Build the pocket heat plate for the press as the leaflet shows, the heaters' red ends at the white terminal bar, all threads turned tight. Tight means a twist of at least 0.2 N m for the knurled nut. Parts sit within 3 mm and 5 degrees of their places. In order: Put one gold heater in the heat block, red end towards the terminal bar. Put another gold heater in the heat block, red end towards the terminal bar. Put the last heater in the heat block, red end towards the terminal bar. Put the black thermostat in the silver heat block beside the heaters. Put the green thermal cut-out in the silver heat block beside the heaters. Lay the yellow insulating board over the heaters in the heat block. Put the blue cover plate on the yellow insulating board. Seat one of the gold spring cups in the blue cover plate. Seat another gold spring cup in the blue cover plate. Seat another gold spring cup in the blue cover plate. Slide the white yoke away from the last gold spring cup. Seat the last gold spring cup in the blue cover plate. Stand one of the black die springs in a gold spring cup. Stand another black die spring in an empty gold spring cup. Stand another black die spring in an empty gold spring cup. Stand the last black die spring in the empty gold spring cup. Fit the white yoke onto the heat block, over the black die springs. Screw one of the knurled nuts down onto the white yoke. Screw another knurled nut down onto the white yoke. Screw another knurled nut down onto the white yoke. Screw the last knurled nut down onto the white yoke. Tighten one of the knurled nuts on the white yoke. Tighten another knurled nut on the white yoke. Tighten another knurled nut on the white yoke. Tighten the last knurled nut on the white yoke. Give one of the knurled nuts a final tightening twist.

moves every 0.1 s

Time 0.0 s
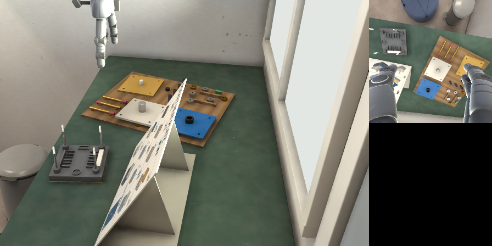C533 R445623547500600500498500600152t500408677i515590678m485590678e407517443

R499499501
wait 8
R498500502t500501500i500499500m500499500
R498507504500504500500t500509500i500491500m500491500
R497516507500509500500t500512500i500488500m500488500
R496527510500515500500t500511499i500489499m500489499
R494534513500519500500t500508499i500490499m500490499
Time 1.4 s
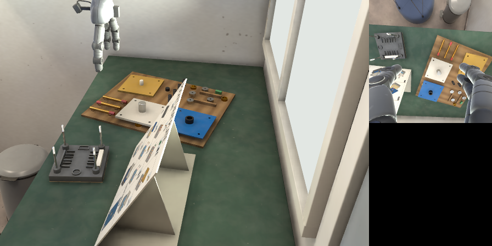C533 R444630549500600500512500599135t500420677i515578678m485578678e411523445

R494532513500518499500t500506500i500489500m500489500e516523510
R495525511500515499500t500506500i500488500m500488500e512518509
R496517507500510500500t500506500i500488500m500488500e509514506
R497511504500505500500t500507500i500488500m500488500
R498505503500502500500t500508500i500488500m500488500
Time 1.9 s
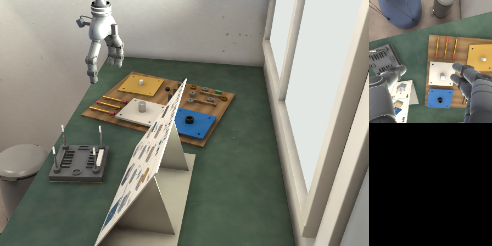C533 R442643554500600500535500594106t500431677i515560678m485560678e417531449

Rt500509500i500488500m500488500
Rt500509500i500488496m500488496
Rt500509500i500488491m500488491
Rt500510500i500487484m500487484
Rt500510500i500488487m500488487
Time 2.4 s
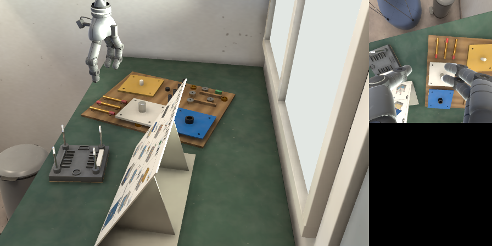C533 R442643554500600500536500593075t500443677i515541671m485541671e417532449

Rt500511494i500489492m500489492
R498498502t500512488i500490497m500490497
Rt500512484i500494499m500494499
Rt500512488i500494500m500494500
Rt500509494i500495500m500495500
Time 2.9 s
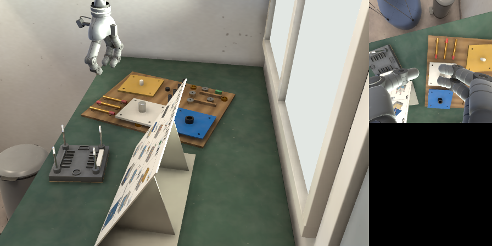C533 R441643554500600500536500593038t500465661i515525660m485525660e417532450

Rt500507498i500495500m500495500
R499499500t500505500
R499499498500501500500t500505500 B500500501
R500499495t500502500 B500501503
R501499493500501499500t500504499i500497499m500497499 B500502506
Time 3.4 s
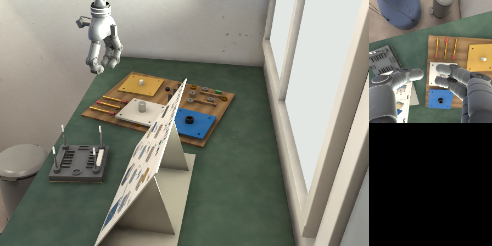C533 R441643554500600500536500593024t500474659i515520660m485520660e417532449

R502499491500502499500t500504500i500500499m500500499 B501503508
R502499488500502500500t500503499i500499499m500499499 B501503509
R503499485500502500500t500502500i500501500m500501500 B500504511
R502499481500502500500i500501501m500501501 B501504514
R502499480499503500500 B501505515
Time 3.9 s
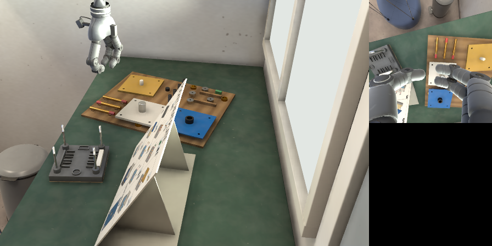C533 R441643554501600501536499593019t500478658i515520660m485520660e420532448

R504499478499503500500e500500482 B501506516
R504499476500503500500e500499478 B501506518
R504499474500504500500 B501506520
R505499472500504500500 B501506521
R505499471499504500500 B501507521
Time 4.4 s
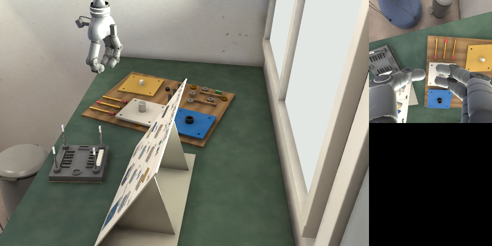C533 R441643555501600501535499594020t500478658i515520660m485520660e425532448

R505499470499505500500 B501508522
R505499469499505500500e499501471 B501508523
R506499469500504500500e498500470 B501507523
R505498468500504500500e499502470 B502507523
R505499468499504501500e500503471 B502508524
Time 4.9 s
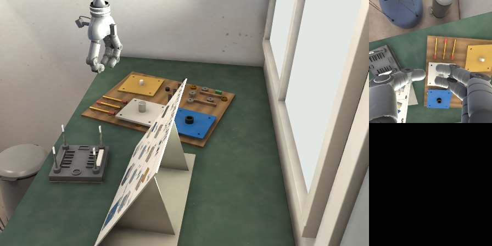C533 R441643555501600501535499594020t500478658i515520660m485520660e430532448

R506500469499504501500e500503471 B501508524
R505499470499505500500e499503470 B501508523
R504498469500505500500e499504470 B501507523
R505499470500504500500e499504471 B501507522
R506499471499504500500 B501507521
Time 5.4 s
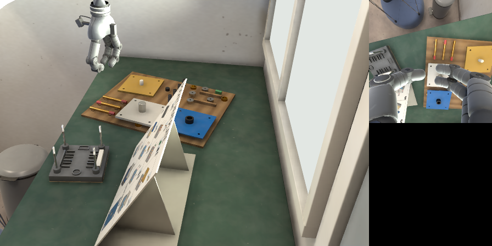C533 R441643556500600501535499594020t500478658i515520660m485520660e434533449

R505499474499504500500 B501507520
R504498476499503500500 B501506519
R504499477500503500500 B501506517
R504499479500503500500e498502478 B501505516
R503499481499503500500 B501504514
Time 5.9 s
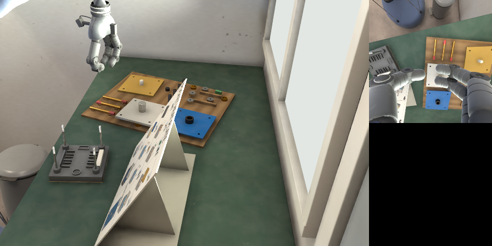C533 R441643557500600501535499594020t500478658i515520660m485520660e437535450

R502498484 B501504512
R501499486500502500500 B501504511
R501499489 B501503509
R501499492500501499500 B500502507
R500499494 B500501505
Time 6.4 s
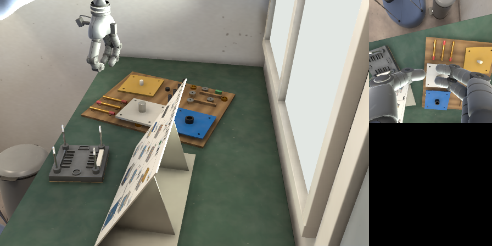C533 R441643558501600501534499594020t500478658i515520660m485520660e439536450

R499498497499501500500
R499498499
R499499501500500500500
hold
hold
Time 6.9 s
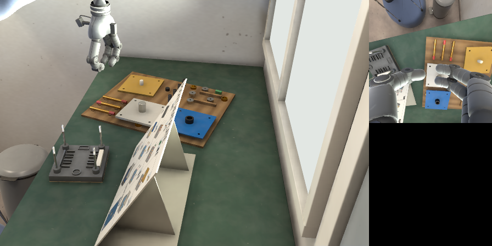C533 R441643558501600500534499594020t500478658i515520660m485520660e439536450

hold
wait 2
R497508503e499498503
R495520505e499496509
R493533508500501500500e506506513
R492542511e514520516
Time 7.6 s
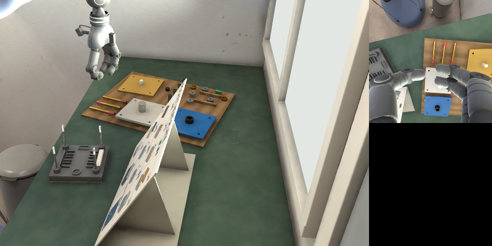C533 R439654560501600500535500594020t500478658i515520660m485520660e440535455

R491548511501501500500e517528517
R491548510e516528518
R491540510501501499500
R493530508e515530509
R494520505
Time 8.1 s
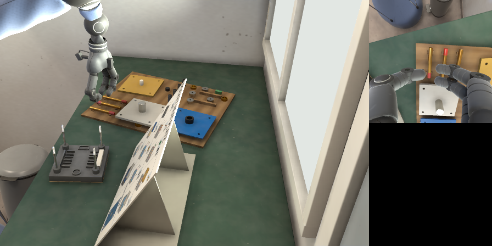C533 R435677565501600500536499593020t500478658i515520660m485520660e448549465

R496512503
R498505502
hold
hold
hold
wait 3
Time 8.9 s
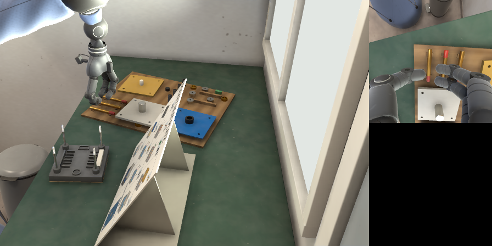C533 R435679566501600501536499593020t500478658i515520660m485520660e449553466

R499507500500501500500
R499516500
R499520500500501500500
R499518500
R498513500
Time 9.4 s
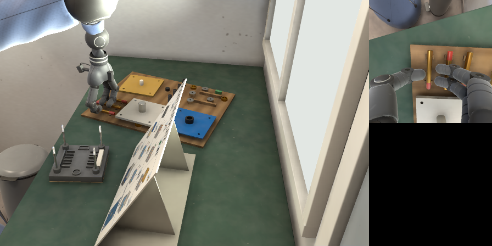C533 R435688565501600501538499593020t500478658i515520660m485520660e452558467

R498507501
hold
R499500500
hold
hold
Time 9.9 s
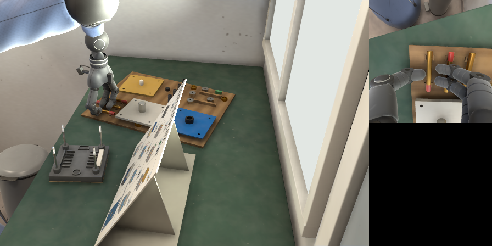C533 R435689566501600501538499593020t500478658i515520660m485520660e452560467

Rt500505500i500495500m500495500
hold
Rt500505500i500495500m500495500
Rt500503500i500495500m500495500
Rt500498500i500495500m500495500
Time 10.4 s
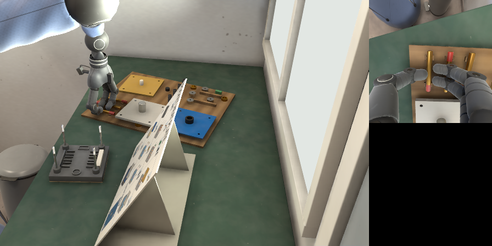C533 R435689566501600501538498593009t500483659i515514660m485514660e452560467

Ri500495500m500495500
Rt500498500i500495500m500495500
Ri500495500m500495500
Rt500503499i500499499m500499499
Rt500506498i500499499m500499499
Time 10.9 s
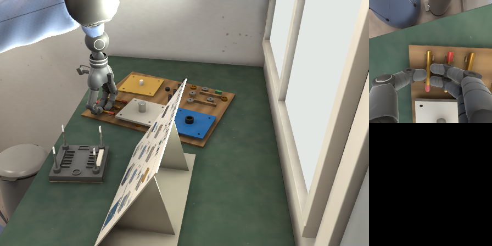C533 R435689566501600501538499593005t500481659i515509660m485509660e452560467

hold
Ri500498499m500498499
hold
hold
R499494501
R499488499e497492497
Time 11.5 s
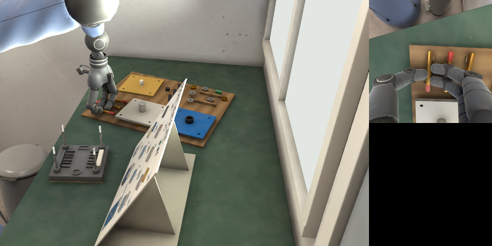C533 R435689566501600501538499593004t500482659i515509660m485510660e452560467

R497480488500498500500e494487484
R496474474500496500500e492485468
R496471458500493500500e489486452
R495471447499491500500e486487441
R495473442499490501500e482490437
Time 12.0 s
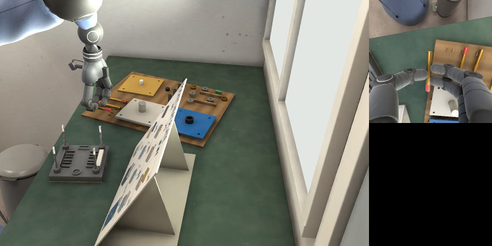C533 R434677551501600501530498595004t500483659i515510660m485510660e447551447

R495473443499489501500e479491435
R494472443499488500500e476494435
R494472443499489500500e473497435
R494473442499489501500e469501435
R495478443498490500500
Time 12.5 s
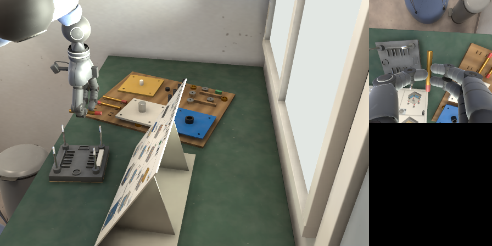C533 R432661516501600502507498600004t500483659i515510660m485510660e432548409

R496499451498492500500
R496522463498494501500
R498537480e502525484
R499541494499499500500e508519499
R498531500e508515503
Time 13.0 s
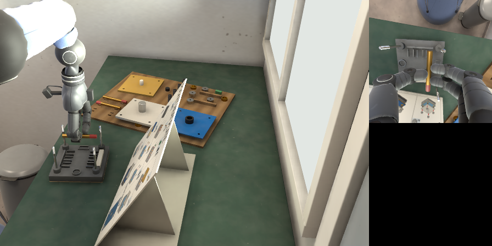C533 R431674499500600501498499600004t500483659i515510660m485510660e429559395

R498517500e505512500
R498507500
hold
hold
hold
hold
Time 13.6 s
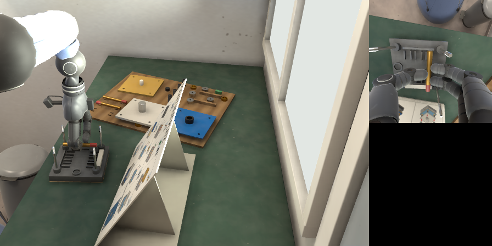C533 R431679499500600501498499600004t500483659i515510660m485510660e430562395

hold
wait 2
R500506500
R502513500
R501513500
R500509500
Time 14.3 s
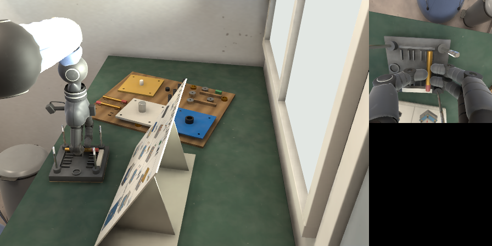C533 R432684499500600501498499600004t500483659i515510660m485510660e432564396

R498506500
R498504501
hold
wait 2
Rt500502499i500499499m500499499
Rt500499500i500499500m500499500
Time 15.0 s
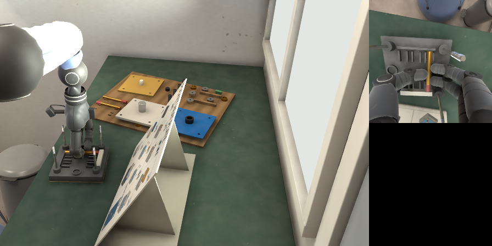C533 R432686499500600501498499600004t500483659i515510660m485510660e433566396

Rt500498500i500502500m500502500
Rt500497500i500503500m500503500
Rt500497500i500507500m500507500
R499499500t500500499i500506500m500506500
Rt500501500
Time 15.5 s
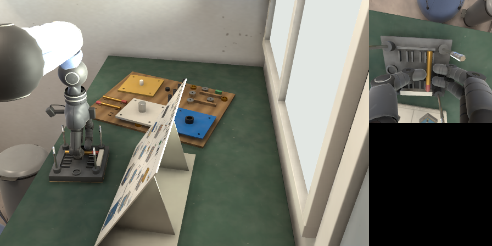C533 R432686499500600501498499600012t500479659i515514660m485514660e432566396

Rt500502500
hold
hold
R500488507t500497500i500504500m500504500
R501479516499501500500
R504483536499504500500e514480535
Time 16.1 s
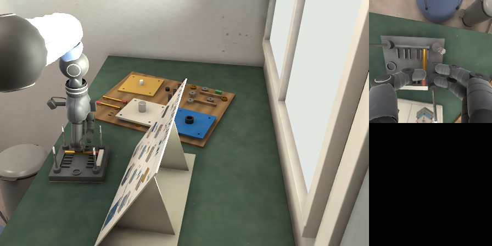C533 R432681504501600501499499600018t500479659i515520660m485520660e433563399

R507491555500506500500e522480555
R509496564500508500500e525487563
R508498565500509500500e523491563
R508499564501509499500
R509498564501509499500
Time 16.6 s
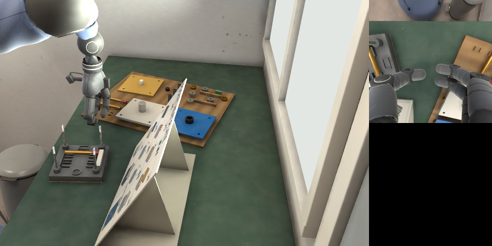C533 R437680538501600500515500599020t500478659i515521660m485521660e445554435

R508498565501510500500e514500560
R508498566501510500500e510500560
R509498566501509499500e508503559
R509499563501508499500e506506556
R508499557501507499500e503506549
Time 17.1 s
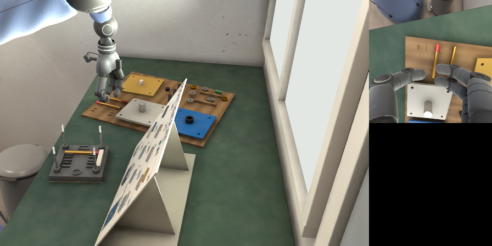C533 R441679574500600499532501595020t500478659i515521660m485521660e450554470

R506499547501506499500e501506540
R504499532501504499500e500504527
R502498519501502499500
R501498509
hold
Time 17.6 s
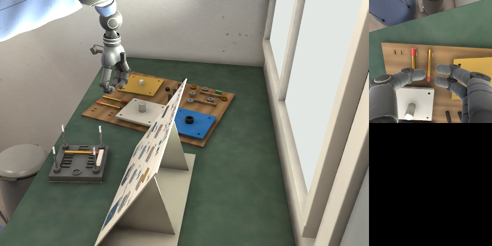C533 R443679587501600500537500593020t500478659i515521660m485521660e449555485

hold
R499499500
hold
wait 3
R499507500500501500500
R498516500
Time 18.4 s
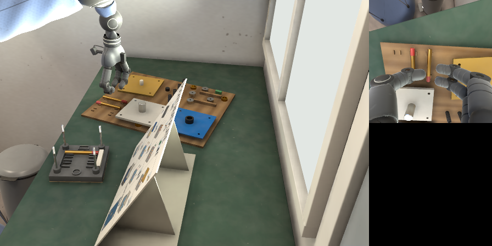C533 R443681587501600500537499593020t500478659i515521660m485521660e450556485

R498520500500501500500
R499518500
R499513500
R498508500
hold
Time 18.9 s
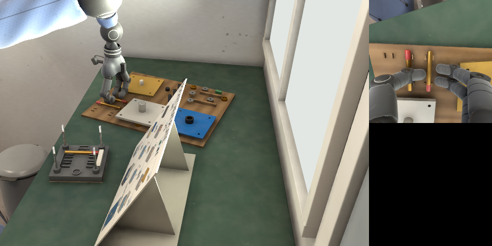C533 R443689587501600500538500593019t500478659i515521660m485521660e452562486

R499500501
hold
hold
R499500500t500499500
Rt500505500i500496500m500496500
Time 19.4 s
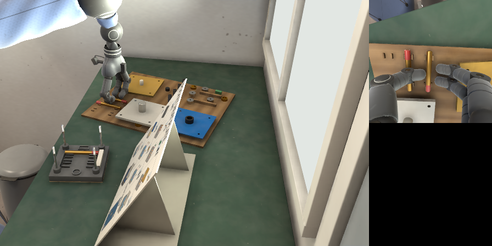C533 R443689587500600500538500593019t500479658i515521660m485521660e452562487

Rt500506500i500495500m500495500
Ri500495500m500495500
Rt500498500i500495500m500495500
Rt500498500i500495500m500495500
Ri500495500m500495500
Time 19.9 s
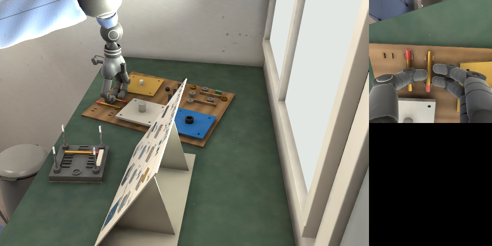C533 R443690587500600500538500593009t500482658i515513660m485513660e452562487

Ri500495500m500495500
Ri500495500m500495500
Rt500503499i500499499m500499499
Rt500505499i500499499m500498499
hold
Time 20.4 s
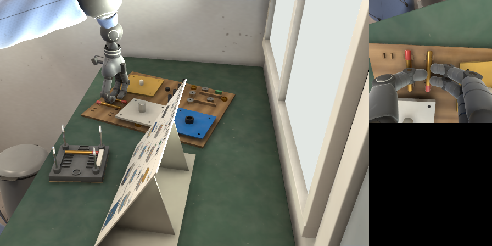C533 R443690587501600500538500593005t500482658i515509660m485509660e452562487

Ri500497499m500497499
hold
Rm500497498
hold
hold
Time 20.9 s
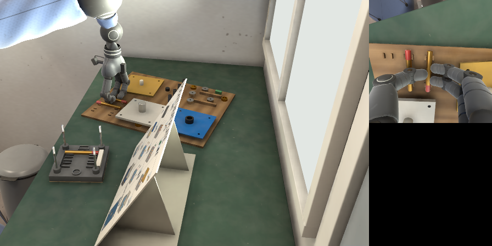C533 R443690587501600500538500593004t500482659i515509660m485509660e452562486

R499495500
R499489499e498493496
R497482487500499500500e497488485
R495477473500497500500e497485470
R493476456500495500500e497486454
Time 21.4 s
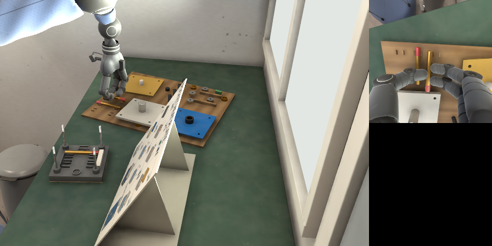C533 R442683581501600501536499593004t500482659i515509660m485509660e451557479

R492479444500494500500e496488443
R492480439500494500500e493490437
R491480438499493500500e490492437
R491480439499492501500e486492437
R491480440499492501500e483493436
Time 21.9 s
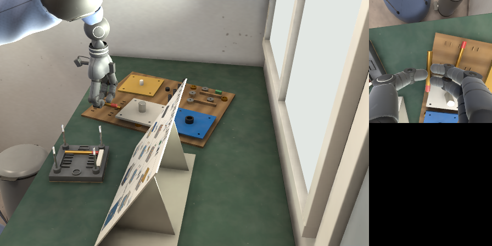C533 R439672548501600502524498597004t500482659i515509660m485509660e446550444

R491480439499492501500e480497436
R491480438498492501500e477500435
R491480438498492500500e474503435
R491481439499493500500e470506435
R491481439499493501500e467510434
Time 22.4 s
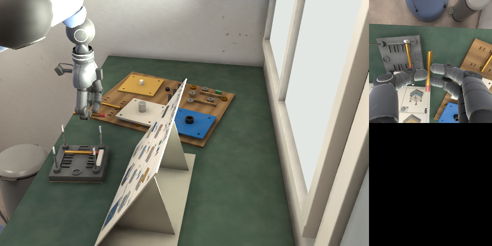C533 R435662513501600502509498600004t500482659i515509660m485509660e432550407

R491484439498493501500e467516437
R492501443498493500500e471525445
R493521450498494500500t500505497m500498499e478534454
R496535468e491533473
R498541486e503525491
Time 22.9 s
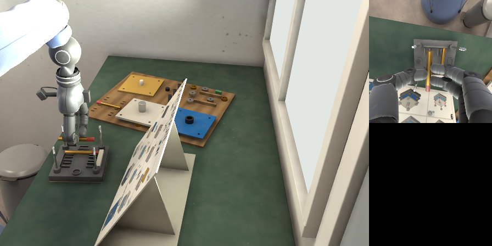C533 R432668486501600502498498600004t500483659i515509661m485509660e419564380

R498534497e507516500
R498520500499499500500
R498508500
hold
hold
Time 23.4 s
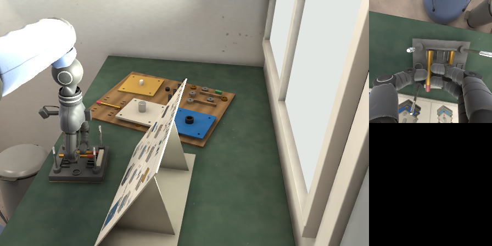C533 R432679484500600500498500600004t500483659i515509661m485510660e421569380

hold
hold
hold
hold
R499498501
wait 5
R500507500
R500515500
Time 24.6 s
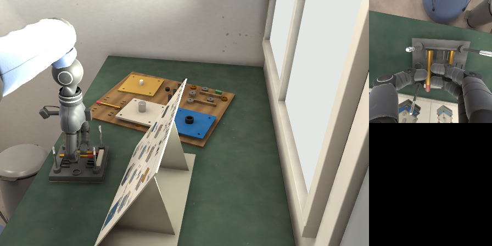C533 R432679485500600500498500600004t500483659i515509661m485510660e422569381

R500515501
R499510501
R499506500
R499504500
R499503501i500497498m500499500
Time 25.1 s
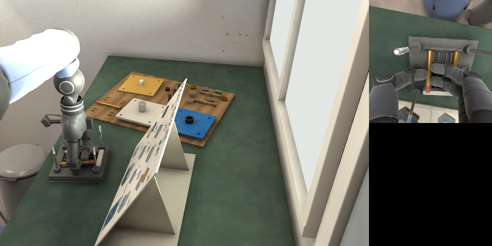C533 R432686484501600500498500600004t500483659i515510661m485510660e424572381

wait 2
Rt500503498i500498499
Rt500501500i500499500m500499500
Rt500499500i500501500m500501500
Rt500498500i500503500m500503500
Rt500496500i500504500m500504500
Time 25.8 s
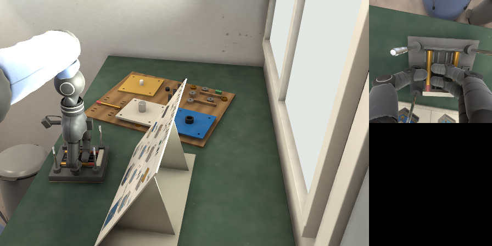C533 R433687485500600500498500600007t500481659i515511660m485511660e424572382

R499499500t500496500i500504500m500504500
Rt500498500m500503500
Rm500503500
hold
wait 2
R499489505t500497500i500507500m500507500e498494499
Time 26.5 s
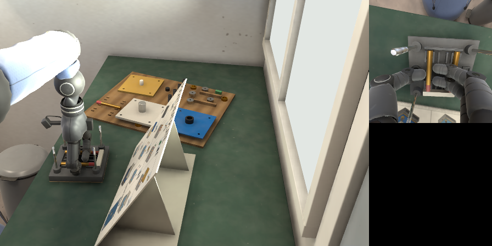C533 R433687484500600500498500600014t500479659i515514661m485515660e424572381

R500481512e501486506
R501483531500503500500t500499500i500505500m500504500
R504489549500506500500t500501500
R505495558500507500500m500499500e531480557
R504497560500507500500t500501500e529483559
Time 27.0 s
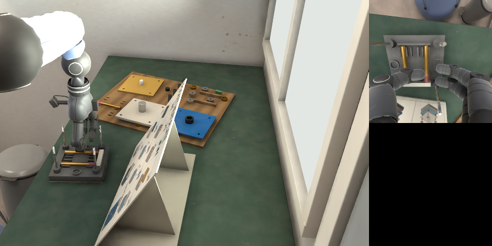C533 R434680504501600500505500600021t500477659i515521661m485521660e434561402

R503498559500508500500e527489559
R503498559501508500500e523492556
R504498560501508499500e520493556
R504498560501509499500e517496555
R504499560501509500500e514498555
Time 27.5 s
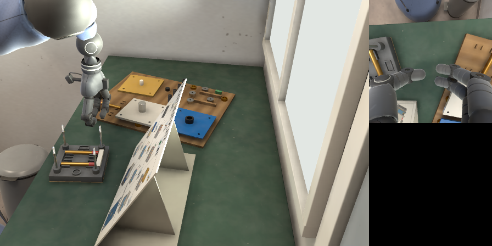C533 R436680537501600499521500598020t500478659i515521661m485520660e446554437

R505498559501508500500e511499554
R504498559501508499500e510503552
R504498558501507499500e508504550
R503499550501506500500e505504543
R502498540501505500500e502502534
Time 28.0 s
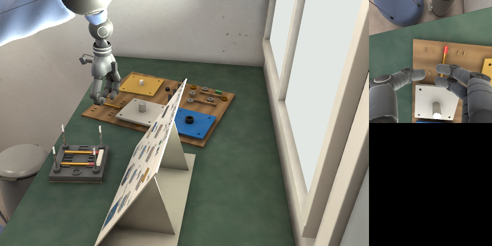C533 R438679568500600499534500594020t500478659i515521661m485520660e450554468

R501498526501503499500e501503521
R500498515e501503512
R500499507
hold
hold
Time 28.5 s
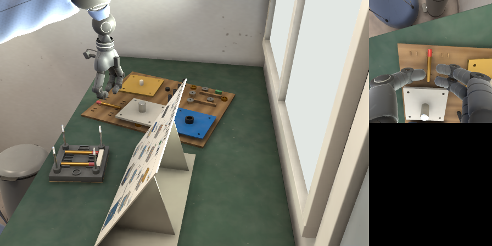C533 R439679576501600500537500593020t500478659i515521661m485520660e450554475

hold
hold
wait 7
R499508499
R499516499500501500500
R499520500
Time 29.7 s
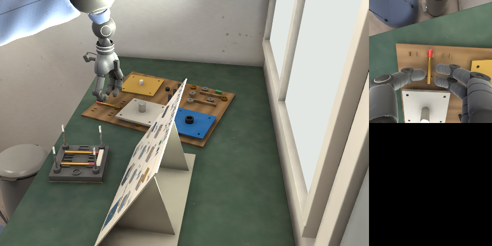C533 R439683576501600500537499593020t500478659i515521661m485520660e451557476

R499518500
R499513500
R499507500
hold
hold
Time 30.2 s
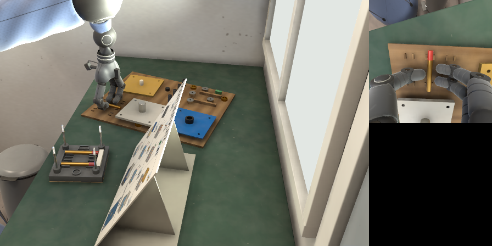C533 R439690576501600500538499593020t500478659i515521661m485520660e453562477

R499499501
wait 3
Rt500505500i500494499m500495500
hold
Rt500504500i500495500m500495500
Rt500503500i500495500m500495500
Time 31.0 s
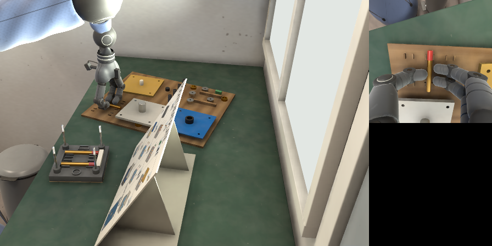C533 R439690576501600500538499593011t500482659i515515660m485516660e453562477

Rt500503500i500495500m500495500
Rt500499500i500495500m500495500
Ri500495500m500495500
Rt500500499i500499500m500499500
Rt500503498i500500499m500500499
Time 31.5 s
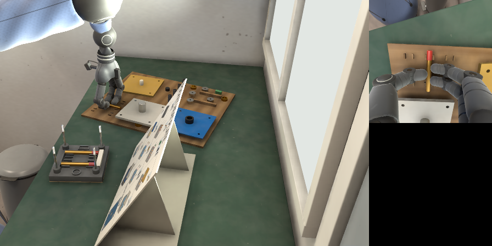C533 R439690576501600500538499593005t500482659i515509660m485510660e453562477

Rt500505498i500500499m500500499
Rm500499499
Ri500498499m500498499
Rt500503499
hold
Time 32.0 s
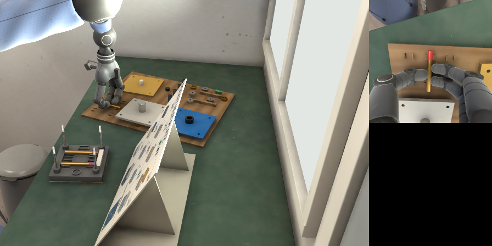C533 R439690576501600500537499593005t500484658i515511660m485511660e453562477

hold
R498494501e499496499
R498489499500499500500e497491497
R498484492500492500500e496488488
R497481484500483500500e496488480
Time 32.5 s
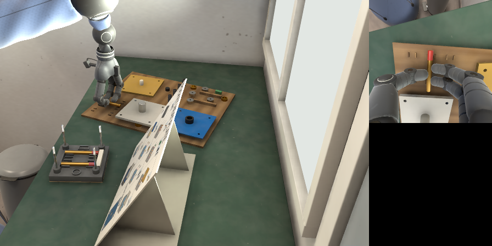C533 R439687575501600501535499594004t500484659i515511660m485511660e451558474

R497481476500474500500e495487474
R497483471500468500500e494486469
R496486469500467500500e493488469
R496488470499467500500e493489471
R496488471499466500500e492490472
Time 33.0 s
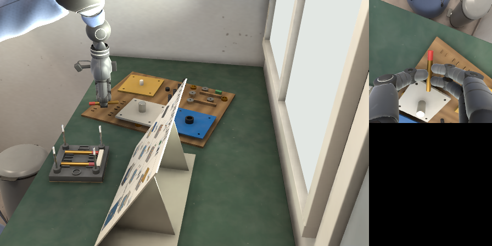C533 R438678559501600501475499597004t500484659i515511660m485511660e448550458

R496489472499466500500e492490473
R496489473499466500500e491490475
R496489474499466500500e491492474
R496489474499466500500e491494473
R497489474499466501500e491494473
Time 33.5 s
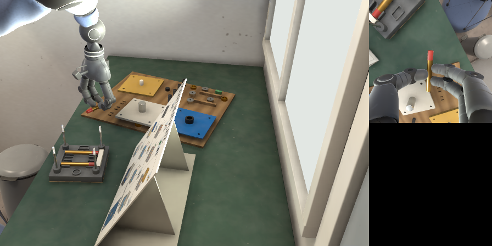C533 R436673543501600501421500562004t500484659i515511660m485511660e442544443

R496489475499466501500e490494474
R496489475499466500500e489494474
R496490475499466500500e490496473
R497489475499466500500e489496473
R497490474499466500500e488496473
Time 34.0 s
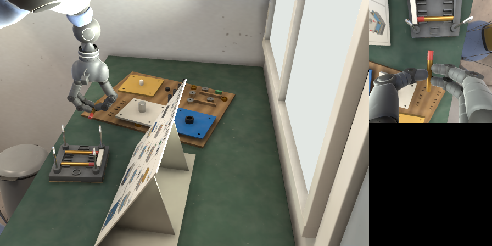C533 R435667529500600500400500501004t500484659i515511660m485511660e436541428

R496489475499466500500e488497472
R496489475500466500500e487499472
R496490474499466500500e487500471
R496489474499466500500e486501471
R496489474499466500500e485502470
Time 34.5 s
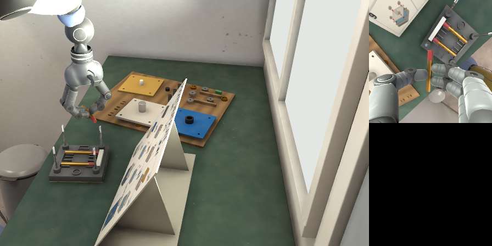C533 R434662514501600500420500439004t500484659i515511660m485511660e429539412

R495489472499466500500e484504469
R495490471499466500500e483505467
R495494470499466500500e484509467
R496500470499466500500e486514467
R496513472499467500500e491520472
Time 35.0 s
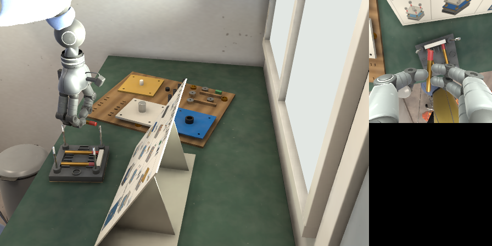C533 R432659497501600500474500403004t500484659i515511660m485511660e420543394

R496526477499470500500e497523479
R498535486499482500500e506523491
R498536495e511521498
R498528499
R498517500e507519496
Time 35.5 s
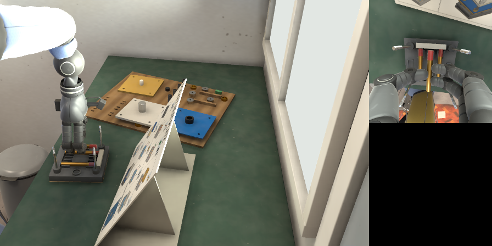C533 R432677490501600499502499400004t500484659i515511660m485511660e423553391

R498506500
R499501500
R499498501t500503499i500497498m500497499
hold
hold
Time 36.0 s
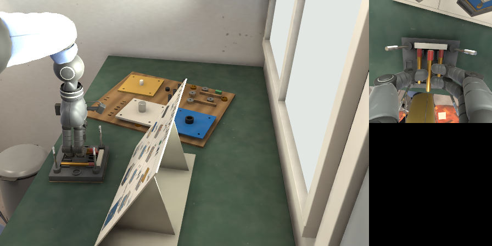C533 R432679490501600499502499400004t500484659i515511660m485511660e424556390

hold
hold
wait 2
R499506500
R498512499501500500500
R498512499
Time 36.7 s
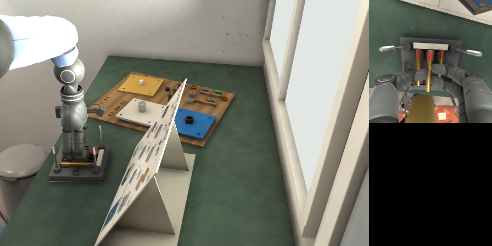C533 R432681490501600499502499400004t500484659i515511660m485511660e425558390

R499508500e503516495
R499505501e504518495
R499505501e503516495
Re501510496
hold
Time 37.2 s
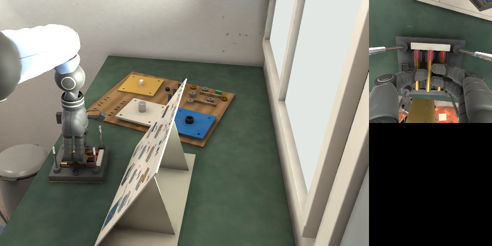C533 R432686490501600500502500400004t500484659i515511660m485510660e426564389

hold
hold
Rt500502499i500498499m500499499
Rt500500501i500499500m500499500
Rt500498500i500502500m500502500
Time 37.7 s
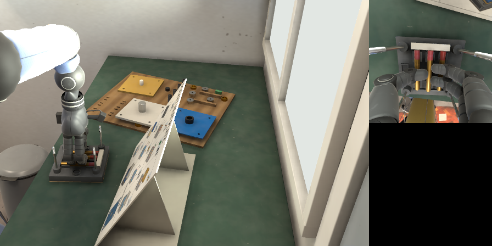C533 R432686490501600500502500400004t500484659i515511660m485511660e426564389

Rt500497500i500503500m500503500
Rt500495500i500505500m500505500
hold
hold
Rt500497501m500502501
Ri500502501m500502501
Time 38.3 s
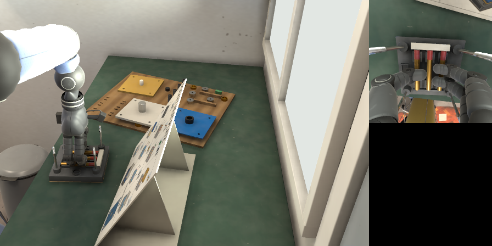C533 R432685490501600500502500400012t500480658i515515659m485515659e426564389

Rt500497501
Rm500502501
R498500500m500502501
Rt500497502
R499493500t500492502i500510501m500511501
R499482501t500491502i500511501m500512501
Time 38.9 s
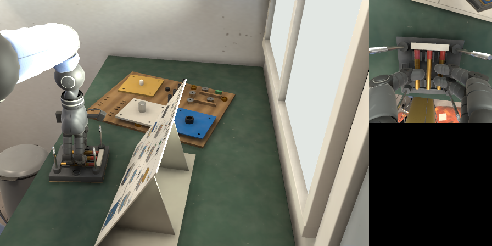C533 R432684490501600500502500400024t500474660i515520660m485521660e426564388

R500466504t500498500i500506500m500507500
R502451508t500503499i500501500m500500499e489478499
R508450519499501500500i500498500m500498500e496471512
R516461535499502500500m500498500e509470532
R524479548500503500500t500501500e519475546
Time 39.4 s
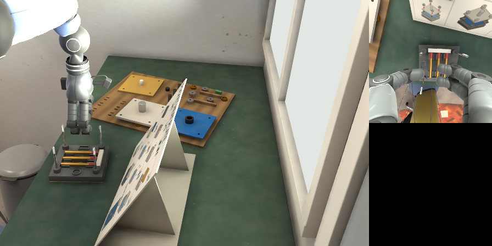C533 R437662501502600500500500400025t500475659i515523660m485523660e425551395

R527495554500504500500e525484553
R527505555500504500500e527492554
R526508555500504500500e527498554
R526508554501504499500e524501552
R526509554501504499500e521503552
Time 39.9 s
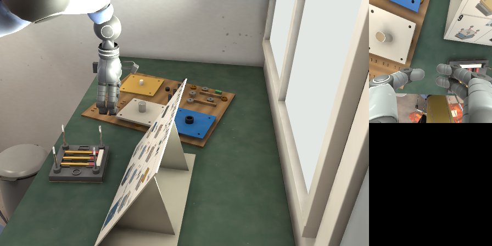C533 R452666531501600499492499400024t500475659i515522660m485523660e438545427

R527509555501504499500e519505553
R527509555501504499500e517507553
R527509555501504499500e515509552
R527509555501504498500e513511553
R527509555501504498500e511512553
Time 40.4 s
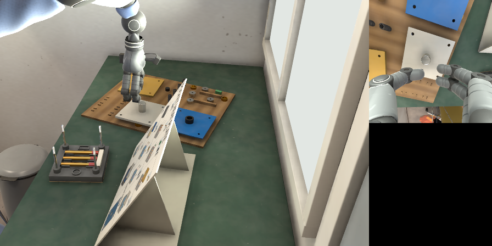C533 R467671562500600499485499401024t500475659i515522660m485523660e446547459

R527509555501504499500e509513554
R527509555501504499500e506514554
R528509555501504498500
R528508554501504498500
R527508554501504498500
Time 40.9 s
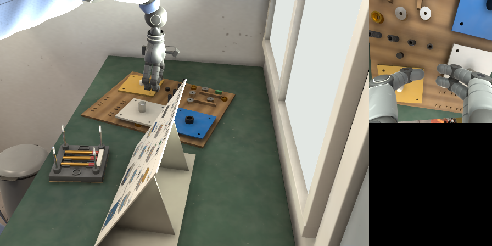C533 R480676589500600499478499402024t500475659i515522660m485523660e448554490

R524508550501503499500
R521507543501502498500
R516505532501502498500
R511502521
R506500511
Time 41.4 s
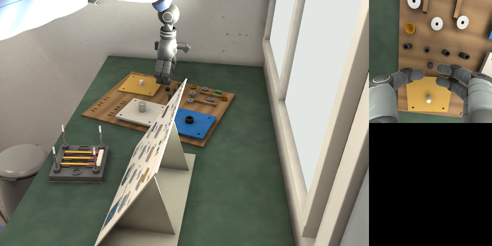C533 R491680611500600500474500403024t500475659i515522660m485523660e445562513

hold
hold
hold
hold
hold
hold
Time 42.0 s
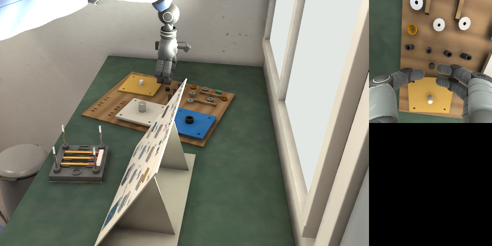C533 R491680611501600500474500403024t500475659i515522660m485523660e445563514

R499508500
R499516499
R500520499
R500519500
R498513500
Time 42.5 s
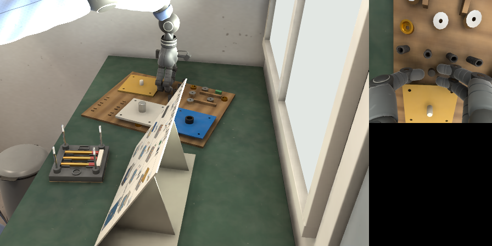C533 R492688611501600500474500403024t500475659i515522660m485523660e447568515

R498507500e501507505
Re500504505
hold
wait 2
Rt500505500i500495500m500495500
hold
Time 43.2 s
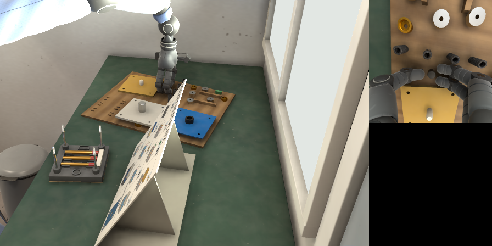C533 R492690611501600500474500403024t500476659i515522660m485523660e447568515

Ri500495500m500495500
Rt500503500i500495500m500495500
Rt500503500i500495500m500495500
Rt500504500i500495500m500495500
Rt500504500i500495500m500495500
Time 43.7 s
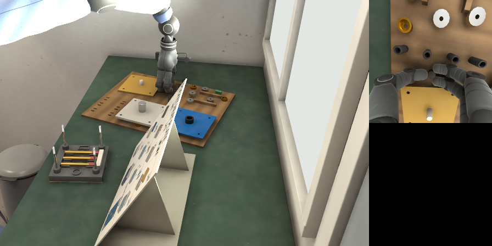C533 R492690611501600500474500403008t500483659i515513660m485514660e447568515

Rt500500499i500494500m500495500
Rt500501498i500499499m500499499
Rt500503497i500499498m500499498
Rt500506497i500498498m500498498
Ri500497498
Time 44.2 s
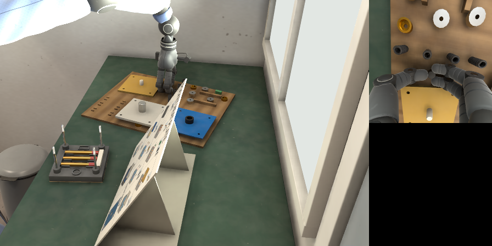C533 R492690611501600500474500403006t500483658i515512660m485512660e447568515

Ri500496498m500496498
hold
hold
R499494501
R498488499500501500500
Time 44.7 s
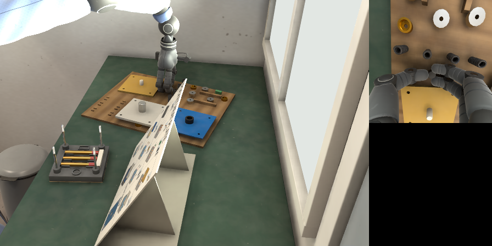C533 R492690611501600500474500403004t500484658i515511660m485512660e447568515

R495479493
R491473483500502500500
R484475467500503500500
R477482453499504501500
R475485447499505501500e505485446
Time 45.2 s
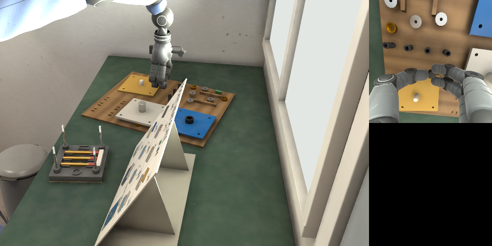C533 R485679597502600500469501405004t500484658i515511660m485512660e449559497

R474488445499505501500e503487445
R473489446499506501500e502491445
R474489446499506501500e500493445
R474489445499506501500e497494445
R473489445499506501500e495496445
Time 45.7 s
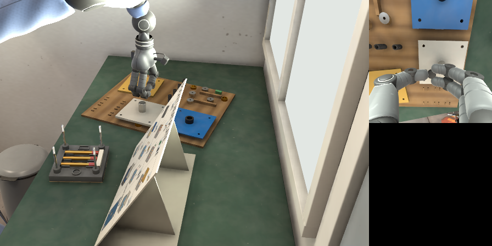C533 R472673566502600500459501409004t500484658i515511660m485512660e449552465

R473489445499506502500e493497446
R474489445499506502500e490496446
R474489446499507501500e488499446
R474489446498507501500e487502447
R473489445498506502500e484503446
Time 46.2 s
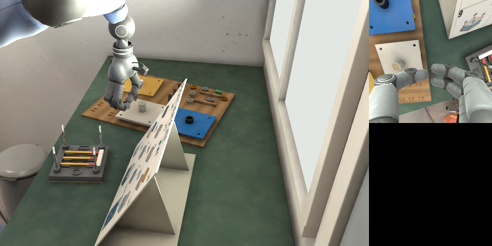C533 R460668539502600500449501414004t500484658i515511660m485512660e443550433

R473489446499506502500e481503445
R474489446499506501500e478505445
R474489445498506501500e477508446
R473489445498506501500e474511445
R474489446499506501500e471514445
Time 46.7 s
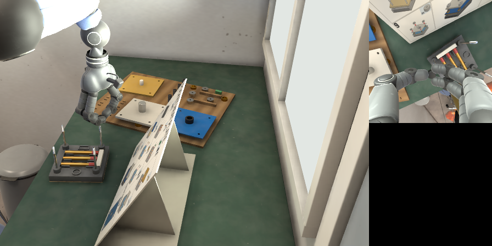C533 R445662505501600499439500421004t500484658i515511660m485512660e430553401

R474492445499506502500e468518444
R475498446498505502500e469522448
R477516454498505501500e472518458
R482534465498504501500e482521470
R490540480e496525484
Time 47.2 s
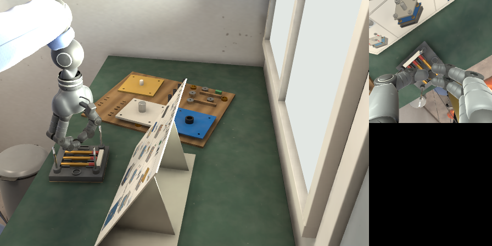C533 R433668478499600499432499427004t500484658i515511660m485512660e415563376

R496539492499501500500e503521494
R498529498t500503499m500495497
R497516500
R497506500
hold
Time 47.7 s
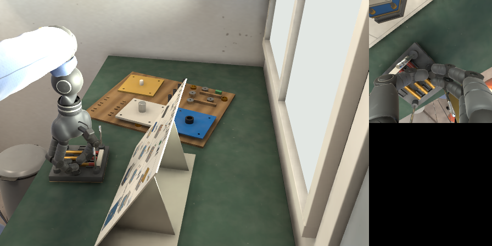C533 R432682476499600498431498428004t500484658i515511660m485512659e417570375

hold
R500498501
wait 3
R499498501
hold
hold
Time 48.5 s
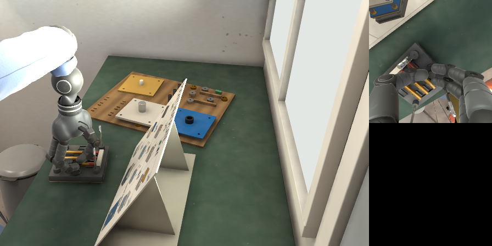C533 R433682476499600498431498428004t500484658i515511660m485512659e417569375

R499499501
hold
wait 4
R499503501
R499508501
R499508501
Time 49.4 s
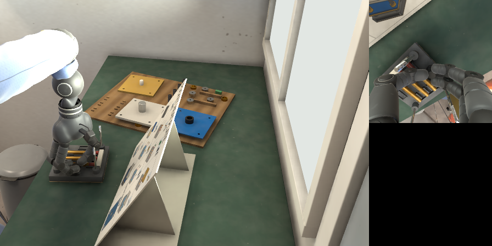C533 R433684476499600498431498428004t500484658i515511660m485512659e418570376

R499505501
R499503500
R499503500
hold
hold
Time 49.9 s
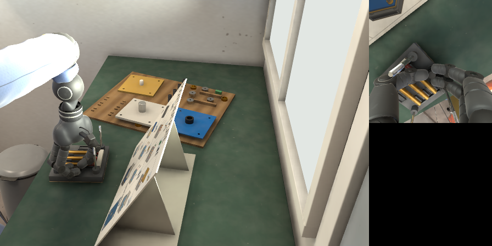C533 R433686476500600498431499428004t500484658i515511660m485512659e418572376

Rt500502500m500496498
Rt500501500i500499500m500499500
Rt500499500i500501500m500501500
Rt500498500i500502500m500502500
Rt500496500i500503500m500503500
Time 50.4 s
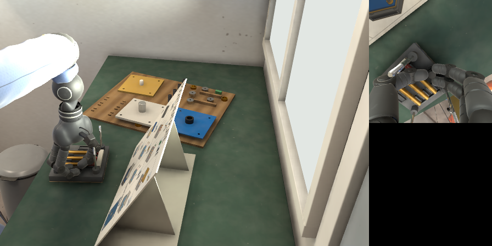C533 R433686476500600498431499428007t500483658i515513660m485514660e418572376

Ri500503500
Rm500502500
Rt500497501
Rt500497501
Rt500497501
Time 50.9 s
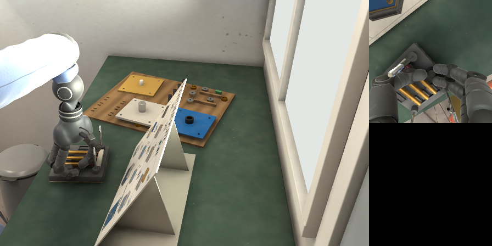C533 R433686476500600498431499428012t500481657i515515660m485516660e418572376

hold
Rt500497502
hold
hold
R497495500
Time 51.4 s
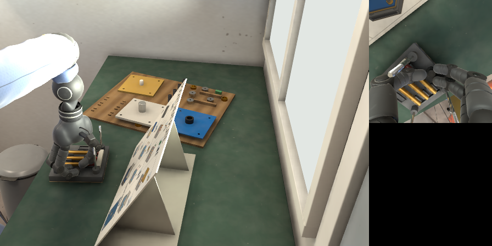C533 R433686476500600498431499428013t500480657i515515660m485516660e418572376

R495488497t500498502
R492488494t500501501i500502500m500501500
R488496490t500503500e489506487
R490503492
R496505497i500501500
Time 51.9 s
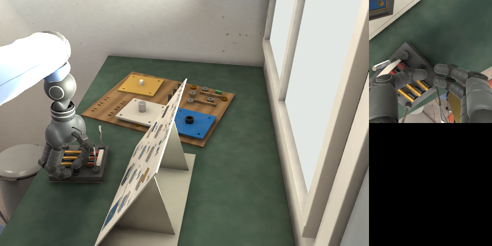C533 R429684472500600498431498428014t500481659i515517660m485517660e414573371

R499504500
hold
hold
R498488500
R499474501t500499501
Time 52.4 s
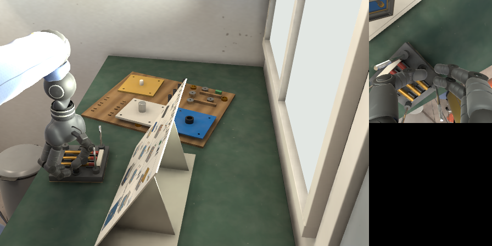C533 R429681472500600498431498428013t500481659i515517660m485517660e414573371

R501458507e493483500
R504450515e498473509
R510454531500500500500e509465524
R515465545e520463537
R519477554500500500500e526466546
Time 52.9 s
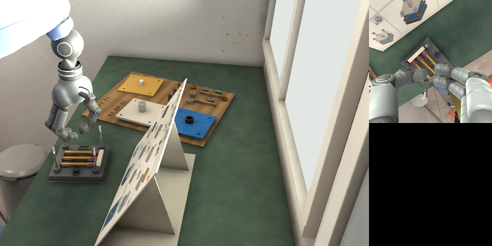C533 R433661485500600499431499428014t500481659i515517660m485517660e417556382

R519485555501500499500e525473548
R517489549e521481541
R513490540e515486531
R508493527
R504496516
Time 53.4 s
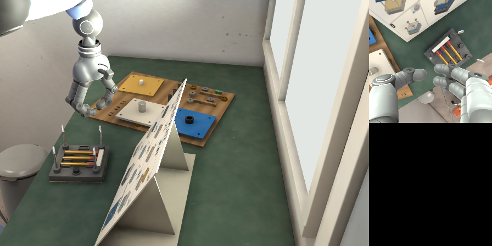C533 R441655508500600499431499428014t500481659i515517660m485517660e427544405

R502497508
hold
hold
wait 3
R498499500
hold
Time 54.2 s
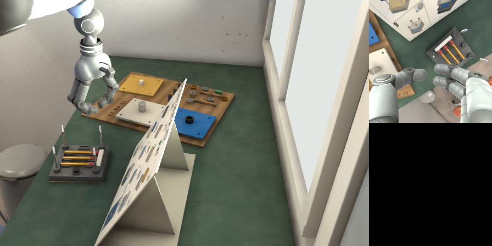C533 R442655510501600500431500428014t500481659i515517660m485517660e428544406

hold
R499499500
hold
B500500501
B500500511
B500500528
B500500543
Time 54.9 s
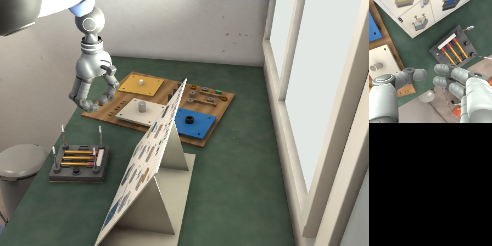C533 R442655517501600500434500425014t500481659i515517660m485517660e433544412

B500500549
B500500545
B500500533
B500500516
hold
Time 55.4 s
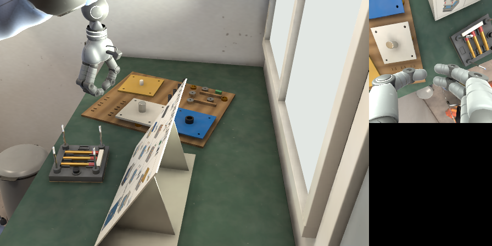C533 R441655539501600499445500417014t500481659i515517660m485517660e445544434

hold
hold
hold
R508501507500499500500t500495500i500506500m500506500
R520503514
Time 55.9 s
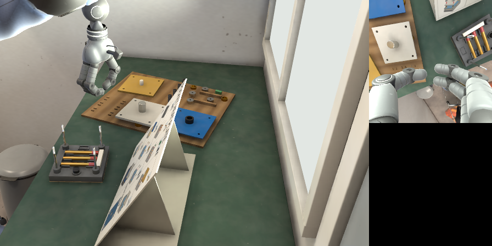C533 R442655540501600500445500416016t500480659i515519660m485518660e446544435

R533506522500498500500e509503522
R542508529500496499500e510502529
R546509532500495499500e512505533
R548510533500495499500e512506535
R549510533501496499500e511506536
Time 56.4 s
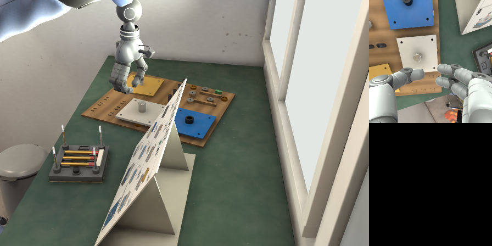C533 R465661555500600499451499413024t500476659i515523660m485523660e451545453

R548509532501495498500e510507537
R548509532501495498500e509508539
R548510533501495498500e508509542
R549509533501495498500e508511544
R549509533501495498500e507513546
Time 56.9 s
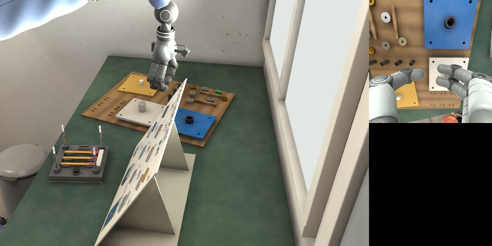C533 R492667574500600499460499409024t500476659i515523660m485523660e455549476

R549509533501495498500e505514549
R549509533501494498500
R549509533501494498500
R548509533501495498500
R547509532500496498500
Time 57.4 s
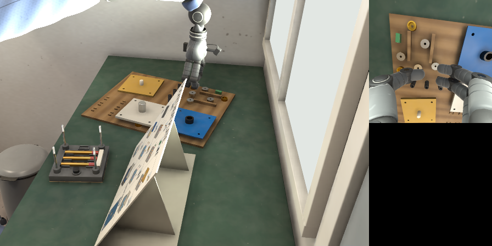C533 R520673592500600500469500405024t500476659i515523660m485523660e456558505

R544508531500496498500
R540507528500496498500
R534505523501497498500e491544560
R524503517
R514502510500499498500
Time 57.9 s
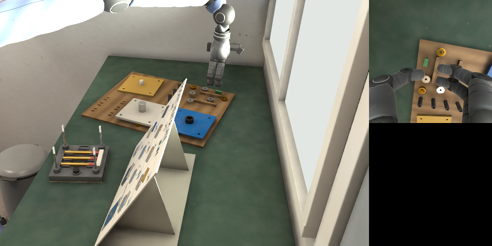C533 R540677606500600500475500403024t500476659i515523660m485523660e451575536

R506499505
hold
hold
hold
hold
hold
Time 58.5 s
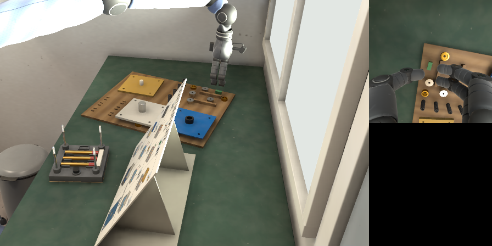C533 R542677607501600500475500403024t500476659i515523660m485523660e449578541

R497499500
R496499500
R496498499
hold
hold
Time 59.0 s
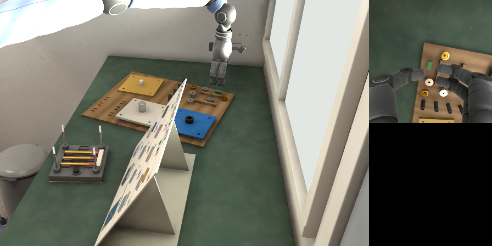C533 R541677607501600500475500403024t500476659i515523660m485523660e450577540

hold
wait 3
R499507500500504500500
R499515500500508500500
R498520500500510500500
R498519499500511500500
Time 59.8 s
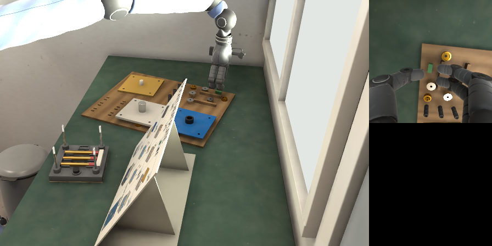C533 R542683608501600500466500406024t500476659i515523660m485523660e450583541

R498513499500508500500
R497508499500505499500
R497502499
hold
hold
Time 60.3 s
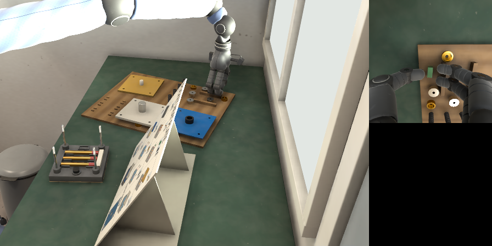C533 R542688608501600500458500409024t500476659i515523660m485523660e451586540

hold
Rt500507500i500495500m500495500
hold
Ri500495500m500495500
Rt500503500i500495500m500495500
Rt500502500i500495500m500495500
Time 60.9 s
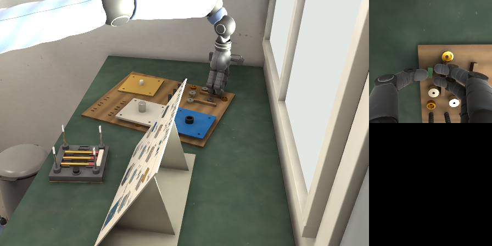C533 R542688608501600500458500409010t500483659i515516660m485516660e451586540

Rt500503500i500495500m500495500
Rt500504500i500495500m500495500
Rt500504500i500495500m500495500
Rt500500499i500500499m500499499
Rt500502497i500498498m500498498
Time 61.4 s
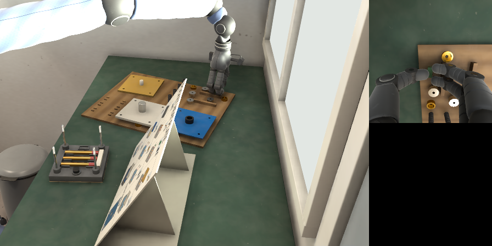C533 R542688608501600500458500409005t500485659i515512660m485512660e451586540

Rt500504497i500497498m500497498
Rt500505497m500496498
hold
Ri500496498
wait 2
R497493499
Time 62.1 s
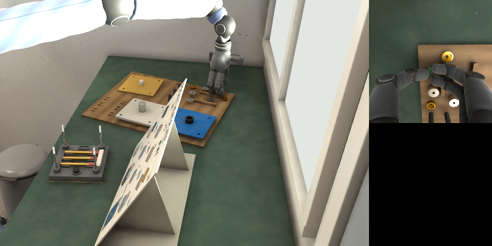C533 R542688608501600500458500409005t500485659i515512660m485512660e451586540

R495488497
R486484490500499500500
R475484482500498501500
R467484477500498501500
R462488475500497500500
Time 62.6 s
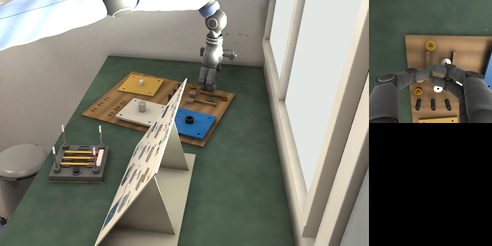C533 R533681601502600500460500408004t500485659i515512660m485512660e456573522

R459491474500496501500
R453491470500495501500
R448490466500495501500
R446488463500495502500
R445488463500494502500
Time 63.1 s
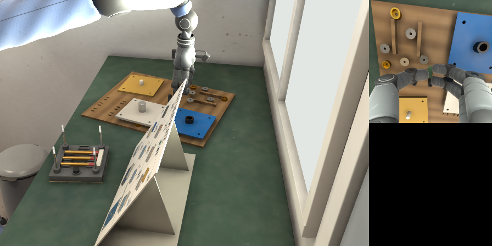C533 R505675581503600500469501405004t500485659i515512660m485512660e460561487

R446490462500494502500e497490449
R447490461499494502500
R448489460499494502500
R449489458499493502500
R451489456499493502500e491498451
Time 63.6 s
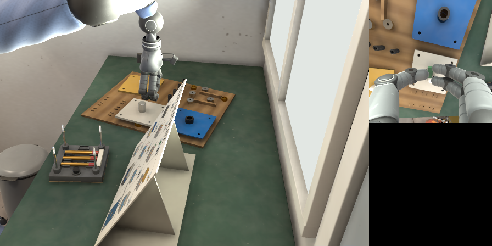C533 R478670558503600501481501402005t500485659i515512660m485512660e457556457

R452489454499494502500e488497450
R454489453499494502500e487500450
R455489452499494502500e485503449
R456489452499494502500e483505449
R456490451499494502500e482510450
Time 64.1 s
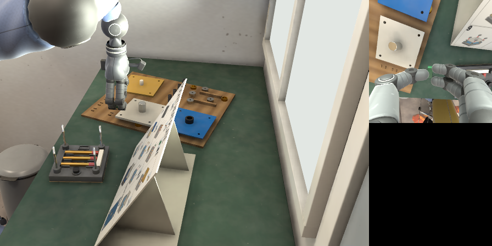C533 R454664531502600501492501400004t500485659i515512660m485512660e449556428

R456489451499495501500e480512448
R457491452499495501500e479515450
R458501453498495502500e481522453
R462514457498495502500e483527459
R475529472e492527474
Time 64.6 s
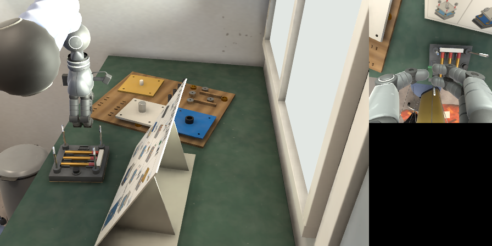C533 R434665508502600501501501400004t500485659i515512660m485512660e438566401

R487538487499498501500e501524490
R495532496
R498519499
R498508499
hold
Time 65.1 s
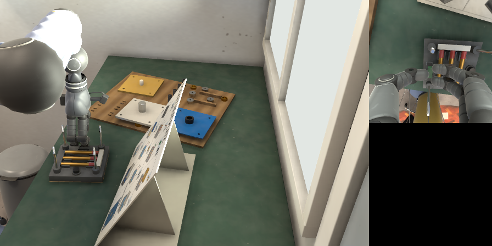C533 R431679504501600500503500400004t500485659i515512660m485512660e439573399

hold
hold
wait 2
R500499501
hold
hold
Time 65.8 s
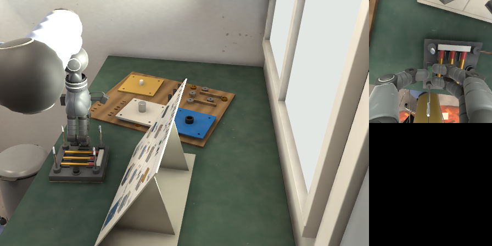C533 R432679504501600500503500400004t500485659i515512660m485512660e439573399

R499498501
hold
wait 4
R499504501500498500500
R499510501500495500500
R499510501
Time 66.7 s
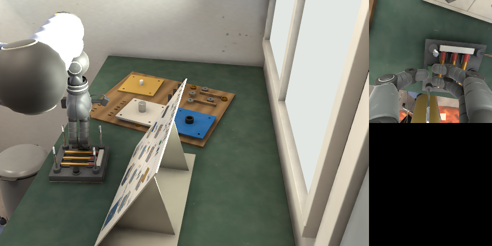C533 R432682505501600500507500400004t500485659i515512660m485512660e440574400

R499507501
R499505501
R499504500
R498502500
hold
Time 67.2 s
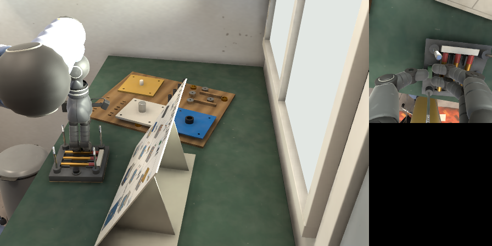C533 R432685505501600500507500400005t500485659i515512660m485512660e441575401

hold
hold
Rt500504498i500497499m500497499
Rt500501499i500499499m500499499
Rt500499500i500501500m500501500
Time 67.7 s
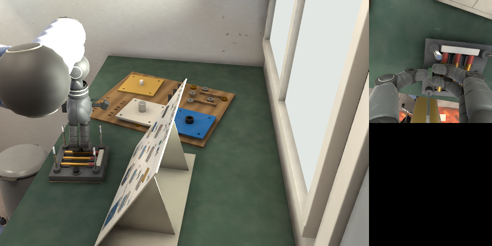C533 R432685505501600500507500400005t500485659i515512660m485512660e441575401

Rt500498500i500502500m500502500
Rt500496500i500504500m500504500
Rt500496500i500505500m500505500
Rm500504500
hold
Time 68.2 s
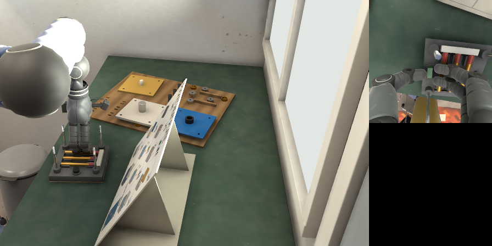C533 R432685505501600500507500400015t500480659i515518660m485518660e441575401

hold
hold
R499486500t500498500i500503500m500503500e495495495
R500471502
R502457510
R505452521499501500500e501472514
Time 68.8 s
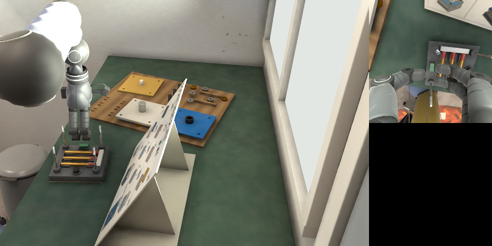C533 R433672507501600501507501400019t500478659i515520660m485520660e439570401

R510464538499503500500e511467535
R515483554499505500500e520469552
R518497561500505500500e523478560
R518503562501505500500e521485559
R518505560501505500500e519491558
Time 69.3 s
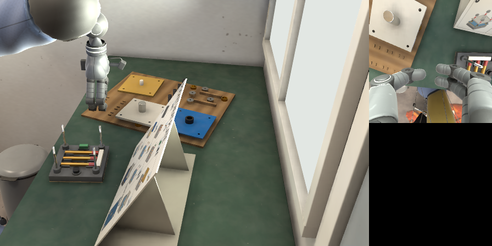C533 R442666537501600499498499400019t500478659i515521660m485521660e449554430

R518505560501506499500e517495558
R517506561501506499500e515497558
R517506561501505499500e513501556
R518506561501505499500e511503556
R518506560501506499500e508504555
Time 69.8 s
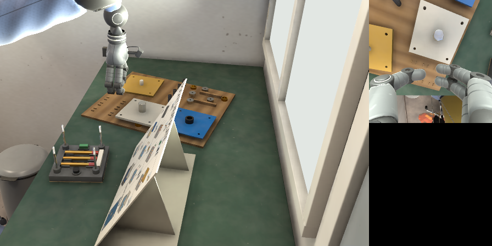C533 R451670571500600499487499401019t500478659i515521660m485521660e456551465

R518505561502506499500e506507555
R518506561502506499500e503507556
R518506560501505499500
R518506559501505499500
R516505553501504499500
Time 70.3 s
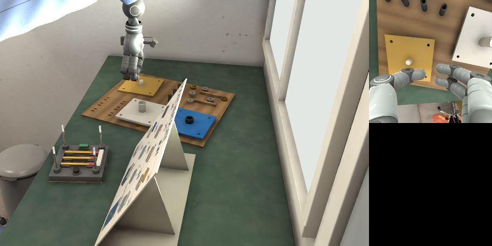C533 R461673604500600499477499403019t500478659i515521660m485521660e456554497

R513504543501503498500
R508502530501502498500
R504501518
R502500508
R500499502
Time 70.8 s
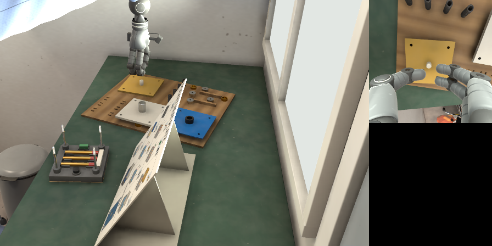C533 R465674616501600499475500403019t500478659i515521660m485521660e454557512

hold
hold
hold
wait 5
R498499499
hold
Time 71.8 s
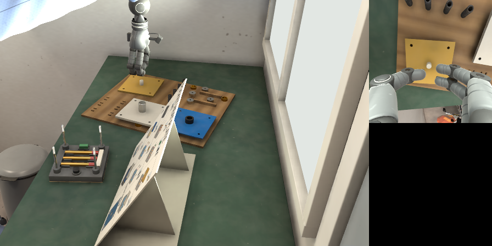C533 R465674615501600500475500403019t500478659i515521660m485521660e454557511

hold
hold
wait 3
R502498503
R504499504500501500500
R502499503
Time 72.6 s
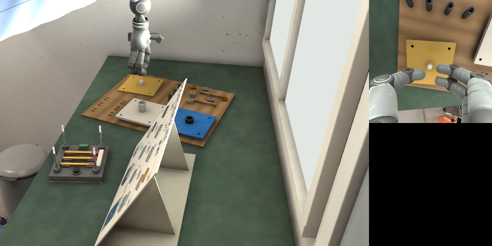C533 R465674616501600500475500403019t500478659i515521660m485521660e454557512

R500499501
hold
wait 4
R500498501
R501498503
R500499502
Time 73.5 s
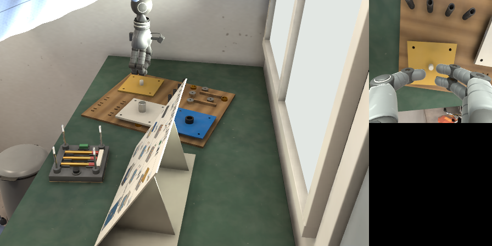C533 R466674617501600500474500403019t500478659i515521660m485521660e454557513

hold
hold
hold
hold
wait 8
R491494503
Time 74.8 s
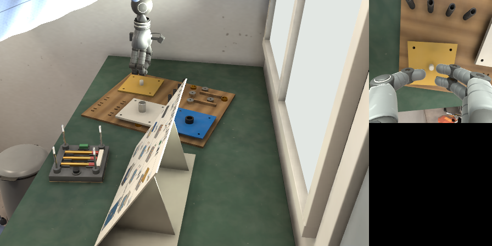C533 R466674617501600500474500403019t500478659i515521660m485521660e454557513

R483490505
R478487506
R477486506e495492505
R482489505
R489493503
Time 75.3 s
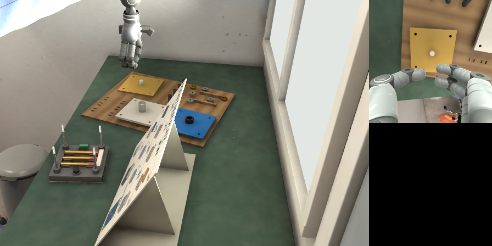C533 R457669620502600500474501403019t500478659i515521660m485521660e452553514

R495497501
R498498501
hold
hold
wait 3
R505505498
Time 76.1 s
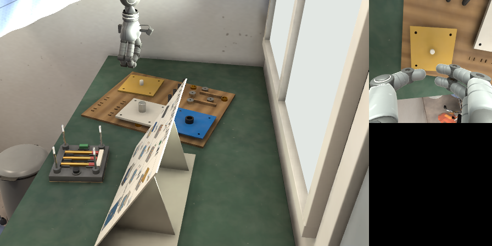C533 R456668620501600500474500403019t500478659i515521660m485521660e451553515

R511512496
R516516495
R517516495
R513512496
R507507497
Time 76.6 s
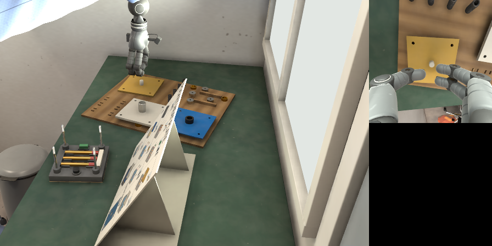C533 R464676618501600500474500403019t500478659i515521660m485521660e454558514

R503503499
R500500500
hold
hold
hold
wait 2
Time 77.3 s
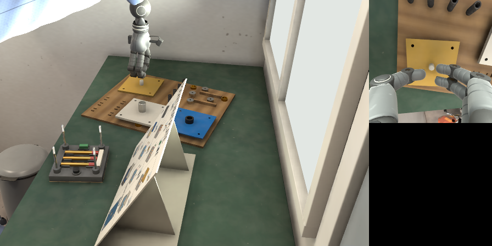C533 R465678617501600500474500403019t500478659i515521660m485521660e454559513

R499507500
R499516500
R499520500
R499518500
R499513499e502508502
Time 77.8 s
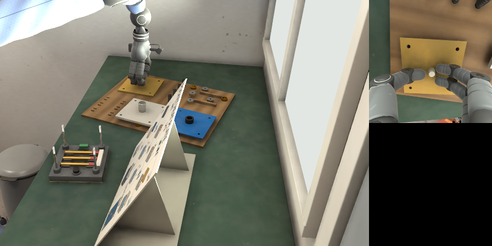C533 R465686617501600500474500403019t500478659i515521660m485521660e456564515

R499507500
hold
hold
hold
R499499500t500506500i500495500m500495500
hold
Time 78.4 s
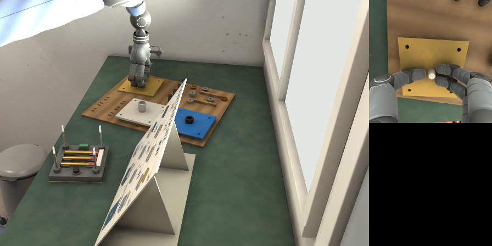C533 R465688617501600500474500403017t500480659i515520660m485520660e456564515

Rt500505500i500495500m500495500
Rt500504500i500495500m500495500
Rt500498500i500495500m500495500
Ri500495500m500495500
Ri500495500m500500499
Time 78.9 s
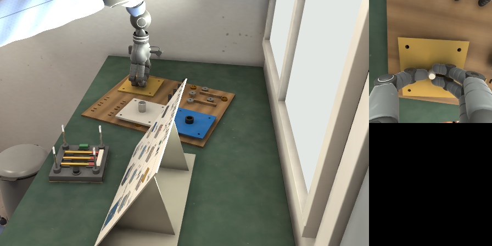C533 R465688617501600500474500403006t500483659i515512660m485512661e456564515

Ri500495500
Rt500503499i500499499m500498499
Rt500506498i500498498m500495499
Rt500505498i500499498m500496499
Rt500504498m500496499
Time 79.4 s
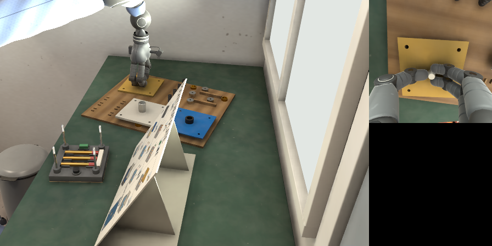C533 R465688617501600500474500403003t500484659i515509660m485511660e456564515

Rt500504498i500498499
Rt500505497i500497498m500496498
hold
R498496500i500496498m500495498
R498491500t500505498
R497485494500502500500
R494481482500505500500
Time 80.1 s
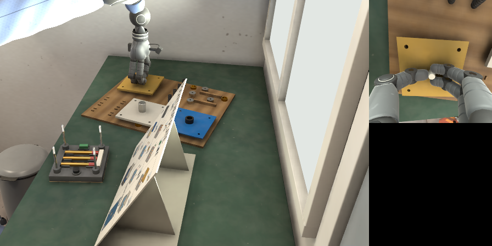C533 R465684615501600500472500404001t500485658i515509659m485510660e456563513

R489480466500509500500
R485481452500513501500t500506497i500496498
R483482444499516501500m500494497e506493446
R482484442499517501500t500507496i500495498e503494446
R481485442498518501500e502497446
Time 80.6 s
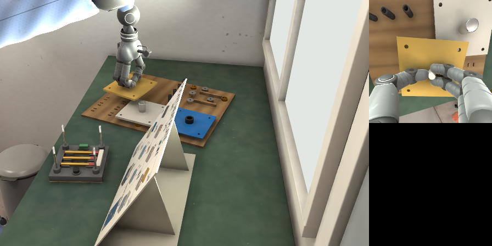C533 R457675587501600500447501415001t500486658i515508659m485510660e458557486

R481486441498520502500e500500444
R482485442498520502500e498501443
R482485442498520502500e495502443
R481484441498521501500e492502441
R481484441498521501500e490505440
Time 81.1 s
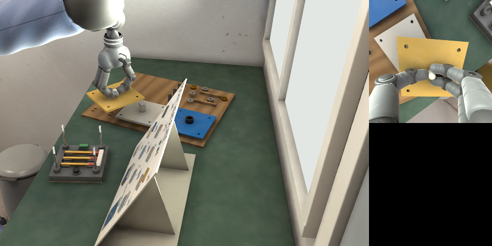C533 R448667554500600500419500442001t500486658i515508659m485510660e456557453

R482484442498520502500e487506440
R482485442498520502500e484507440
R481485441498520502500e481510438
R481485442499519502500e477513437
R483486448499517502500e475509445
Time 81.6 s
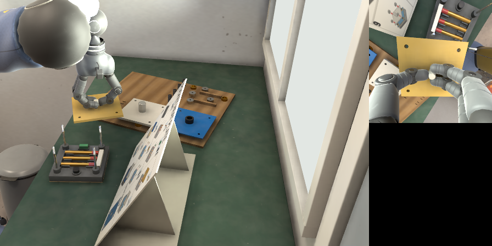C533 R439660522497600501403497475001t500486658i515508659m485510660e447562418

R487488458498513502500e477503457
R489490467498510501500e478497466
R489492468498509501500e476496467
R490495468499509501500e475499467
R489500468499508501500e477505468
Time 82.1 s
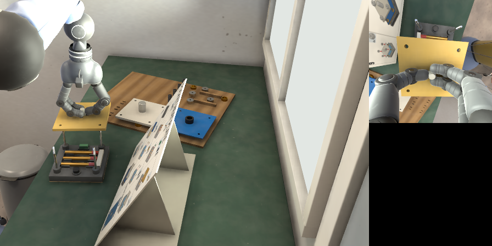C533 R434657503496600501400496494001t500486658i515508659m485510660e433561397

R492505477499506501500e484506477
R496509489
R498507498
R498503501
hold
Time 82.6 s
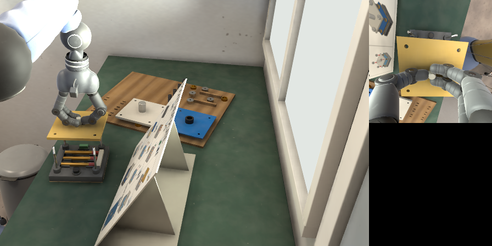C533 R432660498495600500400495498001t500486658i515508659m485510660e430563391

hold
R499498500
hold
hold
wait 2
R498500492500499500500e494509488
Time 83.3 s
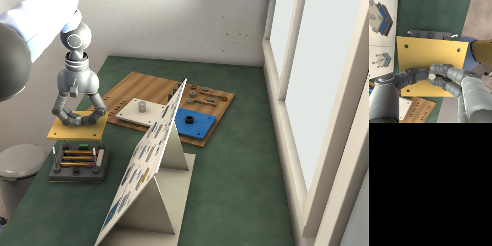C533 R432660498495600500400495498001t500486658i515508659m485510660e430563391

R499503484501498500500e486512478
R499504482e485512478
R498503486500499500500e489509484
R498504493e495508491
R499504498e499506497
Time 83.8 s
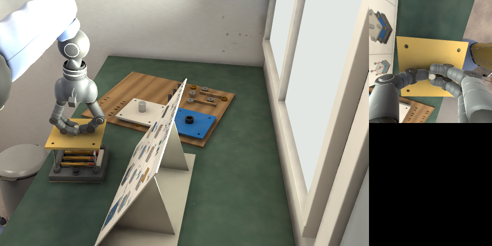C533 R432663491495600501400495495001t500486658i515508659m485510660e424567383

R499504500e500505498
R499504501e500505497
hold
hold
hold
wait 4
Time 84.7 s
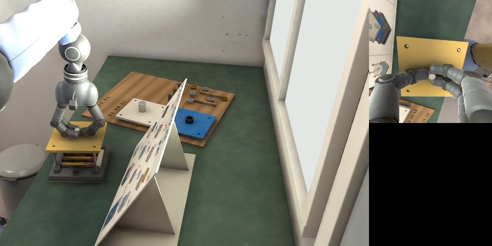C533 R433665490495600501400495495001t500486658i515508659m485510660e425567384

R499507501e503514496
R499517501e506522496
R498524500
R498525500
R498523501
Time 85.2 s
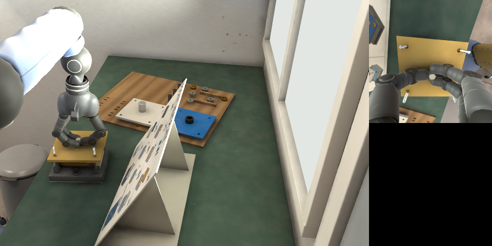C533 R433675491494600501400494495000t500486658i515508659m485510660e428573385

R499520500
R499513500e501518494
R499507500e500518493
Re499513494
hold
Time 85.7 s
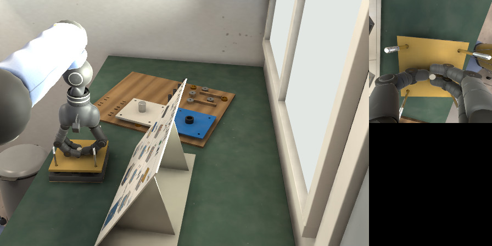C533 R433682490494600501400495495000t500486658i515508659m485510660e429579385

R498499501
hold
hold
Rt500504498i500499499m500497498
Rt500499500i500505500m500503500
Rt500495501i500509501m500507500
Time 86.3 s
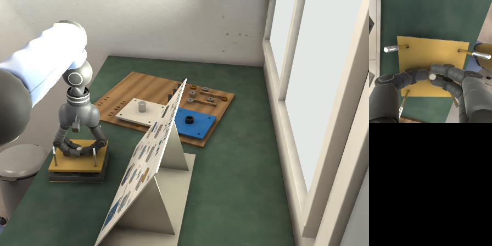C533 R433682491495600501400495495003t500485658i515510659m485512660e429579385

Rt500495501i500509501m500507500
Ri500508501m500507501
Ri500503500m500503500
hold
Ri500499500m500499500
hold
Rt500499501
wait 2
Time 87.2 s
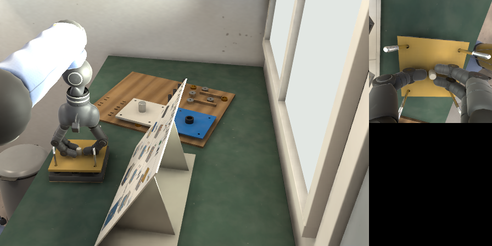C533 R433682491495600501400495495014t500481659i515518660m485518660e429579385

R499487500t500489502i500508500m500509500
R499473501t500484500i500512500m500512500
R500462504t500489499e494484498
R501457507500501500500t500497499e492470502
R505462517500502500500e498463513
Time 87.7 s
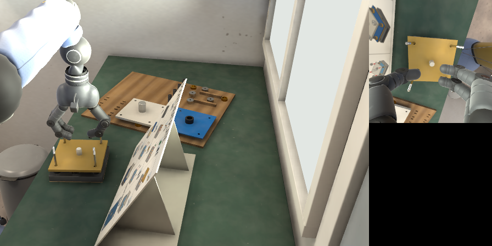C533 R433667492495600501400495496039t500468659i515529660m485529660e427571385

R512478534500503500500e511460532
R519493549499505500500t500501500e523460548
R522502555499506499500e527468556
R524506557500507499500e526475555
R526508555501507499500e524484553
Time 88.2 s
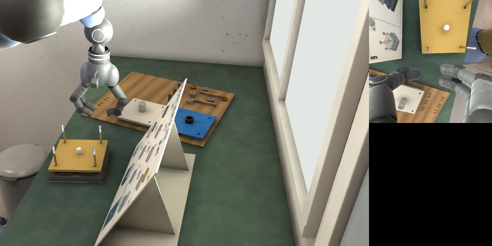C533 R443664517496600500400496506038t500469659i515530660m485529660e438549413

R531508553502508498500e522491551
R538509548502508498500e520498546
R544509541501508498500e518502542
R551509532501507498500e515506535
R556509524501507498500e513508529
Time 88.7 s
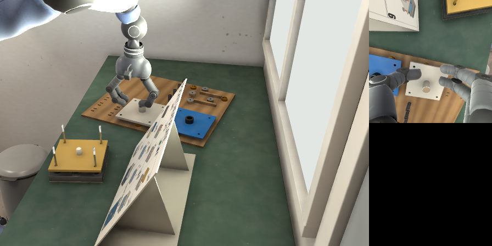C533 R469669544497600500402497521038t500469659i515530660m485529660e448545441

R559508514501508497500e511509523
R561508507500508497500e511512519
R560508503500507497500e515525513
R557507501500506497500e515527512
R551507499500505498500e511518515
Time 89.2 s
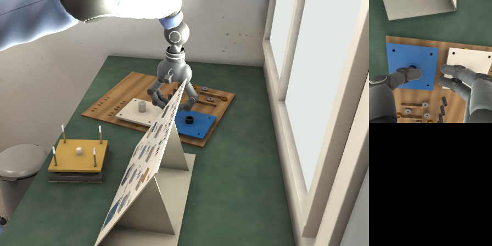C533 R498673548499600500405499532038t500469659i515530660m485529660e455553453

R542505500500504498500
R529502500500503498500
R517501498500502498500e506513504
R507500498
hold
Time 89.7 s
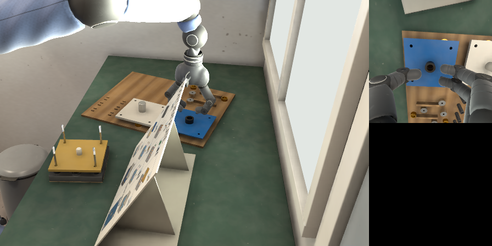C533 R513675548500600500407500537038t500469659i515530660m485529660e457557458

hold
hold
hold
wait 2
R499507500
R500516501
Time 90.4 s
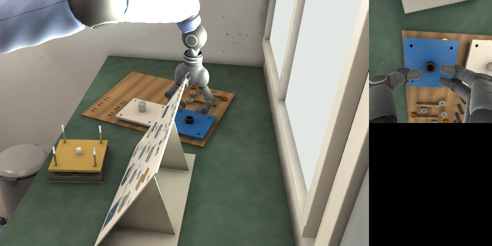C533 R513676548500600500407500537038t500469659i515530660m485529660e458558458

R500520500
R499518500e506518501
R498512500e506520498
R499506500e505517498
R498502501e504511501
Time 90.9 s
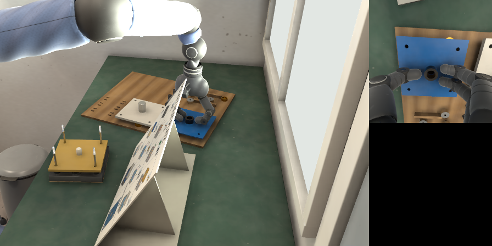C533 R513686547500600500407500537038t500469659i515530660m485529660e460566457

R498500501
hold
hold
R499498500t500505500i500495500m500495500
hold
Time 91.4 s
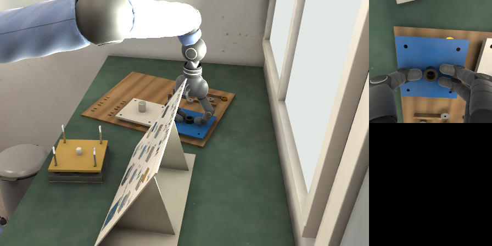C533 R513686548500600500407500537033t500472659i515527660m485527660e460566457

Rt500504500i500495500m500495500
Rt500503500i500495500m500495500
Ri500495500m500495500
Rt500503500i500495500m500495500
Rt500498500i500495500m500495500
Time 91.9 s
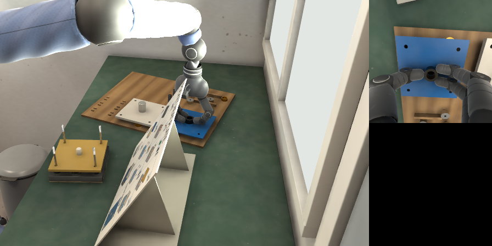C533 R513686548500600500407500537022t500475659i515520660m485520660e460566457

Ri500495500m500495500
Rt500502499i500499499m500499499
Rt500507497i500498498m500498498
Rt500511496i500496497m500496497
Rt500509496i500494497m500494497
Rt500510496i500492497m500493497
Rm500492497
hold
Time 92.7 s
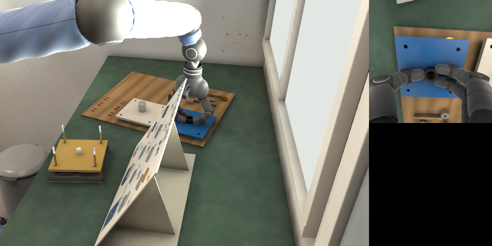C533 R513686548500600500407500537020t500477658i515519660m485519660e460566457

hold
R499493500
R497487500
R489477501500499500500
R479470502500498500500
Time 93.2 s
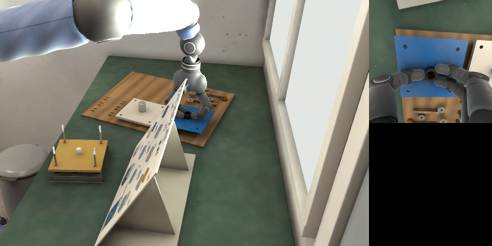C533 R510680548500600501407500536019t500477658i515519661m485519660e459564455

R461472503500496500500e493486489
R446479504500495500500e493488486
R439483504500494501500e494492486
R438485503500493502500e494493486
R438486498500493502500e494495485
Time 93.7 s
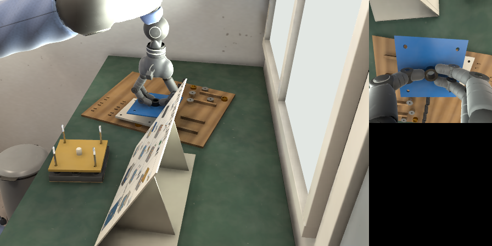C533 R480670549501600501403500525019t500477658i515519661m485519660e455557447

R438485493500493502500e493495482
R441485484500493502500e491496476
R444485476500493502500e489499470
R450484467500493502500e487502462
R455485458499493503500e484505455
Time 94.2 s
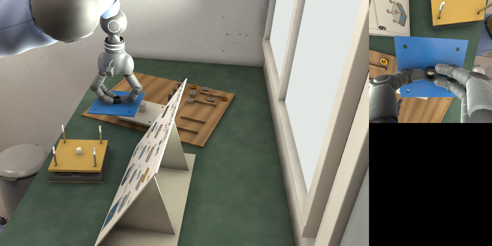C533 R453664538500600501401500514019t500477658i515519661m485519660e449555431

R462486452499493503500e481510449
R469487450499493502500e479514446
R475488455499494502500e480515453
R480490463499496502500e483515462
R483492467499496502500t500508497m500491496e482512466
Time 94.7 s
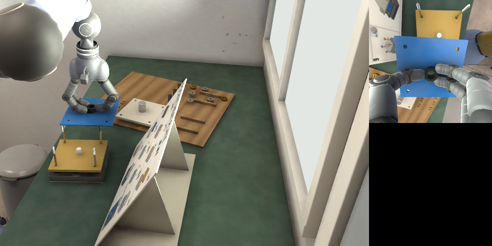C533 R437657511498600502400498502019t500477658i515519661m485519661e438561405

R484496467499496501500e479508468
R483500467499497501500e476505467
R487504475499498501500e482505476
R493509487e493507489
R497509497
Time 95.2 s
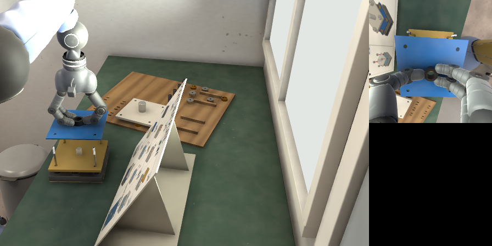C533 R432660498497600501400497498019t500477659i515519661m485519661e429564391

hold
hold
hold
hold
hold
hold
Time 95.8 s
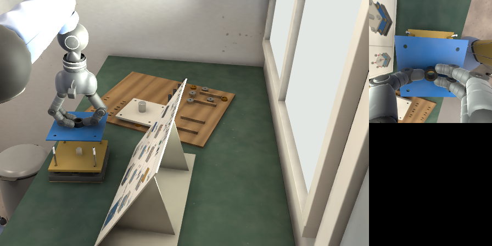C533 R432661498496600500400496498019t500477659i515519661m485519661e430564391

hold
R499500492e494511488
R499502483e487512480
R499502482e485510479
R499502486500500500500e488508484
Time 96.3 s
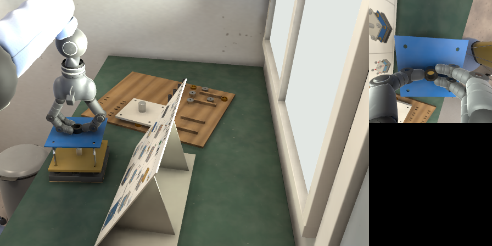C533 R432663492496600501400496498019t500477659i515519661m485519661e426567385

R499504493e494506491
R499504499t500508497i500491495m500491495
R499503501
R499503500
hold
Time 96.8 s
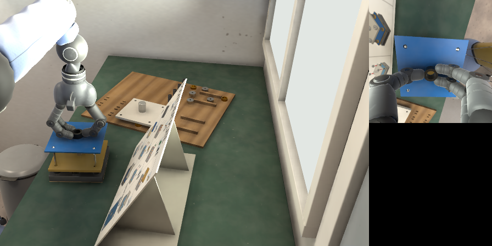C533 R432666490496600501400496498019t500477659i515519660m485519661e425568384

hold
hold
R499506501e503514498
R499515501e506522498
R499520500e504520497
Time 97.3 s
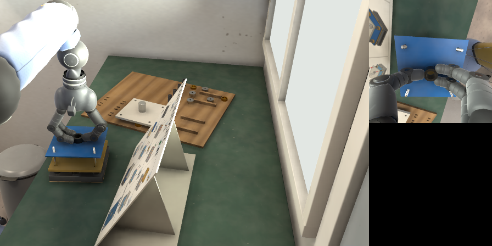C533 R432670490496600500400496498019t500477659i515519660m485518661e426571384

R498521500e503515498
R498519501e502512497
R499516501e501510496
R499511500e500510496
R499505500e499508496
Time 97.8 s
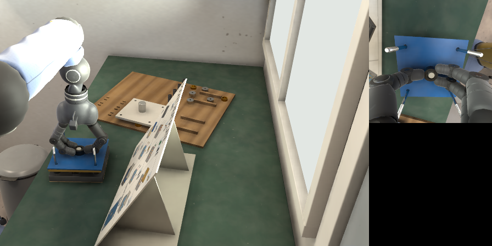C533 R432681490496600500400496498019t500477659i515519660m485518661e429575385

Re498506496
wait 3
R499499501t500504499i500496498m500495498
Rt500499500i500499500m500499500
Rt500498500i500501500m500501500
Rt500497500i500503500m500503500
Rt500497500i500504500m500504500
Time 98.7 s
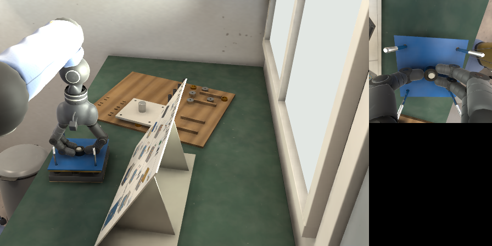C533 R432681490496600501400496498023t500474659i515520661m485520661e429576385

hold
R498499500
hold
hold
hold
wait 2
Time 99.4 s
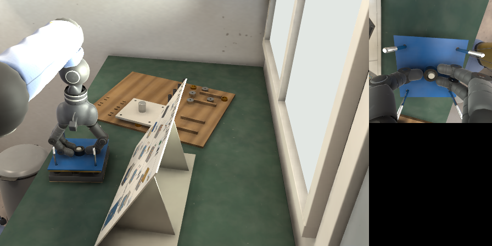C533 R432681490496600501400496498028t500472659i515523661m485523661e429576385

R499485500
R500470502
R504457510500497500500t500501500i500501499m500502499e497480503
R511453519500494500500e501465515
R521466534500492500500t500502500
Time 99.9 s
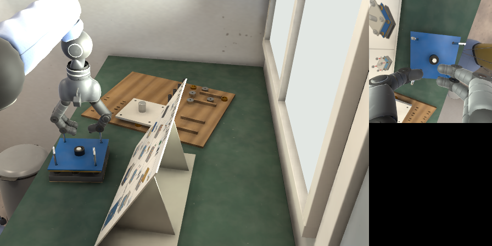C533 R435665494497600501400497493028t500473659i515524660m485524660e428566388

R529485546500490500500t500501500
R534499552500488500500e526468557
R535505553500487499500e525473558
R535507553501486499500e524482557
R534507553502486499500e522488555
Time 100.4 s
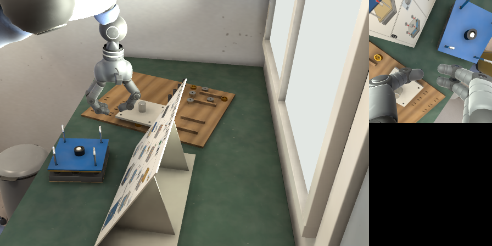C533 R455664525496600498405496468028t500474659i515524660m485525660e441547420

R535508553502486498500e520491555
R537508552501485498500e519496555
R540508550501485498500e517499554
R542508547502485498500e514501551
R545508545502484498500e513504550
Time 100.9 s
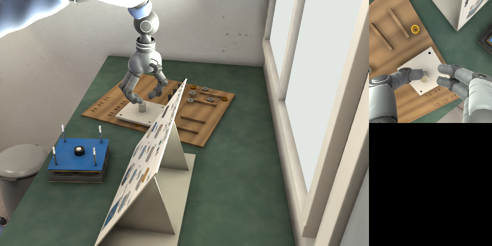C533 R474668550497600498416497446028t500474659i515524660m485525660e450543453

R548508543502484498500e511506551
R550508540501485498500e514517546
R552507536501485498500e518531540
R554508532501485498500e516534539
R555509530501485498500e510525545
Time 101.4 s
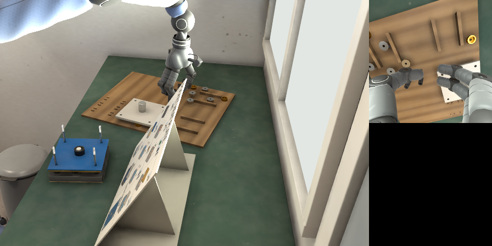C533 R505673574498600498438498422028t500474659i515524660m485525660e457552479

R556508530501486498500e506522551
R556507530501486497500e506529553
R553508528501487497500
R551508525501489498500
R547507523501490498500
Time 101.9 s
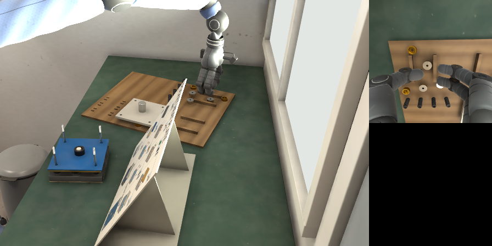C533 R534678589499600500458499409028t500474659i515524660m485525660e457565509

R543506521500491498500
R533503516500494498500
R520501511500496497500
R510500505
hold
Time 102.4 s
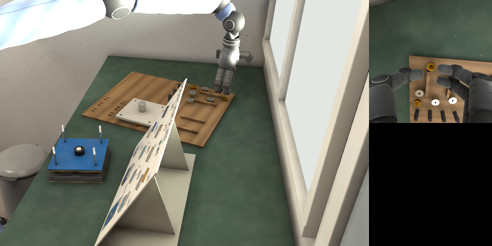C533 R547680596500600500466500406028t500474659i515524660m485525660e453578533

hold
R499498499
hold
hold
hold
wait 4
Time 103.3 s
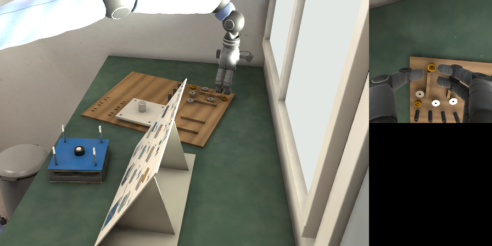C533 R548680596501600500466500406028t500474659i515524660m485525660e453578533

R497499499
R496499498
hold
hold
hold
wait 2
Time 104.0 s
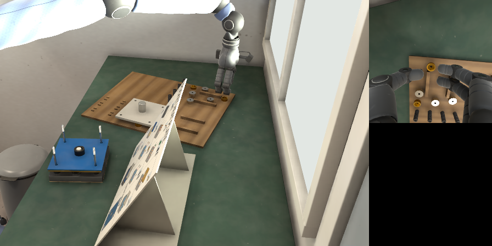C533 R547680596501600500466500406028t500474659i515524660m485525660e453577532

hold
R497498500500498500500
R497498500500496500500
hold
R498499499500499500500
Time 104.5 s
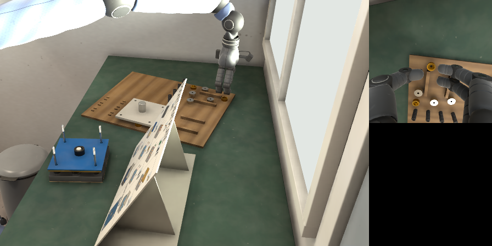C533 R547680596501600500470500405028t500474659i515524660m485525660e453577532

hold
hold
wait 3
R498507500500502500500
R498515499500504500500
R498520499
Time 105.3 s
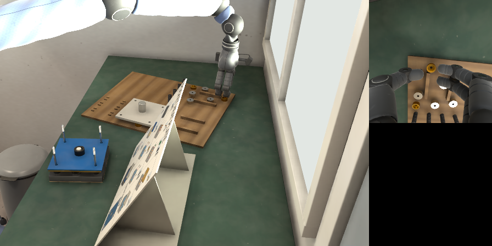C533 R547684596501600500467500406028t500474659i515524660m485525660e454579532

R498518499e503525505
R497513500e502524506
R498507499
R497503499
hold
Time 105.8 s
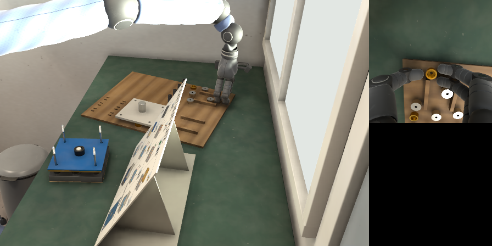C533 R547690596501600500467500406028t500474659i515524660m485525660e455585532

hold
hold
Rt500505500i500495500m500495500
hold
Rt500504500i500495500m500495500
Rt500503500i500495500m500495500
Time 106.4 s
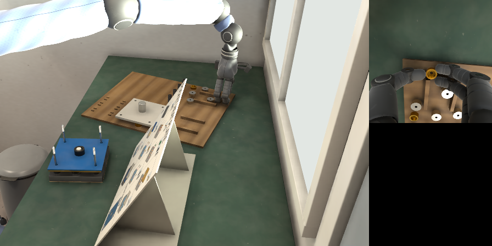C533 R547690596501600500467500406018t500479659i515519660m485520660e455585532

Rt500503500i500495500m500495500
Rt500503500i500495500m500495500
Rt500499500i500499500m500500499
Rt500501498i500498498m500499499
Rt500503498m500498499
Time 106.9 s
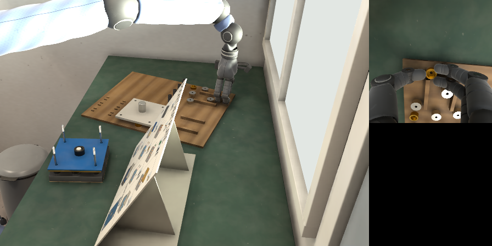C533 R547690596501600500467500406015t500479658i515517660m485517660e455585532

Rt500503498m500498499
Rt500504499i500497499m500497499
Ri500496499
hold
hold
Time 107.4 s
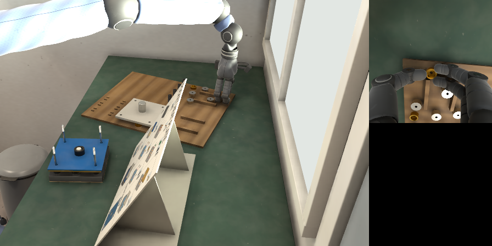C533 R547690596501600500467500406014t500480658i515517660m485516660e455585532

R498494499
R497487498
R490478495
R482472489
R472475482
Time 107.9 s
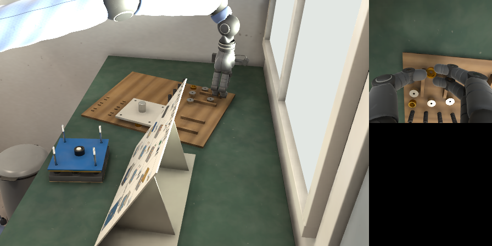C533 R542681593502600500467500406013t500481659i515516660m485516660e456576524

R464484477
R458488474
R453489471
R448489468
R447488467e500486444
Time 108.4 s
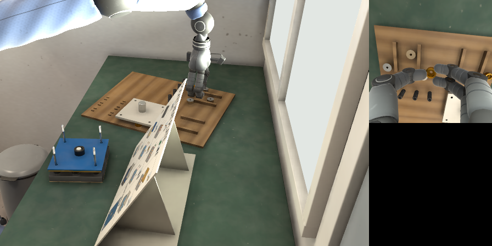C533 R518675577502600500467501406013t500481659i515516660m485516660e460562489

R447488466e497488447
R448489465e495490449
R450490463i500495498
R451489462
R451489460
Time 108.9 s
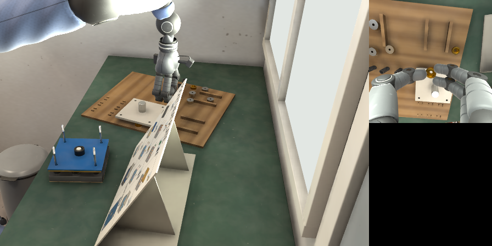C533 R491670556503600501467501406013t500480659i515516660m485516660e457556458

R453489459e489498451
R455489458e487499452
R456489456e486503451
R457489455e485506450
R458489454e483508450
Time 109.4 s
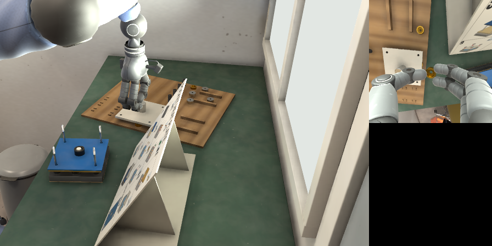C533 R470665534502600501467502406013t500480659i515516661m485516660e449556429

R458489453e481511450
R459489454e480514450
R461490457e480515454
R466493462e481514461
R474497471e484510470
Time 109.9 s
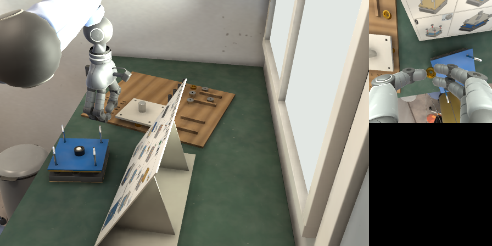C533 R448660508502600501467502406013t500480659i515516661m485516660e438563403

R484502483e490505482
R491505492
hold
hold
hold
hold
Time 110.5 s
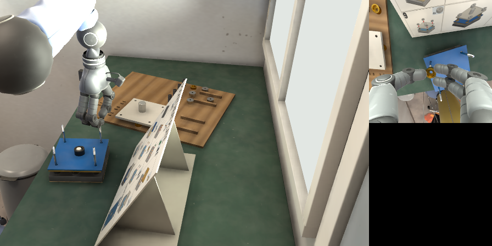C533 R445661505501600500467500406013t500480659i515516661m485516660e435564399

hold
Ri500495497m500499500
R500499501
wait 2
R499498500
hold
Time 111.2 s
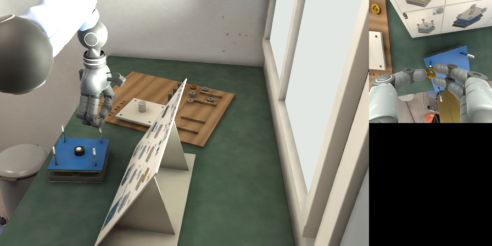C533 R445661505501600500467500406013t500480659i515516660m485516660e436564399

hold
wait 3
R498502500505500497500
R497505500509500495500
R497505499509500496500
R498504501506500497500
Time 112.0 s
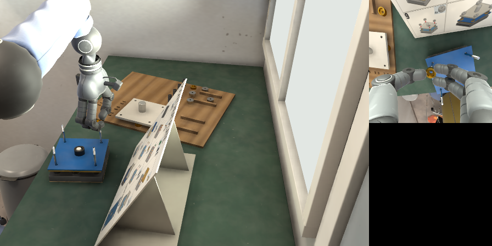C533 R445663505505599510467511406013t500480659i515516660m485516660e432572390

R498504501
R498504501
R499504501
R499503500
R498501500t500502499i500496498m500500501
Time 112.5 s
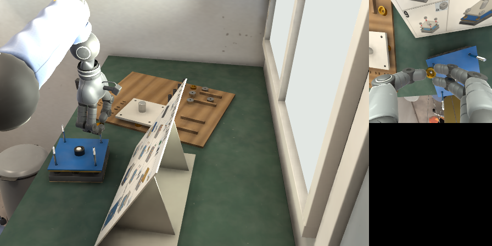C533 R445666505507599512467513406013t500480659i515516660m485516660e432575389

hold
hold
R499510500i500497498m500499499
R499522500
R499527500e501510496
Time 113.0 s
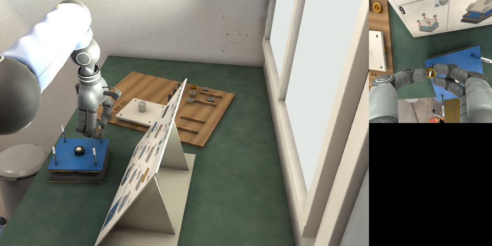C533 R445672505507599511467513406013t500480659i515516660m485516660e432577389

R499525501m500499499
R498517501
R498509500t500503498i500496498m500498499
hold
R498500500
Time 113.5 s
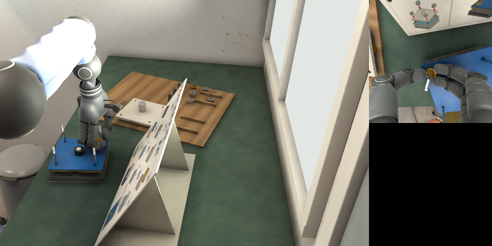C533 R445680505507599512467513406013t500480658i515516660m485516660e433579390

hold
hold
Rt500502500i500498499m500499500
Rt500500501i500499500m500499500
Rt500498500i500502500m500502500
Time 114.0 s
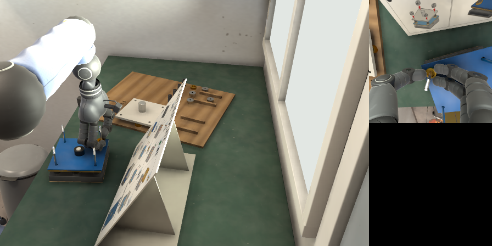C533 R445680505507599512467513407013t500480658i515516660m485516660e433579389

Rt500497500i500503500m500503500
Rt500496500i500504500m500504500
Rm500503500
Rt500499500m500503500
hold
Rm500502500
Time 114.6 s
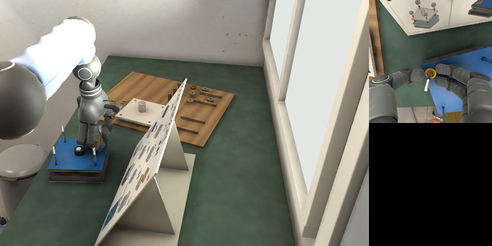C533 R445681505507599512467513406021t500476658i515520660m485520660e434579390

hold
hold
R499487500t500498500i500504500m500506501
R499472501m500507501
R500457504m500504501
R503451510m500500499e497477504
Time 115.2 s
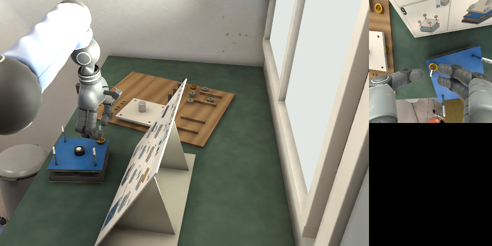C533 R445670505507599512467514407027t500475658i515524660m485526660e432576389

R512464528499499501500i500501500m500499500
R520484547498498501500
R525500556498497501500m500499500
R525507556499497500500e526477557
R525509555500497500500e523481557
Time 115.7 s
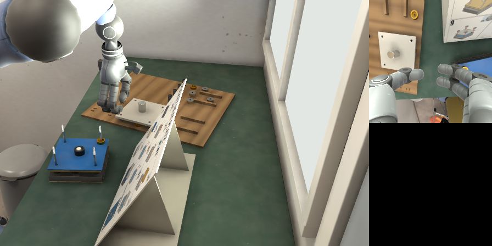C533 R457663532505600509471510405028t500474658i515525660m485525660e443557415

R524508554500497500500
R526508554499496500500
R528509554499496500500e519496559
R530509554500497500500e515498558
R531508552500497499500e513501557
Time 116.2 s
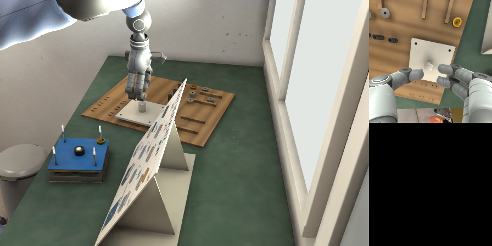C533 R473668562502600506477506403028t500474658i515525660m485525660e453551450

R533508550499496499500e511504557
R534509550499496499500e510507559
R536509549499497499500e507508558
R538508547499497499500e505510559
R539509546499496499500e502513560
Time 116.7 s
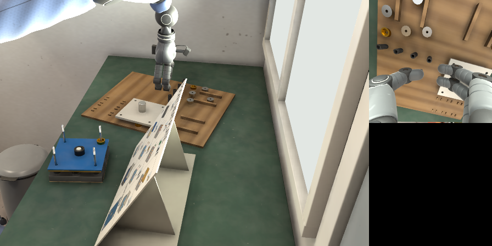C533 R492674589501600502484503401028t500474658i515525660m485525660e457554484

R540509546499496499500e499514562
R540509545499497499500
R539508543499498499500
R534508538500498498500
R528505531500498498500
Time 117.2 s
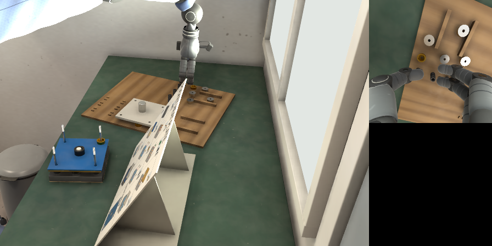C533 R512679613500600500489500401028t500474658i515525660m485525660e454562519

R520503520
R511501512500499498500
R505500504
R501499501
hold
hold
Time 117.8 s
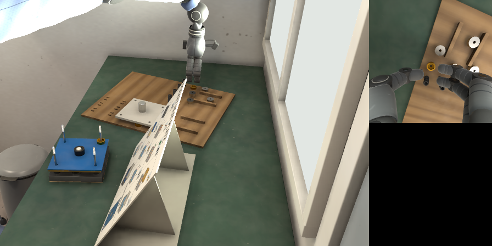C533 R517680617501600500491500400028t500474658i515525660m485525660e451567530

hold
hold
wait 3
R498498499
hold
hold
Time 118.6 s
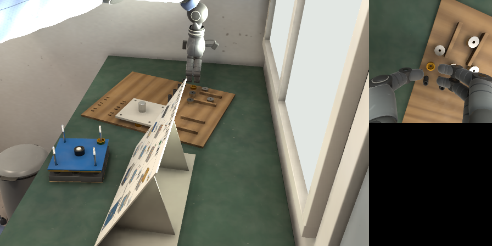C533 R517680617501600500491500400028t500474658i515525660m485525660e451566529

hold
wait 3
R500507500500502500500
R501516501500504500500
R500520501
R499518500e506525503
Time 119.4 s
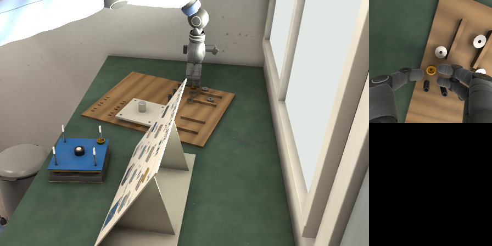C533 R518686617501600500487500401028t500474658i515525660m485525660e452571530

R498513500
R499508500
R498502501
hold
R498500500
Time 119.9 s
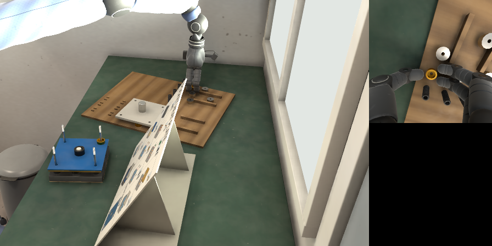C533 R518690617501600500487500401027t500474658i515524660m485524660e454576530

hold
hold
Rt500505500i500495500m500495500
hold
Ri500495500m500495500
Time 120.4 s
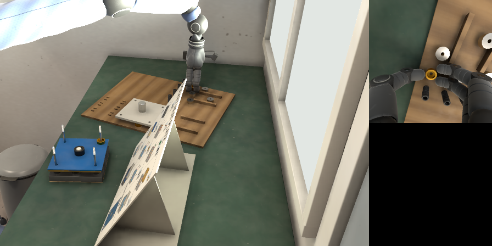C533 R518690617501600500487500401020t500478658i515521660m485521660e454576529

Rt500503500i500495500m500495500
Ri500495500m500495500
Rt500498500i500495500m500501500
Ri500495500
Rt500501499i500500499m500498499
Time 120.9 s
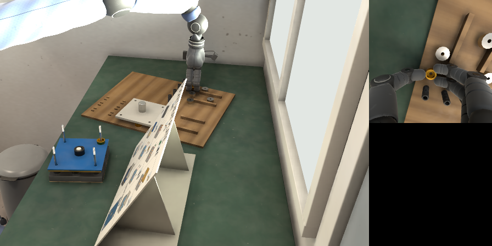C533 R518690617501600500487500401017t500478658i515515660m485519660e454575529

Rt500505499i500500499m500496499
Rt500504499i500501499m500497499
Rt500502500
Ri500499500
Rm500497499
Rt500502499
Rt500503499i500498499
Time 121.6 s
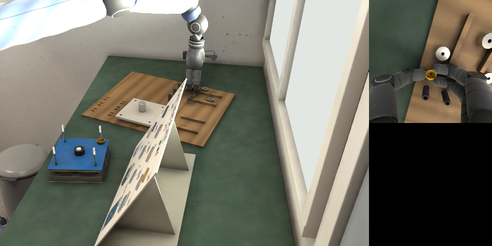C533 R518690617501600500487500401014t500479658i515515660m485518660e454575529

R499496500m500497499
R499491500
R496483497m500496499
R490474490500499500500
R481471479500498500500t500503499
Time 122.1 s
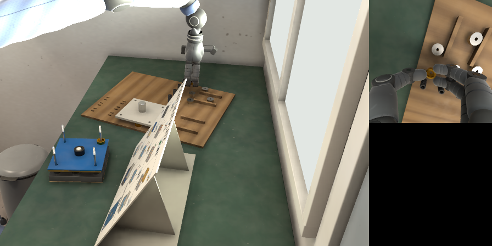C533 R516684616501600500488500401012t500480658i515514659m485517660e454571526

R471473465500497500500i500498500
R463478457500496501500m500496498
R460481454500495501500
R460484455499495501500e502483447
R460484455499495501500e499484449
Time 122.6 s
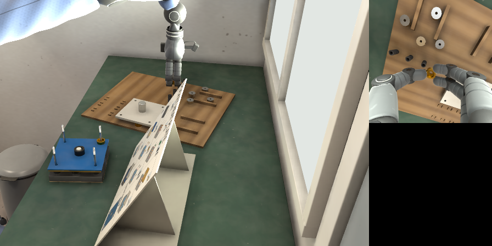C533 R498673593502600501495501400012t500481659i515514660m485517660e458557494

R460483455499495502500e498487449
R460483455499495502500e497490450
R460484454499495502500e495491451
R460484454499495501500e493493451
R461483455499495501500e491494452
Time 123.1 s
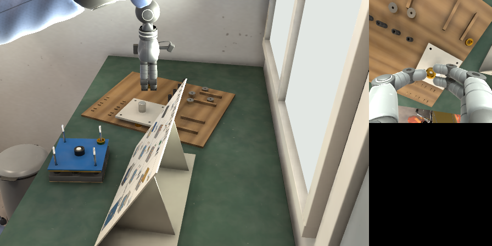C533 R475664565503600501506501400012t500480659i515514660m485517660e455550463

R460483455499495502500e490496452
R460484455499495502500e488497452
R460484455499495501500e487499453
R463485459499496501500e487501457
R469486465499497502500e488502464
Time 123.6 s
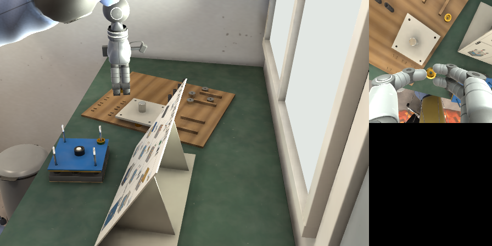C533 R455655541503600502515501401012t500480659i515514660m485517660e448547436

R476490474499497502500e490501474
R484493484e492497485
R491496492e495497493
R496498497e498499498
Ri500499500
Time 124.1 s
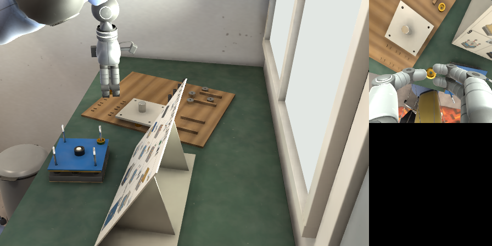C533 R449653534501600501517501401012t500480659i515514660m485517660e444546428

hold
R498498500499500500500
hold
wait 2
R499499500
R499499501
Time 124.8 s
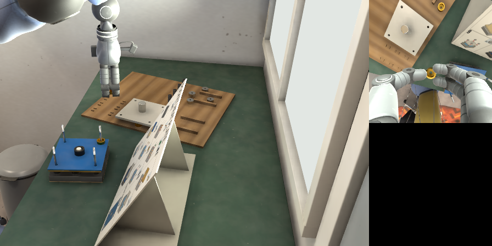C533 R449653534501600500517500401012t500480659i515514660m485517660e444545428

hold
hold
hold
B500500496
B500500484
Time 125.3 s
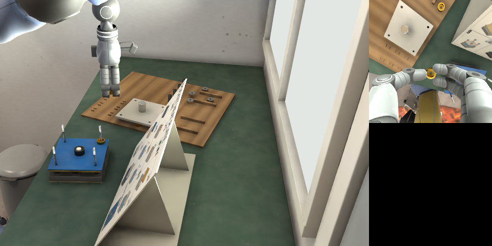C533 R449653534501600500517500401012t500480659i515514660m485517660e443545428

B500500467
R499498499 B500500452
R499498499501500500500 B500500442
B500500436
B500500436
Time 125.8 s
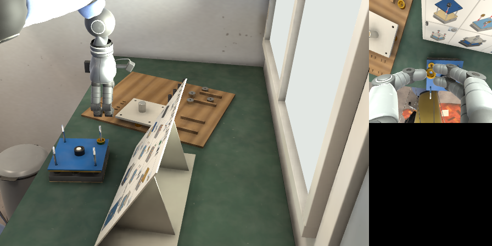C533 R450653502501600500498500400012t500480659i515514660m485517660e424546398

B500500442
B500500452
B500500468
B500500485
hold
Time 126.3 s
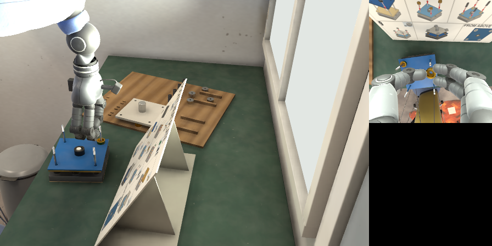C533 R446653477501600501483501401012t500481659i515514660m485517660e405546378

R499499502499500500500
hold
R498498500
hold
hold
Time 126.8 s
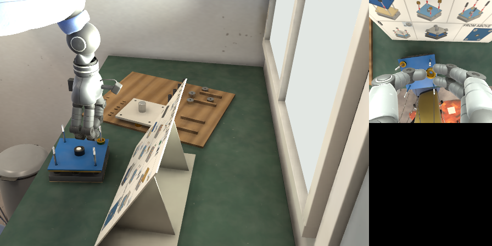C533 R446653477501600500483500401012t500481659i515514660m485517660e405546379

hold
R499504501503500500500
R498509500508500500500
R498513499511500499500
R498513499512500499500
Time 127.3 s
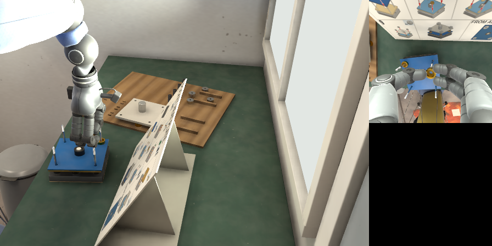C533 R446657477501600509483509402012t500481659i515514660m485517660e402553371

R498510501509500499500
R498506502506500500500t500503498
R499502502503500500500
hold
hold
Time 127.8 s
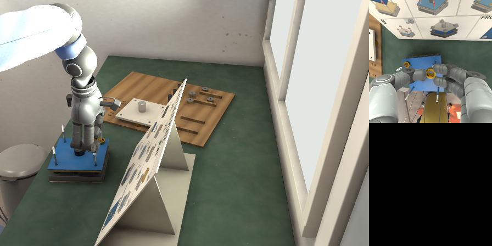C533 R446661477501598519483519403012t500481659i515514660m485517660e399561364

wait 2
R498499500
hold
R499498500
R499498500
hold
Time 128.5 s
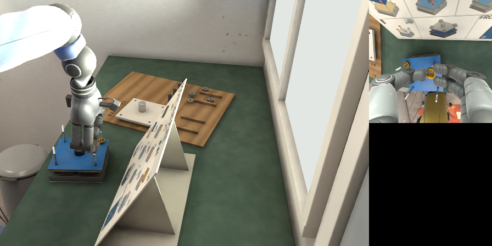C533 R446661477501598519483519403012t500481659i515514660m485517660e399561363

hold
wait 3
R499504501501500498500
R500509502502500497500
R499509501502501498500
R499506501e497505495
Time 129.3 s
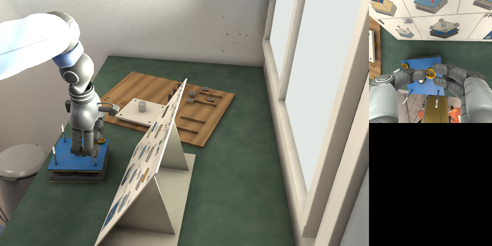C533 R446665477504598522483522404012t500481659i515514660m485517660e398564362

R499505501500500499500
R499504501
Rt500502499
hold
hold
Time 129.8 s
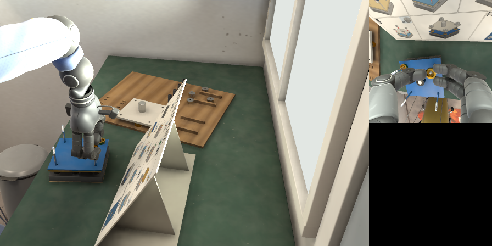C533 R446667477504598521483522404012t500480659i515514660m485517660e398564362

R499510501
R499522501e506519497
R499527501e507527495
R499525501
R498518501
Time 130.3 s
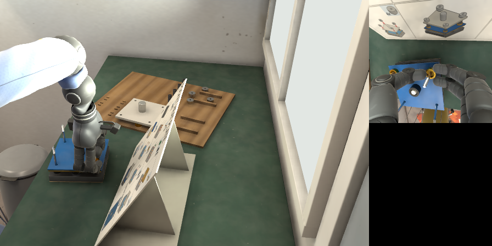C533 R446679477504598521483522404012t500480659i515514660m485517660e402572361

R498509501
hold
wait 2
Rt500502499m500498499
Rt500501500i500500501m500500501
Rt500498500i500502500m500502500
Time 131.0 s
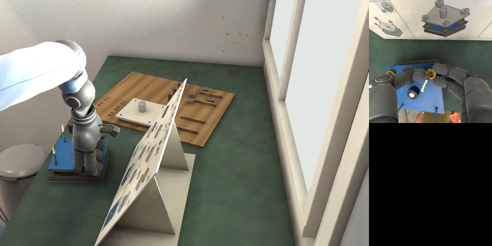C533 R446680477505598521483522404013t500480659i515514661m485516660e402573361

R499500501t500497500i500503500m500503500
Rt500495500i500505500m500505500
Rt500497500
Rt500499500i500505501m500505501
hold
Ri500504502m500504502
Ri500504502m500504502
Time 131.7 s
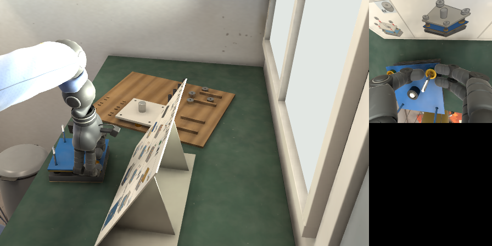C533 R446680477505598521483522404021t500476659i515518660m485521659e402573362

Ri500504502m500504502
Ri500504502m500504502
Ri500504502m500504502
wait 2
R499488500t500498500i500510502m500507502
R499474501i500511502m500508503
R499458505500499500500i500504500m500502500e493483500
R498450512499497500500i500498499m500498499e498475508
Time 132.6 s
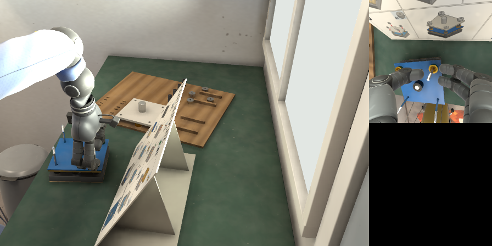C533 R446670478505598521484522404031t500474659i515528662m485528661e400569361

R500456530498493500500e513469524
R502471547497489501500e529468542
R503491557497487501500e538474553
R502505560497487501500m500499500e540482557
R501511560497486500500e539487560
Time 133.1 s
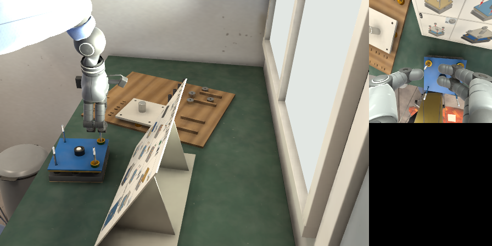C533 R447658499501598517500517402029t500474659i515525661m485525660e416553386

R501512559497486499500e536490561
R501512560498485499500e533493564
R504513559498485499500e529496564
R511515558497485499500e527499566
R520515553497485498500e523503564
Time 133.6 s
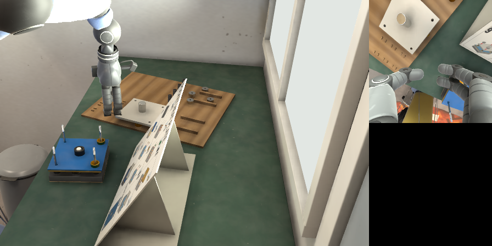C533 R450667535497600509531510405028t500474659i515525661m485525660e433548425

R534515540498485498500e517505553
R546514524498485498500e512506541
R553511504498485497500e508505526
R556509489498486497500e505505514
R556506481498487497500e503504509
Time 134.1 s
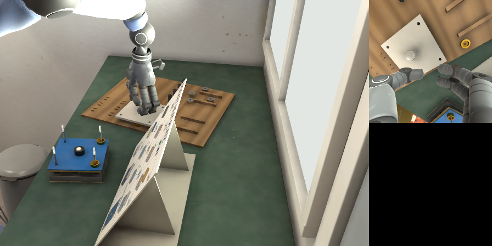C533 R471674546497600504554505416028t500474659i515525661m485525660e439549446

R554505478498488496500e503504508
R547505481498490496500e503504508
R537506484499492497500
R524508489499496498500
R511507494499499498500
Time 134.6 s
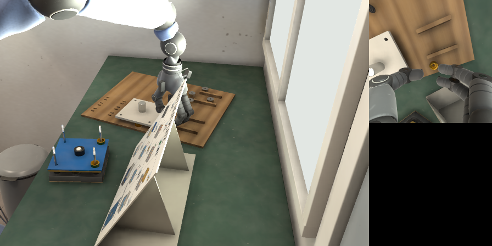C533 R497679537500600501570501428028t500474659i515525661m485525660e440551451

R503504498
R500500499500500499500
hold
hold
hold
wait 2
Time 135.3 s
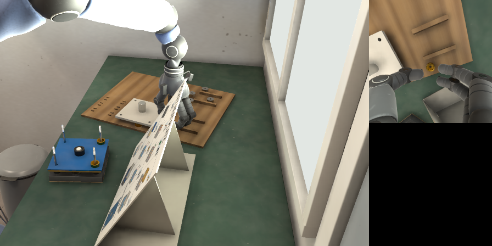C533 R498680536501600500570499429028t500474659i515525661m485525660e440552450

R498498501500498500500
R498498501500496500500
R498499501
hold
hold
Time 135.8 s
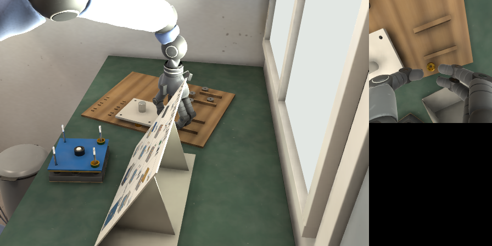C533 R498680536501600500572499431028t500474659i515525661m485525660e440552450

hold
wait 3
R499507500
R499516500
R499520500
R499517501
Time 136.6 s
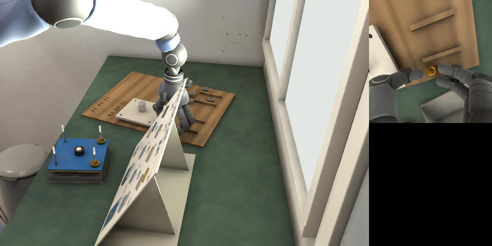C533 R498687536501600500572500431028t500474659i515525661m485525660e442555451

R498512501
R498507500
R499502500
hold
hold
Rt500505500i500495500m500495500
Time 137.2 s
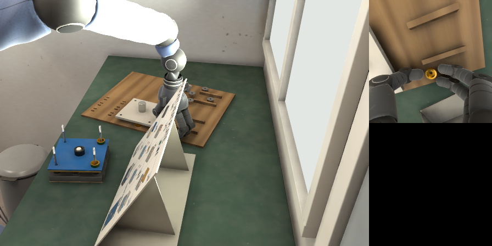C533 R498690536501600500572499431028t500474659i515525660m485524660e443558451

hold
Ri500495500m500495500
Rt500503500i500495500m500495500
Ri500495500m500495500
Rt500503500i500495500m500495500
Rt500499499i500499499m500499499
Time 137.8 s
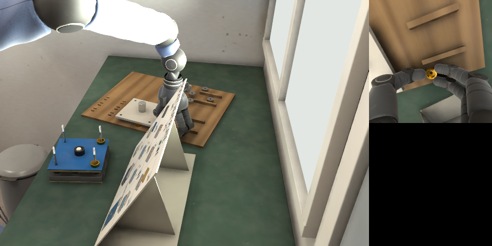C533 R498690536501600500572500431015t500479659i515517660m485517660e443558451

Rt500501499i500499499m500499499
Rt500503498i500498498m500498498
hold
Rt500504498i500497499m500497499
hold
Rt500503499
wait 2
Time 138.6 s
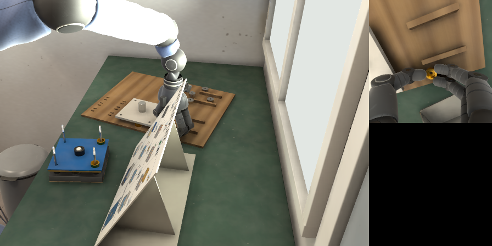C533 R498691536501600500572500431014t500480658i515516660m485516660e443558451

R499494501
R497489501
R488483505
R476481510
R461482514500501500500
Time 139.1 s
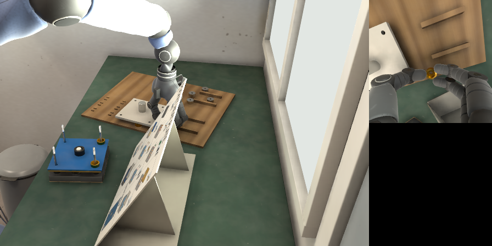C533 R491684538501600500572499431014t500480658i515516660m485516660e441554450

R450484515e494487497
R444484507500502500500
R443484496
R444483485500502501500
R446484478499502502500
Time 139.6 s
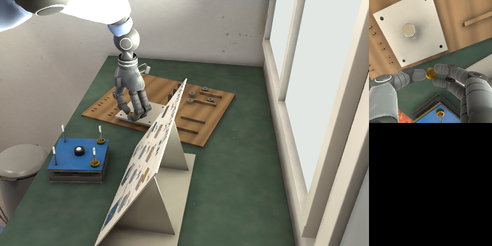C533 R461675536503600501570499428014t500480658i515516660m485516660e436546440

R449483473500502502500e486489467
R451484469500502501500e483488463
R452484466499502501500e483491461
R452484465499502502500e482494460
R454484465499502502500e481494460
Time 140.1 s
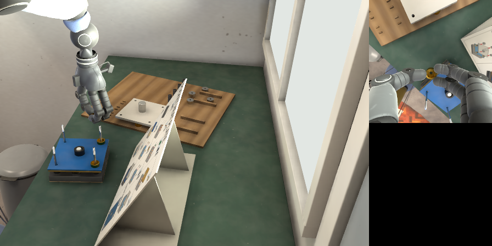C533 R435667518502600501567499426014t500480658i515516660m485516660e427539420

R455485467499502501500e480494462
R461486471500502501500e480496466
R468489476e483498472
R478492484499501502500
R486495491
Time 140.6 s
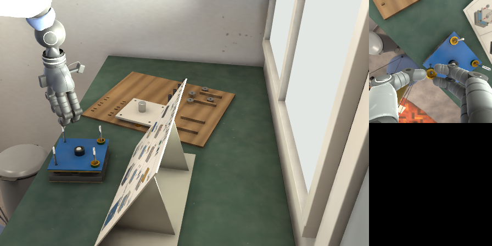C533 R419662505502600501565499424014t500480658i515516660m485516660e417536403

R493498496
hold
hold
hold
hold
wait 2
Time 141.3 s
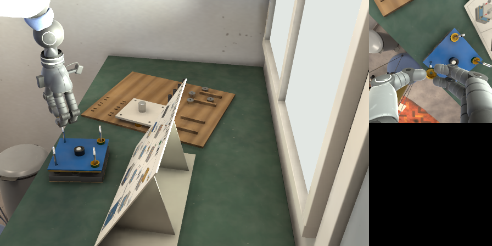C533 R418662504501600500565500424014t500480658i515516660m485516660e417536402

R498504502
R498510502
R499510502
R499506501
R499504500
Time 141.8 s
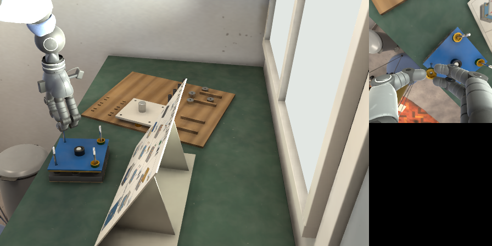C533 R418666504501600500565500424014t500480658i515516660m485516660e419538404

R498504500
hold
hold
hold
R499510501
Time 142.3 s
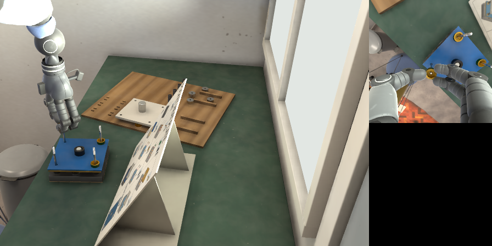C533 R417667504501600500565500424014t500480658i515516660m485516660e420539404

R499522501e510513504
R500527501
R499525501
R498518501
R498510501
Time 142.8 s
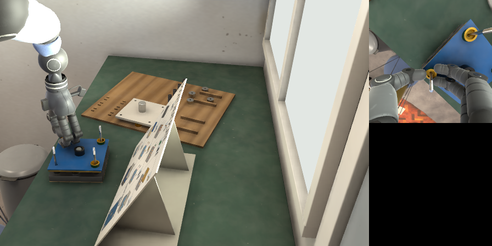C533 R418681504501600500565500424014t500480658i515516660m485516660e426547408

hold
hold
R499499500
hold
hold
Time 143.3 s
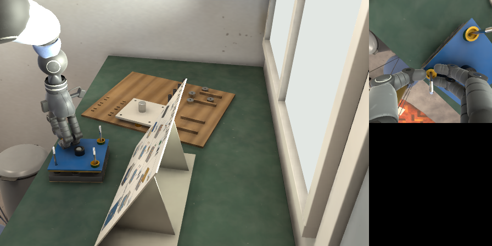C533 R418681504501600500565500424014t500480658i515516660m485516660e426548408

hold
Rt500501499i500499499m500498499
Rt500499500i500499500m500499500
Rt500498500i500502500m500502500
Rt500498500i500503500m500503500
Rt500498500i500504500m500504500
Rt500498500
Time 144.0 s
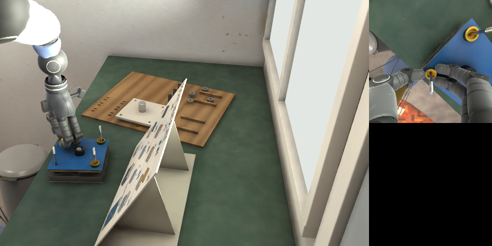C533 R418681504501600500565500424021t500477658i515520660m485520660e426548408

Rt500499500i500502500m500502500
hold
Rt500501500i500501500m500501500
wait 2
R499487501t500496500i500504500m500505500
R500474502500501500500e488485493
R504460506500504500500e483476495
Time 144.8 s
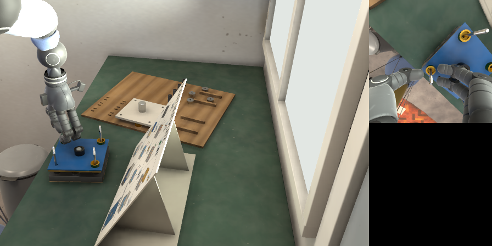C533 R418674505501600501564500423028t500474658i515524660m485525660e424544406

R510454513500507500500m500501500
R522466526500513500500i500501500
R535484537499519500500e512493533
R541500542499522500500e520501542
R540507543500524500500e522508541
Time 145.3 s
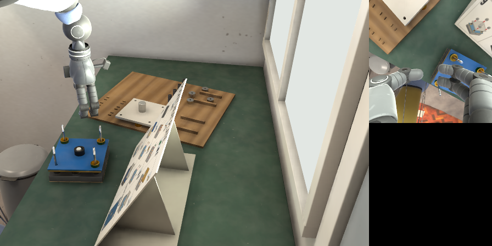C533 R434663522501600500537499407030t500473658i515525660m485526660e425536419

R539509543501525499500e521512540
R539510542501525499500e520514541
R539510542500525499500
R540510543500525498500
R539511542500524498500
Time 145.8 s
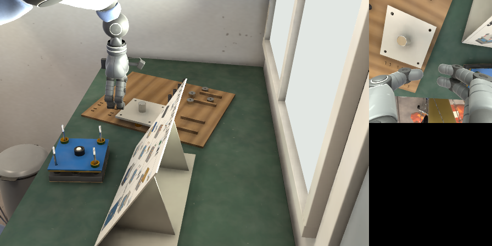C533 R456669545500600499490499400030t500473658i515526660m485526660e435543443

R538511540501522499500
R532509535501517499500e511516535
R525506528501513498500
R517503519501509498500
R510502511500505498500
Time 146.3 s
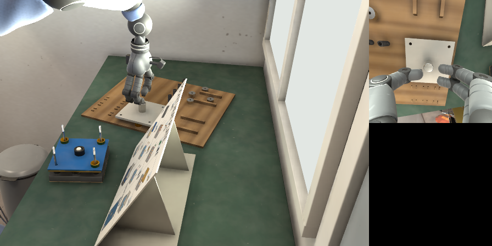C533 R470673561500600500464500407030t500473658i515526660m485526660e440550461

R504501505
hold
hold
hold
hold
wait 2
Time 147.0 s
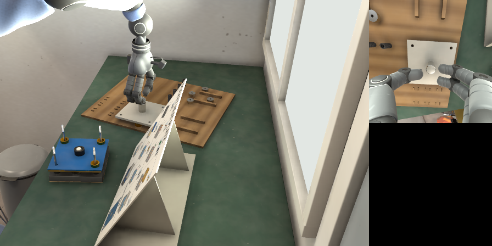C533 R471673561501600500464500407030t500473658i515526660m485526660e440551463

R499507501
R500516501
R500520501
R499518501
R499513500
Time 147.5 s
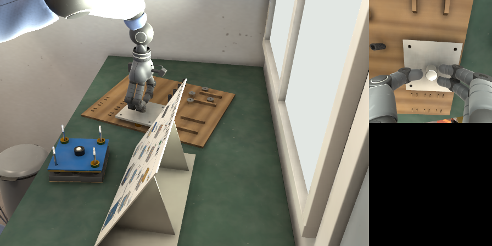C533 R471682562501600500464500407030t500473658i515526660m485526660e443556464

R499507500
R498503500
hold
hold
hold
Rt500505500i500495500m500495500
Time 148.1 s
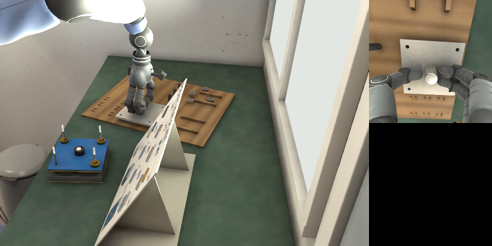C533 R471684561501600500464500407030t500473658i515525660m485525660e443557464

hold
Rt500504500i500495500m500495500
Rt500503500i500495500m500495500
Rt500498500i500495500m500495500
Ri500495500m500495500
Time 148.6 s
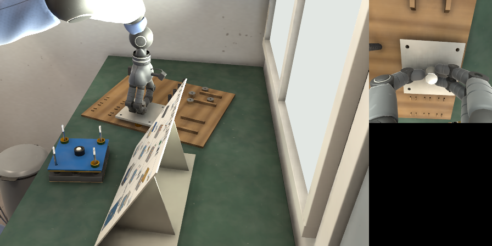C533 R471684561501600500464500407018t500477658i515518660m485518660e443557464

Ri500495500m500501500
Rt500503499i500499499m500499499
Rt500506498i500497498m500496498
hold
R499498501t500505498i500496498m500495498
Rt500505498
Rt500506498i500494497m500493497
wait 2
R499494501
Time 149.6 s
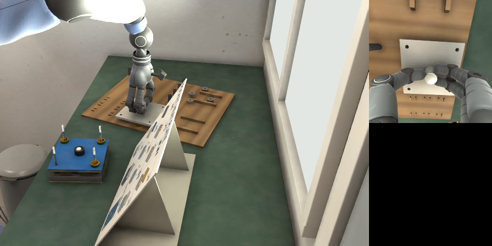C533 R471684561501600500464500407016t500478658i515516660m485518660e443557464

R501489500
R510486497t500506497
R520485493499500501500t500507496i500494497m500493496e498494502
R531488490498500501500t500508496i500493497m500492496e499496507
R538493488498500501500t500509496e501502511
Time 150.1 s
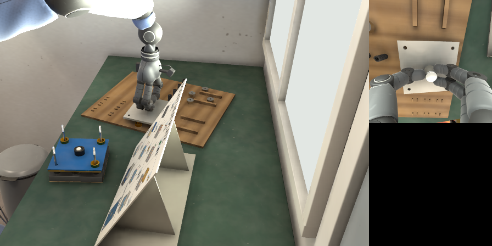C533 R480679559500600498464498407015t500479658i515515660m485517660e442554464

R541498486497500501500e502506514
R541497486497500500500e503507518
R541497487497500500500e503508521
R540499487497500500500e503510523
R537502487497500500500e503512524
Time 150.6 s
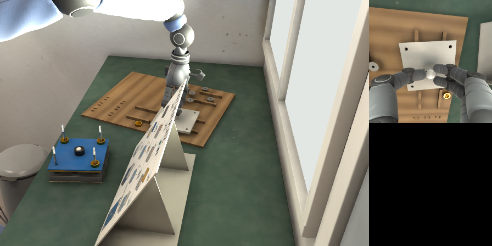C533 R501679552497600494464493407014t500480658i515514660m485517661e443557473

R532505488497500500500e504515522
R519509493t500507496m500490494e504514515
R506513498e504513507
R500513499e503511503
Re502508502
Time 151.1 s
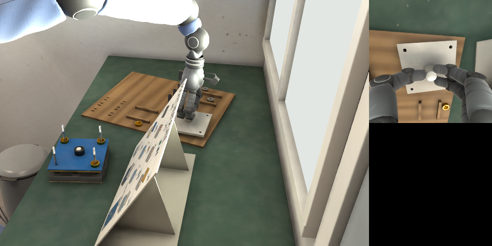C533 R513681548497600491464490407014t500479657i515513659m485519660e444561478

R498507500t500507498i500497499
hold
R498508500t500505499i500499500m500492497
Rt500502499m500497499
Rt500499500i500501500m500501500
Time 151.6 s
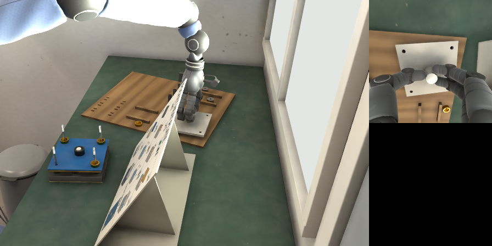C533 R513683548497600491464490407014t500479657i515512658m485520660e444561478

Rt500498500i500502500m500502500
Rt500496500i500504500m500503500
hold
hold
Rt500501501i500506501
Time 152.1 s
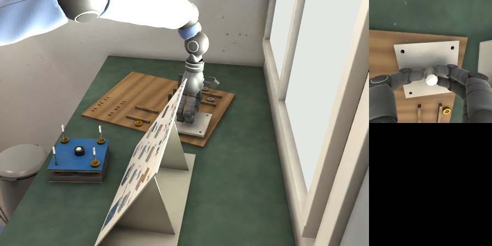C533 R513684548497600490464490407021t500475657i515516658m485523660e444562478

Ri500506501
Rt500501501i500505501
Rt500500501
hold
hold
R498487501t500498501i500503501m500502500
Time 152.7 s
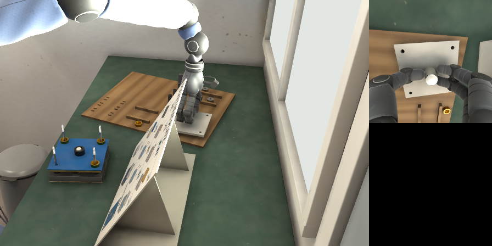C533 R513683548497599490464490407024t500476658i515522659m485523660e444562478

R496475501500498500500t500498500
R483469500501487499500m500501500
R469473499502475499500i500501500
R460485498503466500500
R456498499503461501500e496489470
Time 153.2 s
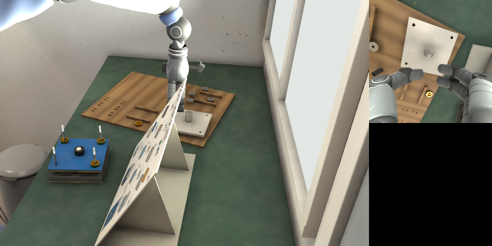C533 R499672547502600493505493400027t500474658i515524660m485525660e439548468

R456505499502459501500e498496471
R457506499502459501500e496494475
R457506499503460502500e495491480
R457506499503462503500
R462506499502469503500
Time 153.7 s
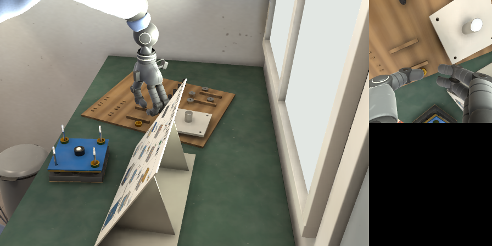C533 R476676546503600499572497430028t500474658i515524660m485525660e436542455

R470508499501477502500
R482509500501486502500
R490508500500494501500
R496504500500498501500
hold
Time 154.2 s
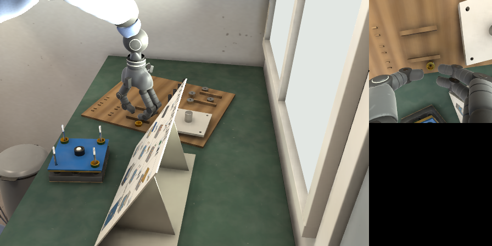C533 R469680545501600500584499445028t500474658i515524660m485525660e436542453

hold
hold
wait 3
R498508500500498500500
R497516500500496500500
R498520501
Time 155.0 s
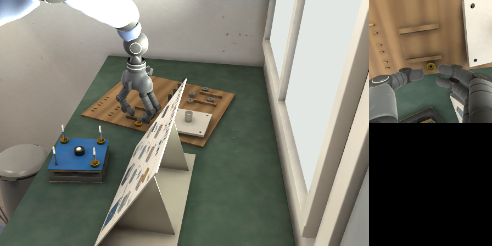C533 R469684545501600500585500447028t500474658i515524660m485525660e437545453

R499518501
R498513501
R498507500
R499502500
hold
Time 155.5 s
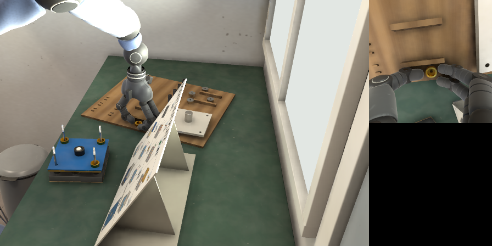C533 R468691545501600500585499448027t500474658i515524660m485524660e439549454

R499499501
hold
Rt500504500i500496500m500496500
Rt500505500i500495500m500495500
Ri500495500m500495500
Rt500503500i500495500m500495500
Rt500499500i500498500m500495500
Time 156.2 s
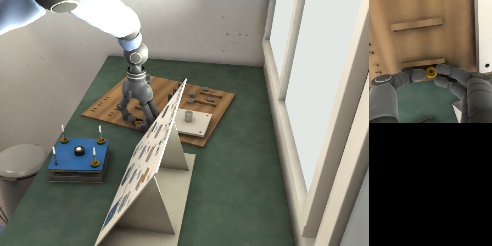C533 R469691545501600500585499448019t500479658i515520660m485520660e439549454

Rt500498500i500500499m500495500
Rm500495500
Rm500495500
Rm500495500
Ri500500501m500495500
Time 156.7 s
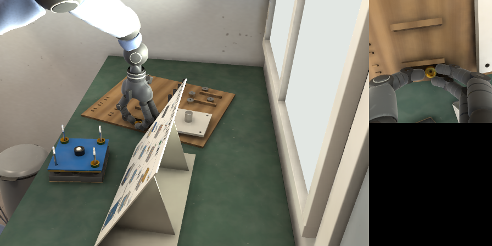C533 R469691545501600500585499448016t500477659i515520659m485512660e439549454

Rm500495500
Rt500503499i500499500m500499499
Rt500504499i500498499
Rt500504499
Rm500499499
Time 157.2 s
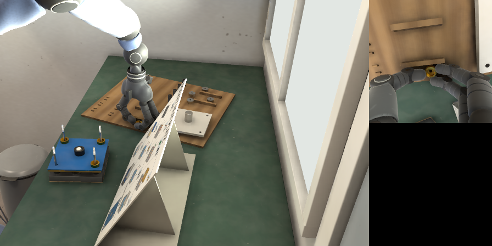C533 R468691545501600500585499448013t500479658i515519660m485510660e439549454

Rt500503499i500498499m500498499
hold
R499498501i500497499
R499494501
R499487500
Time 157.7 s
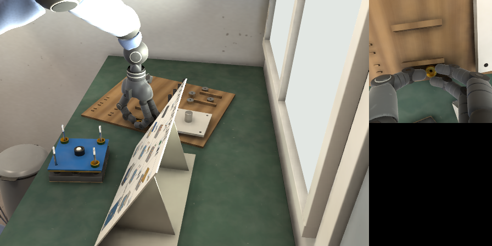C533 R469689545501600500585499448012t500480658i515519660m485509659e439548454

R497475499e492485497
R493465496
R481460487
R469462475t500503499m500498500
R460472466499499500500
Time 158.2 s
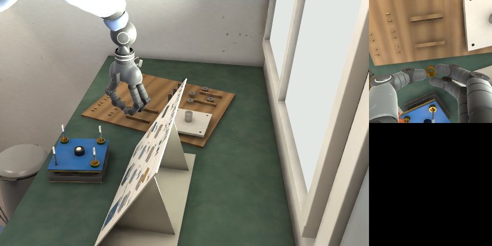C533 R461673539502600501585499448012t500480658i515519660m485509660e432536444

R457483462i500497499
R456487460499499501500t500504499i500496499m500498499e482490456
R457486458e479490454
R459486456t500504498i500495498m500498499e477492451
R462487453499499501500e475496449
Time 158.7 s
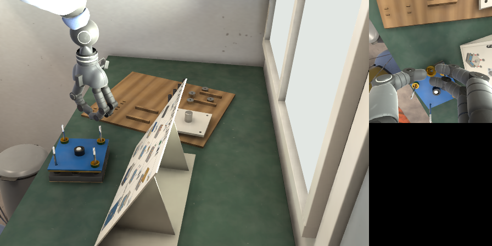C533 R437664513503600501586498449010t500481659i515519660m485508659e420530419

R465487450e472499446
R468486449e469503443
R471486447499499502500e465506442
R474488447e465513442
R478495455e476528446
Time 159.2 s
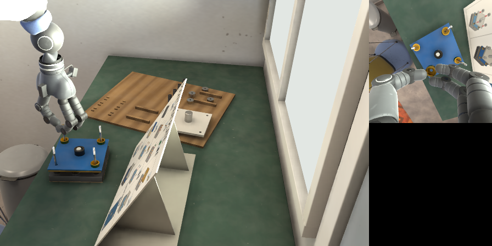C533 R422657484502600501587499451010t500481659i515519660m485507659e402532387

R483503464e485533456
R491509479
R496511493
Rm500500501
R498501501t500503498
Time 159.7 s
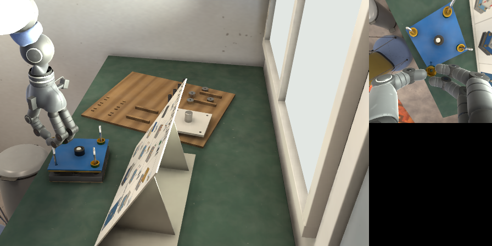C533 R418661477501600500587499450010t500481659i515519660m485508660e399541375

hold
hold
Rt500502499i500496498m500499499
hold
hold
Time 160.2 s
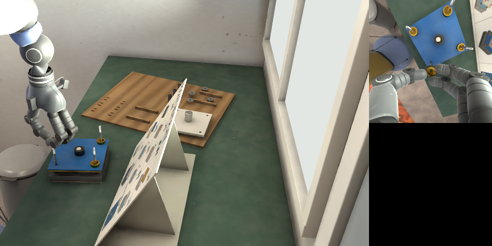C533 R418661476501600500587499450009t500481658i515519660m485507660e399541375

hold
R499501500497500505500
R499504500493500511500
R500505501493500511500
R499504501495500508500
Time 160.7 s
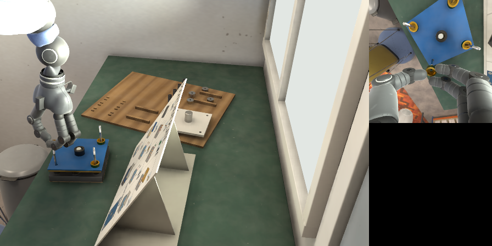C533 R418664476488599492586507450009t500481658i515519660m485507659e405539383

R498503499497500504500
R498503499
R499504500
R499504501
R499502501
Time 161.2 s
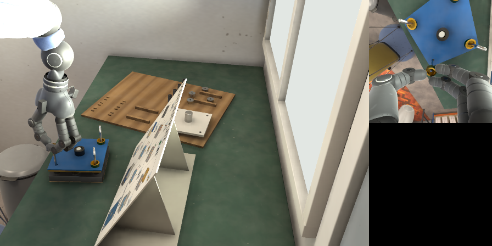C533 R418666476485598490586508450009t500481658i515519660m485507659e408540386

hold
hold
R499506501e503503501
R499515501e507507502
R499519501e509511501
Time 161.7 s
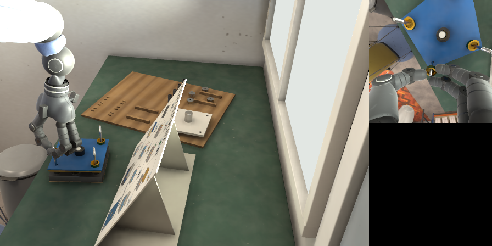C533 R418671476485598490586508450009t500481658i515519660m485507659e409541387

R499520501e509514500
R499518501e508513500
R498515500e506510500
R498510500e504508499
R499506501
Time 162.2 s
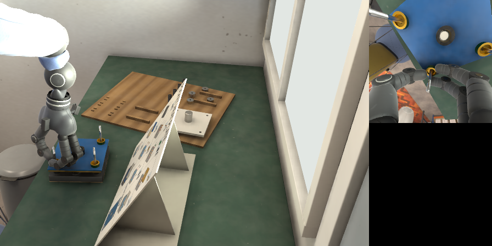C533 R418680476485598490586508450009t500481658i515519660m485507659e414546389

Rt500503499i500495498
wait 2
Rt500502499i500496498
Rt500501500i500499500
Rt500499500i500501500m500501500
Rt500497500i500502500m500502500
Rt500496500i500504500m500504500
Rt500495500i500506500m500509500
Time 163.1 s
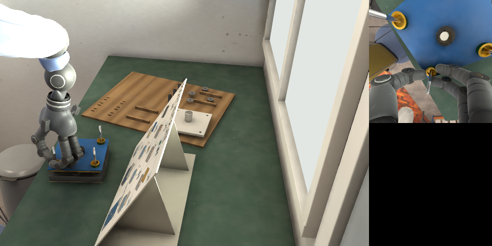C533 R418680476486598490586508450013t500479659i515520660m485509659e414546389

Rt500498500i500506500m500512501
Rm500510501
Ri500503500
hold
hold
hold
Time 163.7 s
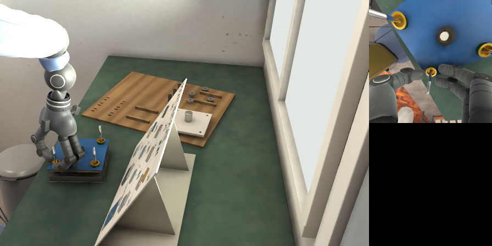C533 R418680476486598490586508450024t500476659i515526660m485521660e414546389

R499487501t500503500i500497501m500499500
R499472501i500496501
R501456505t500502500i500495500e483480495
R506448512t500499500i500499500e484474502
R517456526500501499500t500501499i500499499m500497499e496475518
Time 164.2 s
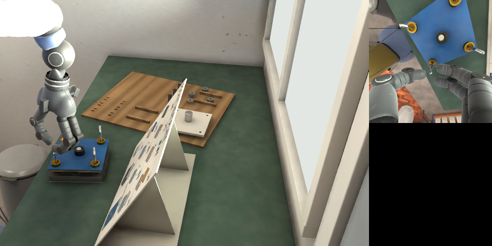C533 R419666477486599491586507450019t500479659i515522660m485520660e407538388

R527472540500502499500t500499500m500499500e511480533
R533490549501502499500t500502499i500497499m500498499e523490543
R534504551501502498500t500503499i500496499m500498499e528499545
R533510550501502498500e529504546
R533510551502502497500t500499501i500500501m500502501e527506545
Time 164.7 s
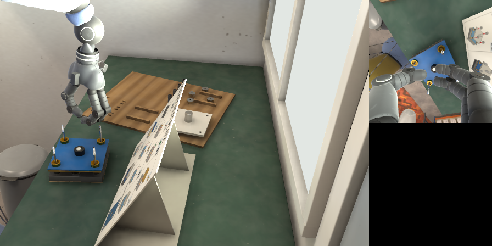C533 R436659503488599492585506447014t500481657i515519659m485517659e419532412

R533510551502503496500m500502501e524508543
R534511551502503496500e523510544
R534511551502502497500e521511544
R534510551502502497500e519511544
R534511551502503496500e518513544
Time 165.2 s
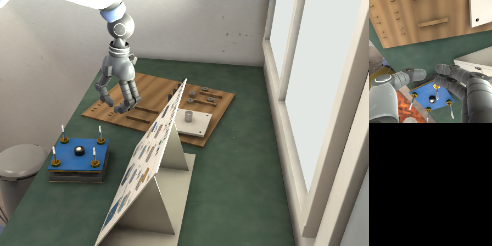C533 R455665531491599495582504444017t500479658i515520660m485519660e430536440

R534511551502503496500e516514545
R534510551502502496500
R534510551502502496500
R534511551502503496500
R535511551502503496500
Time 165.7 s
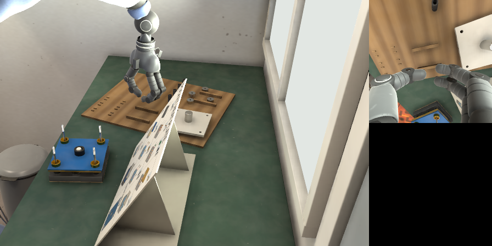C533 R474671560495600497580502440017t500479658i515520660m485519660e437543467

R535511550502502496500
R533510549502502496500
R529509544501502496500
R524507536501501496500
R516504525
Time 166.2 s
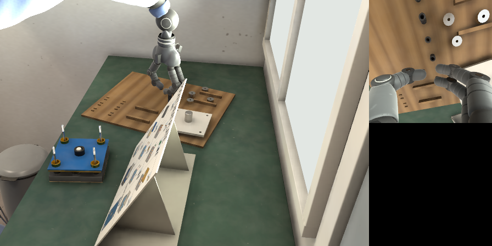C533 R491676585500600499578500437017t500479658i515520660m485519660e438553494

R509503514501501498500
R504501506
R501499502
hold
hold
hold
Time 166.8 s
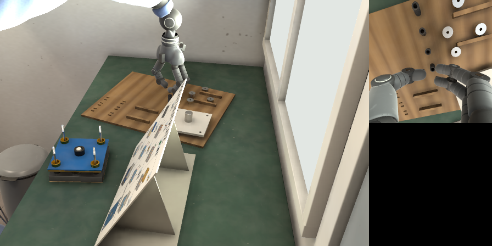C533 R494677589501600500577499436017t500479658i515520660m485519660e438555498

hold
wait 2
R499508499
R500516498
R500520498
R499519499
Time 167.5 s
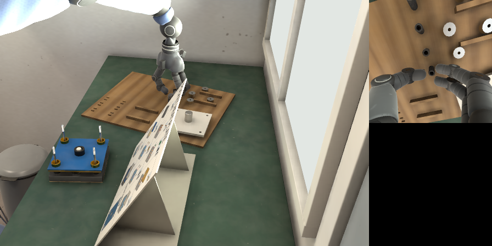C533 R494685588501600500577499436017t500479658i515520660m485519660e439559497

R498513500
R498507501
R499503501
hold
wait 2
Rt500505500i500495500m500495500
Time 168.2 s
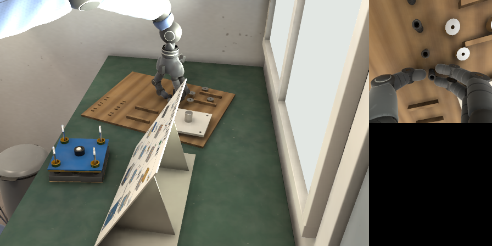C533 R494688588501600500577499436017t500479658i515520660m485519660e440562498

hold
Rt500505500i500495500m500495500
Rt500503500i500495500m500495500
Rt500503500i500495500m500495500
Rt500503500i500495500m500495500
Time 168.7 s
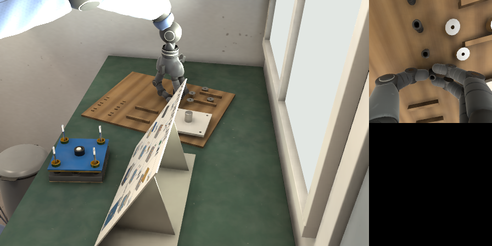C533 R494688588501600500577499436004t500485659i515512660m485512660e440562498

Rt500499500i500499500m500499500
Rt500501499i500499499m500499499
Rt500502498
Rt500503498i500498499m500498499
hold
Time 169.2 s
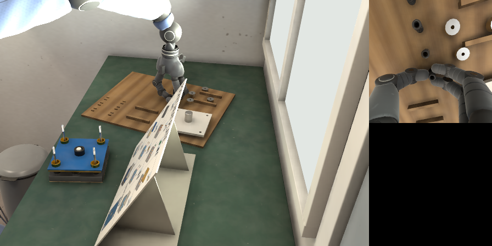C533 R494688588501600500577499436003t500486658i515511660m485511660e440562498

hold
R499493500
R498489500
R497488498
R493490493
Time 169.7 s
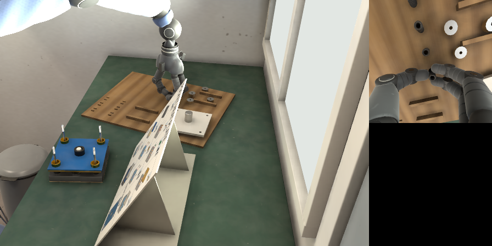C533 R493685587501600500577499436002t500486658i515511660m485511660e440559497

R485489481
R477487468
R469484457
R464484451499500500500e496478448
R462484449
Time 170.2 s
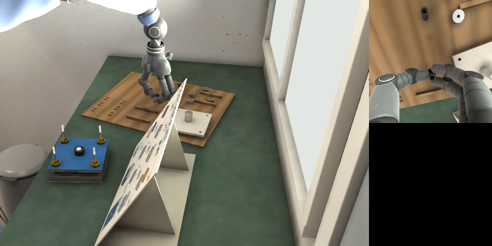C533 R483679571502600500577498436002t500486658i515511660m485511660e439549474

R461484449
R462484449499500501500
R462484448499500500500
R462484448e485485449
R462484448498500501500
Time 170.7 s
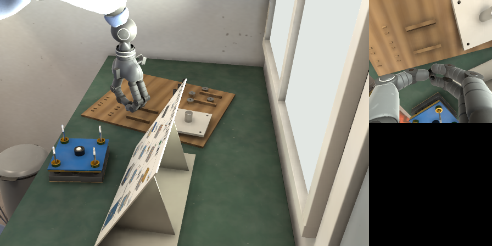C533 R461670539504600500577497436002t500486658i515511660m485511660e433539442

R463484449498500501500
R463485448
R462484448498500501500e476492448
R462484448e473492449
R462484449498500500500e471496447
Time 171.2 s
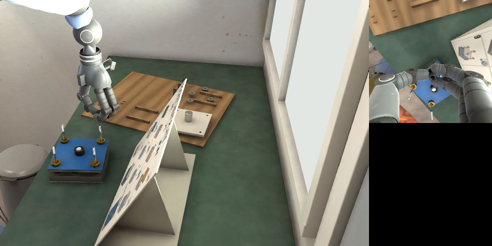C533 R441662510505600499577495437002t500486658i515511660m485511660e420533412

R462484449t500502500m500497498e468500446
R462484448e465502445
R464485450e464505446
R468491456e468510453
R473499464498500501500
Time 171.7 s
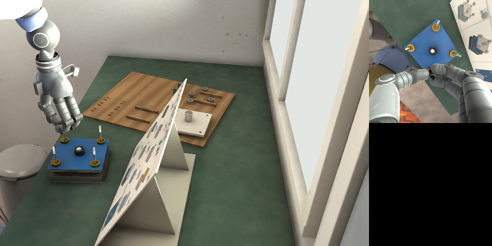C533 R422655482506600499577494437002t500486659i515511660m485510660e401535382

R484507480
R495511495
R500508501
hold
hold
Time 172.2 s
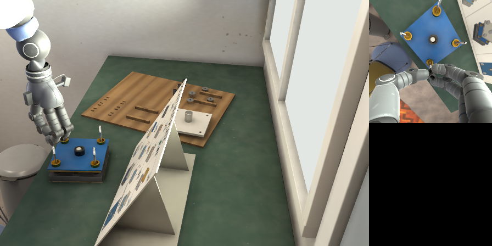C533 R418660477505600497577494437002t500486659i515511660m485510660e400539378

hold
hold
hold
hold
hold
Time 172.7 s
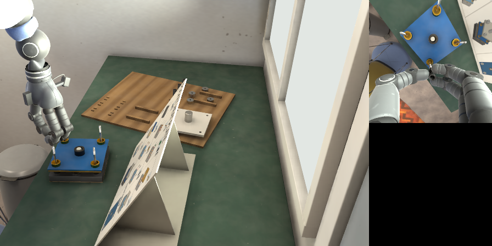C533 R418659477505600497577494437002t500486659i515511660m485510660e400539378

R498504501
R498509502
R499509501
R499506501
R499505501
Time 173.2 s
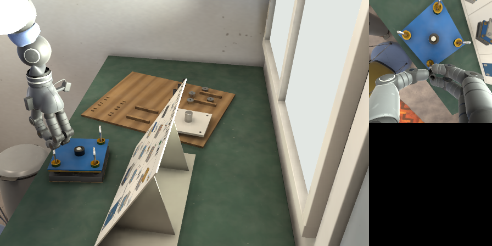C533 R418663477505600497577494437002t500486659i515511660m485510660e402541379

R499504501
hold
hold
hold
R498510501e503505499
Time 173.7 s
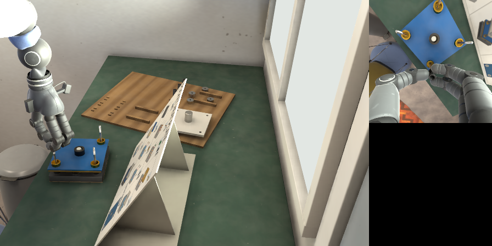C533 R418665477505600497577494437002t500486659i515511660m485510660e403542379

R499521501
R499525501
R499524500
R499517500
R499509501
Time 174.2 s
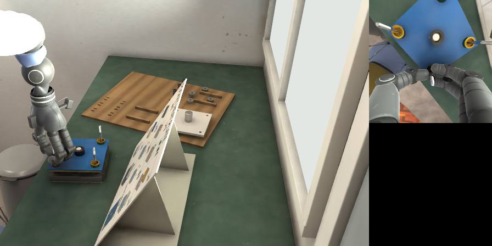C533 R418677477505600497577494437002t500486659i515510660m485510660e409548382

R498503501
hold
hold
Rm500499500
Rt500501500i500499500
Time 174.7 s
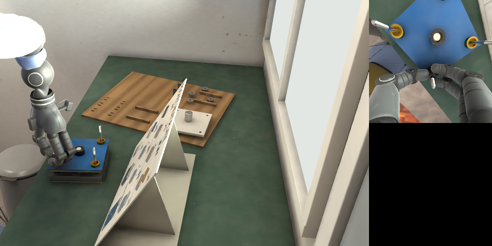C533 R418678477505600497577494437002t500486659i515510660m485510660e410548382

Rt500499500i500501500m500501500
Rt500497500i500502500m500502500
Rt500496500i500504500m500503500
Rt500495500i500505500m500505500
Rt500497500i500506500m500505500
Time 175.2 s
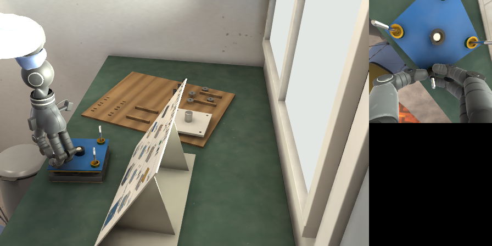C533 R418678477505600497577494437009t500482659i515514660m485514660e410548382

Rt500499500i500504500
Ri500502500
hold
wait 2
R499486501t500498500i500502500m500502500e492493495
R499472501e485486493
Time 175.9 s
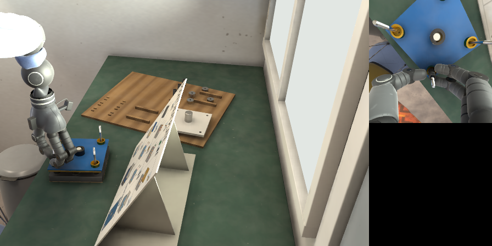C533 R418676477505600497577494437015t500481659i515518660m485518660e408547382

R500458504e480481492
R504451509500501500500e481478498
R516464525500502500500e500478518
R527484542500503501500e522483540
R533499550499504501500e532490550
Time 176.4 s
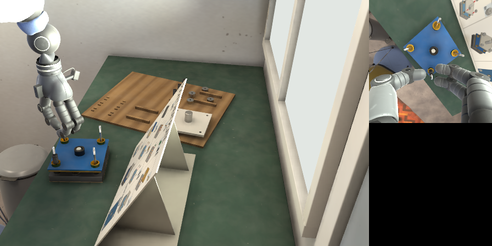C533 R425658487505600497575494435018t500479659i515520660m485519660e407534390

R534505551500504500500e532497550
R532507550501504500500e530501547
R531508549501504500500e528503547
R532508550502504499500e526506547
R533508551502504499500e524508546
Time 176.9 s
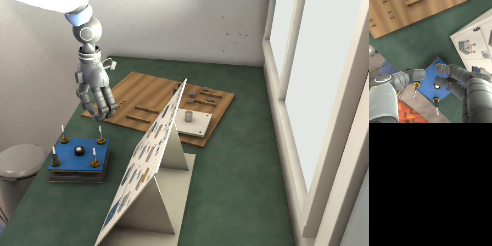C533 R443662515503600497570496429018t500479659i515520660m485519660e423533420

R534508551501505499500
R533508550501505499500
R533508550502505499500
R533508550502505499500e517514547
R533508551501504499500e515513550
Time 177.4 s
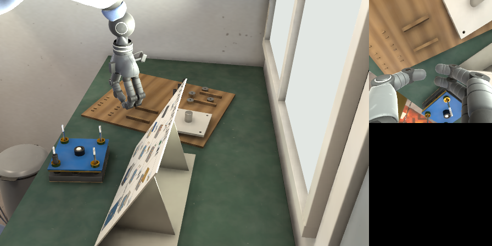C533 R462667543502600498563497423018t500479659i515520660m485519660e433538448

R533508551501504499500e513515550
R533508550501505499500
R534508549501505499500
R533508550502504499500
R533508550502504499500
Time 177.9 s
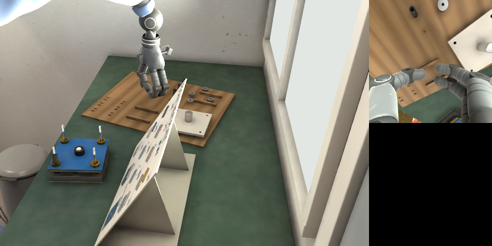C533 R480672571500600499557499418018t500479659i515520660m485519660e438547477

R533508549501504499500
R532508549501504499500
R528506544501503498500
R523505535501502498500
R516503523
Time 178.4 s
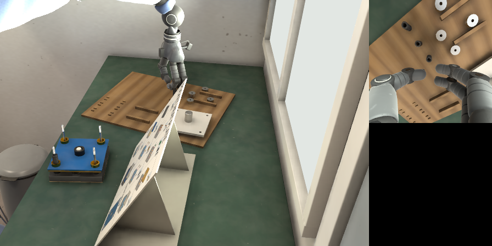C533 R496677596500600500552500414018t500479659i515520660m485519660e437559506

R509501513500501499500
R504500505
hold
hold
R499498500
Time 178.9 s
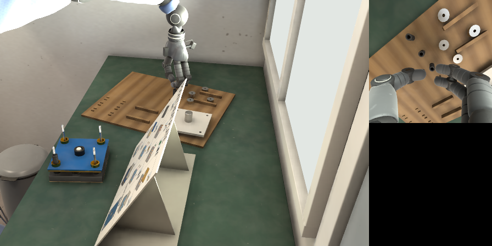C533 R498677599500600500551500414018t500479659i515520660m485519660e436561511

hold
R499499501
hold
R500500500
hold
hold
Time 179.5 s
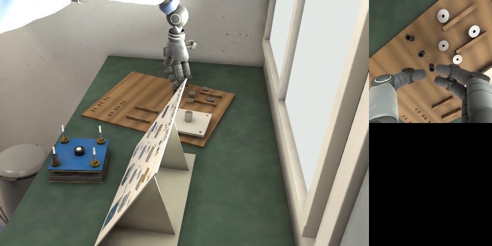C533 R499678599501600500551499414018t500479659i515520660m485519660e436561511

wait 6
R498498501
hold
hold
R499499500
hold
R499500500
R498507500
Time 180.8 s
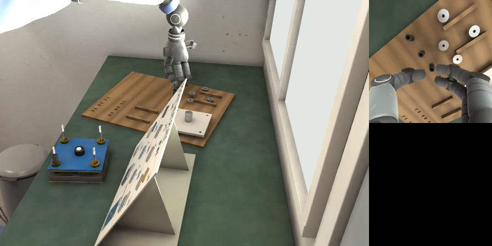C533 R499678599501600500551499414018t500479659i515520660m485519660e436561511

R498515499
R499519499
R499518500
R498513501
R498507501
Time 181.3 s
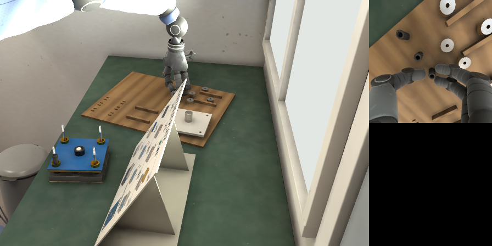C533 R498687599500600500551499414018t500479659i515520660m485519660e438567511

R499502501
hold
hold
Rt500505500i500495500m500495500
Rt500506500
Ri500495500m500495500
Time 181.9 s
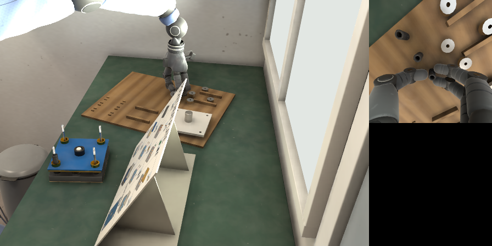C533 R498688599501600500551499414009t500484659i515516660m485515660e438567511

Rt500504500i500495500m500495500
Rt500503500i500495500m500495500
Rt500499500i500495500m500494500
Ri500494499m500494499
Rt500502499i500499499m500499499
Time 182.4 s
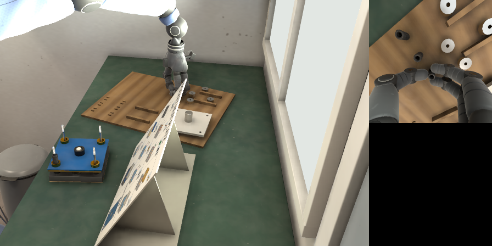C533 R498688599501600500551499414003t500484659i515510661m485509661e438567511

Rt500504498i500500498m500500498
Rt500505498i500499499m500499499
hold
hold
R498494500
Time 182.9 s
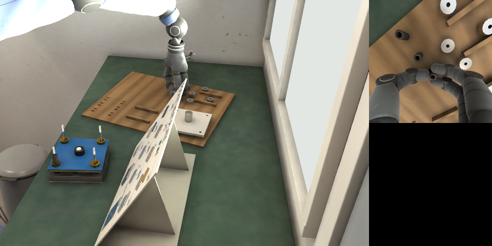C533 R498688599501600500551499414001t500487658i515511660m485509660e438567511

R498490500
R499487500
R497487498
R490485490
R481483480
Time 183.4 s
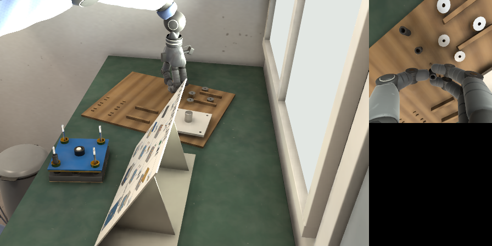C533 R497682597501600500551499414001t500487658i515511660m485509660e438562507

R471483469
R463485460500500500500
R460487456499500500500e501478449
R459489455
R458489456
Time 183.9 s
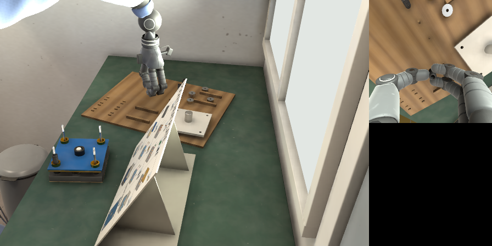C533 R476674573503600500551498414001t500487658i515511660m485509660e439549479

R459489456499500501500
R459489456498500501500
R459489455
R459489456e491488457
R459489456498500501500
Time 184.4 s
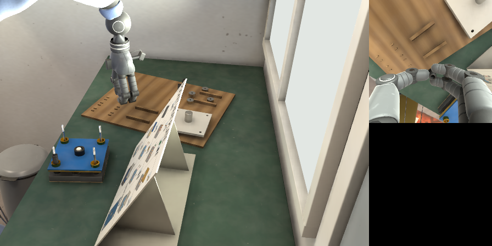C533 R454669548503600498551497414001t500487658i515511660m485509660e435541452

R459489456
R459489456
R459489456499501501500e484492456
R458489455498501501500
R459489456498500501500
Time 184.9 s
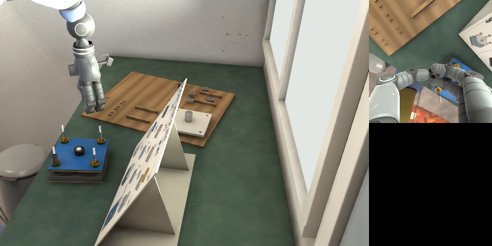C533 R435664525504600497550496414001t500487658i515511660m485509660e427535427

R461489458
R466491463498500501500e482496464
R471492469e483495471
R480494480
R488496488
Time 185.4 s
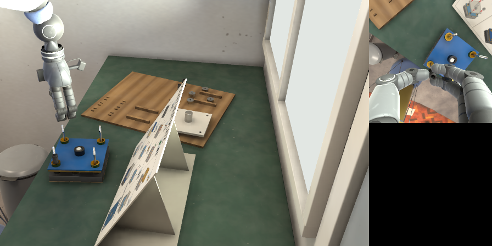C533 R418659505504600496551495414001t500487658i515511660m485509660e418533409

R494498495
hold
hold
hold
hold
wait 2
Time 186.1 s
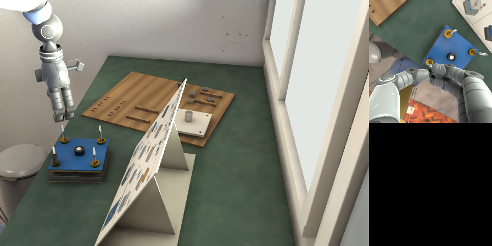C533 R417659504503600496551494414001t500487658i515511660m485509660e417533408

R499505501
R498510502
R498510501
R499506501
R499504501500500499500
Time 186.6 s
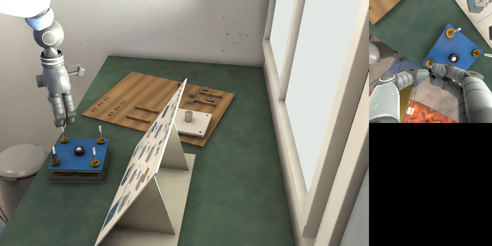C533 R417663505503600495551494414001t500487658i515511660m485509660e420536409

R499504501
hold
hold
hold
R498509501
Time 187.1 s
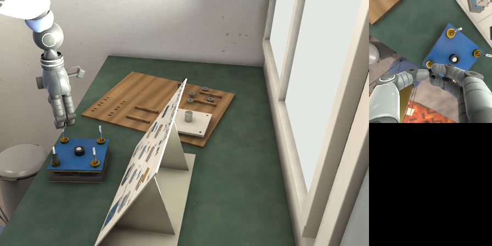C533 R417665505504600495551494414001t500487658i515511660m485509660e420536409

R498521501e510513503
R499526501e512516504
R500523500e511516502
R499517500e509514500
R499509501e505509499
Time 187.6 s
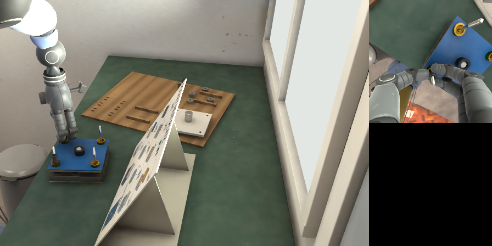C533 R417677505504600495551494414001t500487658i515510660m485509660e426543413

R499504501e502505497
hold
hold
hold
Rt500502499i500499499m500500499
Rt500499500i500502500m500503500
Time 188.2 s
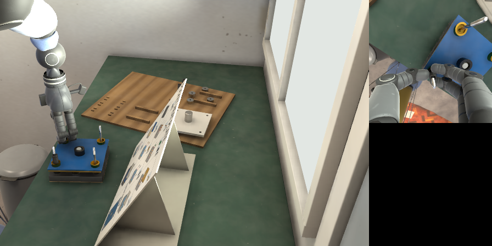C533 R417678505504600496551494414000t500487658i515510660m485509660e427544413

Rt500495500i500506500m500507500
Rt500495500i500507500m500508500
Rt500496500i500506499m500507500
Ri500503500m500503500
hold
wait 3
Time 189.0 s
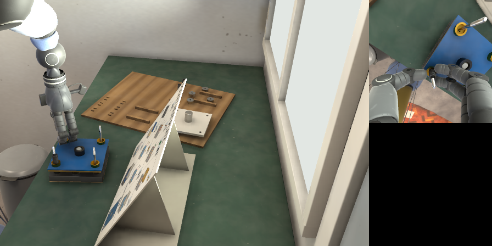C533 R418678505504600496551494414014t500481658i515518660m485518660e427544413

R498486500t500498500i500502500m500502500
R499472501
R501457504e481478489
R506450509e480473494
R519464525e495482512
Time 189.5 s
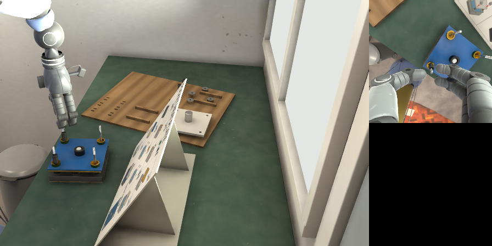C533 R419661506504600496550494414017t500479658i515520660m485520660e419534410

R532487541500500501500e512494533
R539502548e520502543
R539507548e521506544
R538509547501500500500e521510544
R538509548e519511544
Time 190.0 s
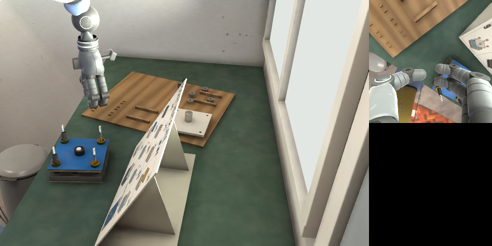C533 R438661531502600496551495414018t500479658i515520660m485520660e428534433

R538509548e517512544
R538510548e516513545
R539510548502500499500e514514544
R539510548
R538510548
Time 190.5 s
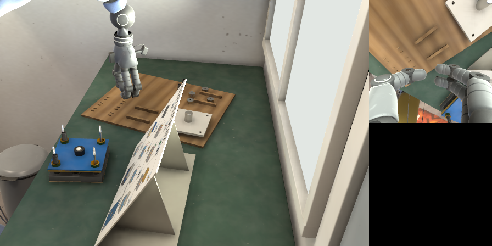C533 R460666557501600497551497414018t500479658i515520660m485520660e435540460

R538509548
R538509548
R539509548502500499500
R538510547
R539510547
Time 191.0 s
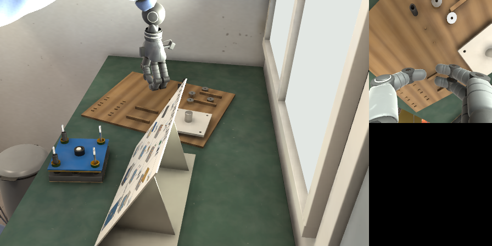C533 R481672583500600498550499414018t500479658i515520660m485520660e438550489

R538510548
R537510546501500498500
R533508541
R527507534
R518504523
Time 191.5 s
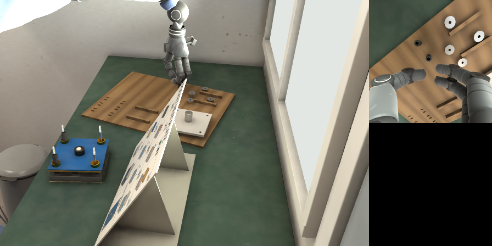C533 R500677607500600499550499414018t500479658i515520660m485520660e433564520

R510502514
R504500506501500499500
R501500502
hold
hold
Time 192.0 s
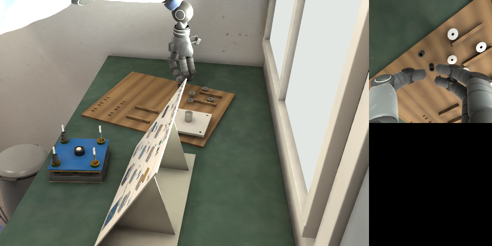C533 R503677610501600500550500414018t500479658i515520660m485520660e432567526

hold
hold
hold
R498508500
R497516500
R497520500
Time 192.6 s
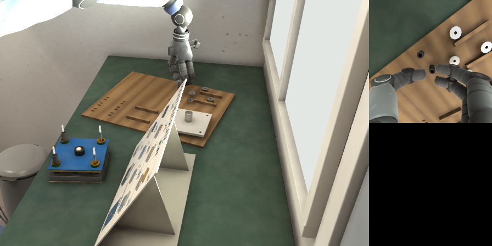C533 R503682610501600500550500414018t500479658i515520660m485520660e432569525

R498518500
R499514500e504519502
R499507501e503517503
R499502500e501511503
hold
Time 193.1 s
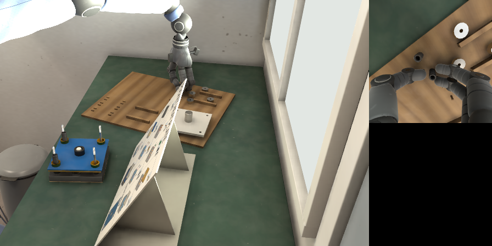C533 R503688610501600500550500414018t500479658i515520660m485520660e434575525

hold
hold
Rt500505500i500496500m500496500
Ri500495500m500495500
Rt500505500i500495500m500495500
Rt500503500i500495500m500495500
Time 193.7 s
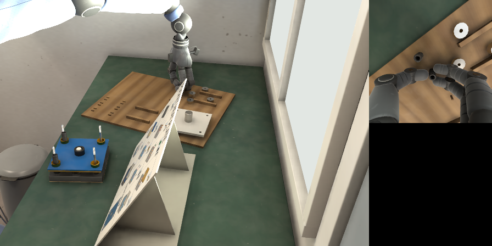C533 R503688610501600500550500414009t500484658i515515660m485516660e434575525

Rt500503501i500495500m500495500
Rt500503500i500495500m500495500
Rt500498500i500495500m500495500
Rt500499500i500499500m500498500
Rt500502499i500499499m500499499
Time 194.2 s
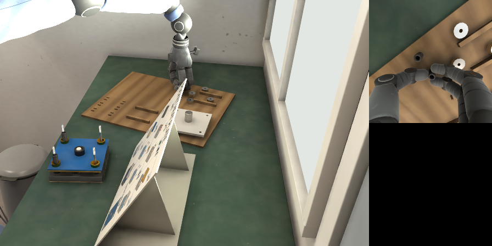C533 R503688610501600500550500414003t500484659i515510661m485510661e434575525

Rt500504498i500499498
Ri500498498m500499498
Rt500503499m500498499
Ri500498499
Rt500502500m500499500
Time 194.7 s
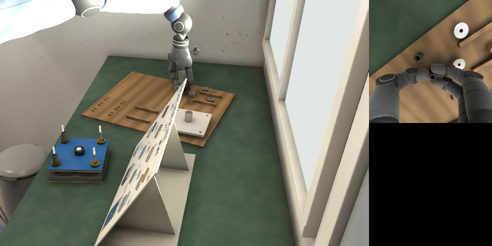C533 R503688610501600500550500414001t500487658i515510660m485510660e434575525

hold
hold
R498494500
R498490500
R498487500
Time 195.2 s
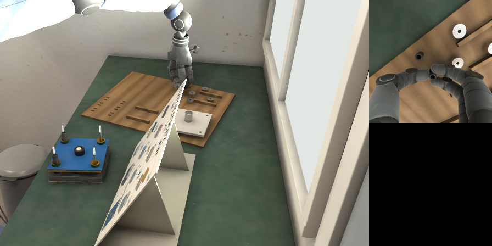C533 R502685610501600500550500414001t500486659i515510660m485510660e434573525

R497486497
R490483486
R482481472
R474483459500500500500
R469486450499500500500
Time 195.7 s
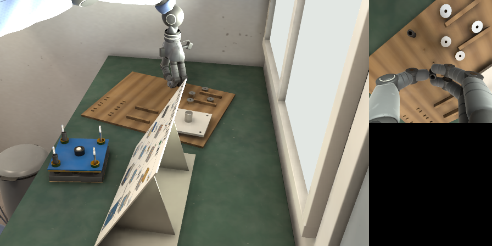C533 R494677596502600500551499414001t500486659i515510660m485510660e438562507

R466488447
R465488447t500502498m500498499
R465489446499500501500
R466489446
R468488446498500501500
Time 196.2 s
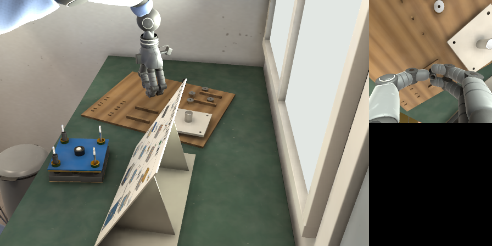C533 R478672570503600500551498414001t500487658i515510660m485510660e440551472

R469489445
R471489445
R472489443499500501500e489489445
R474488442
R476488442498500501500
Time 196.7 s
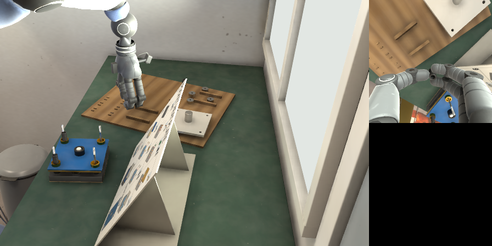C533 R462666535504600499551497414001t500487658i515510660m485510660e435544439

R478489442
R480489441e480496445
R480489440498500501500e477497445
R481488440e474500445
R482489440e472503444
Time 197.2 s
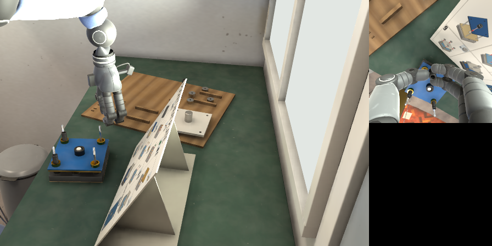C533 R452660501504600497551495414001t500487658i515510660m485510660e423542407

R482489442e470506445
R483491448498500500500
R486495457
R491500472
R496505486
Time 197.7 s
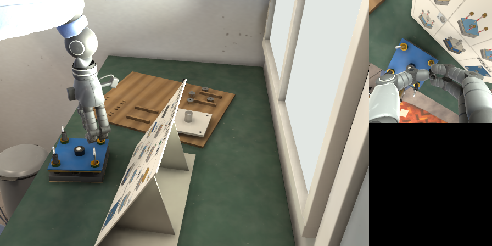C533 R446658479505600497551495414001t500487658i515510660m485510660e409546383

R498504495m500499499
Rt500502500
hold
hold
hold
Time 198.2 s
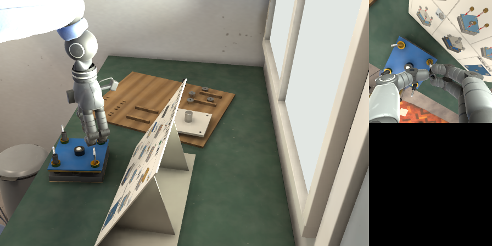C533 R446659478504600496551494414001t500487659i515510660m485510660e409547382

hold
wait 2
R499504501
R499510501
R499510501
R499506501e502503500
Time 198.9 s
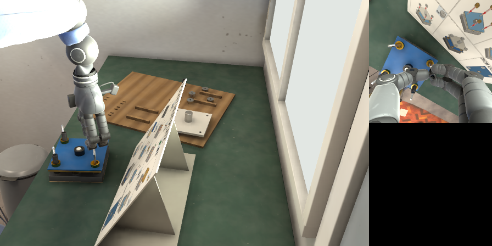C533 R446662478504600495551494414001t500487659i515510660m485510660e411549383

R498504501e501502500
R498504501
hold
hold
hold
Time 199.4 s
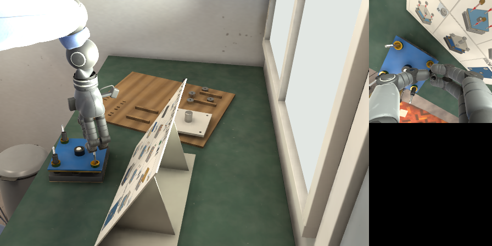C533 R446665478504600495551494414000t500487659i515510660m485510659e411549383

Rt500501499
hold
hold
R499509501
R499520501
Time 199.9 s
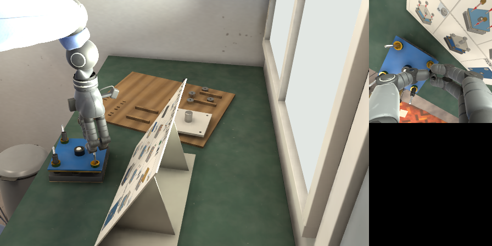C533 R446666478504600496551494414001t500487658i515510660m485510659e412550383

R499526501
R499525500e507513501
R499517500
R499508501
Rt500502499
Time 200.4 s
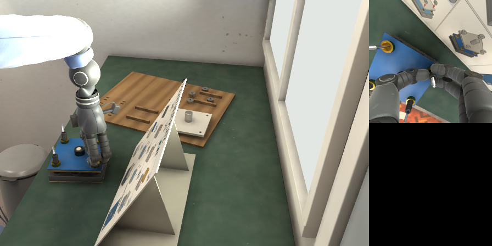C533 R446678478504600495551494414000t500487658i515509659m485510659e415555384

R499500500
hold
hold
hold
Rt500500499i500501501m500501501
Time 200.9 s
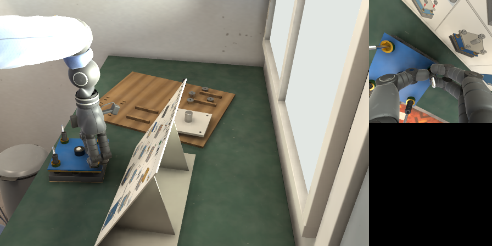C533 R446678478504600495551494414000t500487658i515509659m485509659e415555384

Rt500497500i500505501m500505501
Rt500495501i500508501m500508501
R499500501t500495501i500508501
Rm500505500
Rt500499500i500502500m500502500
hold
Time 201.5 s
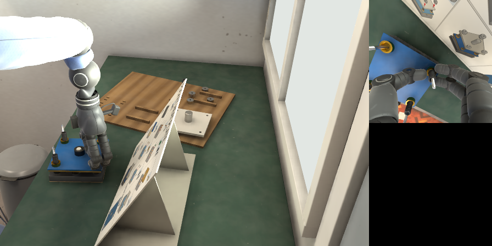C533 R446678478504600496551494414014t500481659i515518660m485518660e415555384

hold
hold
R499485500t500498500i500502500m500502500
R499470501
R499455506i500501500e489479500
R501450515e492473509
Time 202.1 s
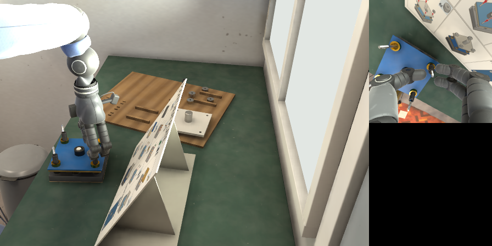C533 R446670478504600496551494414017t500480658i515519660m485519660e412550384

R505465536e509477529
R509487555e525484548
R513502563500500501500e532491557
R514507563e531497556
R516508562e529502555
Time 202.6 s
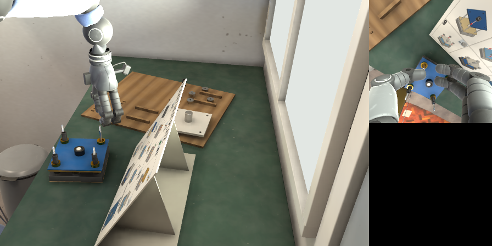C533 R450659503503600495551494414018t500479659i515520660m485520660e423540410

R518507561e526505555
R521508560502500500500e523507554
R524508560e521508554
R527508558e518510554
R528508558e516512554
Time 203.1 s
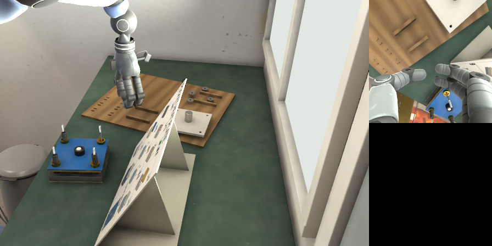C533 R463664539502600496551496414018t500479659i515520660m485520660e435543443

R529509557502500499500e514514554
R530508556e511514555
R530508556e509516557
R530509556501500499500e507518559
R531509556e504520560
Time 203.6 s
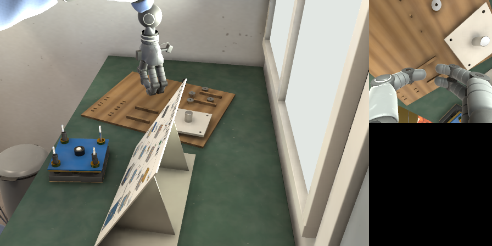C533 R478669568501600497551497414018t500479659i515520660m485520660e439549475

R531508556502500499500e501521562
R531508556
R531508556
R528508552
R526507548
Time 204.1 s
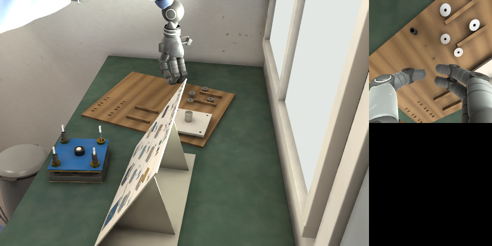C533 R496674601500600499551499414018t500479659i515520660m485520660e436561512

R524506543
R521505537
R518504531501500498500
R512503522
R507501513
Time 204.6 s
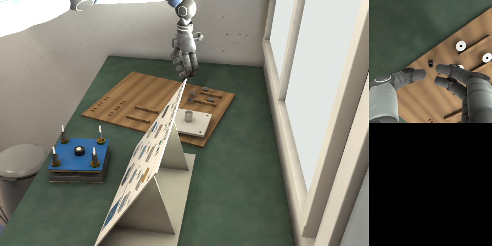C533 R506677620500600500551500414018t500479659i515520660m485520660e425577541

R503499505
hold
hold
hold
hold
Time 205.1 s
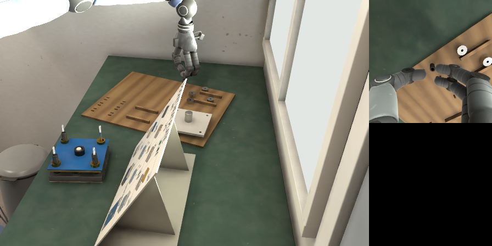C533 R507677622501600500551499414018t500479659i515520660m485520660e424579544

hold
R498499498
R498499497
hold
hold
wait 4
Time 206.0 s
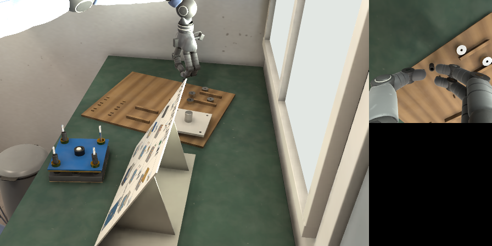C533 R507677622501600500551499414018t500479659i515520660m485520660e424578543

R498508499
R498516499
R498520499
R498519499
R498514499
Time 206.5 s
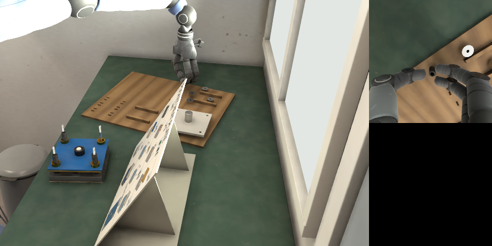C533 R507685622501600500551499414018t500479659i515520660m485520660e425583543

R499507499
R498502499
R498500499
hold
hold
Rt500505500i500496500m500496500
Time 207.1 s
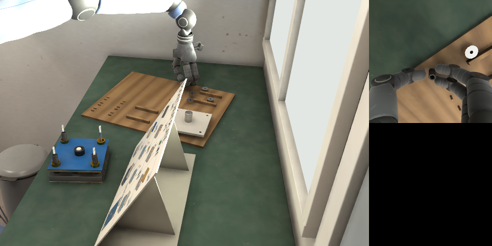C533 R507688621501600500551499414018t500479659i515520660m485520660e426584543

Ri500495500m500495500
Rt500505500i500495500m500495500
Rt500503500i500495500m500495500
Rt500503500i500495500m500495500
Rt500503500i500495500m500495500
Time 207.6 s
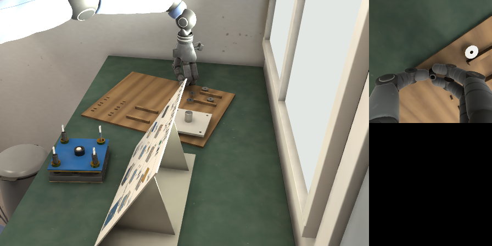C533 R507688622501600500551499414005t500485659i515512660m485513660e426584543

Rt500498500i500495500m500495500
Rt500500499i500498500m500498500
Rt500502499i500499499m500499499
Rt500504498i500499498
Rm500499499
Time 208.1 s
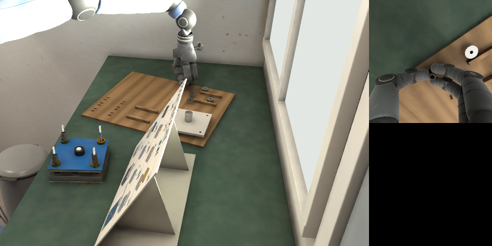C533 R507688621501600500551499414002t500485659i515510661m485510660e426584543

Ri500498499
hold
hold
R498494499
R498490499
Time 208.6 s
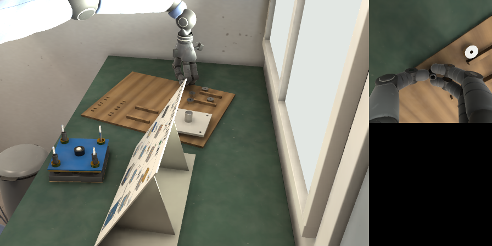C533 R507687622501600500551499414001t500486658i515510660m485510660e426583543

R498487499
R497486496
R491484484
R483483471
R479484462
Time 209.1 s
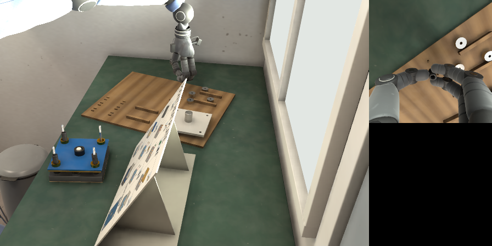C533 R504680615502600500551499414001t500486658i515510660m485510660e431572530

R476488459
R474490455499500501500
R471489450
R469489446
R468489445499500501500
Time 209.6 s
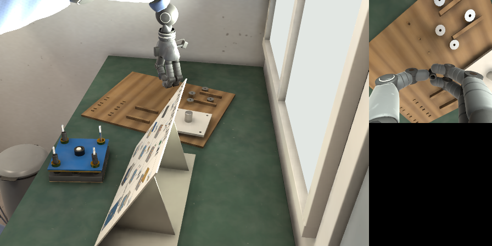C533 R490674589503600499551498414001t500486658i515510660m485510660e440557494

R468489445
R468489446
R468489446498500501500
R468490445
R468489445
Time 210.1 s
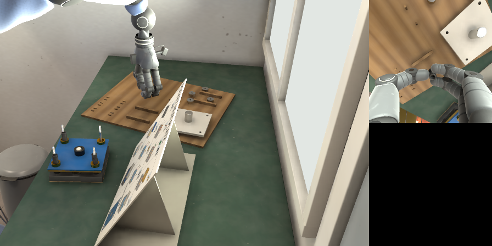C533 R473669559504600498551497414001t500486658i515510660m485510660e439548461

R468489444
R469489445498500501500
R469490446
R468489446
R468489445498501501500e481495447
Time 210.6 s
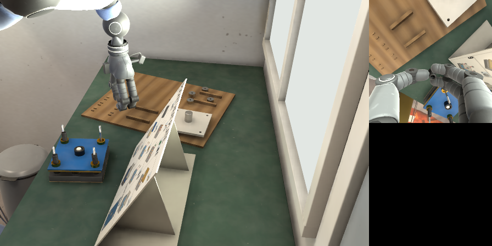C533 R457663528504600498551496414001t500486658i515510660m485510660e432544429

R471490448e479495452
R474491456498500501500
R480493466
R487495478e489497480
R492497488e492493493
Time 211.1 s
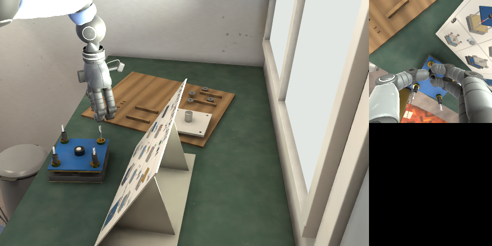C533 R445659506504600496551495414001t500486658i515510660m485510660e423542408

Re496494498
hold
hold
hold
hold
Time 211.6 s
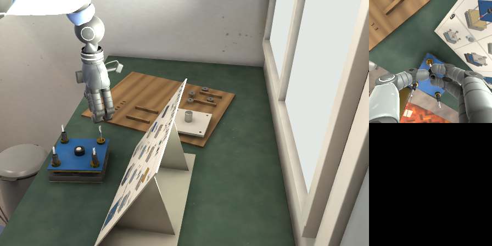C533 R445659505504600496551494414001t500486658i515510660m485510660e422540408

hold
R499498502
R499498503
hold
hold
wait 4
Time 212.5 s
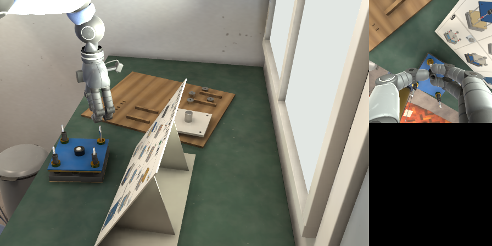C533 R445659505503600496551494414001t500486658i515510660m485510660e422539408

R499505501
R499510501
R499510500
R499507500500500499500
R498504501
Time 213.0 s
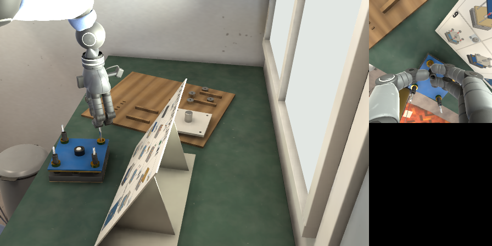C533 R445663505503600495551494414001t500486658i515510660m485510660e424542409

R498503501
hold
hold
R499499501
hold
R499500501
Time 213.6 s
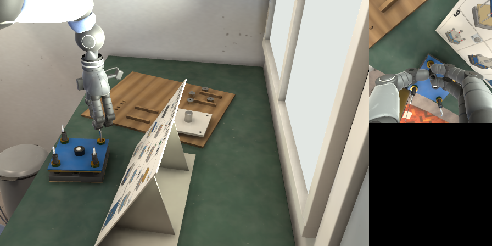C533 R445665505504600496551494414001t500486658i515510660m485510660e424543409

R499509501
R499520500
R499525500e509515502
R499524501e508513502
R498517501
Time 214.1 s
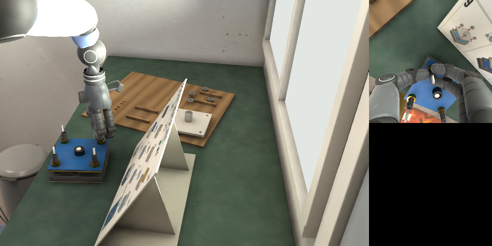C533 R445675506504600495550494414001t500486658i515510660m485510660e428548411

R499509500
R499502500
R498500501
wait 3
Rt500501500i500500499m500501500
Rt500497500i500504500m500504500
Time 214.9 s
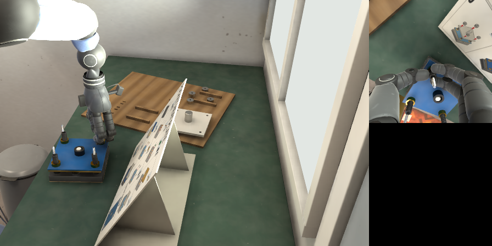C533 R445678506504600496551494414001t500486658i515510660m485510660e429550411

Rt500495501i500507500m500507500
Ri500507500
Ri500505500m500505500
Ri500502500m500502500
hold
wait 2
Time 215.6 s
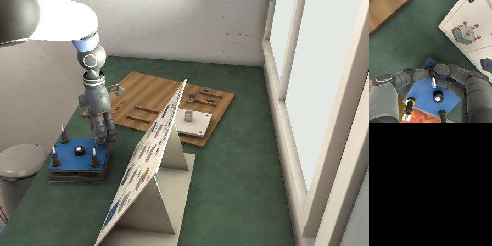C533 R445678506504600496551494414014t500481659i515518660m485518660e429550411

R499490501500494500500
R500480501501486501500
R499474501501474501500
R500472500501464502500e487486489
R500473501501462502500e487486491
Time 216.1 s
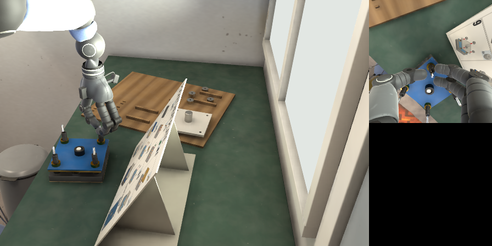C533 R445668505504600498579496438014t500481659i515518660m485518660e424544407

R500476502501466502500e489489492
R500482502501475502500e493493495
R500488501500485501500
R499493501500493501500
hold
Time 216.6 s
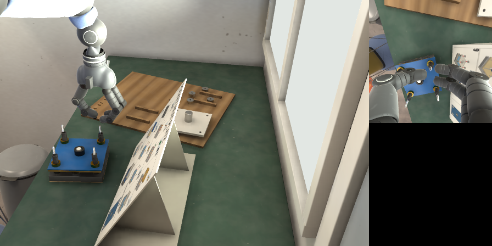C533 R445660506501600500597499475014t500481659i515518660m485518660e420540405

hold
hold
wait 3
R499499488
R499499474
R499498462
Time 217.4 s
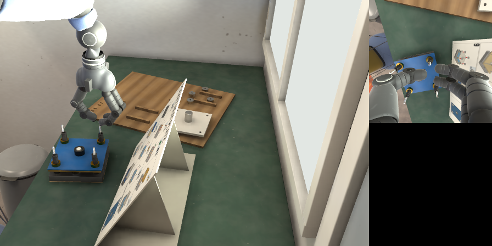C533 R445660502501600500597499475014t500481659i515518660m485518660e418541399

R499498456e479510461
R499499454e476510460
R499502457
R499518472
R499534488
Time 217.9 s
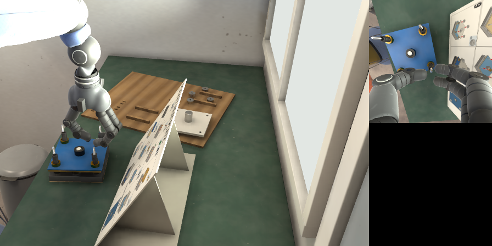C533 R446664478501600501597499475014t500481659i515518660m485518660e408549380

R500536498e511517501
R499528501499500499500
R498518501
R498511500
R499504500
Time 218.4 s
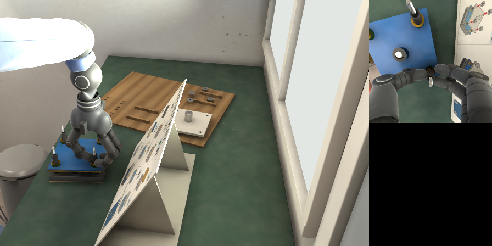C533 R446678477501600500597499475014t500481659i515518660m485518660e413555381

hold
R499499501
hold
hold
hold
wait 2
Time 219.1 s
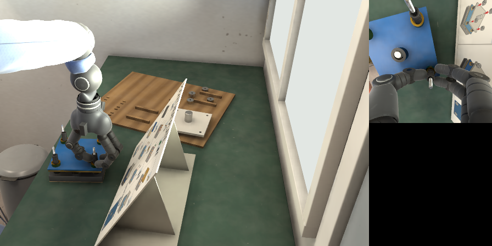C533 R446679477501600500597499475014t500481659i515518660m485518660e413555381

R498499502
R497499502
R497498502
R498498502
R498499503
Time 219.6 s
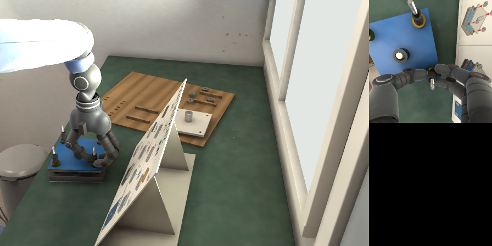C533 R445679478501600500597499475014t500481659i515518660m485518660e413555381

R497499503
hold
hold
hold
hold
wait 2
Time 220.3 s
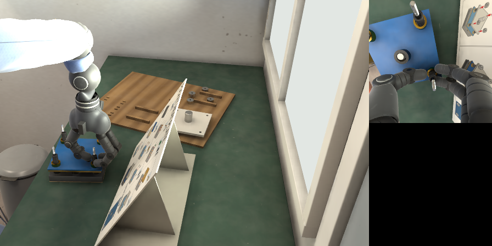C533 R445679478501600500597499475014t500481659i515518660m485518660e413555382

R501497499t500492500i500508500m500508500
R502494497
R501484498i500506500
R499472501500501500500e491488497
R500459510500504500500e492480504
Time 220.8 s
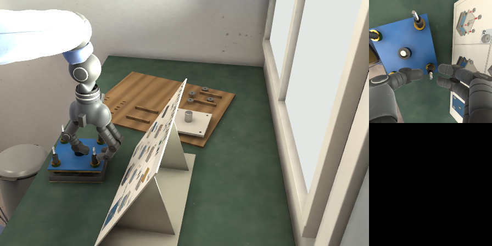C533 R446670478501600501596499473029t500473659i515525660m485526660e411552380

R502453521500508500500e497476514
R506465538499515500500e511477530
R509485553499520501500e526484547
R511500560500523501500e532493553
R512506560500524500500e531499552
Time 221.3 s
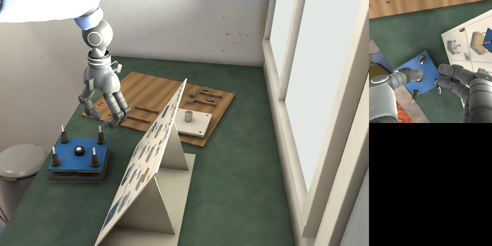C533 R450659503501600499582499442030t500473659i515525660m485526660e419541400

R514508558501526499500e530504552
R519509557501527499500e528508551
R528510554501527499500e527512552
R535511549501527499500e524515547
R542510541501527499500e521517542
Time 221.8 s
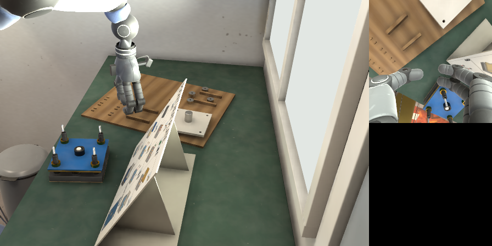C533 R463664530500600499547499412030t500473659i515525660m485526660e433544431

R549510533501527499500e519520538
R555510525501527498500e517521534
R557510518500526498500e515521532
R558509514500525498500e513521532
R557508512500523498500
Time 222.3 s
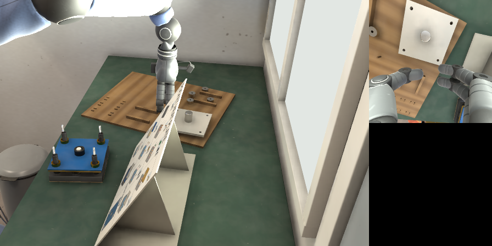C533 R495671545500600499495499400030t500473659i515525660m485526660e441554452

R549506510500518498500
R540505508500514498500
R527503505500510498500
R516501502500506498500
R507500500
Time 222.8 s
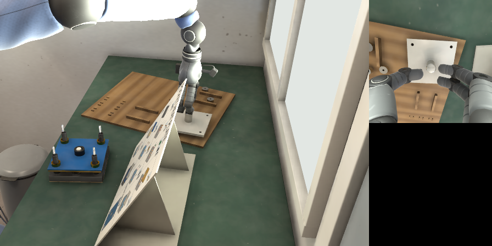C533 R512673548500600499475500403030t500473659i515525660m485526660e445561464

hold
hold
hold
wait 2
R500498499
hold
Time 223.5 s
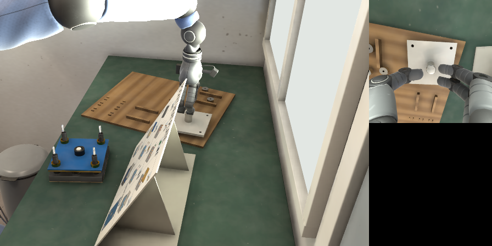C533 R512673548501600499475500403030t500473659i515525660m485526660e445561464

R499499500
hold
hold
hold
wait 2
R498507501
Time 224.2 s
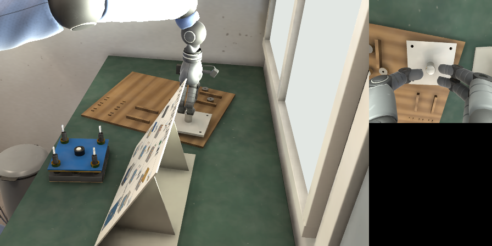C533 R512674548501600500475500403030t500473659i515525660m485526660e445561464

R498515502
R499519501
R499517501
R499513500
R499508500
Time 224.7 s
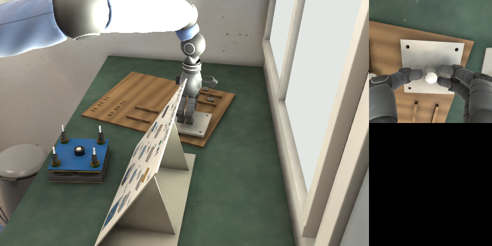C533 R512683548501600499475500403030t500473659i515525660m485526660e446567465

hold
R498499501
hold
hold
Rt500506500i500496500m500496500
Ri500495500m500495500
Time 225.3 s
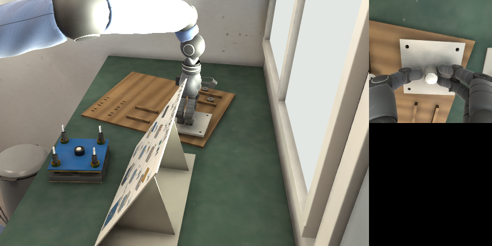C533 R512684548501600499475500403028t500474659i515525660m485525660e447567464

Rt500505500i500495500m500495500
Rt500498500i500495500m500495500
Ri500495500m500495500
Ri500495500m500495500
Ri500495500m500499500
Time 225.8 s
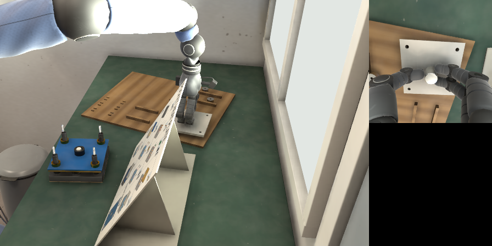C533 R512684548501600499475500403019t500476659i515517660m485518660e447567464

Rt500503499i500499499m500499499
Rt500506497i500497498m500497498
Rt500509496i500495497m500494497
Rt500506498i500496498m500495498
Rt500506498i500494498m500494498
hold
Ri500494497
hold
R499498501
R499494501
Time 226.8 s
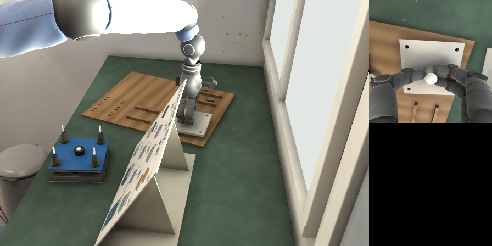C533 R512684548501600499475500403016t500478659i515516660m485517660e447567465

R497489501
R487482500500499500500t500507496m500493496
R473477499t500507496i500493496m500492496
R457475500500498500500t500508496e493481481
R445478501499496500500
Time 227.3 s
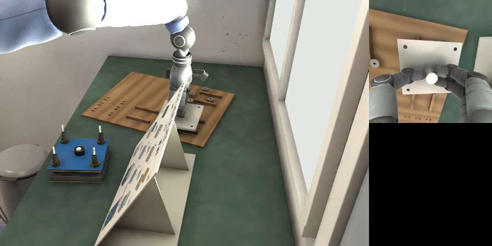C533 R504677548501600499476500403015t500479658i515516660m485517661e444560458

R440481500498496501500m500492495
R440483500498496501500e488473489
R440483497498496502500e486470490
R439481493498496502500e488478485
R442481485498495502500e490484478
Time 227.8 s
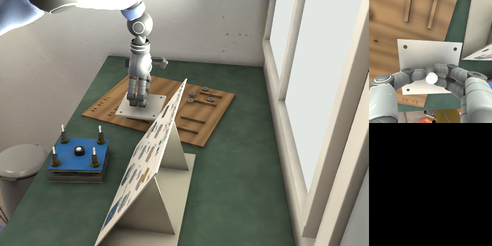C533 R472668546502600497483497401015t500479658i515516660m485517660e438547449

R445481478498495502500e489485474
R449481471498496502500e487486469
R453481465498496502500e485488464
R460481459498495501500e483489459
R465482454498495501500e481491455
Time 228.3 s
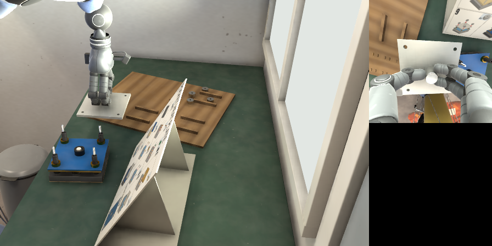C533 R443658527502600494493494400015t500479658i515516660m485517660e430538430

R469482450498496502500e478493452
R472483448498496502500e476496450
R473484447498496501500e474499450
R474487449497497501500e473499452
R479499459498498501500e475494468
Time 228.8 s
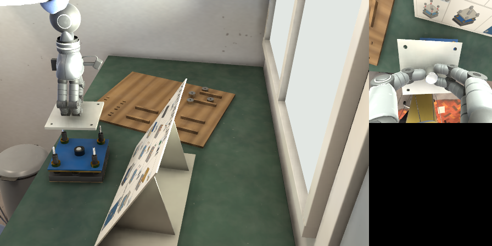C533 R429652501502600492500492400015t500479658i515516660m485517660e416536402

R485512472498498501500e484496480
R491515486e497504491
R497512496e504508497
R499505500e503505499
Re500503498
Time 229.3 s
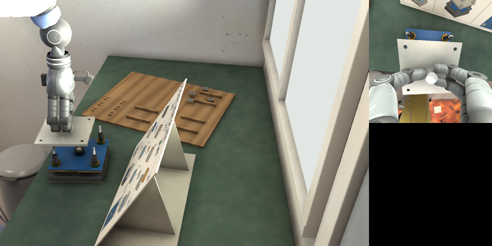C533 R425658490501600490502490401015t500479658i515516660m485517660e413536397

R498497501
hold
R499497501
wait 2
R499497502
hold
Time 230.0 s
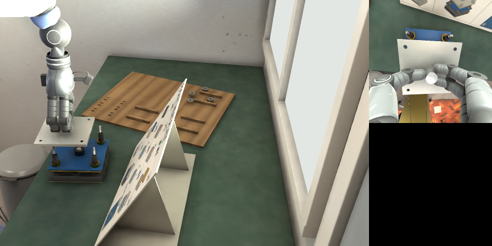C533 R424658490501599490502490401015t500479658i515516660m485517660e413536397

hold
hold
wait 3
R507499501
R515501501
R517503501
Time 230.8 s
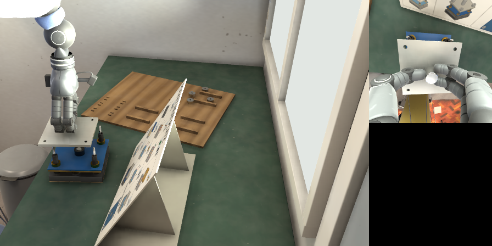C533 R427659490501599490502490401015t500479658i515516660m485517660e414537398

R513503501e503504500
R507502501m500491494e502503500
R501502502e502504499
R499502501e502505498
R498502501e502505498
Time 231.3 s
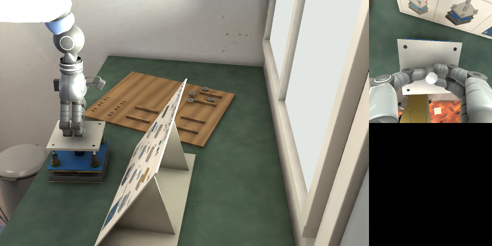C533 R432662491501599490502490401015t500479658i515516660m485517660e416539399

Re501503497
R499498501
hold
hold
R498505501
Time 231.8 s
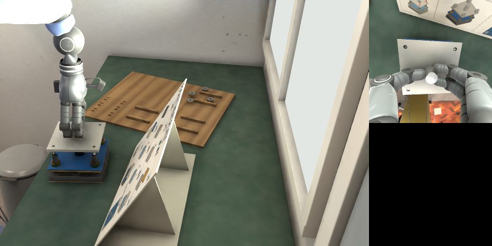C533 R432663491501599490502490401015t500479658i515516660m485517660e417539399

R498512501
R499511500
R499505500
R499501501
R499498501
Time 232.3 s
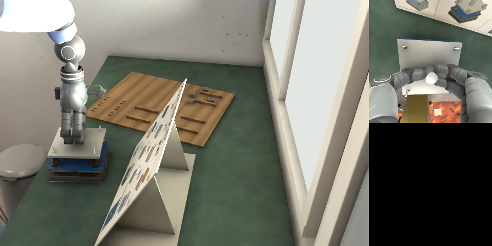C533 R432668491501599490502490401015t500479658i515516660m485517660e419542400

Re498500498
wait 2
R499499501t500505498i500495498m500493496
Rt500502499i500498499m500497499
Rt500499500i500501500m500501500
Rt500498500i500502500m500502500
Rt500497500i500504500m500504500
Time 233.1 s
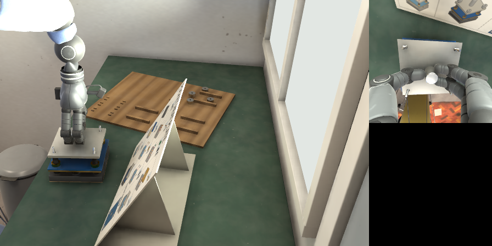C533 R432668491501599490502490401017t500478658i515517660m485518660e419542400

Rt500496500i500504500m500504500
R498499500
Rt500501500i500503500m500502500
hold
hold
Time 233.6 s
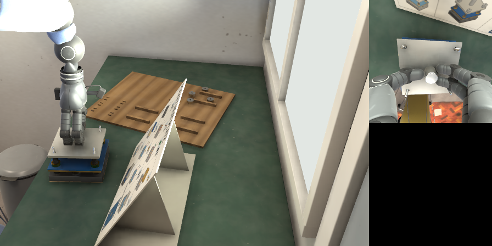C533 R432669490501599490502490401024t500475658i515521660m485522661e419542400

R499490501501500500500
R499481501503500500500
R499471500505501500500
R499466499506500500500e478495473
R499471500505500500500
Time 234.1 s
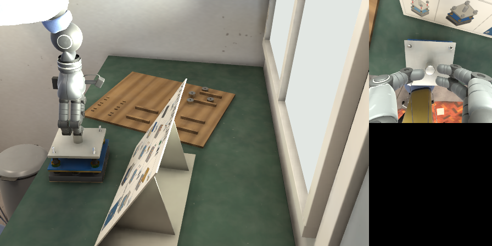C533 R432659490501600496501496400023t500476658i515522660m485522661e412540391

R499480501503500500500
R499491501
R499497501
hold
hold
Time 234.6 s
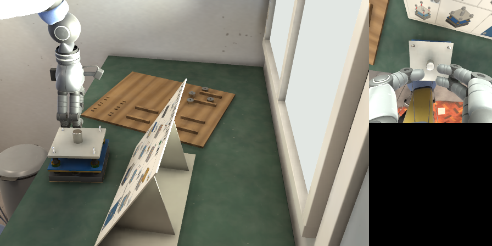C533 R432653490501600500502500400023t500476658i515522660m485522661e409539388

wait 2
Rt500497503i500503502m500503502
Rt500484513i500517512m500517512
Rt500462520i500542520m500541520
Rt500446515i500554515m500554515
Rt500453505i500547504m500547504
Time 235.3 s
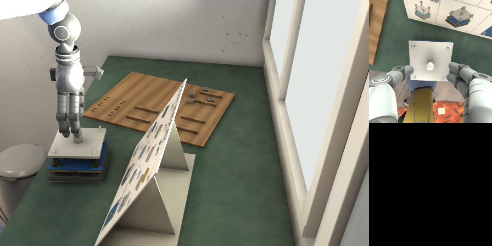C533 R432653490501600500502500400102t500438679i515563681m485562681e409539388

Rt500472498
Rt500487496i500512497m500512497
Rt500495498
Rt500497499
R501496506t500508500i500492500m500492500
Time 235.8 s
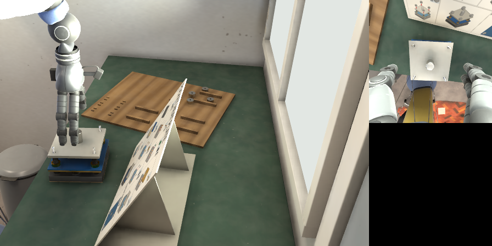C533 R432653490501600500502500400152t500409677i515590678m485590678e409539388

R505492515t500513500i500488500m500488500
R511494530500499500500t500512500i500488500m500489500
R519503546t500509500i500489500m500489500e524493543
R524510556500498500500t500506500i500489500m500489500e530495554
R524512559t500505500i500489500m500489500e531501556
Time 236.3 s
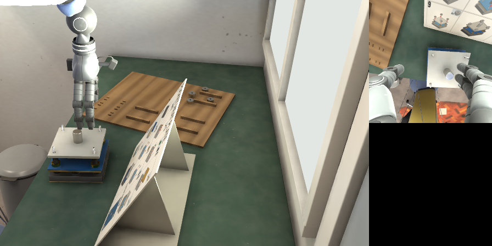C533 R440653509500600499504499400123t500425677i515571678m485571678e419535408

R524513559501498499500t500506500i500489500m500489500e528505555
R526513557501497499500t500507500i500489500m500489500e525507554
R529512556501497499500t500508500i500489500m500489500e523509553
R532512554501497499500t500508500i500488500m500489500e521511553
R536513552501497499500t500509500i500488500m500489500e518514551
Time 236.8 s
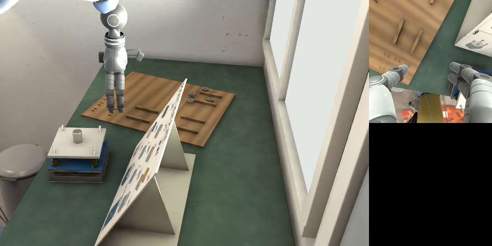C533 R453660538500600499508499400099t500434677i515556678m485556678e432538441

R540513549501498498500t500509500i500488500m500488500e515515550
R543513546501498498500t500509500i500488500m500488500e513516550
R546513543501497499500t500509500i500488500m500488500e512518549
R550513539501497499500t500509500i500488500m500488500e510520549
R552513536501498498500t500511500i500488500m500487500e508521549
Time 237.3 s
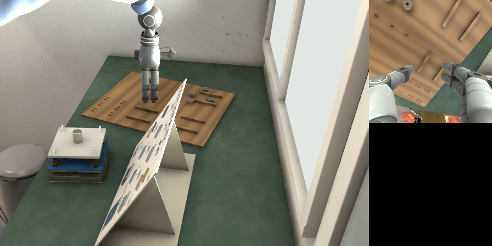C533 R480669566499600499514499401063t500450677i515535678m485536678e438546471

R553512534501498498500t500512500i500489500m500488500
R554512533501498498500t500512500i500494500m500494500
R551512531500498498500t500513500i500496500m500496500
R544510527500498498500t500513500
R534506521t500504499i500496499m500496499
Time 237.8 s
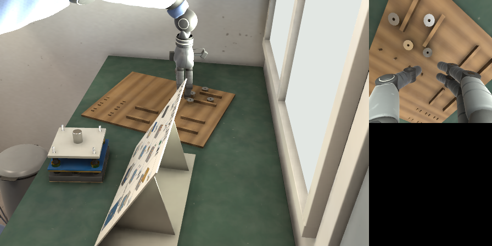C533 R507676584499600499517499402033t500469677i515525678m485525678e439560501

R522503512501499497500t500504500i500499500m500499500e502524524
R511501505t500503500i500501500e504520511
R505499500t500503500m500501500
Ri500501500
hold
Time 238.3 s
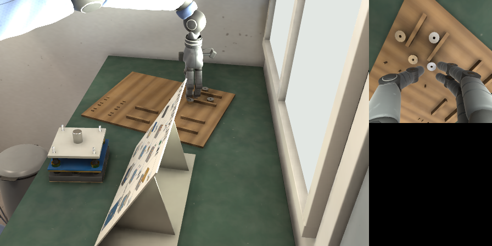C533 R514678587501600500518500402028t500474677i515525678m485524678e439565506

hold
hold
hold
R499499499
hold
hold
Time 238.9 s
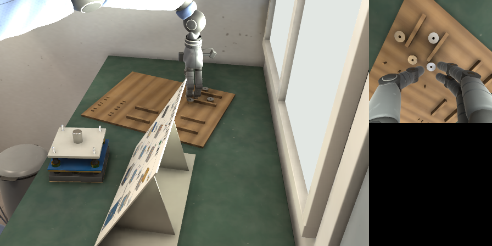C533 R514678587501600500518500402028t500474677i515525678m485524678e439565506

hold
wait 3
R498506500
R498513500
R499515501
R499512501
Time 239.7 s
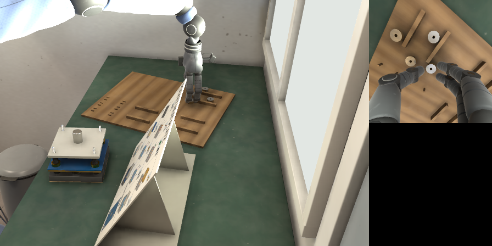C533 R514682587501600500518500402028t500474677i515525678m485524678e440568506

R498509501
R498505500
R499502500
R499500500
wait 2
Rt500505500i500495500m500495500
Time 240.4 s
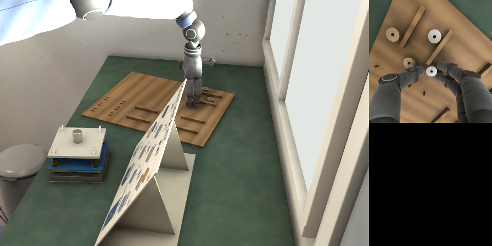C533 R514686587501600500518500402028t500474677i515525678m485524678e441570506

hold
Rt500506500i500495500m500495500
Rt500507499i500495500m500495500
Rt500507499i500495500m500495500
Rt500506499i500495500m500495500
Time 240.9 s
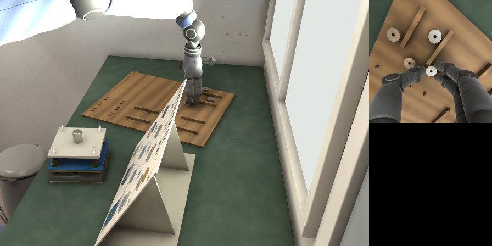C533 R514685587501600501518501402017t500478677i515518678m485518678e441570506

Rt500503499i500499499m500499499
R499500500499500500500t500506497i500497498m500497498
Rt500509496i500495497m500495497
Ri500494498m500494498
hold
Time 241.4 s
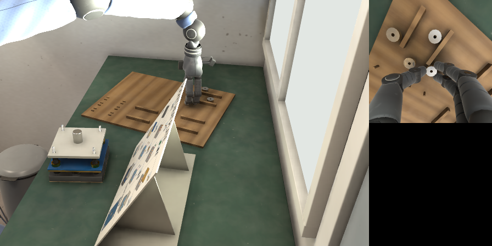C533 R514686587501600500518500402014t500480676i515517678m485517678e441570506

hold
R497496498
R494492496500499500500
R484489489500496500500
R474489480500492500500
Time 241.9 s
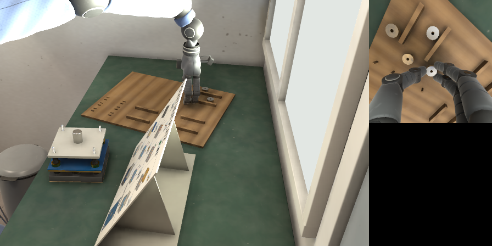C533 R512684586501600500520500402014t500480676i515517678m485517678e441567501

R464487471500488500500
R456486465500485501500
R452485462500483501500
R452486461499482501500
R452486462499480501500
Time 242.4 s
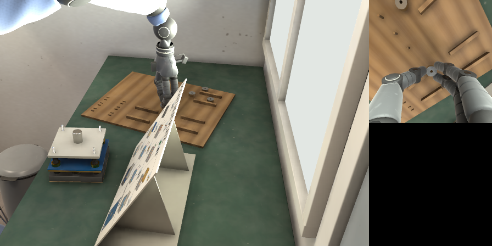C533 R488677565502600500548499412014t500480676i515517678m485517678e440551472

R452486463500480501500
R452486462500480502500
R453486461499479502500e486479459
R453486462499479502500e484479461
R452486462499480501500e483482459
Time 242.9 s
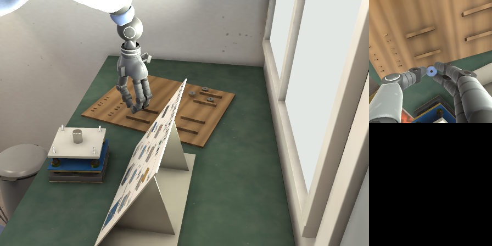C533 R463670543502600501578499437014t500480676i515517678m485517678e433538447

R453486462499480501500e483485459
R452486461499480502500e481486459
R452486462499480502500e480487459
R453486462499481501500e479489459
R453486462499482501500e477490458
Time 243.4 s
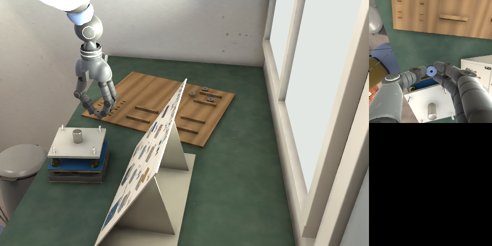C533 R437663521503600501595498470014t500480676i515517678m485517678e421529423

R454487463499483502500e477493459
R460489468499486502500e479496464
R467490475499489501500e482497471
R477493483499493501500e488499480
R486495490499496501500
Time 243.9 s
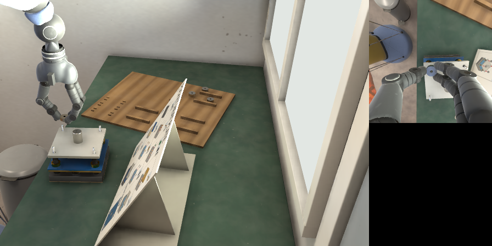C533 R419658506502600501600498493014t500480676i515517678m485517678e411526406

R494497496
hold
R499499501
hold
hold
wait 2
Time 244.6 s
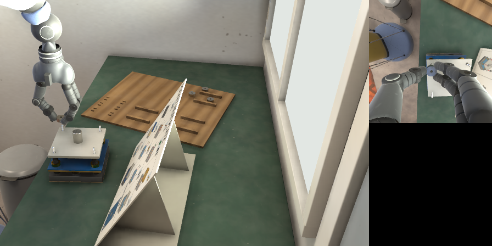C533 R417658504501600500600499495014t500480676i515517678m485517678e410526405

R498498502
hold
hold
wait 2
Rt500507498i500494498m500494498
hold
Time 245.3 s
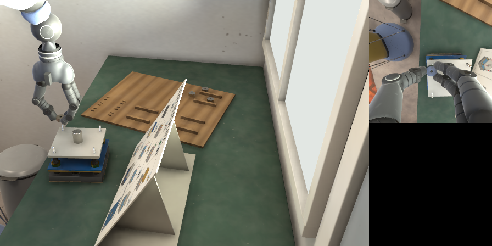C533 R417658504501600500600499495014t500480676i515517678m485517678e410525405

hold
R500503501
R500507502
R500507501
R499505501
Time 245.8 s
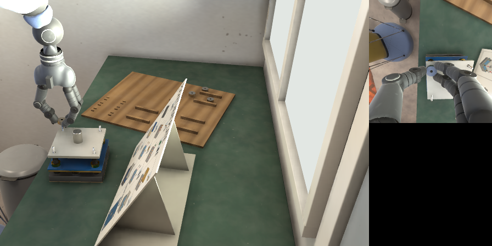C533 R417661504501600500600499495014t500480676i515517678m485517678e412527406

R498504501
R499504501
R499502501
hold
hold
R499502501
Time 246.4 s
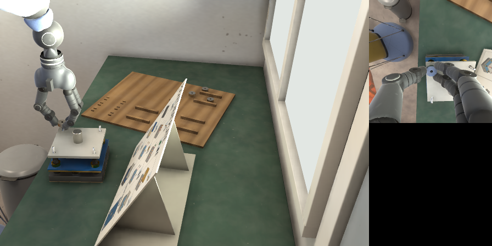C533 R417662504501600500600499495014t500480676i515517678m485517678e413528406

R499505501e507513495
R499505501e509518493
R499503501e508517493
R499501501
hold
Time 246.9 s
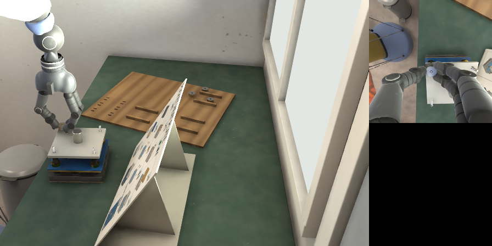C533 R417665504501600500600499495014t500480677i515517678m485517678e416534405

hold
R499499502500519500500
R499499502500539500500e502504498
R499499502500546500500
R499499502500547500500e501503499
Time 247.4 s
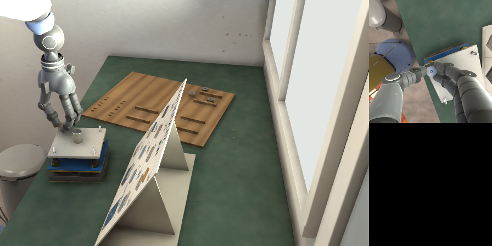C533 R417665504501600500591499459014t500480676i515516678m485517678e417534405

R499499502500547500500
R499499502500547500500e501504498
R500499502500547500500
R500499502500548500500e501503498
R500499501500547500500
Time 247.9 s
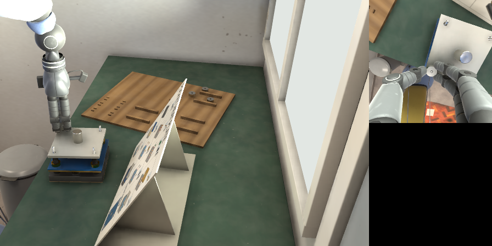C533 R418665505501600500516500401014t500480676i515517678m485517678e417535405

R499499501500546499500e501504497
R499499501500547499500
R500499501500547500500e501504497
R500499501500547500500
R499499501500546500500e500504496
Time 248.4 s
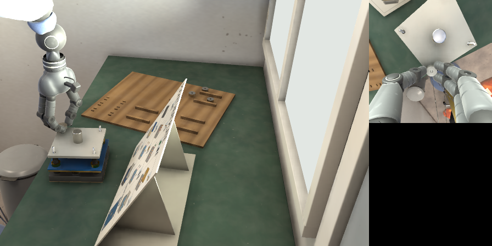C533 R418665504501600500440500420014t500480676i515517678m485517678e418536405

R499499500500546500500
R499499500500546500500e500505495
R499499500500547500500
R499499500500547500500e500504495
R499499500500547500500
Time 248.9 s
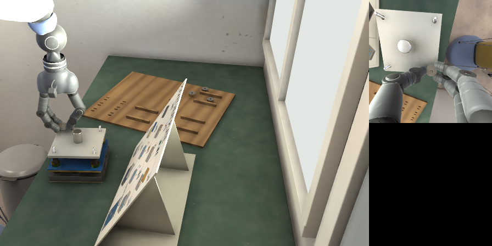C533 R418665504500600500400500497014t500480677i515517678m485517678e418537404

R498499501500547499500e500504496
R498499501500546499500
R498499500500546500500e500504496
R498499500500547500500
R498499501500547500500e500503496
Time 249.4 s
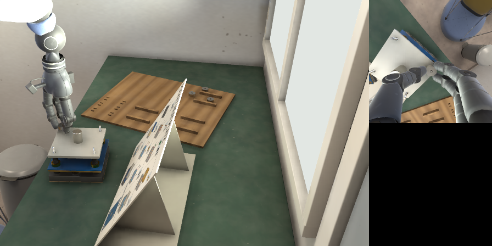C533 R418665504501600500442500582014t500480677i515516678m485516678e418539403

R498499501500546500500
R498499501500546500500e500504495
R498499501500547500500
R498499501500547500500e501504496
R498499502500546500500
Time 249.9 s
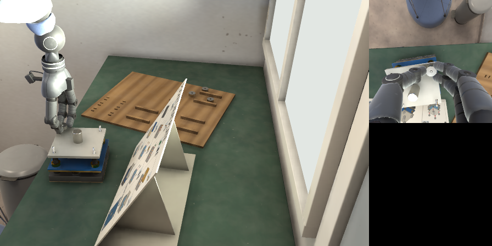C533 R418665503501600500527500596014t500480677i515516678m485516678e419539403

R498499502500546500500e500503497
R498499502500546500500
R498499502500545499500e501503497
R498499501500531499500
R498499501500512500500
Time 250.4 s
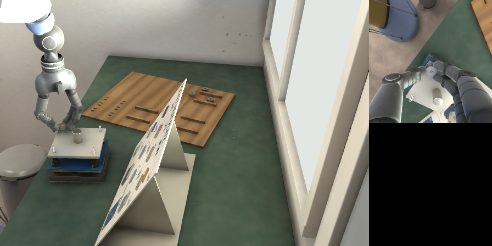C533 R417665504501600500587499548014t500480677i515516678m485516678e419540403

hold
hold
R498498501t500504499i500497499m500497499
R498497501500497500500t500501500i500499500m500499500
R499495501500480500500t500499500i500501500m500501500e497500496
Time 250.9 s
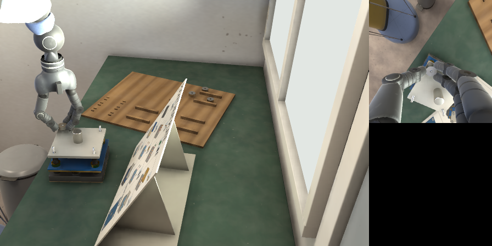C533 R417665504501600500588499548015t500479677i515517678m485517678e419540403

R499493501500462500500t500498500i500502500m500502500e496498495
R499492500500454500500t500497499i500503499m500504499e496498495
R500493500500454500500t500494499i500507499m500507499e496498495
R500495500500454500500t500495500i500507500m500507500e497499496
R500496501500454500500e498500497
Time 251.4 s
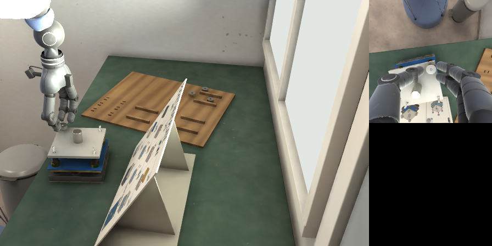C533 R418662504500600501517499599029t500473677i515524677m485525678e417538402

R500498501500454500500e499500498
R500499501500454500500
R499499501500454499500e500501499
R499499501500454499500
R499498502500454500500e499500500
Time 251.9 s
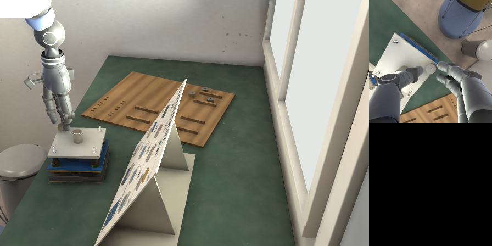C533 R418662504501600501434500576031t500472677i515525678m485526678e417537402

R500499502499454500500
R499499502499454500500e501500500
R499499501500454500500e499500498
R499498501500454500500
R499498501500454500500e499500499
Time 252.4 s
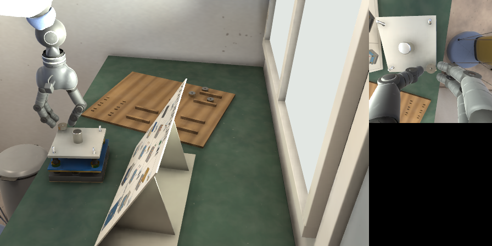C533 R418661504500600500400500497031t500472677i515525678m485526678e417536403

R499499502500454500500
R499499502500454499500e499500499
R498499501500454499500
R498498501500454500500e499499498
R498499501500454500500
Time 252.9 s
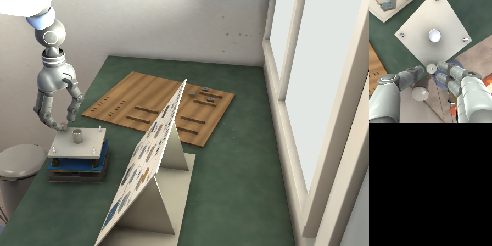C533 R418662505501600500433500426031t500472677i515525678m485526678e416534404

R498499501500454500500e499500499
R498499501500455500500
R498498501500455500500e498500498
R497499501500454500500
R497499501500453500500e499500498
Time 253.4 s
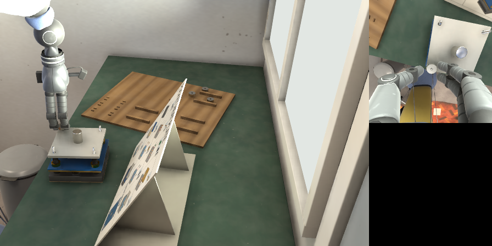C533 R417662505501600500523500403031t500472677i515525678m485526678e416534405

R498499500500454500500
R499498500500454500500e499501497
R498499500500454500500
R498499500500454500500e498500497
R499499500500454500500
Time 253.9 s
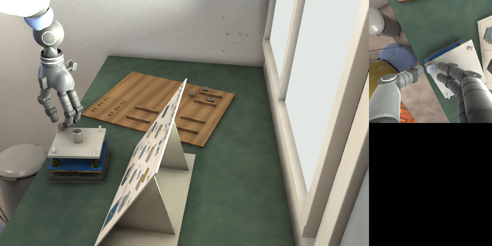C533 R417662504501600500590499456031t500472677i515525678m485526678e415533404

R499498500500454500500e498501497
R499499500500454500500
R499499500500463500500
R499499500500482500500
hold
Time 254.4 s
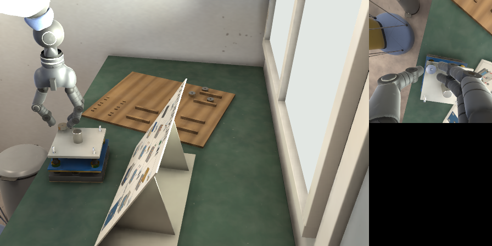C533 R417662504501600501599499515031t500472677i515525678m485526678e415533404

hold
R498505501t500504500i500498500m500497500e502502501
R499510500t500505500i500496500m500496500
R499507500t500505500m500495500
R499501501t500505500i500496500m500496500
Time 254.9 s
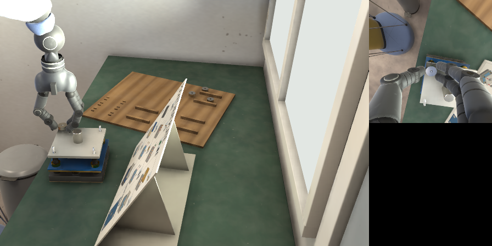C533 R417665504501600500599499515022t500477677i515522678m485522678e416534405

Rt500505500i500496500m500496500
Rt500500499i500496500m500496500
R499499501t500499499i500496500m500495500
Rt500504499i500499500m500499500
R499499501500503499500t500509498i500498499m500498499
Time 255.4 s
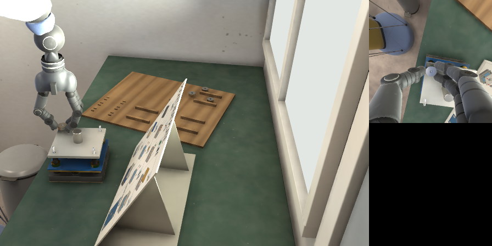C533 R417665504501600501599499514018t500478677i515519678m485519678e416534405

R498499501500519499500t500511497i500496498m500496498
R499499501500537500500e501503499
R500499502500545500500i500495498m500494498
R500499502500546500500e501503499
R500498501500546500500
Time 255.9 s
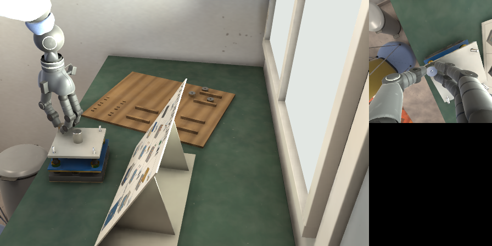C533 R417665504501600500583499445016t500480677i515518677m485519678e417534405

R500498501500546500500e500503498
R500499501500545500500
R500498501500546499500e501503498
R500499501500546499500
R500499501500546500500e501503498
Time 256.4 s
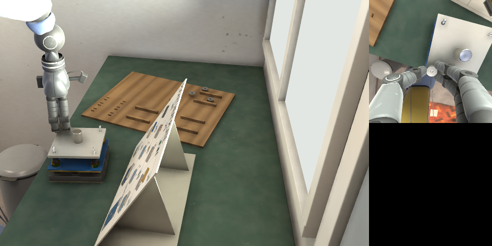C533 R418665505501600500511500401016t500480677i515518677m485519678e418535405

R500499500500547500500
R499499500500548500500e500504497
R499499500500548500500
R499498500500547500500e500504497
R499499500500547500500
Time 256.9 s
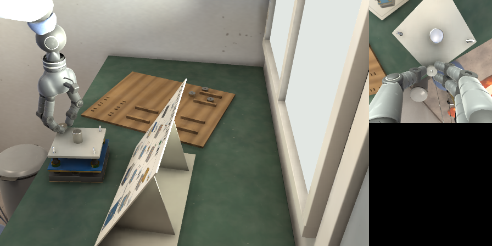C533 R418665504501600500428501431015t500480676i515518677m485519678e418536405

R499499500500548500500e500504497
R499498500500548500500
R498498500500549500500e500504496
R498499500500548500500
R498499500500547500500e500504497
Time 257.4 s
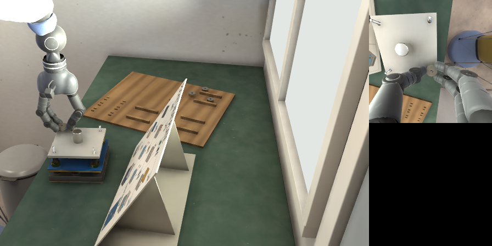C533 R418665504501600500401501516015t500480676i515518677m485518678e418538404

R498498500500546500500
R498498501500546500500
R498499501500546500500e501504496
R498499501500545500500
R498498501500546500500e500503496
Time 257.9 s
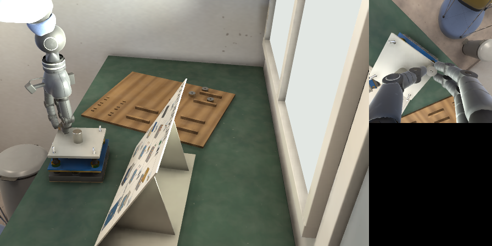C533 R418665503501600500449500586015t500480677i515518677m485518678e418539403

R498499501500546500500
R498499502500546500500e500504496
R498499502500546500500
R498499502500546500500e500503496
R498499502500546500500
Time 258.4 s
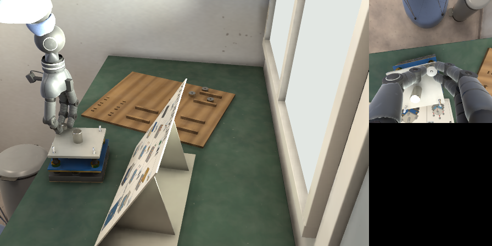C533 R417665503501600500535500594015t500480677i515518677m485518678e419539403

R498498502500546500500e500503496
R499499502501546499500
R499499502500545499500e501503497
R499498502500530500500
R499499502500512500500
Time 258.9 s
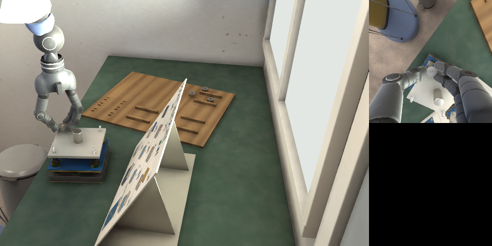C533 R417665504501600500587499550015t500480677i515518677m485518678e419540403

hold
hold
R500498501t500507498i500497499
R500497501500496500500t500503499i500499500m500498499
R500495501500480500500t500499500i500501500m500501500e497499496
R500493501500462500500t500498500i500502500m500502500e496497496
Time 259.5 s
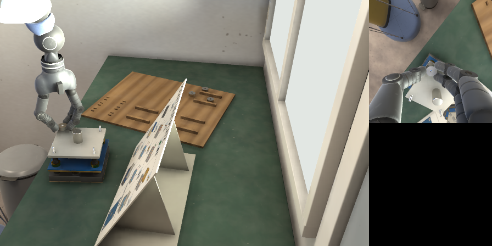C533 R417665504501600500581499558017t500479677i515519678m485518678e419540402

R500492501500454500500t500498500i500503500m500503500e496497495
R499493501500454499500t500497500i500504500m500504500e496498495
R499494500500454499500t500495499i500504500m500506500e497499496
R500496500500454500500i500504500e498500497
R500498501500454500500e499501498
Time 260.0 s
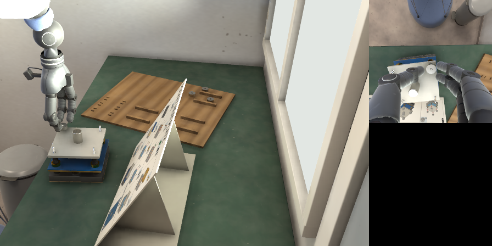C533 R418662503501600501507499600028t500473676i515524678m485525678e417537401

R500499501500454500500t500499500
R500499501499454500500e500501499
R499499501499454500500
R499498502500455500500e499499500
R499499502500454500500
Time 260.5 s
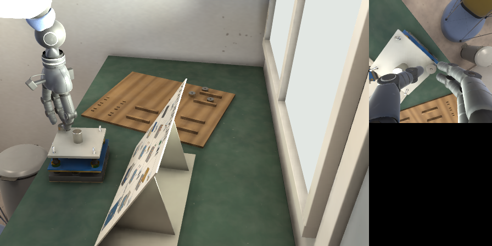C533 R418662504500600500427500568030t500472676i515525678m485526678e417537402

R499499502500454500500e500500500
R499499501500454500500
R499498501500455500500e499499499
R499499501500454500500
R499499502500454499500e499500500
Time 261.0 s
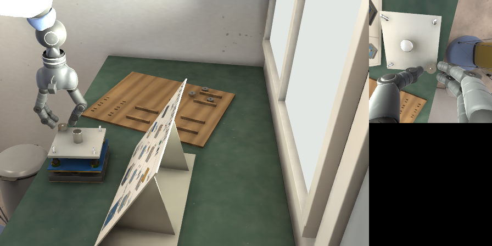C533 R418662504500600500401500487030t500472676i515525678m485526678e417536403

R499499502500454499500
R498498501500453500500e499499499
R498498501500452500500
R498499501500452500500e499500499
R498499501500452500500
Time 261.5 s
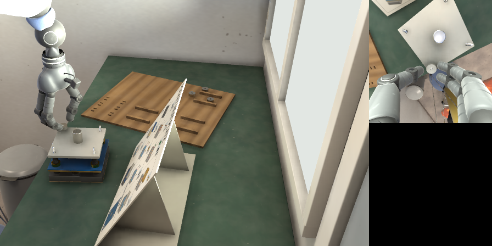C533 R418662504501600500449500414030t500472676i515525678m485526678e416534404

R498498501500452500500e499500498
R497499501500453500500
R497499501500453500500e499500498
R498499501500453500500
R498498501500454500500e498500497
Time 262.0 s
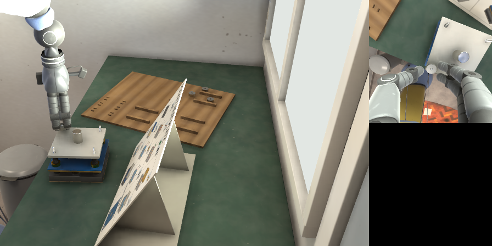C533 R417662505501600500537500407030t500472676i515525678m485526678e416533405

R498499500500454500500
R498499500500454500500e498501496
R499499500500454500500
R499499500500455500500e499500496
R499499499500454500500
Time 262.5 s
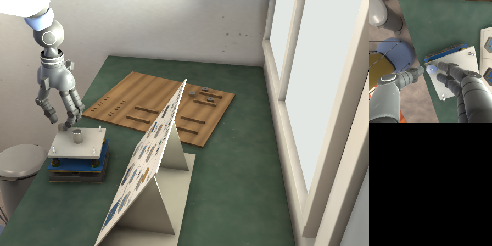C533 R417662504501600500592499461030t500472676i515525678m485526678e415533404

R499499499500454499500e498501496
R499499500500468500500
R499498501500487500500
hold
hold
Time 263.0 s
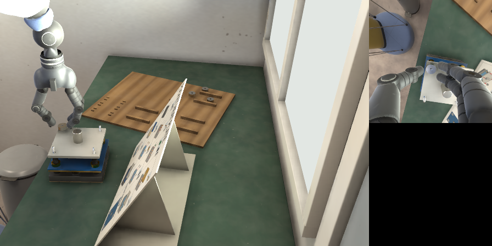C533 R417662504501600501599499516030t500472676i515525678m485526678e415532404

R498505501t500504500i500496500m500496500
R498510501
R499507501t500504500m500496500
Rt500504500i500496500m500496500
Rt500504500m500496500
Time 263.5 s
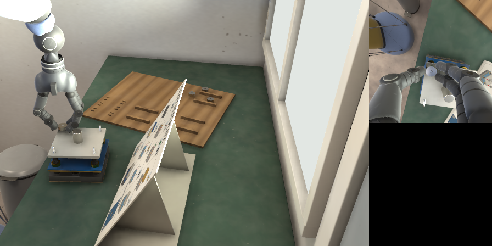C533 R417665504501600501599499516022t500477676i515522678m485522678e416534405

Rt500499500i500496500m500496500
Ri500496500m500496500
Rt500502500i500501500m500499500
R499499500500503500500t500506499i500498499m500498499
R498499501500520500500t500508497i500496498m500496498e500501499
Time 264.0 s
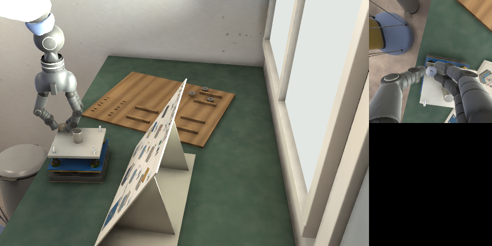C533 R417665504501600501599499514018t500478677i515519678m485519678e416534404

R499499502500537500500t500508497i500495498m500495498
R499499502500544500500m500494498e501503499
R499499501500546500500i500495499
R499499501500546500500e501503499
R499499501500546500500
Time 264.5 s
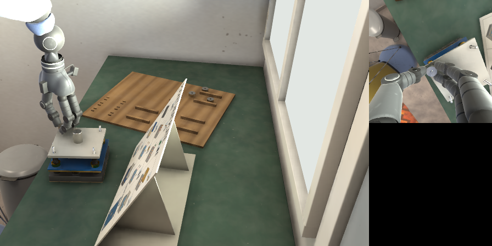C533 R417665504501600500584499445016t500480676i515518677m485518678e417534405

R499499501500546500500
R500499501500546500500e500503498
R499499501500547500500
R499499501499546500500
R500499501500546500500e501504498
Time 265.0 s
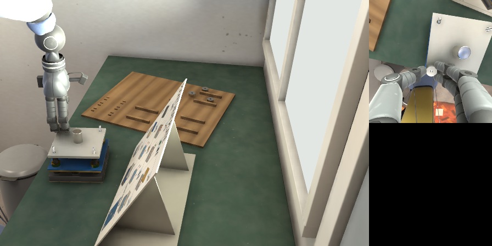C533 R418665505501600500502500400016t500480676i515518678m485518678e418536405

R499499501500546500500
R499499500500547500500e500504497
R499499500500548500500
R499499501500548500500e501504497
R499499501500548500500
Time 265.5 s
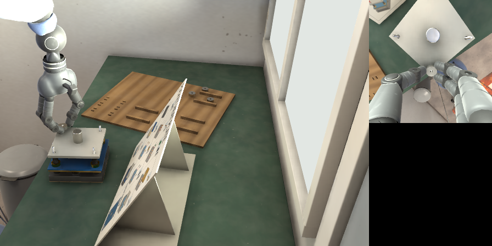C533 R418665504501600500429500430016t500479676i515518678m485518678e418536405

R499499501500548500500e501505496
R499499500500547500500
R499499500500546500500e499504496
R499499501500545500500
R498499501500546499500
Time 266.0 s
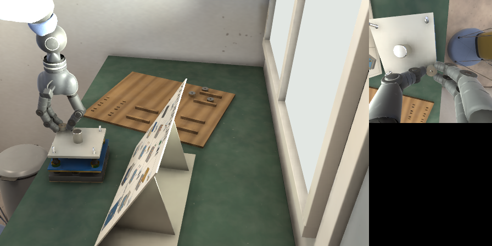C533 R418665504500600500401500512016t500480676i515518678m485518678e418538404

R498499500500546499500e500504496
R499499501500546500500
R498499501500546500500e500504496
R498499501500546500500
R498499501500546500500e501504496
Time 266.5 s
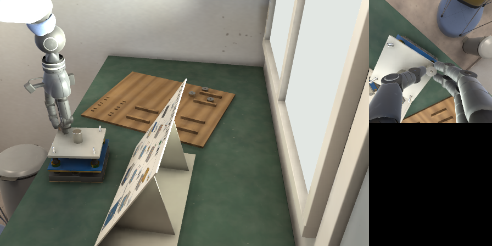C533 R418665504501600500454500589016t500479676i515518678m485518677e418539403

R498499501500546500500
R498499501500546500500e500504496
R498499501500546500500
R498499501500546500500e500503496
R498499501500546500500
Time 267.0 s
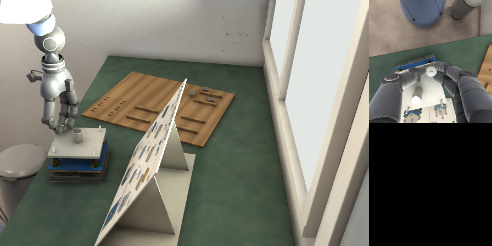C533 R417665503501600500531500595016t500479676i515518678m485518678e419540403

R498499502500546499500e501503497
R499499502500546499500
R499499501500534500500e500503497
R499499501500515500500
hold
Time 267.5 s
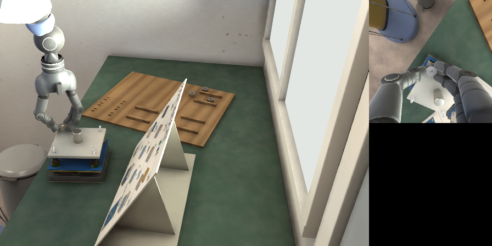C533 R417665504501600500588499548016t500479676i515518678m485518678e419540403

hold
hold
Rt500504499i500498499m500498499
R499497501500497500500t500501500i500499500m500499500
R499495500500480500500t500499500i500501500m500501500
R499494500500463500500t500497500i500503500m500503500e496499494
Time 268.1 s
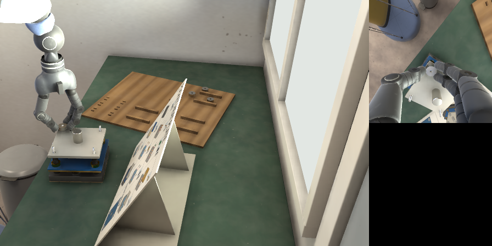C533 R417665504501600500581499559017t500478677i515518678m485518678e419540402

R499493500500456500500t500496500i500504500m500504500e496497496
R500493501500454500500t500496500i500506500m500506500e497498496
R500494501500454500500t500497500i500505500m500505500e497499496
R500496500500454500500i500504500e497500497
R500498501500453500500t500499500m500502500e499500498
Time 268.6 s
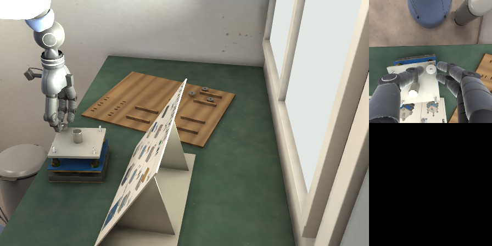C533 R418662503501600501507499600029t500473677i515525678m485525678e417538401

R499499501500454500500
R499499501499455500500e501501500
R499499501500454499500
R499499502500454499500e499500499
R499499501500454500500
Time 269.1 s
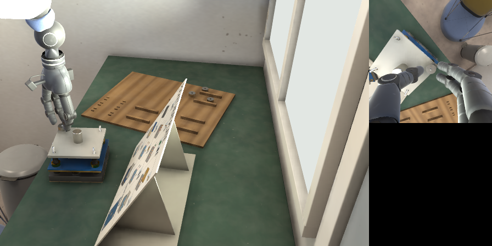C533 R418662504501600501427500569030t500473677i515526678m485526678e417537402

R500498502499454500500e500499500
R500499501500454500500e499498501
R499499502500454500500
R498499501500454500500
R498499501500454499500e499500500
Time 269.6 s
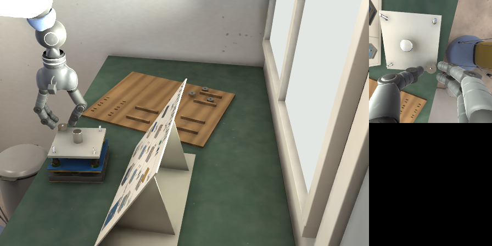C533 R418662504500600500401500487030t500473677i515526678m485526678e417536403

R499499501500453499500
R498498502500452500500e498499500
R498498502500452500500
R498498501500452500500e499500499
R498499501500453500500
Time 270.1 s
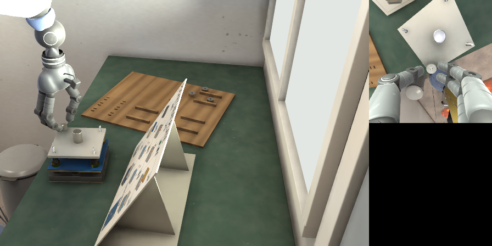C533 R418662504501600500450500413030t500473677i515526678m485526678e416534404

R498499501500453500500e499500499
R498499501500452500500
R498498501500453499500e498500498
R498499500500454500500
R498499500500454500500e498500497
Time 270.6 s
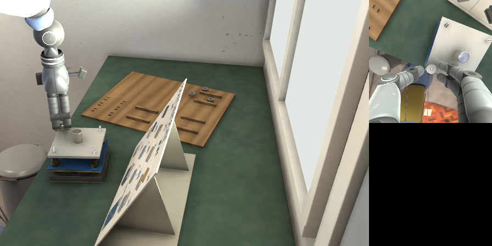C533 R417662505501600500537500407030t500473677i515526678m485526678e416534405

R498499500500454500500
R498499500500454500500e499501497
R499499500500454500500
R499499500500454500500e499501497
R499499500500455500500
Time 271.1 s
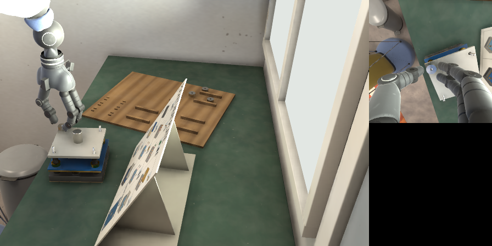C533 R417662504501600500595499469030t500473677i515526678m485526678e415533404

R498498500500455500500e498501497
R499498500500468499500
R499498501500487499500
hold
R499499501
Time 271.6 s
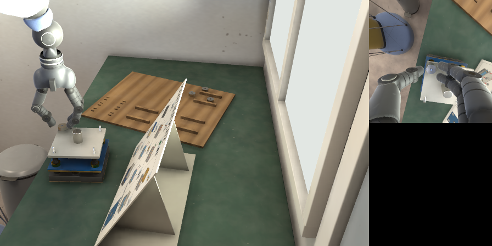C533 R417662504501600501599498516030t500473677i515526678m485526678e415532404

Rt500502500i500499500m500499500
R499503500t500505500i500495500m500496500
R499509500
R499509501t500505500i500495500m500496500
Rt500505500i500495500m500496500
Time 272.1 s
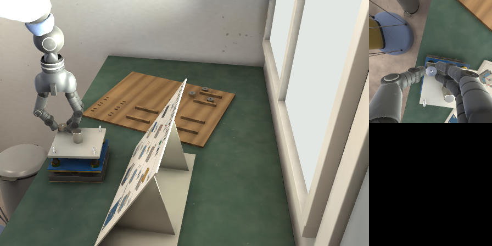C533 R417665504501600501599499515021t500478677i515521678m485522678e416534405

Rt500499500i500495500m500496500
Rt500499500i500495500m500496500
Ri500500499m500499500
Rt500505499i500498499m500499499
Rt500508498i500496499m500497499
R499499501500503500500t500509497i500494498m500495498
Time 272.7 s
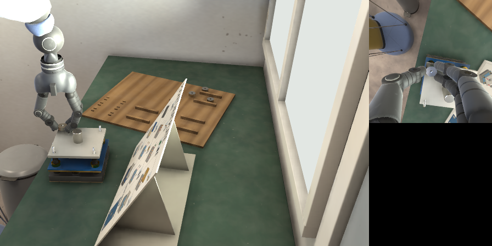C533 R417665504501600501599499514016t500479677i515518678m485519678e417534405

R499499501500519500500e500501499
R499498501500537500500t500508497i500494498m500495498
R499498502500545500500m500496499e501503499
R499499502500546500500
R499498502500546500500e501503498
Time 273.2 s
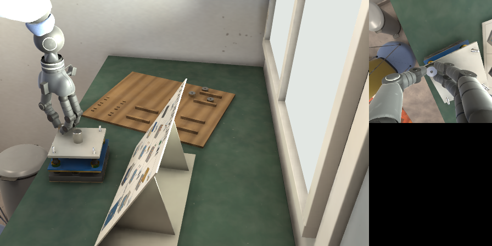C533 R417666504501600500583499445014t500480676i515517678m485518677e417535405

R500498501500546500500
R500499501500546500500e500503498
R500499501500546500500
R500498501500546500500
R500499501500547500500e501503498
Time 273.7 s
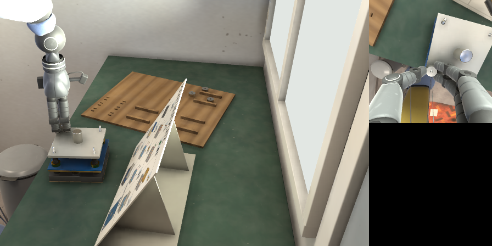C533 R418666505501600500510500401014t500480676i515517678m485518677e418536405

R499499501500547500500
R499498501500547500500e500503498
R500499500500548500500
R499499500500548500500e500504497
R499499500500548500500
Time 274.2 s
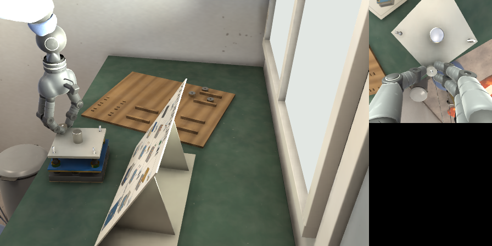C533 R418666504501600500428501431014t500480676i515517678m485518677e418536405

R499499500499548500500
R499499500500548500500e500504497
R499499500500548500500
R499499500500548500500e500504496
R499499500500547500500
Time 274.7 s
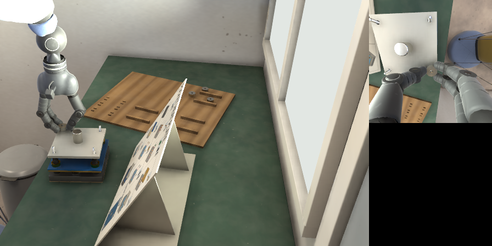C533 R418666504501600500401500515014t500481676i515517678m485518677e418538404

R498499500500547500500e500505496
R498499500500546500500
R498499501500546500500e501504497
R498499501500546500500
R498499501500546500500e500504497
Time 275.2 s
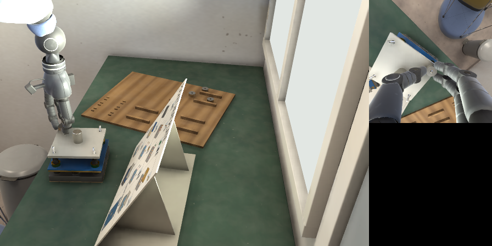C533 R418666503501600500449500586014t500480676i515517678m485517677e419539403

R498499501500546500500
R498499501500546500500e500504496
R498499501500546500500
R498499501500546500500e501504496
R498499502501546500500
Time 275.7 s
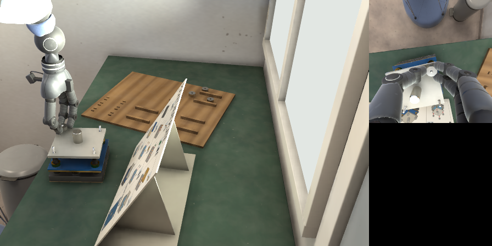C533 R418666503501600500535500594014t500480676i515517678m485518677e419540403

R498499502501546500500e500504496
R499499501500546500500
R499499502500545500500e500503497
R499499502500530500500
R499499501500512499500
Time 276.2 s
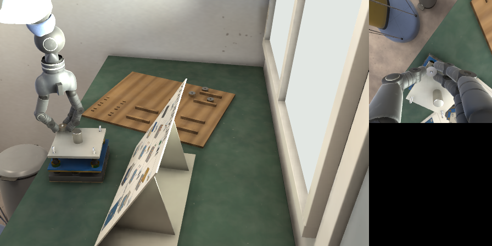C533 R417666504501600500587500550014t500480676i515517678m485517677e419540403

hold
hold
Rt500506498i500496499m500497499
R499497501500496500500t500503499i500498499m500499499
R500495500500480500500t500499500i500501500m500501500
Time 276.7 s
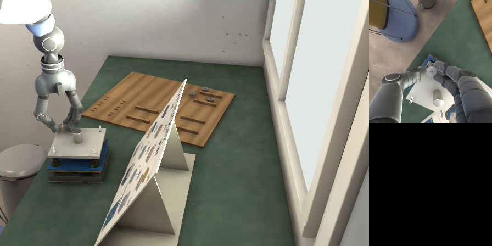C533 R417665504501600501584499554016t500479677i515517678m485518677e419540403

R500494500500463500500t500498500i500502500m500502500e496498495
R499492500500455500500t500498500i500503500m500503500e495496497
R499492501500454500500t500497499i500503499m500504500e496497497
R500494501500454500500t500496500i500506500m500506501e497499497
R500496501500454500500t500496500e498500498
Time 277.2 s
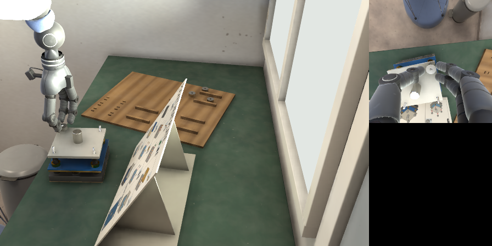C533 R418663504501600501524499597024t500475676i515522678m485522678e417538402

R500498501500454500500e499501498
R499499501499454499500m500502500
R499499501499454499500e501501499
R499499501500454500500e499501498
R500499501500454500500
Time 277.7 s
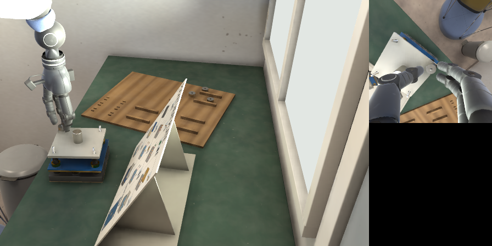C533 R418662504501600500433500574030t500473677i515525678m485526678e417537402

R500499501500455500500e499500499
R499499501500455500500
R499498502500454500500e500500500
R499499502500453500500
R499499501500453499500e498499500
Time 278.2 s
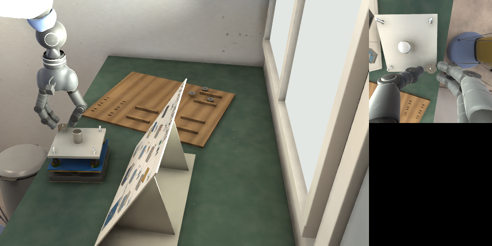C533 R418663504500600500400500495030t500473677i515525678m485526678e417536403

R498499501500453499500
R498498502500452500500e499499500
R498498502499452500500
R498498501500452500500
R498499501500452500500e499501497
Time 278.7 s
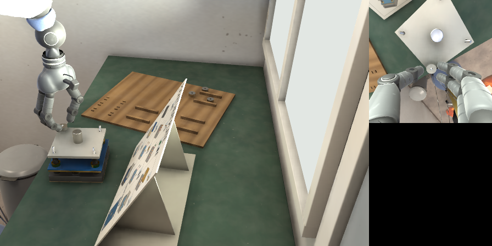C533 R418662505500600500436500423030t500473677i515525678m485526678e417535404

R498499501500452500500
R498498502500452500500e499499499
R498499501500452500500
R498499500500453500500e498500497
R498499500500454500500
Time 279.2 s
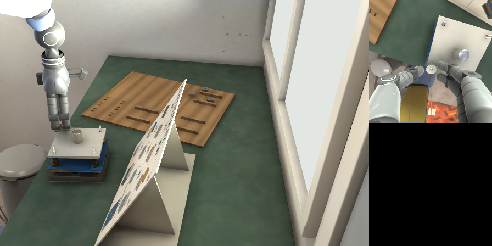C533 R418662504501600500530500405030t500473677i515525678m485526678e416534405

R498498500500454500500e498500497
R498499500500454500500
R498499500500454500500e499501497
R498499500500454500500
R499499500500454500500e499501496
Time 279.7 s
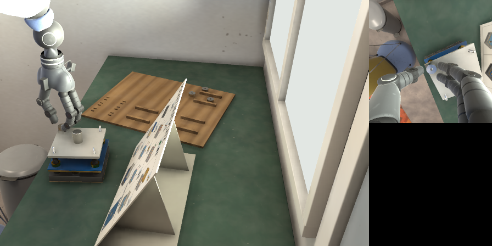C533 R417662504501600500593499463030t500473677i515525678m485526678e416533405

R499499500500455500500
R499499500500456500500e498500497
R499499500500470500500
hold
R499498501500498500500
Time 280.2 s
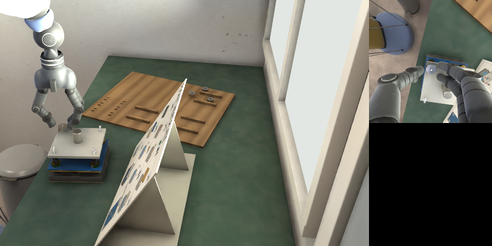C533 R417663504501600500599499515030t500473677i515525678m485526678e415532404

hold
hold
R499505500t500502500i500498500m500497500
R499510499t500505500i500495500m500495500
R499507500m500495500
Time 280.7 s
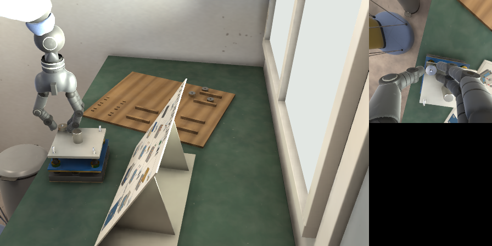C533 R417665503501600500599499515024t500476677i515522678m485523678e416534404

Rt500505500i500495500m500495500
R498499501t500502500i500495500m500495500
Rt500499500i500495500m500495500
Rt500499500i500500499m500495500
Rt500505499i500496499m500497499
R498499501500503500500t500515495i500489496m500491496
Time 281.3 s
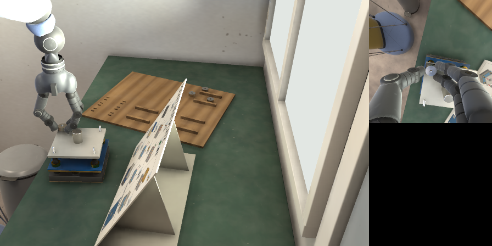C533 R417665504501600500599499515018t500477677i515519678m485517678e416534405

R498499501500520500500t500523490i500482493m500484493
R498499501500537499500t500519492i500485494m500486494e501502498
R499499502500544499500t500517493m500489496
R499499502500546500500t500519491i500483493m500488495e501502499
R499498502500546500500t500523490i500481493m500485494
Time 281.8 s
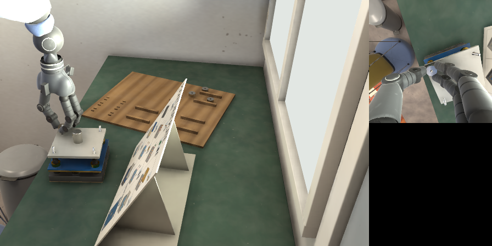C533 R417666504501600500588499453013t500480676i515518677m485514677e417534405

R499498502500546500500i500481492e501503499
R500498502500546500500
R500498502500547500500i500480492e500503498
R500498502500547500500
R500498501500546500500e500503497
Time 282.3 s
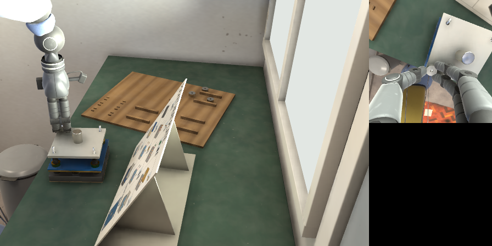C533 R417666505501600500519500402013t500480676i515518678m485514677e418535406

R500499501500546500500
R500498501500546500500e501504497
R500498501500547500500
R500499501500548499500e500503497
R500498500500548499500
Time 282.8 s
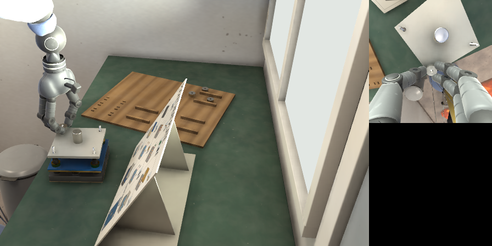C533 R418666505501600500435501424013t500481676i515518678m485514677e418536406

R500498500500547500500e500504495
R500498500500548500500
R499498500500548500500e501504496
R499498500500548500500
R499498500500548500500e500504495
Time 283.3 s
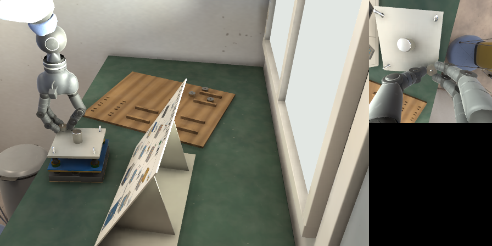C533 R418666504501600500400501505013t500481676i515518678m485514677e419538404

R499498500500548500500
R499498500500548500500e499504495
R499498500500547500500
R498498500500546500500e499504495
R498498500500546500500
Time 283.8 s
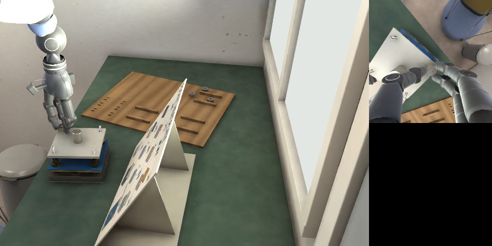C533 R418666504501600500435500576012t500481676i515517678m485514677e419539403

R498498500500547500500e500504495
R500498501500546500500
R500499501500546500500i500484493m500483493e500503495
R500498501501547500500
R499498501500547500500e500503495
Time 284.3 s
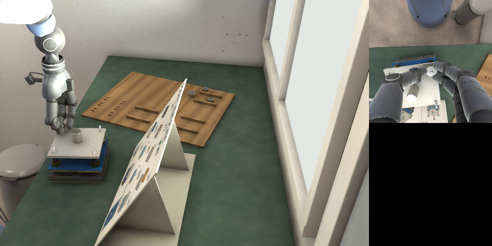C533 R418666503501600501526499597012t500481676i515515677m485516677e419540402

R500498500500541500500
R500498501500524500500
hold
hold
hold
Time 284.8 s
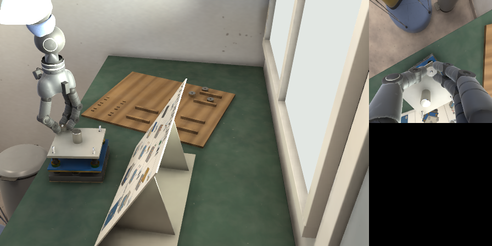C533 R417666504500600501560499580012t500481676i515514677m485516678e419540402

hold
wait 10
R500498500500520499500e498500497
R500498500500536499500
R500498500500526500500
R500499500500510500500i500486494m500481492
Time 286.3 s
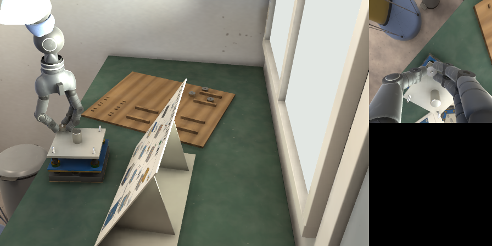C533 R417666504501600501583499556012t500481676i515514677m485517678e419541402

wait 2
R500498499t500517492i500489495m500486494
R500497499t500506498i500496499m500495499
Rt500499500i500501500m500501500
R501494500t500498500i500502500m500502500
R501485500t500497500i500503500m500503500e492492496
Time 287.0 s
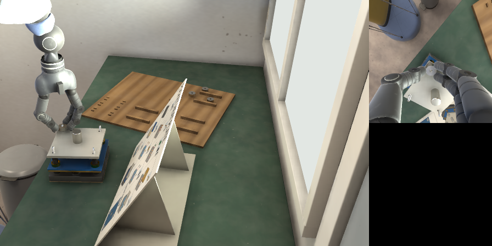C533 R418664504501600501584499555017t500478676i515518678m485519678e419540402

R504476504500499500500t500497499i500503499m500504499
R517478519500490500500t500497500i500506500m500505500
R532487534499480500500e513492531
R543498543499474500500t500498501i500504501e520495543
R545506545500471500500e522502545
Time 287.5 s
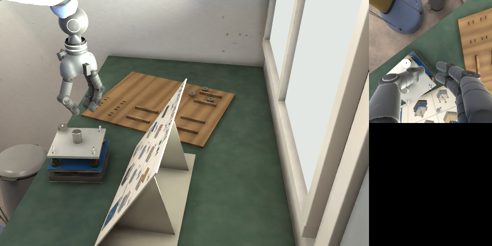C533 R433658519500600500563500578026t500475677i515523678m485524678e421534414

R545510544500469499500e521504546
R545510544501467499500i500501500m500501500e519504548
R545509545501466499500e517504549
R545510545501465498500e515505550
R545511545501465498500e513506551
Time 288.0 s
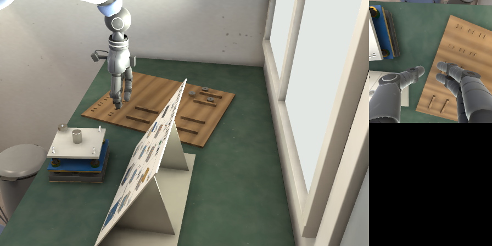C533 R458664544499600500504500600028t500474677i515524678m485525678e431535443

R545510545501464499500e510506554
R545510545501464499500e508506556
R545510545501464498500e506508557
R546510545501464498500e504510559
R546510545501465498500e502513562
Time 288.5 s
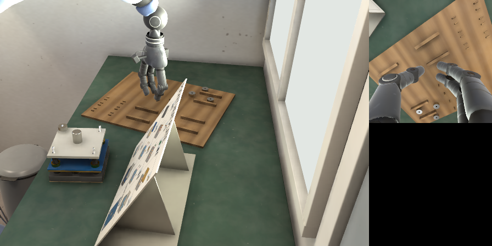C533 R483670569499600500440500580028t500474677i515524678m485525678e434539475

R545510545501466498500e500516563
R545510544501467498500e499523564
R546510544501469498500e503538560
R545509543501471498500e505549558
R539509537500475498500e502550555
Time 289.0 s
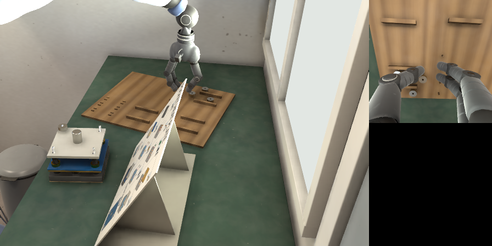C533 R506675591499600500407499537028t500474677i515524678m485525678e434554510

R530507531500481498500e498546549
R520504521501488498500e498538536
R512502513500493498500e497529525
R505500505500497498500e499518514
R500500502500499499500
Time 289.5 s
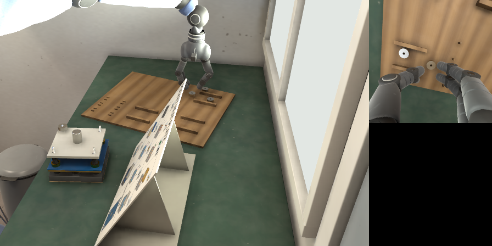C533 R516678601500600500401500517028t500474677i515524678m485525678e432569526

hold
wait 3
R499499499
R499499498
hold
hold
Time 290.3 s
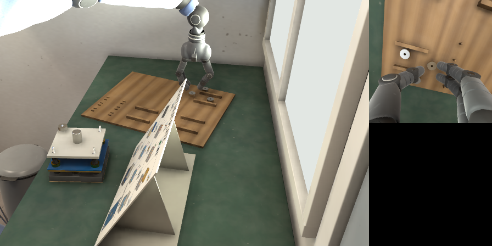C533 R517678601500600500401500517028t500474677i515524678m485525678e432569525

hold
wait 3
R498506499
R497513499e505520501
R497515499e506524502
R498513499e504521503
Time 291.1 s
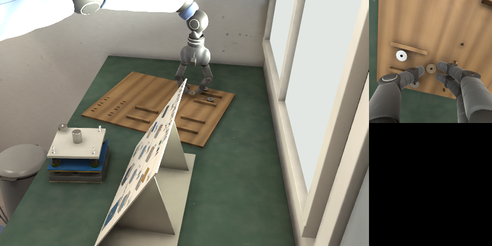C533 R516683600500600500401500517028t500474677i515524678m485525678e434574524

R498508500e502517505
R498506500e501516506
hold
hold
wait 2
Rt500504500i500496500m500496500
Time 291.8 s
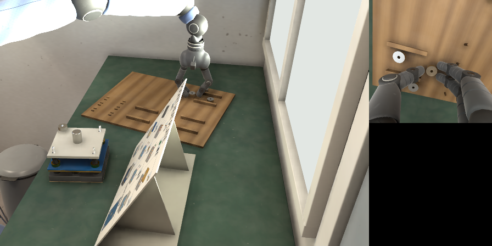C533 R516686600501600500401500516027t500474677i515524678m485525678e435577524

Rt500505500i500495500
Rt500505500i500495500m500495500
Rt500506500i500495500m500495500
Rt500506500i500495500m500495500
Rt500502499i500499500m500499500
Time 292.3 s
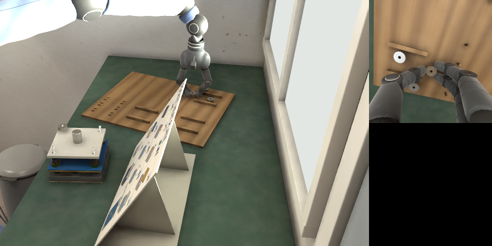C533 R516685600501600500401501517019t500478678i515519678m485519678e435577524

Rt500505498i500498499m500498499
Rt500508497i500496498m500496498
Rt500510497i500494498m500495498
hold
Ri500494498m500494498
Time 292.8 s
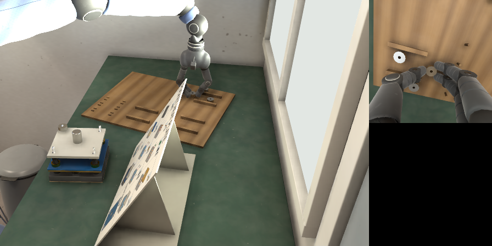C533 R516685600501600500401501517017t500479677i515518678m485519678e435577524

Rt500509497
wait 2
R497495500
R496490499500499500500
R491484491500495500500
R484481481500489500500
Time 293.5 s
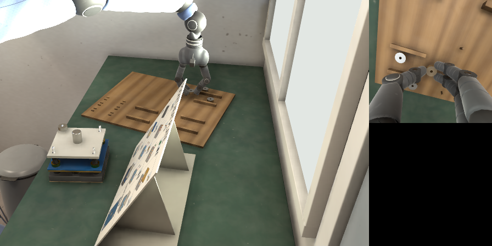C533 R515682599501600500401501513016t500479677i515518678m485519678e436573520

R475482470500482501500
R468484462500477501500
R464486457500473501500
R461486455500470501500
R460486454500467501500e498472444
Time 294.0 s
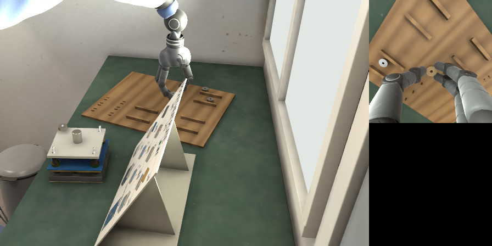C533 R496673575502600500407502463016t500479677i515518678m485519678e439552489

R460486454500466501500e497478444
R460486453499465502500e493477448
R461486453499464502500e489475453
R461487454499463501500e492486448
R461486454499462501500e491490447
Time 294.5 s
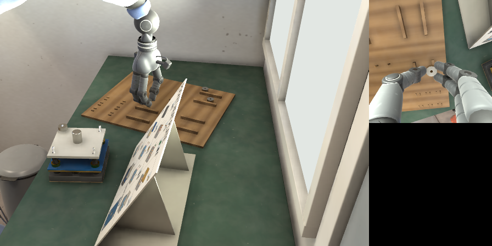C533 R477667551502600500446502416016t500479677i515518678m485519678e434538457

R461487453499462502500e485484452
R460486453499462502500e479479455
R460486454499463501500e477480456
R461486454499463501500e476482456
R461486454499463501500e474484456
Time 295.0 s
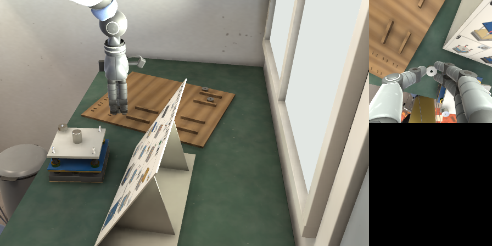C533 R455660523502600501521500402016t500479677i515518678m485519678e422527430

R461486453499463501500e472486454
R461486454499464501500e471489453
R461486454499465501500e469492453
R460486454498466501500e467495452
R461487454498468501500e465499452
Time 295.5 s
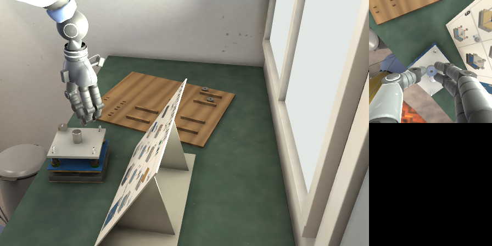C533 R434653496503600501577498436016t500479677i515518678m485519678e405521403

R461488454499469502500e463503450
R462490456499471502500
R469500464499478501500e481523456
R478513475498485501500e502539464
R489518486498491501500e513541477
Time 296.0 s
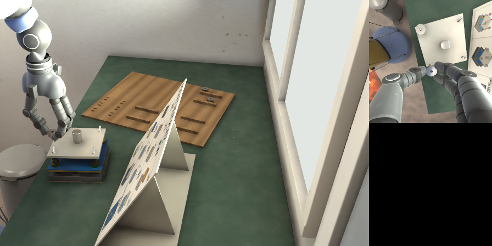C533 R418654477502600501596499474016t500479677i515518678m485519678e392531377

R496516496e516533487
R498509501e512519495
R498502501
hold
hold
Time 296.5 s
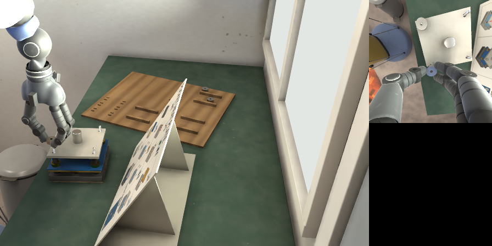C533 R418658476501600500597499475016t500479677i515518678m485519678e397539375

hold
hold
R499499502
hold
R499498502
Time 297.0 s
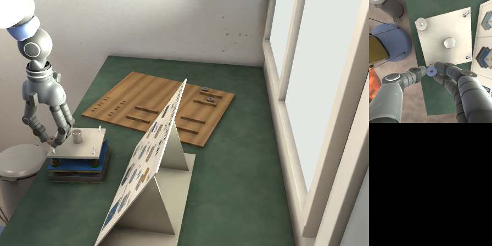C533 R418658476501600500597499475016t500479677i515518678m485519678e397539375

hold
hold
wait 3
R498503501
R498507501
R499507501
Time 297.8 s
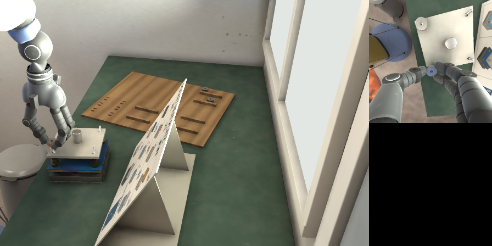C533 R418660477501600500597499475016t500479677i515518678m485519678e398539376

R499505501
R498504500
R498503500
R499501501
hold
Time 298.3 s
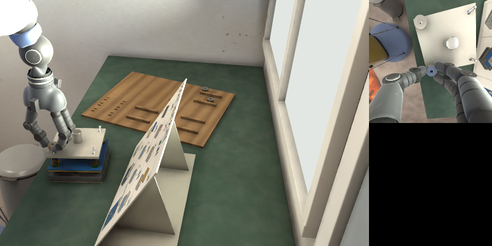C533 R418662477501600500597499475016t500480677i515518678m485519678e399541376

hold
hold
R499502501
R498505501
R498505501
R499503501
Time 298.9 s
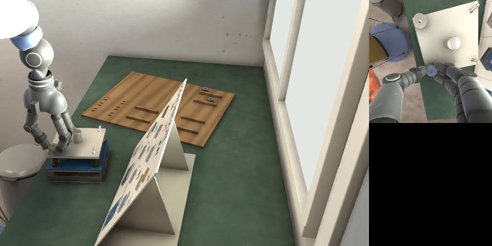C533 R418664477501600500597499475016t500480677i515518678m485519678e400542376

hold
hold
R499500501500520500500e499502497
R499500501500540500500
R499499502500546500500e499502498
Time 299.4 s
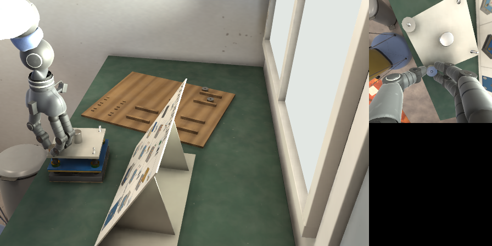C533 R418665477501600500585499448015t500480677i515518678m485518678e401542377

R499499502500546500500
R499499501500547500500e500503497
R499499501500547500500
R499499501500546499500e500502498
R499499501500546499500
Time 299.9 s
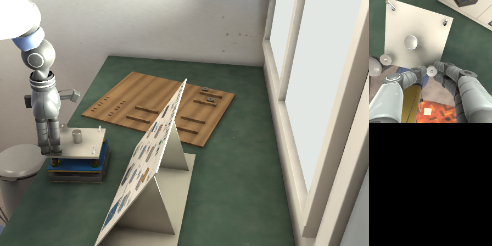C533 R418665477501600500513500401015t500481677i515518678m485518678e401542377

R499499501500547500500e499503497
R499499500500547500500
R499499500500546500500e499503496
R499499500500547500500
R499499500500547500500e499504496
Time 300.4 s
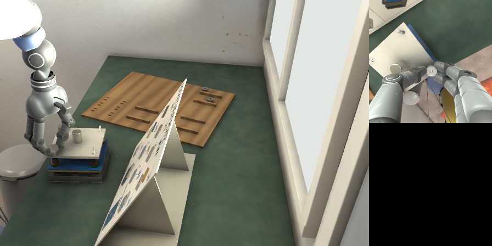C533 R419665477501600500431500428015t500480677i515517678m485518678e401542377

R499499500500546500500
R498499500500547500500e498504496
R498499500500547500500
R498499500500547500500e499504496
R498499500500546500500
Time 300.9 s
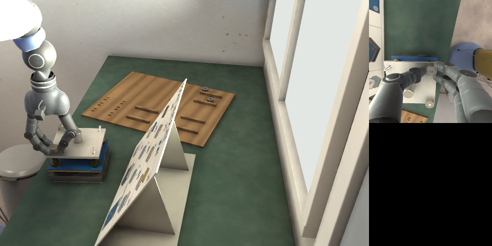C533 R419665476501600500400501509015t500480677i515517678m485517677e401543376

R498499500500546500500e498504496
R498499500500546500500
R498499500500547500500e498504495
R498499500500547500500
R497499501500546500500e499504496
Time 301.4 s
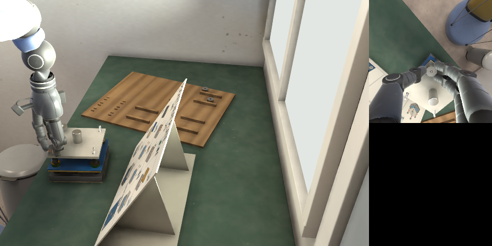C533 R419665476501600500437500578015t500480677i515517678m485517677e400543375

R497499501500546500500
R497499501500547500500e498502495
R497499501500547500500
R497499501500546500500e499504496
R498499501500546500500
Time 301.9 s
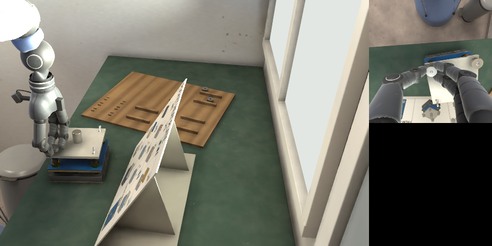C533 R418665476501600500521500598014t500480677i515517678m485518678e400543375

R498499501500547500500e498502495
R498499502500547500500
R498498502500546500500e499503497
R498499502500545499500
R498499501500531499500
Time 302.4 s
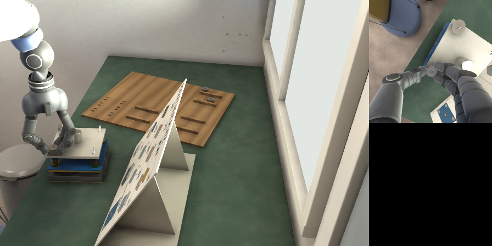C533 R418665476501600500592499538014t500480677i515517678m485518678e401543375

R498499501500512500500
hold
hold
R499498501t500504499i500497499m500496499
R499497501500497500500t500501500i500499500m500499500e497500497
R499495500500481500500t500499500i500501500m500501500e496499496
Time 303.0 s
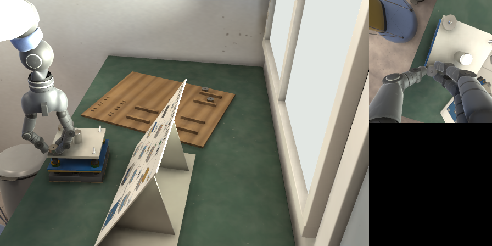C533 R418665476501600500595499530015t500480677i515517678m485519678e400543375

R499493500500463500500t500498500i500502500m500503500e496501495
R500492501500455500500t500497499i500503499m500504499e496501495
R500493501500454500500t500494499i500506499m500506499e496501496
R500494500500454500500i500506500m500505500e496501496
R500496500500454500500e498502496
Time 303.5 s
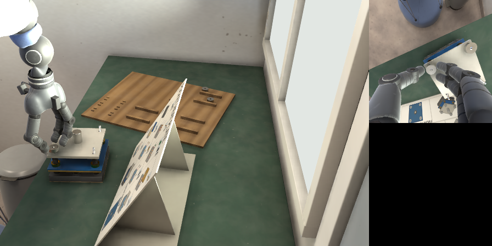C533 R418662476501600501545499590028t500474676i515524678m485525677e399542374

R500498501500454500500e499502497
R500499501500454500500
R499499501499454499500e500503498
R499498501500454499500
R499498502500454500500e500501499
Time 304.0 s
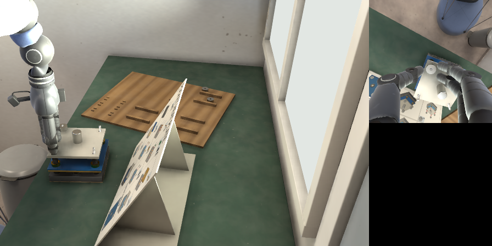C533 R419662476501600500467500594030t500473676i515525678m485526678e399542374

R500499501500454500500
R500499502499454500500e501500499
R499499501499454500500
R499498502500454500500e499500499
R499499502500454500500
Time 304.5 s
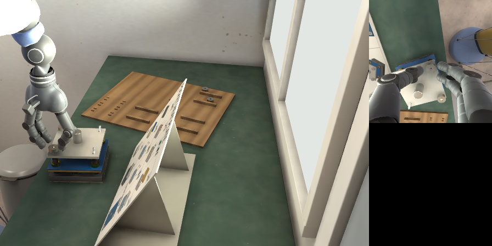C533 R419662476500600500403500526030t500473676i515525678m485526678e399541376

R499499502500454499500e499501498
R499499501500454500500
R498498501500454500500e499502498
R498499502500454500500
R498499502500454500500e499501498
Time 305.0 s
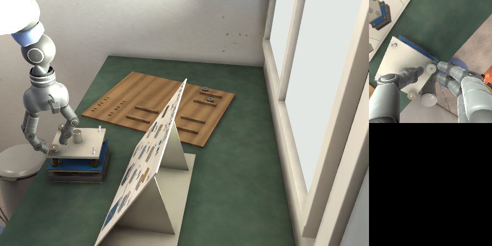C533 R419662477501600500414500449030t500473676i515525678m485526678e400541376

R498499501500454500500
R498498501500455499500e498502497
R498498501500454500500
R498498501500454500500e499502497
R498499501500454500500
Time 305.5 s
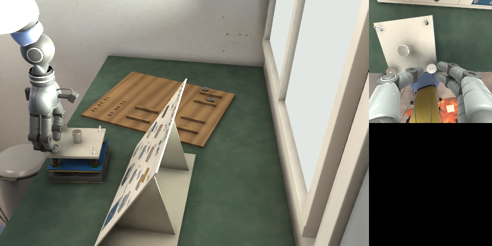C533 R418662477501600500485500401030t500473676i515525678m485526678e399540377

R498499501500454500500e498503496
R498499500500454500500
R498498500500454500500e498503497
R498499500500454500500
R498499500500454500500e498503496
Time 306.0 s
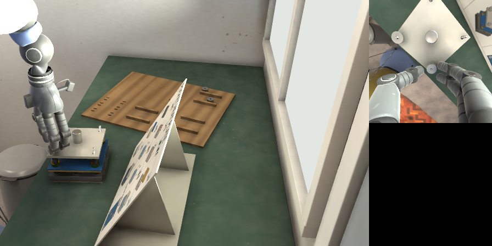C533 R418662477501600500567499426030t500473676i515525678m485526678e399540376

R498499500500454500500
R499498500500454500500e498503496
R499499500500463500500
R499499501500482500500
R499499501500496500500
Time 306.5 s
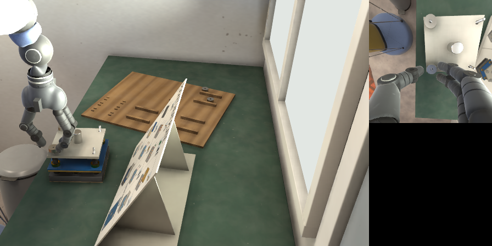C533 R418662476501600500600499494030t500473676i515525678m485526678e399541376

hold
R498498500500500499500
hold
hold
hold
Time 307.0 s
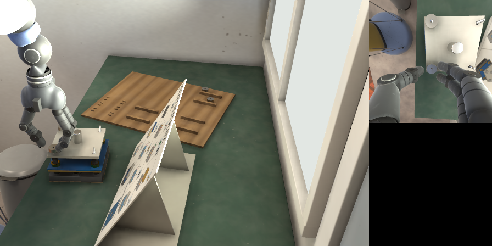C533 R418662476502600500600498495030t500473676i515525678m485526678e398541375

R500505501t500502500i500497500m500497500
R499510501t500504500i500496500m500496500
R499508500i500496500m500496500
Rt500504500i500496500m500496500
R499498501500500500500t500504500i500496500m500496500
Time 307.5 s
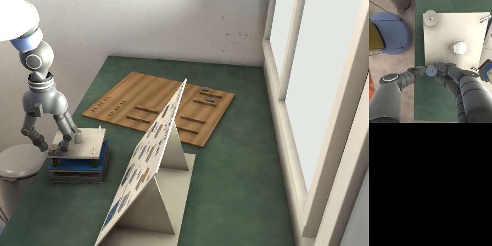C533 R418665476501600500600499495022t500477676i515521678m485522678e400543375

Rt500504500i500496500m500496500
Rt500499500i500501500m500496500
Rt500501500i500499500m500501500
R498499501500503500500t500504499i500497499m500499499e498500498
R498499501500520500500t500507498i500495499m500497499e498500499
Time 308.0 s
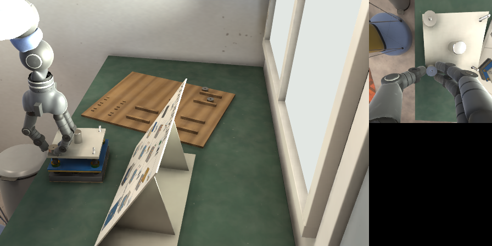C533 R418665476501600500599499489018t500479676i515520678m485520678e400542376

R499499502500537500500t500503499i500497499m500498499
R499499502500544500500t500503499i500496499m500497499e500503498
R499499501500546500500t500504499m500496499
R499499501500546500500t500505498i500495498e500502498
R500499501500546500500t500506498m500496499
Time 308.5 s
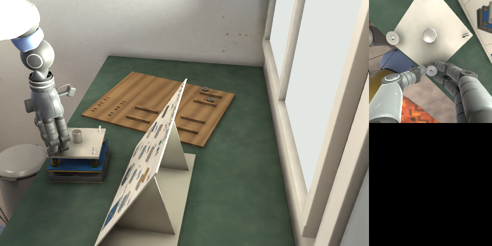C533 R418665477501600500557500418017t500479676i515519678m485518678e400542376

R500499501500547500500t500507497i500494498m500495498e500503498
R499499501500546500500
R499498501500546499500m500496499e499503498
R500498501500546499500
R500498501500546500500e499502498
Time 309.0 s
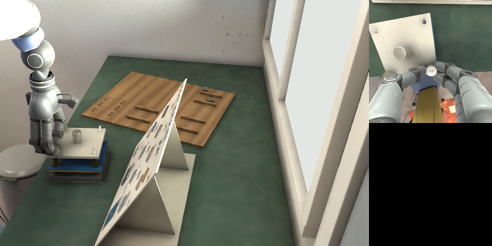C533 R418665477501600500481500402017t500479676i515519678m485518677e401542377

R500499500500546500500
R499499500500547500500e499503497
R499498500500548500500
R499498500500548500500e499504497
R499499500500548500500
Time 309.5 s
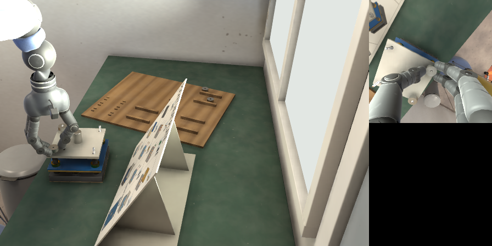C533 R419665477501600500407501462017t500479676i515518678m485518677e401542376

R499499500500547500500e499504496
R499499499500547500500
R498498500500546500500e498503496
R498499500500546500500
R498499500500546500500e498503497
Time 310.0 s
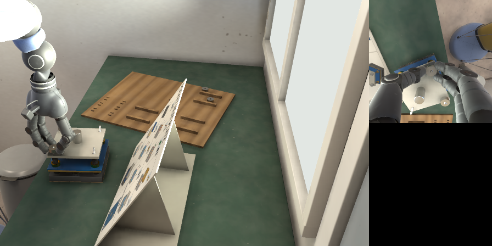C533 R419665476501600500412500548016t500479676i515518678m485518677e401543376

R498498500500546500500
R498499500500546500500
R498499500500546500500e499504496
R497498500500546500500
R497499500500546500500e498503497
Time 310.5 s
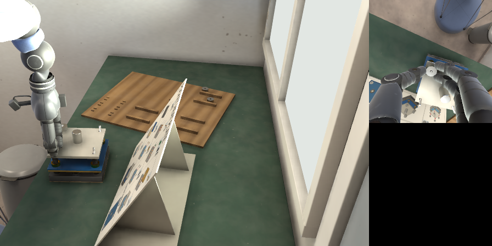C533 R419665476501600501482500598016t500479676i515518678m485518678e400544375

R498499500500546500500
R497498501500546500500e499503497
R497499501500546500500
R498499501500546500500e499502498
R498499501500546500500
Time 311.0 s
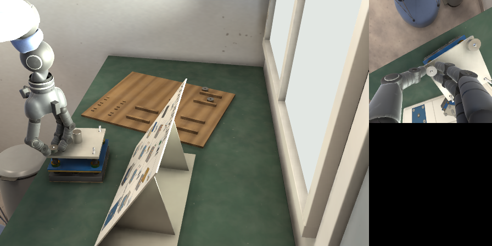C533 R418665476501600500558499582016t500479676i515519678m485518678e400543375

R498499502500546500500e500503497
R498499502500546500500
R498499501500533500500e499503497
R498499501500515500500
hold
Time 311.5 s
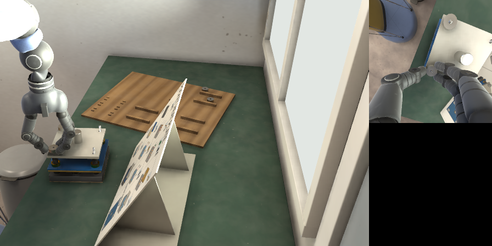C533 R418665476501600500596499529016t500479676i515519678m485518678e400543375

hold
R499498501t500505499i500497499m500497499
R499497501500496500500t500501500i500499500m500499500
R499495501500480500500t500499500i500501500m500501500
R499493500500463500500t500498500i500502500m500502500e496501495
R499493500500456500500t500497500i500503500m500504500e495499495
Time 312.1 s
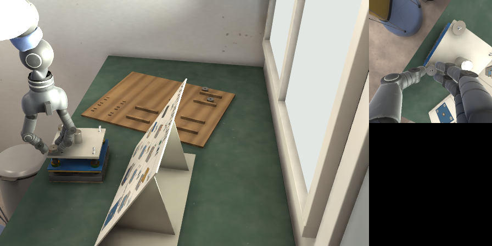C533 R418664476501600500583499556019t500478676i515520678m485519678e400543375

R499493500500454500500t500496500i500504500m500505500e495500496
R500494501500454500500i500504500m500505500e496501496
R500496501500454500500t500497500i500503500e498502497
R500498501499454500500i500502500m500502500e501503497
R500499501499454500500e501502498
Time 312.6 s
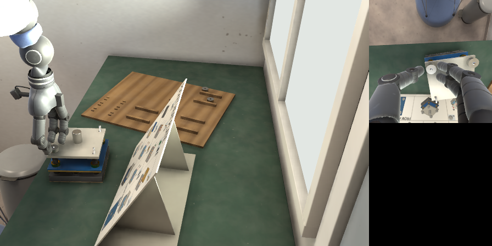C533 R418662476501600501518499598029t500473676i515525678m485525678e399542374

R500499501500454500500i500501500
R500499501500454500500e499502497
R499499501500455500500
R499498502500454500500e500501499
R500498501500454500500
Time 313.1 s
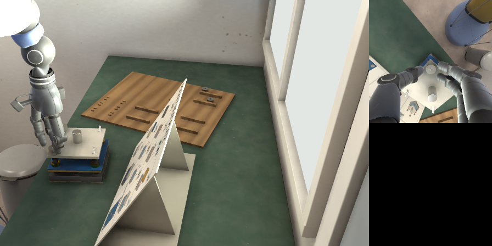C533 R419662476500600500436500577030t500473676i515526678m485526678e399542375

R500499501500454499500e499501499
R499499502500454499500
R498498502500454500500e500502500
R498499502500454500500
R499499502500453500500e499501499
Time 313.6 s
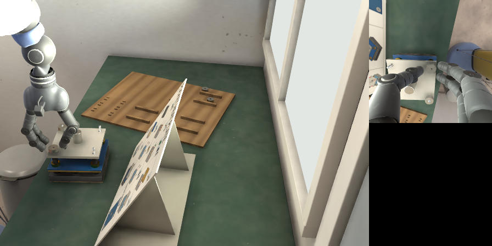C533 R419662477500600500401500490030t500473676i515526678m485526678e399541376

R499499501500452500500
R498498501500452499500e499501498
R498498501500452499500
R498498502500452500500e499501498
R498499501500453500500
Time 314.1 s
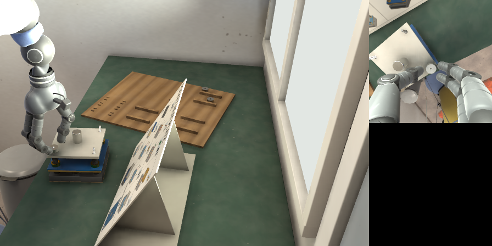C533 R419662477501600500448500415030t500473676i515526678m485526678e399540376

R498499501500453500500e499502498
R498499501500453500500
R498499501500454500500e499502497
R498499500500454500500
R498498500500454499500e497503496
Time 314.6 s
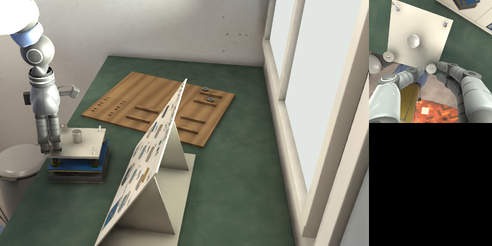C533 R418662477501600500534500406030t500473676i515526678m485526678e399540376

R498499500500454499500
R498499501500454500500e498503496
R498499500500454500500
R499498500500454500500e498503496
R499498500500455500500
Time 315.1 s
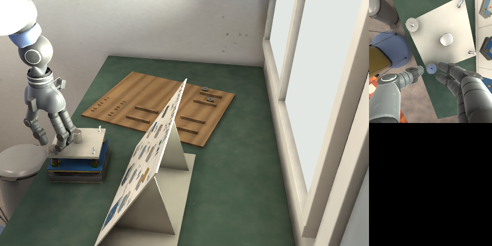C533 R418662476501600501594499467030t500473676i515526678m485526678e399540375

R499498500500468500500
hold
R499499501499498500500
hold
Rt500501500i500498500m500499500
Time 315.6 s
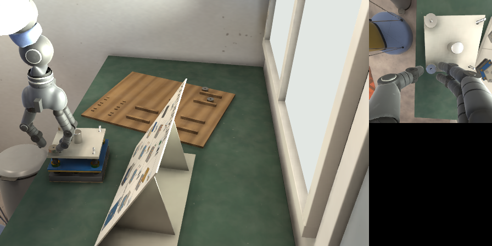C533 R418662476501600500600499495030t500473676i515526678m485526678e399541376

R498503500t500505500i500495500m500495500
R498509500i500495500
R499508501t500505500i500495500m500495500e503506498
Rt500505500i500495500m500495500e499502497
R499499501t500505500i500495500m500495500
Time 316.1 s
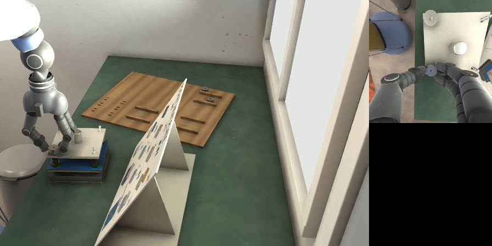C533 R418665476501600500600499495018t500479677i515520678m485520678e400542376

Rt500499500i500494500m500495500
Rt500501499i500498499m500499499
Rt500505498i500497498m500498499
Rt500509497i500495497m500497498
R498499501500514500500t500509497i500494498m500495498
R499498502500533499500e500503497
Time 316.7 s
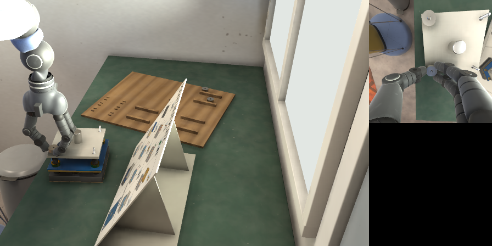C533 R418665476501600500600499492015t500480676i515518678m485517678e400542376

R499498502500543499500e499501498
R499499502500546500500
R500498501500546500500e499503497
R500498501500546500500
R500499501500546500500e499502497
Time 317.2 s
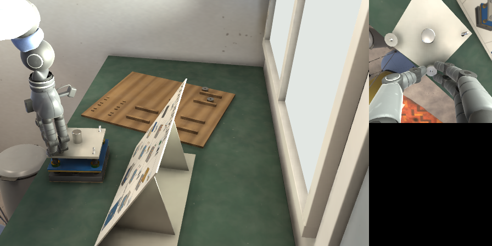C533 R418665477501600500555499416014t500480676i515518678m485517677e401542377

R500499501500546500500
R499498501500546499500e500502498
R500499501500547499500
R500499500500547500500e499503497
R500498500500548500500
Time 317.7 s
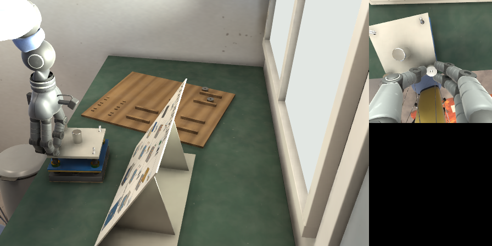C533 R419665477501600500469500405014t500480676i515517678m485517677e401542377

R499498500500548500500e498503497
R499499500500548500500
R499499500500548500500e499503497
R499499500500548500500
R499498500500548500500e499504496
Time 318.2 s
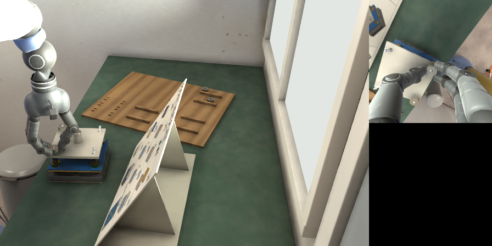C533 R419665477501600500406501467014t500480676i515517678m485517677e401542376

R499499500500548500500
R498499500500548500500e498503497
R498498500500547500500
R498499500500546500500
R498499500500546500500e499504496
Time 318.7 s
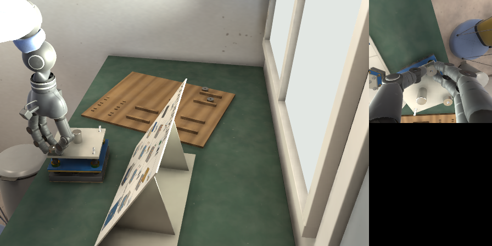C533 R419665476501600500412500547014t500480676i515517678m485517677e401544375

R498498500500546500500
R498499500500546500500e498503497
R498499500500546500500
R497498501500546500500e499504498
R497499501500546500500
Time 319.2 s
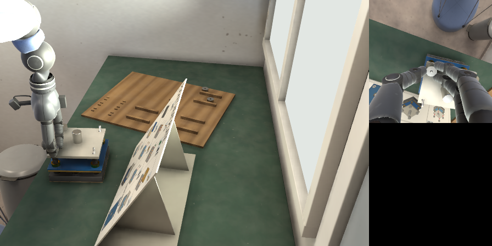C533 R419665476501600500480500598014t500480676i515517678m485517677e400543375

R498499501500545500500e499503497
R498499501500546500500
R497499501500546500500e499503497
R498499501500546500500
R498499502500546500500e499503497
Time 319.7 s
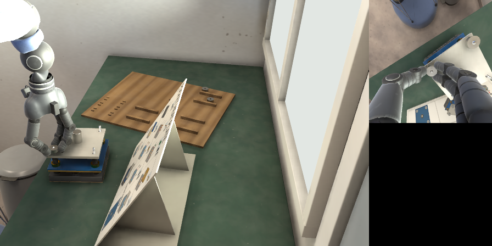C533 R418665476501600500569499572014t500481676i515517678m485517677e401544375

R498499502500546500500
R498498502500535500500e499502497
R499499501500517500500
R499499501
hold
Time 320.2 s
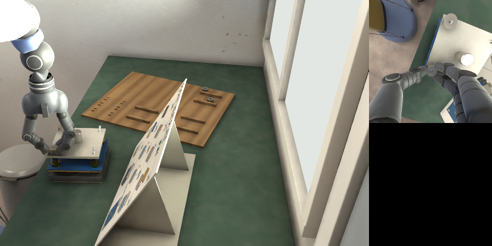C533 R418665476501600500596499529014t500481676i515517678m485517677e401543376

hold
R499498501t500504499i500497499m500498500
R499497501500497500500t500500501i500499500m500500501
R499495501500480500500t500499500i500501500m500501500
R499494500500463499500t500498499i500503499m500503499e496501495
R499493500500455500500t500497499i500504499m500504499e495499495
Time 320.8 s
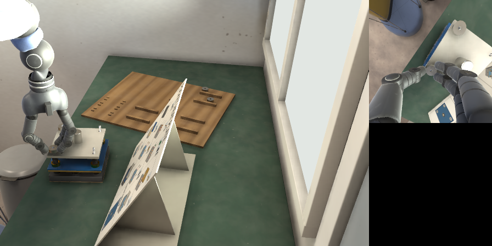C533 R418664476501600500583499556018t500478677i515519678m485519678e400543375

R499492501500454500500t500494500i500507500m500507500e495500496
R500494501500454500500t500495500e496501496
R500496500500455500500e498502497
R500498500499454500500e501503498
R500499501500454500500e500503498
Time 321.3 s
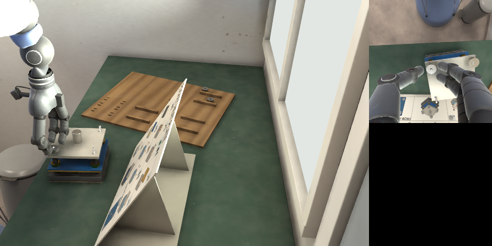C533 R418662476501600500509500600030t500473676i515526678m485525678e399542375

R500499501500454500500
R499498501500455499500e499502498
R499499501500454499500
R500499502500454500500e500501500
R500499502499454500500
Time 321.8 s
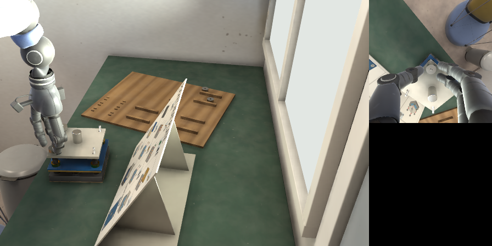C533 R419662476500600501429500570031t500473676i515526678m485526678e399542375

R499498502499454500500e501501499
R499499501500454500500e499502498
R499499501500453500500
R498498502500452500500e499501497
R498498502500452500500
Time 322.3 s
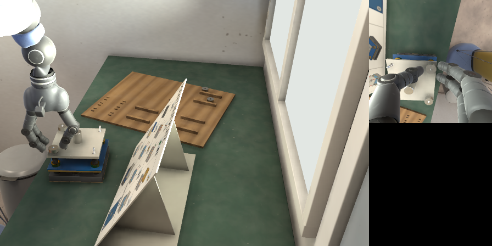C533 R419662476500600500400500497031t500473676i515526678m485526678e399541376

R499499502500453500500e500502498
R499499502500453500500
R498498501500452499500e498501498
R497499501500452499500
R498499501500452500500e499502497
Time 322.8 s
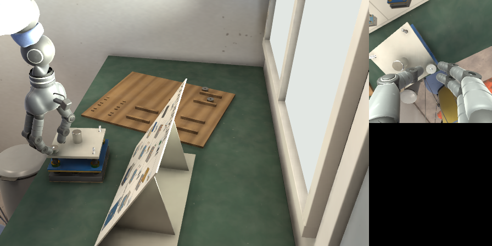C533 R419662477501600500442500419031t500473676i515526678m485526678e400540377

R498499501500453500500
R498498501500453500500e498502497
R498499501500454500500
R498499501500454500500e498503496
R498499500500454500500
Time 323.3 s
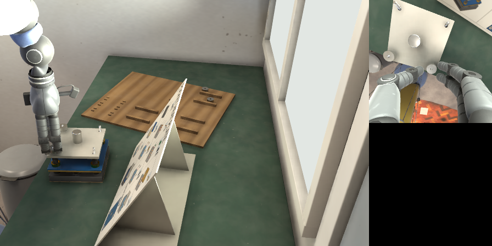C533 R418662477501600500536500407031t500473676i515526678m485526678e399540376

R498498500500454500500e498503496
R498499500500454500500
R498499500500455500500e498503496
R499499500500454500500
R499498500500455500500e498503496
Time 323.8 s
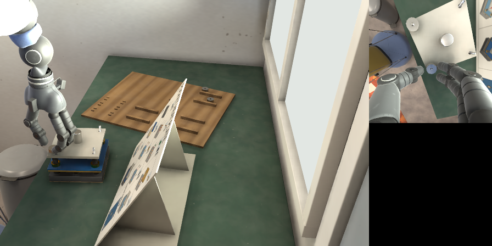C533 R418662477501600500595499468031t500473676i515526678m485526678e399541376

R499498500500470500500
hold
hold
hold
R499505501t500504500i500495500m500496500
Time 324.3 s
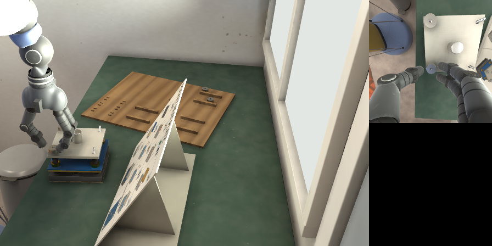C533 R418662476501600500600499494031t500473676i515526678m485526678e399541375

R499511501
R499508501t500504500i500495500m500496500
Rt500504500i500495500m500496500
Rt500504500i500495500m500496500
Rt500499500i500495500m500496500
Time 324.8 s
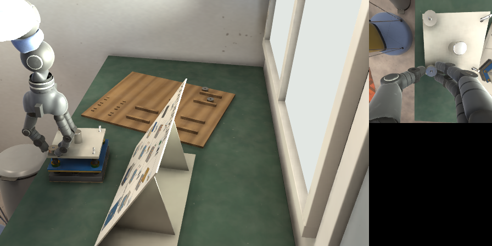C533 R418665476501600500600499494019t500478677i515519678m485520678e400542376

Rt500501500i500499500m500501500
Rt500504499i500497499m500499499
R498499501500503500500t500507498i500496498m500497499
R498499501500519500500t500508497i500494497m500494498e498501498
R499499501500536500500
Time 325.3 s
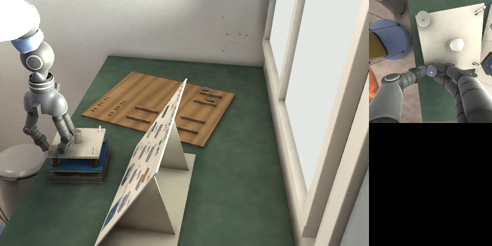C533 R418666476501600501597499474016t500479676i515518678m485519678e400542376

R499498502499544499500i500494498e501501499
R499498501500546499500
R500498501500546500500e500502498
R500498501500546500500
R500498502500546500500e500501499
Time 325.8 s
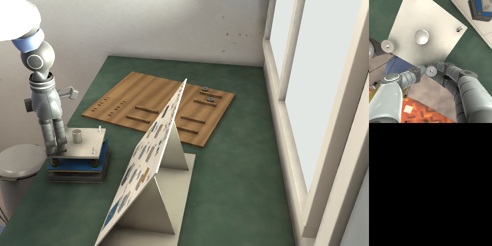C533 R418666477501600500542499409016t500479676i515518678m485518677e401542377

R499498501500546500500
R499498501500546500500e499503497
R500499501500547500500
R500498501500548500500e499503497
R499498500500548500500
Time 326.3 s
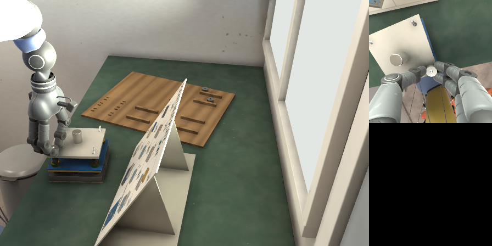C533 R419666477501600500455500411016t500479676i515518678m485518677e401542377

R499499500500548499500e498503497
R499499500500548500500
R499498500500548500500e499503498
R499499500500548500500
R499499500500548500500e499503497
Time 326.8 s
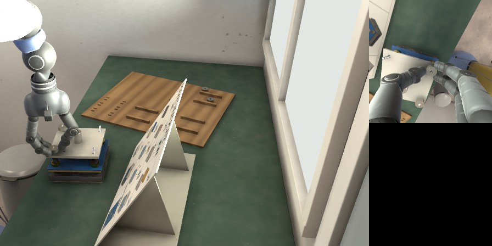C533 R419666477501600500404501473015t500480676i515517678m485518677e401543376

R499498500500547500500
R499499500500548500500e499504497
R499499500500547500500
R498499501500546500500e499504497
R498499501500546500500
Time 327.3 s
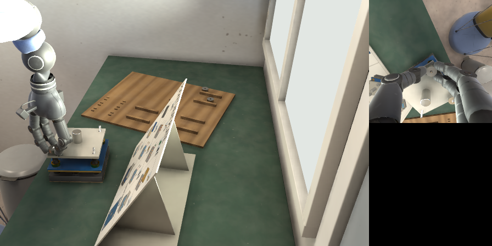C533 R419666476501600500425501566015t500480676i515517678m485518677e401543376

R498499500500546500500e498504496
R498499500500546500500
R498499501500546500500e499504496
R498499501500546500500
R498498501500546500500e498502495
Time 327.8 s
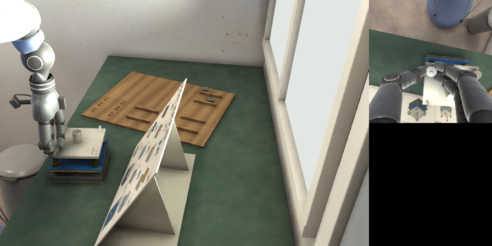C533 R418666476501600500494500600015t500480676i515517677m485518677e401544375

R498499501500546500500
R498499501500546500500e499503496
R498499501500546500500
R498499501500546500500e499503497
R499499501500546500500
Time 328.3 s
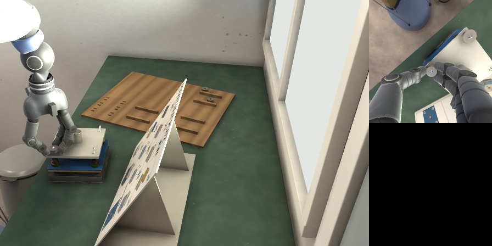C533 R418666476501600500579499561015t500480676i515517677m485518677e401543375

R499499501500545500500e499503497
R499499501500530500500
R499499501500512500500
hold
hold
R499498500i500497499m500497499
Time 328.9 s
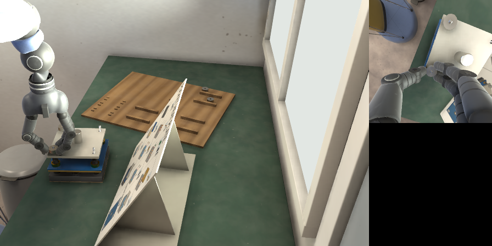C533 R418666476501600500596499529015t500480676i515516677m485518677e401544375

R499497500500496499500t500502500i500499500m500499500
R499495500500480499500t500499500i500501500m500501500
R499493500500463500500t500498500i500501500m500502500e496500496
R499492500500456500500t500497499i500502499m500503499e495499497
R499492501499454500500t500496500i500503499m500504500e497499497
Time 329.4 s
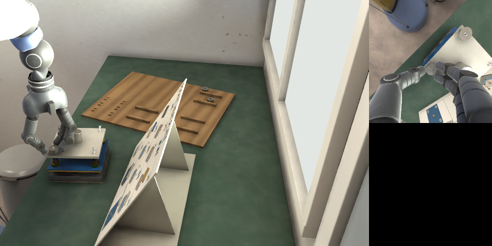C533 R418664476501600501572499570020t500477676i515519678m485520677e399543375

R499494501499454500500i500506499m500505500e498500498
R500496501500454500500i500506501m500504501e498502498
R500498500500454500500t500498501i500504501m500503501e498503497
R500499500500454500500
R500499501500454500500t500499500e500502498
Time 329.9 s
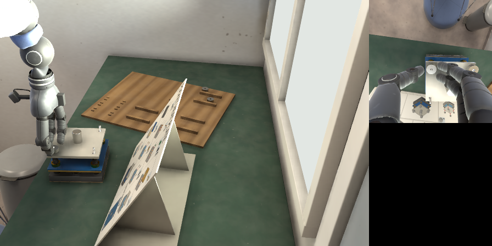C533 R419662476501600501492499600030t500473677i515525678m485525678e399543374

R500499502500454500500m500501500
R500498502500454500500e500501500
R499499501500454500500
R499499501500454499500e499501499
R499499501500454499500
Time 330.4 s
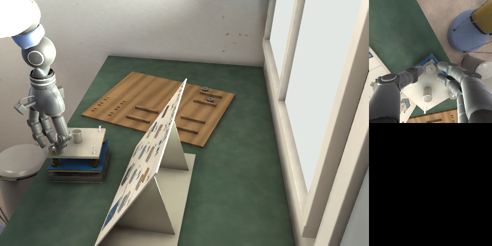C533 R419663476500600500418500557030t500473676i515526678m485526678e399542375

R499498502500454500500e500501500
R499499502499453500500
R499499502500453499500e499501499
R499499502500452500500
R498498501500452500500e499502498
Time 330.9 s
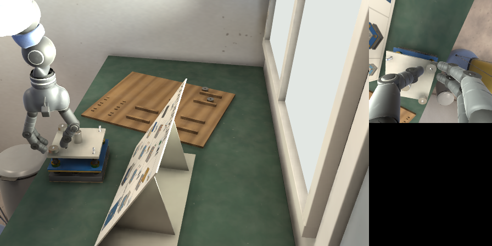C533 R419663477500600500405500470030t500473676i515526678m485526678e400541376

R498499501500453500500
R498498501500452500500e499502498
R498499502500452500500
R498499502500452499500e499502498
R498499501500453499500
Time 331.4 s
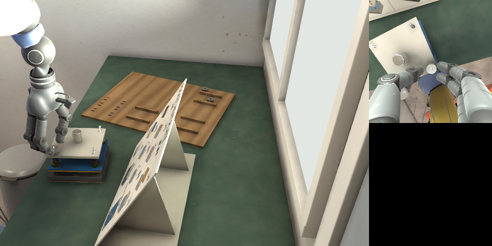C533 R419663477501600500466500406030t500473676i515526678m485526678e400540377

R498498501500454500500e498502496
R498499500500454500500
R498498500500454500500e498503496
R498499500500454500500
R498499501500454500500e498502497
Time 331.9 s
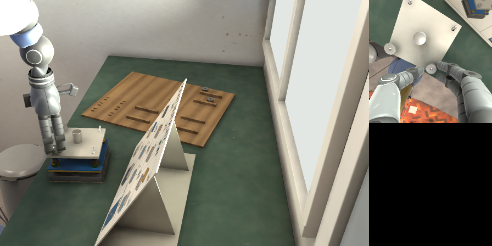C533 R418662477501600500551499414030t500473676i515526678m485526678e399541376

R498499500500454500500
R498498500500454500500e498504497
R499499500500454500500
R499499500500456500500e498502497
R499499500500470500500
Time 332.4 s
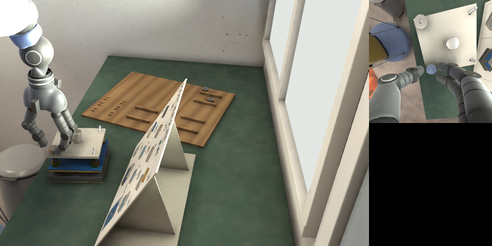C533 R418663476501600501597499476030t500473676i515526678m485526678e399541376

R499498501500488500500
hold
hold
R498505500t500502500i500498500m500498500
R498510499t500505500i500495500m500495500
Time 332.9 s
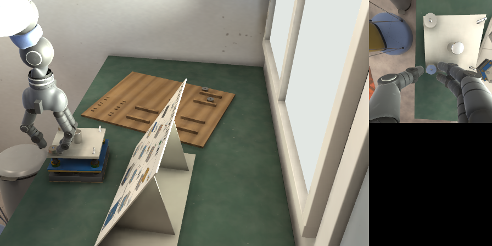C533 R418664476501600501600499495030t500473676i515525678m485526678e399541376

R499507500
Rt500505500i500495500m500495500
R498499501t500505500i500495500m500496500
Rt500499500i500495500m500495500
Ri500500499m500495500
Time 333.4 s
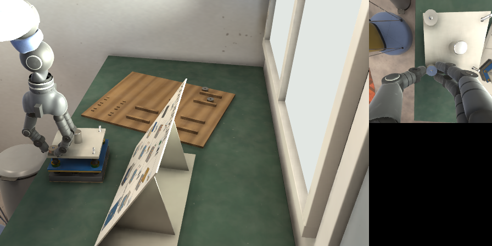C533 R418665476501600501600499494019t500478677i515520679m485519678e400542376

Rt500502500i500499500m500500499
R498500501500503500500t500512496i500492497m500494497
R498499501500520500500t500520492i500485495m500487495
R499499501499537500500t500525489i500479492m500481493e501501500
R499499502499544500500t500521491i500482493m500484494
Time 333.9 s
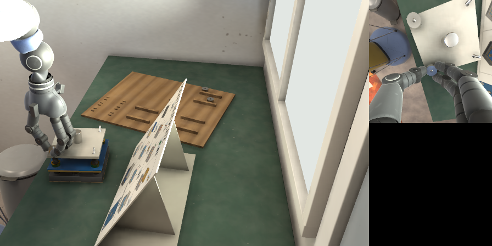C533 R418666476501600500591499458014t500481676i515519678m485515677e400542376

R499499502500546500500t500524489i500481492m500484493e500502500
R499499502500546500500
R499499502500546499500e500502499
R499499502500547499500t500523489i500480492
R500499502500546500500e500502498
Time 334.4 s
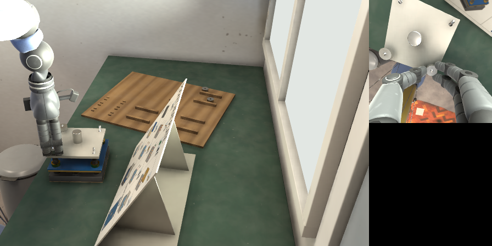C533 R418666477501600500525500403013t500481676i515519678m485515677e401542377

R500499501500546500500
R500499501500546500500e500501499
R500499501500547500500
R500499501500547500500
R500499501500547500500e499503497
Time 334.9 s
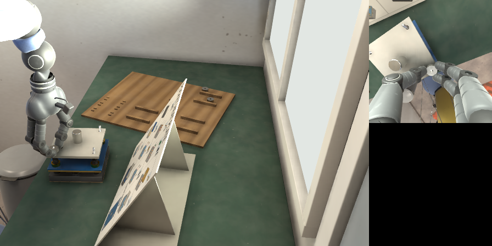C533 R418666477501600500448501415013t500481676i515519678m485515677e402542377

R499499500500547500500
R499499500499548500500e500502498
R499499500500548500500
R499499500500548500500e498503495
R499498500500549500500m500486494
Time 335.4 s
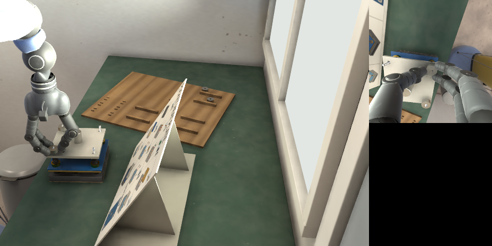C533 R419666477501600500400501498013t500481676i515519678m485515677e401542377

R499498500500548500500e499504497
R499499500500547501500
R498498500500547501500e499503496
R498498500500547500500t500522490i500481492m500488495
R497499500500546500500t500523489i500480492m500487495e498504496
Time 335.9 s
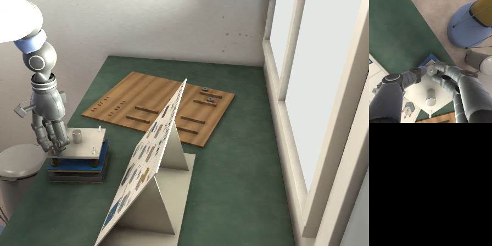C533 R419666476501600500437501577013t500481676i515519678m485514676e401543376

R497498500500546500500
R497498500500546500500e498504496
R497498501500547500500
R497498501500547500500e499504496
R497498501500546500500e498503496
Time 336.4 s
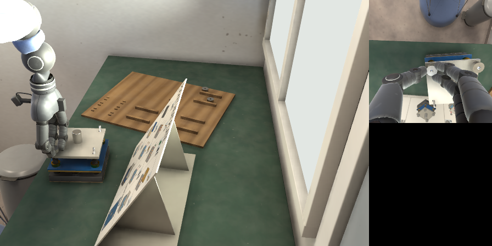C533 R419666476501600500511500599012t500481676i515518677m485514676e401543375

R498498501500547500500e498503496
R499498501500547500500
R500498501500542500500i500486494m500483493e498502494
R500499500500525500500
R500498500500509499500
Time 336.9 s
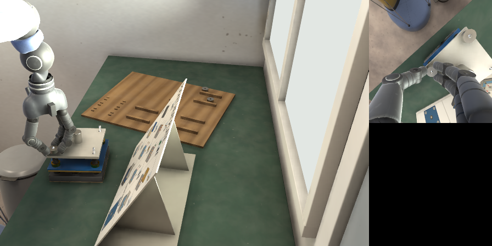C533 R418666476501600500575499566012t500482676i515515677m485518677e401543376

R501498500
R501499500500501500500
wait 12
Rm500481493
hold
hold
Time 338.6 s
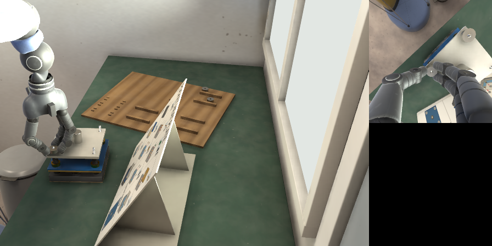C533 R418666476501600500576499566012t500481676i515514677m485517677e401543375

R500498500500520500500
R500498500500536500500e498503496
R500499500500527499500
hold
R500498499500502500500
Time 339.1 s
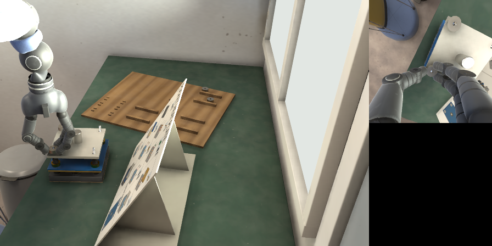C533 R418666476501600500593499536012t500481676i515515677m485517678e400543375

hold
hold
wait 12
R500499499500504500500t500522490i500487494m500480492
R500499499500507500500
hold
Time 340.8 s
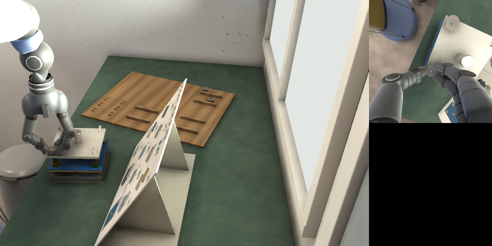C533 R418666476501600501594499533012t500481676i515515677m485517677e400544375

R500498499499502500500
hold
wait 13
Rt500512495i500493497m500490496
R500497499t500499500i500499500m500499500
Rt500499500i500501500m500501500
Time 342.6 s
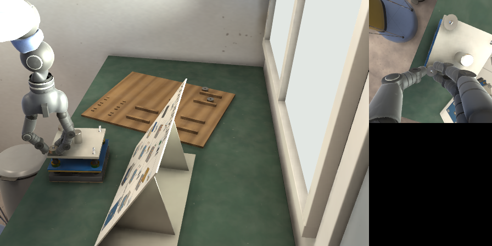C533 R418666476501600500595499530015t500479676i515516677m485518678e401543375

R500495499t500498500i500503500m500503500
R500485500t500497500i500504500m500504500
R502476504500496499500i500503500m500504500
R510477517500482499500i500504500m500503500e501485512
R519482531500467500500t500498500i500504500m500502500e512480528
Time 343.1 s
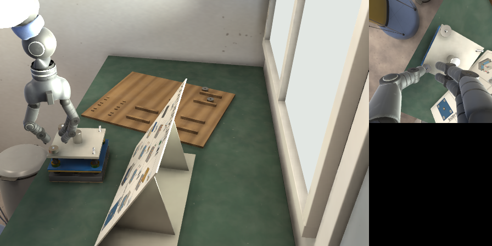C533 R421657481502600501588498547023t500476676i515521678m485523678e399539377

R525486537499459501500m500502500e519482534
R524489535500456500500i500502500e517487533
R523490533500456500500e516489530
R522490532500458500500t500499500e515490531
R520492531501464499500e513492529
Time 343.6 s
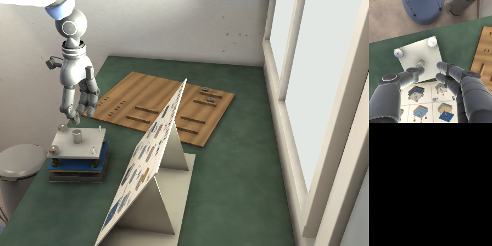C533 R434652498500600500533500594027t500475676i515524678m485524678e409529398

R517494526501472499500i500501500e510494523
R510500517501483499500
R504505508500493500500
R501504502500498500500
hold
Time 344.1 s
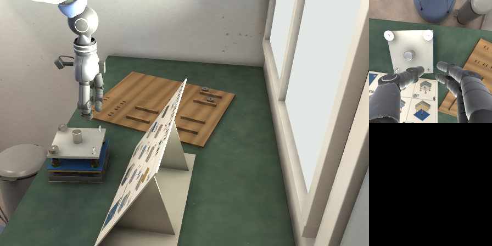C533 R439653506500600500505500600028t500474676i515525678m485524678e413528407

hold
hold
hold
B500500501
B500500510
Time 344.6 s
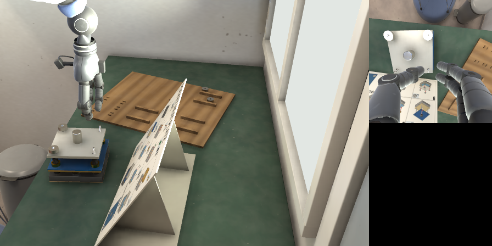C533 R439653506500600500505500600028t500474676i515525678m485524678e413528407

B500500527
R499499502 B500500543
B500500552
B500500552
B500500543
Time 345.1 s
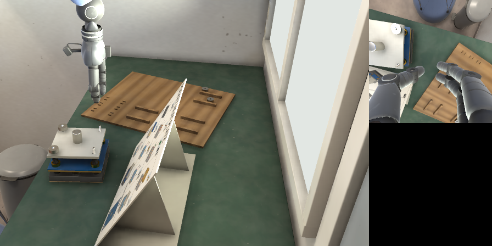C533 R439653531500600500489500599028t500474676i515525678m485524678e428528429

B500500527
hold
hold
hold
hold
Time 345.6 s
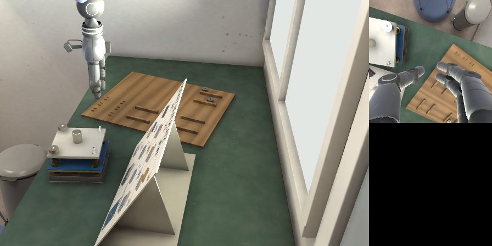C533 R438653538500600500484500599028t500474676i515525678m485524678e432528436

hold
hold
hold
hold
hold
R509501506500498500500
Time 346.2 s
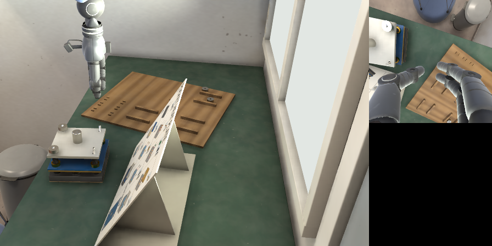C533 R438653538500600500484500599028t500474676i515525678m485524678e432528436

R521504512500496500500e514516508
R531508517500494500500e520524513
R538510520500492499500e517518520
R543510524500491499500e513510527
R547511527500489499500e512509532
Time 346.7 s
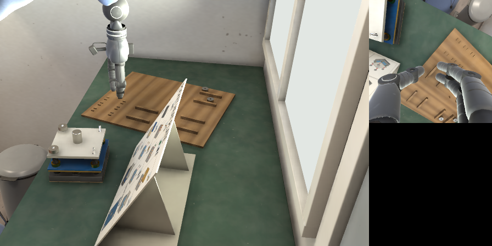C533 R456658548500600500472500596028t500474676i515525678m485524678e440535446

R550512528500488499500e512510535
R552512528500487499500e512511537
R553512528501487498500e514517536
R553512527501487498500e517526534
R552512527501486498500
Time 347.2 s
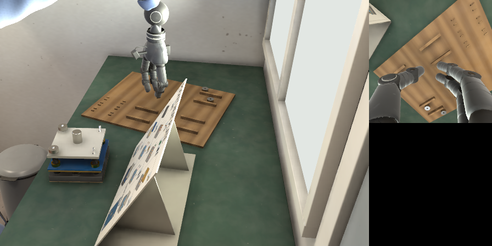C533 R485665564499600500450500587028t500474676i515525678m485524678e447543467

R552512528500486498500e513527541
R552512529500487498500e512530544
R552513528501487498500e509527549
R551512527501488498500
R550510527500489498500e504534554
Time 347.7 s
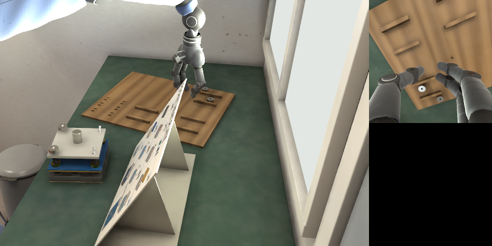C533 R514673580499600500430499572028t500474676i515525678m485524678e451556493

R545510524500490498500
R539510521500492498500
R529506516500494498500
R518502511500496498500
R509499505
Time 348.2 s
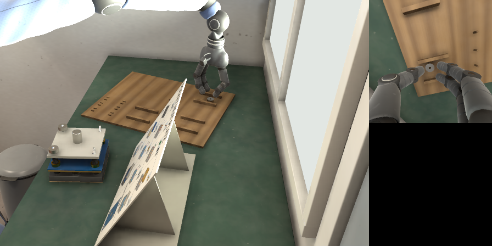C533 R533678590499600500421499561028t500474676i515525678m485524678e449570517

R503499502
hold
hold
hold
R498498500
hold
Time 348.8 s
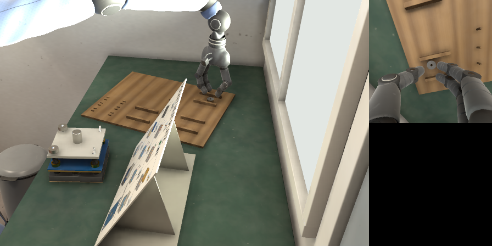C533 R534678591500600500421500561028t500474676i515525678m485524678e449571518

R497497500
hold
hold
hold
hold
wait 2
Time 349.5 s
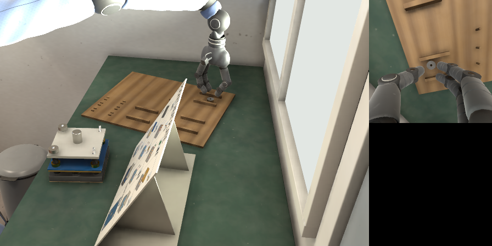C533 R534677590500600500421500561028t500474676i515525678m485524678e449570518

R498506500
R498514500
R499516500
R499511501
R498507501
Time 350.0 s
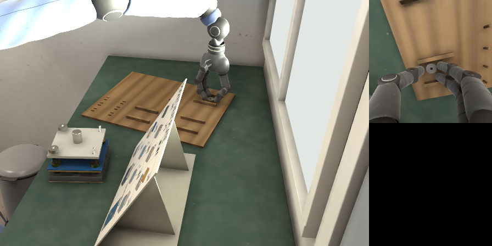C533 R534684591500600500421500561028t500474676i515525678m485524678e450574518

R498505500
hold
R498500500
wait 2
Rt500503500i500497500m500496500
Rt500504500i500496500
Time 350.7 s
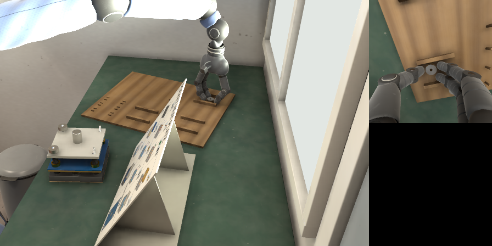C533 R534686591500600500421500561027t500474676i515524678m485524678e450575518

Rm500496500
Rt500504500i500496500m500496500
Rt500504500i500496500m500496500
Rt500501500i500501500m500496500
Rt500499500m500496500
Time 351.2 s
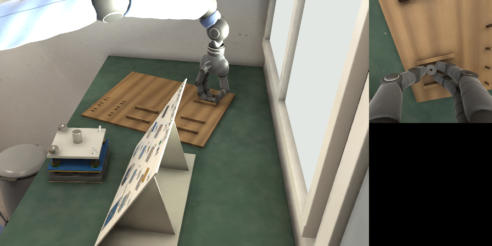C533 R534685591500600500421500561018t500478677i515521678m485518678e450575518

Rm500496500
Rm500496500
Rm500495500
Rm500495500
Rm500495500
Rm500499500
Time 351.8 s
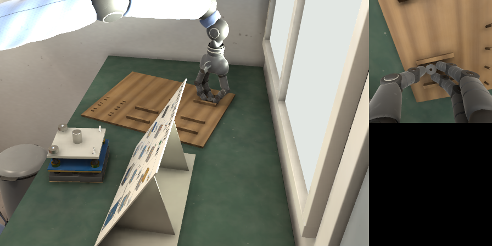C533 R534685591500600500421500561017t500477677i515522678m485511679e450575518

Rt500504499i500498500m500498499
Rt500507498i500495499m500495498
Rt500508497i500494498m500494497
hold
Rt500506498i500494498
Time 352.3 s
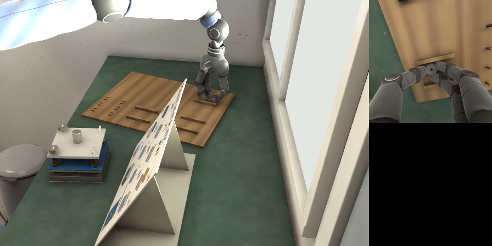C533 R534686591500600500421500561012t500480676i515521678m485508677e451575518

Rm500497499
Ri500493498
hold
R499497500
R499493500
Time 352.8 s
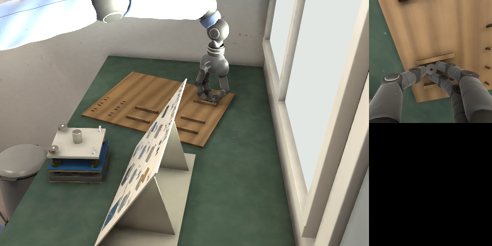C533 R534686591500600500421500561012t500480676i515521678m485508677e450575518

R497487499500499500500
R489478496500495500500
R480473491500489500500
R466476482500480500500e503473459
R454484477500473500500e504474448
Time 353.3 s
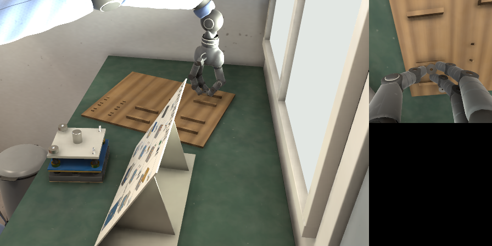C533 R526676586501600500411501546012t500480676i515520678m485508677e451563505

R447488473500467500500
R443489472500463501500e500480448
R441490472499461502500e499486451
R442490471499460502500e495483456
R443490470499458502500e490477459
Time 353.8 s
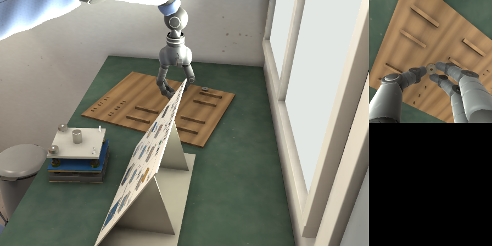C533 R496670570502600500402502478012t500480676i515520678m485508677e450549475

R443490468499457502500e493488456
R446489463499457502500e494495452
R451490458499456502500
R456490454499455501500
R460489450499455501500t500506498m500498500
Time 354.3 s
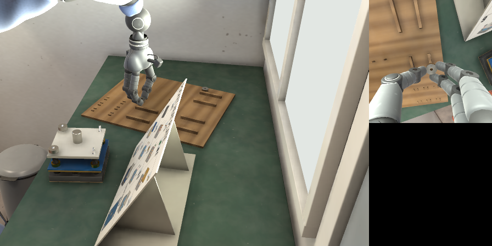C533 R469665548503600500450502413012t500480676i515520678m485508677e444541448

R466489447499456502500e480489447
R471490443499456502500e478492446
R476490441499457501500e476497443
R481490439499458501500e474503441
R483490438498459501500e472508440
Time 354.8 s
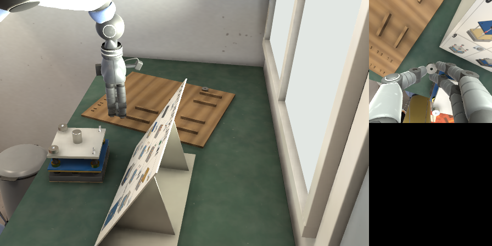C533 R455661520502600501523501403011t500480676i515521678m485508678e430538415

R483490438498460501500m500497498e470512440
R483490439498462501500e469517440
R483490441498465500500e468522441
R485493449498471500500e473527450
R488497459498478501500e482537458
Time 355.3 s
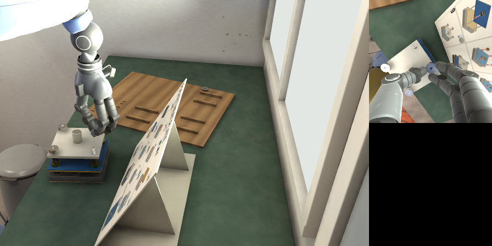C533 R446656484503600502584499445010t500481676i515521678m485505676e413549382

R492502473498486501500e491533472
R496505485498493501500
R498503494t500505499m500500501
Rt500503499i500494498m500501501
R498499500499500500500
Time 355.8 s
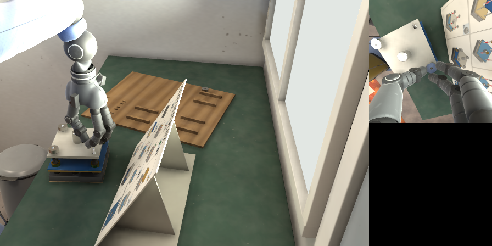C533 R445658476501600500590499457010t500481676i515521678m485505676e411558374

hold
Rt500502500i500496499m500502501
hold
R500498501m500501500
Rt500503499
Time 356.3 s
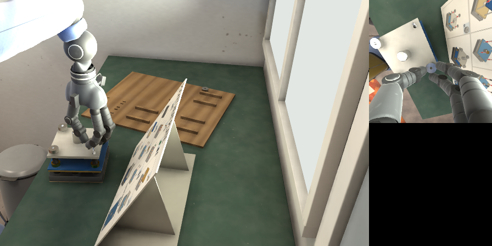C533 R445658476501600500590499457012t500479677i515521678m485507677e411558375

R500499501
hold
hold
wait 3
R498502498
R498505497
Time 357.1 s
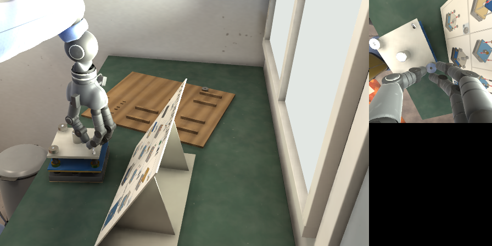C533 R445658476501600500590499457011t500480677i515521678m485507677e411558374

R498505497
R499504499
R499504501
R499504501t500503499i500495499m500499500
R499503501t500504499i500494499
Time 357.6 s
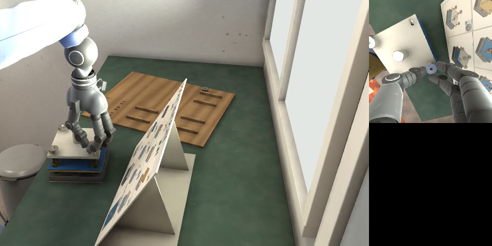C533 R445661475501600500590499457011t500480676i515521678m485507677e411560374

Rt500505498i500493498m500498499
Rt500506498m500497499
Rt500505499m500498500
R498499500m500499500
R498502500
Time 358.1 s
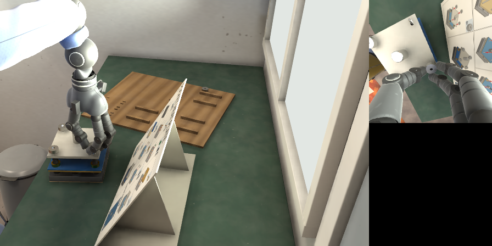C533 R445662475501600500590499457010t500480677i515521678m485506677e412560374

R499504500
R499504501
R498504500t500506497i500493498m500499499
R498503500t500507497i500492498m500498499
Rm500498499
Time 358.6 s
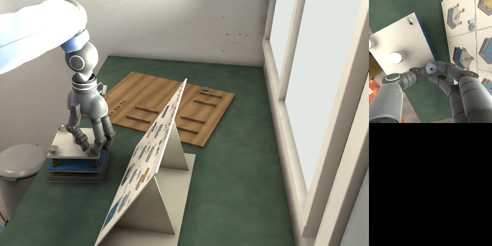C533 R445664475501600500590499457010t500480676i515520678m485505676e412561374

hold
hold
R498499500500519500500e498502496
R497499501500538500500
R496499502500545500500e501503500
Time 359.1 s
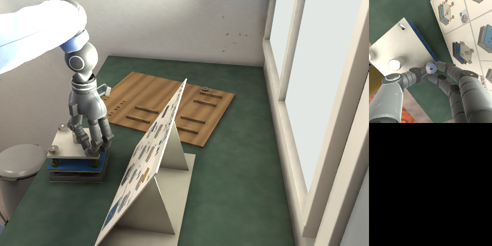C533 R445664475501600500580499440009t500480676i515520678m485504676e412561374

R497499503500545500500e501502500
R497499503500546500500
R498499503500547500500e501502500
R498499503500547500500
R499498503500547500500e501500501
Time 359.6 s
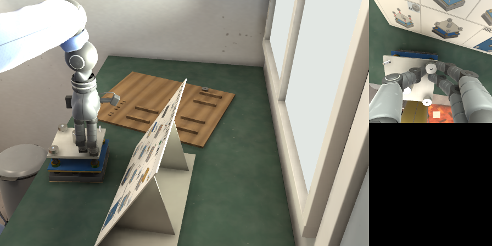C533 R444665477501600500507500400009t500480676i515520678m485504676e413561375

R499498503500548500500
R500498503500548500500
R501499503500548500500e502503501
R501499503500547500500
R501498502500547500500e501502500
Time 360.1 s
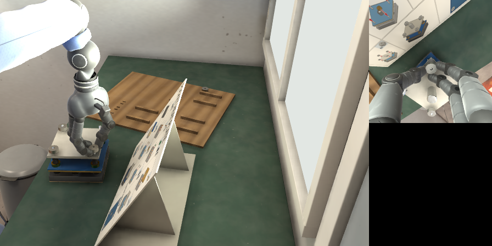C533 R445665479501600500420501440009t500480676i515520678m485504676e415560377

R502498501500547500500
R502498501500548500500e501504500
R502499501500547500500
R502498500500547500500e499504497
R502498499500548500500
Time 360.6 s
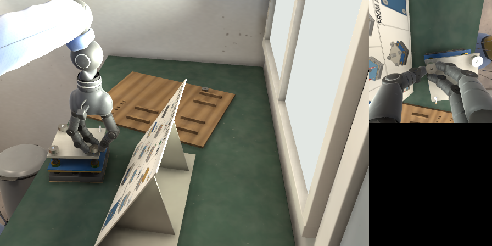C533 R447665479500600500403500526009t500480676i515520678m485504676e415561377

R502498499500549500500e499505497
R501499498500549500500
R501499497500549500500e497506494
R500499497500548500500
R500498497499547500500
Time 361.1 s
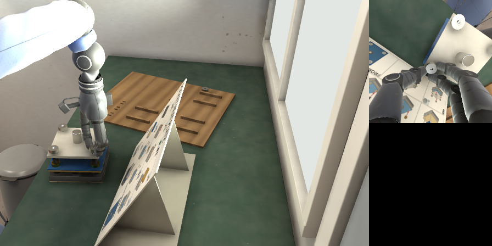C533 R448665477501600501463499593009t500481676i515521678m485504676e415563376

R499499497500546500500e498507496
R498499497500547500500
R498498497500547500500i500491497e497506494
R498498497500546500500
R497498498500547500500e497506495
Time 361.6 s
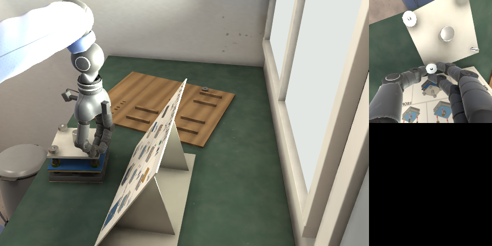C533 R448665476501600501549499587009t500481676i515521678m485504676e414565374

R496499498500547500500
R496498498500547500500e497505496
R496498499500547500500e498504497
R495498499500545500500e498505497
R496498500500531500500
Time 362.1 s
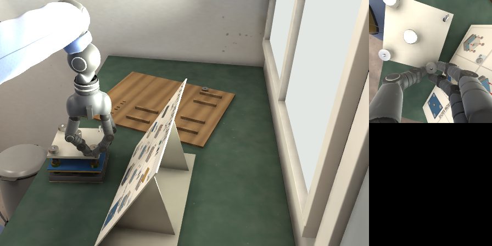C533 R446665475501600501599499516009t500481676i515521678m485504676e413566373

R498499500
hold
R499498500500500500500
hold
Rt500505498i500492497
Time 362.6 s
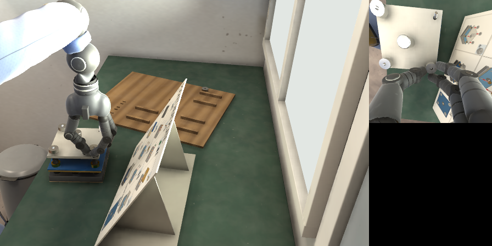C533 R446665475501600501600499505009t500481676i515521678m485504676e413566372

Rt500502499i500497499
R498497500499498500500t500499500i500501500m500501500
R498496502499483500500t500498500i500502500m500502500
R498494506500463500500t500497500i500503500m500504500e501497502
R498493506500454500500t500496500i500504500m500505500e500496502
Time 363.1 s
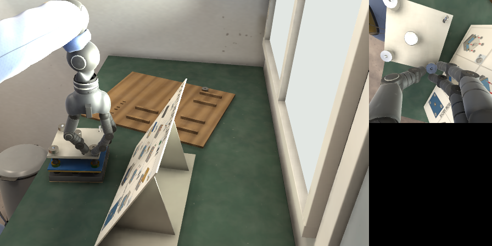C533 R446664475501600500597499523013t500479676i515523679m485505676e414565374

R498493504500453500500t500493500i500507500m500517501e499498500
R499493503500453500500t500496500i500503500m500521501e498500497
R499494502500453500500i500500499m500521501e498500497
R499497500500453500500m500509501e498502497
R500499500500454500500i500498500m500500501
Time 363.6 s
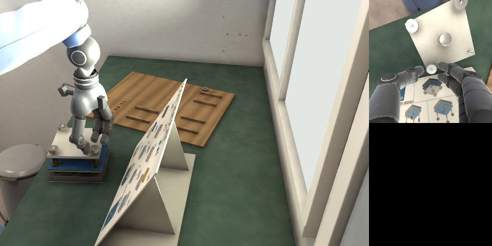C533 R446661476501600501542499591033t500473676i515527678m485529678e413563374

R500499500500454500500e499503498
R500498501500454500500m500497500
R499498501500453499500e499501499
R499499501500454499500
R499498501500454500500e499499500
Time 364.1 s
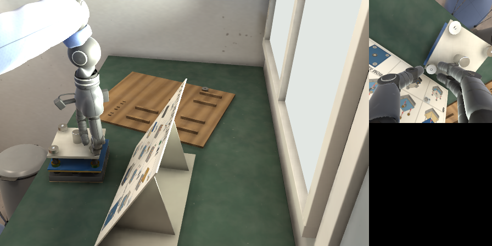C533 R446661476501600501449500586031t500473676i515526678m485527678e413562374

R499499501499454500500
R499498501499453499500
R499499501500454500500e500502499
R499499501500454500500
R499498502500454500500e500502499
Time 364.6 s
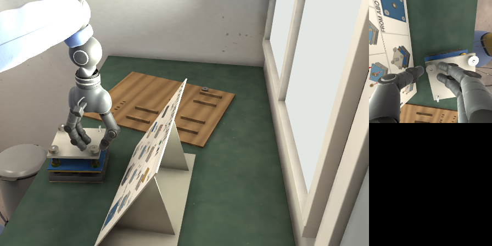C533 R446661477500600500403500523031t500473676i515526678m485527678e414561375

R499498502500454500500e499500499
R499498501500454499500
R498499501500454499500e498501498
R498499501500454500500
R498498502500454500500
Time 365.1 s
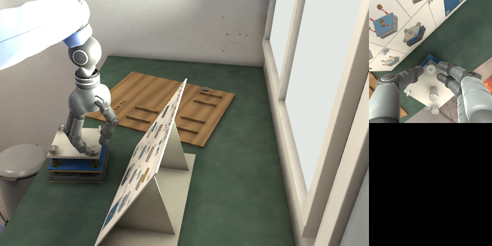C533 R446662477501600500427501432031t500473676i515526678m485527678e413560376

R498498502500454500500e499501499
R498499501500453500500
R498498501500454499500e498501498
R498498500500454499500
R498498500500454500500e498502497
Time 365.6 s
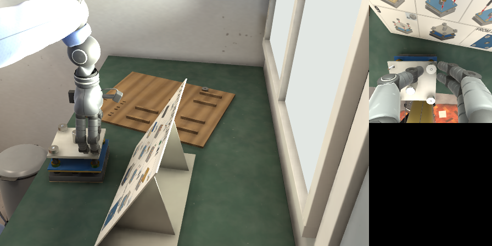C533 R446661477502600500507500400031t500473676i515526678m485527678e413559376

R498499500500454500500
R498498500500454500500e499503499
R498499500499454500500
R498499500500453500500e498502497
R498499500500454500500
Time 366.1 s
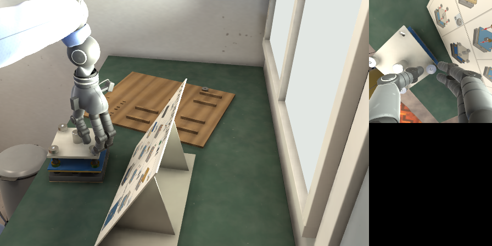C533 R446662477501600500582499443031t500473676i515526678m485527678e413559376

R498498499500462499500
R498498500500479500500
hold
R499499501
hold
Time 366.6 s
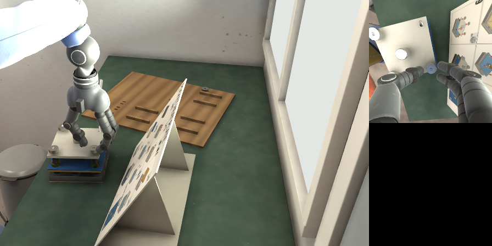C533 R445661477501600500597499475031t500473676i515526678m485527678e413559375

R499501501t500504500i500494500m500495500
R498507501e500503499
R498509500t500504500i500494500m500495500
R499504500t500504500i500494500m500495500
Rt500504500i500499500m500495500
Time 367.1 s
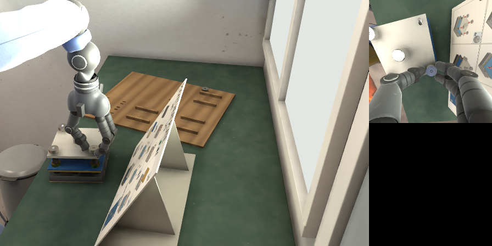C533 R445665477501600500597499475020t500478676i515520679m485521678e413560376

Rt500504500m500495500
Rt500499500m500495500
Rt500501500i500497499m500499500
Rt500504499i500495499m500498499
R499499501500507499500t500507498i500494498m500496498
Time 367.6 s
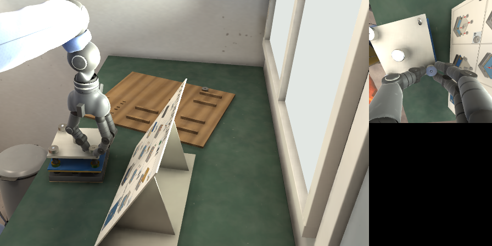C533 R446665477501600500596499474016t500479677i515519678m485517678e413560376

R499499501500526499500
R499499502500541500500e501502499
R499499502500545500500t500507497i500495498m500495498
R499498501500546500500t500508497i500494498e500503499
R499498501500546500500m500494498
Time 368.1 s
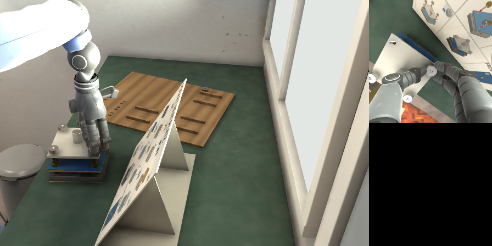C533 R446665477501600500550499413015t500480676i515518678m485517678e414560376

R500498501500546500500e500504497
R500499501500546500500
R499499501500546500500e500503498
R500498500500546500500
R500498500500547499500e499504497
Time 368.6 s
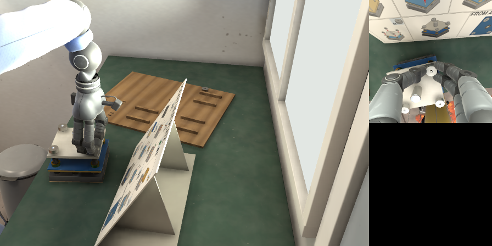C533 R446665478501600500473500404015t500480676i515518678m485517678e414560376

R499499500500547499500
R499498500500548500500e499505496
R500498500500548500500
R499499500500548500500e499504497
R499499499500548500500
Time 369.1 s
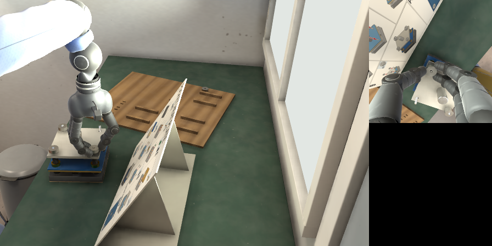C533 R446665477501600500404501471014t500480676i515518678m485516678e414561376

R499498499500548500500e499505496
R499499499500547500500
R498499500500546500500e499505496
R498498500500546500500
R498499500500546500500e499506497
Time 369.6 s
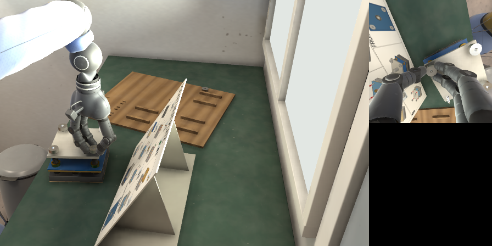C533 R447665477501600500418500557014t500480676i515518678m485517678e414563375

R498499499500546500500
R498498500500546500500e498504496
R498499500500546500500
R497499500500546500500e499504498
R497499500500546500500
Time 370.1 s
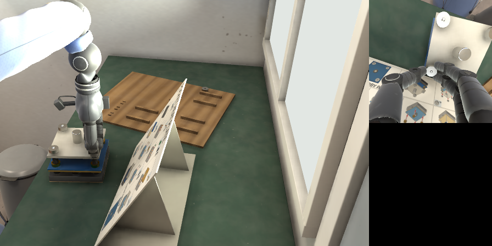C533 R446665476501600501483500599014t500480676i515518678m485517678e414564374

R498499500500546500500e499504497
R498498501500546500500
R497498501500546500500e499504498
R498499501500546500500
R498499501500546500500e500504499
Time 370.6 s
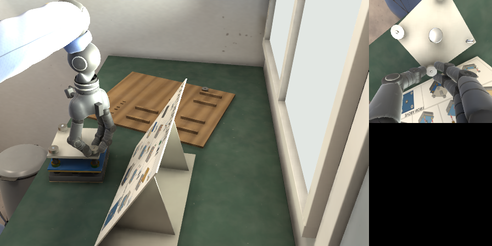C533 R446665476501600500565499576014t500480676i515518678m485517678e414565374

R498499501500546500500
R498498501500546500500e499503498
R498499501500543500500
R498499501500527499500
hold
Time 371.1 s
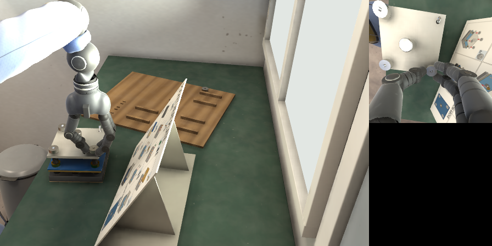C533 R445665477502600500600498509014t500480676i515518678m485517678e415565375

R499499501500501500500
hold
Rt500506498i500496499m500496498
R499498501t500502500i500499500m500498500
R499497500500497500500t500499500i500501500m500501500
R499495500500480500500t500498500i500502500m500502500e497501496
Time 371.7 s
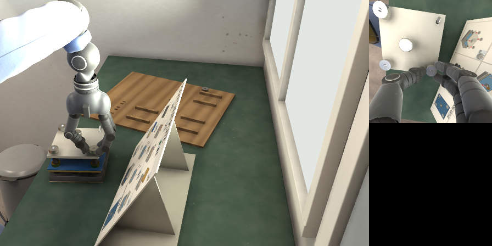C533 R446665477501600500600499510016t500479677i515518678m485517678e415565375

R499494500500463500500t500497500i500503500m500504500e497500497
R499493500500455500500t500496500i500504500m500505500e497500497
R499493500500454500500t500495500i500506500m500507500e497501497
R499493500500454500500e498501498
R499496500500454500500e498501498
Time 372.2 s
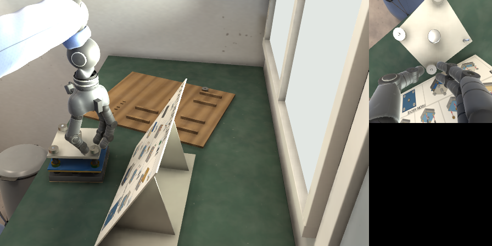C533 R446662476501600501561499579029t500473677i515525678m485525678e413563374

R500498500500455499500e498502498
R500498501500455499500
R499498501499454500500
R499499501499454500500e501500501
R500499501500454500500
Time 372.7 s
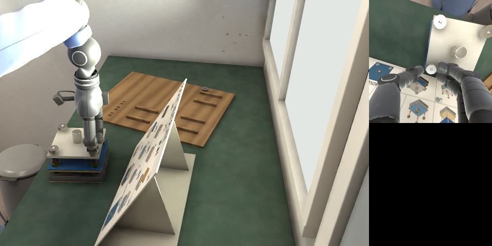C533 R446662476501600500478500598031t500472677i515526678m485526678e414563375

R500498501500454500500e498500497
R499498501500454500500
R499498501500454499500e498499499
R499499501500454499500
R499498501499454500500
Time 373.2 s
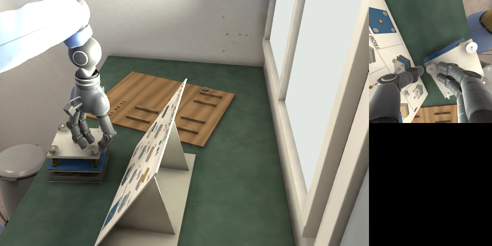C533 R446662477501600501415500552031t500472677i515526678m485526678e413561375

R499499501499454500500e501501500
R499499501500454500500
R498498501500452500500e499501499
R498499501500452500500
R498498502500452500500e499501499
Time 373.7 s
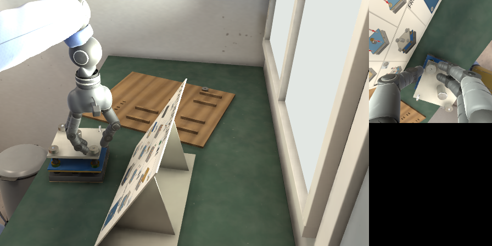C533 R446662477501600500410500457031t500472677i515526678m485526678e414561376

R498499502500452500500
R498498502500452499500e499501498
R498499501500453499500
R498498501500453500500e498501498
R498499500500454500500
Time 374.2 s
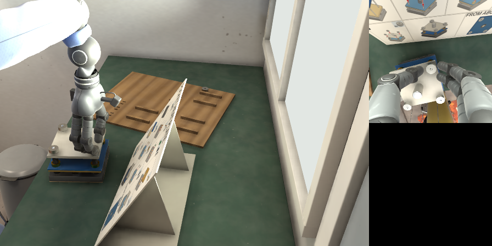C533 R446662477501600500470500405031t500472677i515526678m485526678e414559376

R498498500500454500500e498502497
R498498500500454500500
R498498501500454500500e498501498
R498499500500455500500
R498498500500455499500e497503496
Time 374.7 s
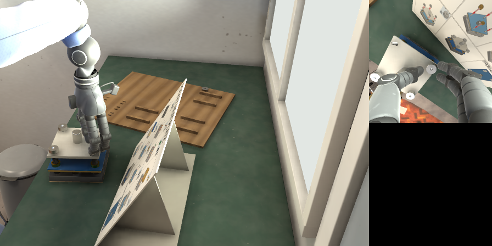C533 R446662477501600500555500417031t500472677i515526678m485526678e413559376

R498499500500454500500
R498499500499454500500e500503498
R499499500499468500500
R499498500500487500500
hold
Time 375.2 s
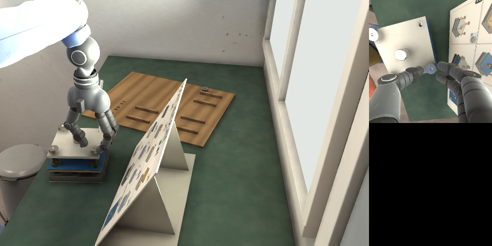C533 R446662477501600500597499475031t500472677i515526678m485526678e413559376

hold
R498505500t500502500i500498500m500498500
R499510501t500505500i500494500m500495500
R499507500t500505500
R499501500t500505500i500494500m500495500
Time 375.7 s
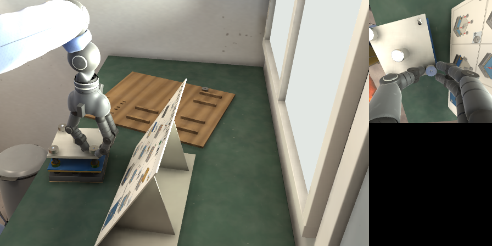C533 R446665477501600500597499475023t500476677i515521678m485522678e414561376

Rt500505500i500494500m500495500
Rt500500499i500494500m500495500
Rt500499499i500499499m500495500
Rt500503499i500497499m500499500
R498499501500503500500t500507499i500496498m500498499e499501499
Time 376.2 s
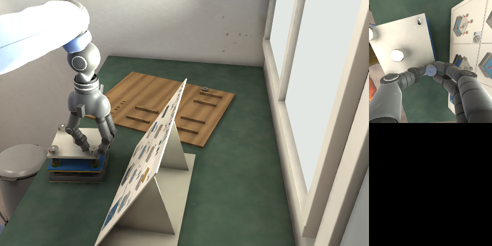C533 R446665477501600500597499474018t500478677i515519679m485518679e414561375

R498498501500520500500t500509498i500494498m500498498e499500499
R499498502500537500500t500507498m500497498
R500499502500545500500i500494498m500497499e501504499
R500499501500546499500t500507498i500494498m500496499
R499498501500546499500t500508497i500493498m500495498e499503498
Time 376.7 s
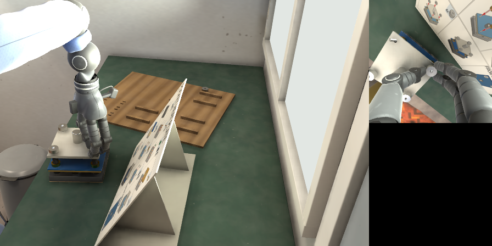C533 R446665477502600500555499416015t500480677i515517678m485517678e414560376

R500498500500546500500i500494498
R500498500500546500500e500504498
R500499500500546500500m500496499
R500498500500546500500e500503498
R500498500500546500500
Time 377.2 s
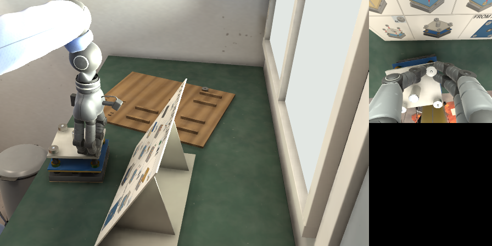C533 R446665477501600500479500402014t500480677i515517678m485517677e414561376

R500498500500547499500e499504498
R500498500500548499500
R499498500500548500500e499504497
R499498499500548500500
R499498499500548500500e499504497
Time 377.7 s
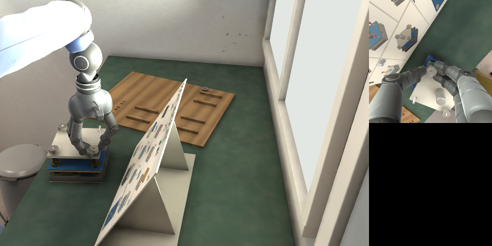C533 R446665477501600500409501458014t500480676i515517678m485517678e415562376

R499499499500548500500
R499499499500548500500e499505497
R499498499500547500500
R498498500500546500500e499505497
R498499500500546500500
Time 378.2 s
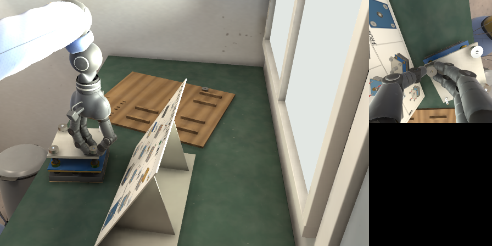C533 R447665477501600500415500553014t500480676i515517678m485517678e414563375

R498498500500546500500e499504497
R498499500500546500500
R498499500500546500500e498504496
R498498500500546500500
R498498500500546500500
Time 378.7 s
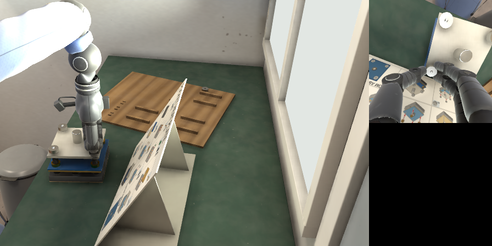C533 R446665476501600501478500598014t500480676i515517678m485517678e414564374

R498499500500546500500e499504497
R498499501500546500500
R498498501500545500500e499503498
R498498501500546500500
R498498501500546500500e499504498
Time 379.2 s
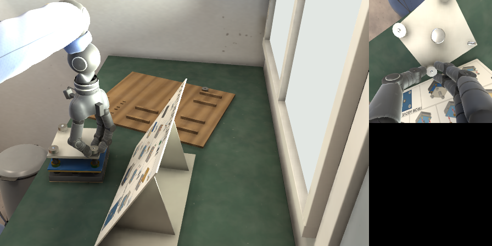C533 R446665476501600500568499573014t500480676i515517678m485517678e414565374

R499499501500546500500
R499499501500546500500e499503497
R499498501500545500500
R499498501500532499500
R499499500500513499500
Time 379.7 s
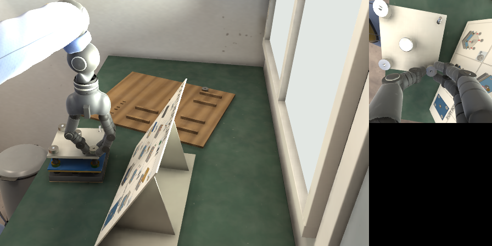C533 R446665477501600500599499512014t500480676i515517678m485517678e415565374

R499498500500503500500
hold
Rt500507498i500495498m500495498
Rt500503499i500498499m500498499
R499498500500499500500t500499500i500501500m500501500
R499496500500485500500t500498500i500502500m500502500e498500498
R499494500500466500500t500497500i500503500m500503500e497499498
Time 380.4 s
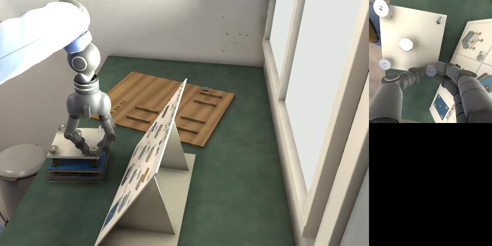C533 R446665477501600501599499512017t500479677i515518678m485518678e415565374

R499492500500456499500t500497500i500504500m500504500e496500497
R499492500500454499500t500495499i500507499m500507500e497501498
R499493500499454500500t500496500i500506500e499501498
R499496500499454500500t500498500i500504500e499501498
R500498500500454500500i500501500e498501498
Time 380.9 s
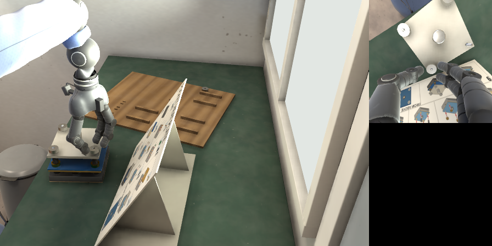C533 R446662476501600500551499586030t500473676i515526678m485525678e414564374

R500498500500454500500
R499498501500454500500
R499499501499454500500e500500499
R500499501499454500500
R500498501500454500500e499501499
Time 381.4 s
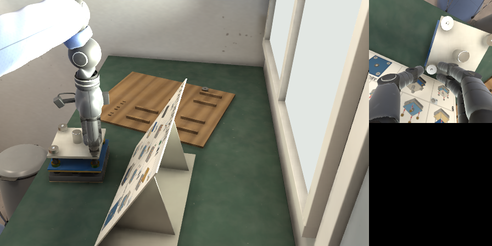C533 R446662476501600500465500594031t500473676i515526678m485526678e414563375

R499498501500454500500
R499498501500455499500e499501498
R499499501500454499500
R499498501500454500500e499501499
R499499501500455500500
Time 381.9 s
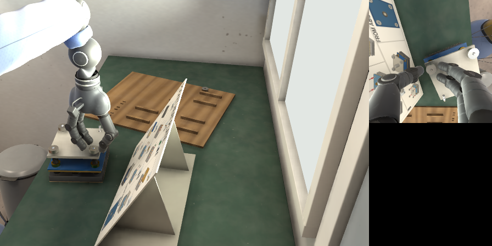C533 R446662477501600500405500533031t500473676i515526678m485526678e414562375

R499498502500454500500e500500501
R498499501499454500500
R498498501500454499500e498500499
R498499501500453500500
R498498502500452500500
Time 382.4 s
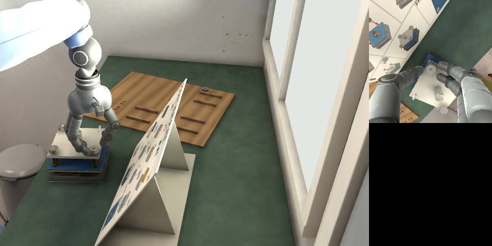C533 R446662477501600500415500447031t500473676i515526678m485526678e414560376

R499499502500452500500e500502499
R498499501500452500500
R498498501500453500500e498501497
R498498501500454499500
R498498501500455499500e498502497
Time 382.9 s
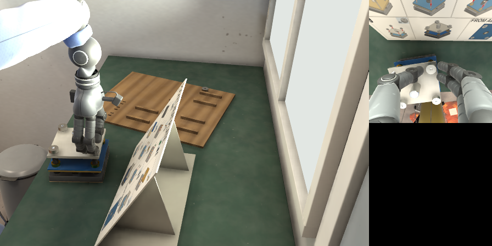C533 R446662477501600500490500401031t500473676i515526678m485526678e414560376

R498499500500454500500
R498498500500454500500e497501497
R498499500500454500500
R498498500499454500500
R498499500499454500500e499502497
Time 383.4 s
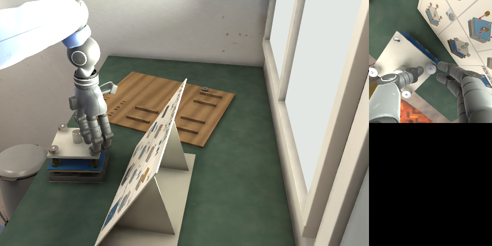C533 R446662477501600500570499429031t500473676i515526678m485526678e413559376

R498499500500454500500
R498498499500462500500e497504496
R499498500500480500500
R499498501500494500500
hold
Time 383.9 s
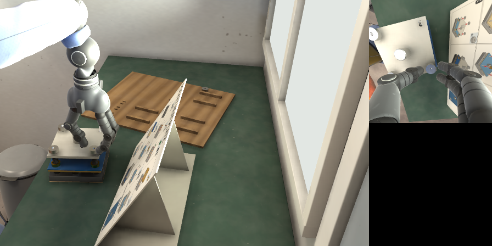C533 R446662477501600500597499475031t500473676i515526678m485526678e413559376

hold
R498505500t500505500i500495500m500496500
R498510500
R499507500t500505500i500495500m500496500
Rt500505500i500495500m500496500
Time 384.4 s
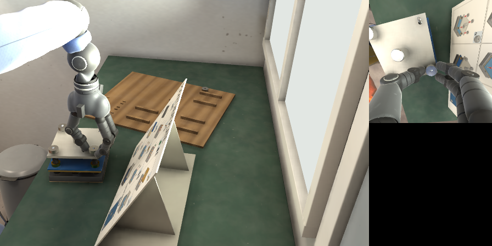C533 R445665477501600500597499475023t500477676i515522678m485523678e414561376

Rt500502500i500495500m500496500
Rt500499500i500499500m500496500
R499499501m500496501
Ri500500499m500496500
R499499501500503500500m500499500
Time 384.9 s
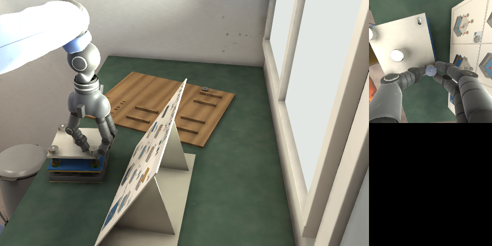C533 R446665477501600500597499475019t500477677i515520678m485517679e414561376

R499498501500520500500t500504499i500497499m500498499e500502499
R498498501500537500500t500506498i500496499m500497498
R499499502500544499500t500505498e500503498
R500499502500546499500m500497499
R499498501500547500500t500505498i500497499m500496499e500503498
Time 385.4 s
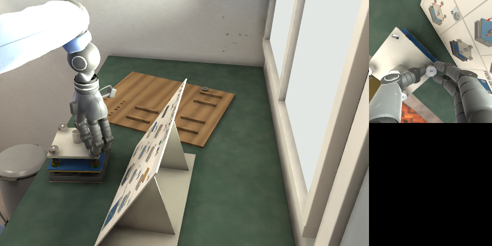C533 R446665477502600500562499422016t500479676i515517677m485517678e414561376

R499499501500546500500t500506498i500497499
R500499501500546500500t500506498i500496499m500494498e500504497
R500499500500546500500t500506498
R500498500500546500500e499504497
R500498500500546500500
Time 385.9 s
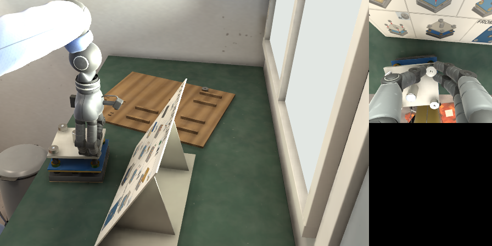C533 R446665477501600500487500401014t500479676i515517677m485516678e415561376

R500499500500547499500e499504497
R500499500500548499500
R500498500500548500500e499504497
R500499500500548500500
R499499500500548500500e499505496
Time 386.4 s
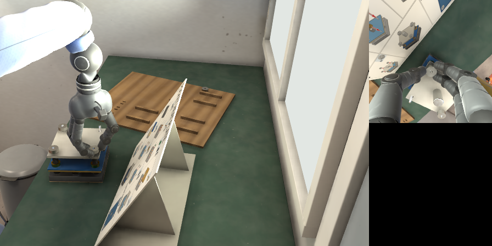C533 R446665477501600500410500457014t500480676i515517677m485516678e415562376

R499498499500548500500
R499499499500547499500e498504496
R499499500500547499500
R499498500500547500500
R499499499500546500500e499506496
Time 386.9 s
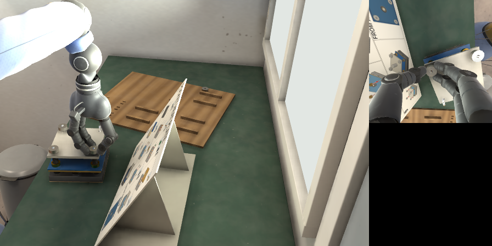C533 R447665477501600500411501545014t500480676i515517677m485517678e415564375

R499499499500546500500
R498499500500546500500e499505497
R498499500500546500500
R498499500500546500500e499505497
R498499500500546500500
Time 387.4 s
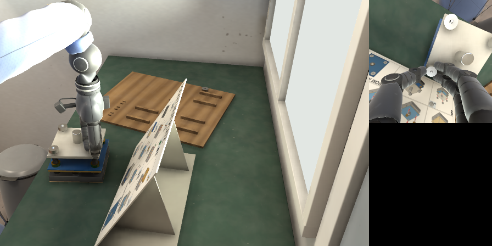C533 R446666476501600500478500598014t500480676i515517677m485517678e414565374

R498499500500546500500e498503497
R498499500500546500500
R498498501500546500500e499503498
R498499501500546500500i500495498
R498499501500546499500e500504499
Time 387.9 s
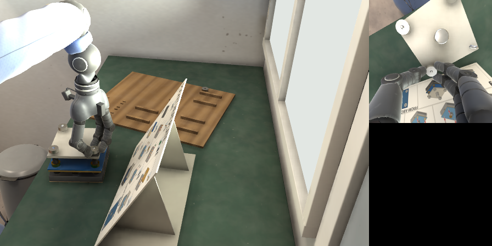C533 R446666476501600501554499584014t500480676i515517677m485517678e414565374

R498499501500546500500
R498499501500545500500e500503499
R499499501500545500500
R499499501500532500500
R499499500500513500500
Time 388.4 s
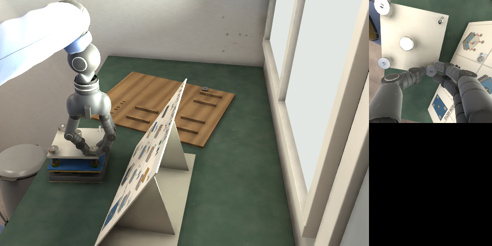C533 R446666477501600500599499511014t500480676i515517677m485516678e415566375

hold
hold
R499498500t500504499i500497499m500497499
R499497500500497500500t500501500i500499500m500499500
R499495500500481500500t500499500i500501500m500501500e497499497
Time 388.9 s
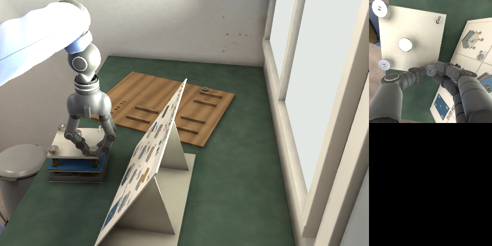C533 R446665477501600500599499514016t500479676i515517677m485516678e415566375

R499493500500463499500t500498500i500502500m500503500e496498497
R499492500500455499500t500497500i500503500m500504500e496500497
R499493500500453500500t500496500i500505500m500507500e497501497
R499494500500454500500i500506500m500507500e498501499
R499496500499454500500e499501498
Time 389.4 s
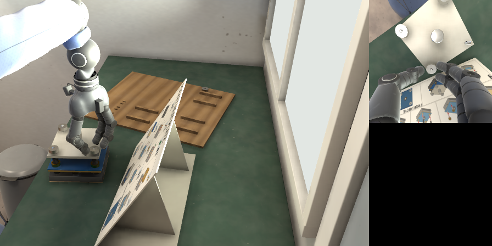C533 R446663476501600501555499584028t500473677i515524678m485524678e414564374

R499498500499454500500e500502499
R500498501500454500500
R500498501500454500500e499502498
R500499500500455500500
R499498501500455500500e499500499
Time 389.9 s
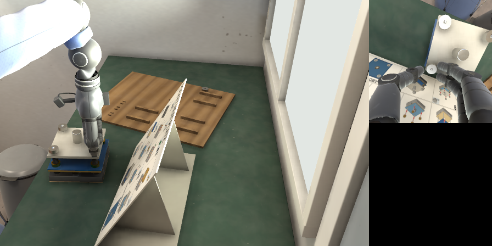C533 R446662476501600501478500598030t500473677i515526678m485526678e414564374

R499498501500454500500
R499498501500454499500e499500500
R499499501500453499500
R499498501500453500500
R499499501499453500500e500500500
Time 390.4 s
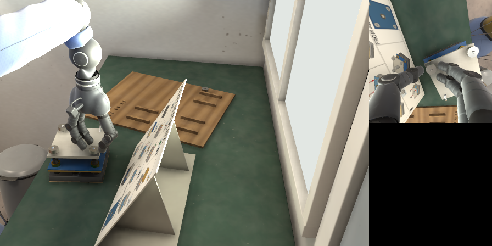C533 R446662477500600500407500536030t500473677i515526678m485526678e414563375

R499499502499452499500
R499498502500452500500e499500499
R499498501500453500500
R499498501500453500500e499500498
R498499501500452500500
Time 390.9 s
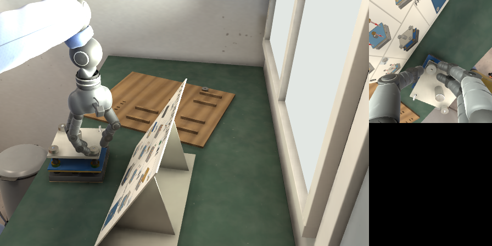C533 R447662477501600500415500448030t500473677i515526678m485526678e414561376

R498499502500452500500e499501498
R498499501500452500500
R498498501500453499500e498501498
R498498501500452499500
R498498501500453500500e499502498
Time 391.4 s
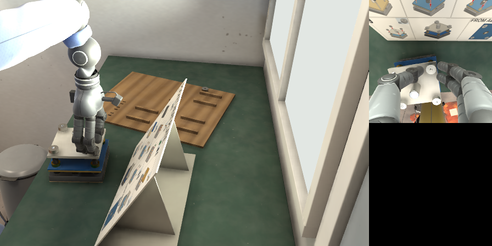C533 R446662477501600500489500401030t500473677i515526678m485526678e414560376

R498499501500453500500
R498499500500452500500e498502497
R497499500500453500500
R498498500500454500500e498502498
R498499500500454500500
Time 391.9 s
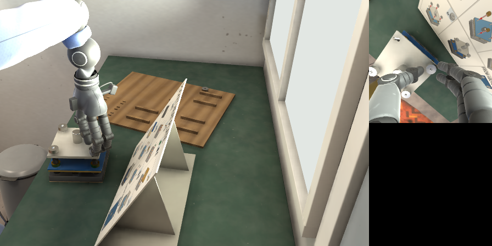C533 R446662477501600500571499430030t500473677i515526678m485526678e413559376

R498498500500454499500e497502497
R498498499500459499500
R499498500499476500500
hold
hold
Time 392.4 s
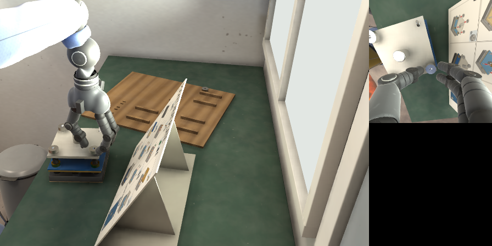C533 R446662477501600500596499471030t500473677i515526678m485526678e413559376

hold
R498504500t500505500i500496500m500496500
R498509499
R498507500t500505500i500496500m500496500
Rt500505500i500496500m500496500
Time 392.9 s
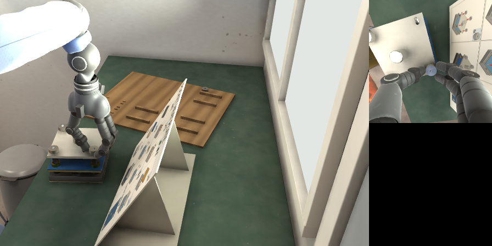C533 R446665477501600500595499470022t500477677i515522678m485522678e414560376

Rt500499500i500496500m500496500
R499499500i500496500m500496500
Ri500501500m500496500
Rm500496500
R498499501500503500500m500495500
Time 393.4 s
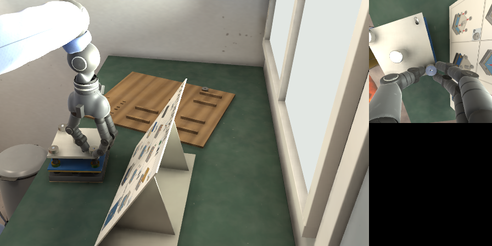C533 R446665477501600500595499470020t500477677i515521678m485517678e414561376

R498499501500520500500t500504499i500497499m500498499
R499499502501538500500t500510497i500492498m500494497e499504498
R499499502501545499500t500515494i500487496m500489495
R499498502500546499500t500517493i500487495m500487495e500503499
R499498502500547500500t500520491i500485494m500485494
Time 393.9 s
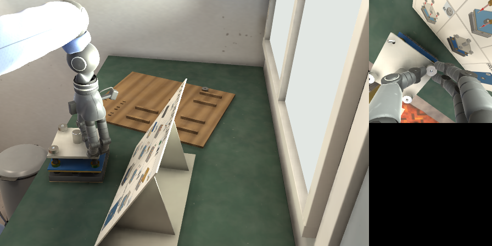C533 R445666477502600500558499418013t500480675i515517677m485514677e414561376

R500498502500547500500t500521490i500484493m500484493e501503499
R500498501500547500500i500483493
R500498501500547500500e500502498
R500498501500547500500m500484493
R500498501500547500500e499503497
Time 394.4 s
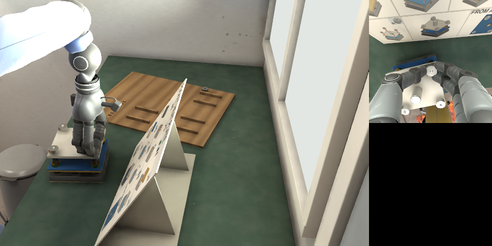C533 R446666478501600500463500407012t500481675i515517677m485514677e415561377

R500497500500547500500
R500497500500547499500e499504497
R500498500500547499500
R500498500500547500500e499504497
R500497500500547500500
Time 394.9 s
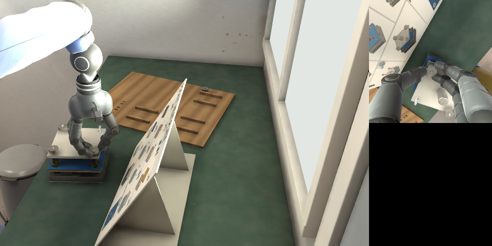C533 R446666478501600500404500471012t500481675i515517677m485514677e415562376

R500497500500547500500e499505496
R499497500500547500500
R499497499500547499500e498505496
R499497499500547499500
R499497500500547500500e499505497
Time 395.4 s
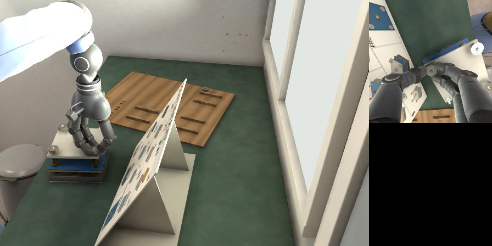C533 R447666477501600500418501557012t500481675i515517677m485514677e415564375

R499497500500547500500
R498497500500547500500e498504496
R498497500500547500500
R498497500500543499500e498504496
R499497500500527499500
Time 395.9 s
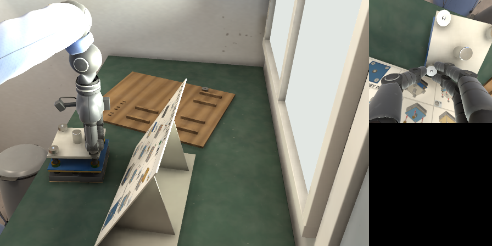C533 R447666476501600501488500599012t500481675i515517677m485514677e415565375

hold
Rt500518492i500485494m500486494
Rt500519492i500484494m500485494
Rt500521491i500483493m500484493
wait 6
R499497501500500500500
hold
hold
hold
hold
hold
R499497500500515500500
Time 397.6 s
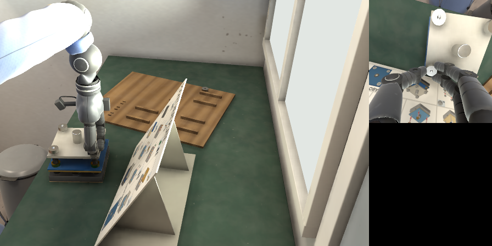C533 R447666476501600501491499600012t500481675i515517677m485514677e415565375

R498497500500531500500e498503497
R498497500500537500500
R498497500500534500500
R498497501500521500500
R499497501
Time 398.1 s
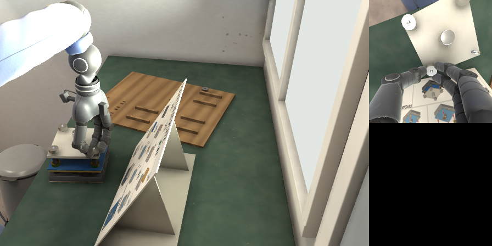C533 R446666476501600501544499590012t500481675i515517677m485514677e415566374

Rt500519492i500485494m500486495
Rt500520491i500484493m500486494
Rt500521490i500483493m500485494
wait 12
R498497500500516500500e497500498
R498497500500531500500
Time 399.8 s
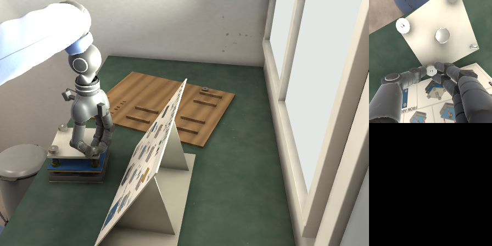C533 R446666476501600501559499581012t500481675i515517677m485514677e414565374

R498497501500536500500
R498498501500534500500t500518492i500484494m500487495e499502498
R499498501500521500500t500521491i500483493m500485494
hold
R499498501500501499500t500519492i500484494m500487495
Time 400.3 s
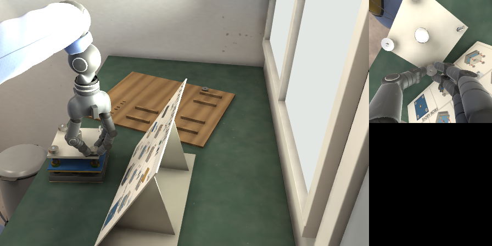C533 R446666476501600501586499552012t500481675i515517677m485514677e414565374

Rt500521491i500483493m500485494
hold
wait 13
R499498501500519500500
R498498501500539500500
R498498501500535500500e499504497
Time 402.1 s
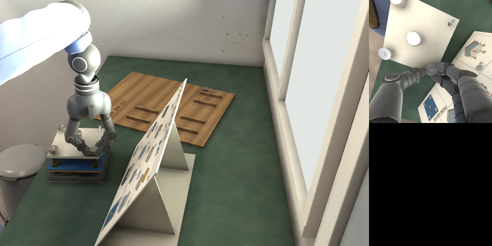C533 R446666476501600500594499534012t500481676i515517677m485514677e415566374

R499498501500517499500
Rt500519491i500484493m500487494
Rt500520491i500483493m500486494
R499498500501500500500t500521490i500482492
hold
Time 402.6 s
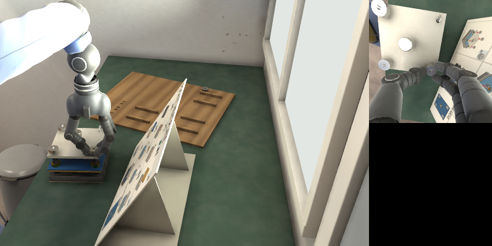C533 R446666476501600500599499510012t500481675i515517677m485514677e415566374

hold
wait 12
R499497501t500511496i500491496m500492497
Rt500501500i500499500m500499500
R499496501t500499500i500501500m500501500
R499495501500497500500t500498500i500503500m500503500
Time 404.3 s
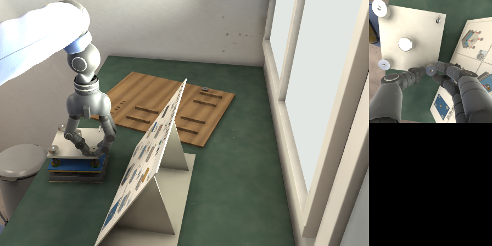C533 R446665477501600501599499511016t500478676i515519678m485515678e415566374

R498494501500480500500t500497499i500504499m500504499
R498494501500462500500t500495500i500506500m500510500e498500498
R499494501500454499500t500495500m500511500e497498499
R500493500500453499500t500498501i500504501e497499499
R499494499499453500500t500499501m500503501e499503498
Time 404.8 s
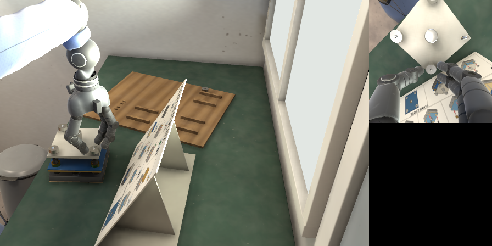C533 R446663477501600501572498569030t500473676i515525678m485527678e414564374

R499496500499453500500m500499500e500502499
R500499501500453500500e499501499
R500499501500453500500m500499500
R499498500500453500500e499502499
R500498500500453500500
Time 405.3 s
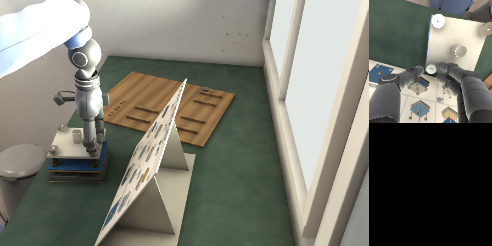C533 R446662476500600501481499598031t500473677i515526678m485526678e414563374

R500498501500456499500
R499499501500473499500e499502499
R498499501499491500500
hold
hold
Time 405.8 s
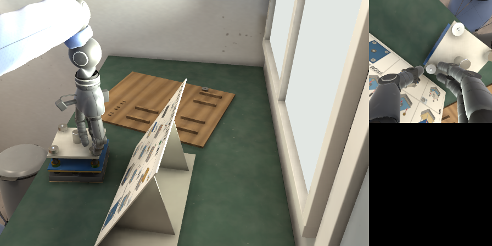C533 R446662477501600500450500587031t500473677i515526678m485526678e414562375

R499505500t500505500i500496500m500496500
R500510500t500506500i500495500m500495500
R500507501t500506500i500495500m500495500
R499501501t500506500i500495500m500495500
Rt500506500i500499500m500495500
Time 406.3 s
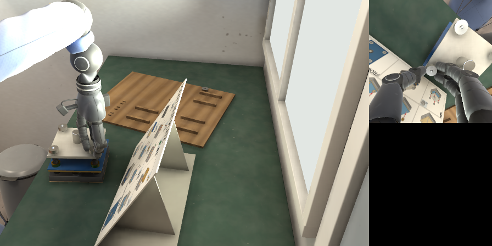C533 R447665477501600500450500587019t500479677i515521678m485521678e415564375

Rt500500499m500495500
Rt500500499i500501500m500495500
Rt500512496i500492498m500494498
R498499500500503500500t500522492i500485495m500488495
R498499500500520500500t500528487i500480492m500482492
R498498500500538500500e498505495
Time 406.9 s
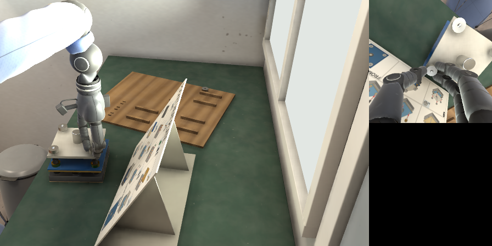C533 R447665476501600500455500589014t500481677i515519678m485517678e415565375

R498498500500532500500
R498498501500514500500t500525488
hold
hold
hold
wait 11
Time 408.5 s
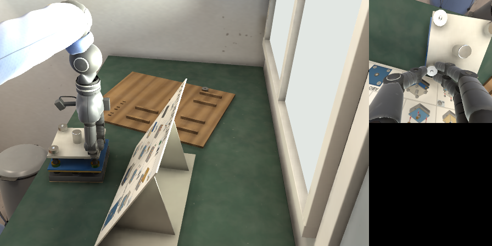C533 R446666476500600501490499599013t500482676i515519678m485516678e414565374

R498498501500516499500
R498498501500531499500e498503497
R498498501500536500500
R498498501500534500500
R499498501500521500500e499503497
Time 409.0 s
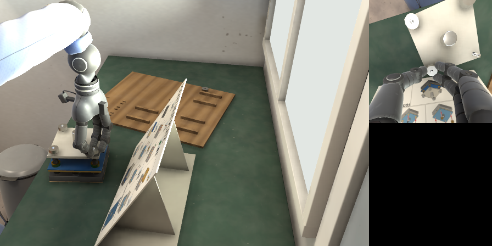C533 R446666476501600501542499591013t500482676i515519678m485516678e414566374

R499498501500507500500
hold
hold
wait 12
R499498501500515500500
R498498501500531500500e499503498
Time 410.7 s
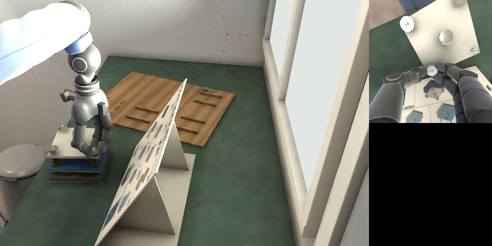C533 R446666476501600501552499585013t500482676i515519678m485516678e414566374

R498498501500536500500
R497498502500534500500t500525489i500479492
R496498504501522500500t500526487i500479492
R496498505501509500500
Rm500500501
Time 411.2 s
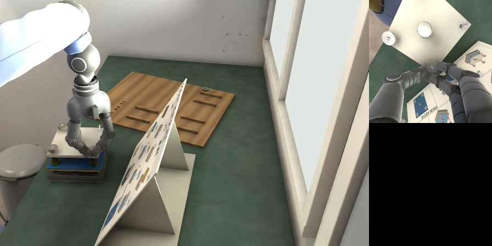C533 R446665475502600499584499554007t500482677i515523678m485500671e415566374

hold
hold
hold
hold
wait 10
R497498505501521501500e499504497
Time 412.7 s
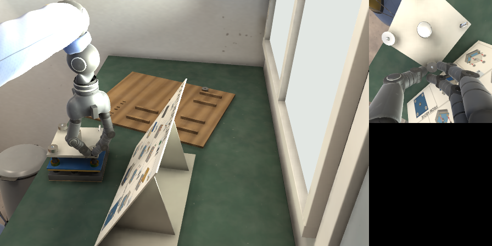C533 R446665475502600499584499554007t500482677i515523678m485501672e415566374

R497498505502537500500e497503497
R498498505502527500500t500526488i500477492m500499499
R499498503501510500500i500476491
hold
hold
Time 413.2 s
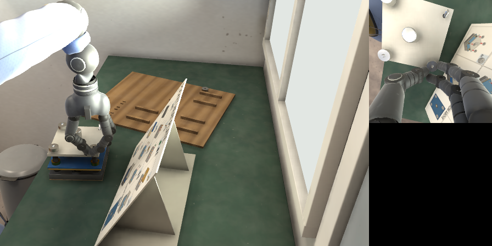C533 R445666476502600500598498520004t500486676i515523678m485500671e414566374

Rt500520490i500476491
Rt500510496i500488497
R499497503t500499500i500500501
R499496503t500499500i500502500m500502500
R499496503t500498499i500503499m500504500
R499491502t500498499i500504499m500505501
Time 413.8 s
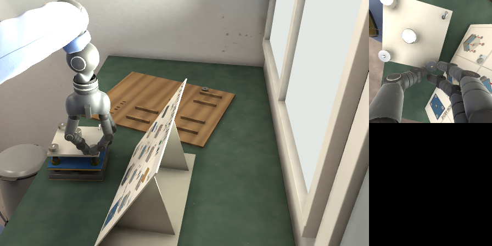C533 R445665476502600500598498520009t500481676i515525679m485502671e414565374

R499485501t500492500i500507500m500515504
R499481500t500491500i500503500m500518505e495495498
R499479500t500494501i500499500m500516505e493489498
R498481501i500496500m500511503e493489498
R498486501e495493499
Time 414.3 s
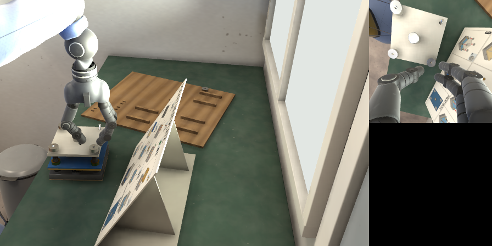C533 R445656476502600501598498521029t500473677i515528678m485522677e412560374

R499493500m500504501e497498498
hold
hold
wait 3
R499498501
hold
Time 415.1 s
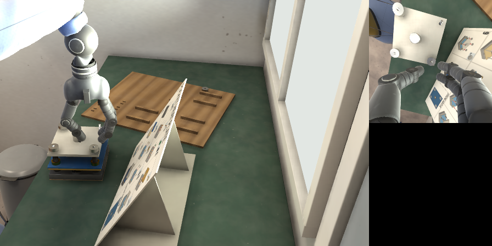C533 R446654476501600500598498521030t500473677i515526679m485526678e411558374

hold
R498506505
R497514510
R498517508
R498515503
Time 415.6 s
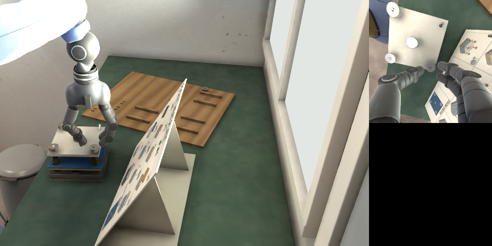C533 R445661479501600500598499521030t500473677i515526679m485526678e414559377

R498509500
hold
hold
hold
hold
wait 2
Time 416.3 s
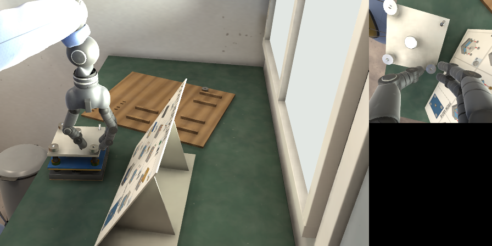C533 R445662479501600500598498521030t500473677i515526679m485526678e414560377

R499487503t500501500i500498500m500499500e497495500
R501477509500498500500e499487506
R508480527500491500500e511477523
R515491545500483500500e523471542
R519500556500479500500e529473553
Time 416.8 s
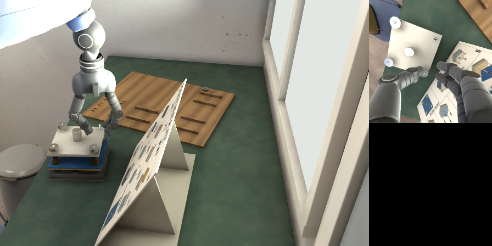C533 R449655490501600500594499534028t500474677i515524678m485525678e419549388

R519506558500478500500e530480555
R519508558501476500500e529486555
R519508558501475500500e527490555
R519508558501474499500e525493556
R519508558501473499500e522494556
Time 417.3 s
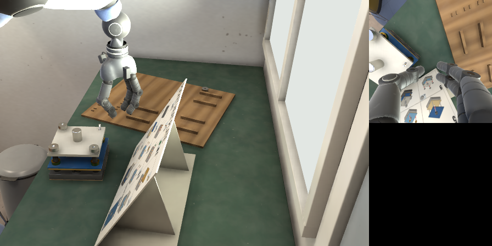C533 R458659519500600499573500568028t500474677i515524678m485525678e434539422

R521508557501473499500e520497555
R524508556502473499500e517500555
R528509555502472499500e515502555
R530508553501472499500e515507554
R533508551501472499500e521525547
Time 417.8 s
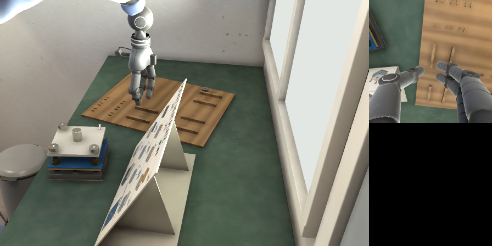C533 R472665550500600500529500596028t500474677i515524678m485525678e443537456

R536509549501472499500e523535543
R539510545501472499500
R541508545501472499500
R542507544501473498500e508523553
R544508542500474498500
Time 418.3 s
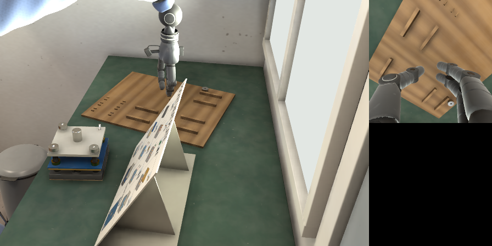C533 R495670579500600500471499596028t500474677i515524678m485525678e450550484

R545509540500474499500e502525559
R545508541501475498500e501530561
R544509539501477498500
R542508536500479498500
R537505532500482498500e488536566
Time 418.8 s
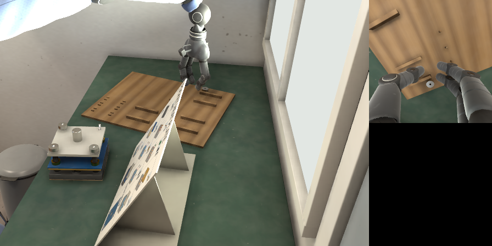C533 R519675601499600500432499573028t500474677i515524678m485525678e447564519

R531505527500486498500e487542560
R522504518500491498500
R512502511500494498500
R505499505
hold
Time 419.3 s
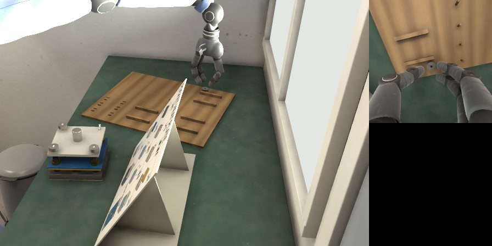C533 R529678611499600500421499561028t500474677i515524678m485525678e441577539

R499498500
R499498500500500499500
R498499500
hold
hold
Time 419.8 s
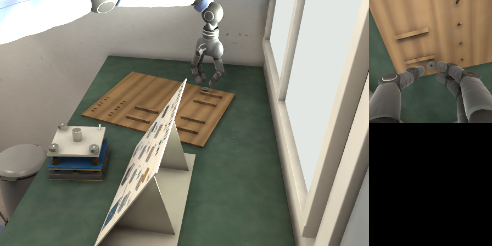C533 R529677611500600500421500561028t500474677i515524678m485525678e441576539

hold
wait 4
R497499499
R496499498
hold
hold
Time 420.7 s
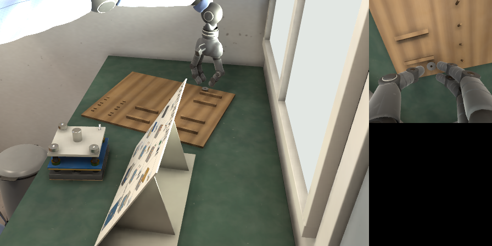C533 R529677610500600500421500561028t500474677i515524678m485525678e442576538

hold
R498499500
hold
hold
R498506500500499500500
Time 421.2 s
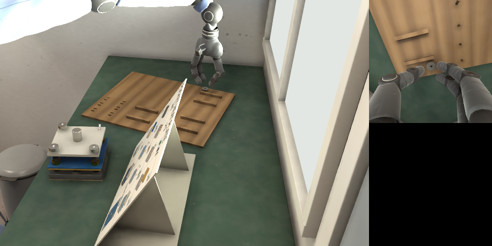C533 R529678611500600500421500561028t500474677i515524678m485525678e442576538

R498513500500498500500
R498515500
R498511500
R498509500
R498506499
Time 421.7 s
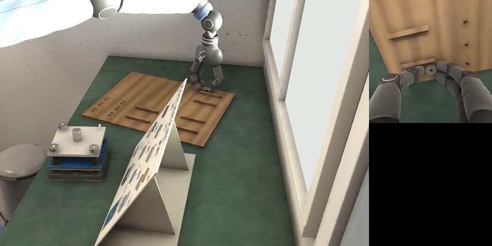C533 R529685611500600500420500560028t500474677i515524678m485525678e442580538

hold
R498499500
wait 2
Rt500504500i500495500m500496500
Rt500505500i500494500m500495500
Rt500505500i500494500m500495500
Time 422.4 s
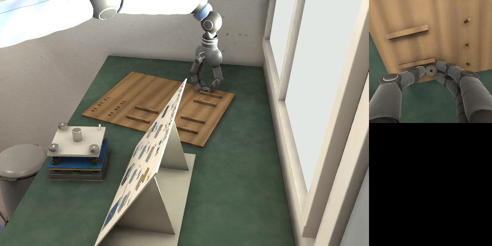C533 R529685611500600500420500560022t500477677i515522679m485522678e443580538

Rt500505500i500494499m500495500
Rt500501500i500493499m500495500
Ri500498499m500495500
Rm500499500
Rt500505498i500496498m500499499
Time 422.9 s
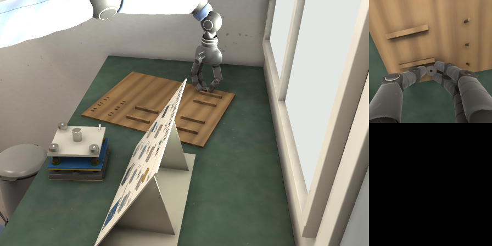C533 R529685611500600500420500560016t500479677i515519679m485516678e443580538

Rt500508497i500494498m500497498
Rt500508497i500493498m500496498
hold
Rt500507498m500496499
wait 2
R498494499
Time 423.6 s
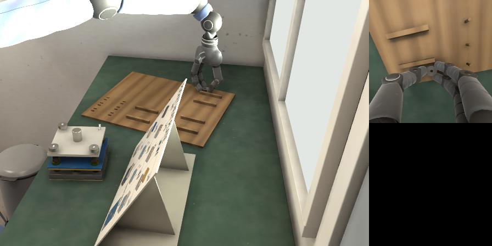C533 R529685611500600500420500560014t500480676i515518678m485517678e443580538

R497488498500499500500
R493479493500494500500
R487474486500488500500
R479478476500481500500e512477460
R472485469500474500500t500508498i500492498m500494498e516481447
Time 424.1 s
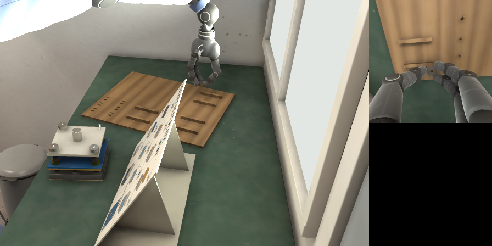C533 R524676605501600500410501544014t500480676i515519678m485517678e446568525

R468489463500468501500
R464489459499462501500
R461490457499458501500t500508497i500492497e505477442
R462490457500456501500e503481444
R464492458500456502500e501486448
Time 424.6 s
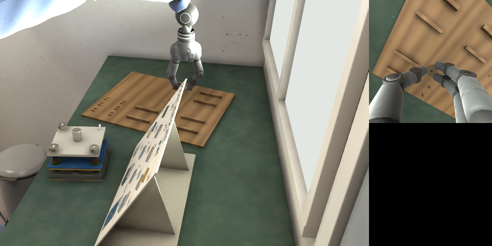C533 R506671583502600501404502473014t500481677i515518678m485516678e450552490

R464492459499457501500e500490452
R465492460499457501500e497489455
R466492461499457501500e498496455
R466492460499456501500e496495456
R467493461499456502500
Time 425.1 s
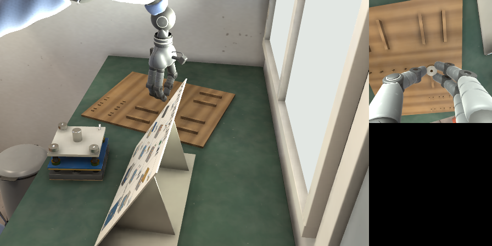C533 R488667560502600501454502411014t500481677i515518678m485516678e448546462

R466492461499456501500e492495459
R465492461499457501500e493502456
R466492460499457501500e490499458
R466491460499457501500e486494461
R464491459498457501500e483492459
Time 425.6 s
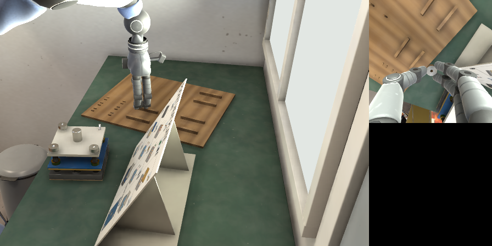C533 R470663538502600501535500407014t500481677i515518678m485516678e441542437

R463491458498457501500e482494459
R462491458499458501500e480496455
R463492457499460501500e478499454
R466492460499464501500e479502458
R471493468499472501500e483504466
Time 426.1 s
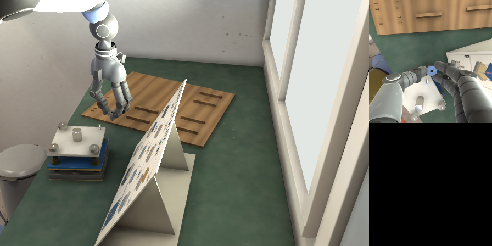C533 R450659514503600502591498458014t500481677i515518678m485516678e429539412

R478495476498479501500e487503474
R485497484498487501500
R491497492499493501500
R496498497
hold
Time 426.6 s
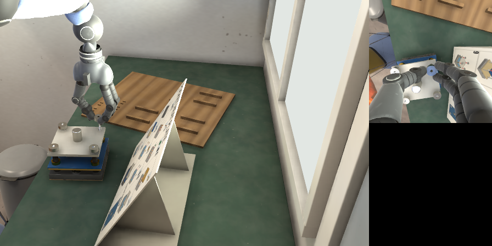C533 R444658506502600501598498480014t500481677i515518678m485516678e425541403

hold
hold
hold
hold
R500498501
hold
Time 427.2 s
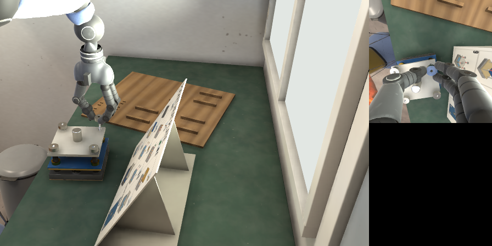C533 R444658506502600501598499479014t500481677i515518678m485516678e425540403

hold
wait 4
R499503501
R498507501
R498507501
R499504501
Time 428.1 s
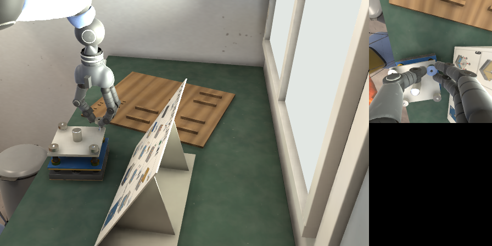C533 R444660507502600500598499479014t500481677i515518678m485516678e426542404

R499503501
R498503501
hold
R499499500
R499499500
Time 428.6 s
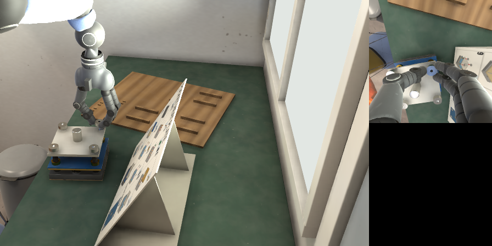C533 R444662507502600501598499479014t500481677i515518678m485516678e427542404

hold
hold
R499501501
R499504501
R499505500
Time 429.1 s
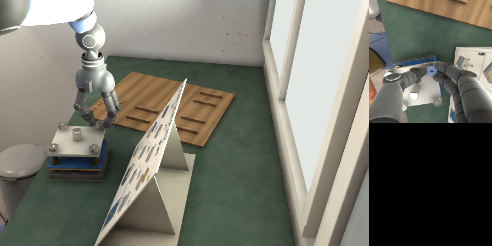C533 R444664507502600501598498479014t500481677i515518678m485516678e428543404

R498503500
R498501501t500506498i500494498m500496499
Rt500507497i500493498m500495498
Rt500508497
hold
R499499500500503500500
R499499501500520500500e500501499
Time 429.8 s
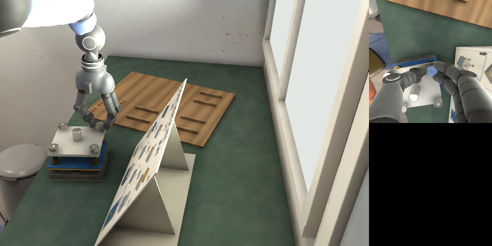C533 R444665507502600501597498478014t500481677i515518678m485516678e428544404

R498500502500538500500
R498499502500546500500e502504499
R499499502500547500500
R499500502500547500500e502504497
R499499501501546500500
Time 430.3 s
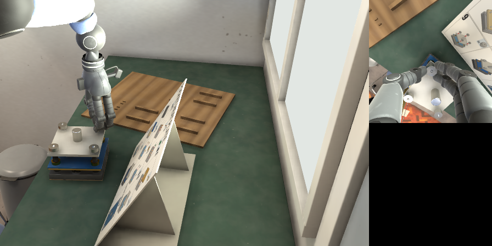C533 R444665507502600500557499418014t500481676i515518678m485517678e429544405

R499499501501547500500e501506497
R499500501500547500500
R499499502500547500500e503505499
R499499501500547500500
R499499501500547500500e502507497
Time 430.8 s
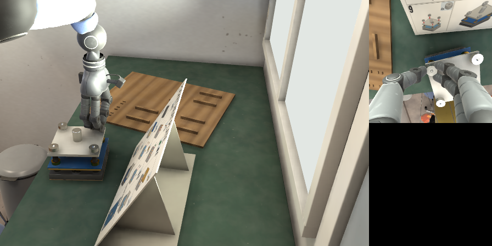C533 R445665507501600500472500404014t500481676i515518678m485517678e430546405

R500499501500547500500e501505497
R499499501501547500500
R499499500501547500500e500506495
R499499500500547500500
R499499500500546500500e501506497
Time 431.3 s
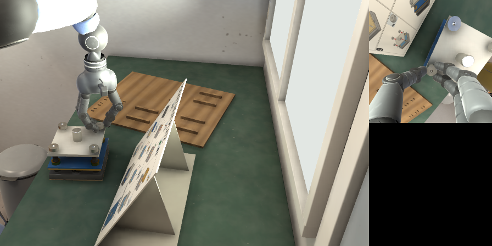C533 R445665507501600500404501471014t500480677i515518678m485516677e430548405

R499499500500547500500
R499499500500547500500e501507495
R499499500501547500500
R499499500501547500500e499506495
R499499500500547500500
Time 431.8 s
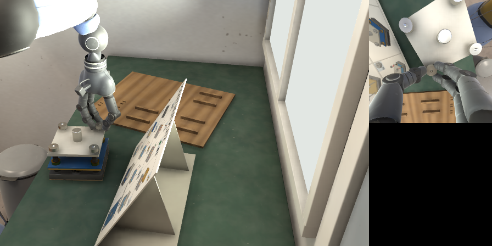C533 R445665507501600501418500557014t500480677i515518678m485516677e431550403

R499499500500546500500e500504497
R498499500500546500500
R498499500500547500500
R498499500500547500500e500506495
R498499500500547500500
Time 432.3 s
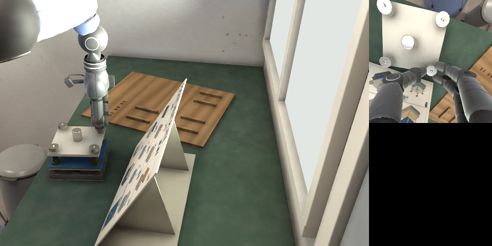C533 R445665506501600501493499600014t500480677i515518678m485516677e431552402

R498499500500547500500e500505496
R498499500500547500500
R498499500500547500500e500504496
R498499501500547500500
R497499501500547499500e500504497
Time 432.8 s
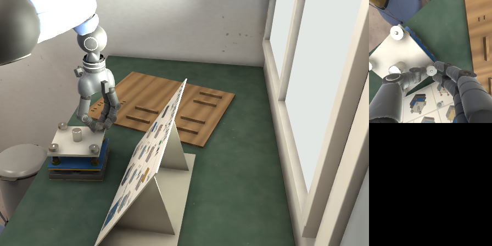C533 R445665506501600501567499574014t500480677i515518678m485516677e431553402

R498499501500545499500
R498499501500531500500
hold
hold
R498499500500500500500
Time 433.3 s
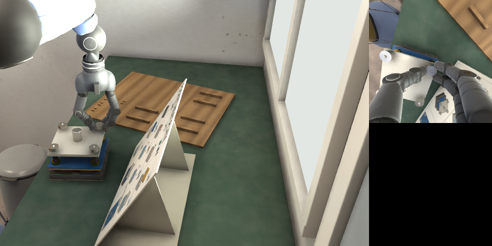C533 R444665506501600501596499528014t500480677i515518678m485516677e432554402

hold
Rt500507498i500494498m500496499
R499498500t500503499i500497499m500498500
R499498501500499500500t500499500i500501500m500501500
R499496501500484500500t500498500i500502500m500502500e498497499
R499494501500465500500t500497500i500503500m500503500e497496498
R499492501500456499500t500496500i500503500m500504500e497497498
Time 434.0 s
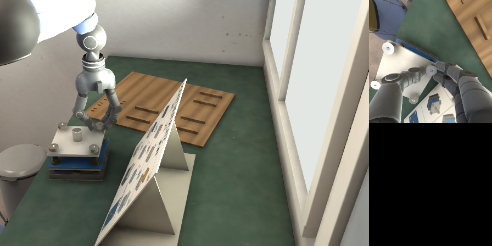C533 R444664506501600501585499552019t500478677i515520679m485519678e431553401

R499493500500454499500t500494500i500506500m500507500e497498497
R499493500500454500500t500496500m500507500e497498497
R499496500499454500500m500504500e499500499
R500498501499454500500
R500498501500454500500e499500498
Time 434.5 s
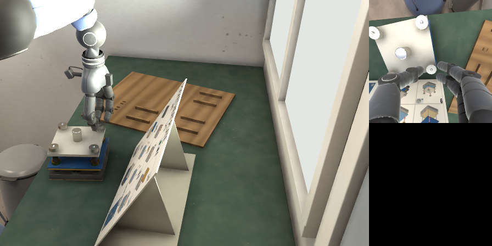C533 R444662506501600501513499599030t500473677i515526679m485526678e430551402

R500498500500454500500
R499498500500454500500e499499499
R499499501500454500500
R500499502500454499500i500500499e499499500
R500499501500454499500
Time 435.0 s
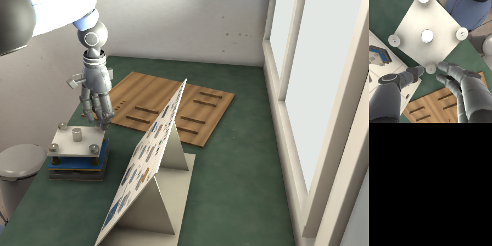C533 R445662506500600501432500573030t500473677i515526678m485526678e429549402

R499498501500454500500e499498500
R499498501499454500500
R499499502500454499500
R499499502500454500500e499499498
R498498501500453500500
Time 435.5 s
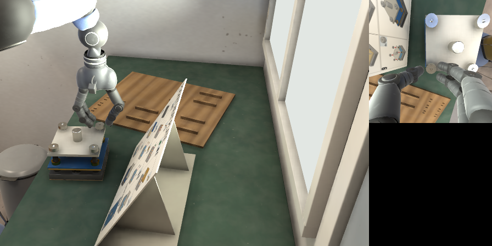C533 R445662507500600500400500494030t500473677i515526678m485526678e429548403

R498498502500454499500e499498500
R498499501500455499500
R498498501500454500500e499499501
R498499500500453500500
R498499501500453500500e499499499
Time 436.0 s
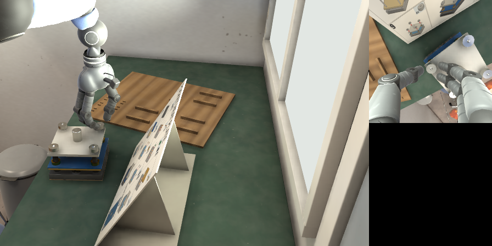C533 R445661507501600500435501424030t500473677i515526678m485526678e429546404

R498499501500454500500
R498498501500454499500e498498499
R498498500500454499500
R498498500500454500500e498499499
R498499500500454500500
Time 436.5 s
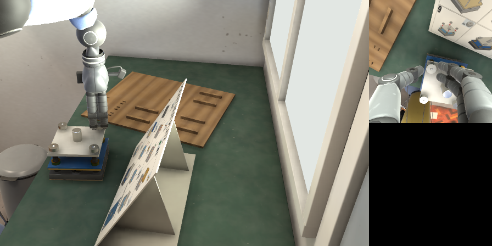C533 R444661507501600500518500402030t500473677i515526678m485526678e428544405

R498499500500454500500
R498498500500454500500e498499499
R498498500500454500500
R498498500500454499500e498499499
R498499500500454499500
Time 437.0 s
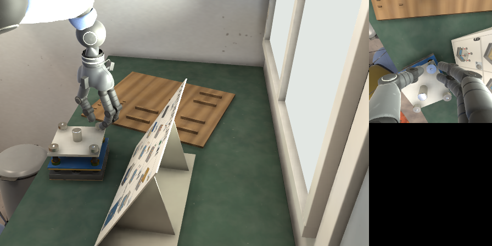C533 R444661507501600501591499460030t500473677i515526678m485526678e427542404

R499499500500459500500
R499499500500478500500e499500499
hold
hold
R498498500500500500500
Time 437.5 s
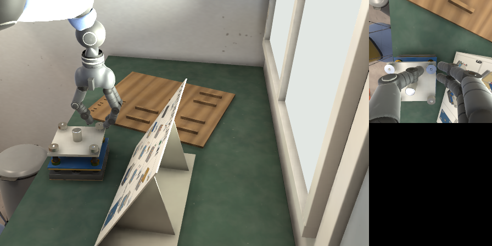C533 R444662507501600501600499496030t500473677i515526678m485526678e427541404

hold
hold
R499505501t500506499i500496500m500495500
R499510500
R499507500t500506500i500496500m500495500
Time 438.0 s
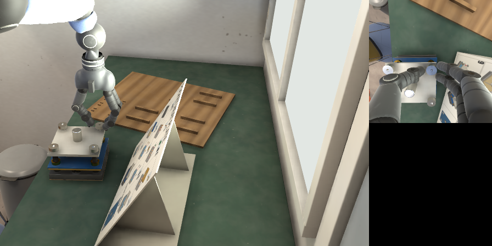C533 R444664507501600501600499496023t500477676i515523678m485522678e427543405

Rt500504500i500496500m500495500
Rt500499500i500496500m500495500
Ri500496500m500495500
Rt500501499i500501500m500499499
Rt500505499i500499500m500497499
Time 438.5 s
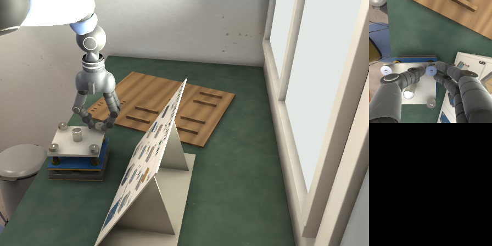C533 R444665507501600501600499496019t500477677i515520678m485518678e428543404

R498499501500503500500t500508498i500496499m500495498
R498499501500519500500t500509497i500495498m500493497
R499499501500537500500i500495498e501504499
R499499501500545500500m500493498
R499499502500546500500
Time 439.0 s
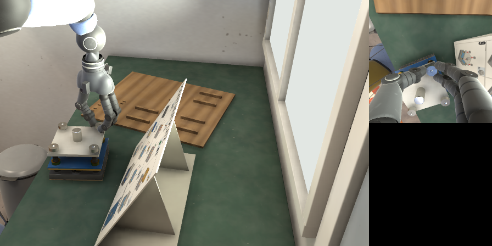C533 R444665507501600501591499460016t500480676i515519677m485518677e428544405

R500499501500546500500e502504500
R500499501500546500500
R500499501500546500500
R500499501500546500500e502506499
R500499500500547500500
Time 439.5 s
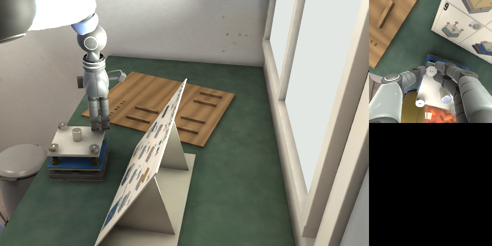C533 R444665507501600500527500404016t500479676i515519677m485517678e429546405

R500499500500546500500e501504498
R500499500500547500500
R500499500500548500500e500504497
R500499499500548500500
R499498499499548500500
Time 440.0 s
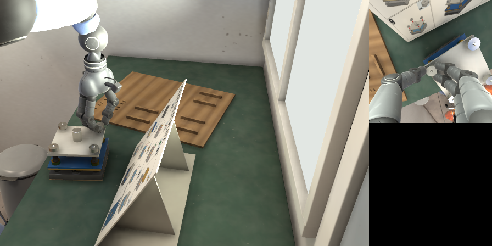C533 R445665507501600500441501419016t500479676i515518677m485517678e430547404

R499499499499548500500e502505498
R499499499500548500500
R499499499500548499500e500505496
R499499499500547500500
R498499499500546500500e500505496
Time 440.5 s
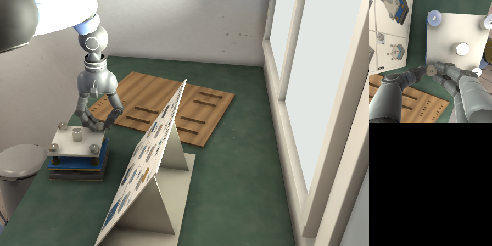C533 R445665507501600501400501507016t500479676i515518677m485517678e430550403

R498499499500546500500
R498499499500546500500e500505496
R498499499500546500500
R498499500500546500500e501505498
R498499500500546500500
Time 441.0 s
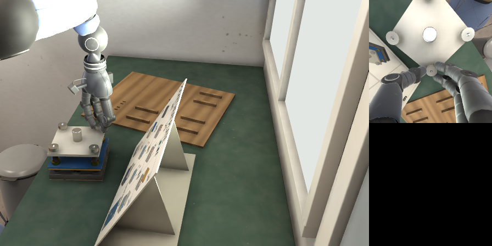C533 R445665506501600501442500581015t500480676i515518677m485517678e431551402

R497499500500546500500e501506498
R497499500500546500500
R497499501500546500500e500504497
R497499501500546500500
R498499501500546500500e501504498
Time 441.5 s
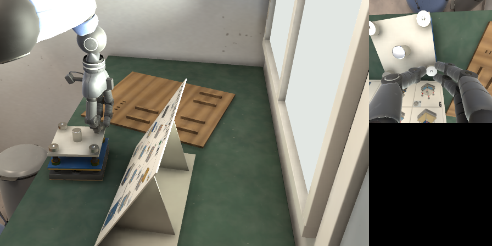C533 R445665506501600501526499597015t500480676i515518677m485517678e431553402

R498499501500546500500
R498499501500546500500e501504497
R498499501501546500500
R498499502500545500500e501504497
R498499501500532500500
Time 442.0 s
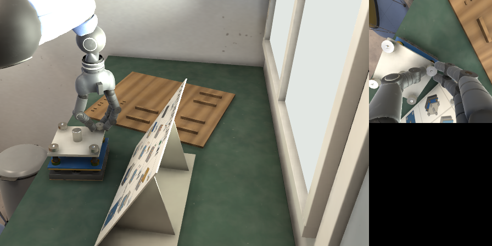C533 R444665506501600501591499541015t500480676i515518677m485517678e432554402

R499499501500513500500
R499499501t500507498i500497499m500496498
R499499501500500500500t500505499i500498500m500497499
hold
R499498501t500503500i500499500m500498500
Rt500500499i500500499m500499500
R499496501500486500500t500498500i500502500m500501500
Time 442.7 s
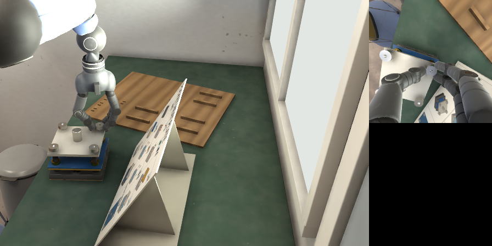C533 R444665506501600500594499533018t500478676i515519677m485518678e432554402

R499494500500467500500t500497500i500503500m500503500e497499497
R499493500500457500500t500497500i500504500m500504500e496496496
R499492500500454499500t500496500i500505500m500507500e496497497
R499493500500454500500e497498497
R499496500500454500500e498500498
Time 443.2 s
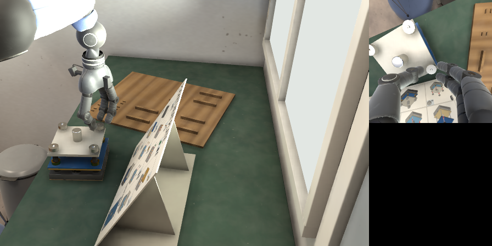C533 R444662506501600501540499592029t500473677i515525678m485525678e430552401

R500498500500454500500e499500499
R500499500499454500500
R500498501500454499500e499500498
R499498501500453499500
R499498500500454500500e499499500
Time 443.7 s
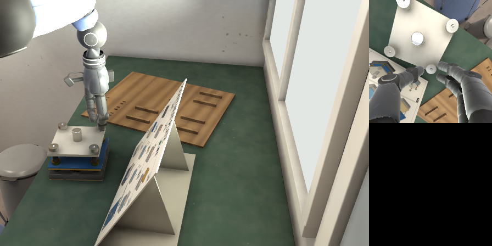C533 R445662506501600501462500592030t500473677i515526678m485526678e430550401

R499499501500454500500
R500499501500454500500
R499499501499454500500e500498501
R499498501500454499500
R499498502500454499500e499498500
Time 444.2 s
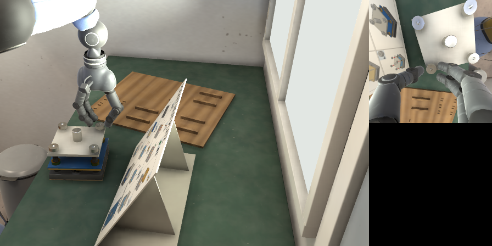C533 R445662506501600501402500521030t500473677i515526678m485526678e429549402

R499499501500454500500
R499499502500453500500e499498501
R498499502500453500500
R498498501500452499500e499498500
R498498501500452499500
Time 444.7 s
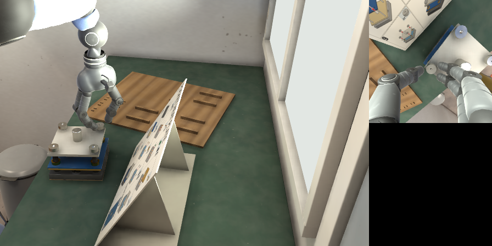C533 R445662507501600500424501436030t500473677i515526678m485526678e429547404

R498498501500452500500e499498500
R498499501500452500500
R498498501500453500500e498499499
R498499500500453500500
R498498500500453499500e498499499
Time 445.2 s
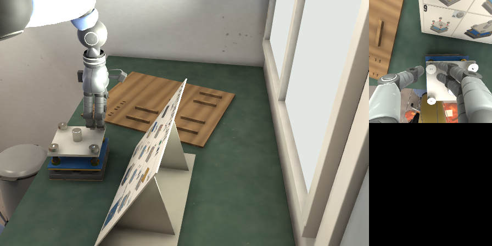C533 R445662507501600500505500400030t500473677i515526678m485526678e428545404

R498499500500454499500
R498498501500455500500e499500498
R498499500500454500500
R498498500500454500500e498499498
R498498500500454500500
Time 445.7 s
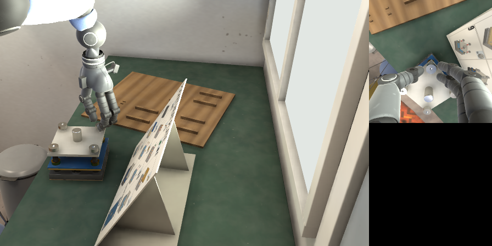C533 R444662507501600500574499433030t500473677i515526678m485526678e428543404

R498498500500454500500e498499498
R498500499500454500500
R498499500500463500500
R499499500500482500500
R499498500500495499500
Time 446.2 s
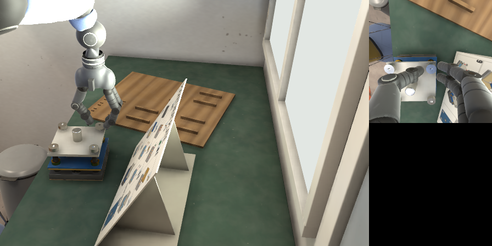C533 R444662507501600501600499496030t500473677i515526678m485526678e427543404

hold
hold
R499505501t500505500i500496501m500494500
R499510501e504505504
R499508501t500505500i500495500m500494500
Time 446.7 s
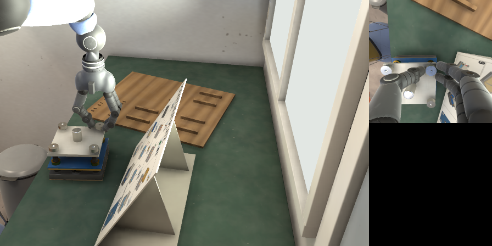C533 R444665507501600501600499496022t500477677i515522679m485521678e428543405

Rt500505500i500494500m500494500
R498498500500500500500t500501500i500494500m500494500
R499498500t500499500i500495500m500494500
Rt500502499i500498499m500498499
Rt500507498i500497498m500497498
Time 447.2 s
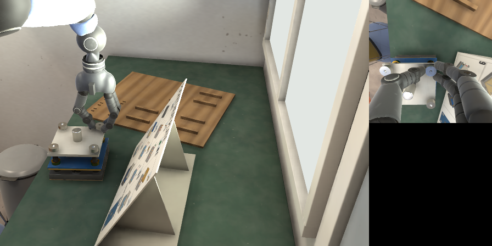C533 R444665507501600501600499496017t500477677i515518679m485517679e428544405

R498498501500503500500t500510497i500496498m500496498
R498498501500520500500t500510497i500495498m500494498
R499498501500537500500e501504499
R500498501500545500500i500494498
R500498501500546500500e502505500
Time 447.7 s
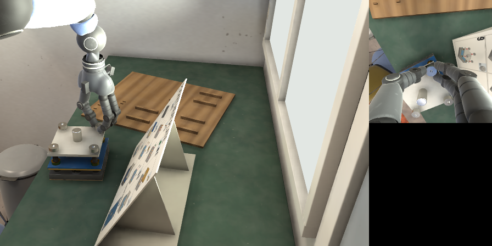C533 R444665507501600500583499444015t500480677i515517678m485517678e429545405

R500499501500546500500i500495498
R499498501500546500500e502505500
R500498501500546500500
R500499501500546500500e501504498
R500498501500546499500
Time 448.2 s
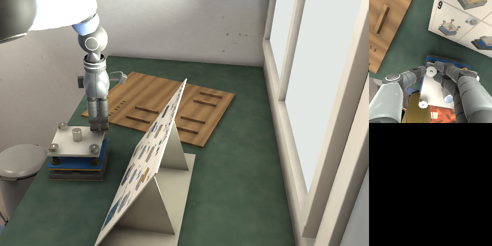C533 R445665507501600500518500402014t500480677i515517678m485517678e430546405

R500498501500546499500e501505498
R500499500500547500500
R500498500500548500500e501505497
R500498500500548500500
R500499500500548500500e501505496
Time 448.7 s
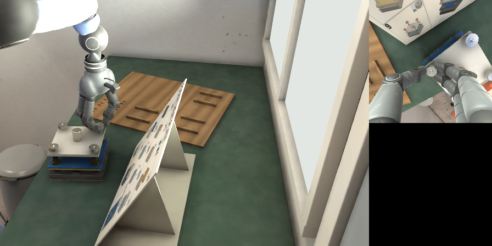C533 R445665507501600500427500432014t500480677i515517678m485517679e430548405

R499499500500548500500
R499498500500548500500e500505495
R499499499500548500500
R499498500500547500500e500505497
R499498500500546500500
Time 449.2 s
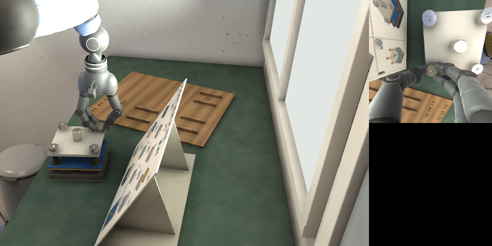C533 R445665507500600501401500516014t500480677i515517678m485517679e430550403

R499499500500546500500
R499499500500546500500e501506498
R498498500499546500500
R498498500500546500500i500495499m500493497e500504497
R498499500500546500500
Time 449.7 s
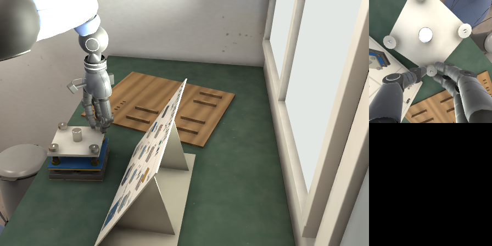C533 R445665506500600501442500582014t500480677i515518678m485517678e431552402

R498498500500546500500e500505497
R498499501500546500500
R498499501500546499500e500505497
R498498501500546500500
R498498501500546500500e500504497
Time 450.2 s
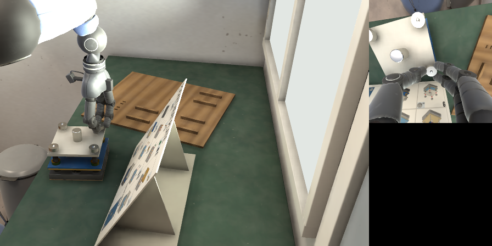C533 R445665506501600501535499594014t500480677i515517678m485517678e431553402

R499499501500546500500
R499499501500546500500e501504497
R499499501500546500500
R499499501500545499500e500503497
R499499501500532499500
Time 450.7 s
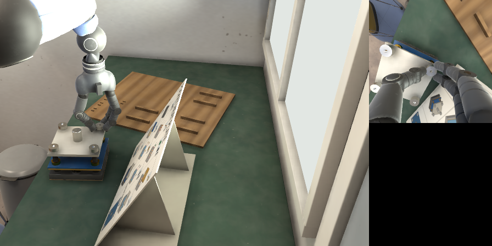C533 R444665506501600501591499541014t500480677i515517678m485517678e432554402

R499499501500513500500
hold
hold
R499498500t500505498i500497499m500496499
R499497500500497499500t500501500i500499500m500499500
R499495500500480499500t500499500i500501500m500501500
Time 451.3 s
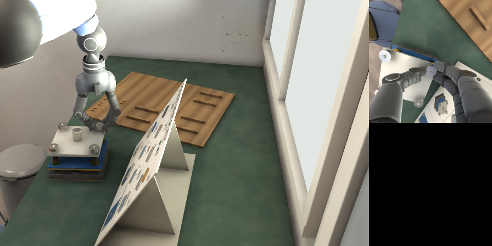C533 R444665506501600501595499531015t500479677i515517678m485517678e432554402

R499493500500462500500t500498500i500503500m500502500e497499497
R499493500500455500500t500497500i500504500m500504500e497498497
R499493500500454500500t500495500i500505500m500507500e497497498
R499493500500454500500t500495500i500506500m500507500e497497499
R500496500500454500500e498499499
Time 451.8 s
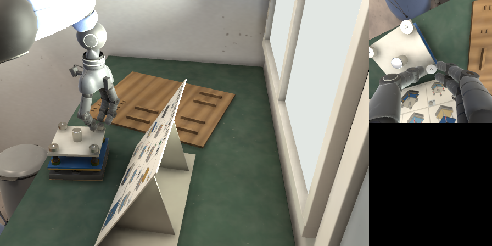C533 R445662506501600501543499590027t500473677i515523678m485524678e430552401

R500498500500453500500e499501498
R500499501500454499500
R500498501500454499500e500501500
R499498500499455500500
R499498501499454500500e500498501
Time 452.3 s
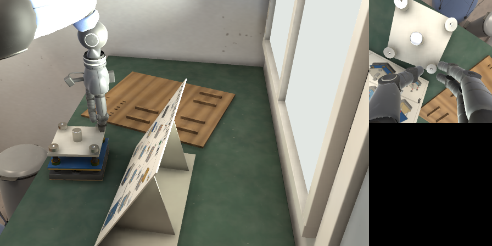C533 R445662506501600501465499594031t500472677i515526678m485526678e430551402

R499499501500454500500
R499499501500454500500e499498499
R499499501500454499500
R499498502500454499500e499498500
R499499501500455500500
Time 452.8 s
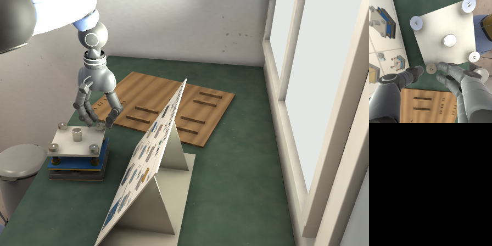C533 R445662506501600500405501532031t500472677i515526678m485526678e430549403

R499498501500454500500e499499500
R499499502500453500500
R498498502500453500500e499498501
R498499501500453500500
R498498501500452499500e498498498
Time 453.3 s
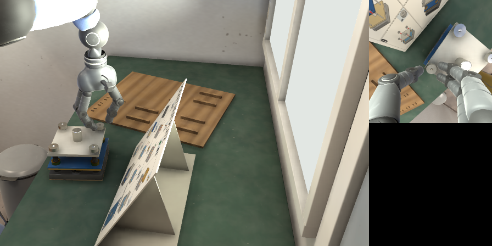C533 R445662507500600500421500439031t500472677i515526678m485526678e429547404

R498499501500452499500
R498498501500452500500e499499499
R498499501500452500500
R498498501500453500500e498499498
R498499500500454500500
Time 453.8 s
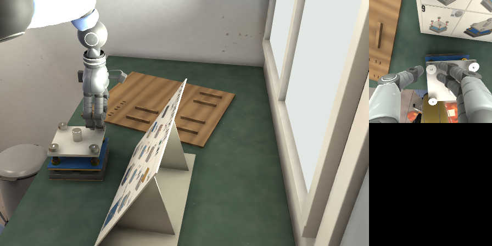C533 R445662507501600500492500400031t500472677i515526678m485526678e429545405

R498498500500454500500e498499498
R498499500500454500500
R498498500500455499500e498499497
R498498500500454499500
R498498500500454500500e498499497
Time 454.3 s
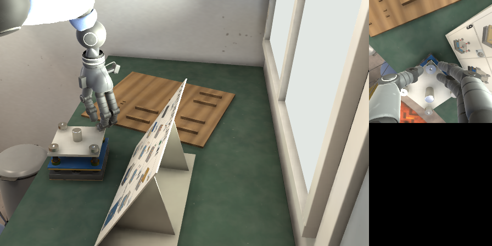C533 R444662507502600500578499437031t500472677i515526678m485526678e428543404

R498499500500454500500
R499499500500455500500e499500498
R499499500499468500500
hold
R498499500500498500500
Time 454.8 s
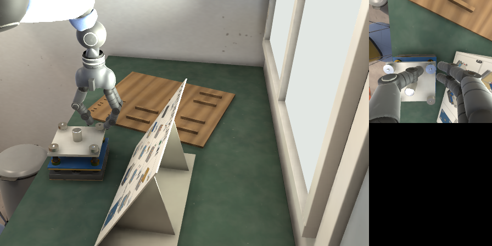C533 R444662507501600500600499496031t500472677i515526678m485526678e427542405

R498499500
Rt500503500i500498500m500498500
R499503501t500507500i500494500m500494500
R498508501
R498508501t500507500i500494500m500494500
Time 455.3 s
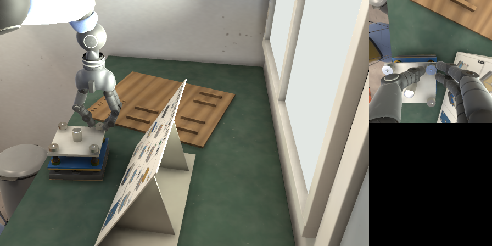C533 R444664507501600500600499496021t500477677i515522678m485521678e428543405

Rt500502500i500494500m500494500
Rt500501499i500494500m500499500
Rt500504498i500498499m500498499
Rt500508497i500497498m500496498
Rt500510497i500496498m500494498
Rt500508497m500495498
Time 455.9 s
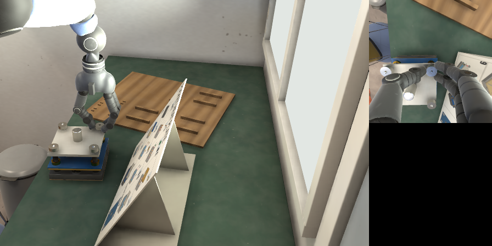C533 R444665507501600500600499496016t500480677i515518678m485519678e428544405

R499499500500514500500
R499499501500533500500e500504497
R499498501500543500500t500508497i500495498m500495498
R500498501500546500500t500509497i500495498m500494498e501504498
R500499501500546500500i500494498
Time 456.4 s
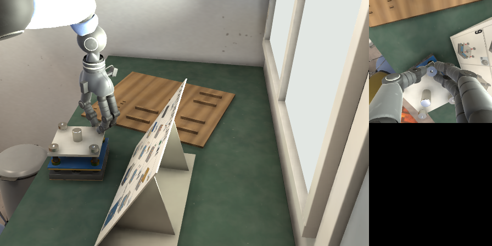C533 R444665507501600500575500434015t500480677i515517678m485518678e429545405

R499498501500546499500e502504498
R500498501500546499500
R500499501500546500500e501505498
R500498500500547500500
R500498500500548500500e501505498
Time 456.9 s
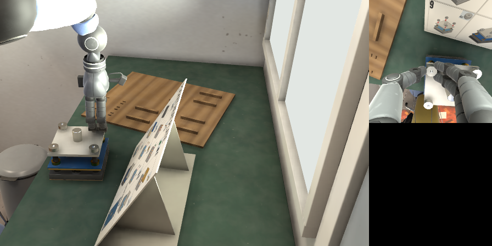C533 R445665507501600500505500400015t500480677i515517678m485518678e430547405

R500499500500548500500
R499498500500548500500e501505497
R499498500500548500500
R499499500500548500500e501505497
R499499500500548500500
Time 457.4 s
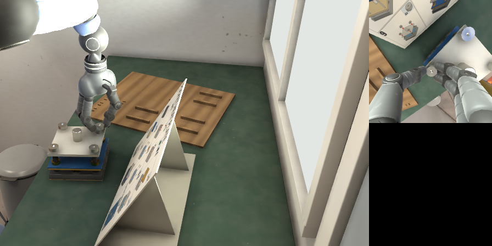C533 R445665507501600500418501443015t500480677i515517678m485518678e430548404

R499498500500548500500e501506497
R499499500500548500500
R498499500500548500500e500505496
R498498500500548500500
R498498500500547500500
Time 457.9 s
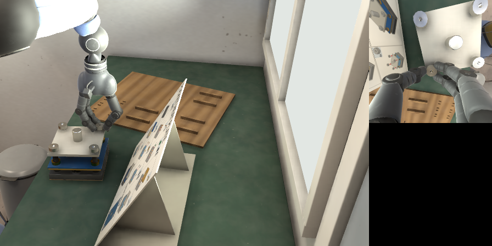C533 R445665507501600501405500531015t500480677i515517678m485518678e431550403

R498499500500546500500e500504497
R498499500500546500500
R498498500500546500500
R497499500500546500500e501506496
R495500498500547501500
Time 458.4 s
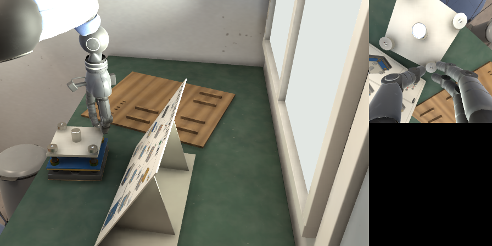C533 R446665507502600501462500593018t500477678i515521679m485513676e431552402

R493500498500547501500e500506496
R493500498500547501500t500512496e500505497
R494499500500548501500e501506497
R495499500500547501500e501505496
R497499500500547501500t500503499i500493498m500499500e501506497
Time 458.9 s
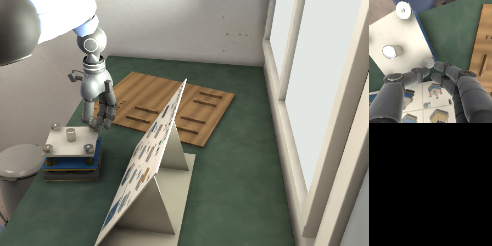C533 R445666506502600500548499588006t500486675i515516678m485513676e431553402

R496499502501547501500
R496499504501546500500m500499500e501505498
R497499505500546500500t500505499m500499500e502502500
R497499505500534500500m500499500e502503500
R497499504500515500500i500499499m500499500
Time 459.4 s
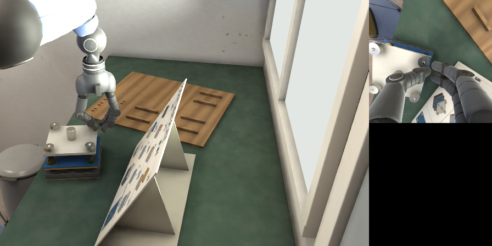C533 R444666505501600500595499532000t500490674i515511676m485511676e432554402

Rt500503499i500498499m500498500
Ri500498500
hold
Rm500499500
Rt500501500i500499500m500499500
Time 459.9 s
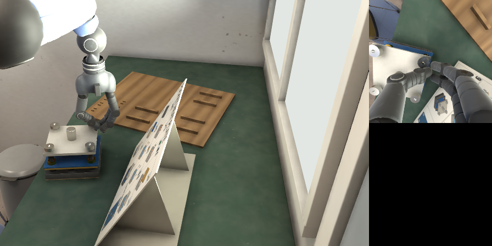C533 R444666506501600500595499531000t500493673i515509676m485509676e432554402

R498498500500500500500i500499500m500499500
R498498500t500500501m500499500
Ri500498500
Rm500498500
Rt500501501
Rt500500501
Rt500494501i500504500m500504500
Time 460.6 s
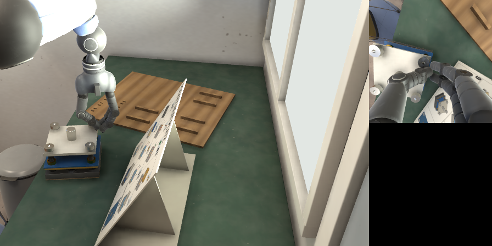C533 R444665506501600500595499531000t500494674i515509677m485509676e432554402

R499498501t500484502i500512501m500512501
Rt500480503i500516502m500516502
R497496501t500479503i500513501m500513501
R496490501t500481503
R497485502t500485502i500503500m500503500
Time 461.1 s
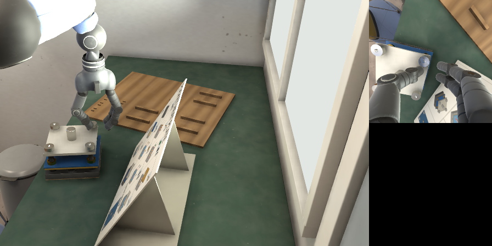C533 R444663506501600500595499531032t500470676i515525678m485525678e431554401

R498481501t500493501
R499480500t500502500
R500482500t500506500e494493497
R499486500
R499492501
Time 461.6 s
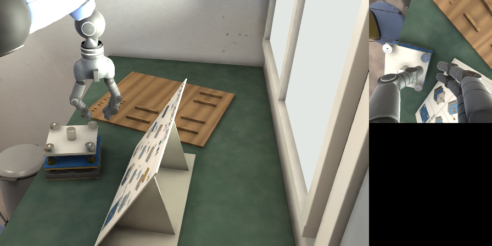C533 R444654506501600500595499531031t500472677i515525678m485525678e429550400

hold
hold
hold
hold
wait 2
R490498505
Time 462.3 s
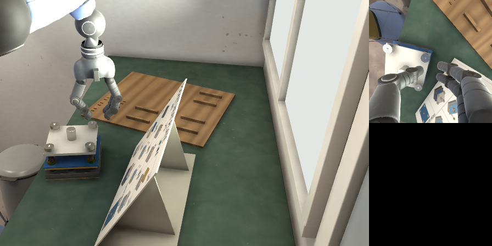C533 R444654506501600500595499531030t500472677i515525678m485525678e429550400

R483500509
R484508509
R488516506
R494517503
R497513501
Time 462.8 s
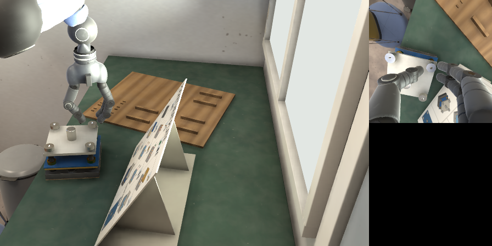C533 R438661509501600500595499531030t500472677i515525678m485525678e432551404

R498506500
hold
hold
R499501501500480500500
R500504500501460500500
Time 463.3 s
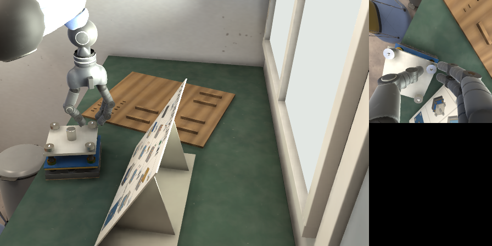C533 R438663509501600500590499543030t500472677i515525678m485525678e432552404

R500502500501454500500e499505494
R499496499500454499500
R499494500500454499500e497498497
R499496501500454500500e498499498
R500498501499453500500e500500499
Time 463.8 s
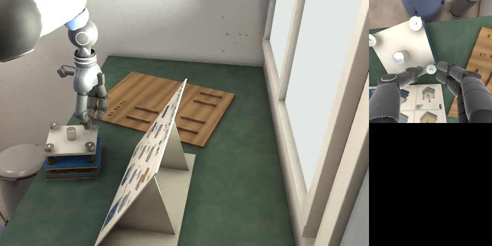C533 R438662509501600501515499599030t500472677i515525678m485525678e432552403

R500498501500453500500
R499498501500453500500e499501498
R499499500500453499500
R499499501500453499500e499499500
R499498501499453500500
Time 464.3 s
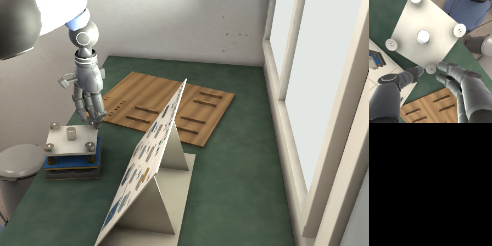C533 R439662509501600501432500573030t500472677i515525678m485525678e431551403

R500498501499453500500e500499501
R499499501500452500500
R499499501500453500500e499500499
R499499501500453499500
R499498502500453499500e499498500
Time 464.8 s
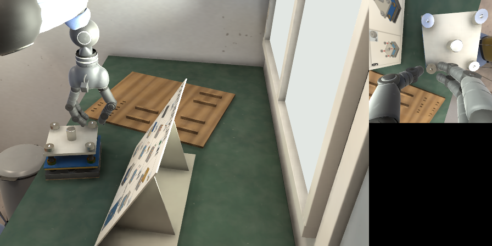C533 R439662509501600500400501491030t500472677i515525678m485525678e431550404

R498498501500453500500
R498499501500453500500e499499499
R498499501500453500500
R498498501500453499500
R498499501500453499500e498499499
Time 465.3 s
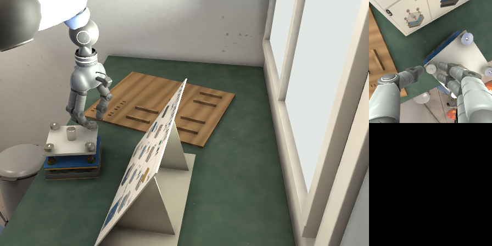C533 R439662509501600500445501416030t500472677i515525678m485525678e431549405

R498499501500453500500
R498498501499453500500
R498498500500453500500e498500497
R498499501500453500500
R498498500500453500500e498499498
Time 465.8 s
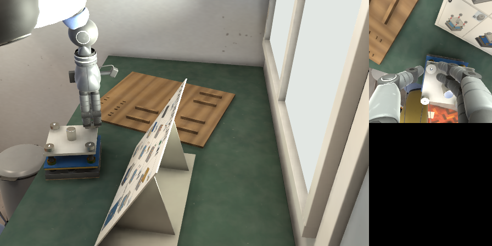C533 R438662510501600500533500405030t500472677i515525678m485525678e430547406

R498499500500453500500
R498499500500453499500
R498499500500453499500e498500497
R498498500500453500500
R498498500499454500500
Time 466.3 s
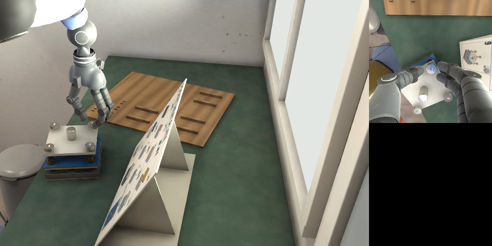C533 R438662509502600501591499459030t500472677i515525678m485525678e430546405

R499499500500467500500e499501498
R499499500500487500500
R499498500500498500500
hold
Rt500502500i500499500m500499500
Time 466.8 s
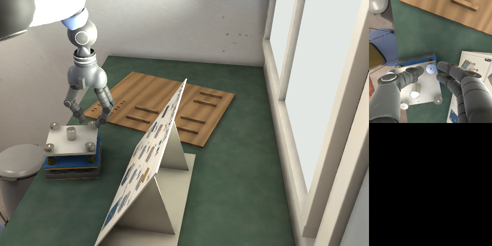C533 R438662509501600501599499487030t500472677i515525678m485525678e429545405

R499503501t500505500i500495500m500496500
R498509500t500505500
R498508499t500505500i500495500m500496500
Rt500505500i500495500m500496500
R499499500t500502500i500499500m500496500
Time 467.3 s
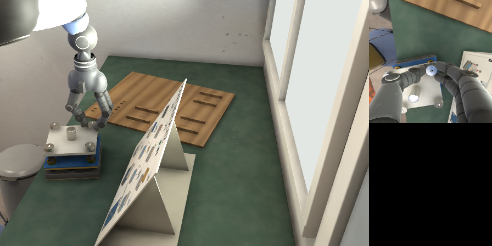C533 R438665509501600501599499487019t500479677i515520678m485520678e430547405

Rt500500499i500501500m500496501
Rt500500499m500496500
Rm500495500
Rt500503499i500498499m500498499
Rt500510497i500492498m500494498
R498499501500506500500t500515494i500489496m500490495
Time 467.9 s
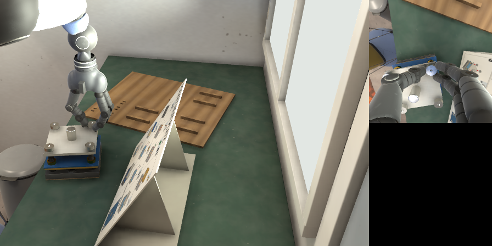C533 R438665509501600501599499486016t500479676i515520678m485516678e430547405

R498499501500523500500t500516494i500488496m500488495
R499498502500539500500t500516493i500487495m500488495e501503499
R499498502500546500500t500519492i500485494m500487495
R499498502500546500500t500521491i500483494m500486494e500502499
R500498502500546500500t500523489i500482493m500484493
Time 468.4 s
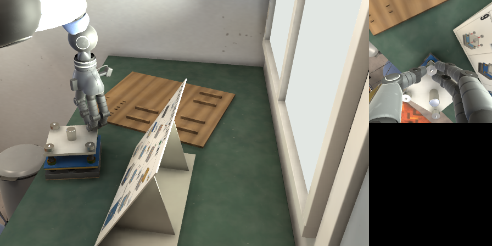C533 R438666509501600500562500422013t500480676i515519677m485514677e431547406

R500498502500547499500
R500498502500546499500i500482493e501504498
R500498501500546500500m500485494
R501498501500547500500e501504497
R501498501500547500500
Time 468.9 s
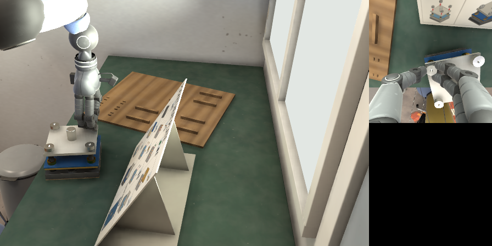C533 R438666510501600500478500403013t500481676i515519677m485514677e432549406

R501498501500546499500e501504497
R501498500500546499500
R500498500500546500500e500504495
R500498499500546500500
R500498499500546500500e499504495
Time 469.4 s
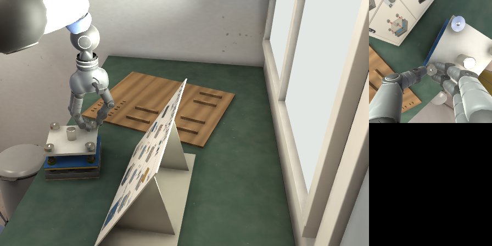C533 R439666510501600500415500448013t500481676i515519677m485513677e433550406

R500497499500546500500
R500497499500547499500e500505496
R499498498500547499500
R499498498500546500500t500522490i500480492m500487494e499504494
R498498498500546500500
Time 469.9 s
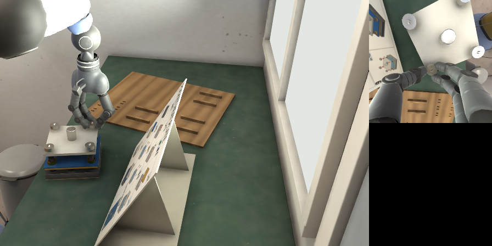C533 R440666509500600500409500541012t500481675i515519678m485513677e433552405

R498498499500547500500e499504495
R498498499500547500500
R497497499500546500500
R497497499500540500500e499504496
R497498500500524500500
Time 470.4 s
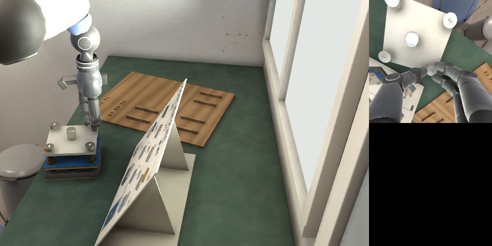C533 R439666509500600501466499594011t500482675i515517677m485515677e433553404

hold
Ri500485493m500484493
hold
hold
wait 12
R499498501500520499500
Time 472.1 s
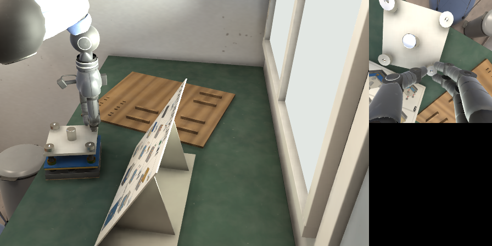C533 R439666509500600501468499595011t500481675i515516677m485515677e433553404

R499498501500536500500e500504498
R499498501500527500500
R500498501
hold
Ri500486494m500481493
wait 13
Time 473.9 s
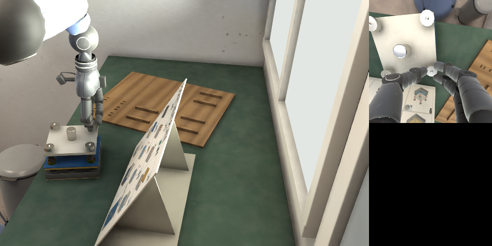C533 R439666508501600501502499600012t500481675i515516677m485517677e433554403

R500498501500521500500
R500498501500537500500e500503497
R500498501500528500500
hold
Ri500487495m500478492
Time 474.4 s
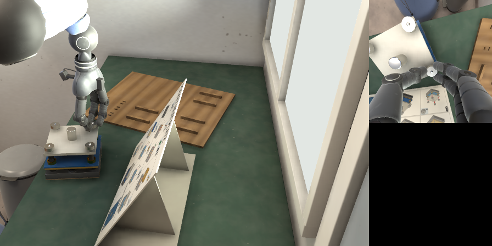C533 R438666508501600501536499593013t500481676i515515677m485518678e433554404

hold
Rt500517493i500490496m500484494
Rt500506498i500496498m500494498
R500497500t500499500i500501500m500501500
R500496500500501500500t500498500i500502500m500502500
R500495500t500497500i500503500m500503500
R500490500500497500500t500497500i500504500m500503500
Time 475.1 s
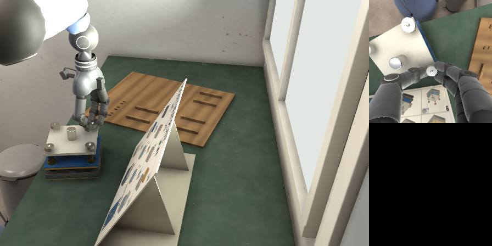C533 R438665508501600501537499593018t500478676i515518677m485520678e433554403

R500485500500490500500t500495500i500507500m500506500
R499484501500478500500i500507500m500505500
R498485501500468499500i500505501m500503500e494493497
R498485500500465499500e493492497
R498486500499468500500
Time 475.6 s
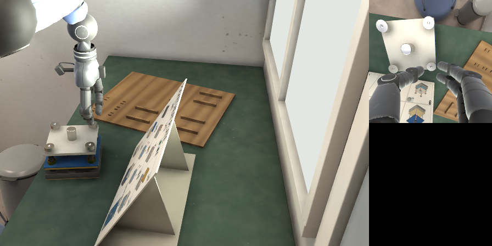C533 R439657508501600501493499600030t500473676i515526678m485526678e430550402

R499490501499477500500
R499493501500486500500
R498496500500493500500
R498498500
hold
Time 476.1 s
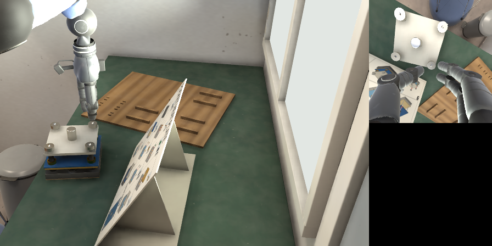C533 R439654508501600501469500595031t500473676i515526678m485526678e429549402

hold
B500500495
B500500482
B500500465
B500500450
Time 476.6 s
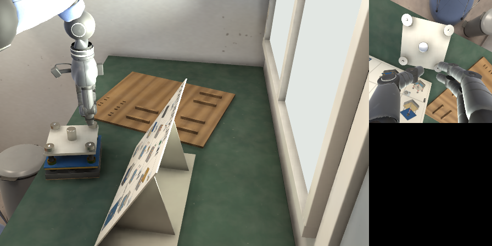C533 R438655499501600500474500597031t500473676i515526678m485526678e422549394

B500500443
B500500444
B500500451
B500500465
B500500483
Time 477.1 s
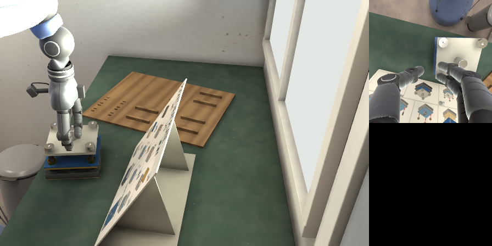C533 R432654470501600501493499600031t500473676i515526678m485526678e398549370

hold
hold
hold
hold
hold
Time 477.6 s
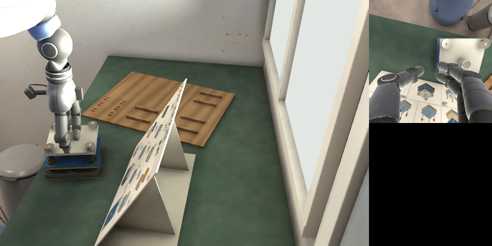C533 R432655469501600500494500600031t500473676i515526678m485526678e396549368

hold
hold
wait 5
R499499500
hold
hold
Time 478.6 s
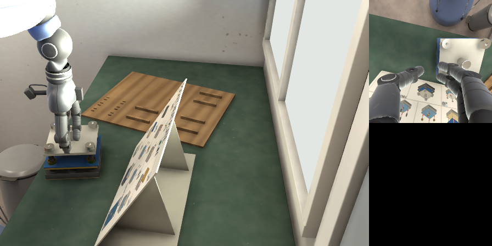C533 R432655469501600500493500600031t500473676i515526678m485526678e396549368

hold
R506502510
R514506519
R521510525
R522512525e523500524
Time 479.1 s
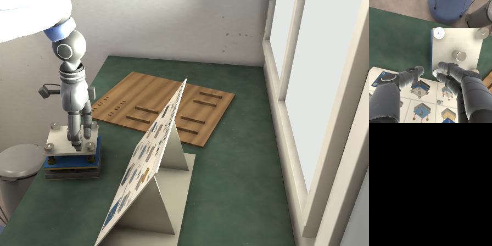C533 R439658477501600500493500600031t500473676i515526678m485526678e403548376

R515512518e516502516
R506509509
R500505503
R499500501
hold
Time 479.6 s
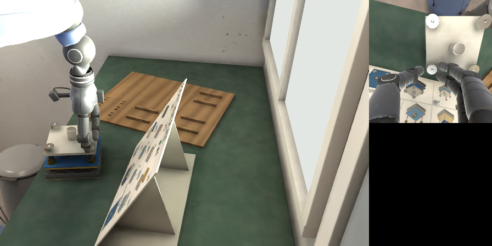C533 R442662481501600500494500600031t500473676i515526678m485526678e408548381

hold
hold
hold
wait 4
R500505501t500504501i500494500m500494500
R501510502
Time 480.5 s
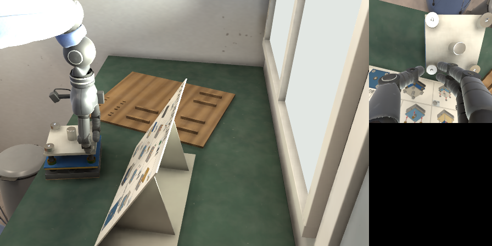C533 R442664481501600500493500600026t500475677i515524678m485523678e409549381

R500507502t500505500i500494500m500494500
R499502501t500506500i500494500m500494500
Rt500506500i500494500m500494500
Rt500500499i500499500m500494500
Rt500506497i500495498m500496498
Rt500516493i500488495m500490495
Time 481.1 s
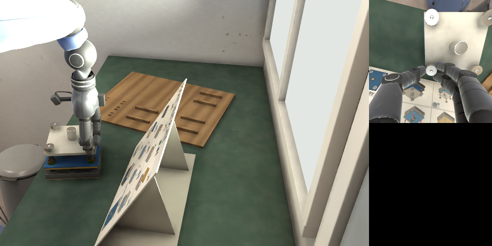C533 R443665481501600501493500600018t500478677i515519679m485517679e410550382

R499499500500503500500t500525490i500482493m500484493
R498498500500520500500t500526488i500480492m500483493e499503497
R498498500500536500500
R498498501500528500500t500524489
R499498501500511500500i500479492
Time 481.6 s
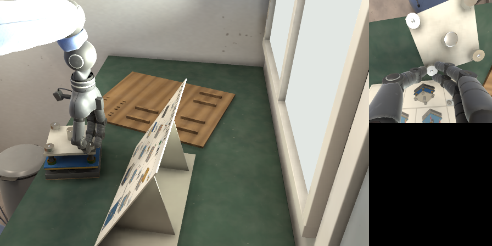C533 R442666481501600501530499595012t500481676i515518678m485515677e410552381

hold
hold
hold
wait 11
R499498501500514500500e500501501
R498498501500525500500
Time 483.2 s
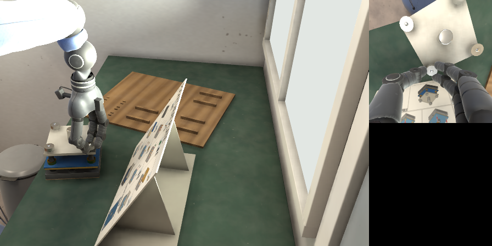C533 R442666481501600501539499592012t500481676i515518678m485514677e410552381

R499498501500518500500
R499498501
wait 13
Ri500479491m500485494
hold
hold
R499498501499514500500e500500500
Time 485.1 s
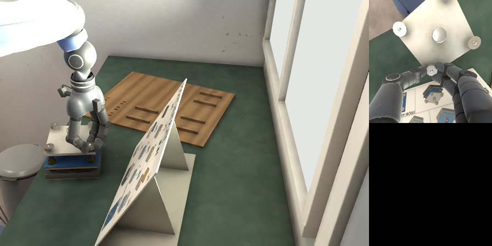C533 R442666481501600501553499585012t500481676i515518678m485514677e410552381

R498498501499525500500
R499498501500518499500
R499498501
R499498501500501500500
hold
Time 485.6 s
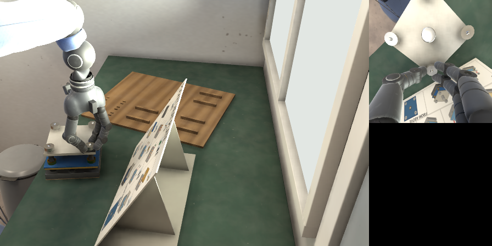C533 R442666481501600501572499569012t500481676i515518678m485514677e410552381

hold
hold
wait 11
R499498501500514500500
R499498501500525500500e500502498
R499498501500518500500
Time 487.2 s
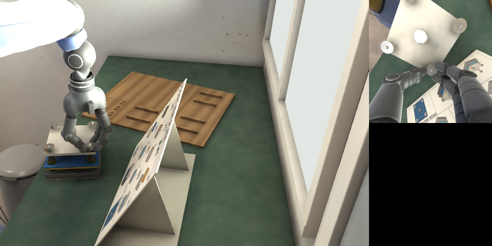C533 R442666481501600501585499552012t500481676i515518678m485514677e410553381

hold
hold
R499498501500501500500
hold
hold
Ri500478490
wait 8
Rt500512495i500489495m500492497
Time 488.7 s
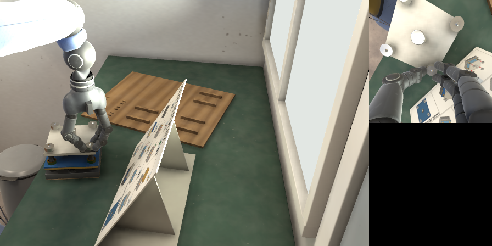C533 R442666481501600501587499550012t500481676i515518678m485514677e410553381

R499497501t500499500i500499500m500499500
R499496501t500499500i500501500m500501500
R499496501500497499500t500498500i500503500m500503500
R499495501500480499500t500498500i500504500m500504500
R499494501500462500500t500494500i500506500m500509500e497496500
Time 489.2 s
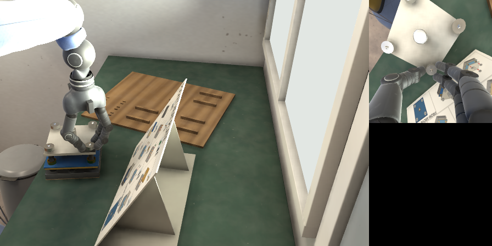C533 R442665481501600501580498560020t500477677i515521678m485518678e410552380

R499493501499454500500m500510500e497494501
R499493501499454500500t500497500m500507500e498496500
R499494501500454500500m500502500e497496499
R500497501500453500500e498497499
R500498501500452500500
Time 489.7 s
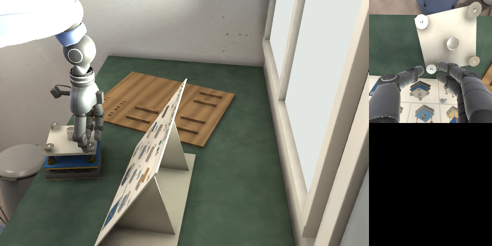C533 R442662481501600501513499599031t500473677i515526678m485526678e408549381

R500499501500452500500e499499500
R500498501500453500500
R499498501500453499500e499497501
R499499501500452499500
R499499501500452500500e500498503
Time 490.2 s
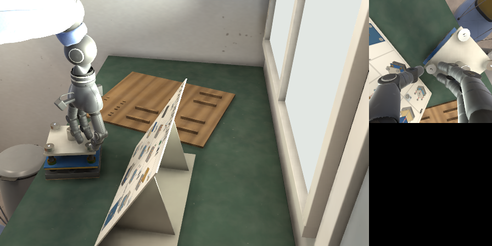C533 R443662481501600501423500564031t500473677i515526678m485526678e408547382

R499499502499453500500
R499498502500453499500e498497500
R499498502500452500500
R499498501500452500500e499497501
R499499501500453500500
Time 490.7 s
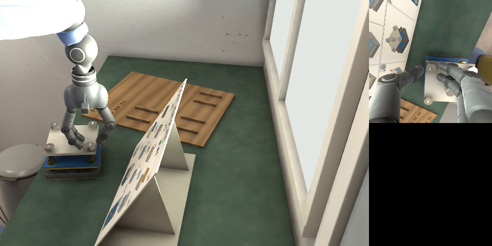C533 R443662482500600500401500487031t500473677i515526678m485526678e408544384

R498498501500453499500e498497500
R498499502500453499500
R498498502500452500500e498497501
R498499501500452500500
R498498501500455500500e498497500
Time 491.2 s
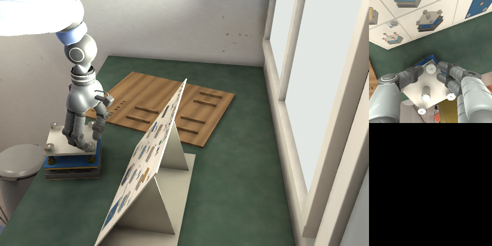C533 R442662482501600500450500414031t500473677i515526678m485526678e407541385

R498498501500471500500
R499499501
hold
R499499501500500500500
hold
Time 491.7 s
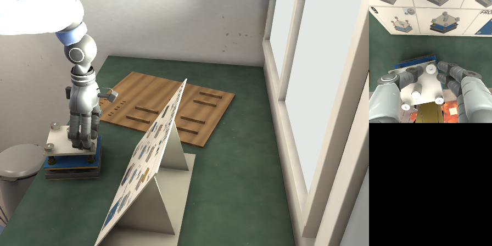C533 R442662482501600500482500402031t500473677i515526678m485526678e407540386

Rt500504500i500496500m500497500
R498504501t500505500i500494500m500496500
R498509501t500505500m500496500
R499507501t500505500i500494500m500496500
R499502501t500502500i500494500m500496500
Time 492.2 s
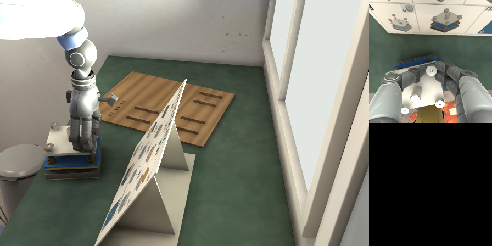C533 R442665482500600500482500402019t500478677i515520679m485521678e408542386

Rt500500499i500498500m500496501
Ri500499499m500496500
Rm500495500
Rm500494499
R499498501500502500500t500508498i500492498m500494498
R500499501500518500500t500517494i500486495m500489495
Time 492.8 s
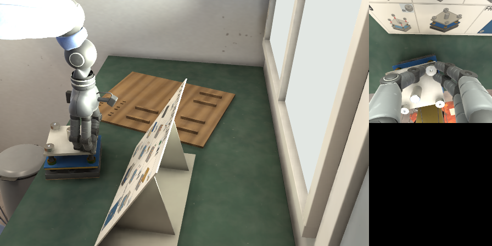C533 R442665482501600500481500402017t500478676i515518678m485516678e408542386

R500499501500537499500t500517493i500485494m500488494e501505497
R500498501500535499500t500517493m500488495
R499498501500517500500t500518492i500485494m500486494
Rt500519492i500484494m500485494
Rt500521490i500482493m500483493
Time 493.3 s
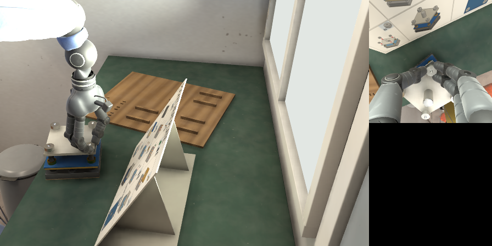C533 R442666482501600500443500418012t500481675i515516677m485515677e408543386

hold
hold
R499498501500501500500
hold
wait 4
R499498501500520500500
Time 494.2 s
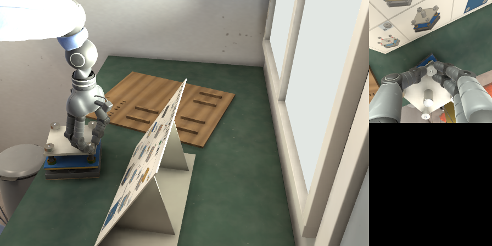C533 R442666482501600500442500418012t500481675i515516677m485515677e409543386

R499498501500540500500e500505497
R499498501500535500500
R499498501500517499500
hold
hold
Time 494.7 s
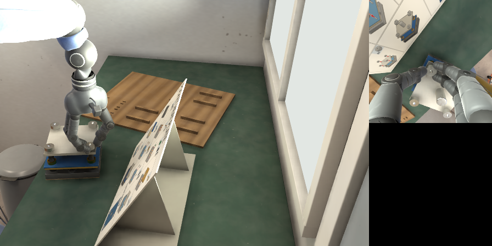C533 R443666482501600500413501450012t500481675i515515677m485515677e409544385

hold
R499498502500500500500
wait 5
R499498501500514500500
R499498501500525500500
R499498502500519500500e501504497
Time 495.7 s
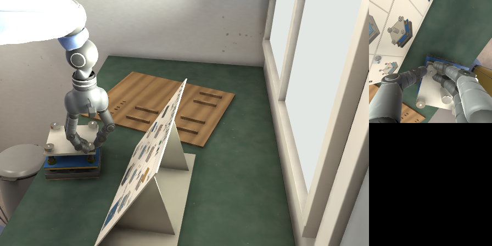C533 R443666482500600500405500470012t500481675i515514677m485516677e409546385

R499498502
Ri500485493m500482492
hold
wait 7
R499498502500514499500
R499498502500526499500e500504496
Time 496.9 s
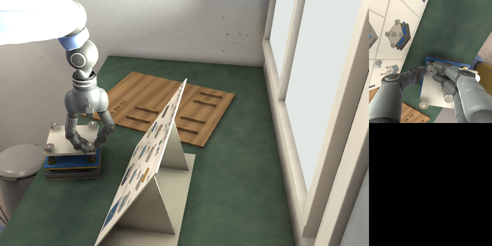C533 R443666482501600500402501480012t500481675i515515677m485516677e409546385

R499498502501519500500
R499498502500507500500
R499498502500502500500
hold
hold
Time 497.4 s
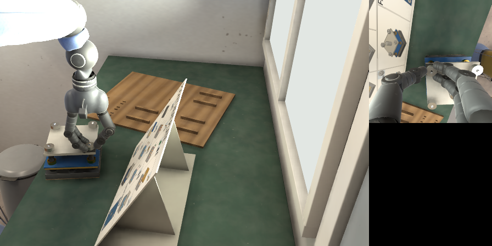C533 R443666482500600500400500496012t500481675i515514677m485516677e409546384

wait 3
Ri500486494m500481492
hold
hold
R499498502500514500500
R499498502500526500500e500503498
R499498502500519500500
R499498502500507499500
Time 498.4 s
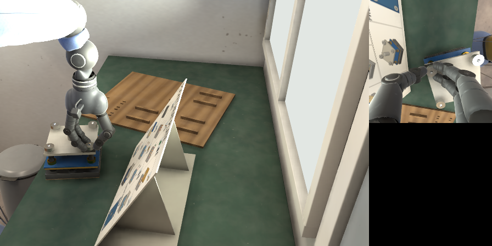C533 R443666482500600500402500519012t500481675i515514677m485517678e409546384

hold
R500498502500501500500
hold
hold
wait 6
R499498502500514500500
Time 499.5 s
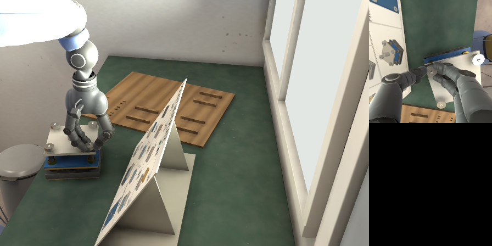C533 R443666482500600500402500521012t500481675i515514677m485517677e409547384

R500498502500526500500
R500498502500519499500
hold
R500497502500502500500
hold
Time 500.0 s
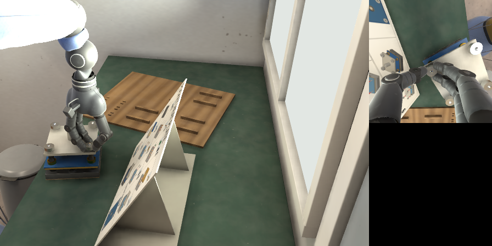C533 R443666481500600500410500544012t500481675i515515677m485517677e410548383

hold
hold
hold
Rm500480491
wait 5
R500498502500514499500e499500498
R500498502500525499500
R500497502500519500500
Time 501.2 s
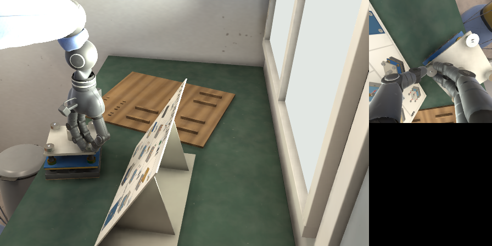C533 R443666481500600500421500562012t500481675i515514677m485517677e409548383

Ri500487495m500479491
hold
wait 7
Rt500511496i500493498m500489496
R500496502t500499500i500499500m500499500
Rt500499500i500501500m500501500
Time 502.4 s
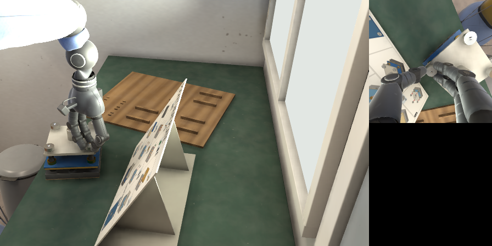C533 R443665481500600500423500564015t500479676i515515678m485519678e410548383

R500495502t500498500i500503500m500502500
R501487502t500497499i500504499m500503499
R497480502t500495500i500509500m500506500
R482478499i500509500e487491491
R466480496i500506500e482492485
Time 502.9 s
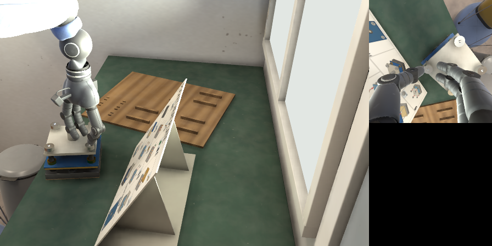C533 R438658481500600500424500565028t500474676i515525678m485525678e406545381

R455491495t500499501i500502500e484499484
R451503495t500499501e488505485
R457509496e493507487
R467509498e496507491
R480509499
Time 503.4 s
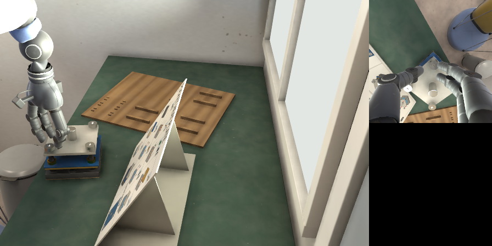C533 R417660478501600500424501564030t500473677i515526678m485525678e401545375

R489508500
hold
R498500501500500500500
hold
hold
hold
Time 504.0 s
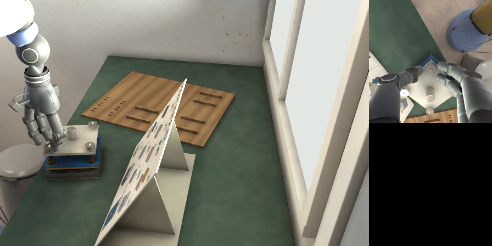C533 R415662478501600500424500565030t500473677i515526678m485525678e401546375

hold
hold
R500505501t500505500i500496500m500495500
R500511502
R500508502t500505500i500496500m500495500
Rt500505500i500496500m500495500
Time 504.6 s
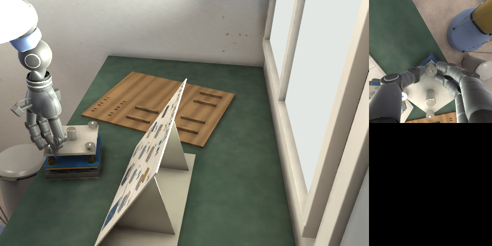C533 R416666478500600500424500565020t500478677i515522678m485520678e403548376

Rt500505500i500496500m500495500
Rt500500499i500496500m500495500
Rt500501500i500501500m500499500
Rt500511496i500494498m500494497
R499499501500503500500t500520492i500487495m500487494
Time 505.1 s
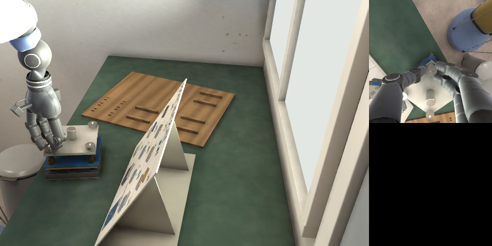C533 R416666478501600500424500565016t500479677i515520678m485517678e403548376

R498499500500520500500t500526488i500481493m500482492e498502497
R498498500500536500500
R498498501500529500500
Ri500485494
Rm500481493
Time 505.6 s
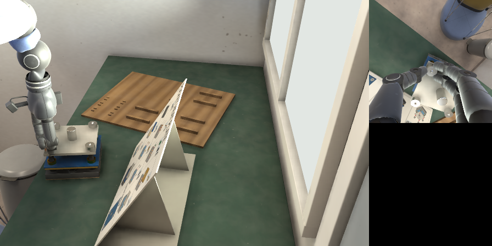C533 R415666478500600500453500588012t500482676i515516677m485517677e403549375

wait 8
Rt500512495i500493497m500490496
R500497502t500501500i500499500m500499500
R500496502t500499500i500501500m500501500
R500495502t500498500i500503500m500502500
R500489501t500497499i500504499m500503499
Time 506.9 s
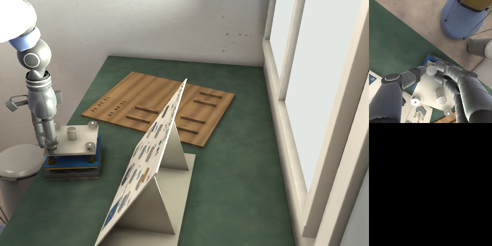C533 R415665478500600500453500588017t500479677i515518678m485519678e403548375

R499483504t500494500i500506500m500507500e493491498
R496483519i500506500e503484514
R494487536i500505501e516482531
R494494546e524484542
R494500548m500501500e525488544
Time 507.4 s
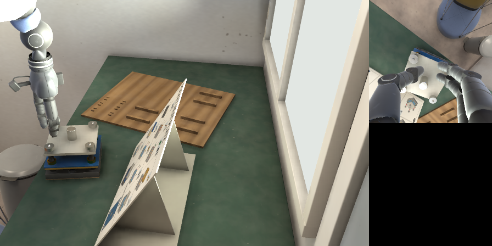C533 R413659494501600500453500588030t500473677i515526678m485525678e408539389

R494503541e522493538
R494504531e517498527
R496506517
R498507507
R499504502
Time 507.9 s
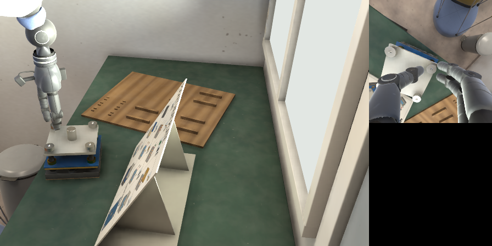C533 R412662505500600500453500588030t500473677i515526678m485526678e416537404

hold
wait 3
R499499500
hold
hold
hold
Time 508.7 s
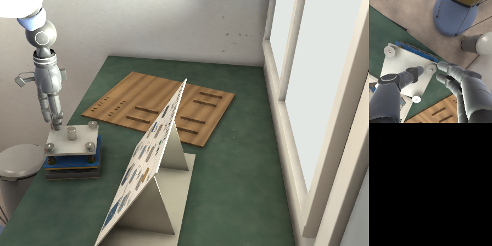C533 R412662505500600501453500588030t500473677i515526678m485526678e416537404

R500505501t500505500i500495500m500495500
R500510501
R500508501t500505500i500495500m500495500
Rt500505500i500495500m500495500
Rt500505500i500495500m500495500
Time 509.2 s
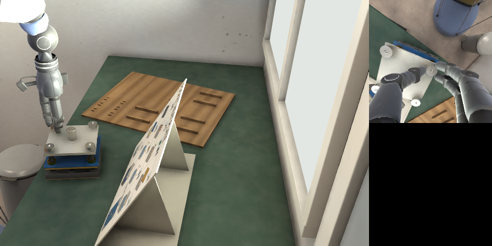C533 R412666505500600501453500588020t500478677i515521678m485521678e418539405

Rt500501500i500500499m500495500
Rt500505498i500496499m500497499
Rt500514494i500489496m500491496
Rt500522490i500482493m500485493
Rt500518493i500486495m500488496
R498498501500511500500t500519492i500484494m500487495
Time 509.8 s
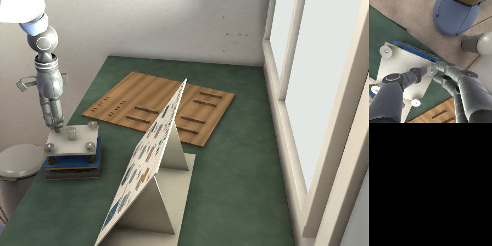C533 R412666505500600501453500588014t500481676i515519678m485516677e418539404

R498498501500531500500t500521490i500482493m500486494e499502497
R498498501500534500500t500523489i500481492m500484493
R499498501500519499500i500483493
Rm500483493
R500498501500501500500i500485494
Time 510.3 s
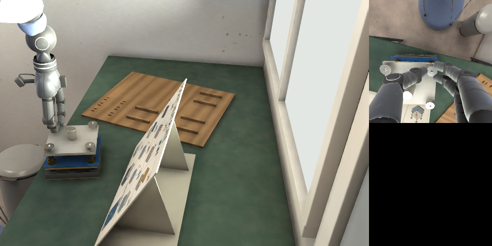C533 R412666505501600501489499599012t500482676i515516677m485517677e418540404

hold
hold
hold
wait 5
R500498501500515500500
R500498501500527500500e499501497
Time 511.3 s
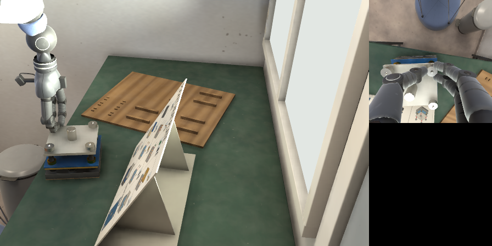C533 R411666505500600501503499600012t500482676i515516677m485518677e418540404

R500498501500521499500
Rm500481492
hold
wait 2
R501498501500502500500
hold
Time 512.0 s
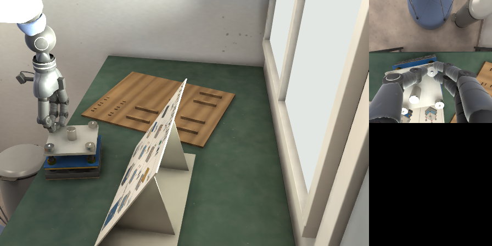C533 R411666505501600501515499599012t500482676i515515677m485518678e418539404

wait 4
Rt500512495i500493497m500489496
R501497501t500499500i500499500m500499500
R501496501t500499500i500501500m500501500
R501495501t500498500i500503500m500502500
R501487501t500497500i500504500m500503500
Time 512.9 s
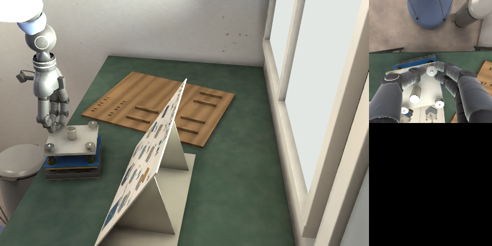C533 R411665505501600501516499599018t500479676i515519678m485521678e418539404

R503479501t500495500i500507500m500506500
R514473502t500495500i500507500m500504500
R527473504t500496500i500505500m500503500e490490496
R540488505e500499502
R547506506e511510507
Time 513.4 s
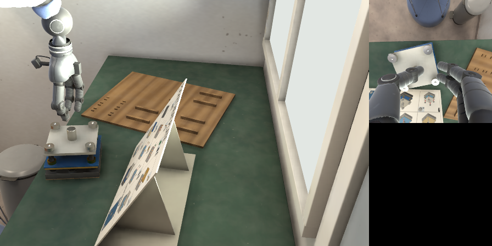C533 R426655507500600501516499599030t500473676i515525678m485526678e414535403

R543515506e514514509
R533515505e512512508
R518511503
R507509501
R501505501
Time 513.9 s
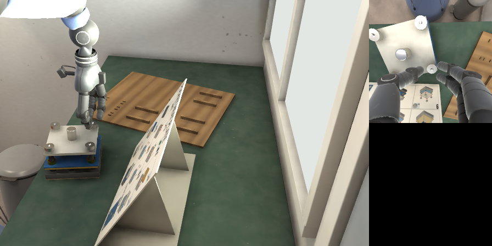C533 R439662508500600501516499599030t500473676i515526678m485526678e420540407

hold
hold
hold
hold
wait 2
R499505501t500504500i500496500m500495500
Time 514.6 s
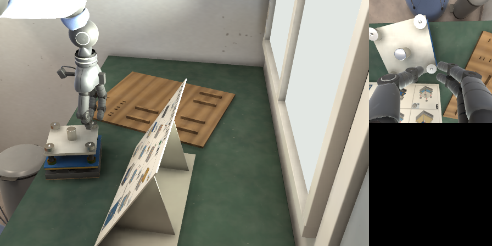C533 R439662509501600501516499599030t500473676i515525678m485526678e420540407

R500511501
R500508501t500504500i500496500m500495500
Rt500504500i500496500m500495500
Rt500504501i500496501m500495500
Rt500504500i500496500m500495500
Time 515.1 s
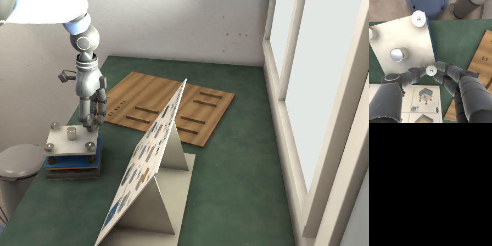C533 R439665509501600501516499599018t500479677i515521678m485519678e421542407

Rt500499500i500501500m500495500
Rt500501499i500498499m500499499
R499499500500503500500t500511496i500491497m500493497
R498499500500520500500t500518493i500486495m500488495e500503498
R498499500500536500500t500519493i500485495m500487495
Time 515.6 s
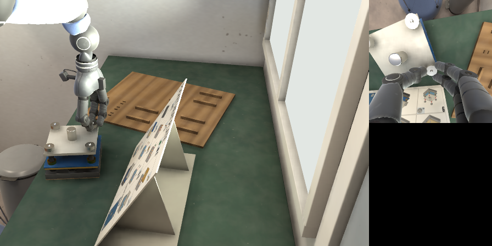C533 R439666508501600501529499596014t500481676i515519678m485516678e421543407

R498499501500528500500m500486495
R499499501500511500500t500519492i500484494m500485494
Rt500521490i500482493m500483493
Rt500523489i500481492m500481492
R499498501500502500500t500524489i500481492
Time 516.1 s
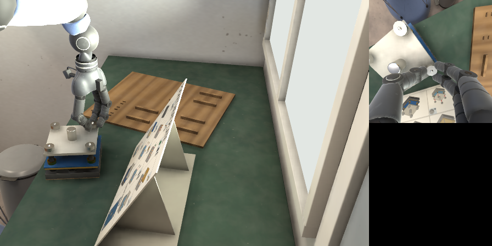C533 R439666508501600501552499585013t500482676i515518678m485515678e422544406

R499498501500519500500e500502498
R498498501500536500500
R498498501500530500500
R499498501500513500500
hold
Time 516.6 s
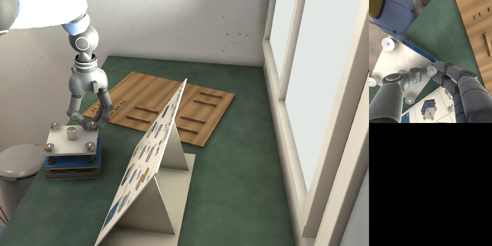C533 R439666508501600501580499560013t500481676i515518678m485515678e422545406

hold
Rt500515494i500488496m500489496
R499497501t500502499i500498499m500498499
Rt500499500i500501500m500501500
R499496501499497500500t500498500i500502500m500502500
R499495501499480500500t500497500i500503500m500503500e498494501
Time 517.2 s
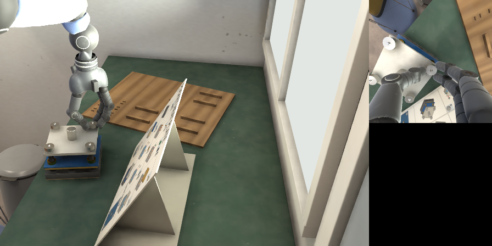C533 R439665509501600501579499562018t500479677i515521678m485518678e422545406

R498494501500462500500t500495500i500506500m500508500e496493500
R499493501500455499500t500494500e496494499
R500493501500455499500t500496500i500503500e496494499
R500495501500455500500e496494500
R499497501500454500500e497495500
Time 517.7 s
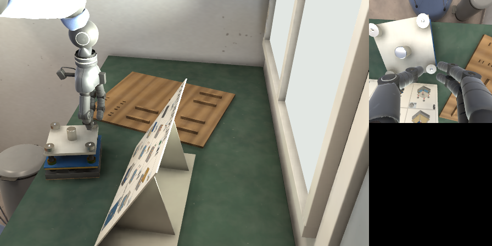C533 R439662509501600501501499600030t500472677i515526678m485525678e420540407

R499498501500452500500
R500498501499452500500e499496502
R500499501499452500500
R499499501500453500500e498496502
R499499501500453500500
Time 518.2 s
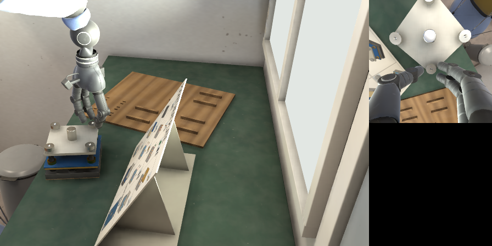C533 R439662509500600500421500562031t500472677i515526678m485526678e419537409

R500498501500452499500e497494503
R500498502500453499500
R499498502500453500500e498494503
R498499502500453500500
R498499501500453500500e498496503
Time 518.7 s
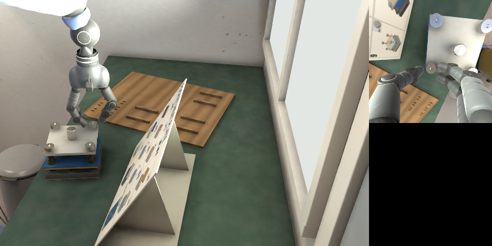C533 R439662509500600500403501475031t500472677i515526678m485526678e417533411

R499499501500452500500
R499498502500452500500e497494503
R498498502500452499500
R498499501500453499500e497494503
R498499501500453500500
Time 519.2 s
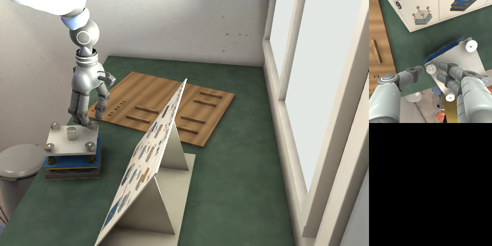C533 R439662510501600500453501412031t500472677i515526678m485526678e416529414

R498498501500455500500e497495502
R498499500500471500500
R498499501500490500500
hold
hold
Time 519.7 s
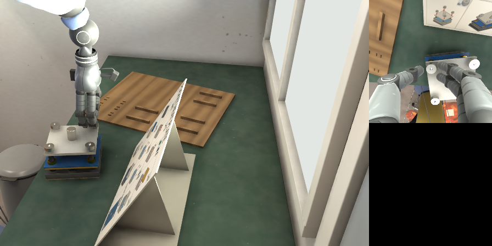C533 R439662510501600500494500400031t500472677i515526678m485526678e415527414

R498505501t500504500i500496500m500496500e508514495
R497510501t500505500i500495500m500495500e513524492
R498508500t500505500i500495500m500495500e510518494
Rt500505500i500495500m500494500e504508497
Rt500505500i500495500m500495500
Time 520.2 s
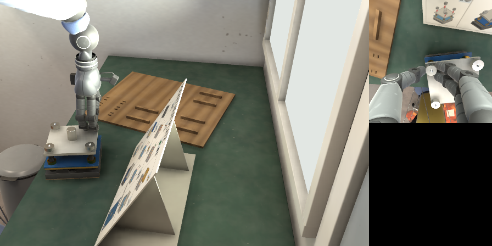C533 R438665510501600500494500400018t500478677i515520678m485519678e418533413

Rt500501500i500499500m500495500
Rt500499500m500494500
Rt500502499i500498499m500499499
R499499501500503500500t500511496i500491497m500494497
R499499501500520500500t500521491i500484494m500487494
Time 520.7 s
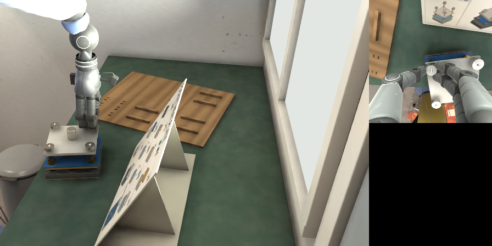C533 R438666510501600500488500401015t500480676i515519678m485516678e418533413

R500499501500536500500t500520491i500484494m500486494
R500498501500528500500t500519492e502505497
R500498500500511500500t500521491i500483494
Rt500524489i500480492m500488495
R500498500t500525488
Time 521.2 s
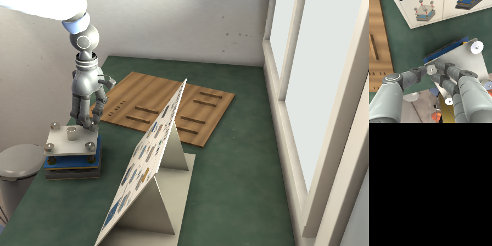C533 R438666510500600500458500409011t500481676i515519678m485511676e419535412

Ri500479492
Rt500524489
hold
hold
hold
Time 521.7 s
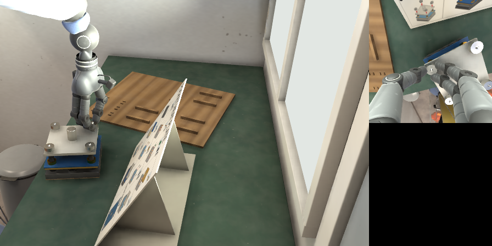C533 R438666510500600500458500409011t500481676i515519678m485511676e419535412

hold
hold
Rt500513495i500489496m500495498
R500497500t500499500i500499500m500500501
R500496500t500499500i500501500m500501500
R500496500t500498500i500502500m500502500
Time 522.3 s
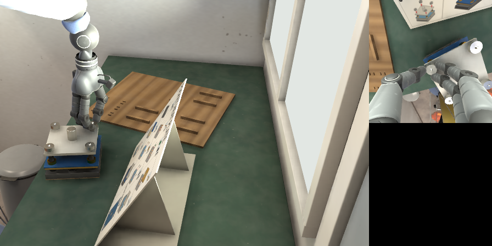C533 R438665510500600500458500409015t500478677i515521679m485512677e419535412

R501492500t500497499i500503499m500504499
R501488500t500494500i500506500m500511500
R500491500i500505500m500513501
Rt500497500i500503500m500510501
Rm500504501
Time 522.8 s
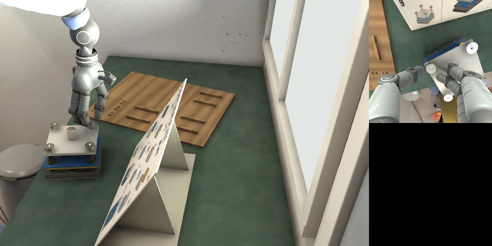C533 R439662510500600500457500410031t500472676i515526678m485526677e418533411

hold
R499500501t500504500i500496500m500497501
R498505501i500495500m500496500
R498509501t500504500i500495500m500495500
R499507501t500504500i500495500m500495500
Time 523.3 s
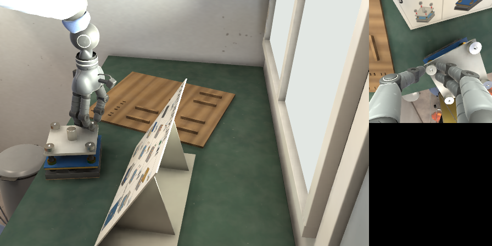C533 R439665510500600500457500409022t500477676i515521678m485522678e419535412

Rt500504500i500495500m500495500
Rt500499500i500495500m500495500
Ri500500499m500495500
Rt500505499i500496499m500497499
Rt500515495i500489496m500491496
R499499502500503499500t500519493i500485495m500487495
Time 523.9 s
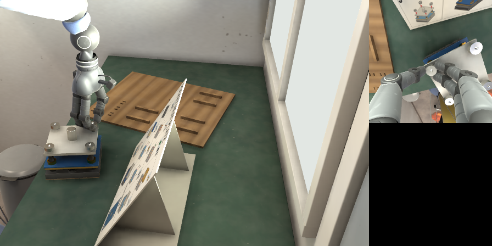C533 R439666510500600500458500409016t500479676i515519678m485517678e419535412

R499499501500520499500m500487495e501503499
R499498501500538500500i500485494
R499498500500532500500t500518493i500484494
R499498501500514500500t500519492i500484494m500487495
Rt500522490i500485494m500484493
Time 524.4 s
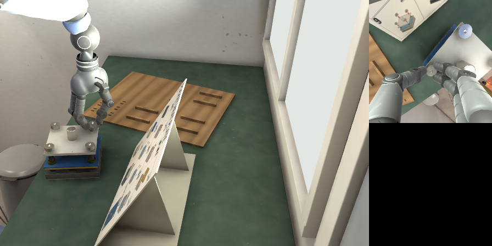C533 R439666510501600500424501434012t500481676i515515677m485516677e420537411

Rt500523489i500484493m500482492
R498498502500501500500
R498498502500515500500e500502498
R499498501500534500500
R499498502500536500500
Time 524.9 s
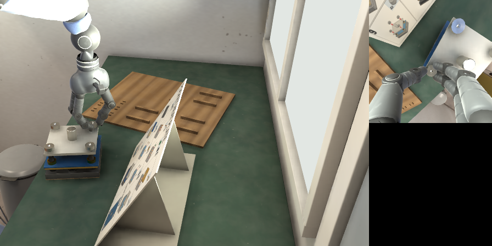C533 R440666509501600500411501455012t500481676i515514677m485518678e420538411

R498498502500520500500
hold
hold
hold
hold
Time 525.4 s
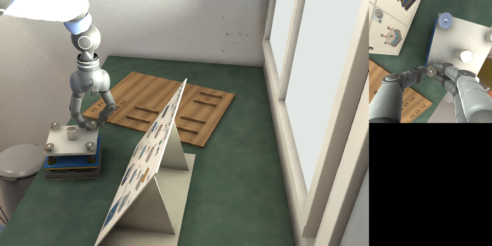C533 R440666509501600500405500470012t500481676i515514677m485517678e421539410

R498498503
hold
hold
hold
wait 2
R498498502501520500500e500502497
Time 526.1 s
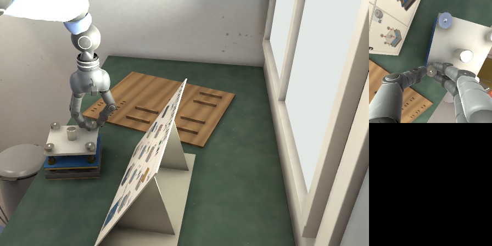C533 R440666509501600500404500470012t500481676i515514677m485517677e421539411

R498498502501536500500
R498498502500527500500
Ri500488495m500478491
R499498505
Ri500491496m500477491
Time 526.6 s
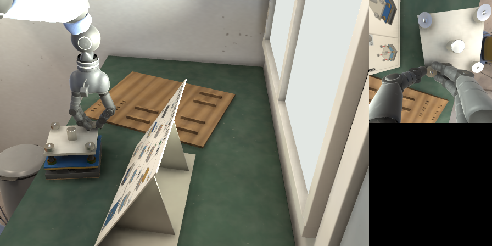C533 R439666508500600500400500505011t500481676i515511676m485519678e421540409

hold
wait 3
R499497505t500512495i500495498m500488496
Rt500501500i500499500m500499500
R499496505t500499500i500501500m500501500
R499494504t500497500i500503500m500502500
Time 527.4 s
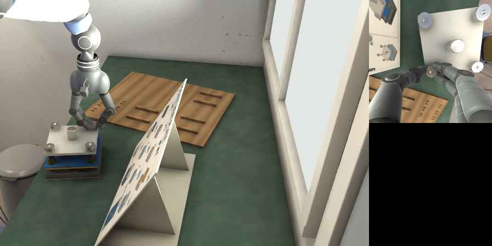C533 R439665509500600500400500505015t500479676i515512677m485521678e421540410

R499488504t500497499i500504499m500503499
R499480501t500494500i500511500m500505500
R501477486i500512500e485492480
R503480468t500497501i500509501e479497466
R504491455m500501500e478506457
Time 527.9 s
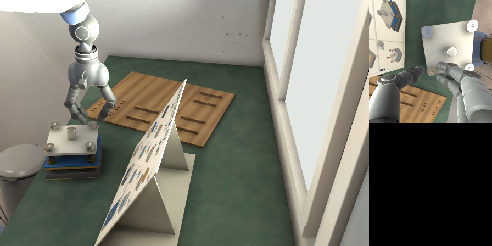C533 R440657502501600500400501505030t500473676i515525677m485526678e415536402

R504503452e481514457
R504509459e485515465
R503510470
R501508483
R499506493
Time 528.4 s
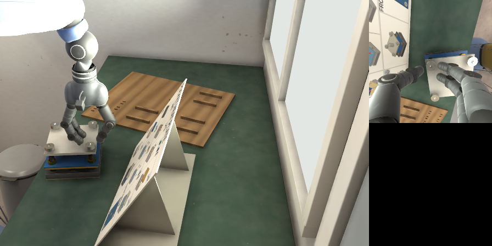C533 R443661483500600501400500505031t500472677i515526678m485526678e408543385

R499504498
hold
hold
hold
hold
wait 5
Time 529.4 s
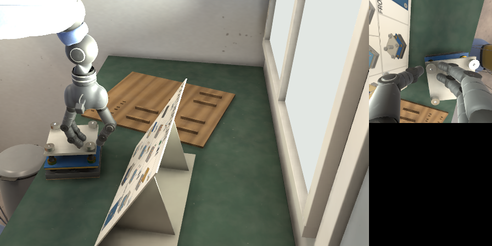C533 R443662482500600500400500505031t500472677i515526678m485526678e408544384

R499504502t500505500i500496501m500495500
R499510503
R499507502t500505500i500495500m500495500
R499501501t500505500i500494500m500495500
Rt500505500i500494500m500495500
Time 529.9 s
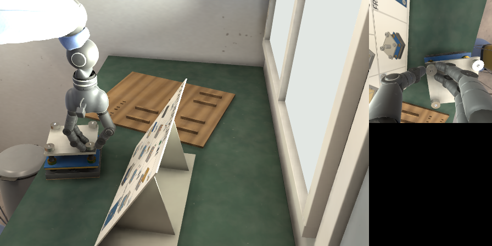C533 R443665482500600500400500505019t500478677i515520679m485519678e409545385

Rt500500499i500494500m500495500
Rt500500499i500499499m500494499
Rt500508498i500495498m500496499
R500499501500503499500t500518494i500488495m500491496
R500499500500520499500t500525490i500482493m500485494e500503498
R499498500500534500500m500485494
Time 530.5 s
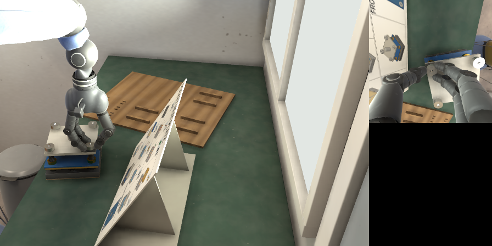C533 R443665482501600500401501511014t500481677i515518678m485516678e409545385

R499498501500525500500t500523489i500481492m500484493
Rt500523489i500481492m500482492
R499498502t500524489
hold
hold
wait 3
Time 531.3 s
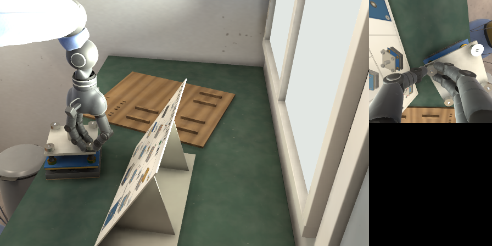C533 R443666482501600500408501539011t500482676i515516678m485516678e409546384

R499498502500512500500e499501498
R499498501500522500500
R499498502500516500500
R499498502
hold
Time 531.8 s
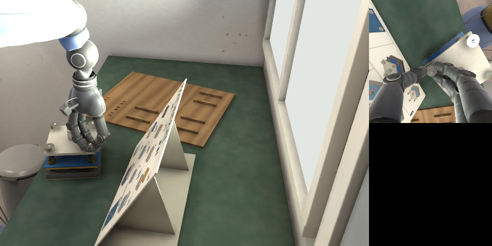C533 R443666482500600500418500557011t500482676i515516678m485516678e409547384

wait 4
R499497502t500512495i500491497m500490496
Rt500501500i500499500m500499500
R499496502t500499500i500501500m500501500
R500495502t500498500i500503500m500502500
R500489502t500497499i500504499m500503499
R499481501t500493499i500508499m500508499
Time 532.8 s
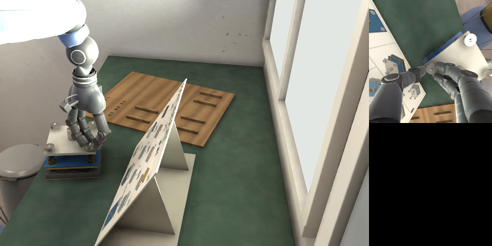C533 R443662482500600500418500558020t500477676i515520678m485520678e409546384

R499472501t500487500i500515500m500514500e490488496
R499465501i500512500e487483497
R498464501i500507500
R498468501t500498500
R499476501
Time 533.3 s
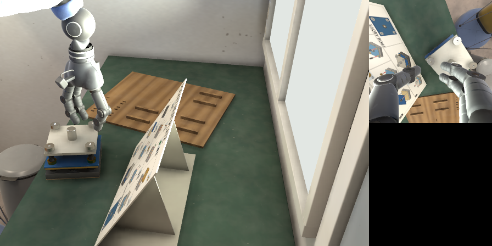C533 R443647482501600500418500558044t500466677i515533678m485532678e403538383

R499485500
R500492501
hold
hold
hold
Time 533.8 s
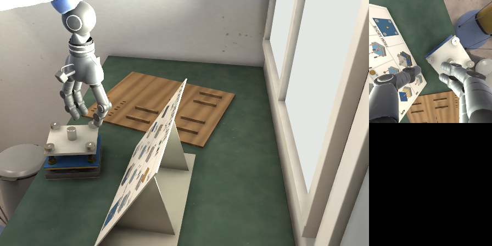C533 R443643482500600500418500558045t500466677i515533678m485533678e402537383

hold
hold
hold
hold
hold
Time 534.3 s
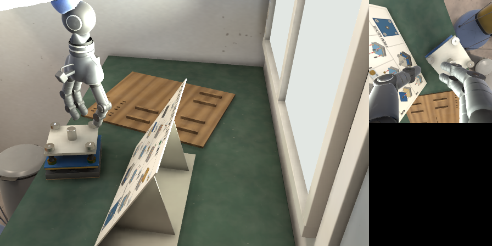C533 R443643482500600500418500558045t500466677i515533678m485533678e402537383

done
